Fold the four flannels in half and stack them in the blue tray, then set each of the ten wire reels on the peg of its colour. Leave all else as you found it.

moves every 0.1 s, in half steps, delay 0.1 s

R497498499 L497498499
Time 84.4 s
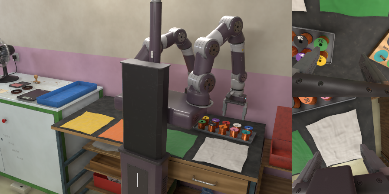C520 R622658590500600500584500446094e600536578 L577674659500600500415500553094e544557642

B497501501
B489505504
B477509507
B466513510
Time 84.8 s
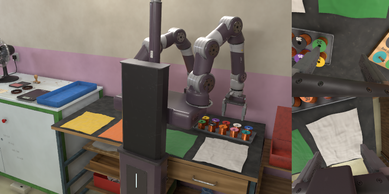C520 R620659589500600500585500447094e598536577 L574675658499600500415500553094e542557641

B457516513
B450519516
B445521518
B442522518
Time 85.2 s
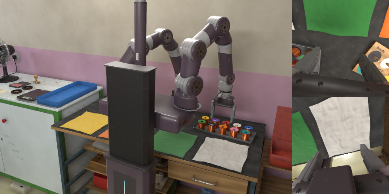C520 R601658580500600500587500451094e582535568 L552674646500600500413500549094e524556629

B441522518
B443522518
B447520517
B453518515
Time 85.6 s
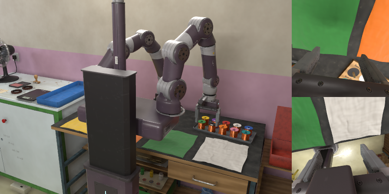C520 R579658567500600500590500456094e561536555 L526674631500600500410500544094e499557613

B461515512
B472511509
B482507506
hold
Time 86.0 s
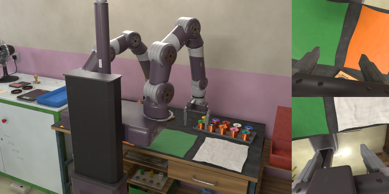C520 R565658559501600501591500459094e546536545 L510674621500600500409500541094e482557601

B499505500
B501512500
B501521500
B500529500
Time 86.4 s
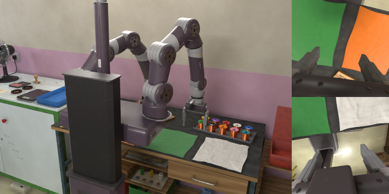C520 R563659561500600500591500459094e543536545 L508674623499600500409499541094e478557600

B499537500
B500544500
B500551500
B500556500
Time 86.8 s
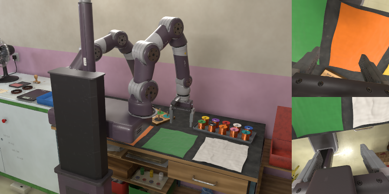C520 R546658568500600500591500459094e528536552 L491674630500600500409500541094e464557607

B500560500
B500564500
B500567500
B500568500
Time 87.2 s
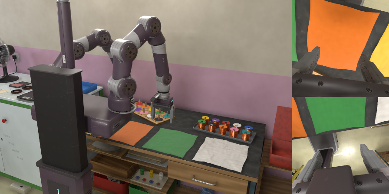C520 R521658579500600500591500459094e504536562 L466674641500600500409500541094e440557618

B500568500
B500568500
B500566500
B500562500
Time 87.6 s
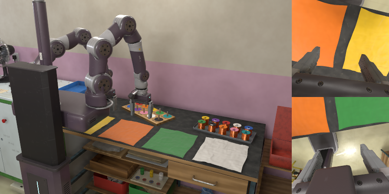C520 R493658591500600500591500459094e476536575 L438674653500600500409500541094e412557630

B500558500
B500554500
B500548500
B500541500
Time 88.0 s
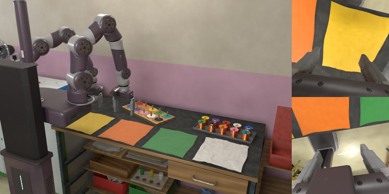C520 R469658602500600500591500459094e452536585 L415674664500600500409500541094e388557641

B500534500
B500526500
B500518500
B500510500
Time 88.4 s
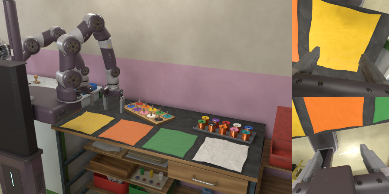C520 R456658608501600500591500459094e438536592 L402674669500600500409500541094e374557647

hold
hold
hold
hold
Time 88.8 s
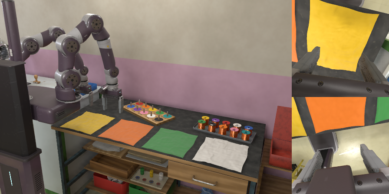C520 R456658608500600500591500459094e435536593 L401674670500600500409500541094e371557648

hold
hold
L484488503502496499500
L470474506504490500500
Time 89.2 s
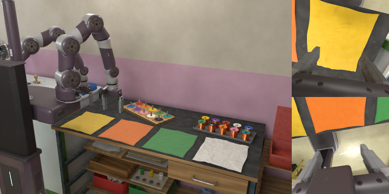C520 R456658608500600500591500459094e435536593 L400674670500600500408500540094e371557648

L452462510506484499500
L438452514508480499500
L433448516510478498500
L434448518511478500500
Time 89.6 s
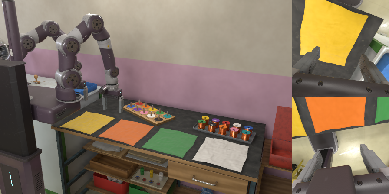C520 R456658608500600500591500459094e435536593 L390665673501600506404499528094e364548647

L435448517509478501500
L435448515509478501500
L433446516509478501500
L433446516509478501500
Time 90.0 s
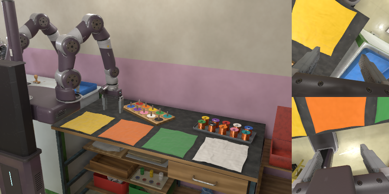C520 R456658608500600500591500459094e435536593 L376654677500599513401499512094e352538643

L433448516509478501500
L434448518509478501500
L435446517511478500500
L437448516509478501500
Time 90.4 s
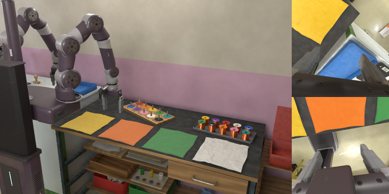C520 R456658608500600500591500459094e435536593 L361642681499598520400500495094e339530636

L446458512507482501500
L463470510507488501500
L480484504
L492494501501498502500
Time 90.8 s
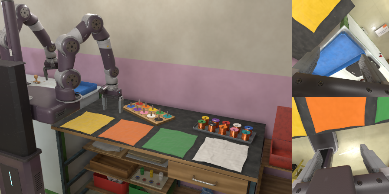C520 R455658608500600500591500459094e435536593 L352634683497597525401501483094e331526629

hold
hold
R495502504500494500500 L504504498498508501500
R490504513500488500495 L507510497498516501495
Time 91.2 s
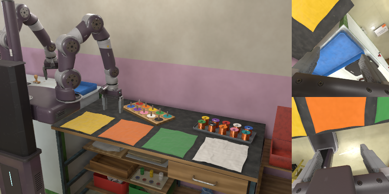C520 R456658608500600500591500460094e435536593 L351634684496597524401500484094e331525629

R487506521500482500500 L513516499499524503500
R484508524500478500492 L514522498497532503497
R483510527500476500500 L516524497497534503500
R481512528500474500496 L516524497497534503496
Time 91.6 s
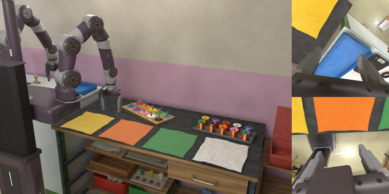C520 R453660613500600500596500473086e435537596 L355638683499597523400498504086e333527632

R483510527502474499500 L516524497497534503500
R483510527503476501497 L515524496497534503497
R481510528501476502500 L515522496497534503500
R483510527500474500496 L515522496497536503497
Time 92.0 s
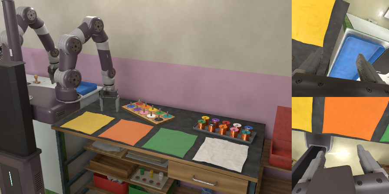C520 R449663619500600500600500493079e434539602 L359644683501598521405495530079e337529637

R483510527500474500500 L515524496497534503500
R481510528500476500497 L515524496497534503496
R481510528502476499500 L516522497497534503500
R483510527503474501497 L516522497497534503497
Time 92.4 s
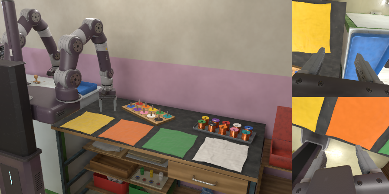C520 R445666626500600499599500512072e432542607 L362650682503598518417493555072e340532642

R483510527501474502500 L517524495496534502500
R483510527500476500496 L517524495497534503496
R483508527502476499500 L515522496497534503500
R482508525500474500497 L514522496497536503497
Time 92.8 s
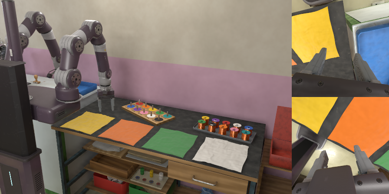C520 R442668632500600500595500532065e430545612 L366655682505599514434492575065e345536646

R483510527500474500500 L515524496499536503500
R483510527501476502497 L515524496497534503497
R483510527503476501500 L515522496497534503500
R483510527502474499496 L515522496497534503496
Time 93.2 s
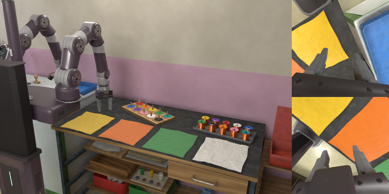C520 R438671639500600500587500549059e428547617 L370661681505599510457493590059e349540650

R483510527500474500500 L515524496497534503500
R481510528500476500497 L516524497497534503497
R481510528501476502500 L515522496497534503500
R483510527501476502496 L514522496497534503496
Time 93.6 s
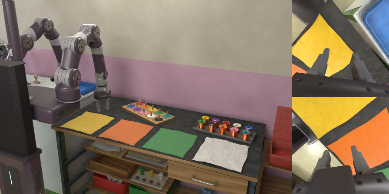C520 R435673645500600500576500566052e426551622 L374667681504600506483494598052e353545653

R483510527500476500500 L514522496497534503500
R483510527502474499497 L515522496497534503497
R483510527502474499500 L516524497498534501500
R483510527500476500497 L515524496497534503497
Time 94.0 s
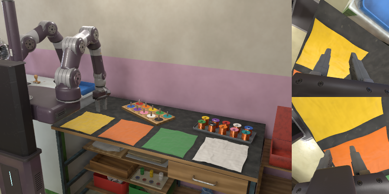C520 R431676652500600500561500579045e423554626 L378672680502600503510497599045e357550656

R483510527501476502500 L514522496497534503500
R485508526501476502500 L514522498499534503500
R487506521502480499500 L512518497499528503500
R488506514502486499500 L507512497498518501500
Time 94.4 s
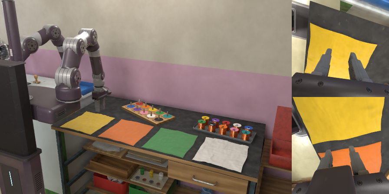C520 R428678658500600499546501589042e421557630 L381678680500600501535499594042e361555658

L504504498500510500500
R498498501500498500497 L501500497500502500497
R499498498500500500497 L498498496500500500497
hold
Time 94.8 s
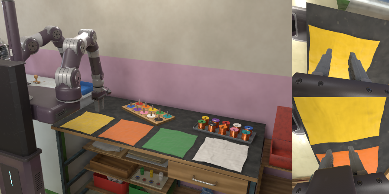C520 R427679659500600500541500591039e420558631 L382679680500600500541500591039e363557658

hold
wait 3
R498496496 L499496498
hold
hold
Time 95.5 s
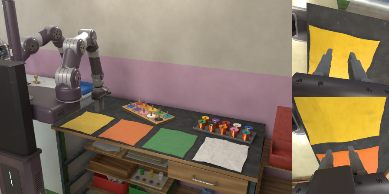C520 R427679659500600500541500591039e420558631 L382679680500600500541500591039e363557658

hold
R500512500 L498512501
R502526504 L499526503
R501540506 L501540506
R501552506 L499552509
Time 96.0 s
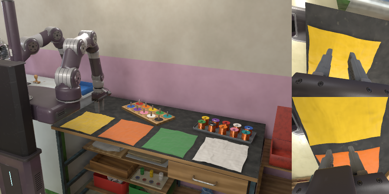C520 R427682659500600500541500591039e420561632 L382682680500600500541500591039e363559659

R501556508 L499556509
R499556509 L499556509
R499556507 L499556509
R501554506 L499554509
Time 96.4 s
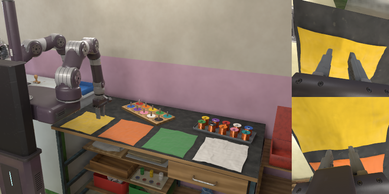C520 R427694662500600499541501591039e421572637 L382694682500600500541500591039e366571664

R501542506 L499544507
R500528504 L500530504
R500514500 L498514501
hold
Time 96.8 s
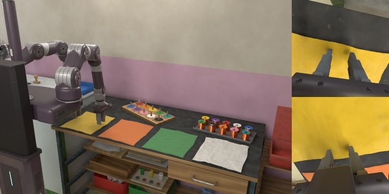C520 R427704663500600499541501591039e422581640 L382705684500600500541501591039e367580667

L499498498
hold
hold
R499500498 L499500498
R497502499 L499502498
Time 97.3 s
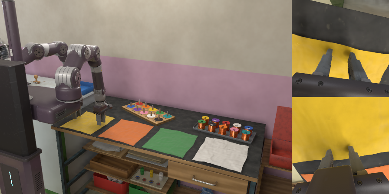C520 R427705663500600500541500591039e422582640 L382705684500600500541500591039e367581667

R497504499 L499504498
R499504498 L499504498
hold
hold
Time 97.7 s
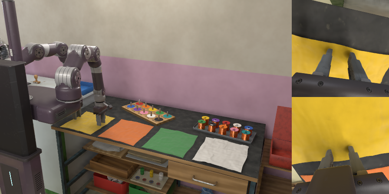C520 R427706663500600500541500591039e422583641 L382706684500600500541500591039e367582667

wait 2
R499502498 L499502498
R500504500 L499504498
R500504500 L500504500
R499502498 L500502500
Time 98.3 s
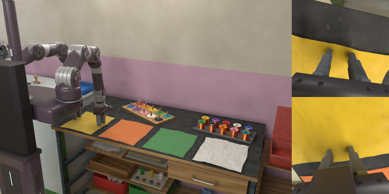C520 R427707663500600500541500591039e422584641 L382707684500600500541500591039e368582667

R499502498 L497502499
R499504498 L497504497
R499504498 L499504498
R499504498 L499504498
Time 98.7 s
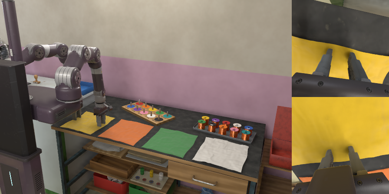C520 R427708663500600500541500591039e422585641 L382708684500600500541500591039e367583667

R499504498 L499504498
hold
L500502500
L500502500
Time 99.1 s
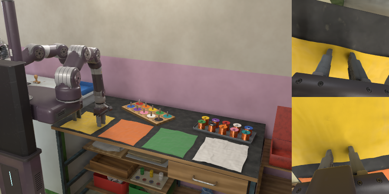C520 R427708663500600500542500591039e422585641 L382709684500600500541500591039e368584668

hold
hold
L499502498
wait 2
L500504500
hold
R499502498
R499502498501500502495 L499502498499500498495
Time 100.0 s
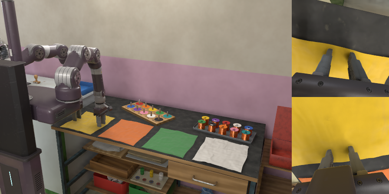C520 R427708663500600500542500591039e422585641 L382709684500600500541500591039e368585668

hold
R498504496 L499504498
hold
R498504496498500501495 L499502498500500500495
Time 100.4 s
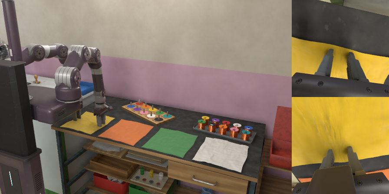C520 R427708664500600501542499591034e422585641 L382709684500600500541500591034e368585668

hold
L499504498
hold
R499502498500498500494 L499504498500500500494
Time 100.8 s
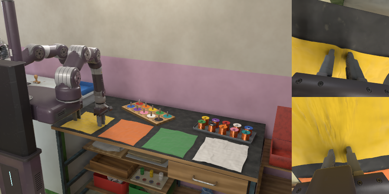C520 R427708663500600500542500591030e422585641 L382709684500600500541500591030e368585668

hold
R498504496 L499502498
hold
R498504496500500500495 L499504498500500500495
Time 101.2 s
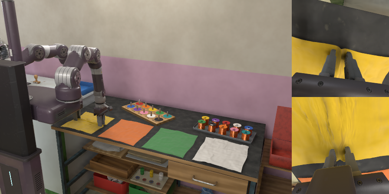C520 R427708664500600500541500591024e422585641 L382709684500600500541500591024e368585668

hold
hold
hold
R498502496498500501495 L499504498500500500495
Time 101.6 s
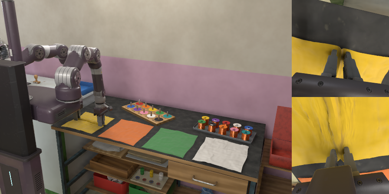C520 R427708664500600500541500591019e422585641 L382709684500600500541500591019e368585668

hold
R499504498
L499502498
R499504498501500502495 L499502498500500500495
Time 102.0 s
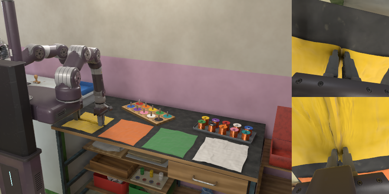C520 R427708663500600500541500591015e422585641 L382709684500600500541500591014e368585668

L499504498
R498504496500500500500
hold
R498504496500500500497 L499504498499500498497
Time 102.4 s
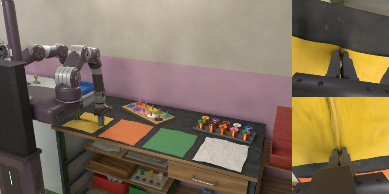C520 R427708664500600500541500591010e422585641 L382709684500600500541500591009e368585668

hold
R499504498500500500503 L497504499500500500504
hold
R499502498500500500495 L498504496500500500495
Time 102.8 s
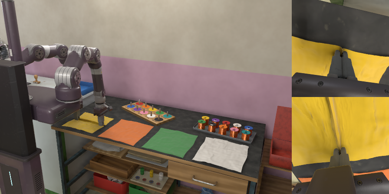C520 R427708663500600500541500591005e422585641 L382709685500600500541500591005e368585668

hold
R499504498
hold
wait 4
R499492498 L499492498
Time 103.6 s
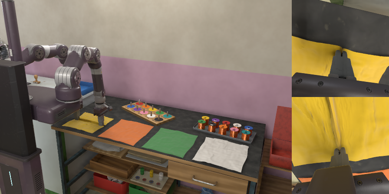C520 R427708663500600500541500591002e422585641 L382709684500600500541499591002e368585668

R499478498 L498478496
R499462498 L497462497
R499450498 L497450497
R499446498 L498446496498500501500
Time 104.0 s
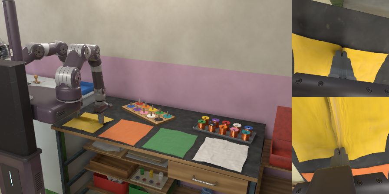C520 R427702663500600500541500591002e422581640 L382703684500600500541500591002e367580667

R499446498 L499448498
R499448498 L500448500
R499448498498500501500 L497448499
R500448500 L497448497
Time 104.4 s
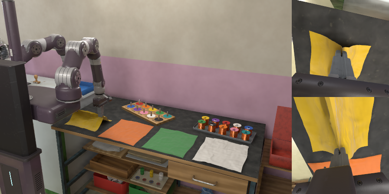C520 R427691663500600500541500591002e421570637 L382692684500600500541500591002e365570664

R499448498 L499446498
R499446498 L499446498
R499446498 L499448498
R499448498 L499448498
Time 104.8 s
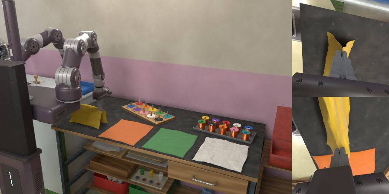C520 R427679663500600500541500591002e420561632 L382680684500600500541500591002e362560661

R499448498 L499448498
R499448498 L499448498
R499450498 L497450499
R499458498 L497458499
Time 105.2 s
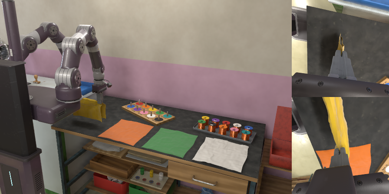C520 R427667663500600500541500591002e419552627 L382668684500600500541500591002e359551657

R499470498 L499470498
R500484500 L499484498
hold
hold
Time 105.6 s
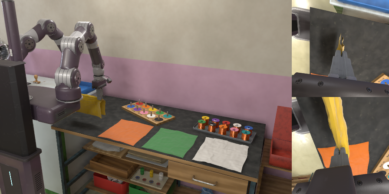C520 R427662663500600500541500591002e418548624 L382663684500600500541500591002e356547654

hold
hold
hold
hold
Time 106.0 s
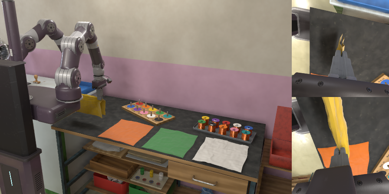C520 R427662663500600500541500591002e418548624 L382663684500600499541500591002e356547654

hold
hold
hold
hold
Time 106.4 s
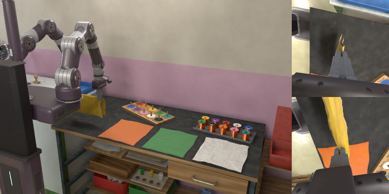C520 R427662663500600500541500591002e418548624 L382663684500600499541500591002e356547654

hold
hold
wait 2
R499494498 L499494498
R499480498e501482502 L499482498e502484504
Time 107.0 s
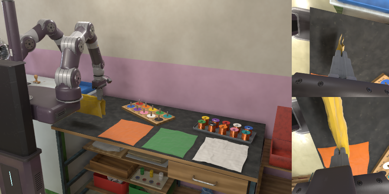C520 R427662663500600500541500591002e418548624 L382663684500600499541500591002e357547654

R498464496e501466502 L499464498e503466503
R498452496e501456502 L499452498e501456502
R499446498e499452498 L497446497e499454498
R499446498e501452497 L497446499e497452499
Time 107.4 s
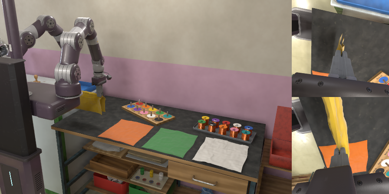C520 R427655663500600500541500591002e418541624 L382656684500600499541500591002e356540654

R499452498e500456500 L499452498e500456500
R499458498e501460502 L499458498e503460503
R500466500e503466507 L500466500e505466507
R500482500e503480507 L500482500e505480507
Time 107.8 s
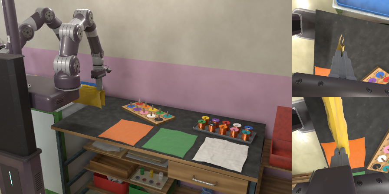C520 R427644663500600500541500591002e418531623 L382645684500600499541501591002e356530654

hold
R498498496
hold
hold
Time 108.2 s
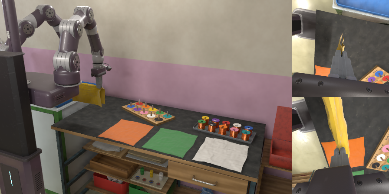C520 R427642664500600500541500591002e418528624 L382643684500600499541500591002e357527655

hold
hold
B500502498
B498509491
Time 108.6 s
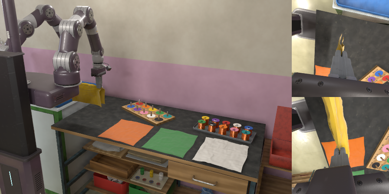C520 R427642663500600500541500591002e418528624 L382643684500600499541500591002e357527654

R497498499 B495519481
L491496499500500500500 B493529470
B492539461
L491498499 B491547453
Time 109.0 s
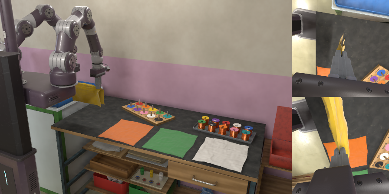C520 R425642661499600500546500589002e413528622 L381643684500600500546501589002e353527656

B490554446
B489559441
B489563437
B489564435
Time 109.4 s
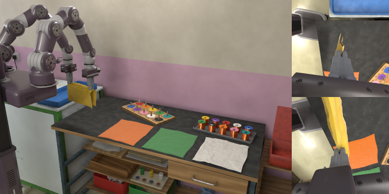C520 R414642655500600500560500580002e397528619 L374643685500600499560501580002e343527662

B489564435
B489562438
B489558442
B490553447
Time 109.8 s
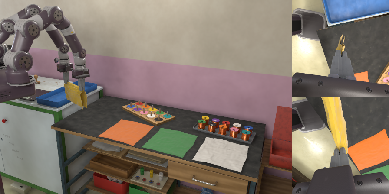C520 R401642650500600500575500567002e377528618 L368643688500600500574501567002e333527671

B491546454
B492537462
B494528471
B496518482
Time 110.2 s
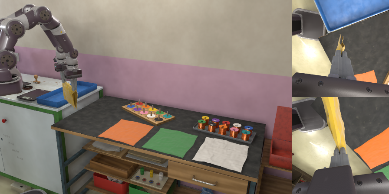C520 R390642649500600500583500555002e362528620 L363643691500600499583501555002e327527678

B498508492
hold
hold
hold
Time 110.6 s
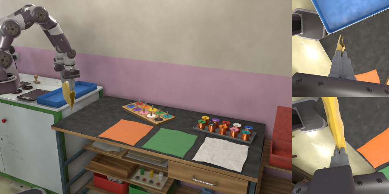C520 R388642648500600500585500552002e359528621 L363643691500600499585501552002e325527680

hold
hold
hold
hold
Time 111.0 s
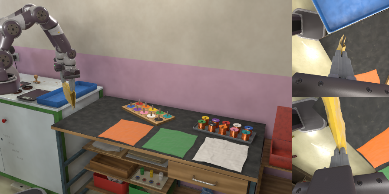C520 R389642648500600500585500552002e359528621 L363643691500600500585501552002e325527680

hold
hold
hold
hold
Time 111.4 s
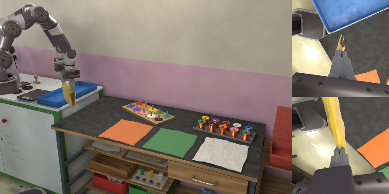C520 R389642648500600500585500552002e359528621 L363643691500600500585501552002e325527680

hold
hold
hold
hold
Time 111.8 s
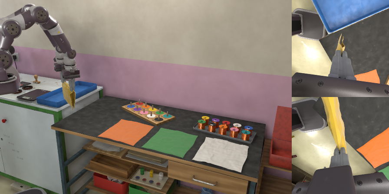C520 R388642648500600500585500552002e359528621 L363643691500600500585501552002e325527680

hold
hold
hold
R490496507500506500500 L498498510500506500500
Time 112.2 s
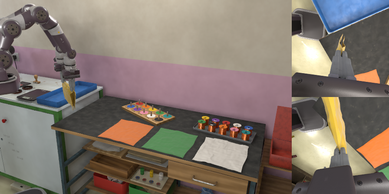C520 R389642648500600500585500552002e359528621 L363643691500600500585501552002e325527680

R481494517499512498500 L496496521502512499500
R470494526499514498500 L491494534501514497500
R461494532500516500500 L489492544499518498500
R459492535500518500500 L488492549500518500500
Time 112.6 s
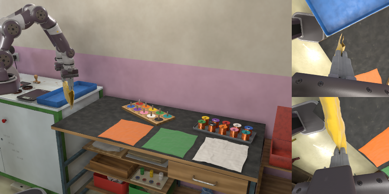C520 R385641651500600500589500546002e356527623 L362643695500600500589500546002e324527683

R459492537500520500500 L488494549503518501500
R460492534501520502500 L487494547503518501500
R460494534503518501500 L489494544500518500500
R459494535502518499500 L490494543500518500500
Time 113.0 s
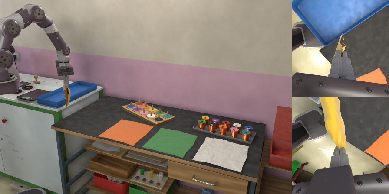C520 R376640659500600499595500532002e351527627 L360641706500600500594500533002e322527689

R457494536500518500500 L489494544502518499500
R458494538501518502500 L486492543502518499500
R458494538501518502500 L486494543500518500500
R459496537500516500500 L488496542500518500500
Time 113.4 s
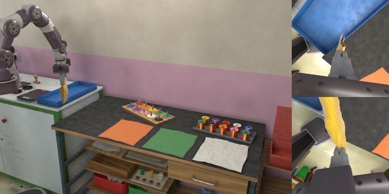C520 R367639668500600500598500519002e345527631 L357640717500600500598500519002e320527694

R458496538500516500500 L487496540502518499500
R458496538503516501500 L486494539502516499500
R457496536503518501500 L486494539502516499500
R458498538500518500500 L486496539501516502500
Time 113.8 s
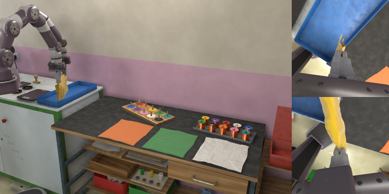C520 R358638677500600500600500506002e340528635 L355640726501600499600499506002e317528700

R456498539500516500500 L484498538501516502500
R456498539500516500500 L484498539502516499500
R458498540503516501500 L485498537502516499500
R458498540503516501500 L485498535500516500500
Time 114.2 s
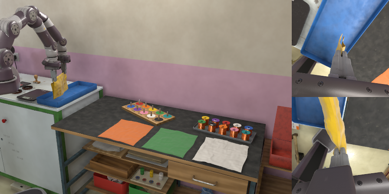C520 R348638686501600499600499493002e334531640 L351640736500600500600500494002e315530704

R456498541500516500500 L483498536500516500500
R456498539500516500500 L483496536502516499500
R456498539503514501500 L480498535502516499500
R455500541503514501500 L480498535501516502500
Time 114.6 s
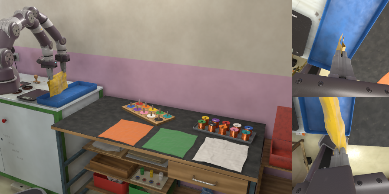C520 R338638696500600499598499481002e329535645 L348639744501600500598499481002e313532709

R455500541500516500500 L480496535501514502500
R455498541500516500500 L480496535500514500500
R455498541503514501500 L479498533500514500500
R455498541503514501500 L479498533502516499500
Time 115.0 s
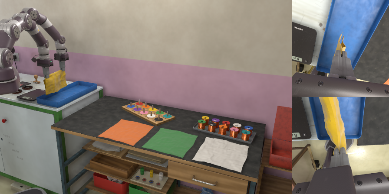C520 R328638706500600499595499469002e324540650 L343639753500600499595500470002e310534714

R458498540500514500500 L479498531502514499500
R465500530500510500500 L482498523500510500500
R475500522503508501500 L486498517500508500500
R487498510
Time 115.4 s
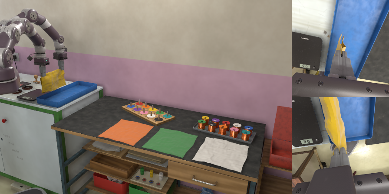C520 R319638715500600499592499461002e319547655 L339640760500600499592499461002e308536717

hold
L500496496
hold
hold
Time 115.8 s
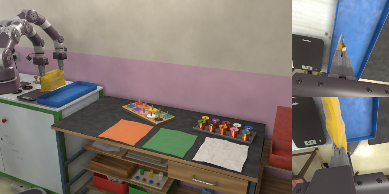C520 R318638716500600500591500459002e318548655 L338640761500600499591500459002e307536718

R499498498
hold
L500498496
hold
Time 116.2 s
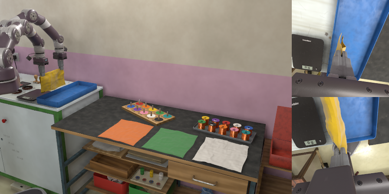C520 R318638716500600500591500459002e318548655 L338640762500600499591499459002e307536718

hold
hold
hold
hold
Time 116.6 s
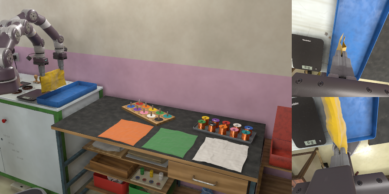C520 R318638716500600500591500459002e318548655 L338640761500600499591499459002e307536718

hold
hold
hold
hold
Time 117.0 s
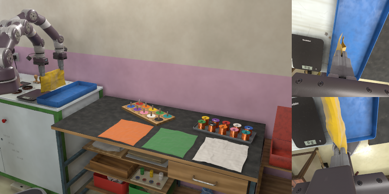C520 R318638716500600500591500459002e318548655 L338640761500600499591499459002e307536718

hold
hold
hold
hold
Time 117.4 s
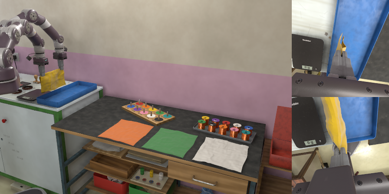C520 R318638716500600500591500459002e318548655 L338640761500600499591499459002e307536718

hold
hold
hold
hold
R493504499499502498500 L493504499501502502500
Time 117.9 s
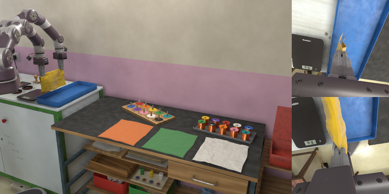C520 R318638716500600500591500459002e318548655 L338640761500600499591499459002e307536718

R487514501 L487512501
R486522502 L484520503
R485526504 L484526503502500499500
R487530501 L487528501
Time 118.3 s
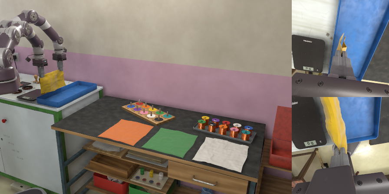C520 R316641717500600499591499458002e317551657 L336643762500600500591500458002e307538719

R493530499 L492528501
R497528497 L497528499
R502528495 L502528495
R509528492503500501500 L509526492501500502500
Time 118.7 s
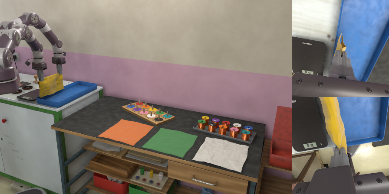C520 R314648718500600499591499458002e316556658 L334650763500600500591500458002e307542722

R515526489 L515526489
R519526488501500502500 L519526489503500501500
R520524487502500504500 L520526487503500503500
R520522487502500504500 L520522487502500504500
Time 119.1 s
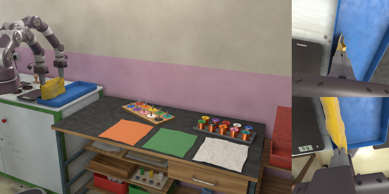C520 R317655716499600500591501458002e318559659 L337656761498600501591502458002e310547722

R522522486502500504500 L520520487502500504500
R520522487502500506500 L521520489503500503500
R520520487504500505500 L523518488504502505500
R522520486504502505500 L522518486502500506500
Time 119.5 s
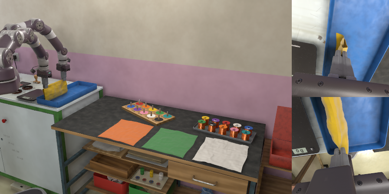C520 R322661714496600502591504459002e322560659 L342662759495600502591505459002e315552721

R522518486502500506500 L522520486502500506500
R522520486502500506500 L520522487502500506500
R520522487502500504500 L520520487
R520520487502500506500 L521520489503500503500
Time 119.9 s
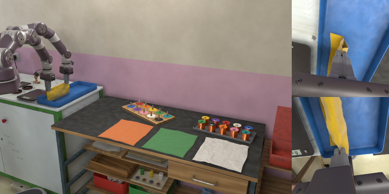C520 R327666712492600504591509459002e326562658 L347667757491599504591510459002e320558719

R520520487502500506500 L521520489504500505500
R520522487504500505500 L520520487502500506500
R520522487504500505500 L520520487502502506500
R520520487502502504500 L521520489504502505500
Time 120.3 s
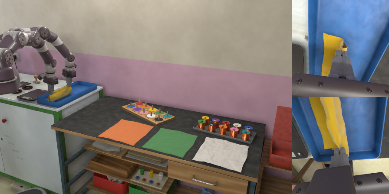C520 R332671710488599505590513459002e331565658 L352672755487599505590514459002e324564718

R520520487502500504500 L521522489503500503500
R520522487502500506500 L520522487502500504500
R520524487 L519520488502500504500
R521522489503500503500 L521522489503500503500
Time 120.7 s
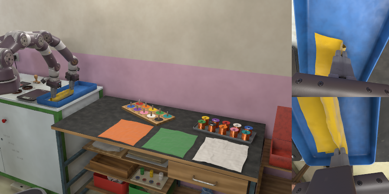C520 R337676707484599507590517459002e335568657 L357677752484598507589518459002e328572715

R519522488503500503500 L521522489503500503500
R520522487502500504500 L520520487503500503500
R520520487502500504500 L520520487
R515516489 L516518491501500502500
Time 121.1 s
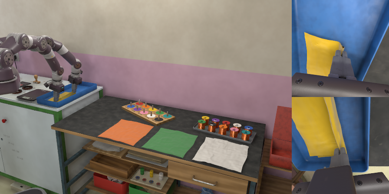C520 R341682705482598508589520459002e339573657 L362682750481598509589521459002e331580713

R510510493 L512512493
R504504494
R500500496501500502500
hold
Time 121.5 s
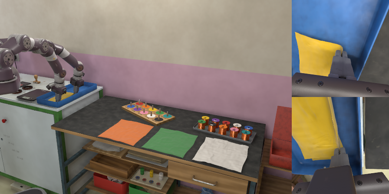C520 R344684704481598509589521460002e341575656 L365686749480598509589522459002e332586711

hold
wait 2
R500498496
hold
hold
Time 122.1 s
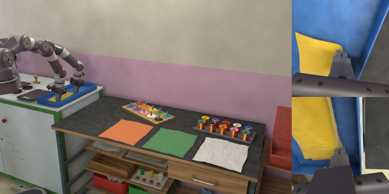C520 R344684704480598509589522460002e342575656 L365686749480598509589522459002e332586711

hold
R502500495 L500498496
R503502492 L505498496501500502500
R508502492 L508500494
R509502492 L510500493
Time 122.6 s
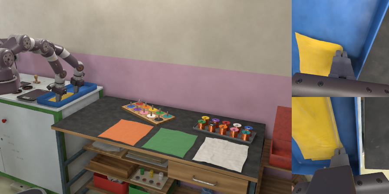C520 R345685704480598509589522460002e342575656 L365686749479597509589522460002e332587711

R508502492 L508500492
R504500494 L506498493
hold
hold
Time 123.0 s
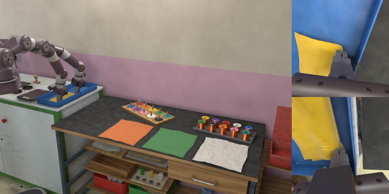C520 R347685703480598509589522460002e343576655 L367686748479597509589523460002e333589710

hold
R502490499499500498500 L498490496500500496500
R504480500498500496500 L498482496499500494500
R502470499498500494500 L498472496498500494500
R502464499497500493500 L498464496497500493500
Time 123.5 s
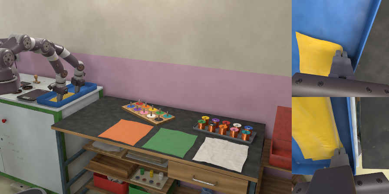C520 R347684703482598508589520459002e343574655 L367685748482598509589520460002e333585710

R502462499495500493500 L501460497497500493500
R502462499498500494500 L501462497495500493500
R502462499498500494500 L501462497495500493500
R501462497497500493500 L500460496498500494500
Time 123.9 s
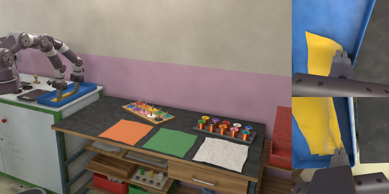C520 R348676703487599506590515459002e341567655 L368677748488599506590514459002e332575712

R503462497497500493500 L500460496498500494500
R503462497497500493500 L500462496498500494500
R503462497497500493500 L502462495497500493500
R505462496495500493500 L504462494497500493500
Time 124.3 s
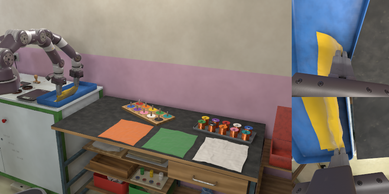C520 R348668703492600504591509459002e339560655 L368669748492600504591509459002e330566712

R505462496496500495500 L502462495496500495500
R502462495498500494500 L503462497496500495500
R502462495498500494500 L502460495498500494500
R500462496498500494500 L500458496498500496500
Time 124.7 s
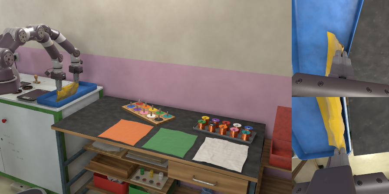C520 R349660703497600501591504459002e338554653 L369661747497600501591503459002e328559712

R500458496498500496500 L500458496498500496500
R500458496498500496500 L500460496
R499476498 L497476497499500498500
R494496501 L494496501
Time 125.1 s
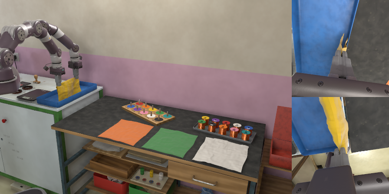C520 R350651703500600500591500459002e336548651 L369652747500600501591500459002e326552711

R485516504 L486516504
R479528507 L479528507
R475532508 L473532509
R475530508 L475528508
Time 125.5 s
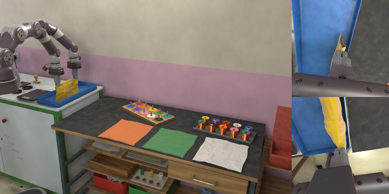C520 R347654704500600499591500459002e335551653 L367655748500600500591500459002e325553713

R475526508 L475524507
R475524507 L475522507499500498500
R475522507 L477522508
R475522508499500498500 L475522508
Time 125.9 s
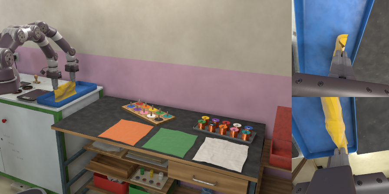C520 R341660706500600500591500459002e332556656 L361661751501600500591499459002e323555716

R475524508 L475522508
R477524508 L475522508
R475522508 L475522508
R475522508 L475522507501500497500
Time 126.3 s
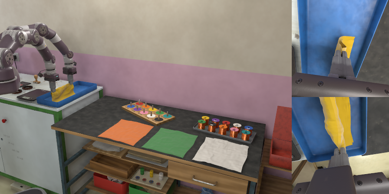C520 R336666709501600499591499459002e328562658 L356667753501600499591499459002e321558719

R477522508501500497500 L475522507
R476524506 L475522508
R476524506 L477524508
R477524508 L477524508499500498500
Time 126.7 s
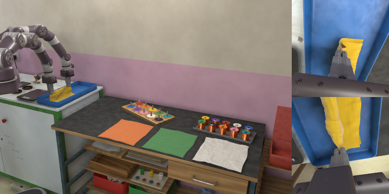C520 R331672711502600499591498459002e325568660 L350673756502600499591498459002e319561721

R477524508500502500500 L477522508
R477524508 L477522508
R477524508499500498500 L477522508
R477522508 L479522507
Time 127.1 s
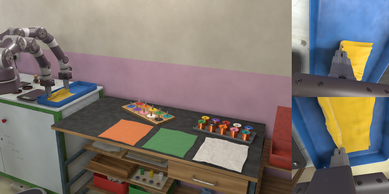C520 R326677714502600498591497458002e322576661 L345678758503600499591497459002e316566724

R480518504 L481518506
R486512502502500499500 L485512504499500498500
R489510500 L491510504
R488508503 L491508504
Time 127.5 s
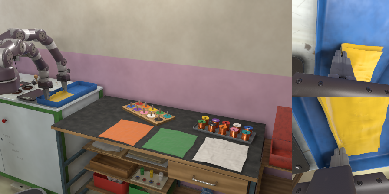C520 R321682715503600498591496459002e319582661 L341683760503600498591496459002e314569726

R488508503 L492512506
R490508502501500497500 L491512504
R491506499 L488504497
hold
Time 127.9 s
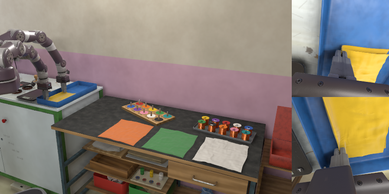C520 R319684717504600498591496459002e317586661 L339686762503600498591496459002e313572728

R498498496
L498496496
hold
hold
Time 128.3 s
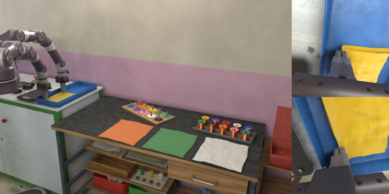C520 R318685717504600498591496459002e317586661 L338686761503600499591496459002e313571728

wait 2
R499498498501500502520 L500498496500500500520
hold
R499500498501500502500 L499498498
R498498496 L497496499
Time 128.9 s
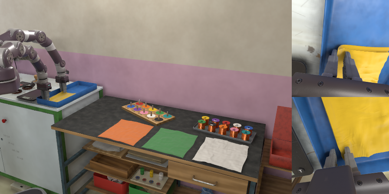C520 R318685717503600498591497459022e317586661 L338686761503600498591496459022e313571728

R495488498501500502500 L496488500503502501500
R491476499502500504500 L493476499503502503500
R491464499503500507500 L491462499503500507500
R496454500506500508506 L493454499504500509506
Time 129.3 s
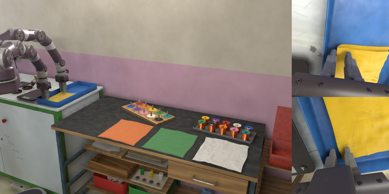C520 R317683717501600499591499459022e317584662 L338684762502600500591498458022e312569727

R501450497503500507500 L500450496503500507500
R506450493503500507508 L507450495503500507510
R511452491 L510452493
R515454489499500503504 L513454490501500502504
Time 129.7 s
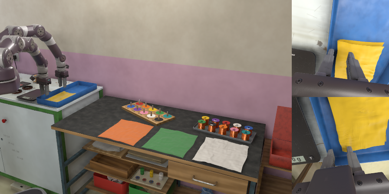C520 R318672717495600503591505459032e319572661 L338673761496600502591504458032e314561725

R517456488497500499500 L517456488
R522458486498500496503 L523456488497500499500
R528458484498500496500 L526458484496500495500
R528460484498500494500 L530462483498500494504
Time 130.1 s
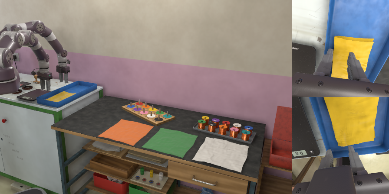C520 R322663715496600502591505459039e322563659 L342664760496600502591505458036e315554722

R524470485497500493500 L526470484498500494500
R520480487 L519478488498500494500
R512488493497500497500 L510488493
hold
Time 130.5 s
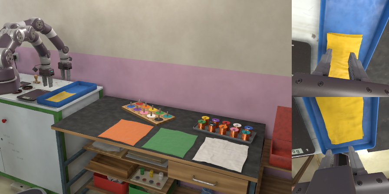C520 R327656713499600501591501459039e324557657 L347657757500600500591500458040e315549719

hold
L498498496
hold
hold
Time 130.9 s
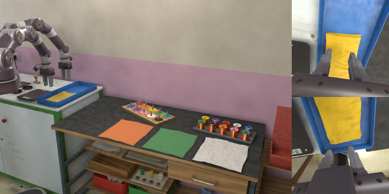C520 R328656713500600499591500459039e324557657 L348657757501600500591500458040e315549719

hold
hold
B501496502
B503491505
B504484508
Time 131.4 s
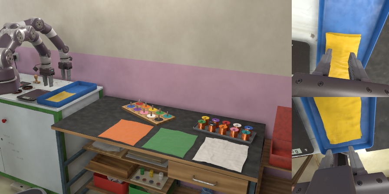C520 R328656713500600499591500459039e324557657 L348657757501600500591499459040e316549719

B506477511
B508471515
B509466518
B511460521
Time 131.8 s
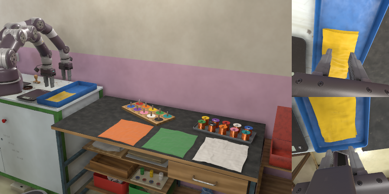C520 R332656707500600499593500462039e330557652 L350657752501600500592499462040e320549713

B513455524
B514450526
B515446528
B516443531
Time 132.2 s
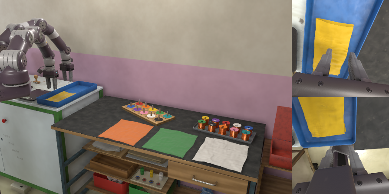C520 R340656697500600499595500469039e342557642 L355657743501600500595499468040e328549702

B518439533
B519436533
B519434534
B519433536
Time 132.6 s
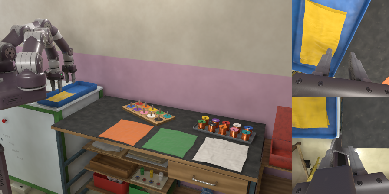C520 R353656684500600499598500478039e361557629 L363657731501600500598499478040e340549688

B520432536
B520432536
B520433536
B519434535
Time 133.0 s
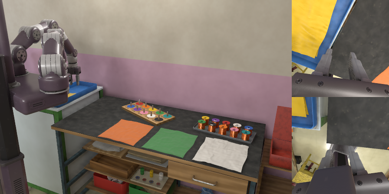C520 R369656671500600499599500489039e382557618 L374657719501600500599499489040e355549673

B519435534
B518437533
B517440531
B516444529
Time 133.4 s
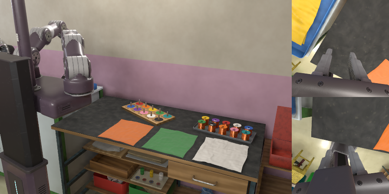C520 R385656661500600499600500500039e404557609 L385657709501600500600499500040e371549661

B515448528
B513453525
B512458522
B511462520
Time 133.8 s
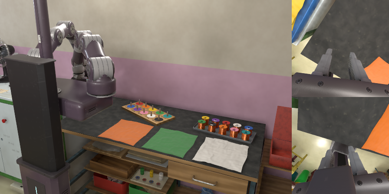C520 R400656653500600499600500509039e423557603 L395657702500600500600500508040e385549653

B509468517
B507474514
B505481510
B503487507
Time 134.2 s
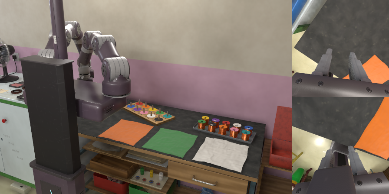C520 R409656649500600499599500514039e434557601 L402657697500600500599500514040e394549648

B501494503
hold
hold
R517502495500494500500 L510502487500494500500
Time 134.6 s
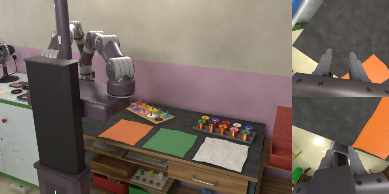C520 R411656648500600499599500515039e437557600 L403657696500600500599500515040e397549647

R541504489500486500500 L525504476500486500500
R565506483501480502500 L537506464500480500500
R581510480501474502500 L543508458500474500500
R583512480500472500500 L545510452500472500500
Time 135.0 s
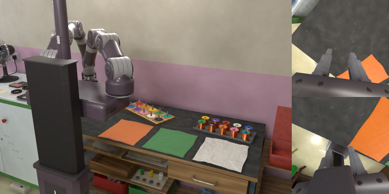C520 R418657647500600500597500525039e441554600 L407658692501600500597499524040e399548646

R580510479499472498500 L546510454500472500500
R580510479499472498500 L543512453500472500500
R583512480500472500500 L543512453500472500500
R583512480500472500500 L545512452500472500500
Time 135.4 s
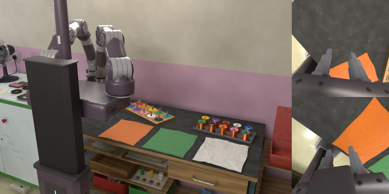C520 R437660643500600499589500545039e451549601 L417661683500600500589500545040e406546643

R583512480502472499500 L546510454500472500500
R583512480502472499500 L543510453500472500500
R583512480499472498500 L544510455500472500500
R582510482499472498500 L546512454499472498500
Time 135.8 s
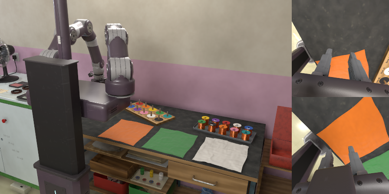C520 R455664639499600500577500563039e462548602 L427664673500600501577500563040e414546639

R583512480500472500500 L545512452499472498500
R581512480500472500500 L544510455500472500500
R581512480502472499500 L544512455500472500500
R583512481502472499500 L543512453499472498500
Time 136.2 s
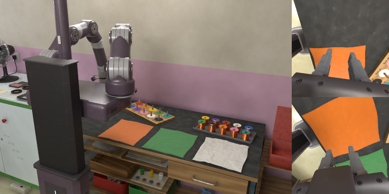C520 R473666636499600500562501579039e474548602 L437667663500600501562500579040e422547635

R580510483499472498500 L541510454499472498500
R564508486499478498500 L534508463500478500500
R545506487501484497500 L524506474500484500500
R523502492 L512502486
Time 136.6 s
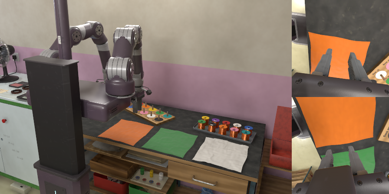C520 R490669632499600500545501589039e485550601 L446670654500600501545500589040e429548631

R506500498500498500500 L502500495
hold
hold
hold
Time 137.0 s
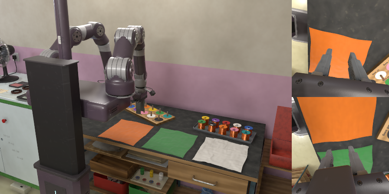C520 R493670631499600500541500591039e487550601 L448671652500600501542500591040e431548630

hold
R497498499
hold
hold
hold
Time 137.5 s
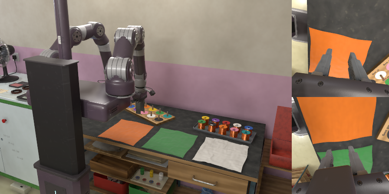C520 R493670632499600500541500591039e487550601 L448671652500600500542500591040e431548630

R499512498 L501512497
R501528497 L501530497
R503546497 L501546497
R502558495 L504558498
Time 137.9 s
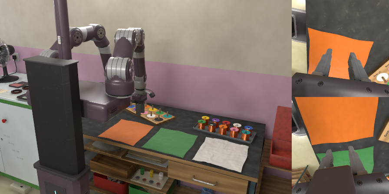C520 R493674631499600500541500591039e487553602 L448675652500600500542500591040e431551631

R501564493501502497500 L504564498
R501564493 L503564497500502500500
R501564493500502500500 L503564497
R502562495 L503564497
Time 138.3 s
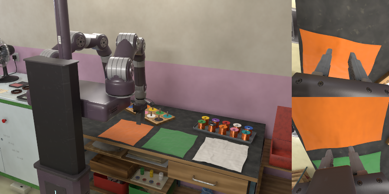C520 R494689631500600500542500591039e488565605 L449690652499600500543501590040e434564633

R502562495502502499500 L505562496
R502560495 L506560498499502498500
R500550496 L504550498
R500534496 L501534497
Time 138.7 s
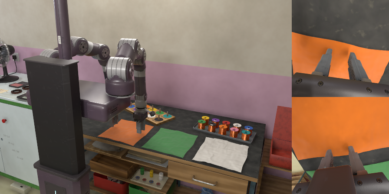C520 R495703630500600500544500590039e489579607 L450704651500600499543501590040e436579634

R498516496 L499516498502500499500
R499502498
hold
hold
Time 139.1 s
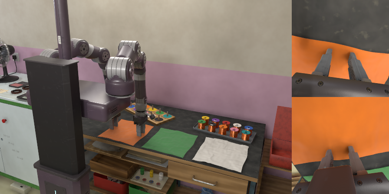C520 R495707630500600500543500590039e489584607 L450708651500600499543500590040e436584634

hold
R499500498 L499500498
R499502498 L499502498
R499504498 L499504498
R499504498
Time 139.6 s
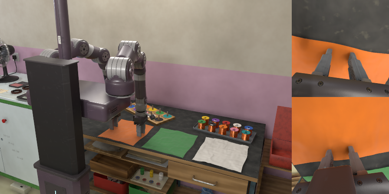C520 R495707630500600500543500590039e489584607 L450708651500600500543500590040e436584634

R499504498 L500502500
R499504498 L500504500
R499502498 L499504498
R499504498 L499504498
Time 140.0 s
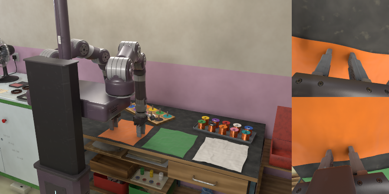C520 R495708629500600500543500590039e489585607 L450709651500600500543500590040e436585634

hold
hold
hold
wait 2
R499504498500502500495 L499502498500500500493
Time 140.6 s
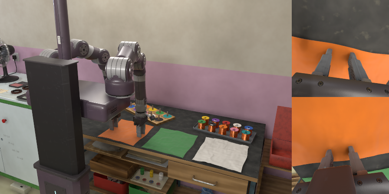C520 R495708630501600500543500590039e489585607 L450709651500600500543500590040e436585634

hold
L499504498
R499502498
R499502498500500500495 L499504498500500500496
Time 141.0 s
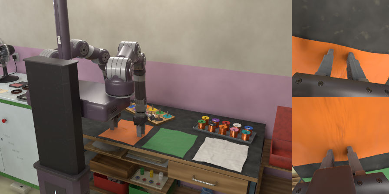C520 R495708630501600500544499590034e489585607 L450709651500600500543500590033e436585634

R499504498 L499502498
R498504496500500500494 L498502496499500498494
hold
R498504496500500500495 L498504496500500500495
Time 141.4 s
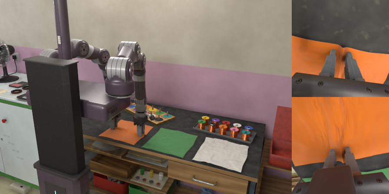C520 R495708630501600500544499590024e489585607 L450709652500600500543500590024e436585634

hold
R498502496498500501495 L498504496500500500495
hold
R498504496500500500495 L499502498500500500495
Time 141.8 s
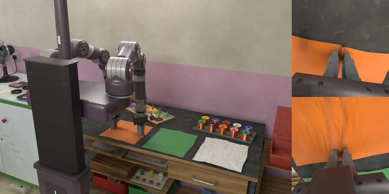C520 R495708630501600500544500590015e489585607 L450709651500600500543500590015e436585634

hold
R498504496500500500497 L499504498500502500497
hold
hold
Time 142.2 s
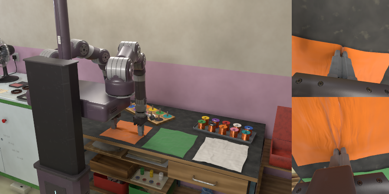C520 R495708630501600500544499590005e489585607 L450709652500600500544500590005e436585634

hold
L497504497498500501495
hold
hold
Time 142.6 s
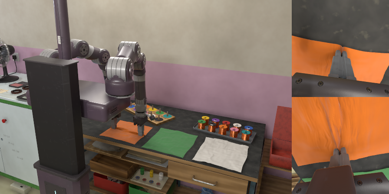C520 R495708630501600500544499590005e489585607 L450709652500600500544500590002e436585634

hold
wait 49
R498502496
R498490494499500503500 L498492496500500500500
R498476494499500503495 L498476496
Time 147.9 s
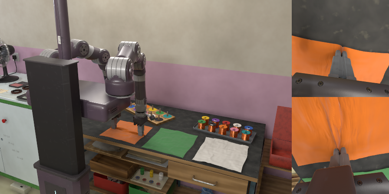C520 R495708630501600500544500590004e489585607 L450709652500600500544500590002e436585634

R499456498 L498456496501500497500
R499440498 L498440494
R497436499 L498436496
R497436499 L499436498
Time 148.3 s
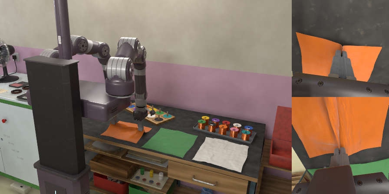C520 R495698630500600500544500590002e489576607 L450699651501600500544499590002e435576634

R499436498 L499438498
R500438500 L499438498
R500438500 L499438498
R499436498 L498436496
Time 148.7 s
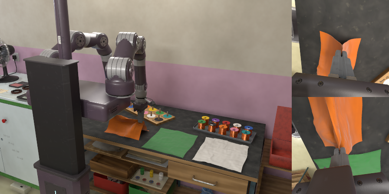C520 R494684630500600500544500590002e489563605 L451685651501600500544499590002e434563632

R499436498 L498436496
R499438498 L499438498
R499438498 L499438498
R498438501 L499438498
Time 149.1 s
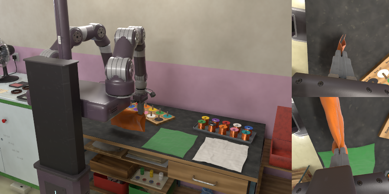C520 R494670630500600500544500590002e488551601 L451671651501600500544499590002e432550630

R497438499 L499438498
R499438498 L499438498
R499438498 L499438498
R499436498 L499438498
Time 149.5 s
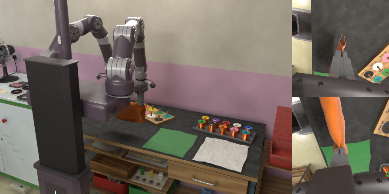C520 R494656630500600500544500590002e487540596 L451657651501600500544499590002e429539625

R499436498 L499438498
R499440498 L497440499
R500452500 L497450499
R499466498 L499464498
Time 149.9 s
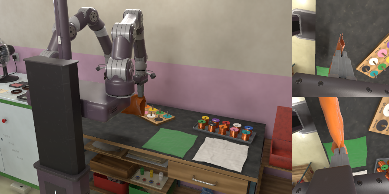C520 R494642630500600500544500590002e485530590 L450644651501600500544499590002e425529620

R499482498 L500482500
R500494500
R500498500
L499498498
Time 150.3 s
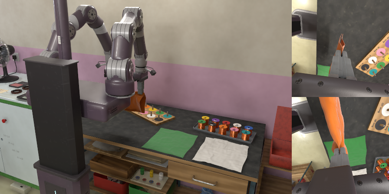C520 R494639630500600500544500590002e485527588 L450640651501600500544500590002e423526619

hold
hold
hold
hold
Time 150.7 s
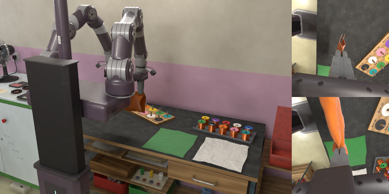C520 R494639630500600500544500590002e485527588 L450640651501600500544500590002e423526619

hold
hold
hold
hold
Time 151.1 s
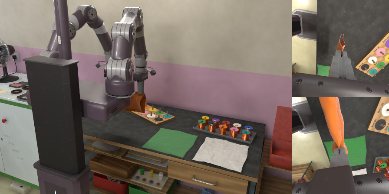C520 R494639630500600500544500590002e485527588 L450640651501600500544500590002e423526619

B500501499
B499506497
B497513494
L496498500500500500500 B495520490
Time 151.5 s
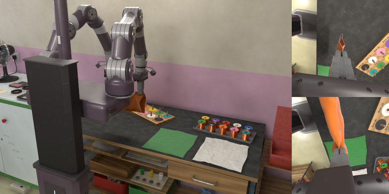C520 R494639630499600500544500590002e484527588 L450640651500600500544500590002e423526619

L491498499 B493526486
B492533483
B491538481
B490543478
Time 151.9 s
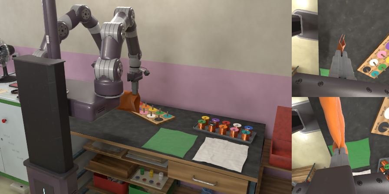C520 R484639629500600500548500588002e474527588 L442640653500600500548500588002e414526621

B489548476
B488553473
B487557471
B486561469
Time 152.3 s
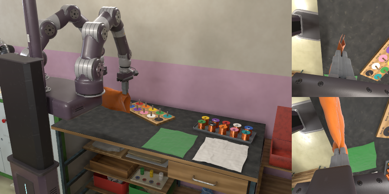C520 R469639629499600500555500583002e457527589 L429640656500600500555500583002e399526627

B486564468
B486566467
B485567466
B485568465
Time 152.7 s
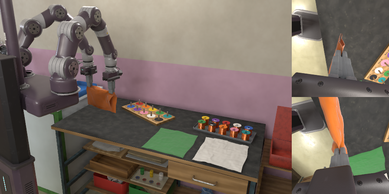C520 R449639631500600500563500577002e433527592 L411640662501600500563500578002e380526636

B485569465
B485570464
B485569465
B485567466
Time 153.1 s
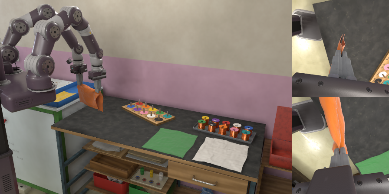C520 R428639636500600500571500570002e408527598 L394640671500600500571500570002e360526648

B486565467
B486562468
B487559470
B488555472
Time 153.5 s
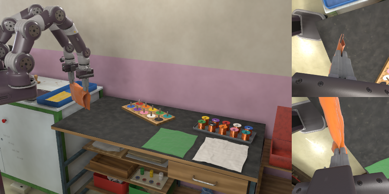C520 R409639642500600500578500562002e385527607 L378640680501600500578500562002e342526661

B488551474
B489547476
B490542479
B492536482
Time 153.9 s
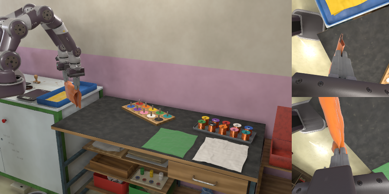C520 R394639648500600500583500556002e368527615 L367640689501600500583500556002e329526673

B493530485
B494524488
B496517491
B498511494
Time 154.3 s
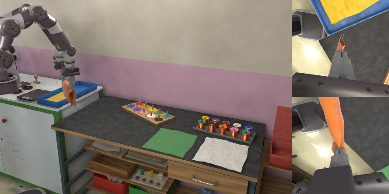C520 R387639652500600500585500552002e357527621 L361640694501600499585500553002e322526680

hold
hold
hold
hold
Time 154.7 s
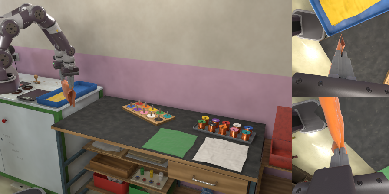C520 R386639653500600500586500552002e355527622 L361640695500600500585500552002e320526682

hold
hold
hold
hold
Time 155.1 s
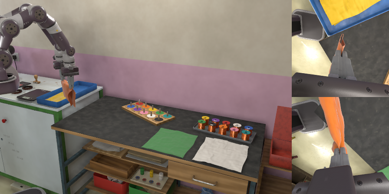C520 R386639653500600500586500552002e355527622 L361640694500600500585500552002e320526682

hold
hold
hold
R496498500 L498498501
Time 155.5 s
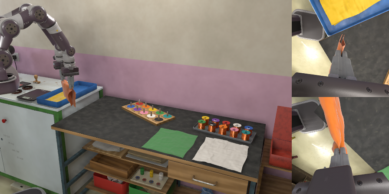C520 R386639653500600500586500552002e355527622 L361640694500600500585500552002e320526682

R488498507500506500500 L496498511500506500500
R480498515500512500500 L494498522501512502500
R471498523500516500500 L493498534503516501500
R461498530500520500500 L491498545502520499500
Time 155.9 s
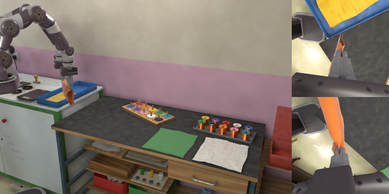C520 R383639655500600500589500547002e354527623 L360640698500600500588500547002e320527683

R458498533500522500500 L491498550500522500500
R456498534500522500500 L490498548500522500500
R456498534500522500500 L491498545502520499500
R457498536500520500500 L491498545502520499500
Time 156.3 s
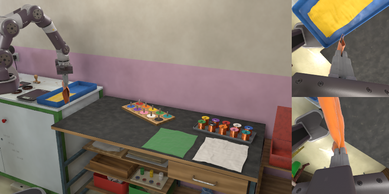C520 R374639663500600500595500531002e349527628 L359640709500600500595500531002e319528689

R457498536502520499500 L490498543502520499500
R457500536503520501500 L489498544500520500500
R457500536501520502500 L488498542500520500500
R455498537500520500500 L488498542502520499500
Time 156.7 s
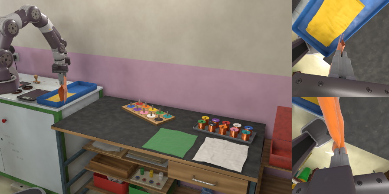C520 R365639671500600500599500516002e344528632 L357640719500600500599500516002e318529695

R456498539500518500500 L487498540503520501500
R456498539501518502500 L487498540501518502500
R456498539503518501500 L487498540500518500500
R456500539502518499500 L486498539502518499500
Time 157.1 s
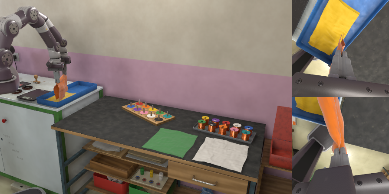C520 R355639681500600500600500501002e338530637 L354640729500600500600500502002e316531700

R456498541500518500500 L484498538502516499500
R456498541501516502500 L484498538500516500500
R455498541501516502500 L484498539500518500500
R455500541500516500500 L484498538502516499500
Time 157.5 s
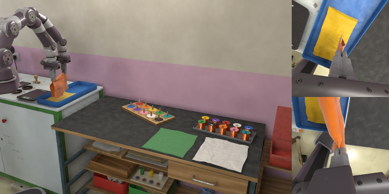C520 R345639690500600500599500488002e333532642 L351640738500600500599500488002e314532705

R456498541502516499500 L481496537502516499500
R456498541503516501500 L480498535501516502500
R455498541501516502500 L481498537501514502500
R455498543500514500500 L479496537502514499500
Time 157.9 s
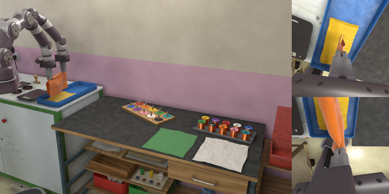C520 R335639700500600500597500476002e327536647 L347640747500600500597500476002e311534710

R454498544502514499500 L476498536502516499500
R454500544503514501500 L476498536500514500500
R455498543503514501500 L478496535500514500500
R457498542500514500500 L477496534502514499500
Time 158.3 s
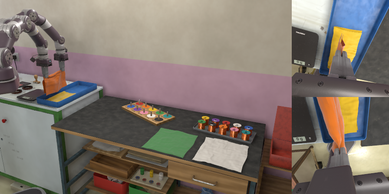C520 R325639711500600500594500465002e322542652 L342640756500600500594500466002e308536715

R465498535500510500500 L479498527502510499500
R473500523503506501500 L484500518501506502500
R481506512503504501500 L489504509501504502500
R486512504 L488512503
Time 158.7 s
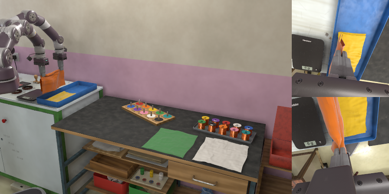C520 R317640718500600500591500459002e317549656 L337641762500600500591500459002e306537718

R487520501 L487520501
R488528503 L486526504
R490530502 L490528502
R496528500 L497530497
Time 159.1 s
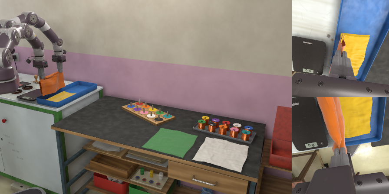C520 R315645719500600500591500459002e316553658 L335646763500600500591500459002e305540720

R506528493 L507528495
R513528490503500501500 L513526490
R518526486 L519524488503500501500
R522524484502500504500 L520524487503500503500
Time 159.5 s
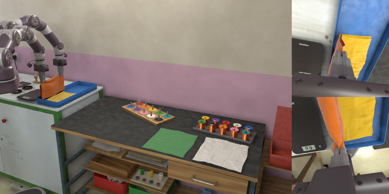C520 R316652718499600500591501459002e317557659 L337653763500600500591500459002e307545722

R522524486502500504500 L520524487502500504500
R520524487502500504500 L521522489502500504500
R520522487502502504500 L521520489503500503500
R520520487502500506500 L520520487503500503500
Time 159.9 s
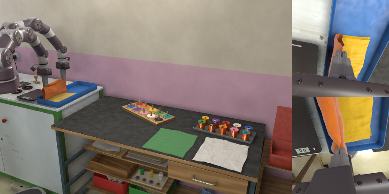C520 R321658716496600501591504459002e320559659 L342659760496600502591504459002e312550721

R522520486504500505500 L522520486502502506500
R522520486504500505500 L522520486502502506500
R522518486502500506500 L523520488504500505500
R522520486502500504500 L521518489
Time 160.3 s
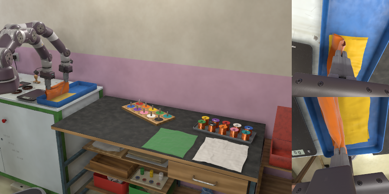C520 R327663714492600504591508459002e324560659 L347664758493600504591508459002e317555720

R520522487502500504500 L520520487502500504500
R520522487502500506500 L520520487502500506500
R520520487502502506500 L521520489504500505500
R520520487502502506500 L521520489504500505500
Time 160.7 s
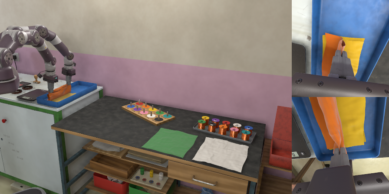C520 R332668712489599505590512459002e329563659 L352669756489599505591512459002e321562718

R520522487504500505500 L520522487502500506500
R521522489504500505500 L520522487
R520522487502500504500 L521522489503500503500
R520522487502500504500 L521522489504500505500
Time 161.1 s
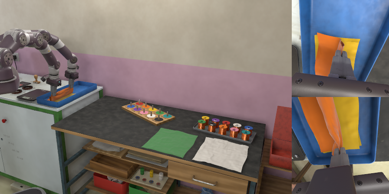C520 R336673709485599507590517459002e333566658 L356674754485599507590516460002e325569716

R519522488502500506500 L520522487
R520522487 L520520487502502504500
R520522487503500503500 L521520489502502504500
R520520487503500503500 L519522488502500504500
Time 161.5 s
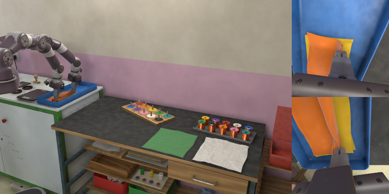C520 R341678707482598508589520459002e338570657 L361679751482598508589520459002e329577714

R515516489 L515516489
R511510491501500502500 L512510493503500501500
R507504495 L505504496
hold
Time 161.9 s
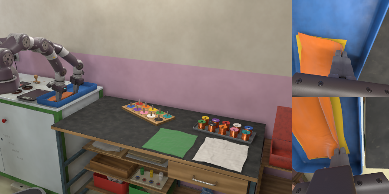C520 R345682706480598509589522460002e341574656 L365683750480598509589522460002e331585711

hold
R497498497500500500520 L498498496498500501520
hold
hold
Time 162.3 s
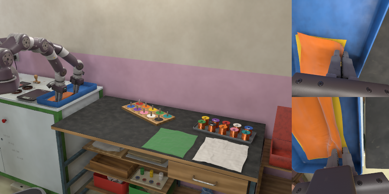C520 R344682706480598509589522460022e341574656 L364683750480598508589522460021e331586711

R501496497 L501494497
R505488496498500496500 L504486494498500496500
R508476492497500493500 L508474492497500493500
R508462492495500489500 L506462493496500491500
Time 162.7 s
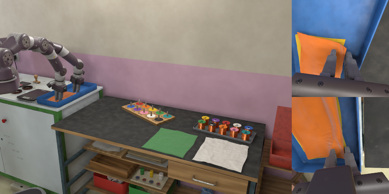C520 R345681705482598508589520459022e341573656 L366682750482598508589520459022e331585711

R508452492494500487507 L504452494495500489507
R503448497495500489500 L502446495494500487500
R497448499495500489511 L496446495495500489504
R494450501493498490500 L491448499496500491500
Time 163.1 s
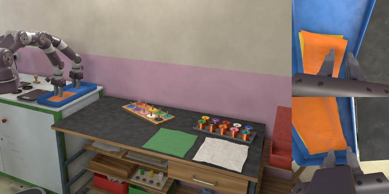C520 R346671705491599505590511459033e339564656 L367672749491599504591510459033e329572713

R490454502494500492503 L487454501497500493503
R481458506497500493500 L481456506495500493500
R473460509498500494503 L473458509496500495503
R466460512498500494500 L466460512498500494500
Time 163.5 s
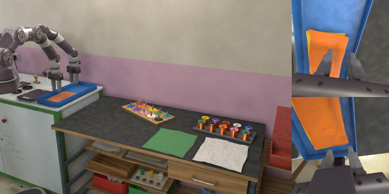C520 R343661706497600502591503459039e334557656 L363662751497600501591503459039e325560714

R462464514498500494500 L462464512498500494500
R466472512 L465472511
R473482509 L473480509
R486490504500500500500 L486490504
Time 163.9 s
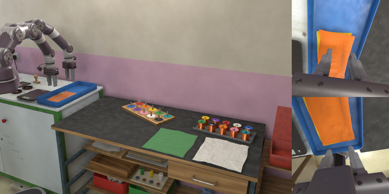C520 R336654710500600500591500459039e328553656 L356655754500600500591500459039e319552716

hold
hold
hold
hold
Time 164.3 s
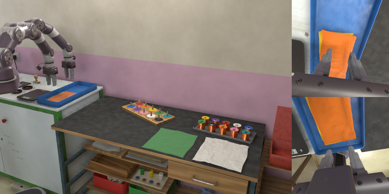C520 R335653710500600500591500459039e327553656 L355654754500600500591500459039e318551717

hold
R498498496
R498498494
hold
hold
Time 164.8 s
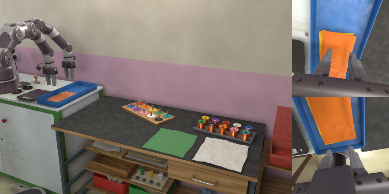C520 R335653710500600500591500459039e327553656 L355654754500600500591500459039e318551717

hold
B500499500
B501496502
B503491503
B504486505
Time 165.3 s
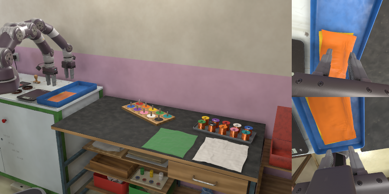C520 R335654710500600500591500459039e327552656 L355655754500600500591500459039e318551716

B505481507
R502498495 B507477508
B508473510
B509468512
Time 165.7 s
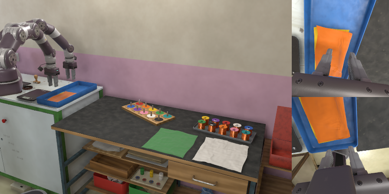C520 R340653704500600500592500461039e333552651 L359654749500600500592500461039e323551711

B510464513
B511460514
B513457515
B514453517
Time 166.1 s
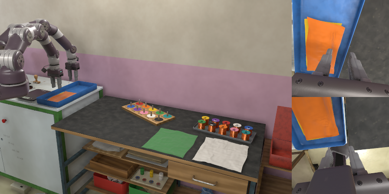C520 R349654695500600500594500465039e344552642 L366655741500600500594500465039e331551702

B515450519
B516446520
B517443520
B517441521
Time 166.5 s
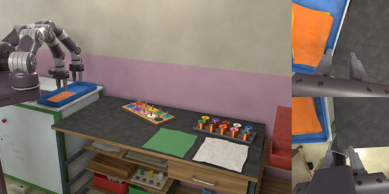C520 R363654684500600500596500471039e360552631 L377655730500600500596500470039e344551690

B518439522
B519436523
B520435524
B520433525
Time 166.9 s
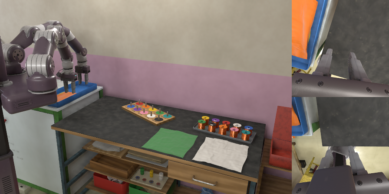C520 R380654670500600500597500477039e380553618 L391654718500600500597500477039e360551675

B520431525
B521431525
B521431525
B521430525
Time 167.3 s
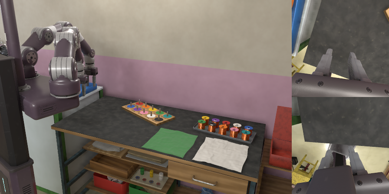C520 R400653657500600500599500485039e404553605 L407654706500600500599500485039e379551661

B521430526
B521430526
B521431525
B520432524
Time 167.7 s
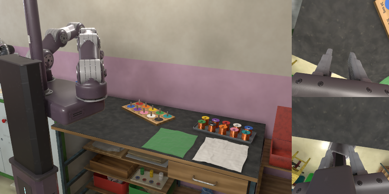C520 R421654646500600500600500493039e429553594 L425655694500600500600500493039e400551648

B520433524
B520435524
B519437523
B518439522
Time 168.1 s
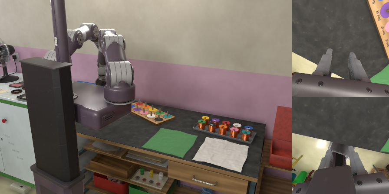C520 R442653636500600500600500500039e454553585 L442654685500600500600500500039e421551637

B517441522
B517444521
B516447519
B515450518
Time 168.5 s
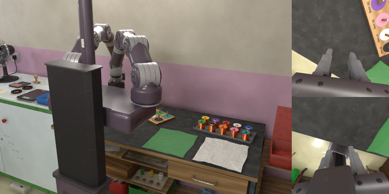C520 R461653629500600500600500507039e477553579 L458654678500600500600500507039e441551628

B513453517
B512457516
B511461514
B510465512
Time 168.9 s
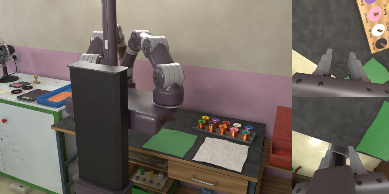C520 R476653625500600500599500512039e495553575 L470654673500600500599501512039e456551622

B509469511
B508473510
B507478508
B505482506
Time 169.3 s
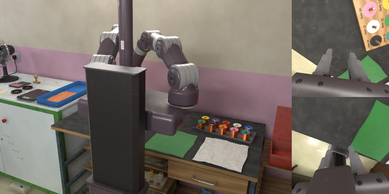C520 R486654622500600500599500515039e508553573 L479654671500600500599500515039e467551619

B503487505
B502492503
hold
hold
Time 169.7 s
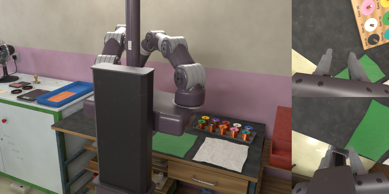C520 R490653621500600500599500517039e513553573 L482654669500600500599500516039e472551618

hold
hold
hold
hold
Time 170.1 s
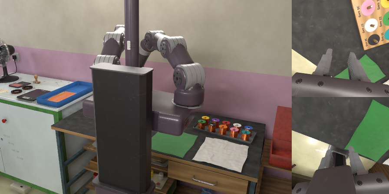C520 R489654622500600500599500517039e513553573 L481655670500600500599500516039e472551618

hold
hold
hold
R517502493500494500500 L508502488500494500500
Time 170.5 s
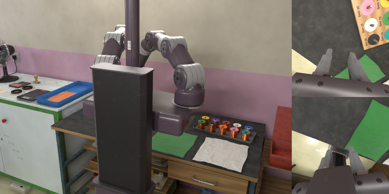C520 R490654622500600500599500516039e513553573 L482654670500600500599500516039e472551618

R536506487500486500500 L518504475500486500500
R555508481500480500500 L529508461500480500500
R568510477500476500500 L535512450500476500500
R574514475500472500500 L536514447500472500500
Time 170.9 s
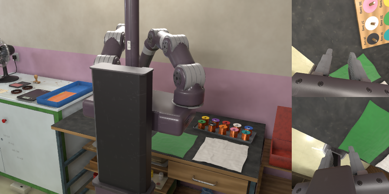C520 R498655619500600500596500528039e517550573 L486657664500600499596500528039e474549616

R572514475500472500500 L535512450500472500500
R573514477500472500500 L535514450500472500500
R573514477500472500500 L534514448500472500500
R572514475500472500500 L536514447500472500500
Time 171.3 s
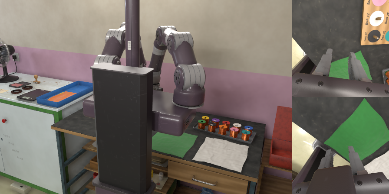C520 R515659614499600500588501548039e526547573 L494660653500600500588500548039e480547613

R574514475500472500500 L536514447500472500500
R574514475499472498500 L537512449500472500500
R572512475501472497500 L535514450500472500500
R573514477502472499500 L535514450500472500500
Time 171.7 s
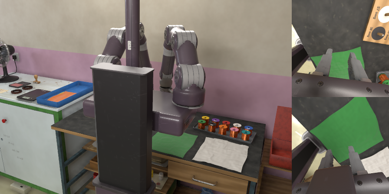C520 R531663610499600500575500566039e535546573 L502664642499600500575501566039e486546609

R573514477500472500500 L535514450499472498500
R573514477499472498500 L535514450499472498500
R572514475499472498500 L534514448500474500500
R570514476500472500500 L535514450500474500500
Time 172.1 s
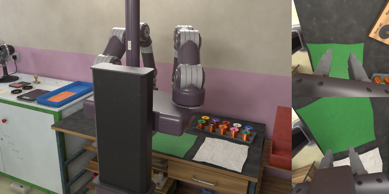C520 R548666605500600500559500581039e545547573 L510667631500600500559500581039e493546605

R568514477500474500500 L533514451500472500500
R557512482501480497500 L526510460500478500500
R540508487501484497500 L519506472499486498500
R518502492 L508502483499492498500
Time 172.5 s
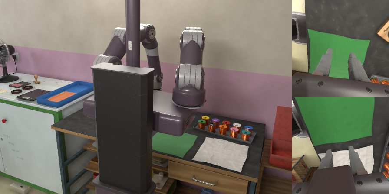C520 R562669601500600500544500590039e556548573 L517670622499600500544500590039e500548600

L502500495
hold
R499498498500500500500
hold
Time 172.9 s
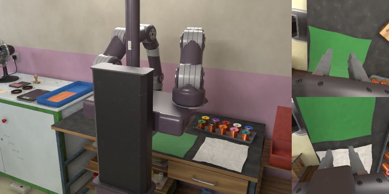C520 R563670600500600500541500591039e557549572 L517671621500600500541500591039e501548600

hold
hold
hold
R498498501 L497498499
R496498502
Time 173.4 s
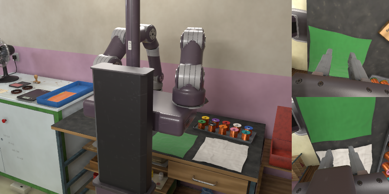C520 R563670600500600500541500591039e558549572 L518671621500600500541500591039e501548600

hold
hold
hold
R501514497 L499514498
R501530497 L499530498
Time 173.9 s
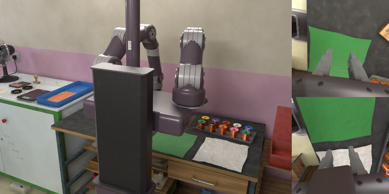C520 R563670601500600500541500591039e557549573 L517671621500600500541500591039e501548600

R501546497 L499546498
R501558497 L499558498
R500564496 L499564498
R498564496500502500500 L501564497
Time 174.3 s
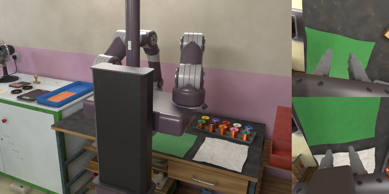C520 R563680600500600500541500591039e558558576 L517681621500600500541501591039e502557602

R498564496 L501564497502502499500
R500564496 L500564500
R500564496 L500564500
R501560497 L501560497
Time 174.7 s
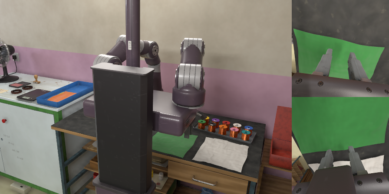C520 R563695600500600499542501591039e559571578 L518696621500600500542500591039e504571604

R501548497 L501548497
R500534496 L499534498
R498516496 L499516498
L499504498
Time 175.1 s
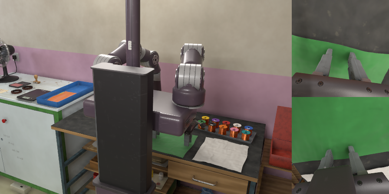C520 R564706600500600499542501591039e559582579 L518707621500600500542500591039e505582605

hold
R500498500
hold
R499500498
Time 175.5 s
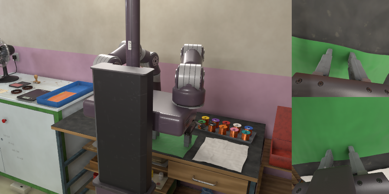C520 R563707600500600500542501591039e559583579 L518708621500600500542500591039e505583605

R499502498 L499502498
R499504498 L499504498
R499504498 L499502498
R499502498 L500502500
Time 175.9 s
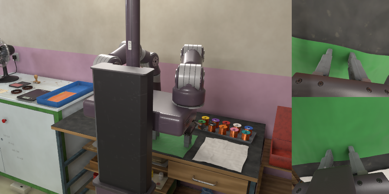C520 R563708600500600500542500591039e559584579 L518709621500600500542500591039e505584605

R499502498 L499504498
R499504498 L499504498
R499506498
hold
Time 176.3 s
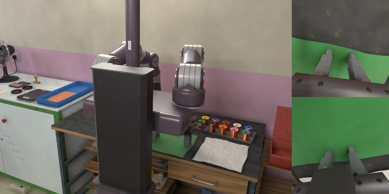C520 R563708600500600500542500591039e559585579 L518709621500600500542500591039e505584605

R499504498
L499504498
hold
hold
R499502498500500500495 L499504498500500500495
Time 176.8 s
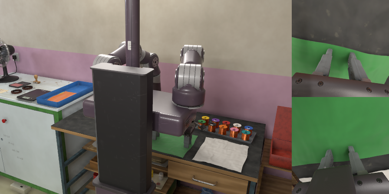C520 R563708600500600500542500591039e559585579 L518709621500600500542500591039e505585605

hold
hold
R498504496 L498502496
R498504496500500500495 L498502496500500500494
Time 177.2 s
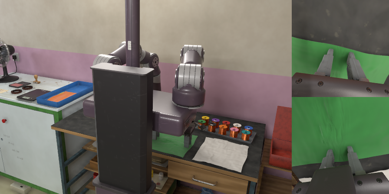C520 R563708600500600500542500591034e559585579 L518709621500600500542500591035e505585605

hold
R498502496498500501494 L499504498500500500495
hold
R499504498500500500495 L499504498500500500495
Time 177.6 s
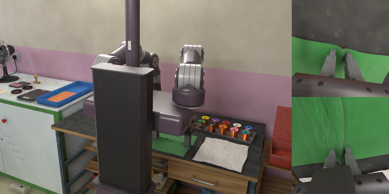C520 R563708600500600500542500591024e559585579 L518709621499600500542500591024e505585605

hold
R498504496500500500495 L498504496499500498495
hold
R498504496498500501495 L497502497500500500495
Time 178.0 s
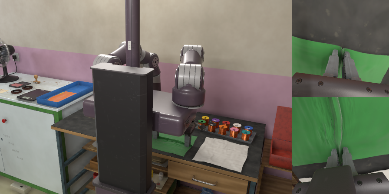C520 R563708600501600500542500591015e559585579 L518709621500600500542500591015e505585605

hold
R498504496501500502497 L498504496500500500497
hold
hold
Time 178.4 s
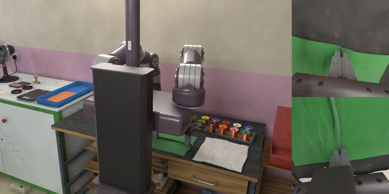C520 R563708600500600500542500591005e559585579 L518709621500600501542499591004e505584605

hold
R498502496500500500495 L498504496500500500495
hold
R501504497
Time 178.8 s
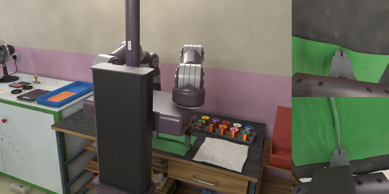C520 R563708600500600500542500591002e559584579 L518709621500600501542499591002e505584605

hold
hold
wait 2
R499502498 L498502496
R499490498498502501500 L498490496498502501500
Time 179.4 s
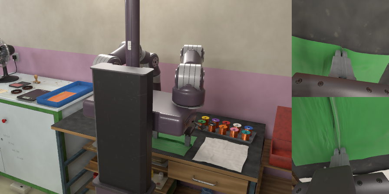C520 R563708600500600500542500591002e559585579 L518709621500600501542499591002e505584605

R499474498 L498474494
R497454499 L498454496
R497440497 L500440496
R497434497 L500436496
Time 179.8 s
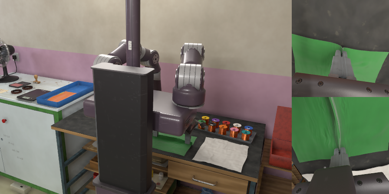C520 R563703600500600500543500590002e559579579 L518704621500600500543500590002e505579605

R497434499 L498436496
R498436501 L499436498
R500438500 L501436497
R499436498 L501436497
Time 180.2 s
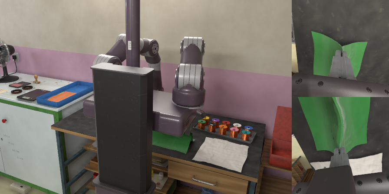C520 R563688600500600500543500590002e558565577 L518690621500600500543500590002e504565603

R499436498 L499436498
R499436498 L499436498
R499436498 L499436498
R500436500 L499436498
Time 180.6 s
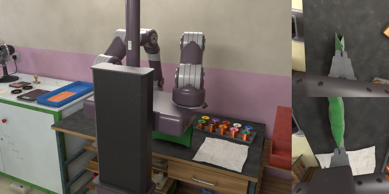C520 R563674600500600500543500590002e558552574 L518675621500600500543500590002e502552600

R500436500 L499438498
R499436498 L499438498
R499438498 L497436499
R497436499 L497436497
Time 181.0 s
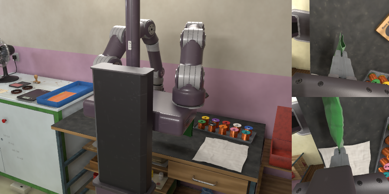C520 R563660600500600500543500590002e557541569 L519661621500600500543500590002e499540596

R497436499 L499436498
R499436498 L499436498
R499440498 L499440498
R500450500 L499452498
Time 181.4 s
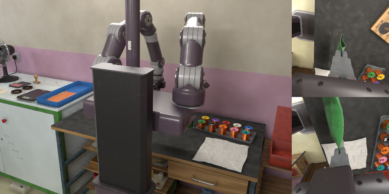C520 R563646600500600500543500590002e555530562 L518647621500600500543500590002e495530591

R499464498 L499466498
R499482498 L500480500
R500494500
hold
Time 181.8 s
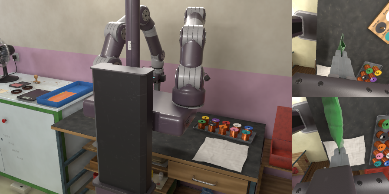C520 R563638600500600499543501590002e555526558 L518639621500600500543500590002e492525588

hold
hold
R498498496
hold
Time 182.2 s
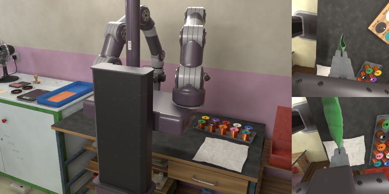C520 R563638600500600499543501590002e555526558 L518639621500600500543500590002e492525588

hold
hold
hold
hold
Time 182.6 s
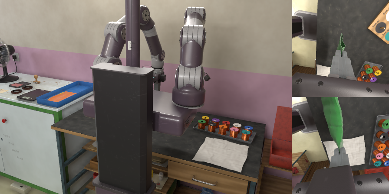C520 R563638600500600499543501590002e555526558 L518639621500600500543500590002e492525588

hold
B500501500
B499504498
B497509496
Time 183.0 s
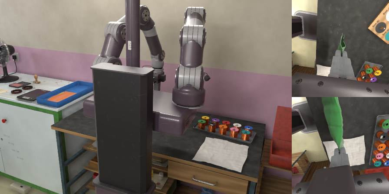C520 R563638600500600499543501590002e555526558 L518639621500600500543500590002e492525588

B496514495
L495498498499500498500 B495519494
B494523492
B493527489
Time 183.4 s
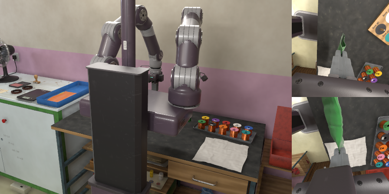C520 R559638600500600499544501590002e549525558 L514639621500600500544500590002e487525589

B492532488
B490536487
L495498498 B489540485
B489544483
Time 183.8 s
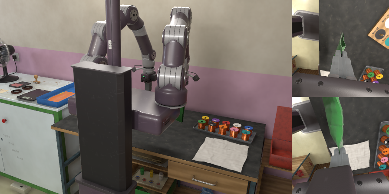C520 R548638600499600499547501588002e537526559 L504639623500600500547501588002e476525592

B488547482
L496500502 B487551482
B486554480
B485557479
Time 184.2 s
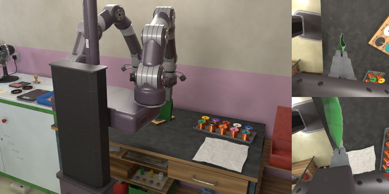C520 R531638601500600499552501585002e518526560 L489639626500600500552500585002e459525596

B485560478
B484562477
B484564476
B483566475
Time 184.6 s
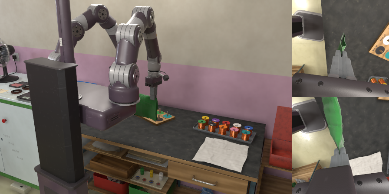C520 R510638603500600499558501582002e494526564 L469639631500600500558500582002e438525604

B483568475
B483569475
B483570474
B482571473
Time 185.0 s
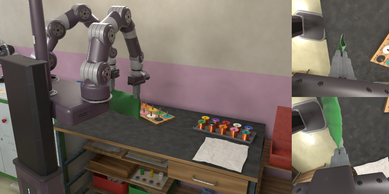C520 R486638608500600499564501577002e468526570 L448639639500600500564500577002e414525614

B482571473
B482571474
B482571474
B483570474
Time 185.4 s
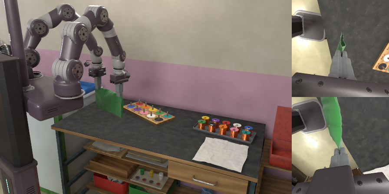C520 R462638614500600499570501571002e440526578 L426639648500600500570500571002e391525626

B483569474
B483568475
B483566476
B484564476
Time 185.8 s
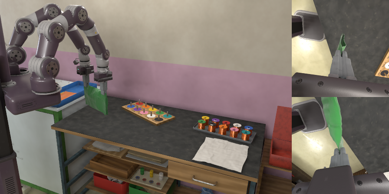C520 R439638623499600499576501565002e414526588 L406639660500600499575500566002e369525641

B484562477
B485560478
B486557479
B486554480
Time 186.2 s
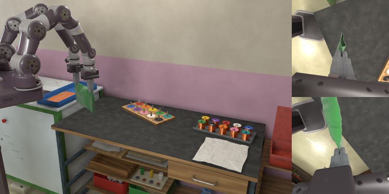C520 R418638632500600499580501560002e392526599 L389639671500600500580500560002e350525655

B486551481
B488548482
B489544483
B489540485
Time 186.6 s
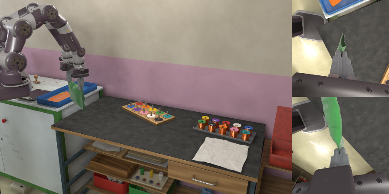C520 R402638641500600499584501555002e374526609 L375639682500600499583500555002e336525667

B490536487
B492532488
B493528489
B494523491
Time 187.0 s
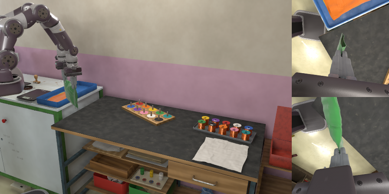C520 R391638648500600499586501551002e361526617 L365639690500600499586500551002e326525677

B495518493
B496514495
B497510497
hold
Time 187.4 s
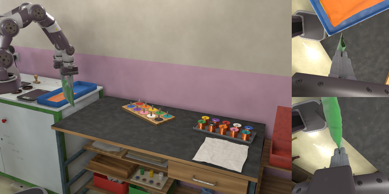C520 R385638651499600499587501549002e355526622 L361639694500600499587500549002e320525682

hold
hold
hold
hold
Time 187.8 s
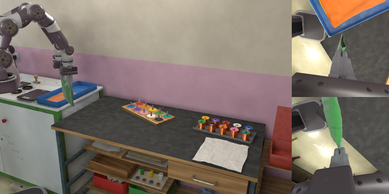C520 R384638652499600500587501549002e354526622 L360639694500600499587500549002e320525683

hold
hold
hold
hold
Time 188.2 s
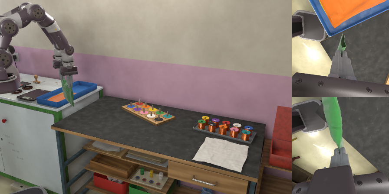C520 R384638652499600500587501549002e354526622 L360639694500600500587500549002e320525683

hold
hold
hold
R490500507502504499500 L498500510500504500500
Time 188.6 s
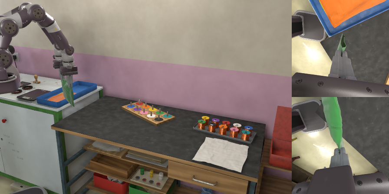C520 R385638652499600500587501549002e354526622 L360639694500600500587500549002e320525683

R483502516502510499500 L501500522502510499500
R475502524499516498500 L502502534502516499500
R468504531500520500500 L500504546500522500500
R465504535500522500500 L500506550500524500500
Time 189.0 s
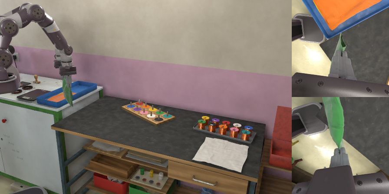C520 R381638655500600500590500543002e352526624 L361639699500600500590500543002e320526685

R466504537500524500500 L502504549502522499500
R466504537502524499500 L503504547502522499500
R467504534502522499500 L505502546500524500500
R467502534501522502500 L505502546500524500500
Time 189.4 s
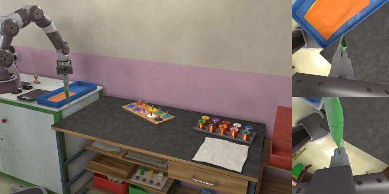C520 R374640663501600500597499526002e348527629 L361641710500600500596500526002e321529692

R466502538501524502500 L506502543502522499500
R467502540500522500500 L506502543502522499500
R467502540500522500500 L504500544502522499500
R467500540502522499500 L505500541502522499500
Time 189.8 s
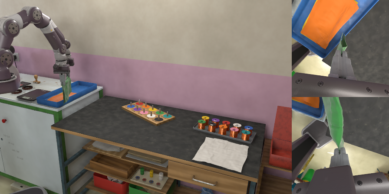C520 R367641672500600500600500509002e345529634 L363642720500600500600500509002e321532698

R468498542502522499500 L505500541500522500500
R468498542501522502500 L505498541500522500500
R469500544501522502500 L507498541502522499500
R470500546502522499500 L506498539502522499500
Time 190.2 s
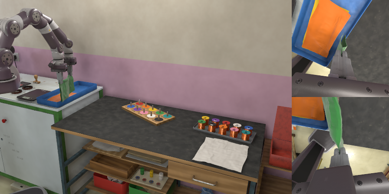C520 R360641682500600499600500492002e340532640 L364642731500600499600500492002e322536703

R470498546502522499500 L506496539500520500500
R470498546502520499500 L505496537500520500500
R471498545501520502500 L505498537502522499500
R472498547501522502500 L505498537502522499500
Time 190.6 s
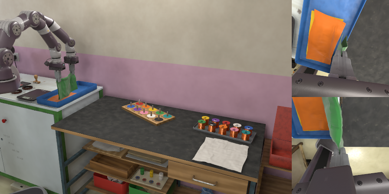C520 R353641693501600500597499475002e336535645 L365642740500600499597500475002e322539708

R475498548502520499500 L504498535500520500500
R477498538502516499500 L506498528502516499500
R484500524502512499500 L503500518502512499500
R493506509 L501504506
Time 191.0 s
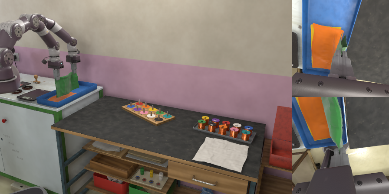C520 R348641703500600500592499461002e333540650 L367642748500600500592500461002e322544712

R500514500501502502500 L501512497
R501522497 L500522496
R498528496 L499528498
R490530502 L493530503
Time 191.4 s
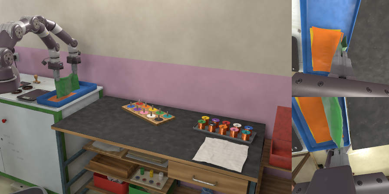C520 R347644705500600500591500458002e333543652 L367645749500600500591500459002e323546713

R483528505 L483528505
R478526505 L476526506
R476526506 L474524505
R477524508502500499500 L476522506
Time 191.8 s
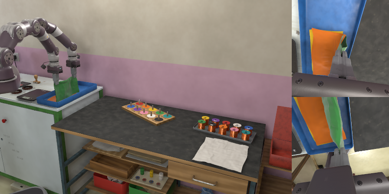C520 R344651706500600500591500459002e332548655 L364652751500600500591500459002e323550715

R477524508 L477522508
R475522508 L477522508
R475522508 L475522508
R475522508 L475522508
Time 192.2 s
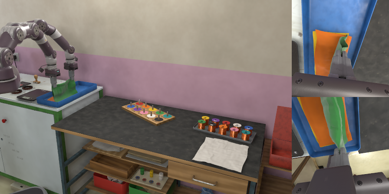C520 R339657709500600500591500459002e329553657 L359658753500600500591500459002e321552718

R475522507 L475522507
R475522507 L475522507
R477522508 L475522507
R476522506 L477520508
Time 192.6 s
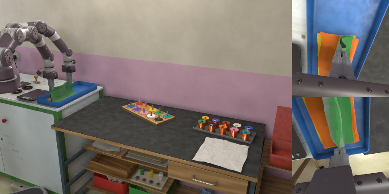C520 R333662711500600500591500459002e326558660 L353664755500600500591500459002e319555721

R477522508 L477520508
R477522508 L477522508
R475524508 L475522508
R475524508 L475522508
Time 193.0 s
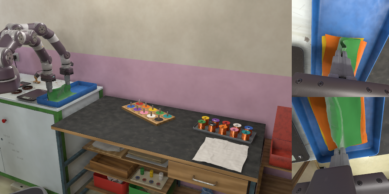C520 R328668713500600500591500459002e323564662 L348669758500600500591500459002e318558723

R477522508 L477522508
R476522506 L477524508
R476524506 L477524508
R479524507 L478524505
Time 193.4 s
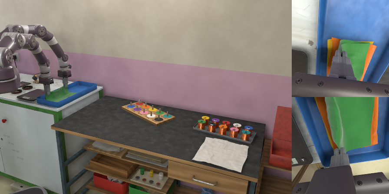C520 R323674716500600500591500459002e320570663 L343675760500600500591500459002e315562726

R481524506 L481522506
R485520504 L485518504
R490514502 L489514500
R495506498 L493506499
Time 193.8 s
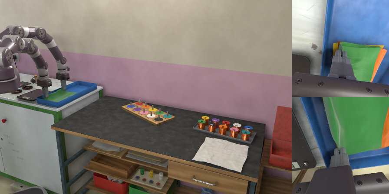C520 R319679718500600500591500459002e318577664 L339680762500600500591500459002e314566728

L497500499
hold
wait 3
L500496496
R500498496
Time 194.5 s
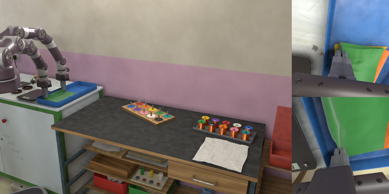C520 R318680718500600500591500459002e317578664 L338681762500600500591500459002e313567729

hold
hold
hold
R501508497 L498506496
R500516496499500498520 L498514496500500500520
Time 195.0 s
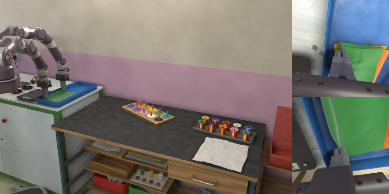C520 R318680718500600500591500459002e317578664 L338681762500600500591500459002e313567728

R500510496
R499502498500500500500
R499498498
hold
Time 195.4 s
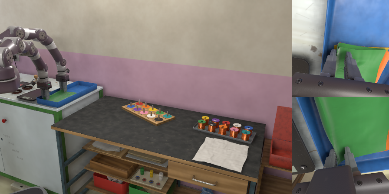C520 R318683717500600499591499459022e317581664 L338683762500600500591500459022e314569729

hold
R499496498
R496486500501500502500 L496488500
R492474501 L492474501501500502500
R491462499502500504500 L491460499
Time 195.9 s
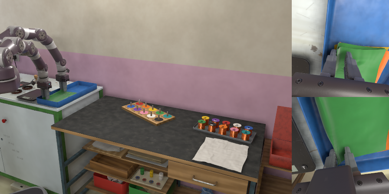C520 R318682718500600500591500459022e317580664 L338683762500600500591500459022e313568729

R493452499502500504507 L493450499502500504507
R498446496502500504500 L498446496
R502446495502500504504 L502446495502500504504
R508450494 L508450494
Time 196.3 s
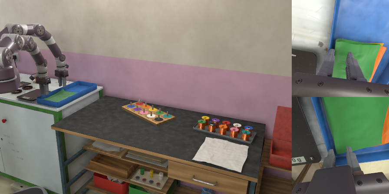C520 R317672718497600501591503459029e318571664 L337673763498600501591502459029e312559727

R516454491500500500503 L514454492500500500503
R522456486499500498500 L520458487
R528458484499500498503 L530458483499500498503
R535462480498500496500 L537460480
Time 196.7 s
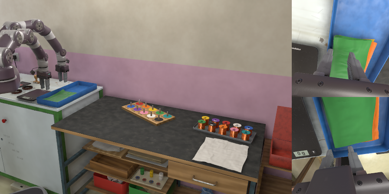C520 R320662717497600501591503459036e320561661 L340663761497600502591503459036e313552724

R541466478 L541466478497502497500
R537472480497500497500 L535474480
R528480484 L528482484498500496500
R514490492498500496500 L516488491
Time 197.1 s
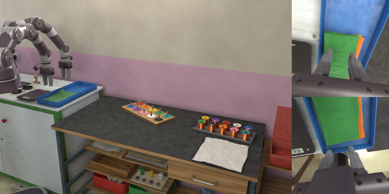C520 R329655713499600500591501459039e324554659 L348656757499600500591501458039e316548720

hold
hold
R498498496
hold
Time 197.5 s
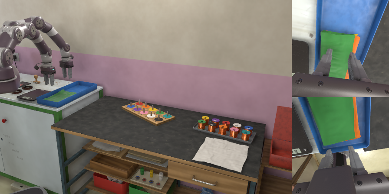C520 R330654712500600500591499459039e324553658 L350654756500600500591500458039e316547720

B501498501
B502495502
B502491502
B503487503
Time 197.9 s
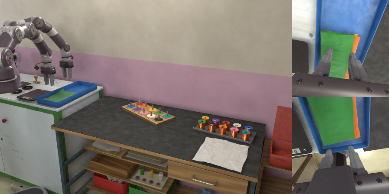C520 R331654712501600499591499459039e325553658 L351654756500600500591500459039e317547719

B505483505
B506480506
B507477507
B508473508
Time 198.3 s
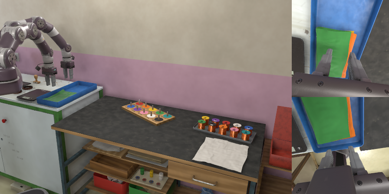C520 R335654707500600499592499460039e330552653 L354654752500600500592500460039e321547714

B510469508
B511466509
B511464511
B512460512
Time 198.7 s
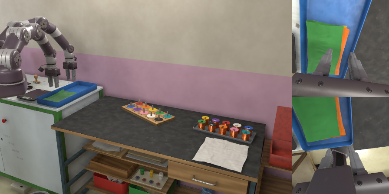C520 R343654699501600499593499463039e339552645 L361654745500600500593500462039e329547706

B513457512
B514454513
B515452514
B516449515
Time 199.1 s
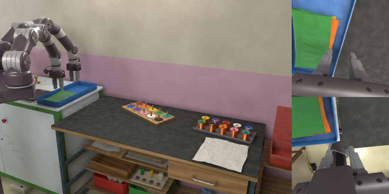C520 R355654689501600499594499466039e353552634 L371654734500600500594500466039e340547695

B517446515
B517444516
B518442517
B519440517
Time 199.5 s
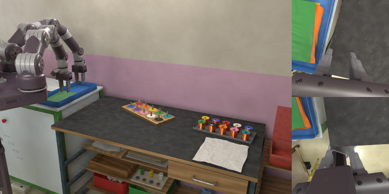C520 R370654676501600499596499471039e371553621 L384654722500600500596500470039e355547681

L499498498 B520438518
B520436518
B520434519
B521433519
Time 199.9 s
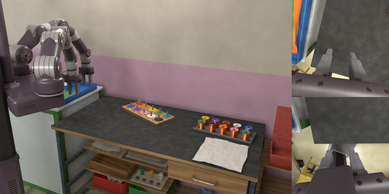C520 R389654662501600499597499476039e393553608 L400654709500600500597500476039e373548666

B521432519
B522432520
B522431520
B522430520
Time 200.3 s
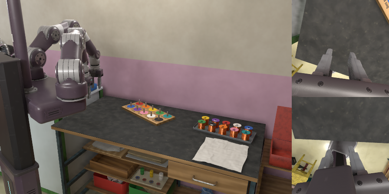C520 R410653647501600500598499482039e417553594 L419654695500600500598500482039e394548651

B522429520
B523429521
B523429521
B522429520
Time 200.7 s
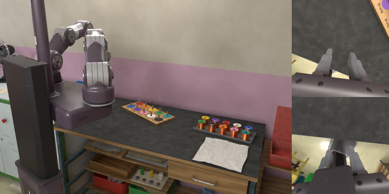C520 R433654634501600500599499488039e443553581 L438654682500600500599500488039e417548637

B522430520
B522431520
B522431520
B521432520
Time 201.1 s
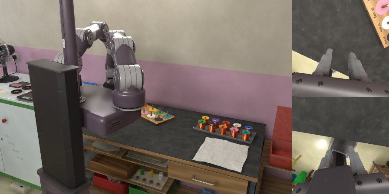C520 R457654622501600500600499494039e470553570 L459654670500600500600500494039e440548624

B521433519
B521434519
B520435519
B519437518
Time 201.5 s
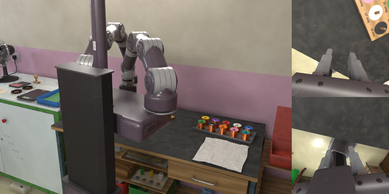C520 R480654612501600500600499501039e497553560 L480654660500600500600500500039e464548613

B519439517
B519441517
B518444516
B517446515
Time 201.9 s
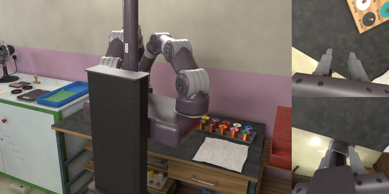C520 R502653604501600500600499506039e521553553 L499654652500600500600500506039e485548604

B516448515
B515450515
B514453514
B513456512
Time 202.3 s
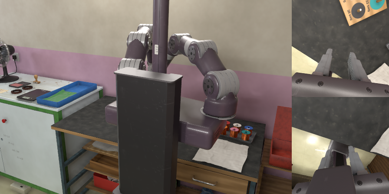C520 R520654598501600500599499511039e542553549 L515654647500600500599500510039e504548597

B513459511
B512462511
B511466510
B509469509
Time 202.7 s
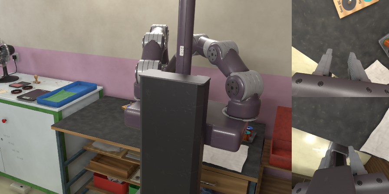C520 R536654594501600500599499514039e559553546 L529654642500600500599500514039e519548593

B508472508
B508475507
B507479506
B505483505
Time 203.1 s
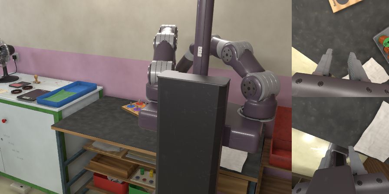C520 R546653591501600500599499517039e571553544 L538654640500600500599500517039e530547590

B504486504
B503489503
B502493502
hold
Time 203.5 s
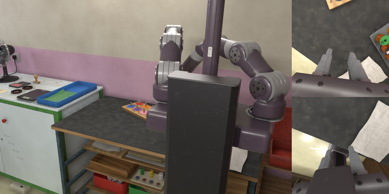C520 R552654591501600500598499518039e577553543 L543654639500600500598500518039e535548589

hold
hold
R517502493500494500500 L510502487500494500500
R540504487500488500500 L521504473500488500500
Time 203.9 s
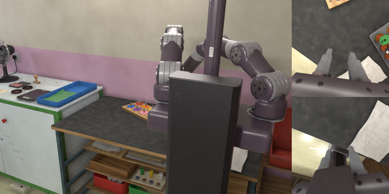C520 R552654590501600500598499518039e578553543 L543654638500600500598500518039e536548589

R561508480501480502500 L534508462500480500500
R575512476501474502500 L540512452500474500500
R578514475500474500500 L543514449500472500500
R577514476499474498500 L541514449500472500500
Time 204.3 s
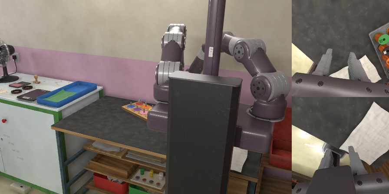C520 R564656587500600500595500532039e584549543 L549657631500600500595500532039e540546586

R577514478499472498500 L541514448500474500500
R579514477500472500500 L541512449500474500500
R579514477500472500500 L541514449500472500500
R578514475500474500500 L544514451500472500500
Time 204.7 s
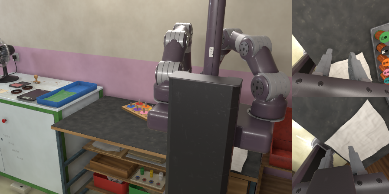C520 R581660583500600500586500552039e593546543 L559660620500600500586500551039e547544583

R578514475500474500500 L543514449500474500500
R577514478502472499500 L541514449500474500500
R577514478501472497500 L541514449499472498500
R577514478499472498500 L541514449499472498500
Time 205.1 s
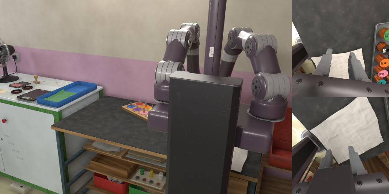C520 R599663578499600500573500569039e604545544 L568664610499600501573500568039e554545579

R577514478500472500500 L541514449500472500500
R577514476500474500500 L542514451500472500500
R579514477500474500500 L541514449500474500500
R576514478499474498500 L540514450499474498500
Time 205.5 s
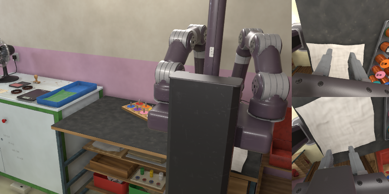C520 R616667573499600500557500582039e615546544 L577668599500600501556500583039e562546575

R559512481501478497500 L532510462499478498500
R542508486501484497500 L521508473500484500500
R521502493499492498500 L509504485
R506498498500498500500 L501500493
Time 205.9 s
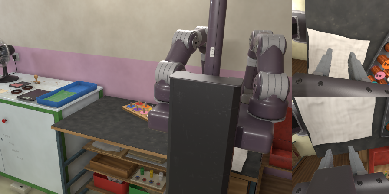C520 R630670569500600500542500591039e625548544 L585671591499600501542500591039e569547570

L499498498499500498500
hold
hold
hold
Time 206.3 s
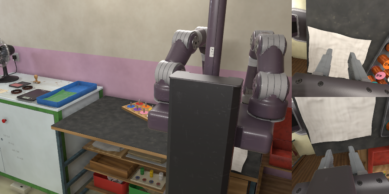C520 R631670569500600500541500591039e626548543 L585671590500600500541500591039e569548570

hold
R497498499
hold
hold
hold
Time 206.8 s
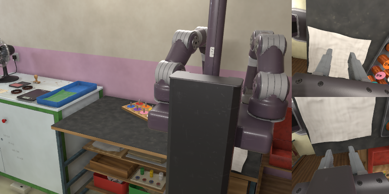C520 R631670569500600500541500591039e625548544 L585671590500600500541500591039e569548570

R499514498 L498512496
R499530498 L498528496
R498546496 L501546497
R500558496 L501560497
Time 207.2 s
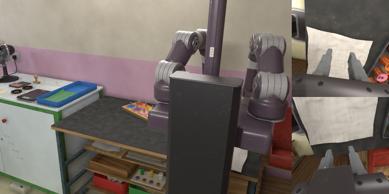C520 R631674569500600500541500591039e626551545 L585675590500600500541500591039e570550571

R500564496 L501564497500502500500
R499564494 L500562496
R499564494 L499562494
R499564494 L500564496
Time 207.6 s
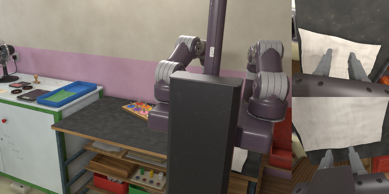C520 R631689569500600500541501591039e627563548 L585690589499600500542501591039e572563574

R499564494502502499500 L500564496
R499560494 L500560496
R498548496 L501548497
R499534498 L499534498
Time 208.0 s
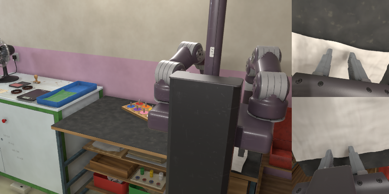C520 R631703568500600500542500591039e627577550 L586704589499600500542501591039e574577575

R498516496 L498516496
L499504498
L499498498
R499498498
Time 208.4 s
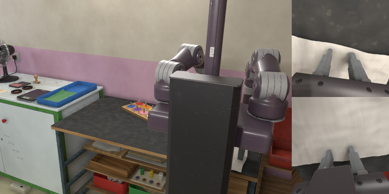C520 R631707568500600500542500591039e627582550 L586708589500600500542500591039e574582575

hold
R499500498 L499500498
R499502498 L499502498
R499504498 L499504498
R500504500 L499504498
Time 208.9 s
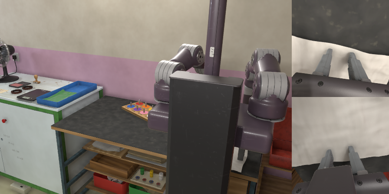C520 R631707567500600500542500591039e627582550 L586708589500600500542500591039e574582575

R500504500 L499502498
R499502498 L499502498
R499502498 L500504500
R499504498 L500504500
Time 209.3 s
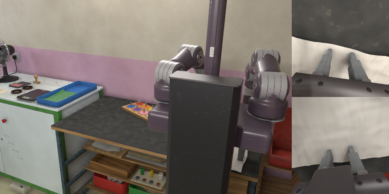C520 R631708568500600500542500591039e627583550 L586709588500600500542500591039e574584575

hold
R499504498
hold
L499502498
hold
R499504498500500500495 L500502500500500500495
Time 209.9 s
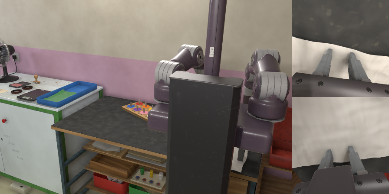C520 R631708568500600500542500591039e627584550 L586709588500600500542500591039e574584575

hold
R498502496
hold
R499504498498500501495 L499502498500502500494
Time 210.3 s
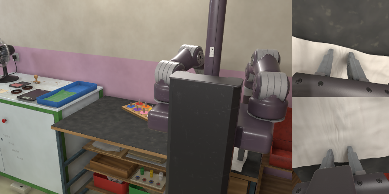C520 R631708568500600500542500591034e627584550 L586709589500600500542500591035e574584575

hold
R498504496500500500494 L499504498500500500495
hold
R498502496500500500495 L498502496500500500494
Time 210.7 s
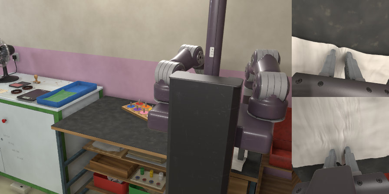C520 R631708568500600500542500591024e627584550 L586709589500600500543500590025e574584575

hold
R498504496500500500495 L499502498497500499495
hold
R498504496500500500495 L497504499500500500495
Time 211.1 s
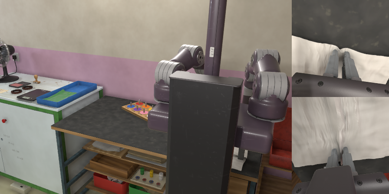C520 R631708568501600500542500591015e627584550 L586709589500600500543500591015e574584575

hold
R499504498498500501497 L498502496500500500497
hold
R498504496500500500495 L497504499500500500495
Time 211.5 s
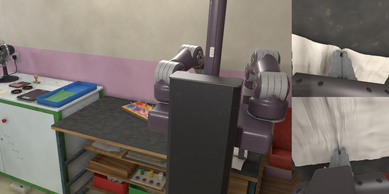C520 R631708568500600500542500591004e627584550 L586709589500600500543500591004e574584575

hold
hold
hold
hold
R500500496 L497502499
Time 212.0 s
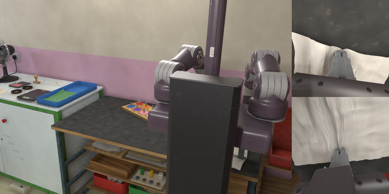C520 R631708568501600500542500591002e627584550 L586709589500600500542500591002e574584575

R498490496 L497490499
R498474496501500502500 L497474499
R499452498 L498454496
R498440496 L498440496
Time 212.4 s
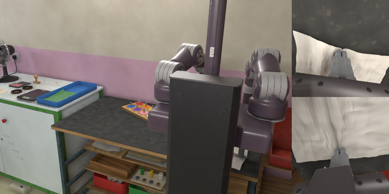C520 R631704568500600500542500591002e627581550 L586705589500600500543500590002e574581575

R498436496 L498436496
R499436498 L499436498
R498436501 L499436498
R498436501 L499436498
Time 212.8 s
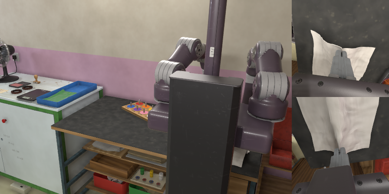C520 R630690568500600501542500591002e627568549 L586691588500600500543500591002e573568574

R499436498 L499436498
R499436498 L499436498
R499436498 L499436498
R499436498 L499436498
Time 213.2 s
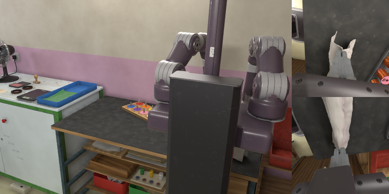C520 R630676568500600501542500591002e626554546 L586677588500600500543500590002e571554571

R500436500 L499436498
R500436500 L499436498
R499436498 L499438498
R499436498 L499438498
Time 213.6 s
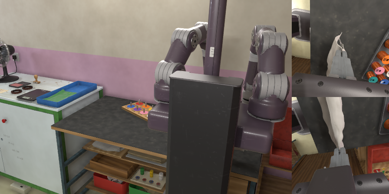C520 R630662568500600501542500591002e625542540 L586663588500600500543500590002e568542567

R499436498 L499436498
R500436500 L497436499
R500436500 L497438499
R499440498 L499440498
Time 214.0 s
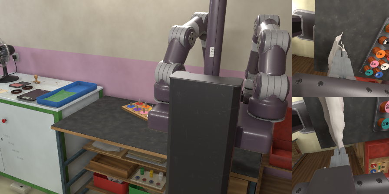C520 R630647568500600501542500591002e624531534 L586649588500600500543500590002e564531562

R499450498 L499450498
R499464498 L498464496
R500482500 L500480500
hold
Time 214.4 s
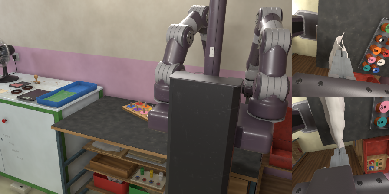C520 R630638568500600500542500591002e623524528 L586639588500600500543500590002e560524558

hold
R499498498
hold
hold
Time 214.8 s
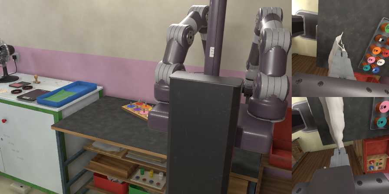C520 R630638568499600500542500591002e623524528 L586639589500600500543500590002e560524558

R498498496 L498500496
L497500497
hold
hold
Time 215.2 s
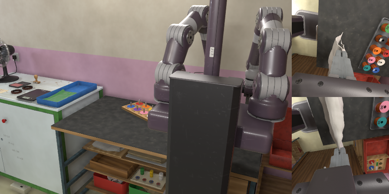C520 R630638568499600500542500591002e622524528 L586639588500600500543500590002e560524558

hold
hold
hold
hold
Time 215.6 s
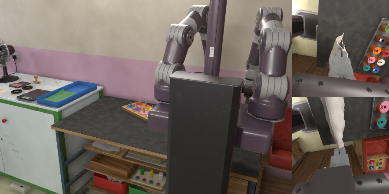C520 R630638568499600500542500591002e622524528 L586639588500600500543500590002e560524558

hold
hold
hold
B499502499
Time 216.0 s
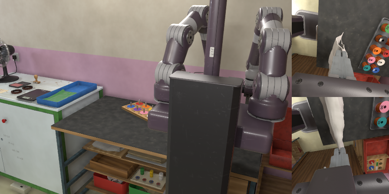C520 R630638568499600500542500591002e622524528 L586639588500600500543500590002e560524558

B498505498
B497509497
B496514496
R495498498 B495518495
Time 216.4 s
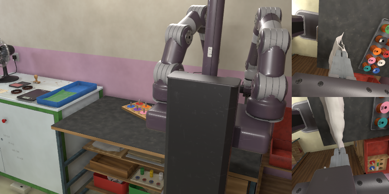C520 R628638567499600500543500590002e620524528 L584639588500600500543500590002e558524558

B494521494
B493524493
B492527492
B491531491
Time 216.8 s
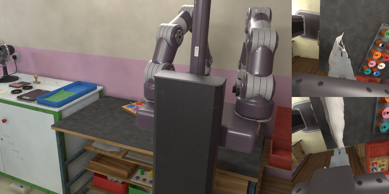C520 R619638568499600500544500590002e612524528 L576639590500600500545500589002e550524559

B490535490
B488538488
B487541487
B487544487
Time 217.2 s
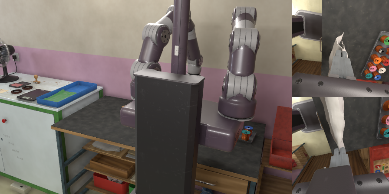C520 R606638568499600500547500588002e597524529 L563639591500600500548500588002e536524562

B487547486
B486550485
B485553484
B484555484
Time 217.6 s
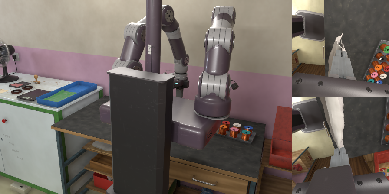C520 R587638569499600500551500586002e578524530 L545639595500600500552500586002e518524566

B483557483
B482559482
B482562481
B482564481
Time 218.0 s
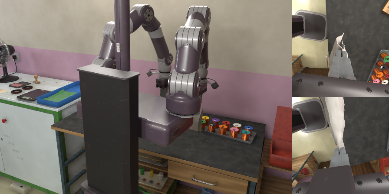C520 R565638572499600500556500583002e554524533 L524639599500600500556500583002e497524572

B482565481
B481566480
B480568480
B480569480
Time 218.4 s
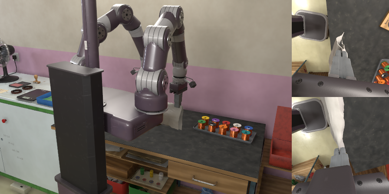C520 R540638577499600500561500579002e527524539 L501639607500600500561500579002e472524581

B480569479
B480570479
B480571479
B480572478
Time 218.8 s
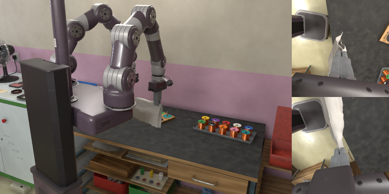C520 R514638583500600500566500575002e499524546 L477639615500600500566500575002e447524592

B480572478
B479571479
B479571479
B480571479
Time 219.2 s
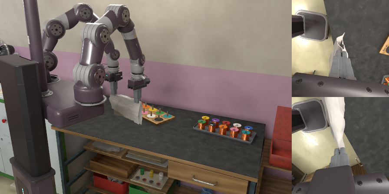C520 R488638591500600500571500571002e470524556 L453639626500600500571500570002e421524605

B480570479
B480568479
B481568480
B481566480
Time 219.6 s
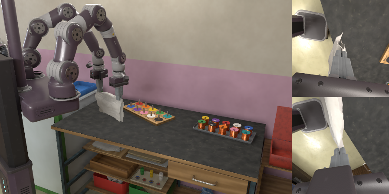C520 R463638601500600500575500566002e443524567 L431639638500600500576500566002e397524619

B481565480
B482563481
B483562482
B483559483
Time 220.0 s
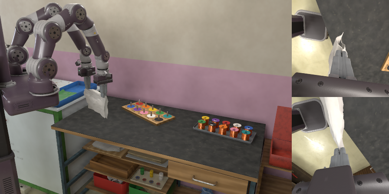C520 R440638612500600500579500561002e418524578 L410639650500600500579500561002e376524634

B483557483
B484555483
B485552484
B486550485
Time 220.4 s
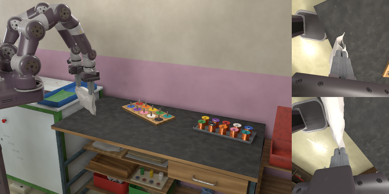C520 R421638622500600500582500557002e397524590 L393639662500600500582500557002e357524648

B486547486
B487544487
B488541488
B489538489
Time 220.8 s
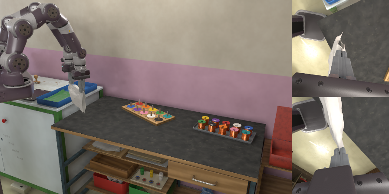C520 R406638631500600500584500554002e380524601 L380639673500600500585500553002e343524660

B490534490
B491531490
B492527491
B492524493
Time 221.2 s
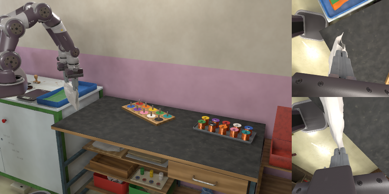C520 R395638638500600500586500551002e368524609 L371639681500600500586500550002e333524669

B493520494
B495517495
B497513496
B497509497
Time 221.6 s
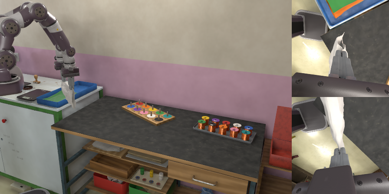C520 R389638642500600500587500549002e360524614 L365639685500600500587500549002e327524675

B498506498
hold
hold
hold
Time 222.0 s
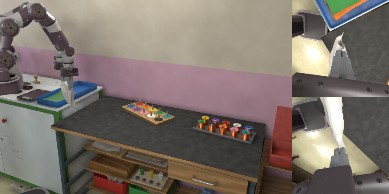C520 R388638644500600500587500549002e358524616 L364639686500600500588500548002e325524677

hold
hold
hold
hold
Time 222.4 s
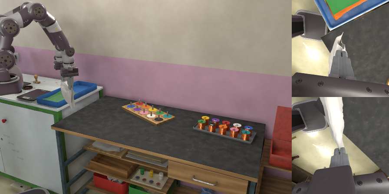C520 R388638643500600501587500549002e358524616 L364639686500600500588500548002e325524677

hold
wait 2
R491498508500504500500 L497498508500504500500
R480498519499510498500 L496498521500508500500
R471498530499514498500 L492498536502512499500
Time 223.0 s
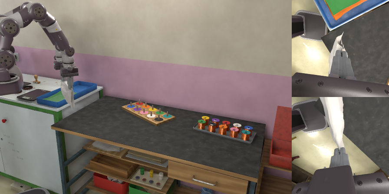C520 R387638644500600500588500548002e358524616 L364639687500600500588500547002e325524677

R466500537500516500500 L487498547502516499500
R463500540500516500500 L487498551500516500500
R463498540500516500500 L489500550500516500500
R463498540500518500500 L488500549502518499500
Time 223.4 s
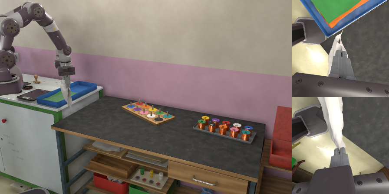C520 R380638652501600500593499538002e354524621 L362639697500600499593500537002e324524683

R463500540501518502500 L488498549502518499500
R463500540501516502500 L490498548503516501500
R463500540502516499500 L489500546503516501500
R461500541502518499500 L489500546500516500500
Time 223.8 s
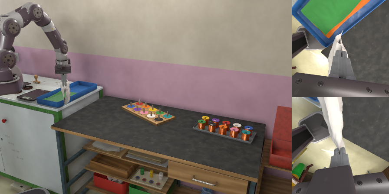C520 R372638661500600499597500525002e349525626 L360639708500600500597500525002e322525689

R461500541501518502500 L489500546500516500500
R461500541501516502500 L487500545502516499500
R461500541500516500500 L489500544502518499500
R461500541502516499500 L489498544502518499500
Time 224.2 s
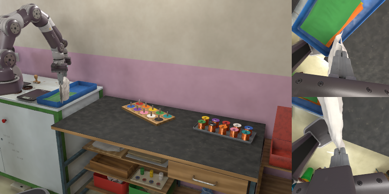C520 R364638671500600499599500512002e345527631 L358640719500600500599500513002e321527695

R462500543502516499500 L488498542502516499500
R462500543501516502500 L488500542500516500500
R461500541501516502500 L490500542501516502500
R462500543500518500500 L490500542503516501500
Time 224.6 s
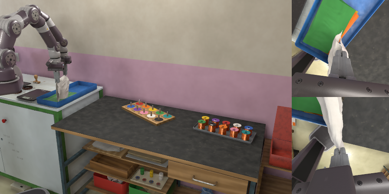C520 R355639681500600499600500500002e340530637 L355640729500600499600500499002e320529701

R463500544502518499500 L490500542502516499500
R463500544502518499500 L491498541502518499500
R461502545501518502500 L491500541500518500500
R461502547501518502500 L491500541500518500500
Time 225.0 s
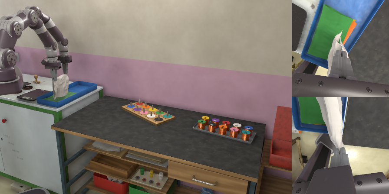C520 R347639691501600499599499486002e335534642 L353640739500600500599500486002e318531706

R463502546502518499500 L491502541502518499500
R461502545502516499500 L489502540502518499500
R460502543503514501500 L484502538502516499500
R458502540503514501500 L479502531501514502500
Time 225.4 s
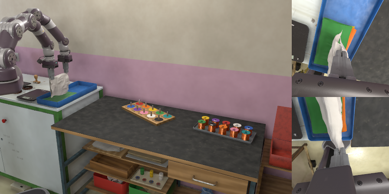C520 R338640702500600499596499473002e330540648 L351641749500600500596500473002e317535711

R455504537500512500500 L473502529501512502500
R451508534500510500500 L469506529502510499500
R451510532502510499500 L464510528502508499500
R448514531503508501500 L461512526500508500500
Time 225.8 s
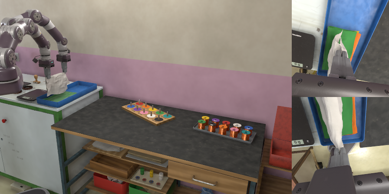C520 R328641711500600499593499464002e325547653 L345643756500600500593500464002e314537716

R447516529503506501500 L458514525500506500500
R457514521 L464512518500504500500
R469512513500502500500 L474510511503502501500
R485510504 L486510504
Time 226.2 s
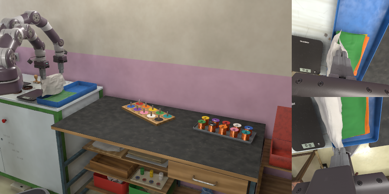C520 R317645718500600500591499460002e319555657 L337646762500600499591499459002e310539720

R498514496501502502500 L498514496
R508520492 L506520493500502500500
R511526491 L511526491
R515528489503500501500 L516526491501500502500
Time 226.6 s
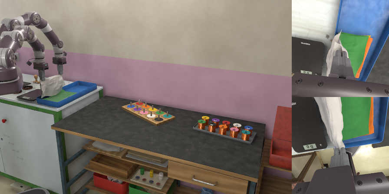C520 R316649719500600499591500458002e319557658 L336650763500600500591500459002e310541721

R519524488503500503500 L518522490
R520520487502500504500 L520520487503500503500
R522520486502500504500 L520520487503500503500
R522522486502500504500 L520520487502500504500
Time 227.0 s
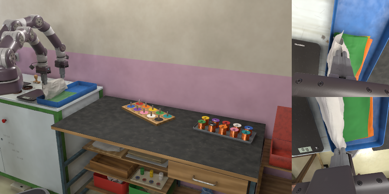C520 R320655717498600501591502459002e322559659 L340656761498600501591502459002e314546721

R520520487502500504500 L521520489502500504500
R520520487503500503500 L521520489503500503500
R520520487504500505500 L520520487503500503500
R520520487502500506500 L522518486503500503500
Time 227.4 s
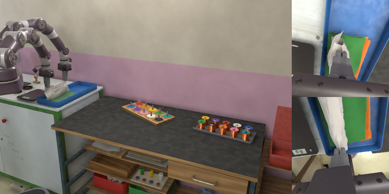C520 R325660715495600502591506459002e325560658 L345661759495600502591506459002e319551721

R520520487502500504500 L522518486502500506500
R522520486502502504500 L521520489502500506500
R520520487502502506500 L519522488502502504500
R520522487502500506500 L520520487503502503500
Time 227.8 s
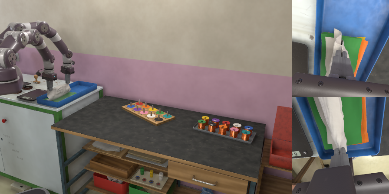C520 R330665713491600504591509459002e330562658 L350666756491599504591510459002e324556719

R520522485502500504500 L521520489504500505500
R520520487503500503500 L521520489
R519520489504500505500 L520520487502500504500
R519520488 L519520488502500504500
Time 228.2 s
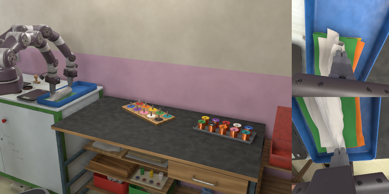C520 R335670710488599505590513459002e334564658 L355671754488599506590513459002e328562718

R520522487502500504500 L521522489503500503500
R520522487502500504500 L521522489503500503500
R520522487502500504500 L519520488502500504500
R519522488502500504500 L519522488502500504500
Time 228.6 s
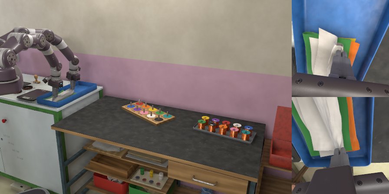C520 R339675708485599507590517459002e338568658 L359677752485599507590517459002e332569716

R517522488503500503500 L518522490
R513518490 L514518492503500501500
R509512492501500502500 L509512492
R504506494 L504504494
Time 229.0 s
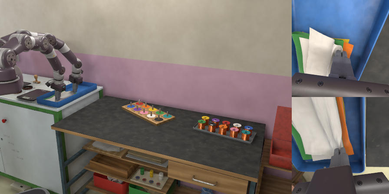C520 R343681706483598508589519460002e342572657 L363682750482598508590519460002e335575714

Re505496511 Le512496508
Le512494508
Le510496509
Le510496509
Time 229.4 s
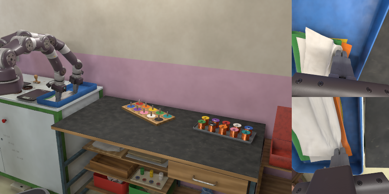C520 R344682706482598508589520460002e343572658 L364683750483598508590519460002e335576714

Re501502497 L499498498501500502500e509498507
L498498496
L498498496500502500500
hold
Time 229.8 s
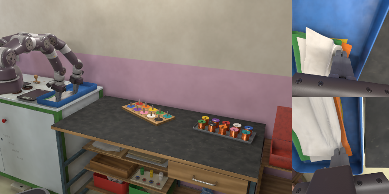C520 R344681706482598508589520460002e343572658 L364682750482598508589520460002e337575715

hold
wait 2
R501496497 L501496497
hold
hold
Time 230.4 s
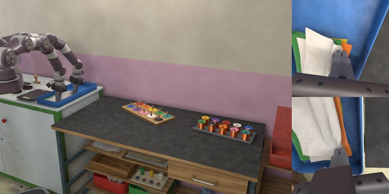C520 R344681706482598508589520460002e343572658 L364682750482598508589520459002e337575715

hold
R495486498499500498500 L495486498499500498500
R489472500498500496500 L489472500498500496500
R482458503497500493500 L482456503497500493500
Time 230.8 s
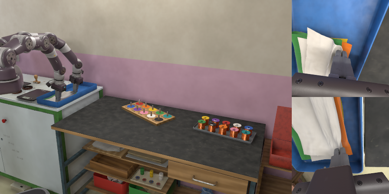C520 R344679706483598508590519460002e342571658 L364681750483598508589519459002e336574715

R478448505496500491500 L476444506496500491500
R476442506495500489500 L475440507496500491500
R475442508496500491500 L475442507496498491500
R473442509494500492500 L473442509494500492500
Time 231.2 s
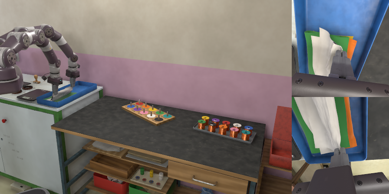C520 R339668708490599505591511459002e337562658 L359669752490599505591511459002e332560717

R473442509494500492500 L473442509495500493500
R479442507497500493500 L479440507497500493500
R486440502497500493500 L486440502497500493500
R494434496498500494500 L492434497496500495500
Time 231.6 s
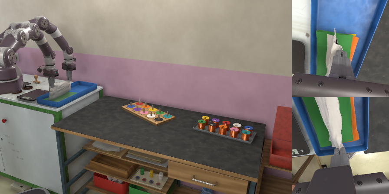C520 R334655711496600502591504459002e331553657 L354656754497600502591504459002e325548718

R502430490498500494500 L499428492497498497500
R505434487497498497500 L500434489
R506446484497496499500 L501446487499498498500
R509470481499494498500 L501468482499496498500
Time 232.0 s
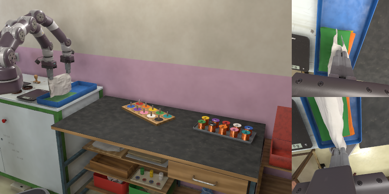C520 R334641709499600501592501460002e329543654 L354642753499600501592501460002e320537715

R513488475499494498500 L502488480500492500500
R521496467500490500500 L506496473500490500500
R530498459500486500500 L510498467500488500500
R538498451500484500500 L513496460500484500500
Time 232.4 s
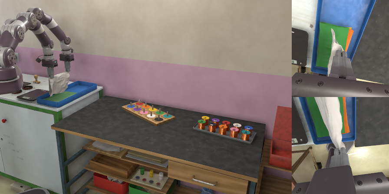C520 R338639703500600500594501466002e331538650 L355640749500600500594500466002e320533712

R542496447498484501500 L516496456499482498500
R546496445497482499500 L514498452499480498500
R548498444499480498500 L514496452500480500500
R546498445500480500500 L514498452500480500500
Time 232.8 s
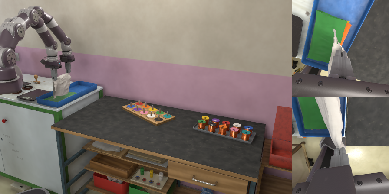C520 R348639692500600500598500479002e336532645 L358640739500600500598500480002e322531707

R546498445500480500500 L514498452500480500500
R546498450499480498500 L513498453500482500500
R543498453499482498500 L511498456500482500500
R540498457499482498500 L510498458498482501500
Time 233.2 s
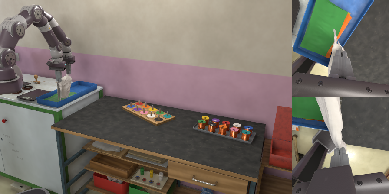C520 R359639681500600500600500494002e342528639 L361640729500600501600500494002e324529702

R539500459500482500500 L510498458497482499500
R539502459498482501500 L510500458499482498500
R541502458499482498500 L510502458500482500500
R541502458499482498500 L511502456500482500500
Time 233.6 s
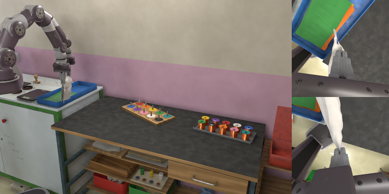C520 R368639672499600500600501508002e348527635 L364640721500600500600500509002e326528697

R540502461500482500500 L511502456500482500500
R540502461500482500500 L510502457500482500500
R541504463500482500500 L510504457500482500500
R539506464499482498500 L510504457500482500500
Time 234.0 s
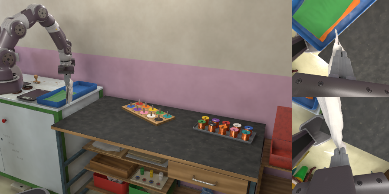C520 R378640664499600500598501522002e354526631 L367641711500600500597500523002e328527692

R540506466499480498500 L510506457500482500500
R540506466500480500500 L510506457500482500500
R540506466500482500500 L510506457499480498500
R540506467499482498500 L509506455499480498500
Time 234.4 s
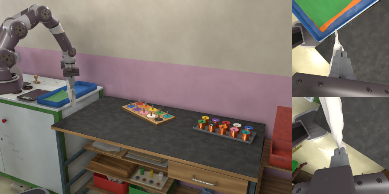C520 R387642657499600500593501536002e360527627 L370643702500600501593500536002e331528687

R539506468499482498500 L510506457500482500500
R531504476499484498500 L509504466498486501500
R521504482500488500500 L504504474498490501500
R509502492 L501502487500494500500
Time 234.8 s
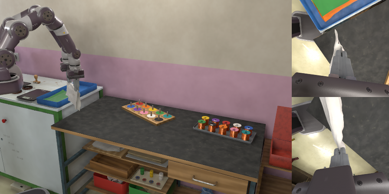C520 R395643651500600500588500548002e365529624 L372644693500600500588500548002e333529682

hold
R497496499499500498500
hold
R497498499 L497498499
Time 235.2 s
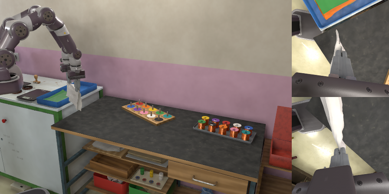C520 R396643650500600500587500549002e366529623 L372644692500600500587500549002e334529681

hold
hold
hold
R498500501 L498500501
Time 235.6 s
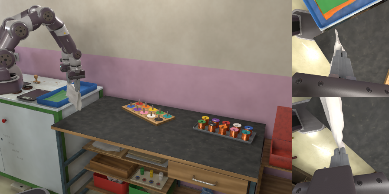C520 R396643650500600500587500549002e366529623 L372644692500600500587500549002e334529681

hold
R497498499
L497498499
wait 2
B501498503
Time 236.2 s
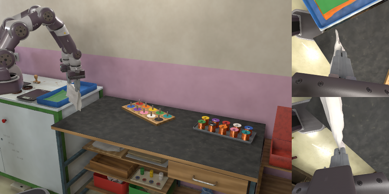C520 R396644650500600500587500549002e366529624 L372645692500600500587500549002e334529682

B503491510
B505480520
B508470531
B512461542
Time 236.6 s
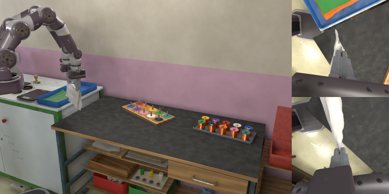C520 R397643652500600499586500552002e369529623 L372645693500600499585500552002e335529680

B515454550
B517448556
B519443562
B520440566
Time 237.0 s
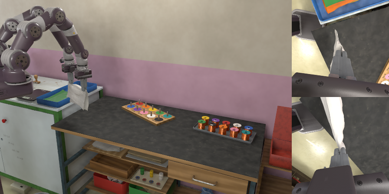C520 R407644653500600500577500564002e383529622 L376645690500600500577500564002e341529673

B521438567
B521438567
B520440565
B518444561
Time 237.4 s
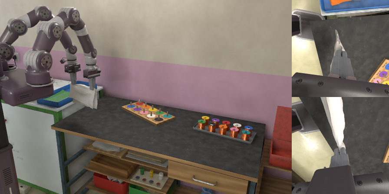C520 R419644659500600500562500578002e402529624 L381645689500600500562500578002e350529665

B517449556
B515455549
B512462541
B509471532
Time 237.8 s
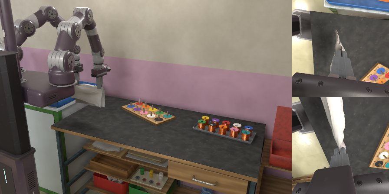C520 R429644666500600500548500588002e417529628 L386645689499600500547500588002e359529660

B505481521
B502491510
hold
hold
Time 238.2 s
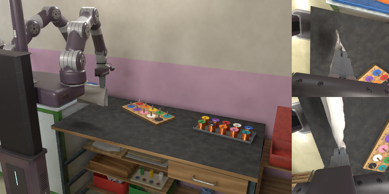C520 R432644669500600500541501591002e423529630 L388645689499600500541500591002e362529658

hold
hold
hold
hold
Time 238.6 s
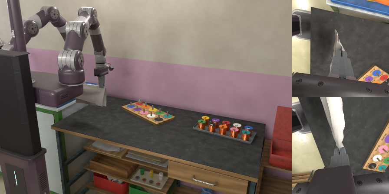C520 R431644670500600500541500591002e423529631 L387645689500600500541500591002e362529658

hold
hold
hold
hold
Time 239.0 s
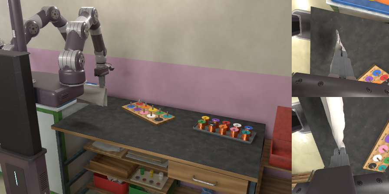C520 R431644670500600500541500591002e423529630 L387645689500600500541500591002e363529658

hold
hold
hold
hold
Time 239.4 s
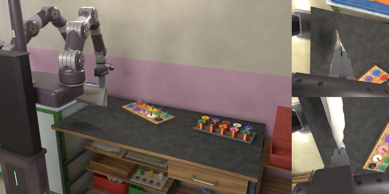C520 R431644670500600500541500591002e423529630 L387645689500600500541500591002e363529658

hold
hold
hold
hold
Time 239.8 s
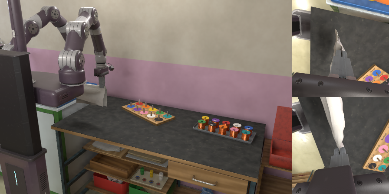C520 R431644670500600500541500591002e423529630 L387645689500600500541500591002e363529658

hold
hold
hold
R502502506 L503502507
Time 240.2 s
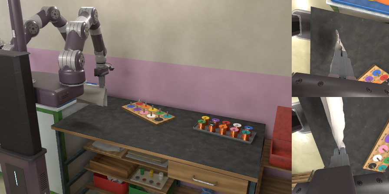C520 R431644670500600500541500591002e423529630 L387645689500600500541500591002e363529658

R507506517 L507506517
R512512528 L511512526
R516516532502500499500 L514516533
R517518534 L516518537502500499500
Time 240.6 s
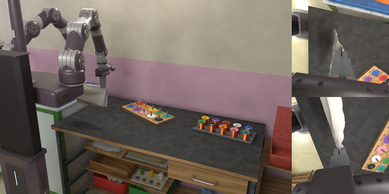C520 R432645673500600499541501591002e424532633 L389646693499600499541501591002e364532660

R514518533 L514518533
R513520531 L513520531
R513522529 L513520531
R513522529 L513522531
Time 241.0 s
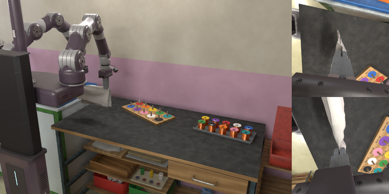C520 R436650681500600500541500591002e426539637 L392651701500600500541501591002e366539665

R513524529 L513524529
R514526527 L512524528
R513524525 L512524528
R511526526 L512526528
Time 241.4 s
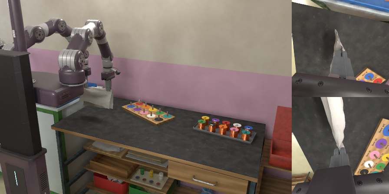C520 R439656688500600500541500591002e428548642 L395657708500600500541500591002e367547669

R512528528 L511528526
R512530528 L512530528
R511532526 L514532527
R512532523 L512534523
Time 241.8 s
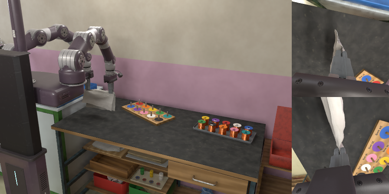C520 R442662694500600500541500591002e430557645 L398663714500600500541501591002e369558673

R509534516 L507534517
R502534506500500500500 L502534504
R497534493 L497534493500500500500
R491534480496500502500 L492534482496500502500
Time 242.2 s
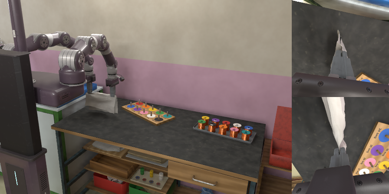C520 R444670699500600499541501591002e431568647 L400672718500600500541500591002e370568675

R488534472494500502500 L489532474494500502500
R486532471493500503500 L487530471493500503500
R485530470491500504500 L484532468491500504500
R486528467491500504500 L484530468491500504500
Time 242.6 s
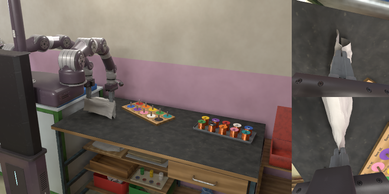C520 R442679694498600495541505591002e430573648 L398679714498600496541505591002e370573675

R485528465489500505500 L484528468489500505500
R486528467489500505500 L486528467489500505500
R486528467490500507500 L487528469489498505500
R486528467490500507500 L487528469489498505500
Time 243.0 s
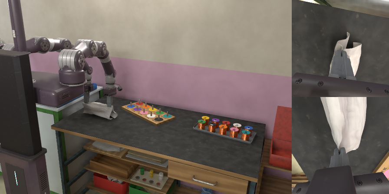C520 R439685687495599487541514590002e430578648 L395686707495599488541513590002e370578675

R487528469489498505500 L487528469489500505500
R487528469491498504500 L485530470489500505500
R487530469491500504500 L485528470491500504500
R485530470489500505500 L485528470491500504500
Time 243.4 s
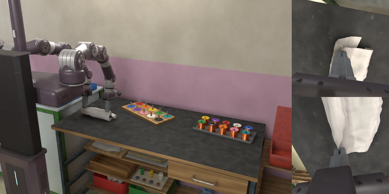C520 R436692680491597480540522589002e430584648 L392693700491597479540523589002e370585674

R485530470491500504500 L487530469492500506500
R487528469493500503500 L487528469491500504500
R486524467493500503500 L484526468493500503500
R485522465494500502500 L483522466494500502500
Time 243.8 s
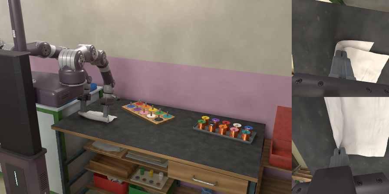C520 R433699674488595473539530587002e429591647 L389700694488595472539530587002e370591674

R485520465494500502500 L485520465494500502500
R487514471 L487514471
R491508478 L488508477
R494502487 L493502488
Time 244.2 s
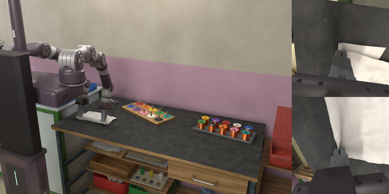C520 R430704667486594469539534586002e429593646 L386705687486594469539534586002e370593673

hold
L499498498
hold
hold
R499498498498500501526 L499498498498500501526
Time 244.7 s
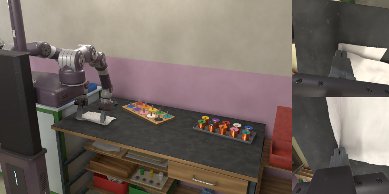C520 R429705666486594469539534586002e428593646 L385706686486594469539534586002e370593673

hold
hold
R499496498 L499496498
R499484494506502498500 L497482497506500499500
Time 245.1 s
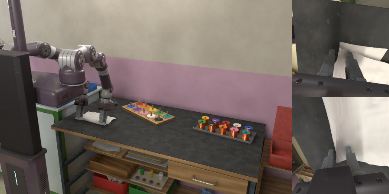C520 R429705666486594468539535585028e429593646 L385706686486594468539535585028e370594673

R501468491509502496500 L494466496509500496500
R505452496515500494500 L496454500515502494500
R508446503518498492500 L499446509518500492500
R518446523518500492500 L513446529518500492500
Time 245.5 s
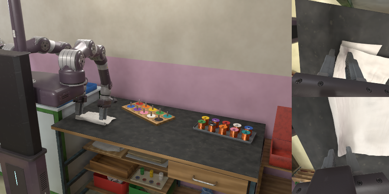C520 R430697665489597477540525588028e429582647 L385698686489597477540525588028e371583673

R531454541518500492500 L523454549518500492500
R538470553518500490500 L530470559518500492500
R537486556516500491500 L531486563517500493500
R536496554515500494500 L532496565515500494500
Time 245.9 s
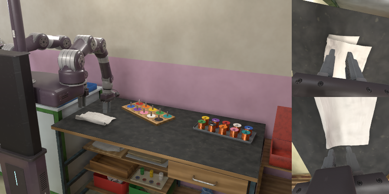C520 R437689675496599491541510590028e430572646 L390690698496599491541510591028e371573673

R537500551513500494500 L530502559513500494500
R531504541509500496500 L525502548509500496500
R523504529507500497500 L518504536507500497500
R513502514 L508502518
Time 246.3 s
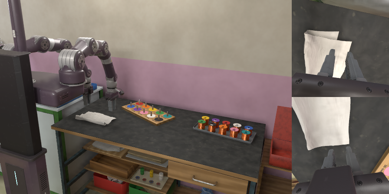C520 R444690686499600499542502591028e433576646 L396690710499600498541502591028e371578674

hold
hold
hold
hold
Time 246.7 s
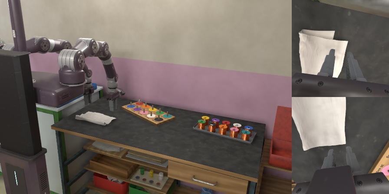C520 R445690687499600500542500591028e434577646 L397691711500600500541500591028e370580674

hold
R499510498 L499510498
R498522496 L499522498
R498534494 L497536499
R500544496 L497544497
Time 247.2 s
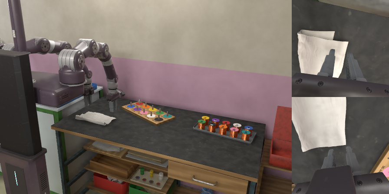C520 R445692687499600500542501591028e434580646 L397693711499600500541501591028e370583674

R500548496499500498500 L497548497
R500546496 L499548498
R498536494 L498538496
R498526494502498499500 L498526496
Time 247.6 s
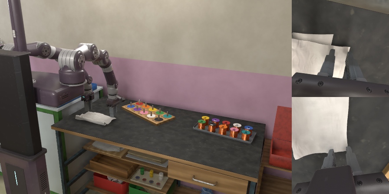C520 R445703686500600499542501591028e433591645 L397704711499600499541501591028e370595673

R498512496 L499512498
hold
hold
hold
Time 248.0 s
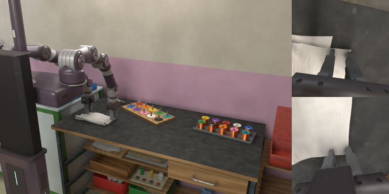C520 R445707686500600500541500591028e433594645 L397708711499600500541500591028e369599672

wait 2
R499500498 L499500498
R499502498 L498502496
R499504498 L498504496
R499504498 L497504499
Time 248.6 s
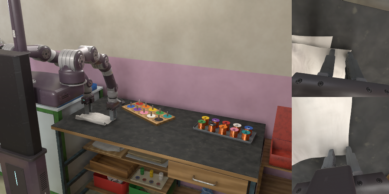C520 R445707686500600500541500591028e433595645 L396709711499600500541500591028e369600672

R499506498 L497504499
R499506498 L499504498
hold
hold
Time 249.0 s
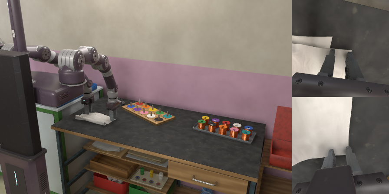C520 R445708686500600500541500591028e433596645 L396709711500600500541500591028e369601672

hold
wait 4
R499504498500500500495 L499504498499500498496
hold
L498504496502500499500
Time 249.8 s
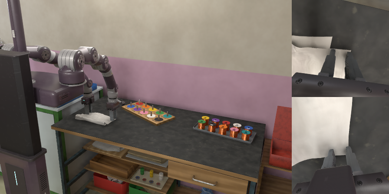C520 R445708686500600499541501591024e433597644 L397709711500600499541501591024e368602672

hold
R501504497501502497496 L498504496500500500495
hold
R499504498500500500495 L497504499500500500496
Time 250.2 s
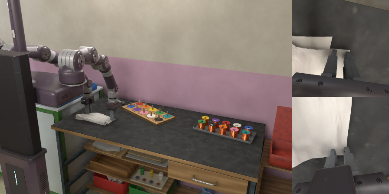C520 R445708686500600500541500591020e433596645 L397709711500600500541500591019e369601672

hold
R499504498502500499496 L498504496500500500496
hold
R499504498499500498496 L498504496500500500497
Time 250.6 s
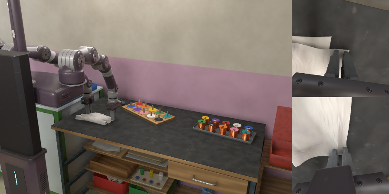C520 R445708686500600500541500591013e433596645 L397709711500600500541500591012e369601672

hold
R499504498500500500497 L497504497500500500497
hold
R500504496
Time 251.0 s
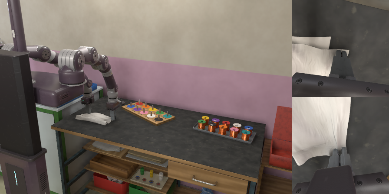C520 R445708686500600500541500591008e433596645 L397709711500600500541500591001e369601672

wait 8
R498506496
hold
R500504496
hold
hold
hold
hold
hold
hold
R498506496
hold
R500504496
hold
L498506494
hold
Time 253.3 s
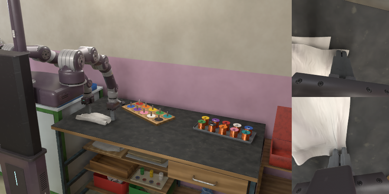C520 R445708686500600500541500591008e433596645 L397709711501600500541500591001e369601672

L496504495
hold
R498506496
hold
R498504496
hold
L498506496
hold
L496504495
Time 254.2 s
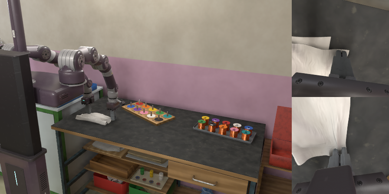C520 R445708686500600500541500591008e433596645 L397709711500600500541500591001e369601672

hold
L498504496
hold
hold
hold
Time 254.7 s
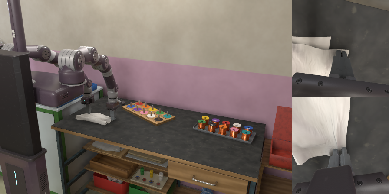C520 R445708686500600500541500591008e433596645 L397709711500600500541500591001e369601672

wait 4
R498506496
hold
R498504496 L497506497
hold
hold
L498504496
hold
R500506496
hold
R498504496
hold
hold
R498482496500500500505 L496482495498500501507
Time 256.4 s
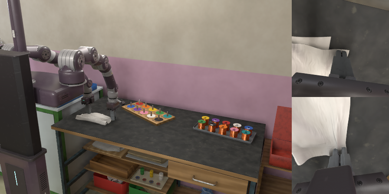C520 R445708686500600500541500591008e433596645 L397709711500600500541500591001e369601672

R498460496500502500526 L496460495498500501533
R498450494 L498446496
R494450492 L496448491
R495468493 L497466493
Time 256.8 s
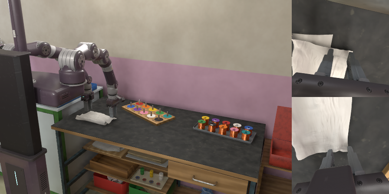C520 R445700686500600500542500591034e433588646 L396701711500600500541500591034e370592673

hold
hold
L499500498
hold
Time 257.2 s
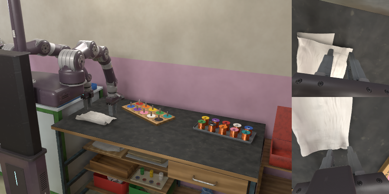C520 R445698685500600500542500591034e433584646 L396698711500600499541501591034e370587674

hold
hold
hold
R499516498 L506518499
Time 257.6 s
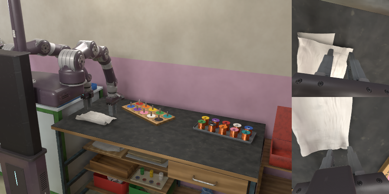C520 R445698685500600500542500591034e433584646 L396698710500600499541501591034e370587674

R499534498502498499500 L511536500
R498540496 L513542501502500499500
R498536496 L513538501
R498522496 L508522499
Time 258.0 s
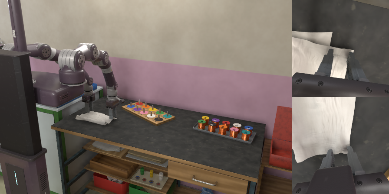C520 R445705685500600500541500591034e433590645 L399706711500600500541501591034e370596672

L501506497
R499498498
hold
hold
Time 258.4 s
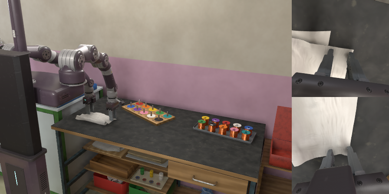C520 R445707685500600500541500591034e433593645 L399708711500600500541500591034e370601671

R499500498 L499500498
R499502498 L499502498
R499504498 L498504496
R499504498 L499504498
R499504498 L499504498
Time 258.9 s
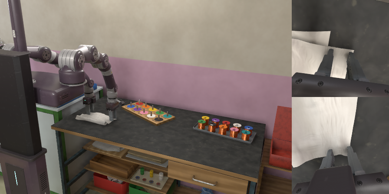C520 R445708685500600500541500591034e433594645 L399709711500600500541500591034e370602671

R499506498
hold
hold
hold
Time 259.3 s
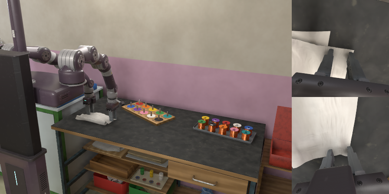C520 R445708685500600500541500591034e433595645 L399709711500600500541500591034e370603671

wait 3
R499504498
R499504498500500500493 L498504496500500500493
hold
L498504496500500500493
hold
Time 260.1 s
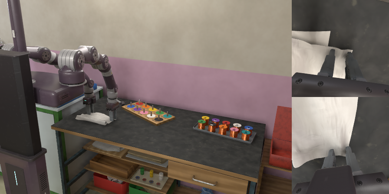C520 R445708685500600500541500591027e433595645 L399709711500600500541500591027e370603670

R499504498501500497493 L497502499500500500493
hold
R499504498500500500494 L499504498500500500494
hold
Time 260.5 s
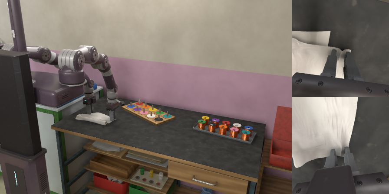C520 R445708685500600500541500591021e433595645 L399709711500600500541500591021e370603671

R499504498502500499492 L498504496500500500492
R499504498502500499492 L498502496500500500492
R498504496499500498495 L497502497500500500495
hold
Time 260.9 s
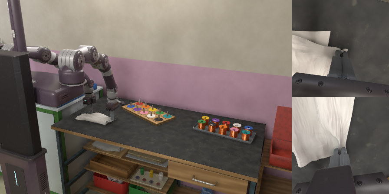C520 R445708685500600501541499591005e433595645 L400709711500600500541500591005e370603671

L497504499
hold
hold
hold
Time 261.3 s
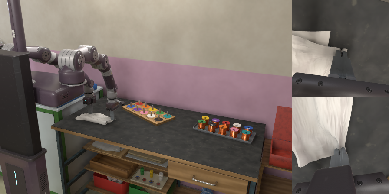C520 R445708685501600501541499591002e433595645 L400709711500600500541500591002e370603671

R498492494498502501500 L497490497
R498476494 L496474495503500501500
R498456494498500501500 L497456493
R495442489 L496442491
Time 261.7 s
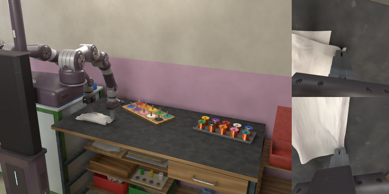C520 R445705685500600500542500591002e433592645 L399706711500600501541499591002e370598671

R494440485 L493440488
R492444486 L490442482
R490448482 L487446480
R489450479 L485450476
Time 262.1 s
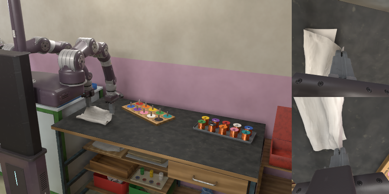C520 R443692682500600500542500591002e433578646 L398693708500600501541499591002e372582673

R485450476 L483450470
R481452471 L479450467
R479452467 L478452464
R480454465 L476454460
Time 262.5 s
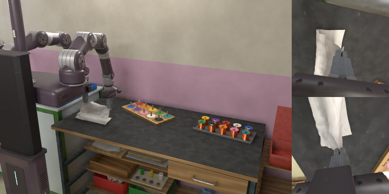C520 R440682677500600500541500591002e431565644 L394682702500600501541499591002e371567671

R480456465 L476456460
R479456467 L476456460
R480456465 L477456462
R481456467 L480456463
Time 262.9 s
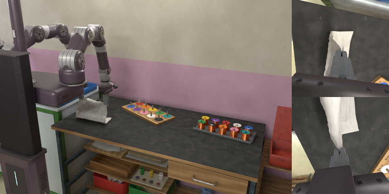C520 R436672669500600500542500591002e429553641 L389673693500600501541499591002e369554667

R481458467 L479458461
R482458469 L479458461
R481458467 L479458461
R481458467 L479458461
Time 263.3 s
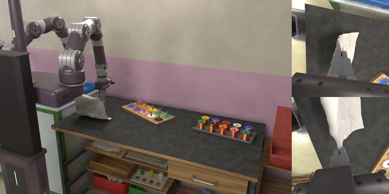C520 R432662662500600500542500591002e426542636 L385663685500600501541499591002e367543662

R481458467 L478460459
R482460462 L478460459
R481462460 L478462459
R481462460 L479464457
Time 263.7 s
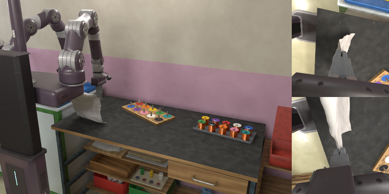C520 R428654654500600500541500591002e423533630 L380654677500600501541499591002e364533656

R481464460 L479466457
R480466459 L479466457
R478468455 L478468455
R478472453 L479472452
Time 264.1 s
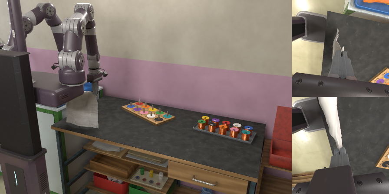C520 R423646646500600500541500591002e420524622 L376647667500600501541499591002e360524649

R483478460 L483478460
R488484472 L486484471
R494492485 L492492486
L498498496
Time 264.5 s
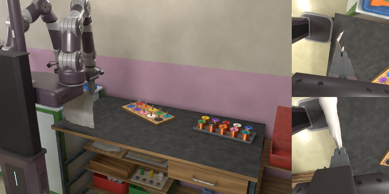C520 R420642638500600499541501591002e417519616 L372642660500600501541499591002e357519643

hold
hold
hold
hold
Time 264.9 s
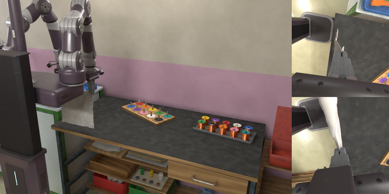C520 R420642638500600499541501591002e417519616 L373643660500600501541500591002e357519643

hold
hold
hold
hold
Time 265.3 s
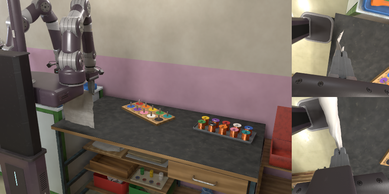C520 R420642638500600499541501591002e417519616 L373643660500600501541499591002e357519643

hold
hold
hold
hold
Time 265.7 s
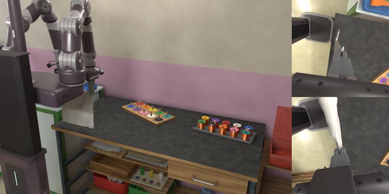C520 R420642638500600499541501591002e417519616 L373643660500600501541499591002e357519643

hold
hold
hold
hold
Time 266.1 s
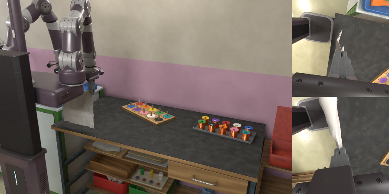C520 R420642638500600499541501591002e417519616 L373643660500600501541499591002e357519643

hold
hold
hold
hold
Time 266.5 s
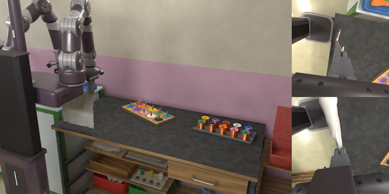C520 R420642638500600499541501591002e417519616 L373643660500600501541499591002e357519643

hold
hold
hold
hold
hold
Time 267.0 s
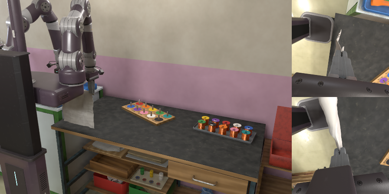C520 R420642638500600499541501591002e417519616 L373643660500600501541499591002e357519643

R497508499502500499500 L497508499
R494520502 L496520500498500501500
R499530507 L498530505
R504536514 L504536514
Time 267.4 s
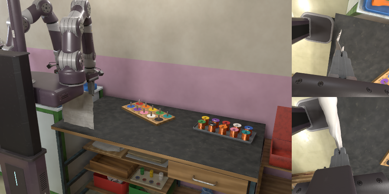C520 R420644638500600500542500591002e417520617 L372645660499600500542500591002e358521644

R509536522 L509536522
R513534529 L513532529
R514532529 L515530530
R514530527 L514532529
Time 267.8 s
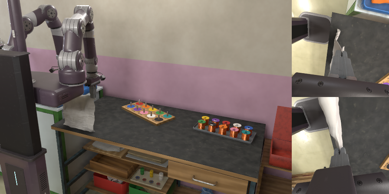C520 R422652644500600499541501591002e419528625 L374653665499600499541501591002e362528651

R512530528 L513530529
R513530529 L513530529
R513528531 L513530529
R515528530 L513528531
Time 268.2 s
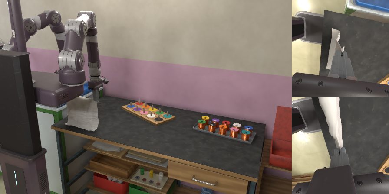C520 R425660650500600499541501591002e421536631 L377661672499600499541501591002e365536657

R515530530 L514528533
R513530531 L515528530
R513530529 L514530529
R513530529 L513530529
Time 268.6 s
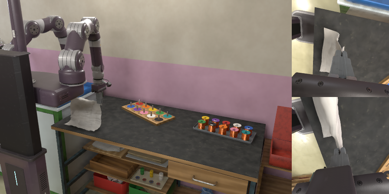C520 R428667658500600499541501591002e424543636 L381668679499600499541501591002e367543662

R513530529 L513530529
R514530529 L513530531
R514530529 L513530531
R513530529 L514530529
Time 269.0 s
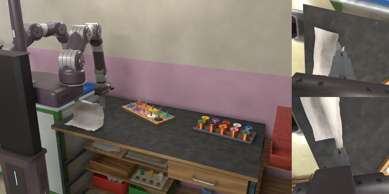C520 R431674665500600499542501591002e426552640 L384675686499600499541501591002e368552666

R513530529 L514530529
R514530529 L513530529
R514530529 L513530529
R513530529 L513530529
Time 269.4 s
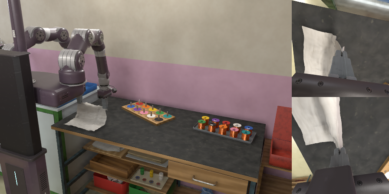C520 R434681672500600499541501591002e428561643 L387682693499600499541501591002e369561669

R513532529 L513530529
R513532529 L513530529
R513530529 L513530529
R512530528 L513532529
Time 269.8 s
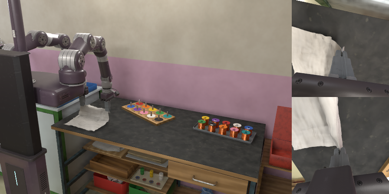C520 R438689679500600499542501591002e429571645 L390690700499600499541501591002e370571672

R514530529 L514532529
R514532529 L515530530
R513532529 L513530531
R513530529 L513530531
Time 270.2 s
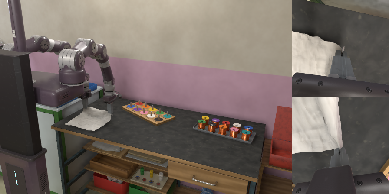C520 R441696686500600499541501591002e431582646 L393697707499600499541501591002e370583673

R513530529 L515530530
R514528529 L514530529
R512522523 L510524524
R507516517 L507514517
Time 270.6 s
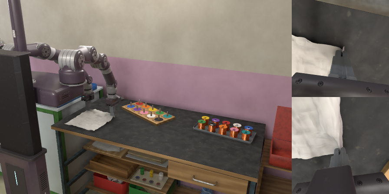C520 R444703693500600499541501591002e431596645 L396704714499600499541501591002e368598673

L503506507
R500500500
hold
hold
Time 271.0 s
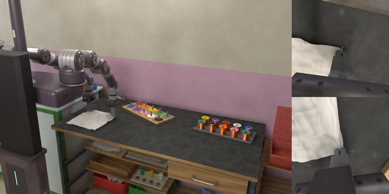C520 R445705695500600500541500591002e431603644 L398706717499600500541501591002e367605672

hold
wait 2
R498496494
hold
hold
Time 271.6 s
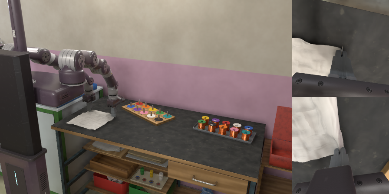C520 R445705695500600500541500591002e431602644 L398707717499600500541501591002e367605672

hold
hold
R502498499502500499538 L498498496501500497538
hold
hold
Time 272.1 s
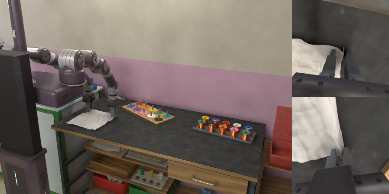C520 R445706695500600500541500591032e431602644 L398707716500600500542500591038e367605672

R499494498 L497494497
R500482500 L497482499
R501470502 L501470502
R500456500 L501454502
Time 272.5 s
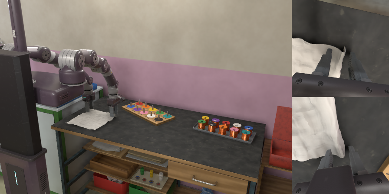C520 R445703696500600501541499591040e431600645 L398704717501600500542500591040e367602673

R499444498 L499444498
R496442491 L496440491
R492446482 L491444480
R487448471 L485448470
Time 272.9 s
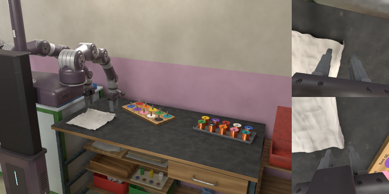C520 R445692695500600501541499591040e432587647 L397693716501600501541499591040e369588675

R481448460 L481450460
R478452455 L480452454
R479454452 L479454450
R480456454 L479458452
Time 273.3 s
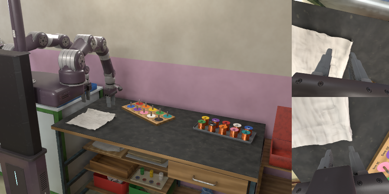C520 R441682686501600501541499591040e431570646 L393683708501600501541499591040e369570673

R481460456 L480460454
R478462455 L478462455
R478464455 L478464455
R482472462 L483472461
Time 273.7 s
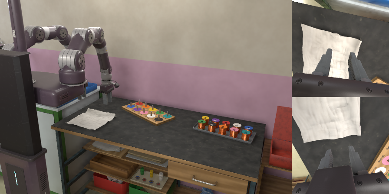C520 R437673677501600501541499591040e429557642 L389674698501600501541499591040e368557669

R488480472 L488480472
R494490485 L494490485
hold
hold
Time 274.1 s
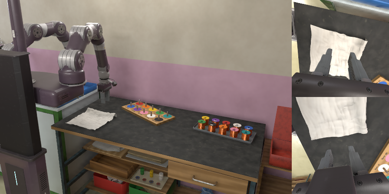C520 R435669672500600501541499591040e427551640 L387671693501600500541499591040e367551667

hold
hold
hold
R499512498 L499512498
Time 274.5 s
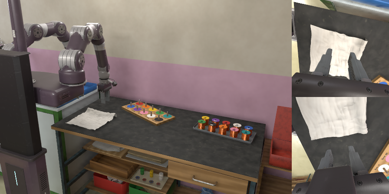C520 R435670672500600500541499591040e427551640 L387671694500600500541500591040e367551667

R497530499501500502500 L500530500
R494546502 L501546502
R494558502 L500558500
R494564501 L500564500
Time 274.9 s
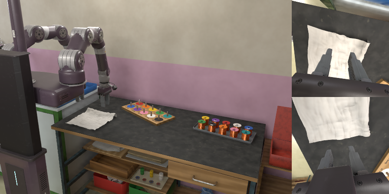C520 R434678673499600500542500591040e427556642 L387679694500600500541500591040e368557668

R492564501 L500564500
R492564501500502500500 L502564499500502500500
R494564501 L502564499
R494564501 L500564500
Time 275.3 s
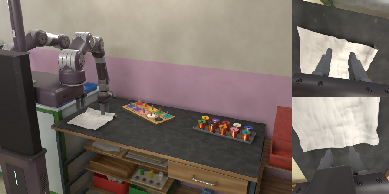C520 R433693673499600500542501591040e427570645 L388694694500600499542501591040e370570671

R491562499 L500560500
R494548501 L500548500
R496532502 L500534500
R497516499 L499516498
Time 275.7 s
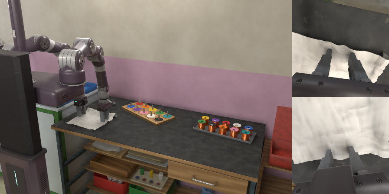C520 R432705674499600500542500591040e426583645 L388706695500600499542501591040e370584671

L499504498
hold
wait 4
R500498500
hold
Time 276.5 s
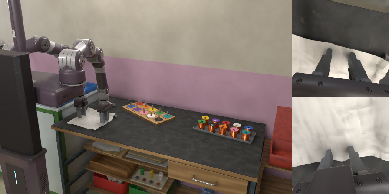C520 R431707674499600500542500591040e426586645 L388708695500600500542500591040e370586671

hold
hold
R499500498
R499502498 L499500498
R499504498 L499502498
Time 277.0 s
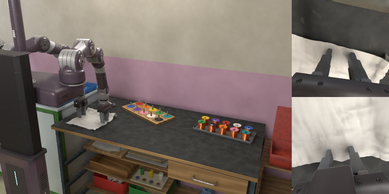C520 R431707674499600500542500591040e426586645 L388708695500600500542500591040e370586671

R499504498 L499504498
R499504498 L499504498
R499504498 L499502498
R499504498 L500502500
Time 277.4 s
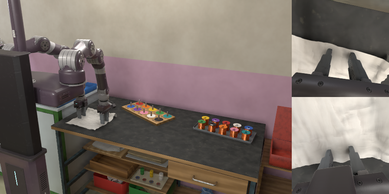C520 R431708674499600500542500591040e426587645 L388709694500600500542500591040e370588671

R499504498 L500504500
hold
hold
R499504498
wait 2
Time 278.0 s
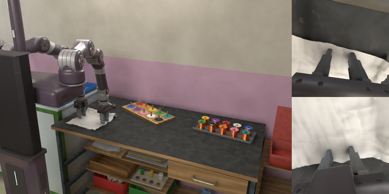C520 R431708674500600500542500591040e426588645 L388709694500600500542500591040e370588671

hold
R499504498500500500492 L499502498500500500492
hold
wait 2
R499504498500500500494 L499504498500500500495
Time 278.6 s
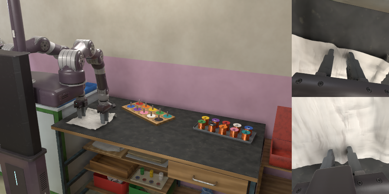C520 R431708674500600500542500591033e426588645 L388709695500600500542500591032e370588671

hold
R498502496
L499502498
R499504498499502503494 L499502498500502500493
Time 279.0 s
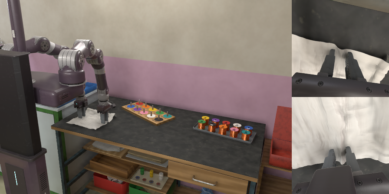C520 R431708674500600500542499591027e426588645 L388709695500600500542500591028e370588671

hold
R499504498500500500500 L499504498
hold
R499504498500500500494 L499504498499500498494
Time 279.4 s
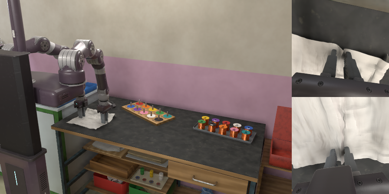C520 R431708674500600500543500590021e426588645 L388709695500600500543500590021e370588671

hold
hold
L498502496
R498504496501500502492 L498504496500500500492
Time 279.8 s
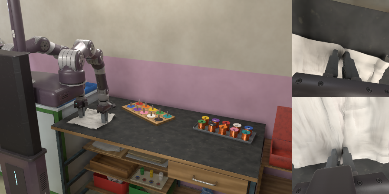C520 R431708674500600500542500591015e426588645 L388709695500600500543500590015e370588671

R498504496501500502492 L499504498500500500492
R500504496500500500495
L498502496500500500495
hold
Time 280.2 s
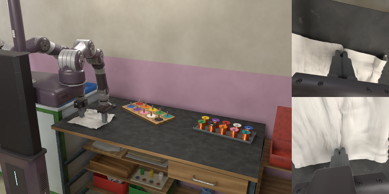C520 R431708675500600501542499591002e426588645 L388709695500600500543500591005e370588671

L498504496
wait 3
R498502496 L498502496
R498490496498500501500 L498490496
R500474496 L498474496498498501500
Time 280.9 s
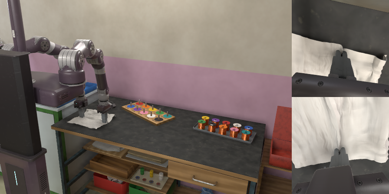C520 R431708675500600501542499591002e426588645 L388709695500600500543500590002e370588671

R498454496 L498454496
R498440496 L498440496
R499436498 L498436496
R499436498 L499436498
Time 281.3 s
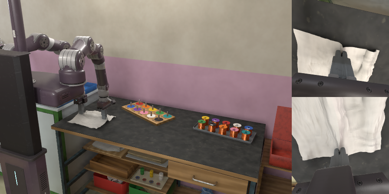C520 R431699674499600500542500591002e426578645 L388700695500600500542500591002e370579671

R499436498 L499436498
R500436500 L499436498
R500436500 L499436498
R499436498 L499436498
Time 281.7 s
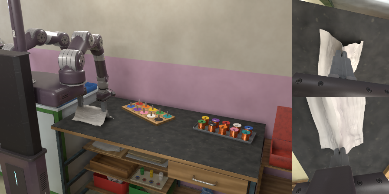C520 R431685674499600500542500591002e426565644 L388686694500600500542500591002e369565670

R498438496 L498438496
R499438498 L498438496
R499436498 L499436498
R499436498 L499436498
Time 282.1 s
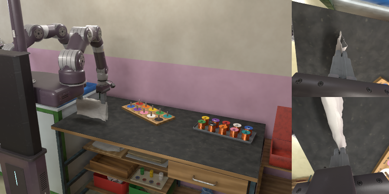C520 R431671674499600500542500591002e425553641 L388672694500600500542500591002e367553667

R500436500 L499436498
R500436500 L499436498
R499438498 L499438498
R499438498 L499438498
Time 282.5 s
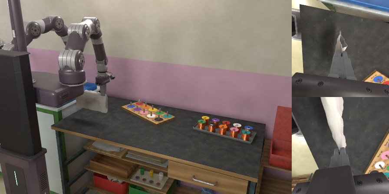C520 R431657674499600500542500591002e424541636 L388658694500600500542500591002e365541663

R499436498 L499438498
R499438498 L499440498
R499450498 L499450498
R499466498 L499464498
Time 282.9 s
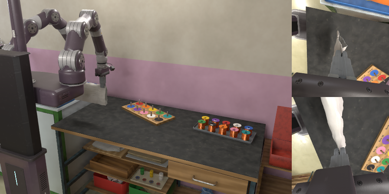C520 R431643674499600500542500591002e423532631 L388644695500600500542500591002e361532659

R499482498 L499482498
L499494498
hold
hold
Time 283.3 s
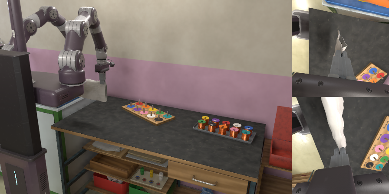C520 R431639674499600500542500591002e423529629 L388640694500600499542501591002e360529657

R499498498
hold
hold
hold
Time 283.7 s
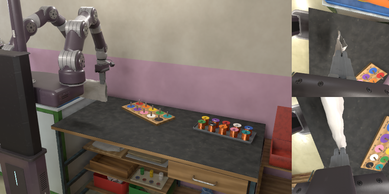C520 R431639674499600500542500591002e423529629 L388640694500600499542501591002e360529657

B499503497
B497510490
R497498499499500498500 B495520481
L493498499 B493529472
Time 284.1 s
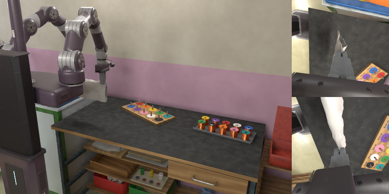C520 R432639673499600500543501590002e422529628 L388640694500600499543501590002e359529658

B490538464
B488546456
B487553449
B487558444
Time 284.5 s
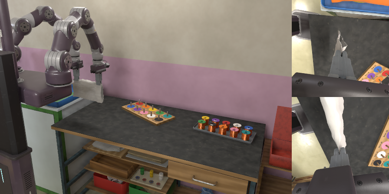C520 R425639669500600500553501585002e410529625 L384640694500600500552501585002e352529661

B486562441
B486564439
B486565439
B486564439
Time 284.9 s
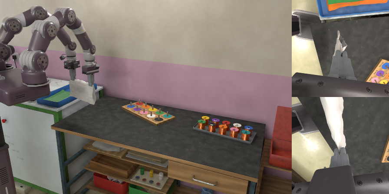C520 R413639662500600500567500574002e391529622 L378640695500600500567501574002e340529668

R497498499 B486561441
B486557445
B487551451
B489544457
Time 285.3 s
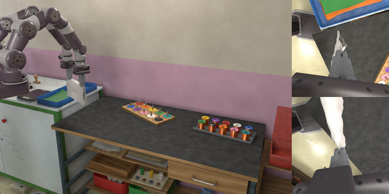C520 R400638659500600499580500560002e372529623 L371640697500600499579500561002e330529677

B491537464
B493529473
B496519482
B498509491
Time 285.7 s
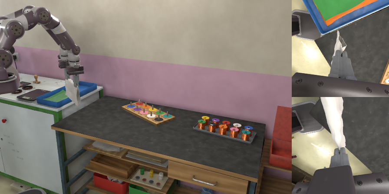C520 R392638658500600499586500551002e360529625 L368640699500600499586500552002e324529683

hold
hold
hold
hold
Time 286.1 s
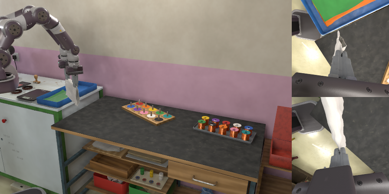C520 R392639657500600500587501550002e358529625 L368640698500600500586501550002e324529684

hold
hold
hold
hold
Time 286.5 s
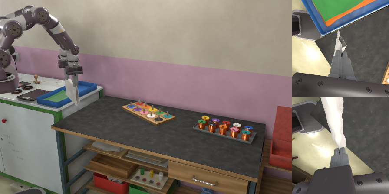C520 R391638657500600499587500550002e358529625 L367640699500600499586500550002e324529684

hold
hold
hold
R487498506500504500500 L493498509500506500500
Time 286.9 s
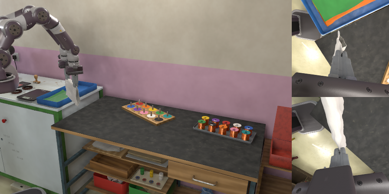C520 R391639657500600500587501550002e358529625 L368640698500600500586501550002e324529684

R477498512502510499500 L491498519502510499500
R466498521502514499500 L487498530502514499500
R455498526500518500500 L482498538500518500500
R452498530500518500500 L481498541500520500500
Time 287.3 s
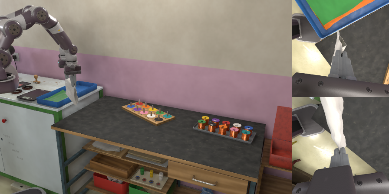C520 R387639660500600500590500544002e356529626 L366640702500600500590500544002e323529686

R453498531500518500500 L481498543502520499500
R454500531500520500500 L483498542502518499500
R454500529501520502500 L482498540500518500500
R454498531501518502500 L484498538500518500500
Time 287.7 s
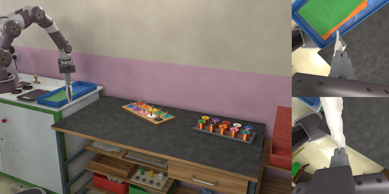C520 R377639667501600500595500530002e350528631 L362640712500600500595500530002e320529692

R453498533500518500500 L484500538502518499500
R453500533500518500500 L484500538503520501500
R453500533502518499500 L482498538501518502500
R455498532503518501500 L484498538500518500500
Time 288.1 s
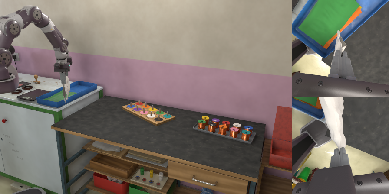C520 R367639674500600499599500516002e344529635 L359640721500600500599500516002e318530697

R456498534501518502500 L485498537500518500500
R457500536500518500500 L484500538502518499500
R455500537500518500500 L484500538502518499500
R455498537501518502500 L485498535500518500500
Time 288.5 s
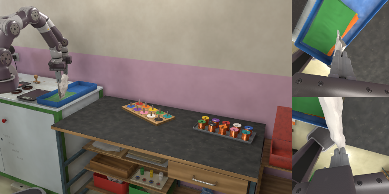C520 R357639683500600500600500502002e338530639 L355640730500600500600500502002e316531702

R457498536503516501500 L485498535500516500500
R458500538502516499500 L487498536502516499500
R459500542500518500500 L490500537503518501500
R459502542500518500500 L488502538501520502500
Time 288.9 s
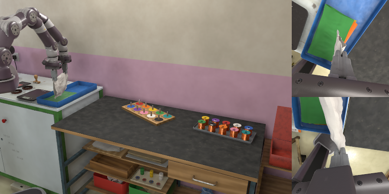C520 R347639692500600500599500489002e333533644 L352640739500600500599499489002e314533706

R460502543503518501500 L488502538500518500500
R460502543503518501500 L487500536502516499500
R459502542502518499500 L486500534502516499500
R456504539500516500500 L481502532502516499500
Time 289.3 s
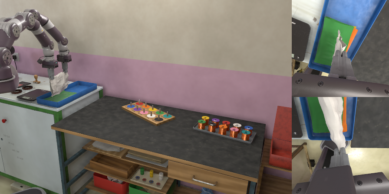C520 R338640702500600500597500475002e328538649 L350641748500600500597500476002e313536711

R455504537501514502500 L476504530500514500500
R455504537503512501500 L473504529500512500500
R454506535502510499500 L468506527500510500500
R449508533500508500500 L464508527502510499500
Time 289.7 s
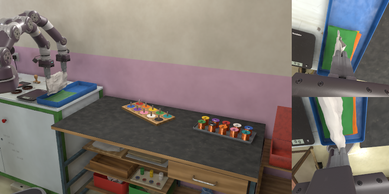C520 R328641711500600500594500465002e322544654 L345642756500600500594500465002e310538716

R449510528500508500500 L463508525503508501500
R458510523503506501500 L467508519501506502500
R470506515503504501500 L474506511500504500500
R485502504 L486502504
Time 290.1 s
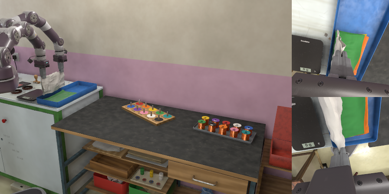C520 R317643718500600500591500459002e317552658 L337645762500600500591500459002e307539720

hold
hold
hold
hold
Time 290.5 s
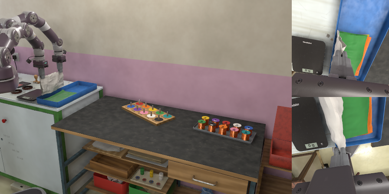C520 R316644719500600500591500459002e316553658 L335645763500600500591500459002e306540720

hold
hold
hold
R500498496
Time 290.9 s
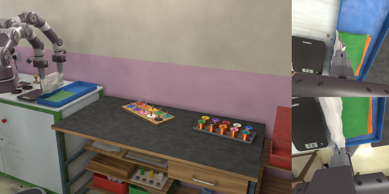C520 R316644719500600500591500459002e316553659 L335645763500600500591500459002e306540720

hold
hold
R498498496
hold
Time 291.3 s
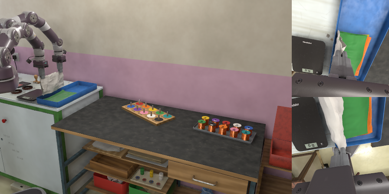C520 R316644719500600500591500459002e316553658 L335645763500600500591500459002e306540720

hold
hold
hold
hold
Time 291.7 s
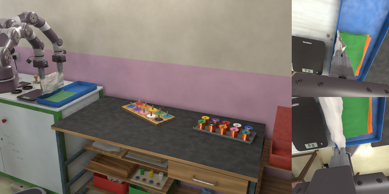C520 R316644719500600500591500459002e316553658 L335645763500600500591500459002e306540720

hold
R500506496 L498504496
R500516496 L498514496
R503524497 L501522497501502502500
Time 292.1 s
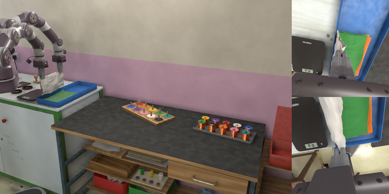C520 R316645719500600500591500459002e316553659 L335646763500600500591500459002e306540720

R505528496 L505526496
R509528492503500501500 L512528493
R515528489 L515526489503500501500
R519524488502500504500 L519524488503500503500
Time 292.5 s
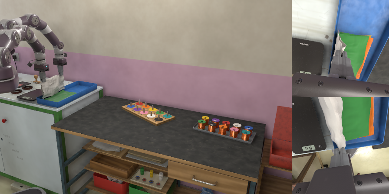C520 R317651719500600500591500459002e317557659 L337652762499600500591501458002e308544722

R520522487502500504500 L520522487502500504500
R520522487502500504500 L520522487502500504500
R520522487502500504500 L521520489503500503500
R522520486503500503500 L523520488502500504500
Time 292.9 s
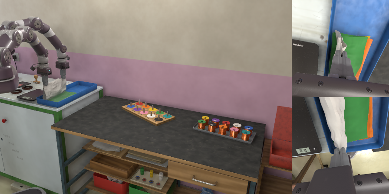C520 R321657717497600501591503459002e320559660 L341658760496600501591504459002e312550721

R522520486504500505500 L522520486502500504500
R522520486502502506500 L522520486503500503500
R522520484502500504500 L522520486504502505500
R522520486502500504500 L520520487502502506500
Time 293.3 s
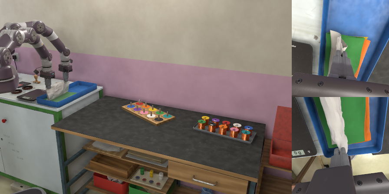C520 R327662714493600503591507459002e324560659 L346663758493600503591507459002e317555720

R520520487502500506500 L520520487502500504500
R520522487502500506500 L521520489503500503500
R520522487502500504500 L521520489503500503500
R520520487503500503500 L520522487502500506500
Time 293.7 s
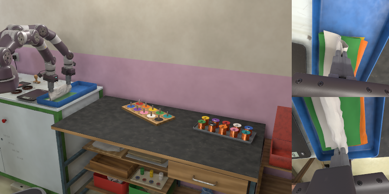C520 R332667712490599504591511459002e329563659 L351668756490599505590511459002e322561718

R520522487504500505500 L520522487502500506500
R520522487502500506500 L521522489503500503500
R521522489502502504500 L521522489503500503500
R519522488502502504500 L519522489502500504500
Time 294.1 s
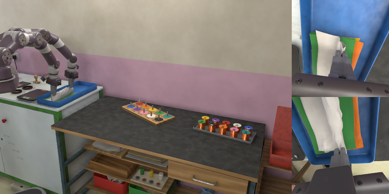C520 R337672710486599506590515459002e333566658 L356673753486599506590515459002e326568716

R519522488503500503500 L519522489502500504500
R519522489503500503500 L520522487
R519524488502500504500 L519522488503500503500
R515520489 L513518490
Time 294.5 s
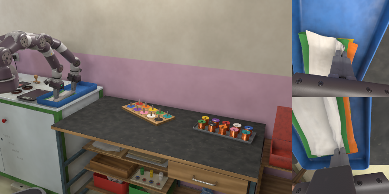C520 R341678708484598508590518459002e337570658 L361679751483598507589518459002e329577714

R509512492501500502500 L510512493
R504504494 L504504494
hold
L497498497
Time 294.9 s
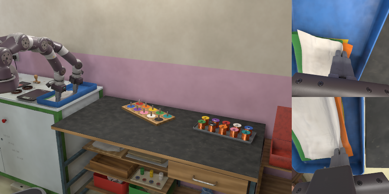C520 R344681707482598508589519460002e339573657 L364682750482598508589520460002e330582713

hold
hold
R499502498 L499500498501500502500
R499504498501500502520 L499504498501500502520
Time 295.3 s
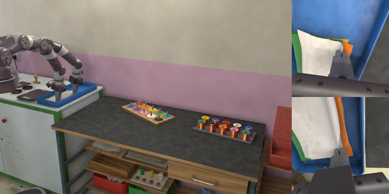C520 R344681707482598508589519460002e339573657 L363682750482598508589519460002e330582713

hold
hold
hold
hold
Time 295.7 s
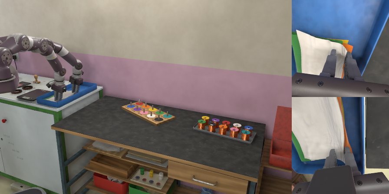C520 R344682707482598508589520460022e340574657 L363683750481598508589520460022e330583713

hold
R500496496 L500496496
R504488494498500496500 L504488494499500498500
R508476492498500494500 L506476493498500494500
R508464492497500493500 L508462492496500491500
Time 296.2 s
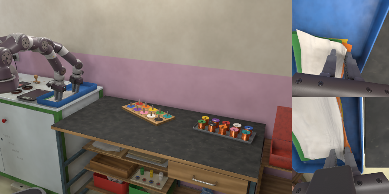C520 R344681706483598507590518459022e340573657 L364682750483598508589519459022e330582712

R507454495495500489506 L505452491495500489506
R503448497495500489500 L500448496496500491500
R499448498496500491505 L495448498496500491506
R494452501496500491500 L493450499496500491500
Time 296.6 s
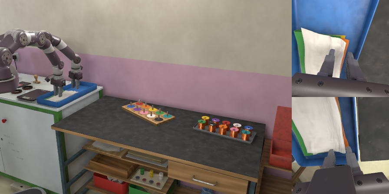C520 R346671706490599505591511459033e338565657 L365672749490599505591511459033e329571713

R488454503497500493503 L489454500495500493503
R483456505497500493500 L483456505496500495500
R477458508497500493503 L477458508498500494503
R470462511498500494500 L469460509498500494500
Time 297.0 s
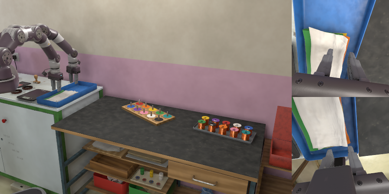C520 R343661707496600502591504459039e333557656 L362662751496600502591505459039e325560714

R466464512498500494500 L464462511498500494500
R469472509 L468472512
R477480508499500498500 L477480508497500499500
R488488503 L488488503
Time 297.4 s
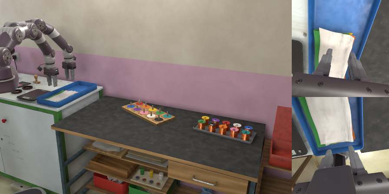C520 R336654710500600501591500458039e328553656 L355655754499600501591501458039e319551716

hold
hold
hold
hold
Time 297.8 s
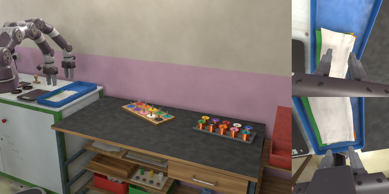C520 R335653710500600501591500458039e327552656 L355655754499600500591500458039e318550717

hold
L498496494
hold
L500498496
hold
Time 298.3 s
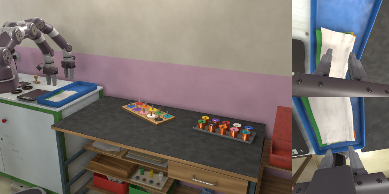C520 R335653710500600501591500458039e327552656 L355654754499600500591500458039e318549717

R499498498
R507498491500502500500 L493494499500496500500
R518496477500508500500 L482486499502492499500
R534494462500516500504 L468476496502484499500
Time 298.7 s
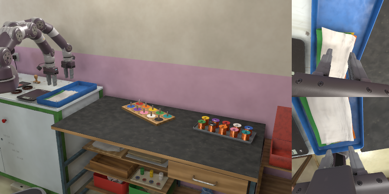C520 R336653709500600501590500457039e327552656 L354654754500600500592500460039e318549717

R548494444498524501500 L455466497500476500500
R555494435500528500505 L449464498500474500500
R556494432499530498500 L449464498500472500500
R555494431497530499500 L446466497500472500500
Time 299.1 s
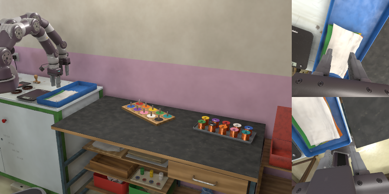C520 R347652698500600501581501441044e333546651 L344647754500600501597500477039e312541716

R553494431498528501500 L448468496501472502500
R552494430500530500504 L450470495499472503500
R552496428499530498500 L450472495498472501500
R550496428499528498500 L449474494500472500500
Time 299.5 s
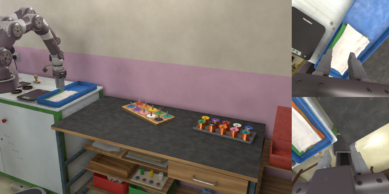C520 R359652683499600501565501424048e341540644 L333641754500600500600500499039e305533715

R547498427499528498500 L449478494500472500500
R547498427498528496504 L450484491500472500500
R546498426498526494500 L452488490501472502500
R546500424499526492500 L452488490499472503500
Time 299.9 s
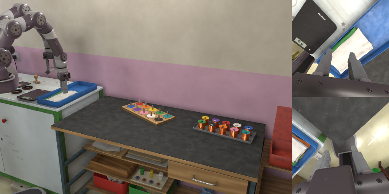C520 R370651667501600500547500412052e349536637 L322637753501600501598499521039e297527713

R543500423499524492500 L452490490498472501500
R540500422499524492503 L452490490500472500500
R540500420501524491500 L451492488501472502500
R539500418501524491500 L453492487501472502500
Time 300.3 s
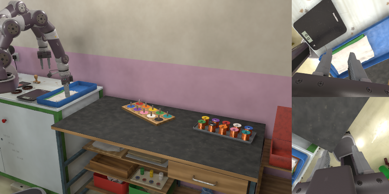C520 R380652650506600500529498404055e354533628 L311635751500600500591500542039e291523712

R537500419499524492500 L453490487500472500500
R537500419499524492503 L453492487500474500500
R534502418499524492500 L453494487501474502500
R532502419499524492500 L454492485501472502500
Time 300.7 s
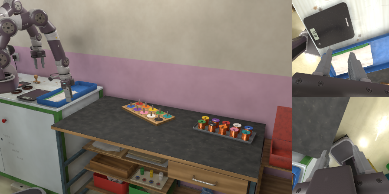C520 R388652633512599498511497401058e359531618 L301633749500600500580500560039e286520710

R532502417499524492500 L454492485498472501500
R531502415499524492503 L454494485498472501500
R529502416499524492500 L453496483500472500500
R526502415499524492500 L453496483501472502500
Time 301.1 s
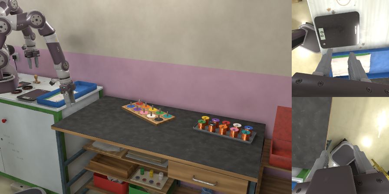C520 R395653614516599496492497400061e361532607 L291632746500600500565500576039e280518708

R524504414499522492500 L454494485501472502500
R524504414499522492500 L455496482500472500500
R522504414499524492500 L455496482500474500500
R519504413499524492504 L455496480499474503500
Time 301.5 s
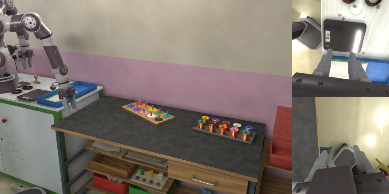C520 R400655596521598493475499403061e360535595 L281632743500600500547500588039e275516706

R518504411497522493500 L456496480499472503500
R516504421498520494500 L462498482500474500500
R513502440498516494500 L470498487500482500500
R508500462498510496500 L482498493500488500500
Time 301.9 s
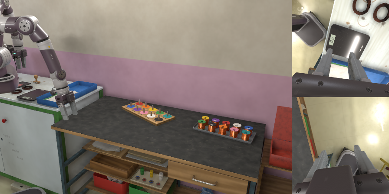C520 R403656578523597490459500409065e360538585 L272631739500600500529500596039e270514703

L491500495
hold
R502500499
hold
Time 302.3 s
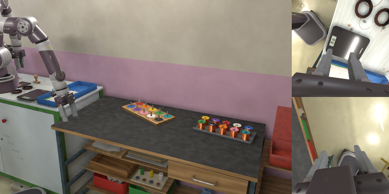C520 R404656575524596488456500410065e359539583 L270631739500600500525500597039e269514703

hold
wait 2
R500498500 L499500503
hold
hold
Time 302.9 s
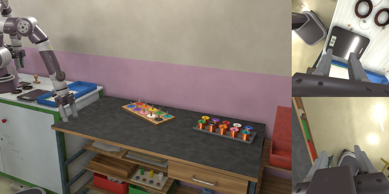C520 R404656575524596488456500410065e359539583 L270631739500600500525500597039e269514703

hold
hold
B501496503
B503489508
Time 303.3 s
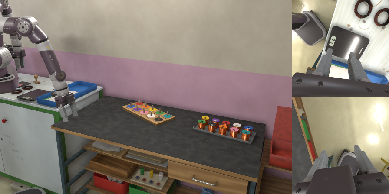C520 R405656575524596488457500410065e359539583 L270632739500600500525500597039e269514703

B506481513
L506496493501500502500 B509474518
B511467523
R504502498 B513461527
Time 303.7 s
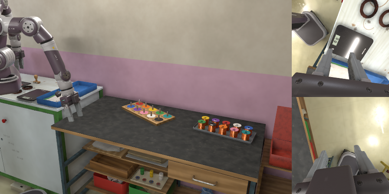C520 R413656575525596489461500408065e367539580 L272632732500600500521500598039e272514697

B516455531
R500500500 B518450535
B519445539
B520441542
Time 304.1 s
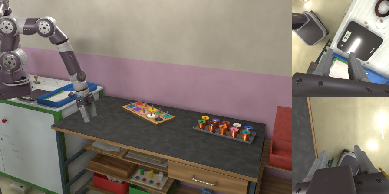C520 R434656575526596492470500405065e386539576 L277632717500600500511500599039e280514683

B522438543
B523436545
B523435546
B523435546
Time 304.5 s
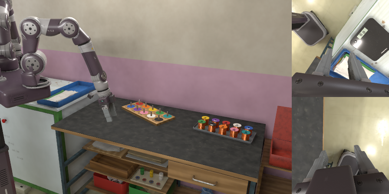C520 R462656578527596495484500401065e413539573 L287631697500600500497500600039e294514665

B523436545
B523437545
B522439543
B520442541
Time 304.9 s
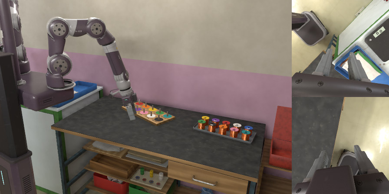C520 R490656586527596499498500400065e442539574 L300631679500600500483500599039e311514648

B519446538
B517450535
B515455531
B513462527
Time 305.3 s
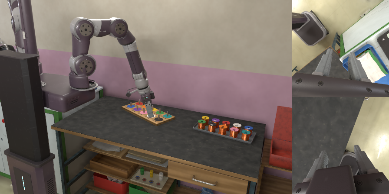C520 R512656594527596502509500400065e466539577 L312631666499600500472500596039e327514635

B511469522
B508475517
B506482512
B503490507
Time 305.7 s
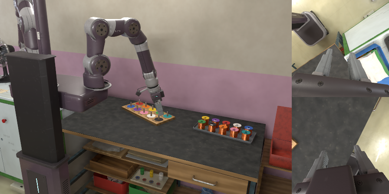C520 R523656601526596504515500401065e480539581 L320631659499600500466500594039e338514629

B502496503
B507495502
B515489503
B524482505
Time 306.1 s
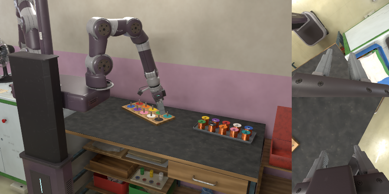C520 R525656603527596505517500401065e484539583 L321632659500600500465500594039e341514629

B532476507
B539470509
B544466510
B548464510
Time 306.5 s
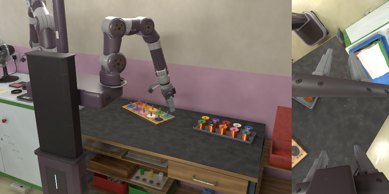C520 R542656615527596505519500402065e499539593 L337631666500600500463500593039e355514635

L497500499 B550462511
B551461512
B551462512
B548464511
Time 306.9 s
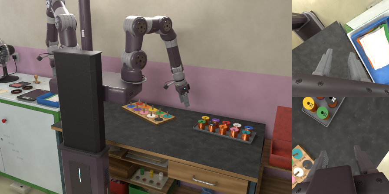C520 R564656634526596506522500403065e521539610 L357632678500600500459500591039e376514647

B544466510
B539470508
B532476507
B524482505
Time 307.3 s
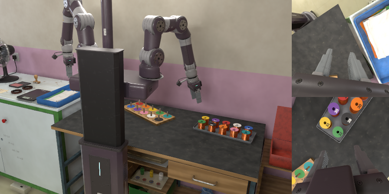C520 R584657651526596506525500403065e542539625 L376631689499600500457500590039e395514659

B516488504
B508494502
hold
hold
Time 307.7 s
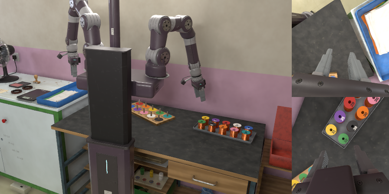C520 R589656656526596507526500403065e549539632 L381631692499600500456500590039e402514663

hold
hold
hold
hold
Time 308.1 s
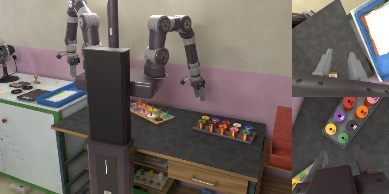C520 R588656656526596507526500403065e549539632 L380632692500600500456500590039e402514664

hold
hold
hold
R499506498e500506500 L499506498e500506500
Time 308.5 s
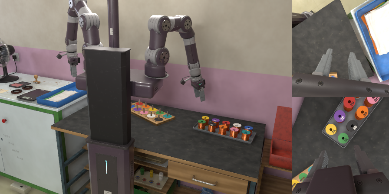C520 R588656656526596507526500403065e549539632 L380632692500600500456500590039e402514664

R500520500e500520500 L500520500e500520500
R500534500e500536500 L502534499e500536500
R499546498e500546500 L501544497e499544503
R501550497e500552500 L499550498e495548504
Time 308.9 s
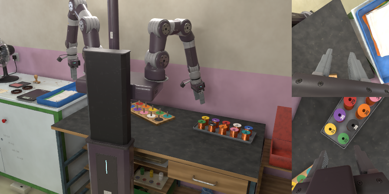C520 R588662656526596507526500403065e549543632 L380638692500600500456500590039e402518664

R501548497e500550500 L499548498e497548503
R499544498e500546500 L499544498e500544500
R499542498e500542500 L499540498e502542499
R500538500e500540500 L500538500e502540499
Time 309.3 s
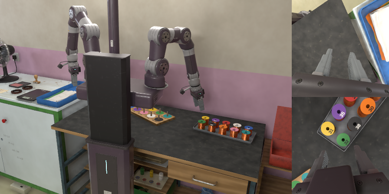C520 R588673656526596507526500403065e550555632 L380649692500600500456500590039e402529665

R500530500e499532498 L500530500e505536496
R499516498e499518498 L501516497e506524493
L501504497
hold
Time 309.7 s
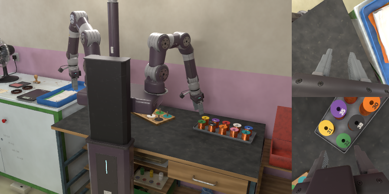C520 R588679656526596507526500403065e549561632 L380654692500600500456500590039e402536664

R502500499
hold
hold
R504504498
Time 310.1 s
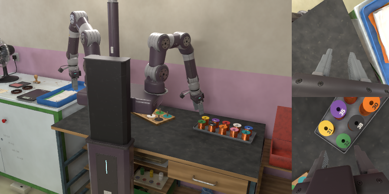C520 R589679656526596507526500403065e549561632 L380654692500600500456500590039e402536664

R509510496
R515520496
R521528498
R520534496502502499500
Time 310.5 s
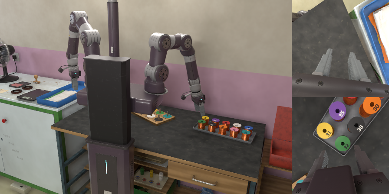C520 R591682655526596507526500403065e551564632 L380654692500600500456500590039e402536664

R517536495
R512538497
R506538498499500498500
R501538497
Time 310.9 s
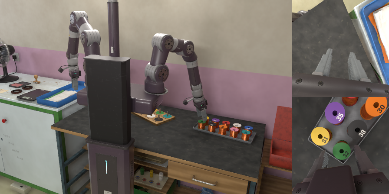C520 R595691655526596507525500403065e555572633 L380654692500600500456500590039e402536664

R499540498
R500536500
R500526500
R499514498
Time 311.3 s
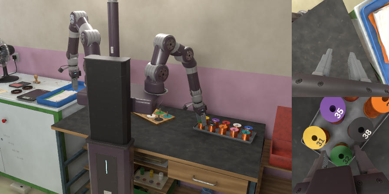C520 R595699655527596507525500403065e555581633 L380654692500600500456500590039e402536664

hold
hold
hold
R499500498500502500477
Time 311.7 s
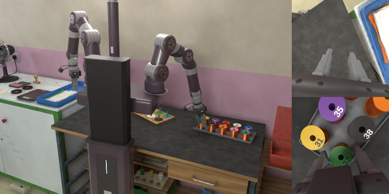C520 R595700655527596507525500403065e555583633 L380654692500600500456500590039e402536664

hold
hold
R502498499
hold
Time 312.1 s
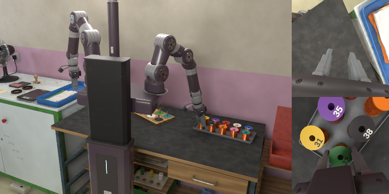C520 R595701655527596507524500403049e554583633 L380654692500600500456500590039e402536664

hold
R499494498500500500490
R499478498
R500458500502498499500
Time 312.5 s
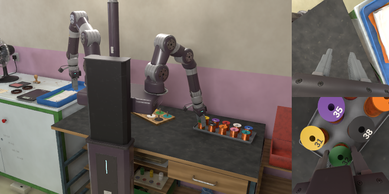C520 R595700655527596506524500403050e555583633 L380654692500600500456500590039e402536664

R500434500
R496414502500496500500
R485412511500490500500
R473422523500484500500
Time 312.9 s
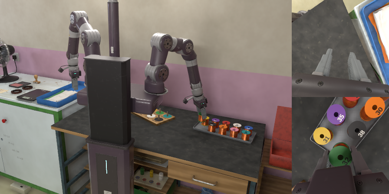C520 R594685655527596508527500404050e553570632 L380654692499600500456500590039e402536664

R462448534498478501500
R456472541498472501500
R453484548501468502500
R449486554503468501500
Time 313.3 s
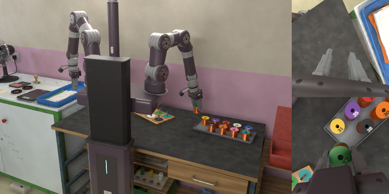C520 R585675663525596512544500410050e549558634 L380654692499600500456500590039e402536664

R444490557500468500500
R440492558500468500500
R440492558501468502500
R440494558501468502500
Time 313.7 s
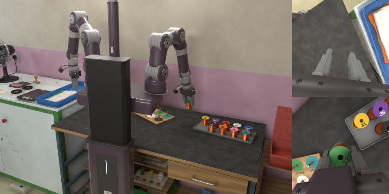C520 R573673676522596517564499423050e543556640 L380654692499600500456500590039e402536664

R440496554503468501500
R441496549503468501500
R441496545500468500500
R442498542500468500500
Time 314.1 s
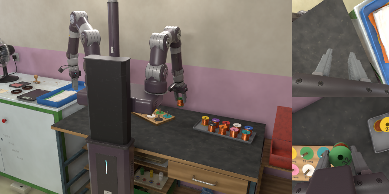C520 R560673688517596522580500440050e538555647 L380654692499600500456500590039e402536664

R443498540501466502500
R444498537501468502500
R444500537503468501500
R444500537503468501500
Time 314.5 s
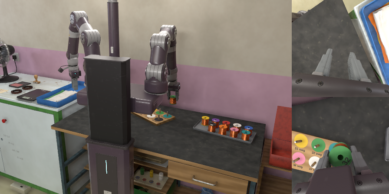C520 R548673697511596525592500461050e533554655 L380654692500600500456500590039e402536664

R445498535500468500500
R447498534500468500500
R449502533501468502500
R450502530501470502500
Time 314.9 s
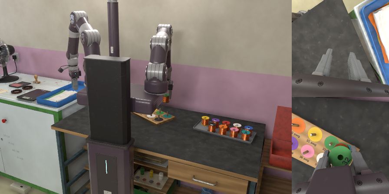C520 R536673706504596527599500485050e528554662 L380654692500600500456500590039e402536664

R458500525501476502500
R471500514502482499500
R487498506502490499500
hold
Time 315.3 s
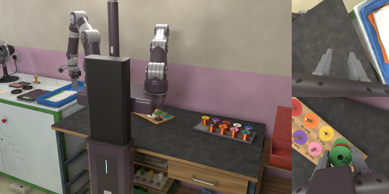C520 R528674711500596528600500502050e525554669 L380654692500600500456500590039e402536664

hold
L501498497
hold
hold
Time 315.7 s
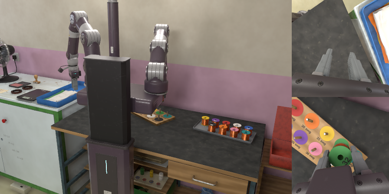C520 R528674711500596528600500502050e525554669 L380654692500600500456500590039e402536664

R499504498
R499514498
R500524496
R499530494
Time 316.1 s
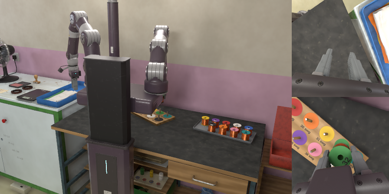C520 R527677711500596528600500502050e524556669 L380654692500600500456500590039e402536664

R499532494
R499530494
R499524494
R500516496501502502500
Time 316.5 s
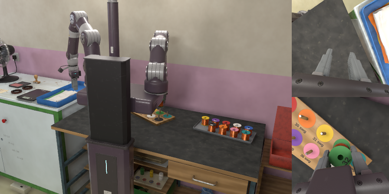C520 R527684710500596528600500502050e524564669 L380654692500600500456500590039e402536664

hold
R501500497500500500500
hold
hold
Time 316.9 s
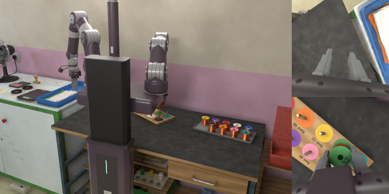C520 R527686710499596528600500501050e524566670 L380654692500600500456500590039e402536664

hold
R501500497
R504504498
R504506498
R501508497
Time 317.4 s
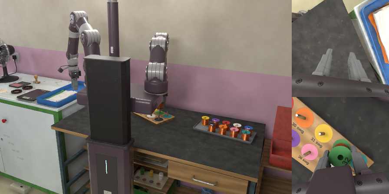C520 R527687710499596528600500501050e525567670 L380654692500600500456500590039e402536664

R500508496
R501508497
R501508497
R499508498
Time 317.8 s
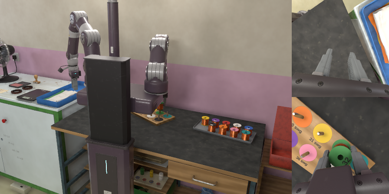C520 R527690710499596528600500501050e525569670 L380654692500600500456500590039e402536664

R501508497
R501506497
R501508497
R501508497
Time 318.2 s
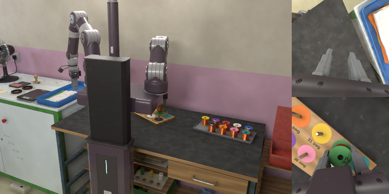C520 R527692710499596528600500501050e525572670 L380654692500600500456500590039e402536664

R501508497
R501508497
R501508497
R501506497
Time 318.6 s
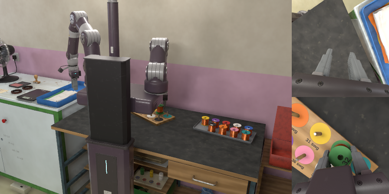C520 R527695710499596528600500501050e525574670 L380654692500600500456500590039e402536664

R501506497
R499508498
R499508498
R501496497
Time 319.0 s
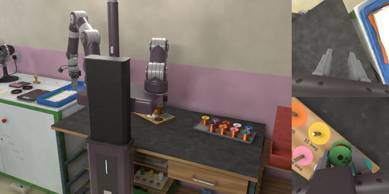C520 R527697710499596528600500501050e525577670 L380654692500600500456500590039e402536664

hold
hold
hold
hold
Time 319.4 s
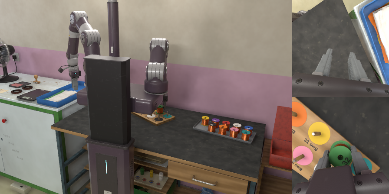C520 R527697710499596528600500501050e525576670 L380654692500600500456500590039e402536664

hold
R501498497499500498513
R501496497
R499480498
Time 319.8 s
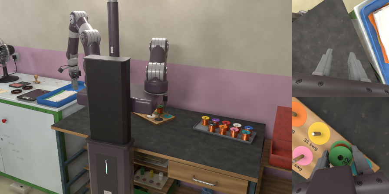C520 R527697710500596527600500501063e524577670 L380654692500600500456500590039e402536664

R501462497
R508442492500504500500
R517428488500508500500
R536438478500514500500
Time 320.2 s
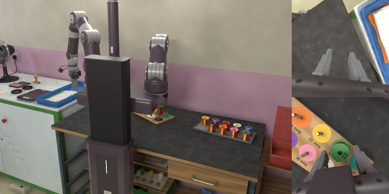C520 R528687710501596528600499499063e524569669 L380654692500600500456500590039e402536664

R557458467500520500500
R570478461498524501500
R576488459498528501500
R578494458500528500500
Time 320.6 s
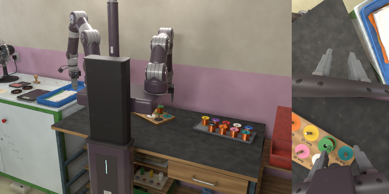C520 R541679703504596527599500484063e531559664 L380654692500600500456500590039e402536664

R579496455499526498500
R577494456499526498500
R577494456500526500503
R579496455500526500500
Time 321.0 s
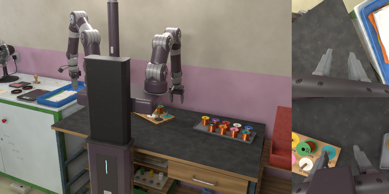C520 R558678694510596526593500464064e540558657 L380654692500600500456500590039e402536664

R579498455499526498500
R579498457499524498500
R579498457499524498500
R579498457499526498500
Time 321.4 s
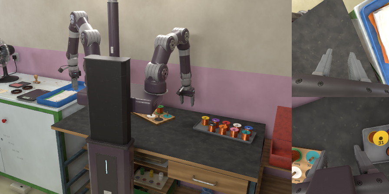C520 R575678684514596523585500447066e550558652 L380654692500600500456500590039e402536664

R578498458500528500500
R579500455500530500500
R579502455499530498500
R579504457499530498500
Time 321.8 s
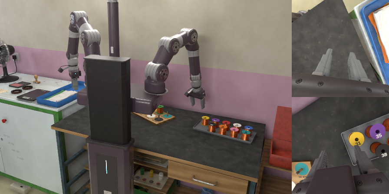C520 R592678675519596520572500430066e561558647 L380654692500600500456500590039e402536664

R579504457499530498500
R579508457499530498500
R579510457499530498500
R578510458500528500500
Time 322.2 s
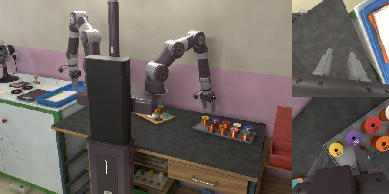C520 R609680665523596515554500416066e571561642 L380654692500600500456500590039e402536664

R576510459500528500500
R578512458500528500500
R578512458500528500500
R566510465500524500500
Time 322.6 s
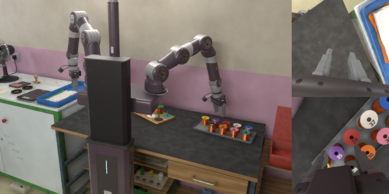C520 R625683656525596510535500406066e580566637 L380654692500600500456500590039e402536664

R547508473499518498500
R524504485499510498500
hold
hold
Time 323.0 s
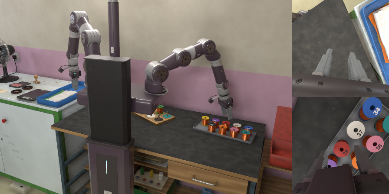C520 R634685652526596506524500403066e585571634 L380654692499600500456500590039e402536664

R499498498
R499500498
R499508498
R499518498
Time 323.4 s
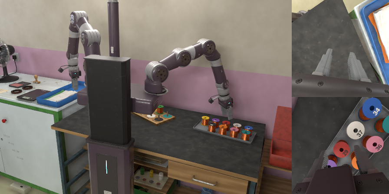C520 R634685652527596506525500403066e585571634 L380654692500600500456500590039e402536664

R499530498
R500538500501498497500
R500542500
R499542498
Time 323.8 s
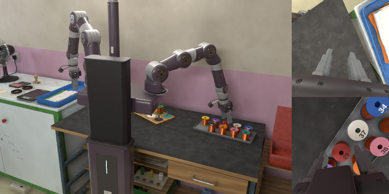C520 R634693652527596507525500403066e586576634 L380654692500600500456500590039e402536664

R499534498
R499524498
R499510498
hold
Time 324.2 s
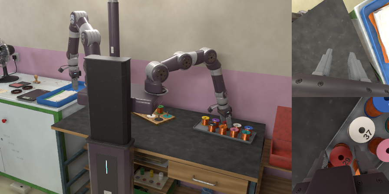C520 R634700652527596507525500403066e588584635 L380654692499600500456500590039e402536664

R499498498
R497498499500500500477
hold
hold
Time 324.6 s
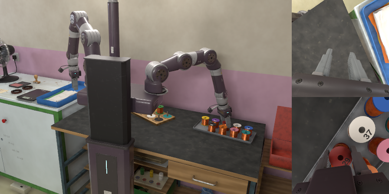C520 R634700652527596507525500403049e588584635 L380654692499600500456500590039e402536664

hold
hold
R499498498500500500490
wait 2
R499478498
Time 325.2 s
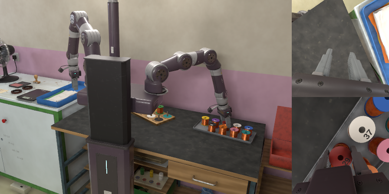C520 R634700652527596507525500403050e588584635 L380654692499600500456500590039e402536664

R500458500
R500434500
R494416501
R476418515501496502500
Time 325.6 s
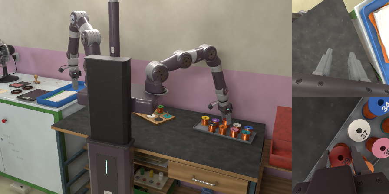C520 R634693652527596507525500403049e586577634 L380654692499600500456500590039e402536664

R456432530501488502500
R443454540500484500500
R433472546500484500500
R428482551500482500500
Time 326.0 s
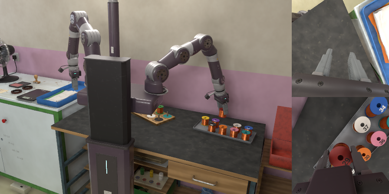C520 R626679657526596509532500405049e579563637 L380654692499600500456500590039e402536664

R424488550500480500500
R424492550500480500500
R424492550501482502500
R424492550501482502500
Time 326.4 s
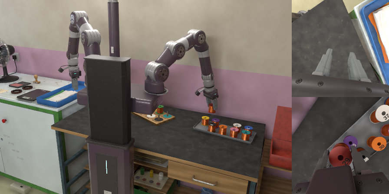C520 R611676669525596512545499411049e570559643 L380654692499600500456500590039e402536664

R424494550500482500500
R425494548500482500500
R425494548503482501500
R426496550503482501500
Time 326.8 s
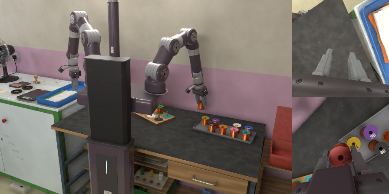C520 R595675680523596515557499418049e559557649 L380654692499600500456500590039e402536664

R426496550500482500500
R426496550500482500500
R427496549501482502500
R427496549501482502500
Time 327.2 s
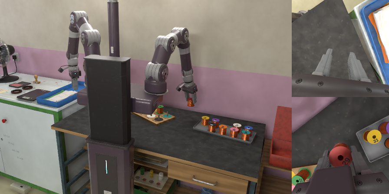C520 R578674692521596518567499426049e549557655 L380654692499600500456500590039e402536664

R426498550501482502500e460500533
R427498549502482499500
R427498549502482499500
R426496550501482502500
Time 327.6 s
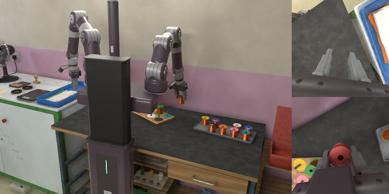C520 R563674703518596520577499436049e539557661 L380654692500600500456500590039e402536664

R427496549501480502500
R428498551501478502500
R428498551503478501500
R427498549502480499500
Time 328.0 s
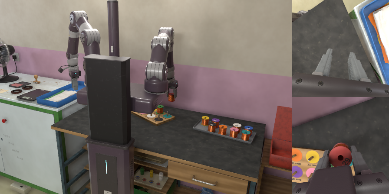C520 R546674714514596523585500448049e530558667 L380654692500600500456500590039e402536664

R427498549500480500500
R427498549501478502500
R429498548503480501500
R430496550503480501500
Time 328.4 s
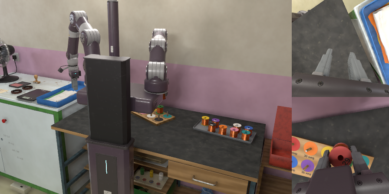C520 R530674726511596525592499462049e521561672 L380654692500600500456500590039e402536664

R427496549501478502500
R427498549501478502500
R430498550502480499500
R430496550502480499500
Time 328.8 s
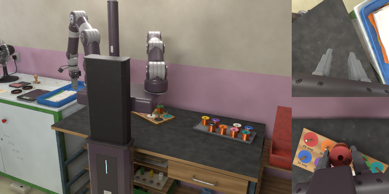C520 R514674737506596526597500477049e512567676 L380654692500600500456500590039e402536664

R429498548501480502500
R429498548501480502500
R432498549503480501500
R445498539503484501500
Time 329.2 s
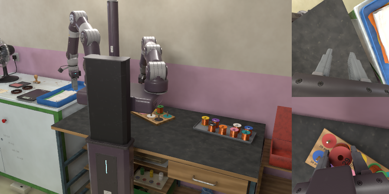C520 R498675748503596526600500492049e505575679 L380654692500600500456500590039e402536664

R463496525503488501500
R481496512
R496496502
hold
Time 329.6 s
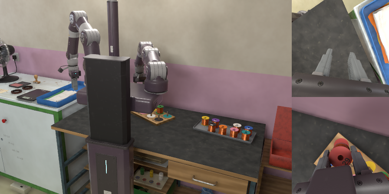C520 R489675755500596527600500501049e500583681 L380654692500600500456500590039e402536664

hold
hold
hold
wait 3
R503506497
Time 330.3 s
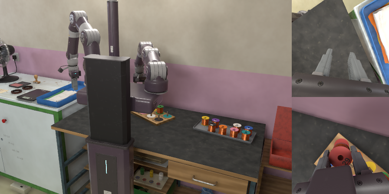C520 R489675755500596528600500501049e500583681 L380654692500600500456500590039e402536664

R500518496
R500532496
R500538496500498500500
R500534496
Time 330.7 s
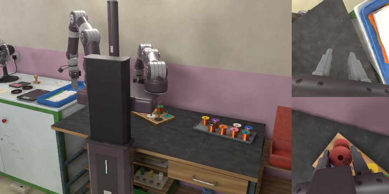C520 R489681754500596527600500501049e500586681 L380654692500600500456500590039e402536664

R500524496
R500510496
hold
hold
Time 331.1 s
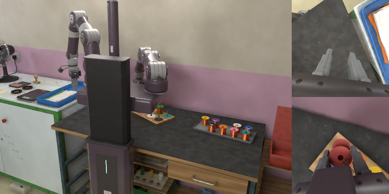C520 R489686754500596527600500502049e500591682 L380654692500600500456500590039e402536664

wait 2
R501498497
R501504497
R499506498
R499506498503502501500
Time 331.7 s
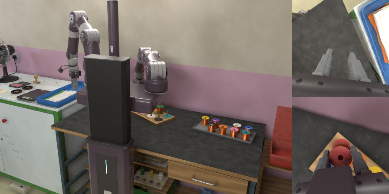C520 R489687754500596527600500502049e500592682 L380654692500600500456500590039e402536664

R501506497
R503508497
R501508497
R501506497
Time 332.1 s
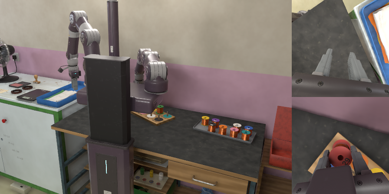C520 R488689754500596528600500501049e500594682 L380654692500600500456500590039e402536664

R501506497
R501506497
R501508497
R501508497
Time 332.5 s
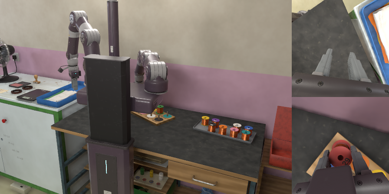C520 R488692754500596528600500501049e500596682 L380654692500600500456500590039e402536664

R501506497
R501506497
R501506497
R501506497
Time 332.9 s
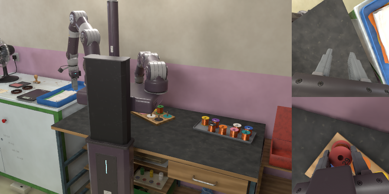C520 R488694754500596528600500501049e500599682 L380654692500600500456500590039e402536664

R501506497
R501508497
R501508497
R501504497
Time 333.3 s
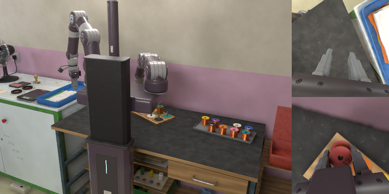C520 R488697754500596528600500501049e500601682 L380654692500600500456500590039e402536664

R501496497
hold
hold
hold
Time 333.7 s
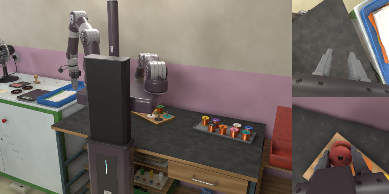C520 R488697754500596528600500501050e500601682 L380654692500600500456500590039e402536664

hold
hold
R501498497500498500513
R501494497
R500480496
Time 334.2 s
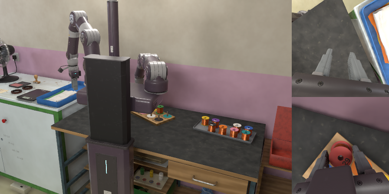C520 R488697754499596528600500502063e500601682 L380654692500600500456500590039e402536664

R502460495
R511440491498504501500
R522428484498506501500
R540440472499508498500
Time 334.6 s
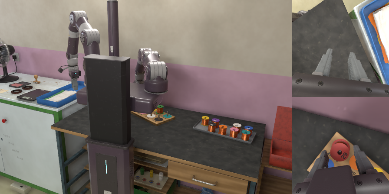C520 R490687753499596528600501500062e500593682 L380654692500600500456500590039e402536664

R560458457499512498500
R570476450498514501500
R576488448498516501500
R575494446499516498500
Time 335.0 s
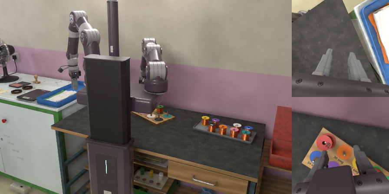C520 R503679745502596528600501491062e506577679 L380654692500600500456500590039e402536664

R575496446499516498500
R575496446498516501500
R576496448498516501500
R576496448499516498500
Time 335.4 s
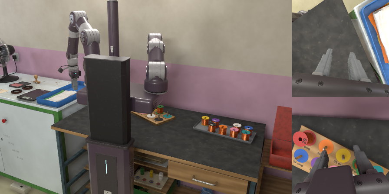C520 R519678733505596527598501479062e515568676 L380654692500600500456500590039e402536664

R573496447499516498500
R573498447498514501500
R574498449498514501503
R574498449499516498500
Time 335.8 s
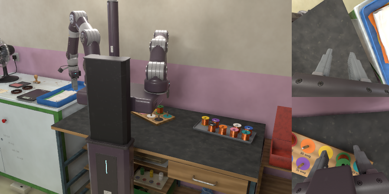C520 R535678722508596526595501468062e524563672 L380654692500600500456500590039e402536664

R576496448499516498500
R576496448500514500500
R574498449500514500500
R574498449499514498500
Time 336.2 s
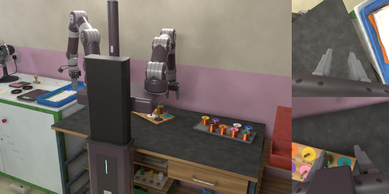C520 R552678711511596525591501458065e534560667 L380654692500600500456500590039e402536664

R574496450499514498500
R574498450500516500500
R570498455500514500500
R545498472499508498500
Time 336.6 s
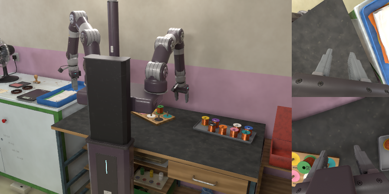C520 R567678700514596524585501448065e545559662 L380654692500600500456500590039e402536664

hold
Re494504492 Le498500501
R500496500e493506488 Le496500502
hold
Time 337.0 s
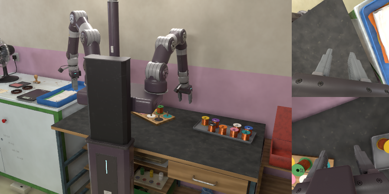C520 R571678698515596523584500446065e548559659 L380654692500600500456500590039e402536664

R507498495500502500500
R534498477500508500500
R560498457500512500500
R571500448500514500500
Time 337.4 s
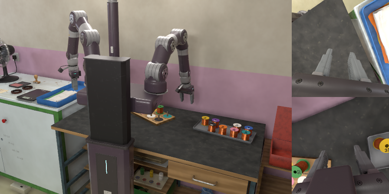C520 R576677695516596523582500443065e549560657 L380654692500600500456500590039e402536664

R576500448500516500500
R576498448501516502500
R576498448501516502500
R576500448501516502500
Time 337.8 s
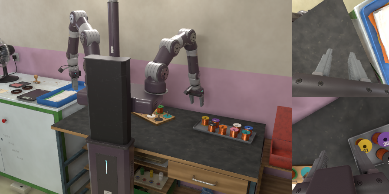C520 R592678684519596520574499433065e560559653 L380654692500600500456500590039e402536664

R577500445503516501500
R576502443503518501500
R574504444502518499500
R572506445500516500500
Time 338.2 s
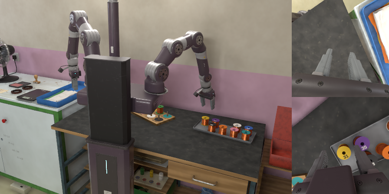C520 R609678673520596518565500424065e569561644 L380654692500600500456500590039e402536664

R573506447500516500500
R571506448499518498500
R571506448499518498500
R571506448499518498500
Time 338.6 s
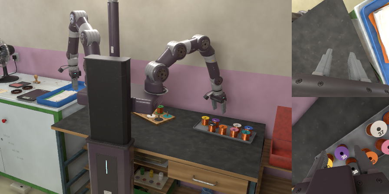C520 R625680662522596515554501416065e577565637 L380654692500600500456500590039e402536664

R571506448499518498500
R569506448499516498500
R569508448499516498500
R572508449499518498500
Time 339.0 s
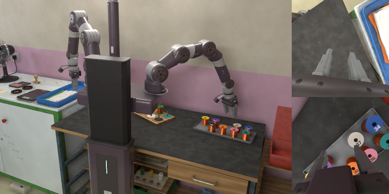C520 R641682650524596512543500410065e584572630 L380654692500600500456500590039e402536664

R572508449499518498500
R570508450499518498500
R566508452499516498500
R555506461499512498500
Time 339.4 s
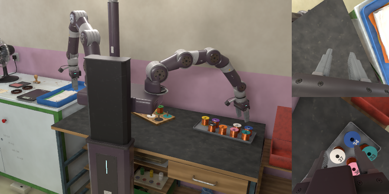C520 R657684639526596508531500405065e591581623 L380654692500600500456500590039e402536664

R540504472499510498500
R520500485
hold
hold
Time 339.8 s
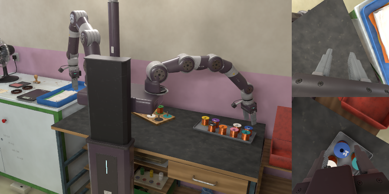C520 R664685634526596507525500403065e593590619 L380654692499600500456500590039e402536664

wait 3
R498498501
hold
hold
R497496499
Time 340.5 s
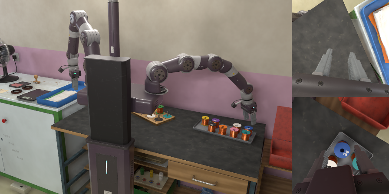C520 R664685634527596507525500403065e593589620 L380654692499600500456500590039e402536664

hold
R497498499
R497504499
R497512497
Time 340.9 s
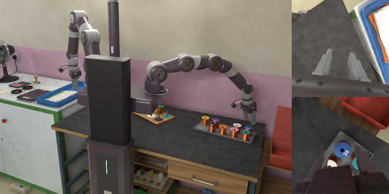C520 R664685634527596507525500403065e593589620 L380654692499600500456500590039e402536664

R498524496
R498536496502502499500
R498542496
R497544499
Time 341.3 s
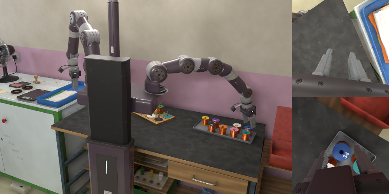C520 R664692634527596507524500403065e594594619 L380654692499600500456500590039e402536664

R497538499
R497528499
R497516499
hold
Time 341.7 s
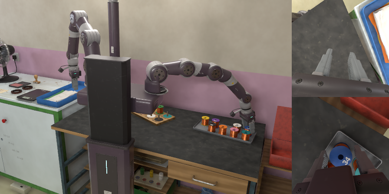C520 R664700634527596507524500403065e594602619 L380654692499600500456500590039e402536664

hold
R497498499500500500477
hold
hold
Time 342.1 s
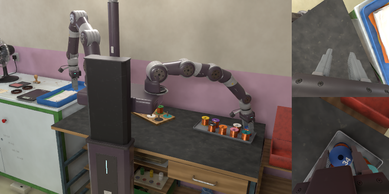C520 R664700634527596507524500403049e594603619 L380654692499600500456500590039e402536664

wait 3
R500498500500500500490
Re493506499
Re491512499
Re488516498 Le499496503
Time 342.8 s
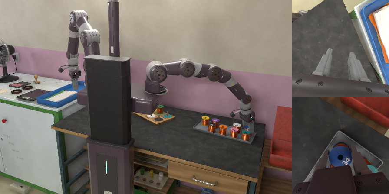C520 R664700634527596507524501403050e594604619 L380654692499600500456500590039e402536664

R497490499e488508498 Le502500499
R497472499
R500448500
R497424499499498498500
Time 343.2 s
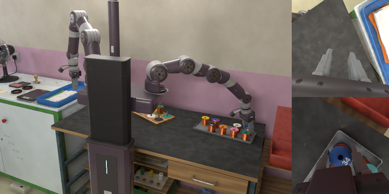C520 R664698634527596507524501403050e592604619 L380654692499600500456500590039e402536665

R488414503499496498500
R466424517500492500500
R445442530498488501500
R432460538498488501500
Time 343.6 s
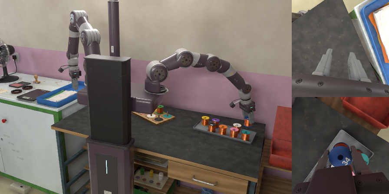C520 R661683635527596508528500404050e589587620 L380654692499600500456500590039e402536665

R424474541501486502500
R421484543501484502500
R421488543501484502500
R421490543501484502500
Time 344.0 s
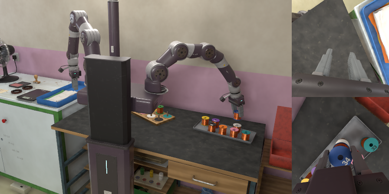C520 R645677644526596510538499407050e582574624 L380654692499600500456500590039e402536665

R421490543501484502500
R421492543500486500500
R419492544500486500500
R419492544501484502500
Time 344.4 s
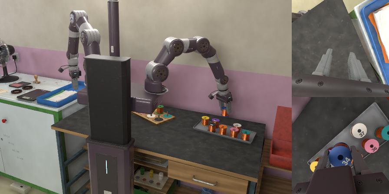C520 R628676654525596513548499412050e574566629 L380654692499600500456500590039e402536665

R421494543501484502500e458482525
R421494543500486500500e458484523
R421494543500486500500e458484525
R421494543501486502500e461486526
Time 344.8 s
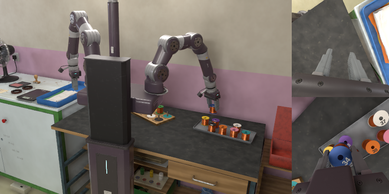C520 R611675664524596516557499418050e565562635 L380654692499600500456500590039e402536664

R421494543501486502500
R421494543500484500500
R421496543500484500500
R421496543501486502500
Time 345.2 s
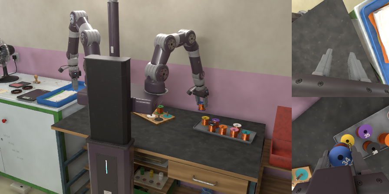C520 R594674673522596518566499425050e556559640 L380654692499600500456500590039e402536664

R421496543501486502500
R419498544501486502500
R419498544500486500500
R420496541500486500500
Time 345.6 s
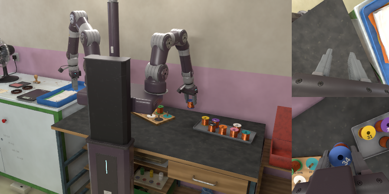C520 R577674683519596520574499432050e545559644 L380654692499600500456500590039e402536664

R420496541503484501500
R420498541503482501500
R421500543501482502500
R421498545501484502500
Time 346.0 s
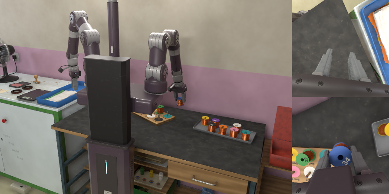C520 R559674692517596522581499442050e535560646 L380654692499600500456500590039e402536664

R422498542501484502500
R422498540501482502500
R422498540500482500500
R421496543500484500500
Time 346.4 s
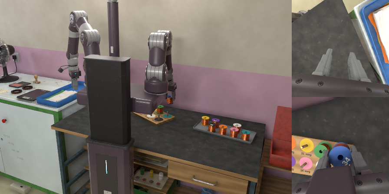C520 R542674702514596524588499452050e526561650 L380654692500600500456500590039e402536664

R421496543501484502500
R422498542503482501500
R422498540503482501500
R422496540501482502500
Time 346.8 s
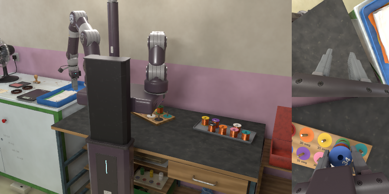C520 R525674712511596525593499464050e517564655 L380654692500600500456500590039e402536664

R422496542501482502500
R422498542501484502500
R422498542501484502500
R422498542503482501500
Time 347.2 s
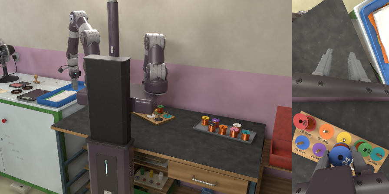C520 R508674721507596526597499476050e509567660 L380654692500600500456500590039e402536664

R422498540503482501500
R422498540500482500500
R422496542501484502500
R422496542501484502500
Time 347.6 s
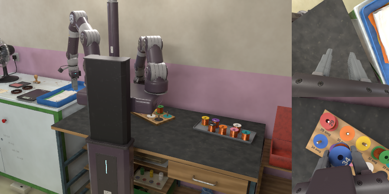C520 R490675731504596527599499489050e501573665 L380654692500600500456500590039e402536664

R427498538501484502500
R443498529503486501500
R462498518503492501500
R483496507
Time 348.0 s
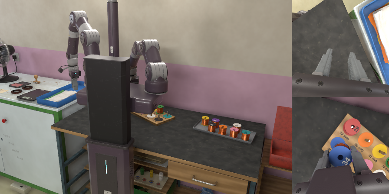C520 R475675739501596527600499500050e493580669 L380654692500600500456500590039e402536664

R497496499500498500500
hold
hold
hold
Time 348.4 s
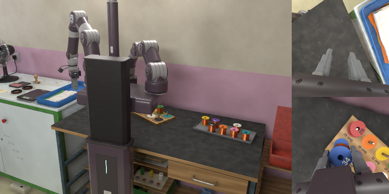C520 R473675740500596527600500502050e492581670 L380654692500600500456500590039e402536664

hold
R503496497
hold
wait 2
R501506497
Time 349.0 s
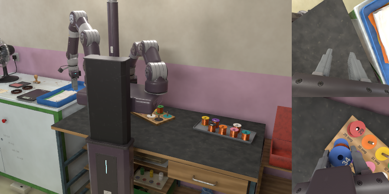C520 R473675740500596527600500502050e492581670 L380654692500600500456500590039e402536664

R500518496
R500532496
R498540494503500501500
R498534494
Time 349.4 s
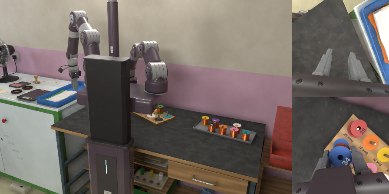C520 R473680740500596527600499502050e492584671 L380654692500600500456500590039e402536664

R500522496
R501510497
hold
hold
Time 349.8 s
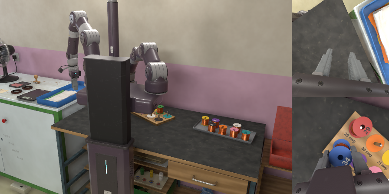C520 R472686740500596528600500502050e491589671 L380654692500600500456500590039e402536664

hold
R502498495
R502504495498502501500
R503506497
R502506499
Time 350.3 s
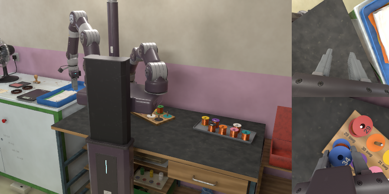C520 R473687740500596527600500501050e491589672 L380654692500600500456500590039e402536664

R501506497
R500508496
R501508497
R501506497
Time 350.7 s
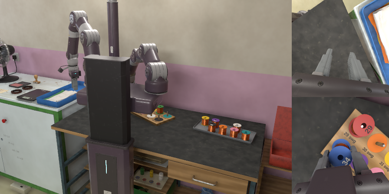C520 R472690740500596527600500501050e491591672 L380654692500600500456500590039e402536664

R501508497
R501508497
R501506497
R501506497
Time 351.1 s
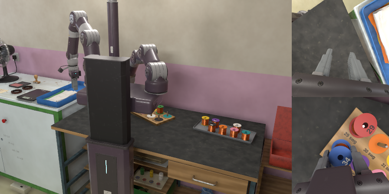C520 R472692740500596527600500501050e491594672 L380654692500600500456500590039e402536664

R501508497
R501508497
R501506497
R501506497
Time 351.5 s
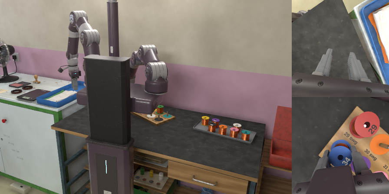C520 R472695740500596527600500501050e491596673 L380654692500600500456500590039e402536664

R501506497
R501506497
R501506497
R501504497
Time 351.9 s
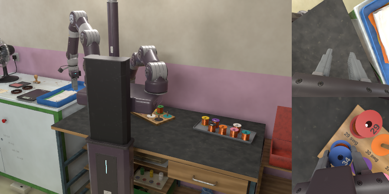C520 R472697740500596527600500501050e491598673 L380654692500600500456500590039e402536664

R501496497
hold
hold
hold
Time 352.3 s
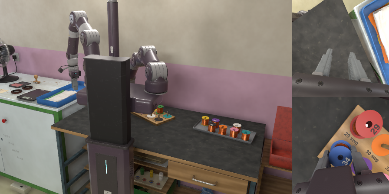C520 R472697740500596527600500501050e491598673 L380654692500600500456500590039e402536664

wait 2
R503496497500500500513
R501494497500498500500
R501480497
R503462497500500500500
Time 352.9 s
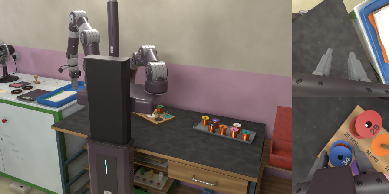C520 R472696740499596527600500501063e491597673 L380654692500600500456500590039e402536664

R509440492500504500500
R520428485500508500500
R540438472500510500500
R561458459500512500500
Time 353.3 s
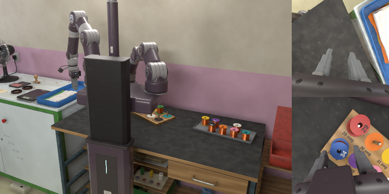C520 R474685739500596528600500499063e493586671 L380654692500600500456500590039e402536664

R573476451497516499500
R576488450497518499500
R577494452500520500500
R579496451500520500500
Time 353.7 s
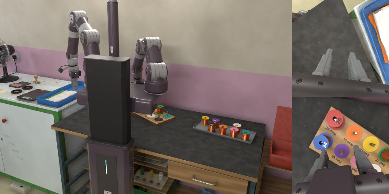C520 R489679729503596528599501488063e500574666 L380654692500600500456500590039e402536664

R579496451497518499500
R578496453497518499500
R580496453499518498500
R580498453499518498503
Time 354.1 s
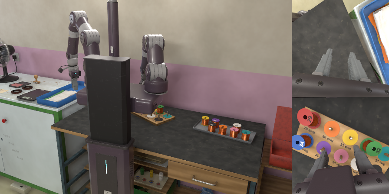C520 R506678719506596527596501474063e508568661 L380654692500600500456500590039e402536664

R580498453500518500500
R579498451499518498500
R577498452499518498500
R578498453500518500500
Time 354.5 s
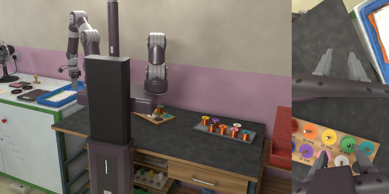C520 R523678709510596526592501461066e517565655 L380654692500600500456500590039e402536664

R580498453499518498500
R580498453499518498500
R579498451497518499500
R577498452500518500500
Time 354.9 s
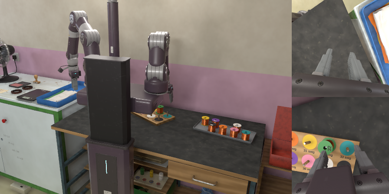C520 R540677700513596524586501449066e525563650 L380654692500600500456500590039e402536664

R577498452500518500500
R576500450499518498500
R576500450499520498500
R576500450499520498500
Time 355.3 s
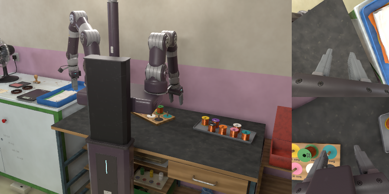C520 R557677689516596522579501438066e534561646 L380654692500600500456500590039e402536664

R576502448497520499500
R576502448497520499500
R575502446499520498500
R575504446499520498500
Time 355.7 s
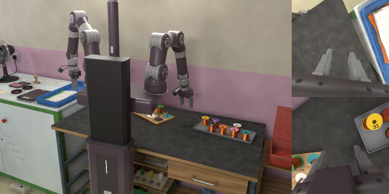C520 R573678678519596519569501427066e544561642 L380654692500600500456500590039e402536664

R574504444500520500500
R574506444500520500500
R574506444499520498500
R574506444499520498500
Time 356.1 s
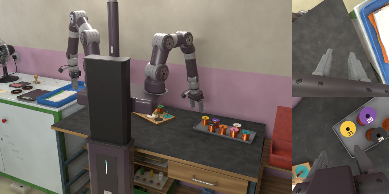C520 R589680666522596516557501418066e555561638 L380654692500600500456500590039e402536664

R571508443499520498500
R571508443499520498500
R571508443499520498500
R571508441500522500500
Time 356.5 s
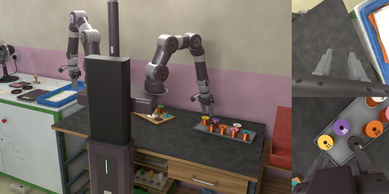C520 R605682654524596513544501410066e566563633 L380654692500600500456500590039e402536664

R572508441500520500500
R569510442497520499500
R556508452497516499500
R540504466499512498500
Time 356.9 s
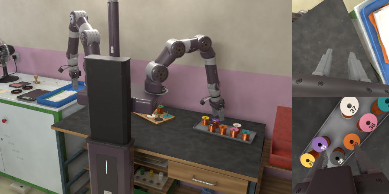C520 R620684642526596509530501405066e578565627 L380654692500600500456500590039e402536664

R523500482
hold
hold
R501498497
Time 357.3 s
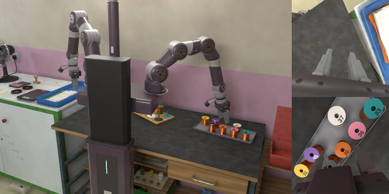C520 R625685637527596507525500403066e582567625 L380654692500600500456500590039e402536664

hold
hold
R499508498
R498520496
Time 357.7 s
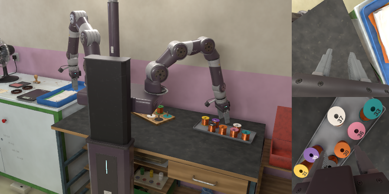C520 R625685637527596507525500403066e582567625 L380654692500600500456500590039e402536664

R498530494
R498540496
R499544498
R499542498
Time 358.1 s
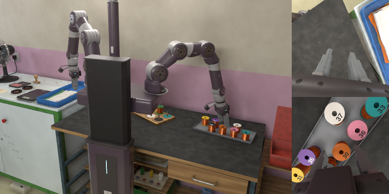C520 R625692637527596507525500403066e582574624 L380654692500600500456500590039e402536664

R499532498
R499522498
R499510498
R497502499
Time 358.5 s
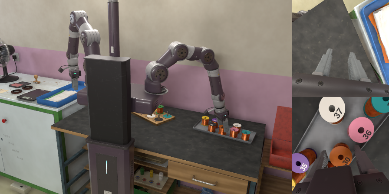C520 R625700637527596507525500403066e582581624 L380654692500600500456500590039e402536664

hold
hold
hold
R499498498500500500477
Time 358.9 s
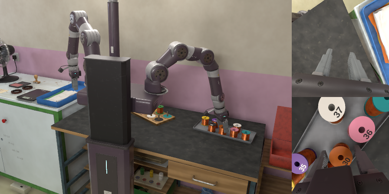C520 R625700637527596507525500403066e582582624 L380654692500600500456500590039e402536664

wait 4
R499498498500500500490
hold
hold
R500480500
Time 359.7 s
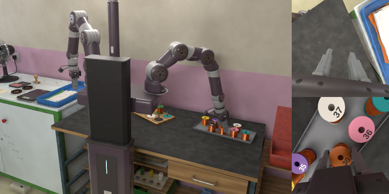C520 R625700636527596507525500403050e582582624 L380654692500600500456500590039e402536664

R500458500
R500432500
R494416502
R477418517500494500500
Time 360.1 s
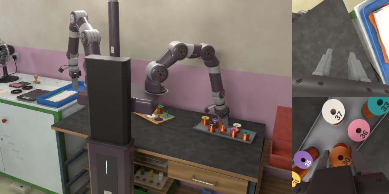C520 R625692637527596507525500403050e582574624 L380654692499600500456500590039e402536664

R460432533500486500500
R446454547500482500500
R434474554500480500500
R429484559502478499500
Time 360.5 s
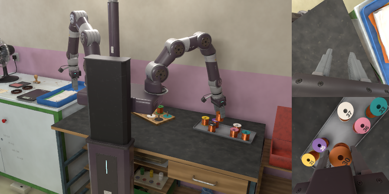C520 R618678643526596509533500406050e575560627 L380654692499600500456500590039e402536664

R428488559502478499500
R427492558500478500500
R429494557501480502500
R429494557501480502500
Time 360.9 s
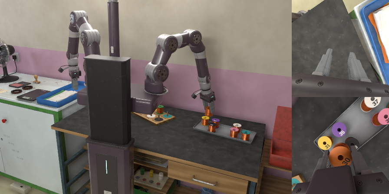C520 R603676656525596513548499412050e562558633 L380654692499600500456500590039e402536664

R427494558500480500500
R429494559502480499500
R429494559503480501500
R429496557501480502500
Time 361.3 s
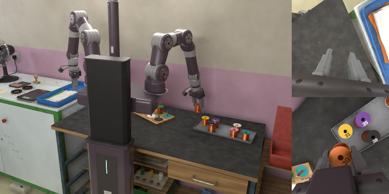C520 R587675669523596516560499420050e551558637 L380654692499600500456500590039e402536664

R429498557500480500500
R429496559502480499500
R429496557503480501500
R429496557501480502500e472498536
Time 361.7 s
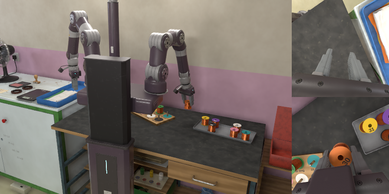C520 R572674682520596519571499430050e541559642 L380654692499600500456500590039e402536664

R431498558501478502500e471498539 Le497498503
R431498558503478501500e469504533
R429498557503478501500e467504534 Le504502498
R429496557503476501500
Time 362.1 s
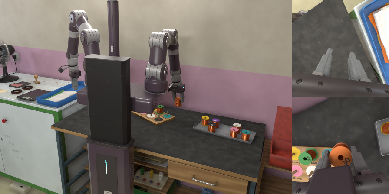C520 R557674694516596522581500442050e534559649 L380654692500600500456500590039e402536665

R431498556501476502500
R431496556500476500500
R429496557502476499500
R429498557503476501500
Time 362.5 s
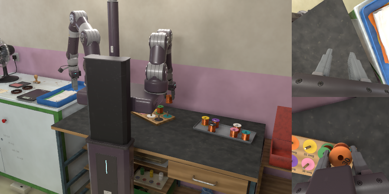C520 R542674707512596524590499457050e527560657 L380654692500600500456500590039e402536664

R431498556501476502500
R431498556501476502500
R429496557503476501500
R431496558503478501500
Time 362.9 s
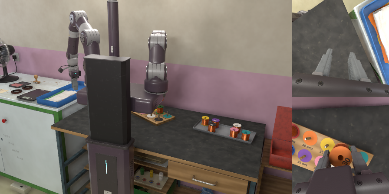C520 R526675720508596526596500474050e519563664 L380654692500600500456500590039e402536664

R431498558501478502500
R431498556501476502500
R432498553503476501500
R445496543503482501500
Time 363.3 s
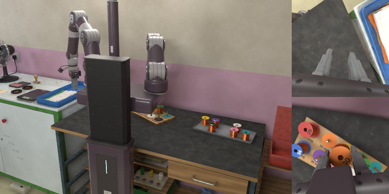C520 R511675732503596526600500490050e512569670 L380654692500600500456500590039e402536664

R461496532503486501500
R478496516
hold
hold
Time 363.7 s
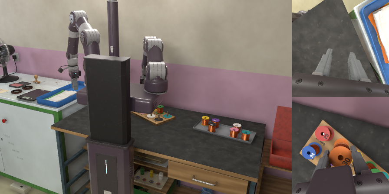C520 R502675740500596527600500501050e508573673 L380654692500600500456500590039e402536664

hold
R502506499
R501518497
R500530496
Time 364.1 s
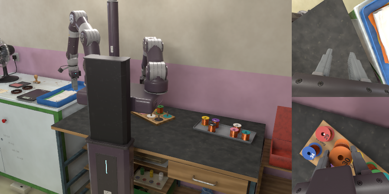C520 R502677740499596528600500501050e508574673 L380654692500600500456500590039e402536664

R500538496
R500534496
R501520497502498499500
R501508497
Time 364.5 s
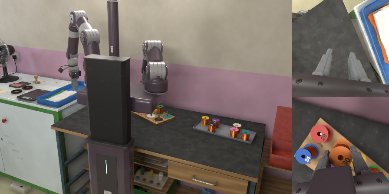C520 R501685740500596528600500501050e508580675 L380654692500600500456500590039e402536664

R501500497500500500500
hold
R501496497
hold
R500500496
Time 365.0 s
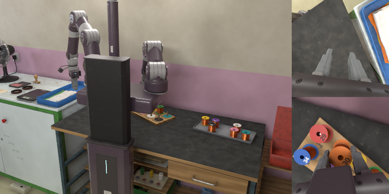C520 R501686740500596528600500501050e507581675 L380654692500600500456500590039e402536664

R500504496
R501508497
R499508498
R501506497
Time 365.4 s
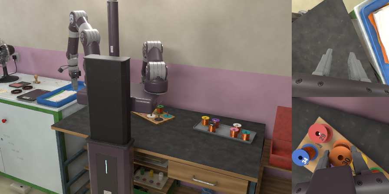C520 R501688740500596528600500501050e507582675 L380654692500600500456500590039e402536664

R501508497
R501508497
R501506497
R501506497
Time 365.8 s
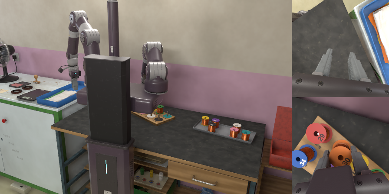C520 R501690740500596528600500501050e507584676 L380654692500600500456500590039e402536664

R501508497
R501508497
R501506497
R501506497
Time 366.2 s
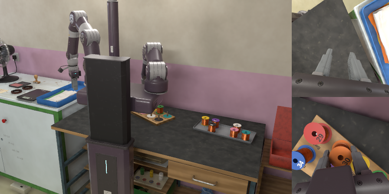C520 R501693740500596528600500501050e507586676 L380654692500600500456500590039e402536664

R501508497
R501508497
R501508497
R501506497
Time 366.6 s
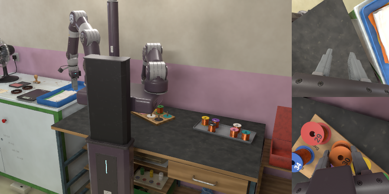C520 R501695740500596528600500501050e507589677 L380654692500600500456500590039e402536664

R501506497
R501506497
R501496497
hold
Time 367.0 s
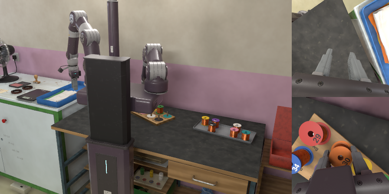C520 R501697740500596528600500501050e507590677 L380654692500600500456500590039e402536664

hold
hold
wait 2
R501498497500500500513
hold
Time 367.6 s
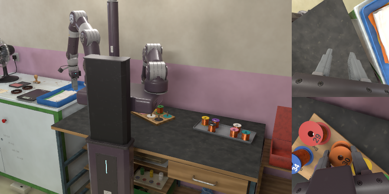C520 R501697740500596528600500501050e507590677 L380654692500600500456500590039e402536664

R501498497
R501486497
R501468497
R506446493500502500500
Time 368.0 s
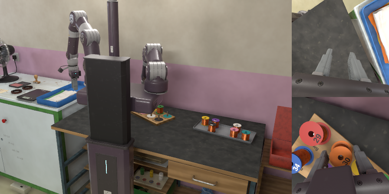C520 R501695740500596528600500501063e507589677 L380654692500600500456500590039e402536664

R513428490500506500500
R530432478500512500500
R550450465500516500500
R566470456500520500500
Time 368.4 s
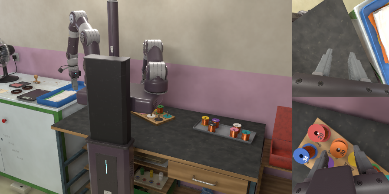C520 R504682737501596528600500497063e509577673 L380654692500600500456500590039e402536664

R573486451498522501500
R576494450497524499500
R576496450499524498500
R574496449500524500500
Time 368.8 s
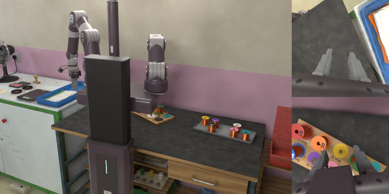C520 R520678728505596527598500480063e516569669 L380654692500600500456500590039e402536664

R574496449500524500503
R576496448499522498500
R576498448499520498500
R576498450500522500500
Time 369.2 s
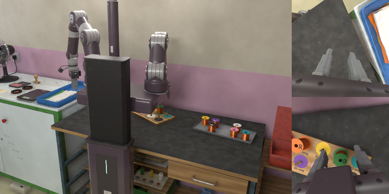C520 R536677717510596526593500464066e524565663 L380654692500600500456500590039e402536664

R576498450498522501500
R574498449497522499500
R574498449499522498500
R574498450499522498500
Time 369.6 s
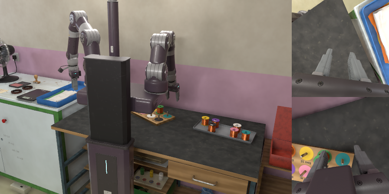C520 R552677706514596524586500449066e533563658 L380654692500600500456500590039e402536664

R576498448499524498500
R576500448500524500500
R576502450500524500500
R574504450499526498500
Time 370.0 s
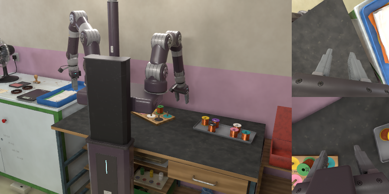C520 R568677695518596521576501435066e542562652 L380654692500600500456500590039e402536664

R574504449499526498500
R574504449499526498500
R574506449499526498500
R574508449500526500500
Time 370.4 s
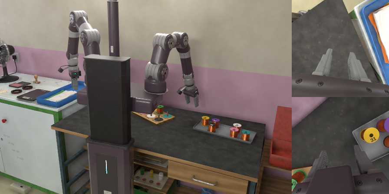C520 R584679685522596517562500422066e550563647 L380654692500600500456500590039e402536664

R576510450500526500500
R576512450499526498500
R574512449499526498500
R572512449499526498500
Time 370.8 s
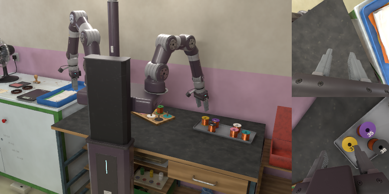C520 R600681674524596513546500411066e559567643 L380654692500600500456500590039e402536664

R572512449499524498500
R562510456499522498500
R547508467500516500500
R528504479500510500500
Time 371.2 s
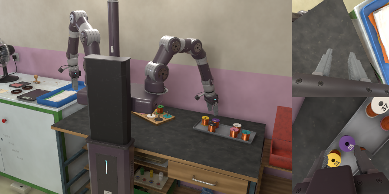C520 R615684663526596508529500404066e567571638 L380654692500600500456500590039e402536664

hold
R502498499499500498500
hold
hold
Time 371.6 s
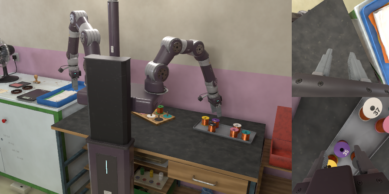C520 R619685661526596507525500403066e570573637 L380654692500600500456500590039e402536664

R501504497
R501514497
R498528496
R498540496
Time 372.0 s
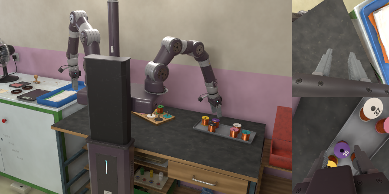C520 R619686661527596507525500403066e570574637 L380654692500600500456500590039e402536664

R501544497
R499542498
R499536498
R499526498
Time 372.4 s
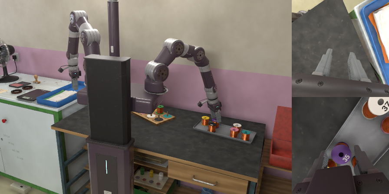C520 R619696661526596507525500403066e572582638 L380654692500600500456500590039e402536664

R499514498
hold
hold
hold
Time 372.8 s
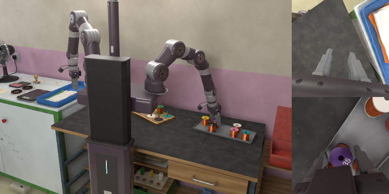C520 R619700661527596507525500403066e572586638 L380654692500600500456500590039e402536664

R499498498500500500477
hold
hold
hold
hold
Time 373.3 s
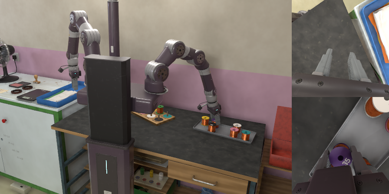C520 R619700661527596507525500403050e572586638 L380654692500600500456500590039e402536664

hold
R499498498499500498490
hold
R499486498
R499466498
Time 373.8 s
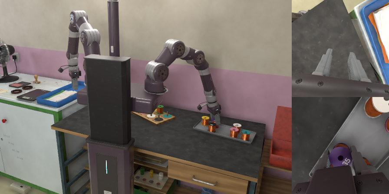C520 R619700661527596506525499403050e572586638 L380654692500600500456500590039e402536664

R500440500
R498420501
R482416508502494499500
R461426517500488500500
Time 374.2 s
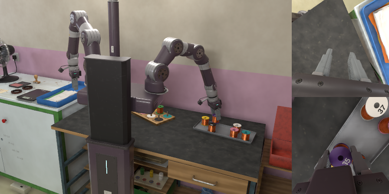C520 R619689661527596506525499403050e570576637 L380654692499600500456500590039e402536664

R442446527501484502500
R430468535501480502500
R423482538500478500500
R421488538500476500500
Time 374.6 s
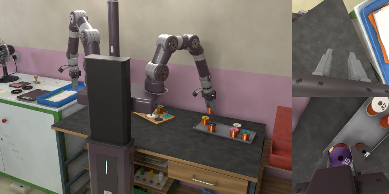C520 R608677667526596510536500407050e561564638 L380654692499600500456500590039e402536664

R419490539501476502500
R418492537501478502500
R418492537500478500500
R418492537500478500500
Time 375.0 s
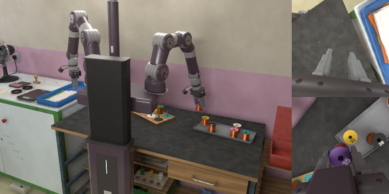C520 R590675675524596514551500414050e551561641 L380654692499600500456500590039e402536664

R419494539501478502500
R421496538501480502500
R420496537501480502500
R418496537503478501500
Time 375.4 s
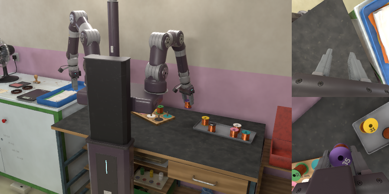C520 R573674684522596517564499423050e541560643 L380654692499600500456500590039e402536664

R418496537503478501500
R420498537501478502500
R420498537501478502500
R419498539500478500500
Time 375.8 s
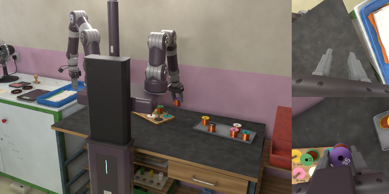C520 R555674692519596521576500435050e531560646 L380654692500600500456500590039e402536664

R419496539500476500500
R420496537501474502500
R420498537501474502500
R418498537501476502500
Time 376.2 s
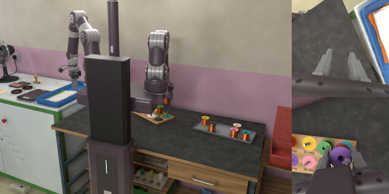C520 R537674701515596524586499449050e523561650 L380654692500600500456500590039e402536664

R418498537501476502500
R420498537503474501500
R421498538503474501500
R420498537501474502500
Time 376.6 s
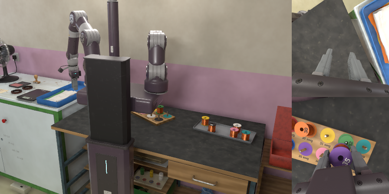C520 R520674710510596526594499466050e515562655 L380654692500600500456500590039e402536664

R418498537501474502500
R418498537501476502500
R420498537501476502500
R420498537501474502500
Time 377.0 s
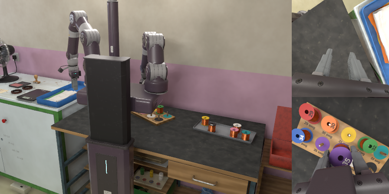C520 R502675718505596527599499484050e506565660 L380654692500600500456500590039e402536664

R432498529503478501500
R449496522503484501500
R471496513501490502500
R490498502
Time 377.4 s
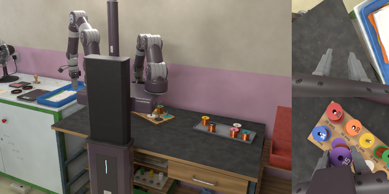C520 R487675725500596528600500499050e499568664 L380654692500600500456500590039e402536664

hold
R501496497
hold
R499504498
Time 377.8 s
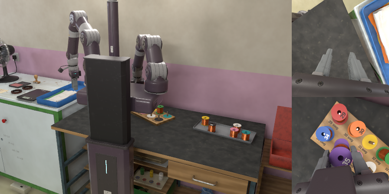C520 R486675726499596528600500501050e499569664 L380654692500600500456500590039e402536664

R499514498
R501528497
R501538497
R500536496
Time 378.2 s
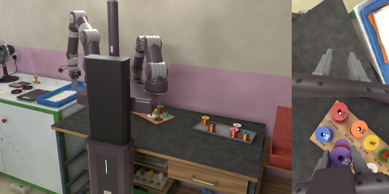C520 R485679726499596528600500501050e498572665 L380654692500600500456500590039e402536664

R500526496
R501512497
R501502497
hold
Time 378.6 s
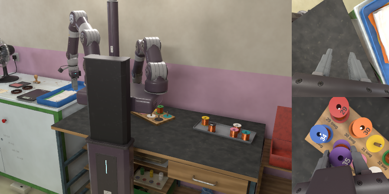C520 R485686726499596528600500501050e498577667 L380654692500600500456500590039e402536664

hold
hold
R501498497499500498500
R501504497
R501508497
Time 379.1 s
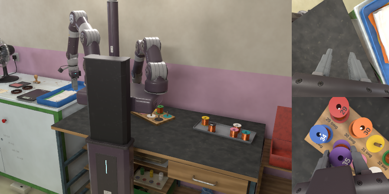C520 R485686726500596528600499501050e498577667 L380654692500600500456500590039e402536664

R501508497
R501506497
R501506497
R501508497
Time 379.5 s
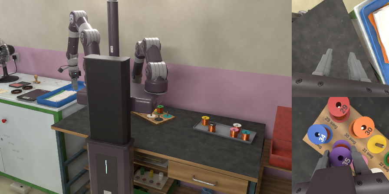C520 R485689726500596527600499501050e497579668 L380654692500600500456500590039e402536664

R501508497
R501506497
R501506497
R501508497
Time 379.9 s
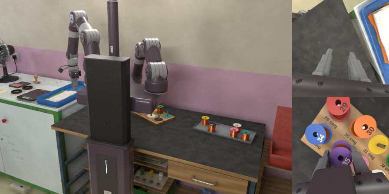C520 R485691726500596527600499501050e497581668 L380654692500600500456500590039e402536664

R501508497
R501506497
R501506497
R501508497
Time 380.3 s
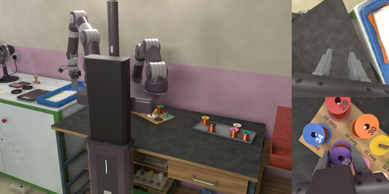C520 R485694726500596528600499501050e497584669 L380654692500600500456500590039e402536664

R501508497
R501506497
R501506497
R501506497
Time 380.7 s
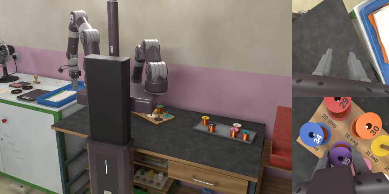C520 R485696726500596528600499501050e497586669 L380654692500600500456500590039e402536664

R501496497
hold
hold
hold
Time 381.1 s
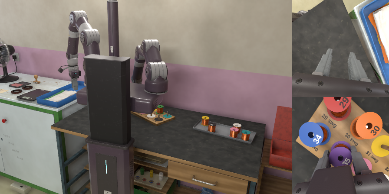C520 R485697726500596527600499501050e497586669 L380654692500600500456500590039e402536664

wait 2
R501496497500500500513
R501498497501500502500
R501496497
R501482497
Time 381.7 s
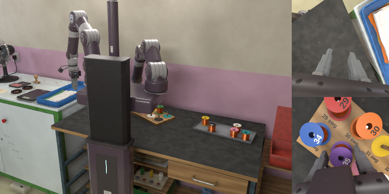C520 R485696726500596528600500501063e497586669 L380654692500600500456500590039e402536664

R503462497
R508440494500502500500
R518428490500508500500
R540438481500514500500
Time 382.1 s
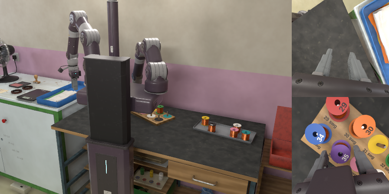C520 R486689726500596528600500501063e498579668 L380654692500600500456500590039e402536664

R559456470500518500500
R574474464498522501500
R579488462497526499500
R581496461499526498500
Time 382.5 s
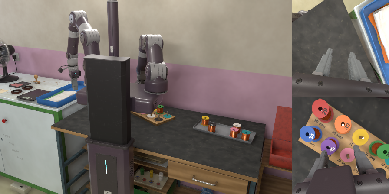C520 R497678720503596528599501488063e504568662 L380654692500600500456500590039e402536664

R581496461500524500500
R581496461500524500500
R581496461499524498503
R582498458499524498500
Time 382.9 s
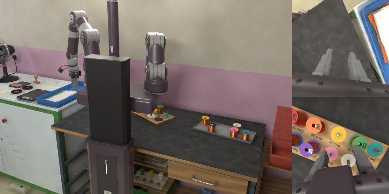C520 R515678712507596527595501469063e513565658 L380654692500600500456500590039e402536664

R581498461499524498500
R581498461499524498500
R581498461500524500500
R581498461500524500500
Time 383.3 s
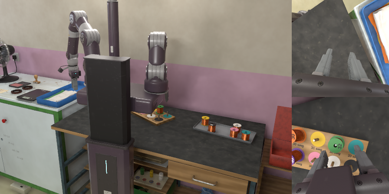C520 R533678704513596525588501453066e521563653 L380654692500600500456500590039e402536664

R580498459499524498500
R581498461499524498500
R581500461499526498500
R581502461499528498500
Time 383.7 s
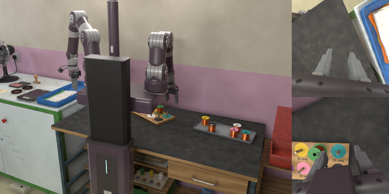C520 R550677696516596522578501438066e530563649 L380654692500600500456500590039e402536664

R583504460499528498500
R580508459499528498500
R580508459499528498500
R581508461499528498500
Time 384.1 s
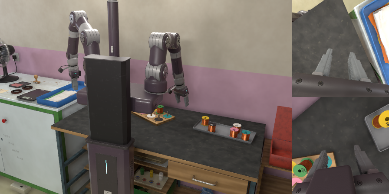C520 R568679687521596518564501423066e538564645 L380654692500600500456500590039e402536664

R579510462500528500500
R581512461500528500500
R580514459499528498500
R579514462499528498500
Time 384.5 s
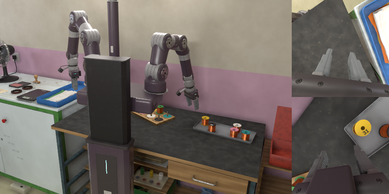C520 R585681679524596513546501411066e548567643 L380654692500600500456500590039e402536664

R575512461499526498500
R562510467499522498500
R544508477499516498500
R525504487
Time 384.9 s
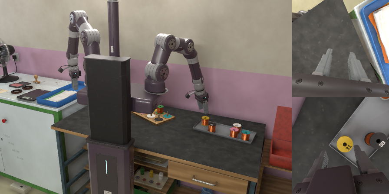C520 R601684671526596508529501404066e557571641 L380654692500600500456500590039e402536664

hold
hold
hold
R499498498500502500500
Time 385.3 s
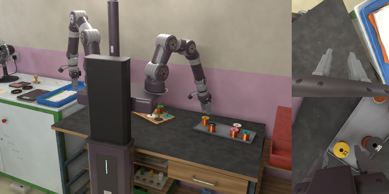C520 R604685670527596507526500403066e558573640 L380654692500600500456500590039e402536664

hold
R500504500
R500512500
R499524498
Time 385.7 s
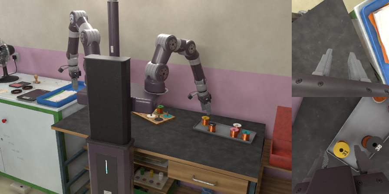C520 R604685670527596507525500403066e558573641 L380654692500600500456500590039e402536664

R499536498
R499542498
R499544498
R502538499
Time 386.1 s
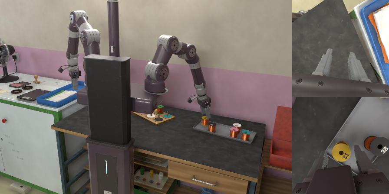C520 R604693670527596507525500403066e560580642 L380654692500600500456500590039e402536664

R499528498
R499516498
hold
R499500498
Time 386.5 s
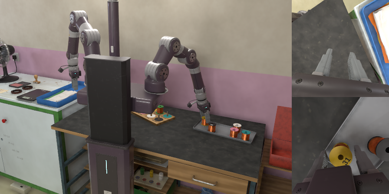C520 R604700670527596507525500403066e560586642 L380654692500600500456500590039e402536664

R499498498500500500477
R499498498
hold
hold
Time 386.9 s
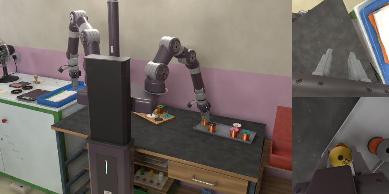C520 R604700670527596507525500403049e560586642 L380654692500600500456500590039e402536664

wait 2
R499498498500500500490
R499496498
R499480498
R500460500
R500436500
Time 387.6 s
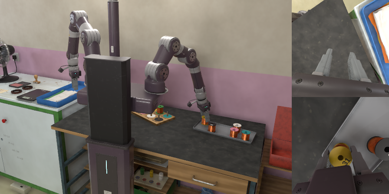C520 R604698670527596507525500403050e560585642 L380654692499600500456500590039e402536664

R497418499
R484418509500494500500
R469428520500486500500
R454450529500478500500
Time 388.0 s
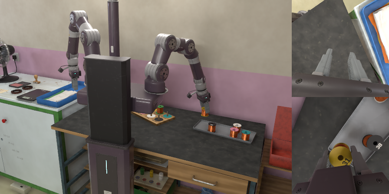C520 R601682671527596508528500404050e557571640 L380654692499600500456500590039e402536664

R443470535500472500500
R439484540500472500500
R433488542501472502500
R428490544501470502500
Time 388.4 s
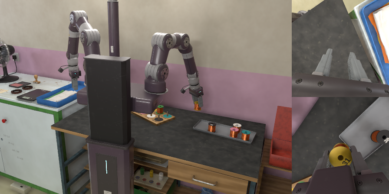C520 R589676680525596512546500411050e550564642 L380654692499600500456500590039e402536664

R428492544500470500500
R425494543500472500500
R426494545503472501500
R426494545503472501500
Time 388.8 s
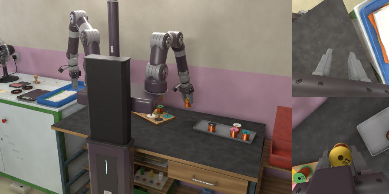C520 R573675690522596517564499423050e542562646 L380654692499600500456500590039e402536664

R426496545501472502500
R427496542501470502500
R429498542500470500500
R430498541500470500500
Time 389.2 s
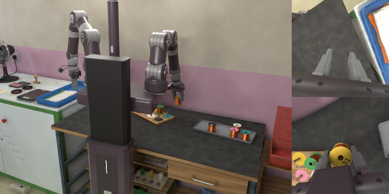C520 R557674700517596522579500439050e534561650 L380654692499600500456500590039e402536664

R432498540501470502500
R432496540501470502500
R434498539501470502500
R433498537503470501500
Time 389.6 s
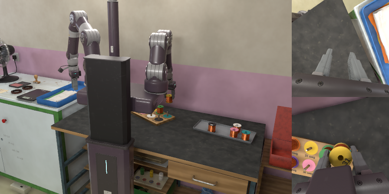C520 R542674709512596524591499458050e528561656 L380654692500600500456500590039e402536664

R435498537503470501500
R435498537500470500500
R435500537500470500500
R437500536501470502500
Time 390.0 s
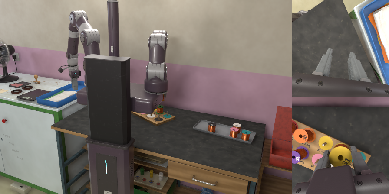C520 R528674717506596526598499479050e522562661 L380654692500600500456500590039e402536664

R442498536503470501500
R453498527503476501500
R467498519501484502500
R482498508500490500500
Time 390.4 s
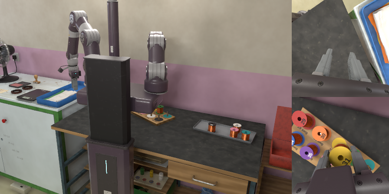C520 R516675724501596527600500498050e516565665 L380654692500600500456500590039e402536664

R494496502
hold
hold
R501508497
R501520497
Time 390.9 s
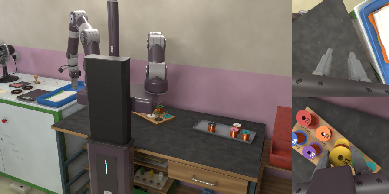C520 R514675725500596527600500501050e515565666 L380654692500600500456500590039e402536664

R501532497
R501538497501500502500
R501532497
R501522497
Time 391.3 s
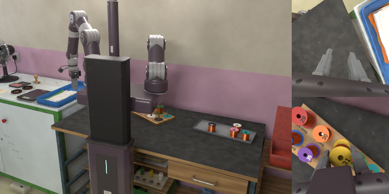C520 R514682725499596527600500501050e515571668 L380654692500600500456500590039e402536664

R501510497
hold
hold
hold
R500502496
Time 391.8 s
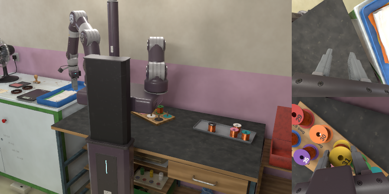C520 R514686725499596528600500501050e515574670 L380654692500600500456500590039e402536664

R500506496502500499500
R501508497
R501508497
R501506497
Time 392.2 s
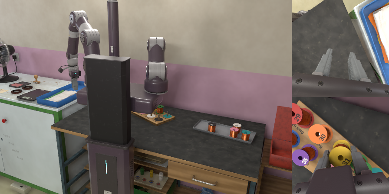C520 R514688725500596528600500501050e515575670 L380654692500600500456500590039e402536664

R500506496
R501508497500500500500
R501508497
R501506497
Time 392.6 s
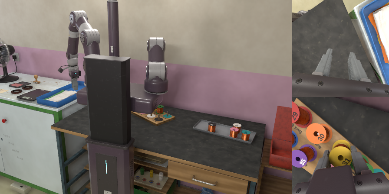C520 R514690725500596528600500501050e515577671 L380654692500600500456500590039e402536664

R501508497
R501508497
R501506497
R501506497
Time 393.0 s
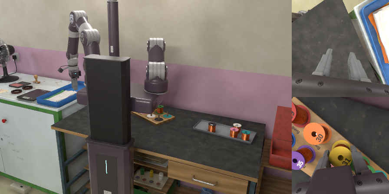C520 R514693725500596528600500501050e515579671 L380654692500600500456500590039e402536664

R501508497
R501508497
R501508497
R501506497
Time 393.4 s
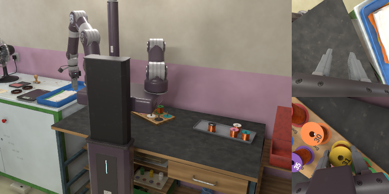C520 R514695725500596528600500501050e515581672 L380654692500600500456500590039e402536664

R501508497
R501506497
R501496497
hold
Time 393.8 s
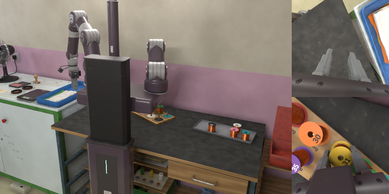C520 R514697725500596528600500501050e515583672 L380654692500600500456500590039e402536664

hold
hold
hold
hold
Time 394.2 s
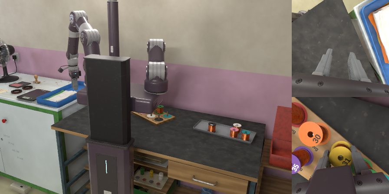C520 R514697725500596528600500501050e515582672 L380654692500600500456500590039e402536664

R499498498500500500513
R499496498
R501480497
R503462497
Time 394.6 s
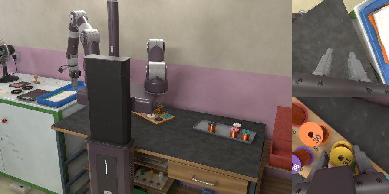C520 R514696725500596528600500501063e515582672 L380654692500600500456500590039e402536664

R509442490497504499500
R517430484494506501500
R535438470490510502500
R553458456489516500500
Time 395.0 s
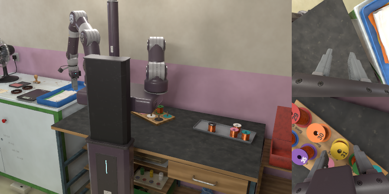C520 R516685724500597526600500499063e516572669 L380654692500600500456500590039e402536664

R565476448491520499500
R570490446492524501500
R569496444494526502500
R569496442494526502500
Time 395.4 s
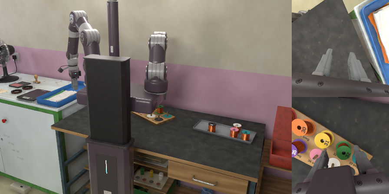C520 R529679714503598520599500485063e523564664 L380654692500600500456500590039e402536664

R569496442494524502500
R571498441494524501500
R571498443496524500500
R570498446496524502500
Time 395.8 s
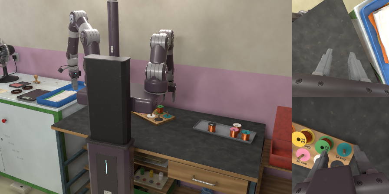C520 R544678702504599516594501466063e532561659 L380654692500600500456500590039e402536664

R569498442494522502500
R569498442494522501503
R569498442496524500500
R569500444496524500500
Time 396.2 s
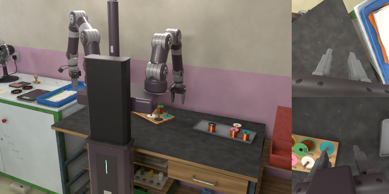C520 R559678690505599512587501451063e541559654 L380654692500600500456500590039e402536664

R569500442494522501500
R569500442494522502500
R569500444496524502500
R569500444496524500500
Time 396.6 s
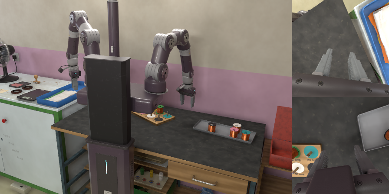C520 R574677678505600508577501437066e551559648 L380654692500600500456500590039e402536664

R569500444497520499500
R568502445499518498500
R567504443499520498500
R568504445499520498500
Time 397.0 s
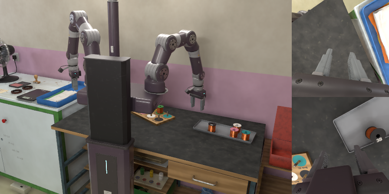C520 R589678667506600506566500425066e560560641 L380654692500600500456500590039e402536664

R570506446499518498500
R568508445498518501500
R568508445498520501500
R568508447499520498500
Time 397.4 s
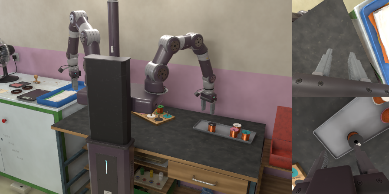C520 R604679655506600504555500417066e568563634 L380654692500600500456500590039e402536664

R568510445499518498500
R568510445499518498500
R568512445499520498500
R568512445499520498500
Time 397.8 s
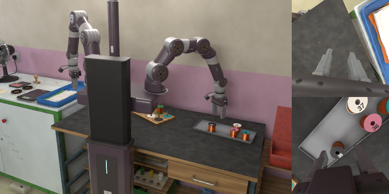C520 R619681643507600503543500410066e577568627 L380654692500600500456500590039e402536664

R567512447499518498500
R565512448499518498500
R553510456499514498500
R537508469499510498500
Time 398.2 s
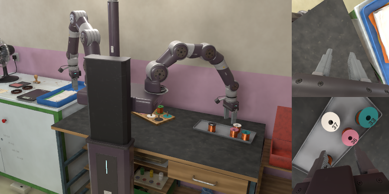C520 R634684632507600502530500404066e584576620 L380654692500600500456500590039e402536664

R519504483499506498500
hold
hold
hold
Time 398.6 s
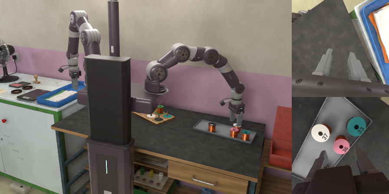C520 R639685628508600502525500403066e586579618 L380654692499600500456500590039e402536664

hold
hold
R496498500
hold
R498498501
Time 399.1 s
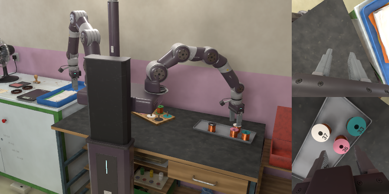C520 R639685628508600502525500403066e586579618 L380654692499600500456500590039e402536664

hold
hold
R498508496
R500520496
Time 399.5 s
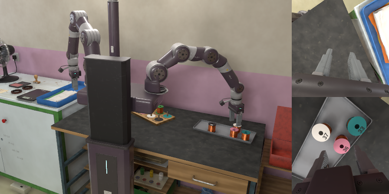C520 R639685628508600502525500403066e586579618 L380654692499600500456500590039e402536664

R500532496
R498540496503500501500
R499542498
R499542498
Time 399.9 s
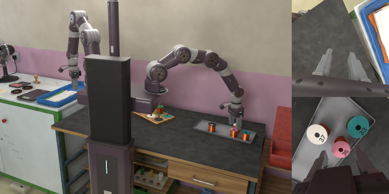C520 R639692627507600502525500403066e588585617 L380654692500600500456500590039e402536664

R498534501499500498500
R498522501
R499510498
hold
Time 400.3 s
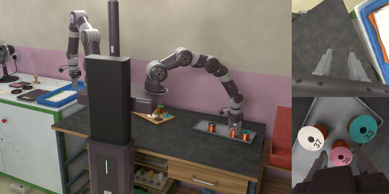C520 R639700627507600502525500403066e589592618 L380654692499600500456500590039e402536664

R497498499
R498496501500500500477
hold
hold
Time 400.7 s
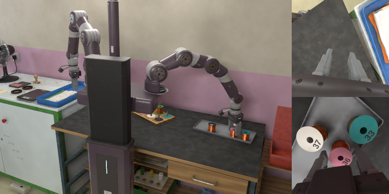C520 R639701627508600502525500403054e589592618 L380654692499600500456500590039e402536664

hold
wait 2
R499480498500500500490
R499458498
R500432500
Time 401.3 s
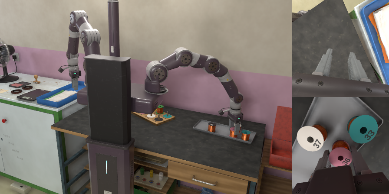C520 R639699627507600502525500403050e589591618 L380654692499600500456500590039e402536664

R494416501500498500500
R474420511500494500500
R454432524500488500500
R442450536500484500500
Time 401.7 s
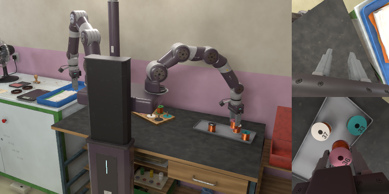C520 R637684628508600503527500404050e585577618 L380654692499600500456500590039e402536664

R434466544500482500500
R429476548499480503500
R428480551499478503500
R431484552501480502500
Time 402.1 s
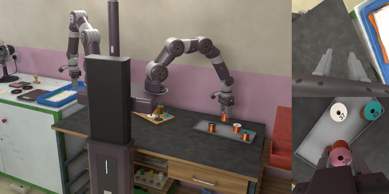C520 R623676638508600503540500408050e577565623 L380654692499600500456500590039e402536664

R432486553501480502500
R432486555500480500500
R432486555500482500500
R432490555501482502500
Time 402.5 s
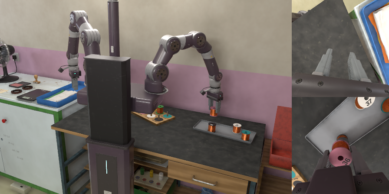C520 R609673650507600504553499415050e569559630 L380654692499600500456500590039e402536664

R432490555503482501500
R432492555503482501500e457492527 Le498500501
R432492553501482502500
R432492553501480502500
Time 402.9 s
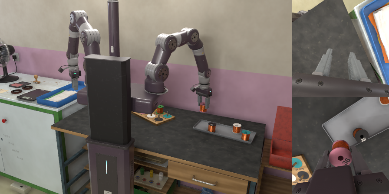C520 R594672662507600505564500423050e560556637 L380654692499600500456500590039e402536664

R431494552501480502500
R431496552500482500500
R428496551500482500500
R427496547501480502500
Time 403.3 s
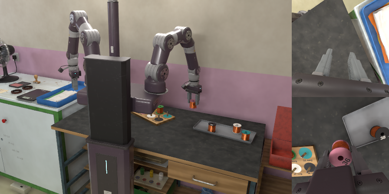C520 R579671674506600505575499434050e551555644 L380654692499600500456500590039e402536664

R426496545503480501500
R425496543503478501500
R424498541501478502500
R422498540501478502500
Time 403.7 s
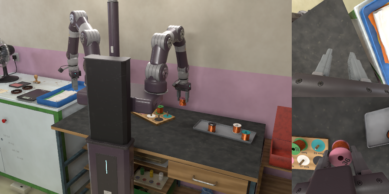C520 R563671684505600507584499446050e542554649 L380654692499600500456500590039e402536664

R421498538501478502500
R422498536501478502500
R421498534501480502500
R420496532501480502500
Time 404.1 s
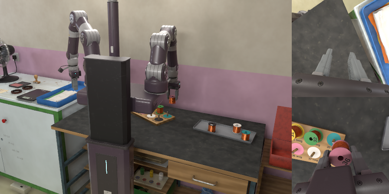C520 R545671693503600507592500461050e532555654 L380654692499600500456500590039e402536664

R420498532500478500500
R419498530500478500500
R419498529501478502500
R419498529501478502500
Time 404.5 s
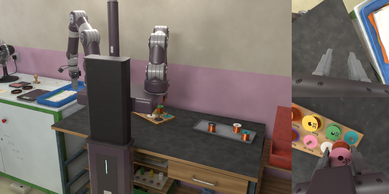C520 R528671701503600507597499476050e522556658 L380654692500600500456500590039e402536664

R418498527501480502500
R417500525501480502500
R419500524503480501500
R434498518501482502500
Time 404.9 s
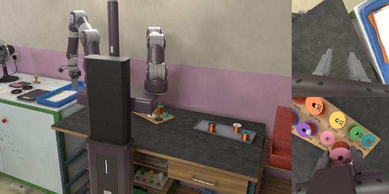C520 R509671707501600507600499492050e512558661 L380654692500600500456500590039e402536664

R453498512501488502500
R476498506501494502500
hold
hold
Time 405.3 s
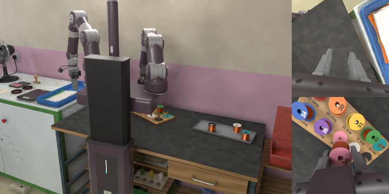C520 R498672710500600508600500501050e506560663 L380654692500600500456500590039e402536664

hold
hold
hold
R501496497
R503496497
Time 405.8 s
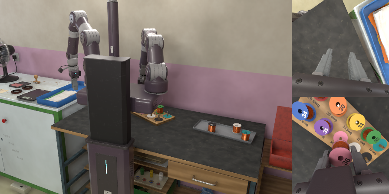C520 R498672710500600508600500501050e506560663 L380654692500600500456500590039e402536664

hold
hold
hold
R501506497
R501518497
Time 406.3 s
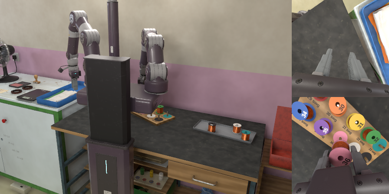C520 R499672710500600508600500501050e506560663 L380654692500600500456500590039e402536664

R501528497
R499536498
R499540498
R501540497502500499500
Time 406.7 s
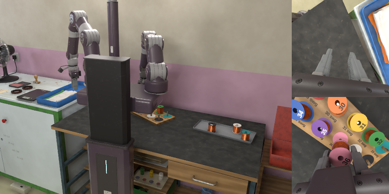C520 R498678710500600508600500501050e505565665 L380654692500600500456500590039e402536664

R501532497
R498520496
R499508498
hold
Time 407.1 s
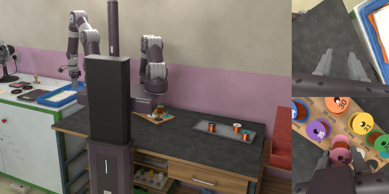C520 R498686710500600508600500501050e505571668 L380654692500600500456500590039e402536664

hold
hold
R501498497
R501502497
R501506497
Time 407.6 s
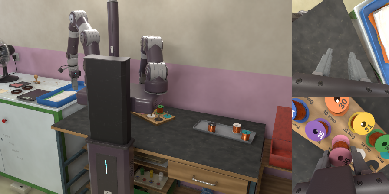C520 R498687710500600508600500501050e505571668 L380654692500600500456500590039e402536664

R501508497
R501508497
R501506497
R501506497
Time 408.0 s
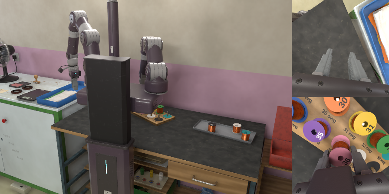C520 R498689710500600508600500501050e505573669 L380654692500600500456500590039e402536664

R501508497
R501508497
R501508497
R501508497
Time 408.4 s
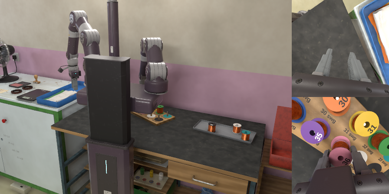C520 R498692710500600508600500501050e504575670 L380654692500600500456500590039e402536664

R501506497
R501506497
R501508497
R501508497
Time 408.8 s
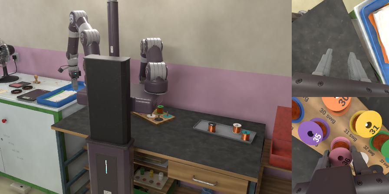C520 R498694710500600508600500501050e504577670 L380654692500600500456500590039e402536664

R502508499
R502508499
R501506497
R501506497
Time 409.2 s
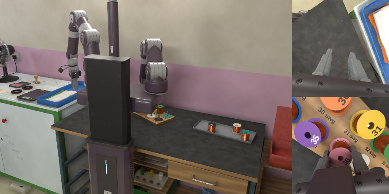C520 R498697710500600508600500501050e504579671 L380654692500600500456500590039e402536664

hold
R501496497
hold
hold
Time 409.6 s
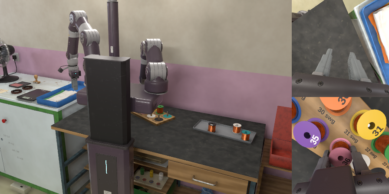C520 R498697710500600508600500501050e504580671 L380654692500600500456500590039e402536664

hold
hold
hold
R501498497498498501513
R501496497
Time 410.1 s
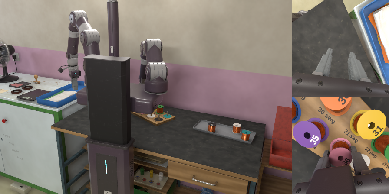C520 R498697710500600508600500501050e504580671 L380654692500600500456500590039e402536664

R501480497500500500500
R503460497
R510440493500504500500
R521428489500508500500
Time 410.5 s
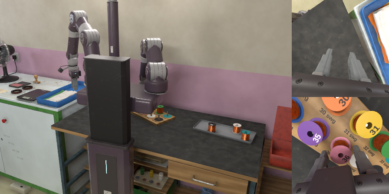C520 R498693710500600508600500502063e505576670 L380654692500600500456500590039e402536664

R543438479500512500500
R565458470498516501500
R577478462498520501500
R583490460500522500500
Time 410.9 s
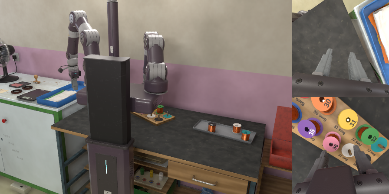C520 R507680706500600508600500493063e511564665 L380654692500600500456500590039e402536664

R583496460499524498500
R583496460499524498500
R583496460499522498500
R583498460499522498500
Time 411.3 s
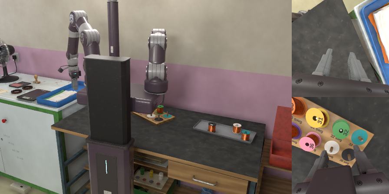C520 R525678698501600508597501476063e521560661 L380654692500600500456500590039e402536664

R583498460499522498500
R584498462500522500500
R583498460500522500500
R583498460497522499503
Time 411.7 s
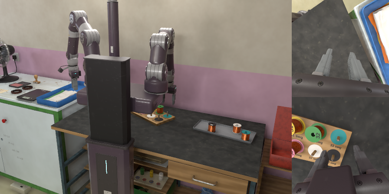C520 R543678690502600508592501460063e533558657 L380654692500600500456500590039e402536664

R583498460497522499500
R583500460499522498500
R583500460499522498500
R584498462499522498500
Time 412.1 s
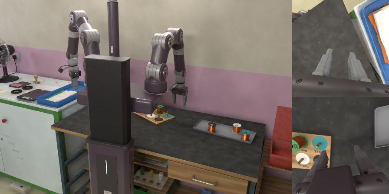C520 R561678682503600507584501446066e544558652 L380654692500600500456500590039e402536664

R584498462499522498500
R582502458499522498500
R583502460499520498500
R583502460499520498500
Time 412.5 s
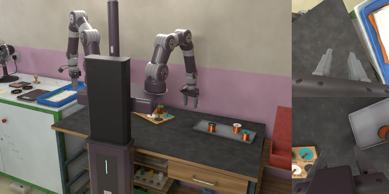C520 R579678674505600506574501432066e554559646 L380654692500600500456500590039e402536664

R583504460499520498500
R583504460499520498500
R581506461499520498500
R581508461500520500500
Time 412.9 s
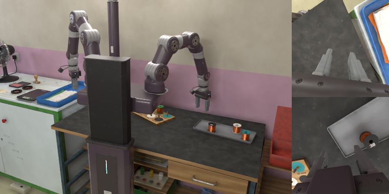C520 R597678666505600505563500422066e564563641 L380654692500600500456500590039e402536664

R581508461500520500500
R584508462499520498500
R582510463499520498500
R581512461499520498500
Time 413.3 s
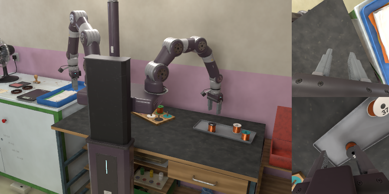C520 R615680658506600504550501414066e574569635 L380654692500600500456500590039e402536664

R581512461499518498500
R581512461499518498500
R579512462499520498500
R576512463499520498500
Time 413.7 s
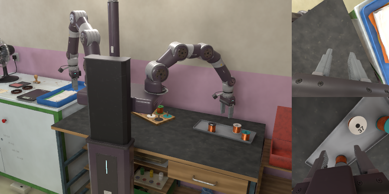C520 R633683650506600503537500407066e583578630 L380654692500600500456500590039e402536664

R563512469501516497500
R544508477501512497500
R523504488
R507500495
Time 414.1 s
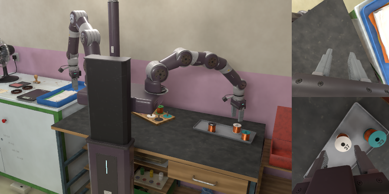C520 R647685644507600502526501403066e589588626 L380654692500600500456500590039e402536664

hold
hold
hold
hold
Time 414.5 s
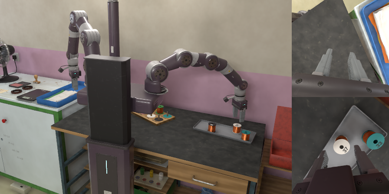C520 R648685643507600502525500403066e589589626 L380654692499600500456500590039e402536664

R497498499
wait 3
R497508499
R497518497
R496530495
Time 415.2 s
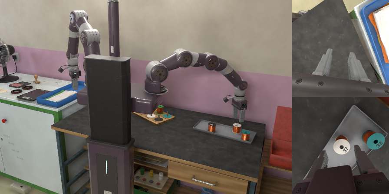C520 R648686643507600502525500403066e589590626 L380654692499600500456500590039e402536664

R498540494499502498500
R499544498
R498542501
R497532499
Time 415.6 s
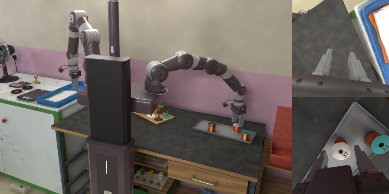C520 R648695642508600502524500403066e590597626 L380654692500600500456500590039e402536664

R499522498
R499510498
hold
hold
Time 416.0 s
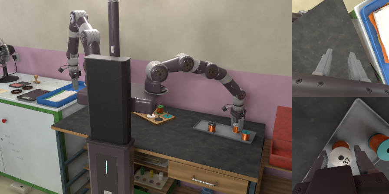C520 R648701643508600502524500403066e590602626 L380654692499600500456500590039e402536664

hold
R499498498500500500477
hold
hold
hold
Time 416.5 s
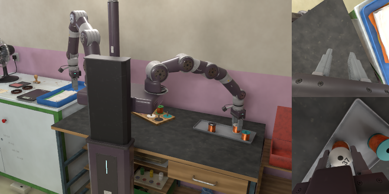C520 R648701642508600502524500403049e590602626 L380654692499600500456500590039e402536664

hold
hold
R497480499500500500490
R497458499
R500432500500498500500
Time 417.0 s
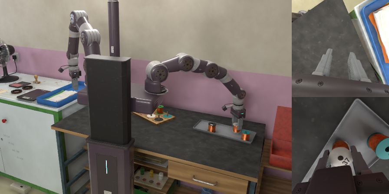C520 R648698642508600502524500403050e590600626 L380654692499600500456500590039e402536664

R494414501500496500500
R475414508500492500500
R452428516500488500500
R434450524500482500500
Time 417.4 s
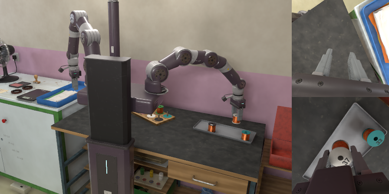C520 R645682644508600502529500404050e588585626 L380654692499600500456500590039e402536664

R424466531501478502500
R421476534501476502500
R419482535499476503500
R417486536499478503500
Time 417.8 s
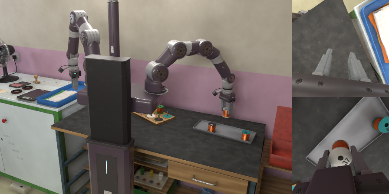C520 R628676651508600504544500410050e580571629 L380654692499600500456500590039e402536664

R417486536500478500500
R420486537500478500500
R420488537501478502500
R417490536501480502500
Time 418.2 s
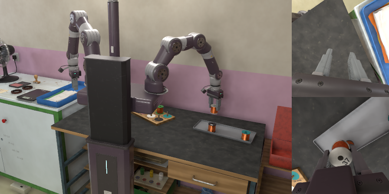C520 R611673659507600504559499419050e570563634 L380654692499600500456500590039e402536664

R417492536501480502500
R419494535501478502500
R419494535501478502500
R417494534501480502500
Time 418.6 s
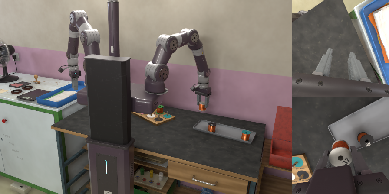C520 R593673667506600505571499429050e561558639 L380654692499600500456500590039e402536664

R418496533500478500500
R418496533500478500500
R418496531501476502500
R417498529501476502500e452496516 Le498500501
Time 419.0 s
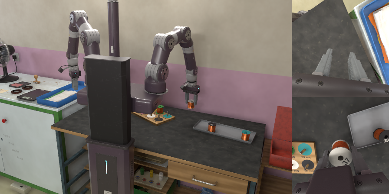C520 R575672675506600506581499442050e552555645 L380654692499600500456500590039e402536664

R417498529501476502500
R417496529501476502500
R416496527501476502500
R416498527501476502500
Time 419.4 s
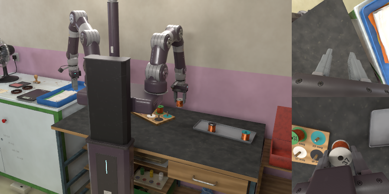C520 R557672681504600507591499458050e541554649 L380654692499600500456500590039e402536665

R415498526501476502500
R415498526501474502500
R417498525501474502500
R417498525501476502500
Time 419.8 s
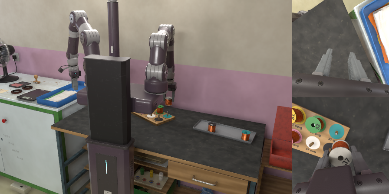C520 R538672688502600507597500475050e530553652 L380654692499600500456500590039e402536665

R416500523500476500500
R415500521500476500500
R418498522501476502500
R434498518501480502500
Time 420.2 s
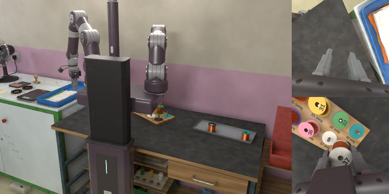C520 R520673693502600507600499493050e519554656 L380654692500600500456500590039e402536665

R453498512501486502500
R475498507
hold
hold
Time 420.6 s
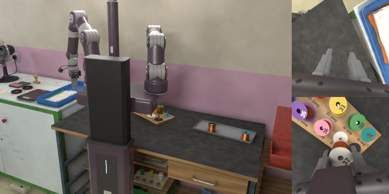C520 R511673696500600508600500502050e513555657 L380654692500600500456500590039e402536665

hold
hold
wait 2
R502496495
hold
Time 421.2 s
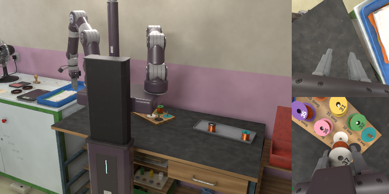C520 R511673696500600508600500502050e513555657 L380654692500600500456500590039e402536665

R503498497
hold
hold
R501504497
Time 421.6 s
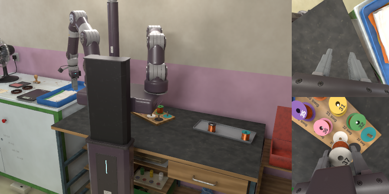C520 R511673695500600508600500502050e513555657 L380654692500600500456500590039e402536665

R501514497
R501526497
R501534497
R501536497
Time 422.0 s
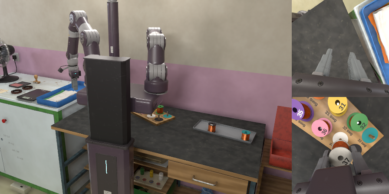C520 R511678695500600507600500502050e513558659 L380654692500600500456500590039e402536665

R499534498503500501500
R501528497
R500518496
R500506496
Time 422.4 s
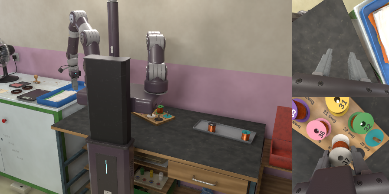C520 R511686695500600508600500502050e513564663 L380654692500600500456500590039e402536665

R501500497
hold
hold
hold
R501500497
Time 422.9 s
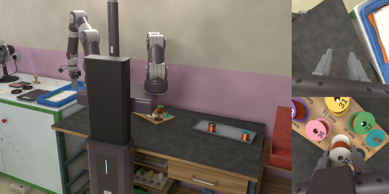C520 R511687695500600508600500502050e513566663 L380654692500600500456500590039e402536665

R502504499
R501508497
R501508497
R501506497500500500500
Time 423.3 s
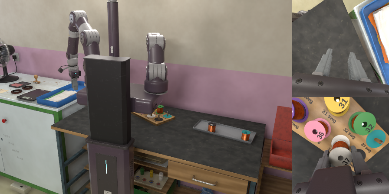C520 R511688695500600508600500502050e513567664 L380654692500600500456500590039e402536665

R501506497
R501508497
R501508497
R501508497
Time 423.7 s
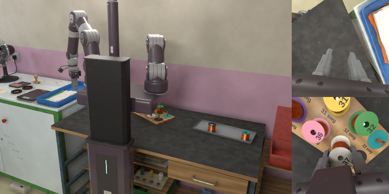C520 R511691695500600508600500502050e513569665 L380654692500600500456500590039e402536665

R501508497
R501508497
R501506497
R501506497
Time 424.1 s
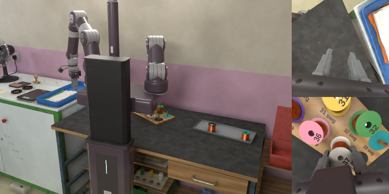C520 R511693695500600508600500502050e513571666 L380654692500600500456500590039e402536665

R501508497
R501508497
R501508497
R501508497
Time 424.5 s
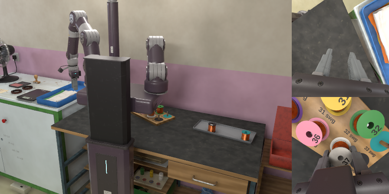C520 R511696695500600508600500502050e513573667 L380654692500600500456500590039e402536665

R501508497
R501504497
R501496497
hold
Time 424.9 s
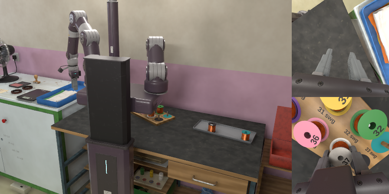C520 R511697695500600508600500502050e513575667 L380654692500600500456500590039e402536665

hold
hold
hold
hold
R502498499500500500513
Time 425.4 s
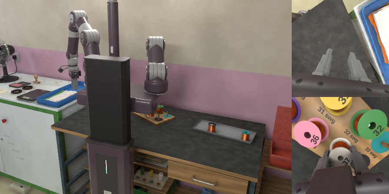C520 R511697695500600508600500502050e513574667 L380654692500600500456500590039e402536664

R502496499
R502480499
R503460497500502500500
R509440492500504500500
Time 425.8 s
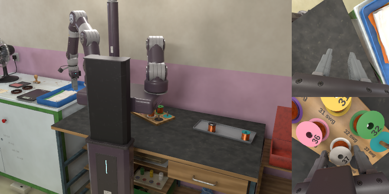C520 R511694696500600508600500501063e513573667 L380654692500600500456500590039e402536665

R520428485500508500500
R540440476500512500500
R562460467497516499500
R573478462497522499500
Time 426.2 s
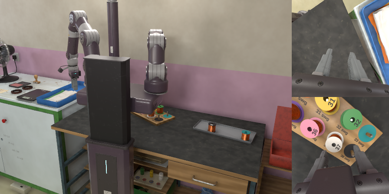C520 R518681692500600509600500494063e516561661 L380654692500600500456500590039e402536665

R577490462500528500500
R579494462500530500500
R583496460499532498500
R584496462499532498500
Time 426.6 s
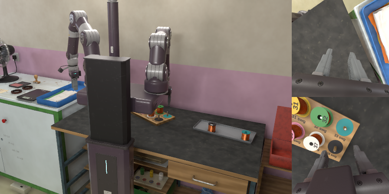C520 R535679684502600508596500474063e526557656 L380654692500600500456500590039e402536665

R584496462500530500500
R584496464500528500500
R584498464497528499503
R584498462497528499500
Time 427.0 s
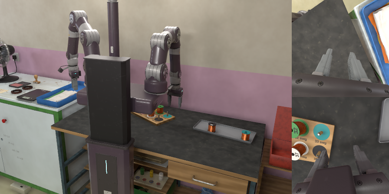C520 R553678677503600508588501453064e538556651 L380654692500600500456500590039e402536665

R584498462499528498500
R584500462499528498500
R583500460499530498500
R582498458499530498500
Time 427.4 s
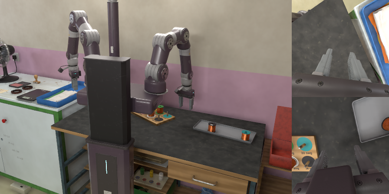C520 R571678669505600506576500435066e549556646 L380654692500600500456500590039e402536665

R579500457499528498500
R579500457499528498500
R580500453499528498500
R577500452499522498500
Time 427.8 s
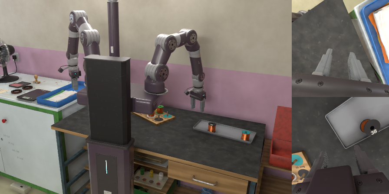C520 R588678660506600505560500420066e559558639 L380654692500600500456500590039e402536665

R577500452499516498500
R576504450499512498500
R576504450499512498500
R574506450500514500500
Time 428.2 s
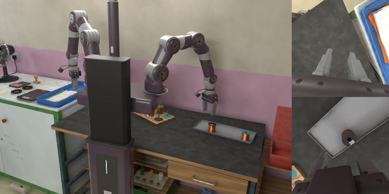C520 R605678650507600504550500414066e568561632 L380654692500600500456500590039e402536665

R574508450500514500500
R575508452499512498500
R575508452497512499500
R574510450499512498500
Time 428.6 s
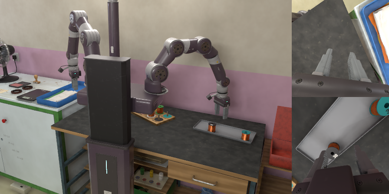C520 R622680639507600504542500409066e577567625 L380654692500600500456500590039e402536665

R574512450499512498500
R573512451499512498500
R573512451499514498500
R573512451499514498500
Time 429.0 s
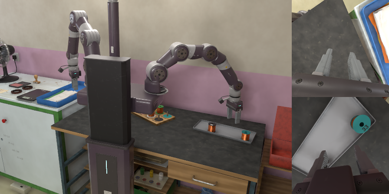C520 R638682629507600503533500406066e585575619 L380654692500600500456500590039e402536665

R572514454499512498500
R558512462499510498500
R540508472499506498500
R522502484
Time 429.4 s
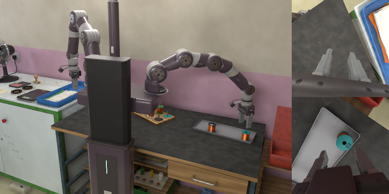C520 R652685620507600502525500403066e591587613 L380654692500600500456500590039e402536665

hold
hold
R497498499
hold
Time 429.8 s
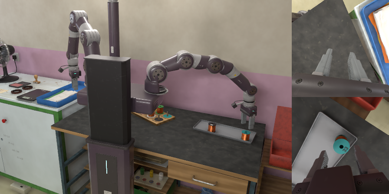C520 R654685619508600502525500403066e592590612 L380654692499600500456500590039e402536665

hold
hold
R496498502
hold
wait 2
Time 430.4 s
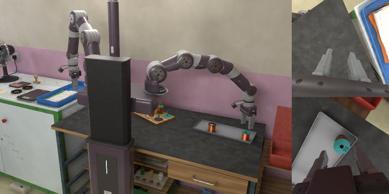C520 R654685619508600502525500403066e592590612 L380654692499600500456500590039e402536665

R498508496
R500520496500502500500
R498530496502502499500
R498540496
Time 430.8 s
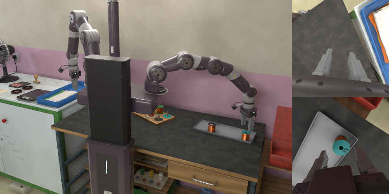C520 R654689619508600502524500403066e592592612 L380654692500600500456500590039e402536665

R498544496
R499542498500500500500
R498532501
R498522501
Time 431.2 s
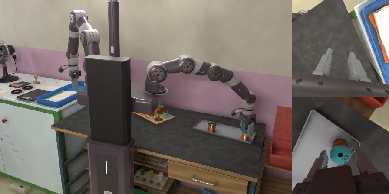C520 R654698618507600502524500403066e593600612 L380654692499600500456500590039e402536665

R498510501
hold
R497498499
hold
R499498498500500500477
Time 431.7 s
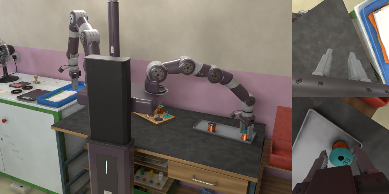C520 R654701618508600502524500403066e593604612 L380654692499600500456500590039e402536665

hold
hold
hold
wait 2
R497480499500500500490
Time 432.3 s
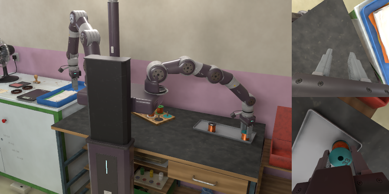C520 R654701618507600502524500403050e593604612 L380654692499600500456500590039e402536665

R497458499
R500430500499498498500
R494414502500496500500
R478414514500492500500
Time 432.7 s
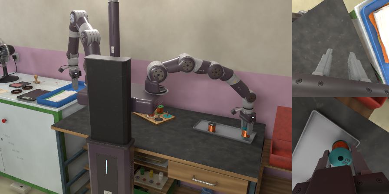C520 R654693618508600502525500403050e593596612 L380654692499600500456500590039e402536665

R459428526500486500500
R444448537500480500500
R432466545501478502500
R427476547501476502500
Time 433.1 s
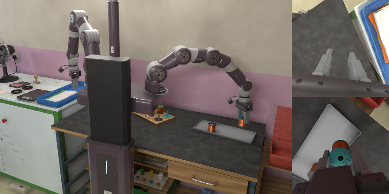C520 R646678624508600503534500406050e588578615 L380654692499600500456500590039e402536665

R426480550501474502500
R426484550501476502500
R426486550500478500500
R426488550500478500500
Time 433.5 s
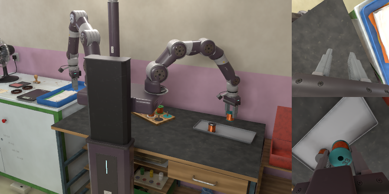C520 R631675634507600504551500414050e580567620 L380654692499600500456500590039e402536665

R425490548501476502500
R425490548501478502500
R426490550501478502500
R426492550501478502500
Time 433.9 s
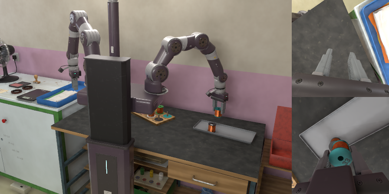C520 R614673645507600505564500423050e572560627 L380654692499600500456500590039e402536665

R427494549500478500500
R425496548500478500500
R425496548501476502500
R427496547501474502500
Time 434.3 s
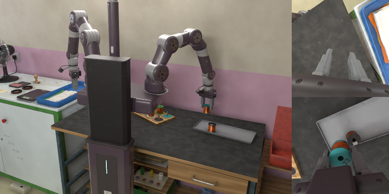C520 R598672656506600506576499435050e564556634 L380654692499600500456500590039e402536665

R427496549501474502500
R426498550503474501500
R426498550503474501500
R427496547501474502500
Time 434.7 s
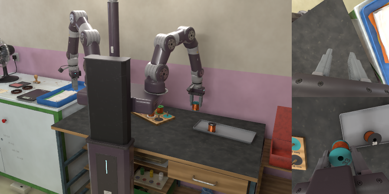C520 R582672667504600507587500451050e555554640 L380654692499600500456500590039e402536665

R427496547500472500500
R427498547500472500500
R426498550501474502500e456506523 Le498500501
R426498550501474502500
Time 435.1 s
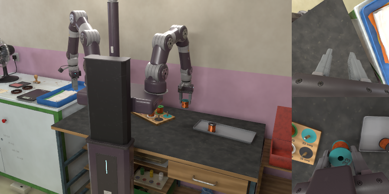C520 R566672678503600507595499470050e546553647 L380654692499600500456500590039e402536665

R427498549501474502500
R427500547501474502500
R428500546503474501500
R442498538503478501500
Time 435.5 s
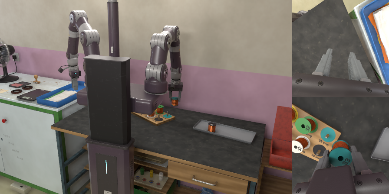C520 R549673689501600507599500489050e536555653 L380654692500600500456500590039e402536665

R459498526501484502500
R480496513
hold
hold
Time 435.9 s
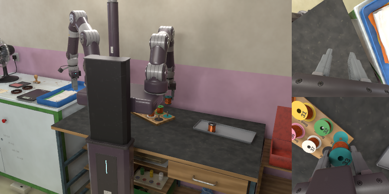C520 R540673695500600508600500501050e531556656 L380654692500600500456500590039e402536665

R501498497
hold
hold
R501506497
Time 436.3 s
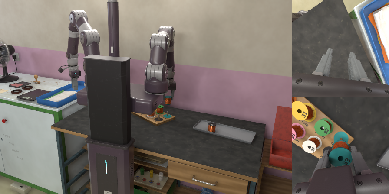C520 R540673695500600508600500501050e531556656 L380654692500600500456500590039e402536665

R501516497
R501526497
R502534499
R501538497
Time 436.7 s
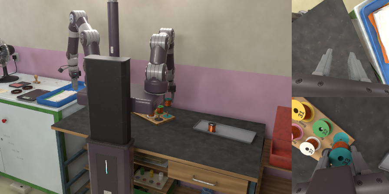C520 R540678695500600508600500501050e531559658 L380654692500600500456500590039e402536665

R501536497
R501528497
R501518497502498499500
R501508497
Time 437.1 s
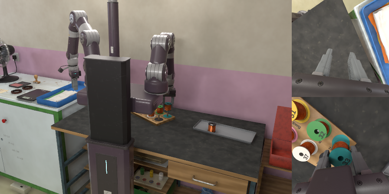C520 R540686695500600508600500501050e532566662 L380654692500600500456500590039e402536665

hold
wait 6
R501498497
R500504496498502501500
R500508496
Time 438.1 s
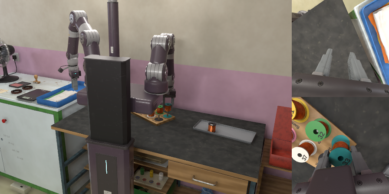C520 R540687695500600508600500502050e532567662 L380654692500600500456500590039e402536665

R501508497
R502506499
R501508497
R501508497
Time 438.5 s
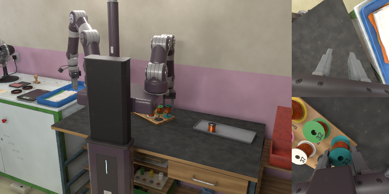C520 R540690695500600507600500501050e533569663 L380654692500600500456500590039e402536665

R501508497
R499508498
R499508498
R501508497
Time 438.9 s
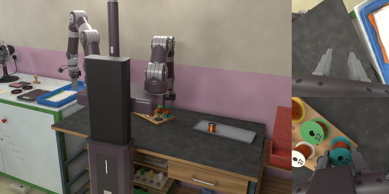C520 R540693695500600507600500501050e533571664 L380654692500600500456500590039e402536665

R501508497
R501506497
R501506497
R501508497
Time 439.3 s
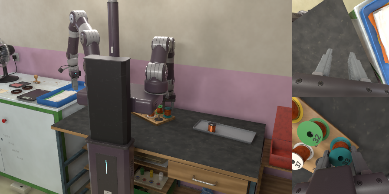C520 R540695695500600507600500501050e533573665 L380654692500600500456500590039e402536665

R499508498
R499508498
R501508497
R501508497
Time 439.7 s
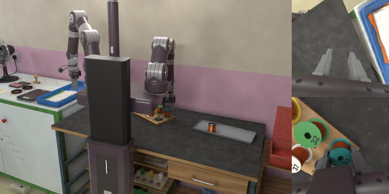C520 R540697695500600507600500501050e533575666 L380654692500600500456500590039e402536665

R501496497
hold
hold
hold
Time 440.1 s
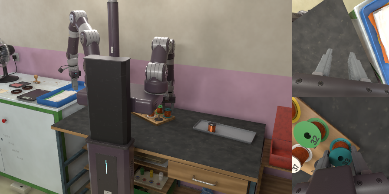C520 R540697695500600507600500501050e533575666 L380654692500600500456500590039e402536665

hold
hold
R501498497502500499513
R501496497
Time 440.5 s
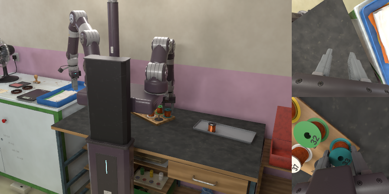C520 R540697695500600508600500501050e533575666 L380654692500600500456500590039e402536665

R499480498
R501462497
R505440496498504501500
R511426491496508500500
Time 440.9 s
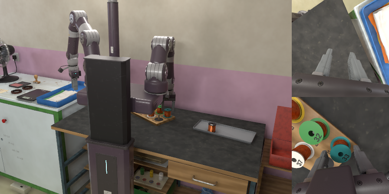C520 R540691695500600508600500501063e533572664 L380654692500600500456500590039e402536665

R528438479496516500500
R541458469496522500500
R547476469496526502500
R547488469496530502500
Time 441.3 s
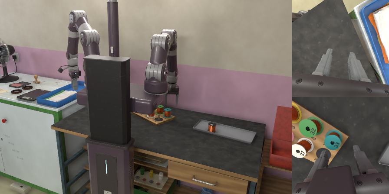C520 R547680690501600505599500487063e535561658 L380654692500600500456500590039e402536665

R550494470496530502500
R550494470497530499500
R550496470497530499500
R550496470498530501503
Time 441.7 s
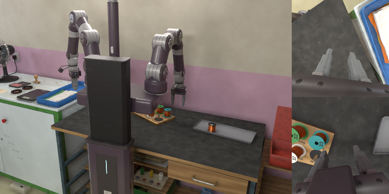C520 R558678684501600503594500465063e542559654 L380654692500600500456500590039e402536665

R552496469498530501500
R553498466497528499500
R553498466496528500500
R553498466496530502500
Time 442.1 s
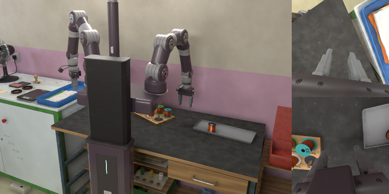C520 R570678677501600502583500445066e549559650 L380654692500600500456500590039e401536665

R555498465498530501500
R554500464499528498500
R553502462499528498500
R552504460499530498500
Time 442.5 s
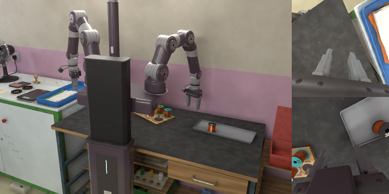C520 R582678670500600500569500427066e557560646 L380654692500600500456500590039e401536665

R553508456499530498500
R553510451500528500500
R552512449500528500500
R551516447499530498500
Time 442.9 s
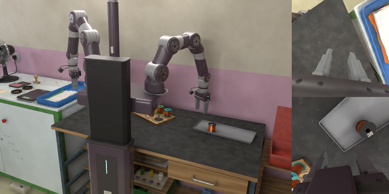C520 R594680660500600500550501414066e564562640 L380654692500600500456500590039e401536665

R553518447499530498500
R551518446499528498500
R542514456499522498500
R530510468499516498500
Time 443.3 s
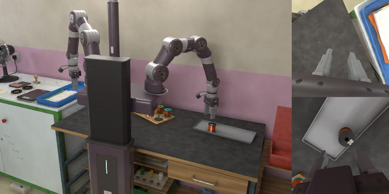C520 R605684648500600500530500405066e572567633 L380654692500600500456500590039e401536665

R514504483
hold
R499498498
R499498498500500500500
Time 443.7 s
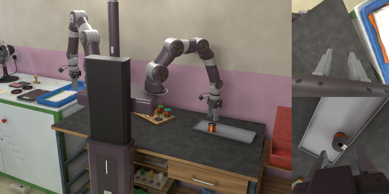C520 R608685645500600500525500403066e575569631 L380654692500600500456500590039e402536665

hold
R499500498
R497510499
R498520501
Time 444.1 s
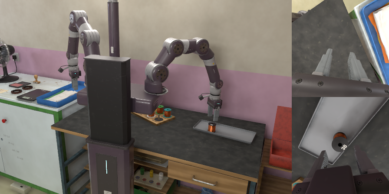C520 R608686645500600500525500403066e575569630 L380654692500600500456500590039e402536665

R500530500
R502540499500502500500
R500544500
R499542498
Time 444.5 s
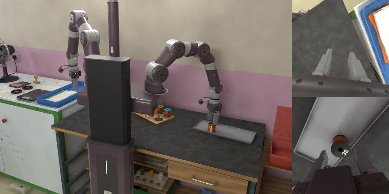C520 R608694645500600500524500403066e577575632 L380654692500600500456500590039e402536665

R499534498
R499522498
R497510499
hold
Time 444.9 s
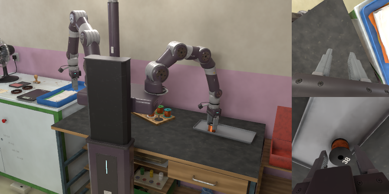C520 R608701645500600500524500403066e579581632 L380654692500600500456500590039e402536665

hold
R499498498500500500477
hold
hold
hold
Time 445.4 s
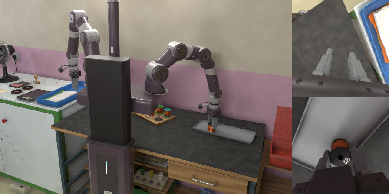C520 R608701645500600500524500403049e579582632 L380654692500600500456500590039e402536665

hold
hold
R499480498500500500490
R499458498500498500500
R500432500
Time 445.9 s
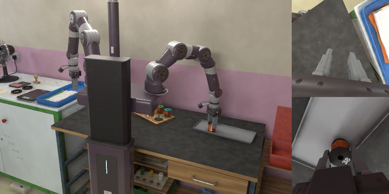C520 R609698645500600500524500403050e579580632 L380654692499600500456500590039e402536665

R494414502500496500500
R477414508500488500500
R461426517500482500500
R453448527500476500500
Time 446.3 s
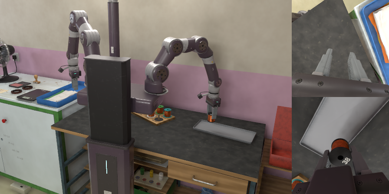C520 R605681647500600500531500405050e573566631 L380654692499600500456500590039e402536665

R450470537501470502500
R450480546501470502500
R449484553500470500500
R447486558500468500500
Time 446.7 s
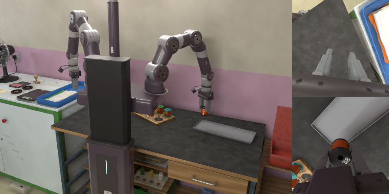C520 R595675656501600500550500413050e565559635 L380654692499600500456500590039e402536665

R445486561501468502500
R445488559501468502500
R444492557501468502500
R442494551503468501500
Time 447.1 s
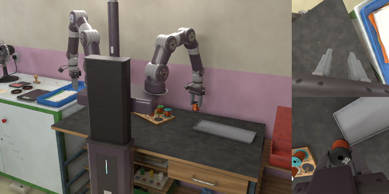C520 R583673669500600499570499428050e557557643 L380654692499600500456500590039e402536665

R439496546502468499500
R436496538500470500500
R433496531501470502500
R429498522501468502500
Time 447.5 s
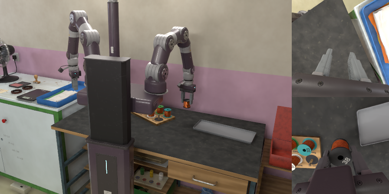C520 R569672679501600500584499446050e549556649 L380654692499600500456500590039e402536665

R426498516501468502500
R422498512501468502500
R421498508500468500500
R418498501500468500500
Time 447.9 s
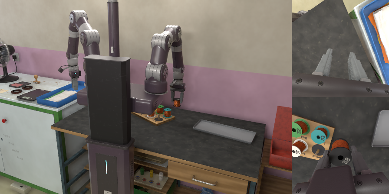C520 R552673682500600500595499468050e540554652 L380654692499600500456500590039e402536665

R413498496501470502500
R412500492501470502500
R415500489501470502500
R431500486501476502500
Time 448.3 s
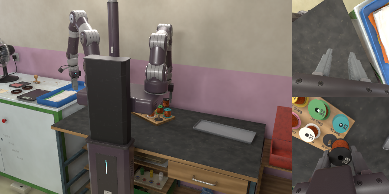C520 R533673682501600500600499491050e528552654 L380654692500600500456500590039e402536665

R451498488501482502500
R475498491
R492498497
hold
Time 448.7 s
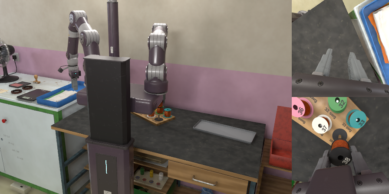C520 R524673680500600500600500502050e521552653 L380654692500600500456500590039e402536665

hold
R501506497
R501516497
R499526498
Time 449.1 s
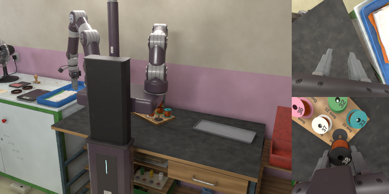C520 R524675680500600500600500502050e521552654 L380654692500600500456500590039e402536665

R499532498
R501536497
R501536497
R501528497
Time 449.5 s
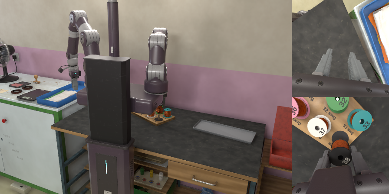C520 R524683680500600500600500502050e522558658 L380654692500600500456500590039e402536665

R499518498
hold
R501500497
hold
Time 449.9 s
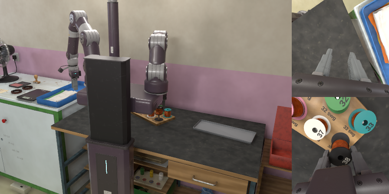C520 R524687680500600500600500502050e522563661 L380654692500600500456500590039e402536665

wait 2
R501500497
R501504497
R500506496
R500508496
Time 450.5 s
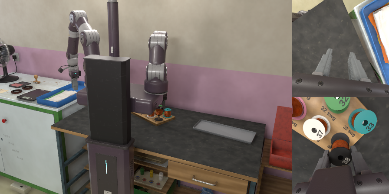C520 R524688680500600500600500502050e522563661 L380654692500600500456500590039e402536665

R501508497
R500508500
R499508498
R501508497
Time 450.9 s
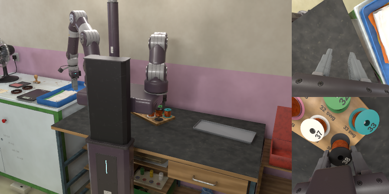C520 R524690680500600500600500502050e522566662 L380654692500600500456500590039e402536665

R502508499
R501506497
R499506498
R499508498
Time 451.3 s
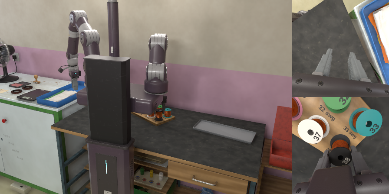C520 R524693680500600500600500502050e522568663 L380654692500600500456500590039e402536665

R501508497
R501508497
R501508497
R501508497
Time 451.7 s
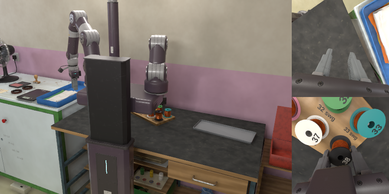C520 R524695680500600500600500502050e522570664 L380654692500600500456500590039e402536665

R501508497
R501508497
R501504497
R501496497
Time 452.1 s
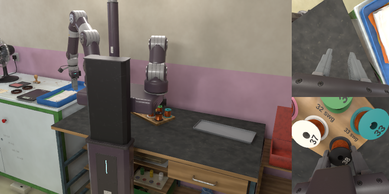C520 R524697680500600500600500502050e522572665 L380654692500600500456500590039e402536665

hold
hold
hold
hold
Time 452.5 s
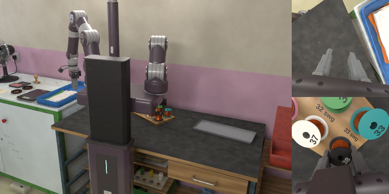C520 R524697680500600500600500502050e522572665 L380654692500600500456500590039e402536665

hold
R499500498498500501513 L501498497500500500507
R499496498 L501498497500500500512
R501480497
R502462499 L501498497500500500505
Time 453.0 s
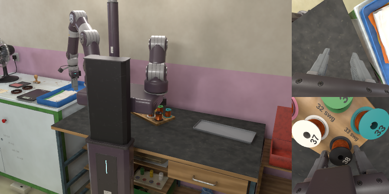C520 R524696680500600499600500502063e522572665 L380654692500600499456500590051e402536665

R501442497501502502500
R504426494501504502507 L501498497500500500504
R514422483500506500500
R524428470500510500505 L501498497502500499505
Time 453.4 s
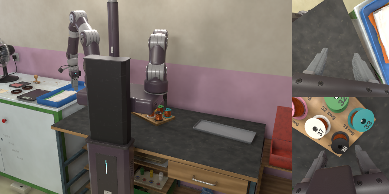C520 R525683679499600500600501500070e522561660 L380654692500600499456501590060e401536665

R533436460498514501500
R540444452498518501504 L503496497501500502505
R545452448499518498500
R549456446499518498504 L501498497500500500505
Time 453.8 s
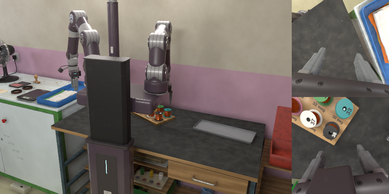C520 R532669671499600500599501488079e526548648 L380654692499600500456500590070e402536665

R551462446498518501500
R552466443498518501504 L499498498500500500505
R555472441497516499500
R557476441497516499503 L501498497500500500504
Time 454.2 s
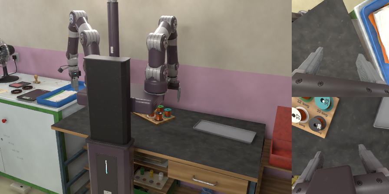C520 R543661659499600501597502475087e531540636 L380654692500600500456500590080e401536665

R557480441499514498500
R559486440499514498503 L502498499500500500505
R559490440497514499500
R557492441497512499500 L500500500501500502505
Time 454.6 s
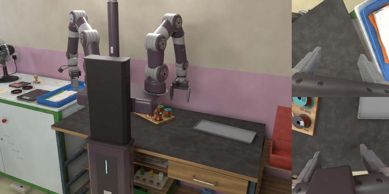C520 R556657646499600501594502465093e536537626 L380654692500600499456501590089e401536665

R547496452497510499500
R535498465497508499500
R520498481
hold
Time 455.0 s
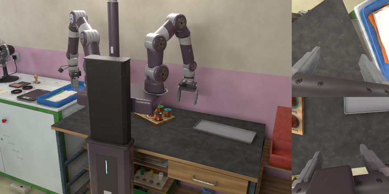C520 R565656637499600500591501459093e541536621 L380654692499600500456500590094e402536665

hold
hold
hold
hold
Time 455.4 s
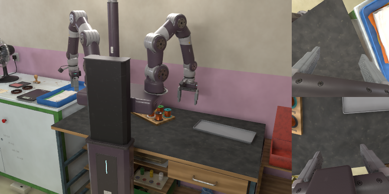C520 R565656637499600500591501459093e541536621 L380654692499600500456500590094e402536665

R502502499
hold
hold
hold
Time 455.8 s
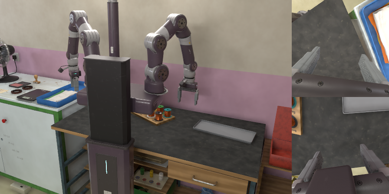C520 R565657637499600500591501459093e541536621 L380654692499600500456500590094e402536665

hold
hold
hold
hold
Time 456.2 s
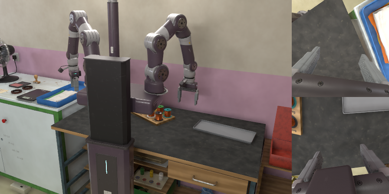C520 R565657637499600500591501459093e541536621 L380654692499600500456500590094e402536665

hold
hold
hold
hold
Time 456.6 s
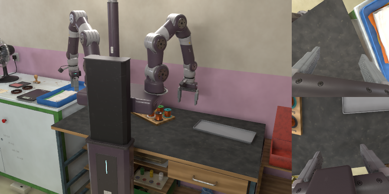C520 R565657637499600500591501459093e541536621 L380654692499600500456500590094e402536665

done
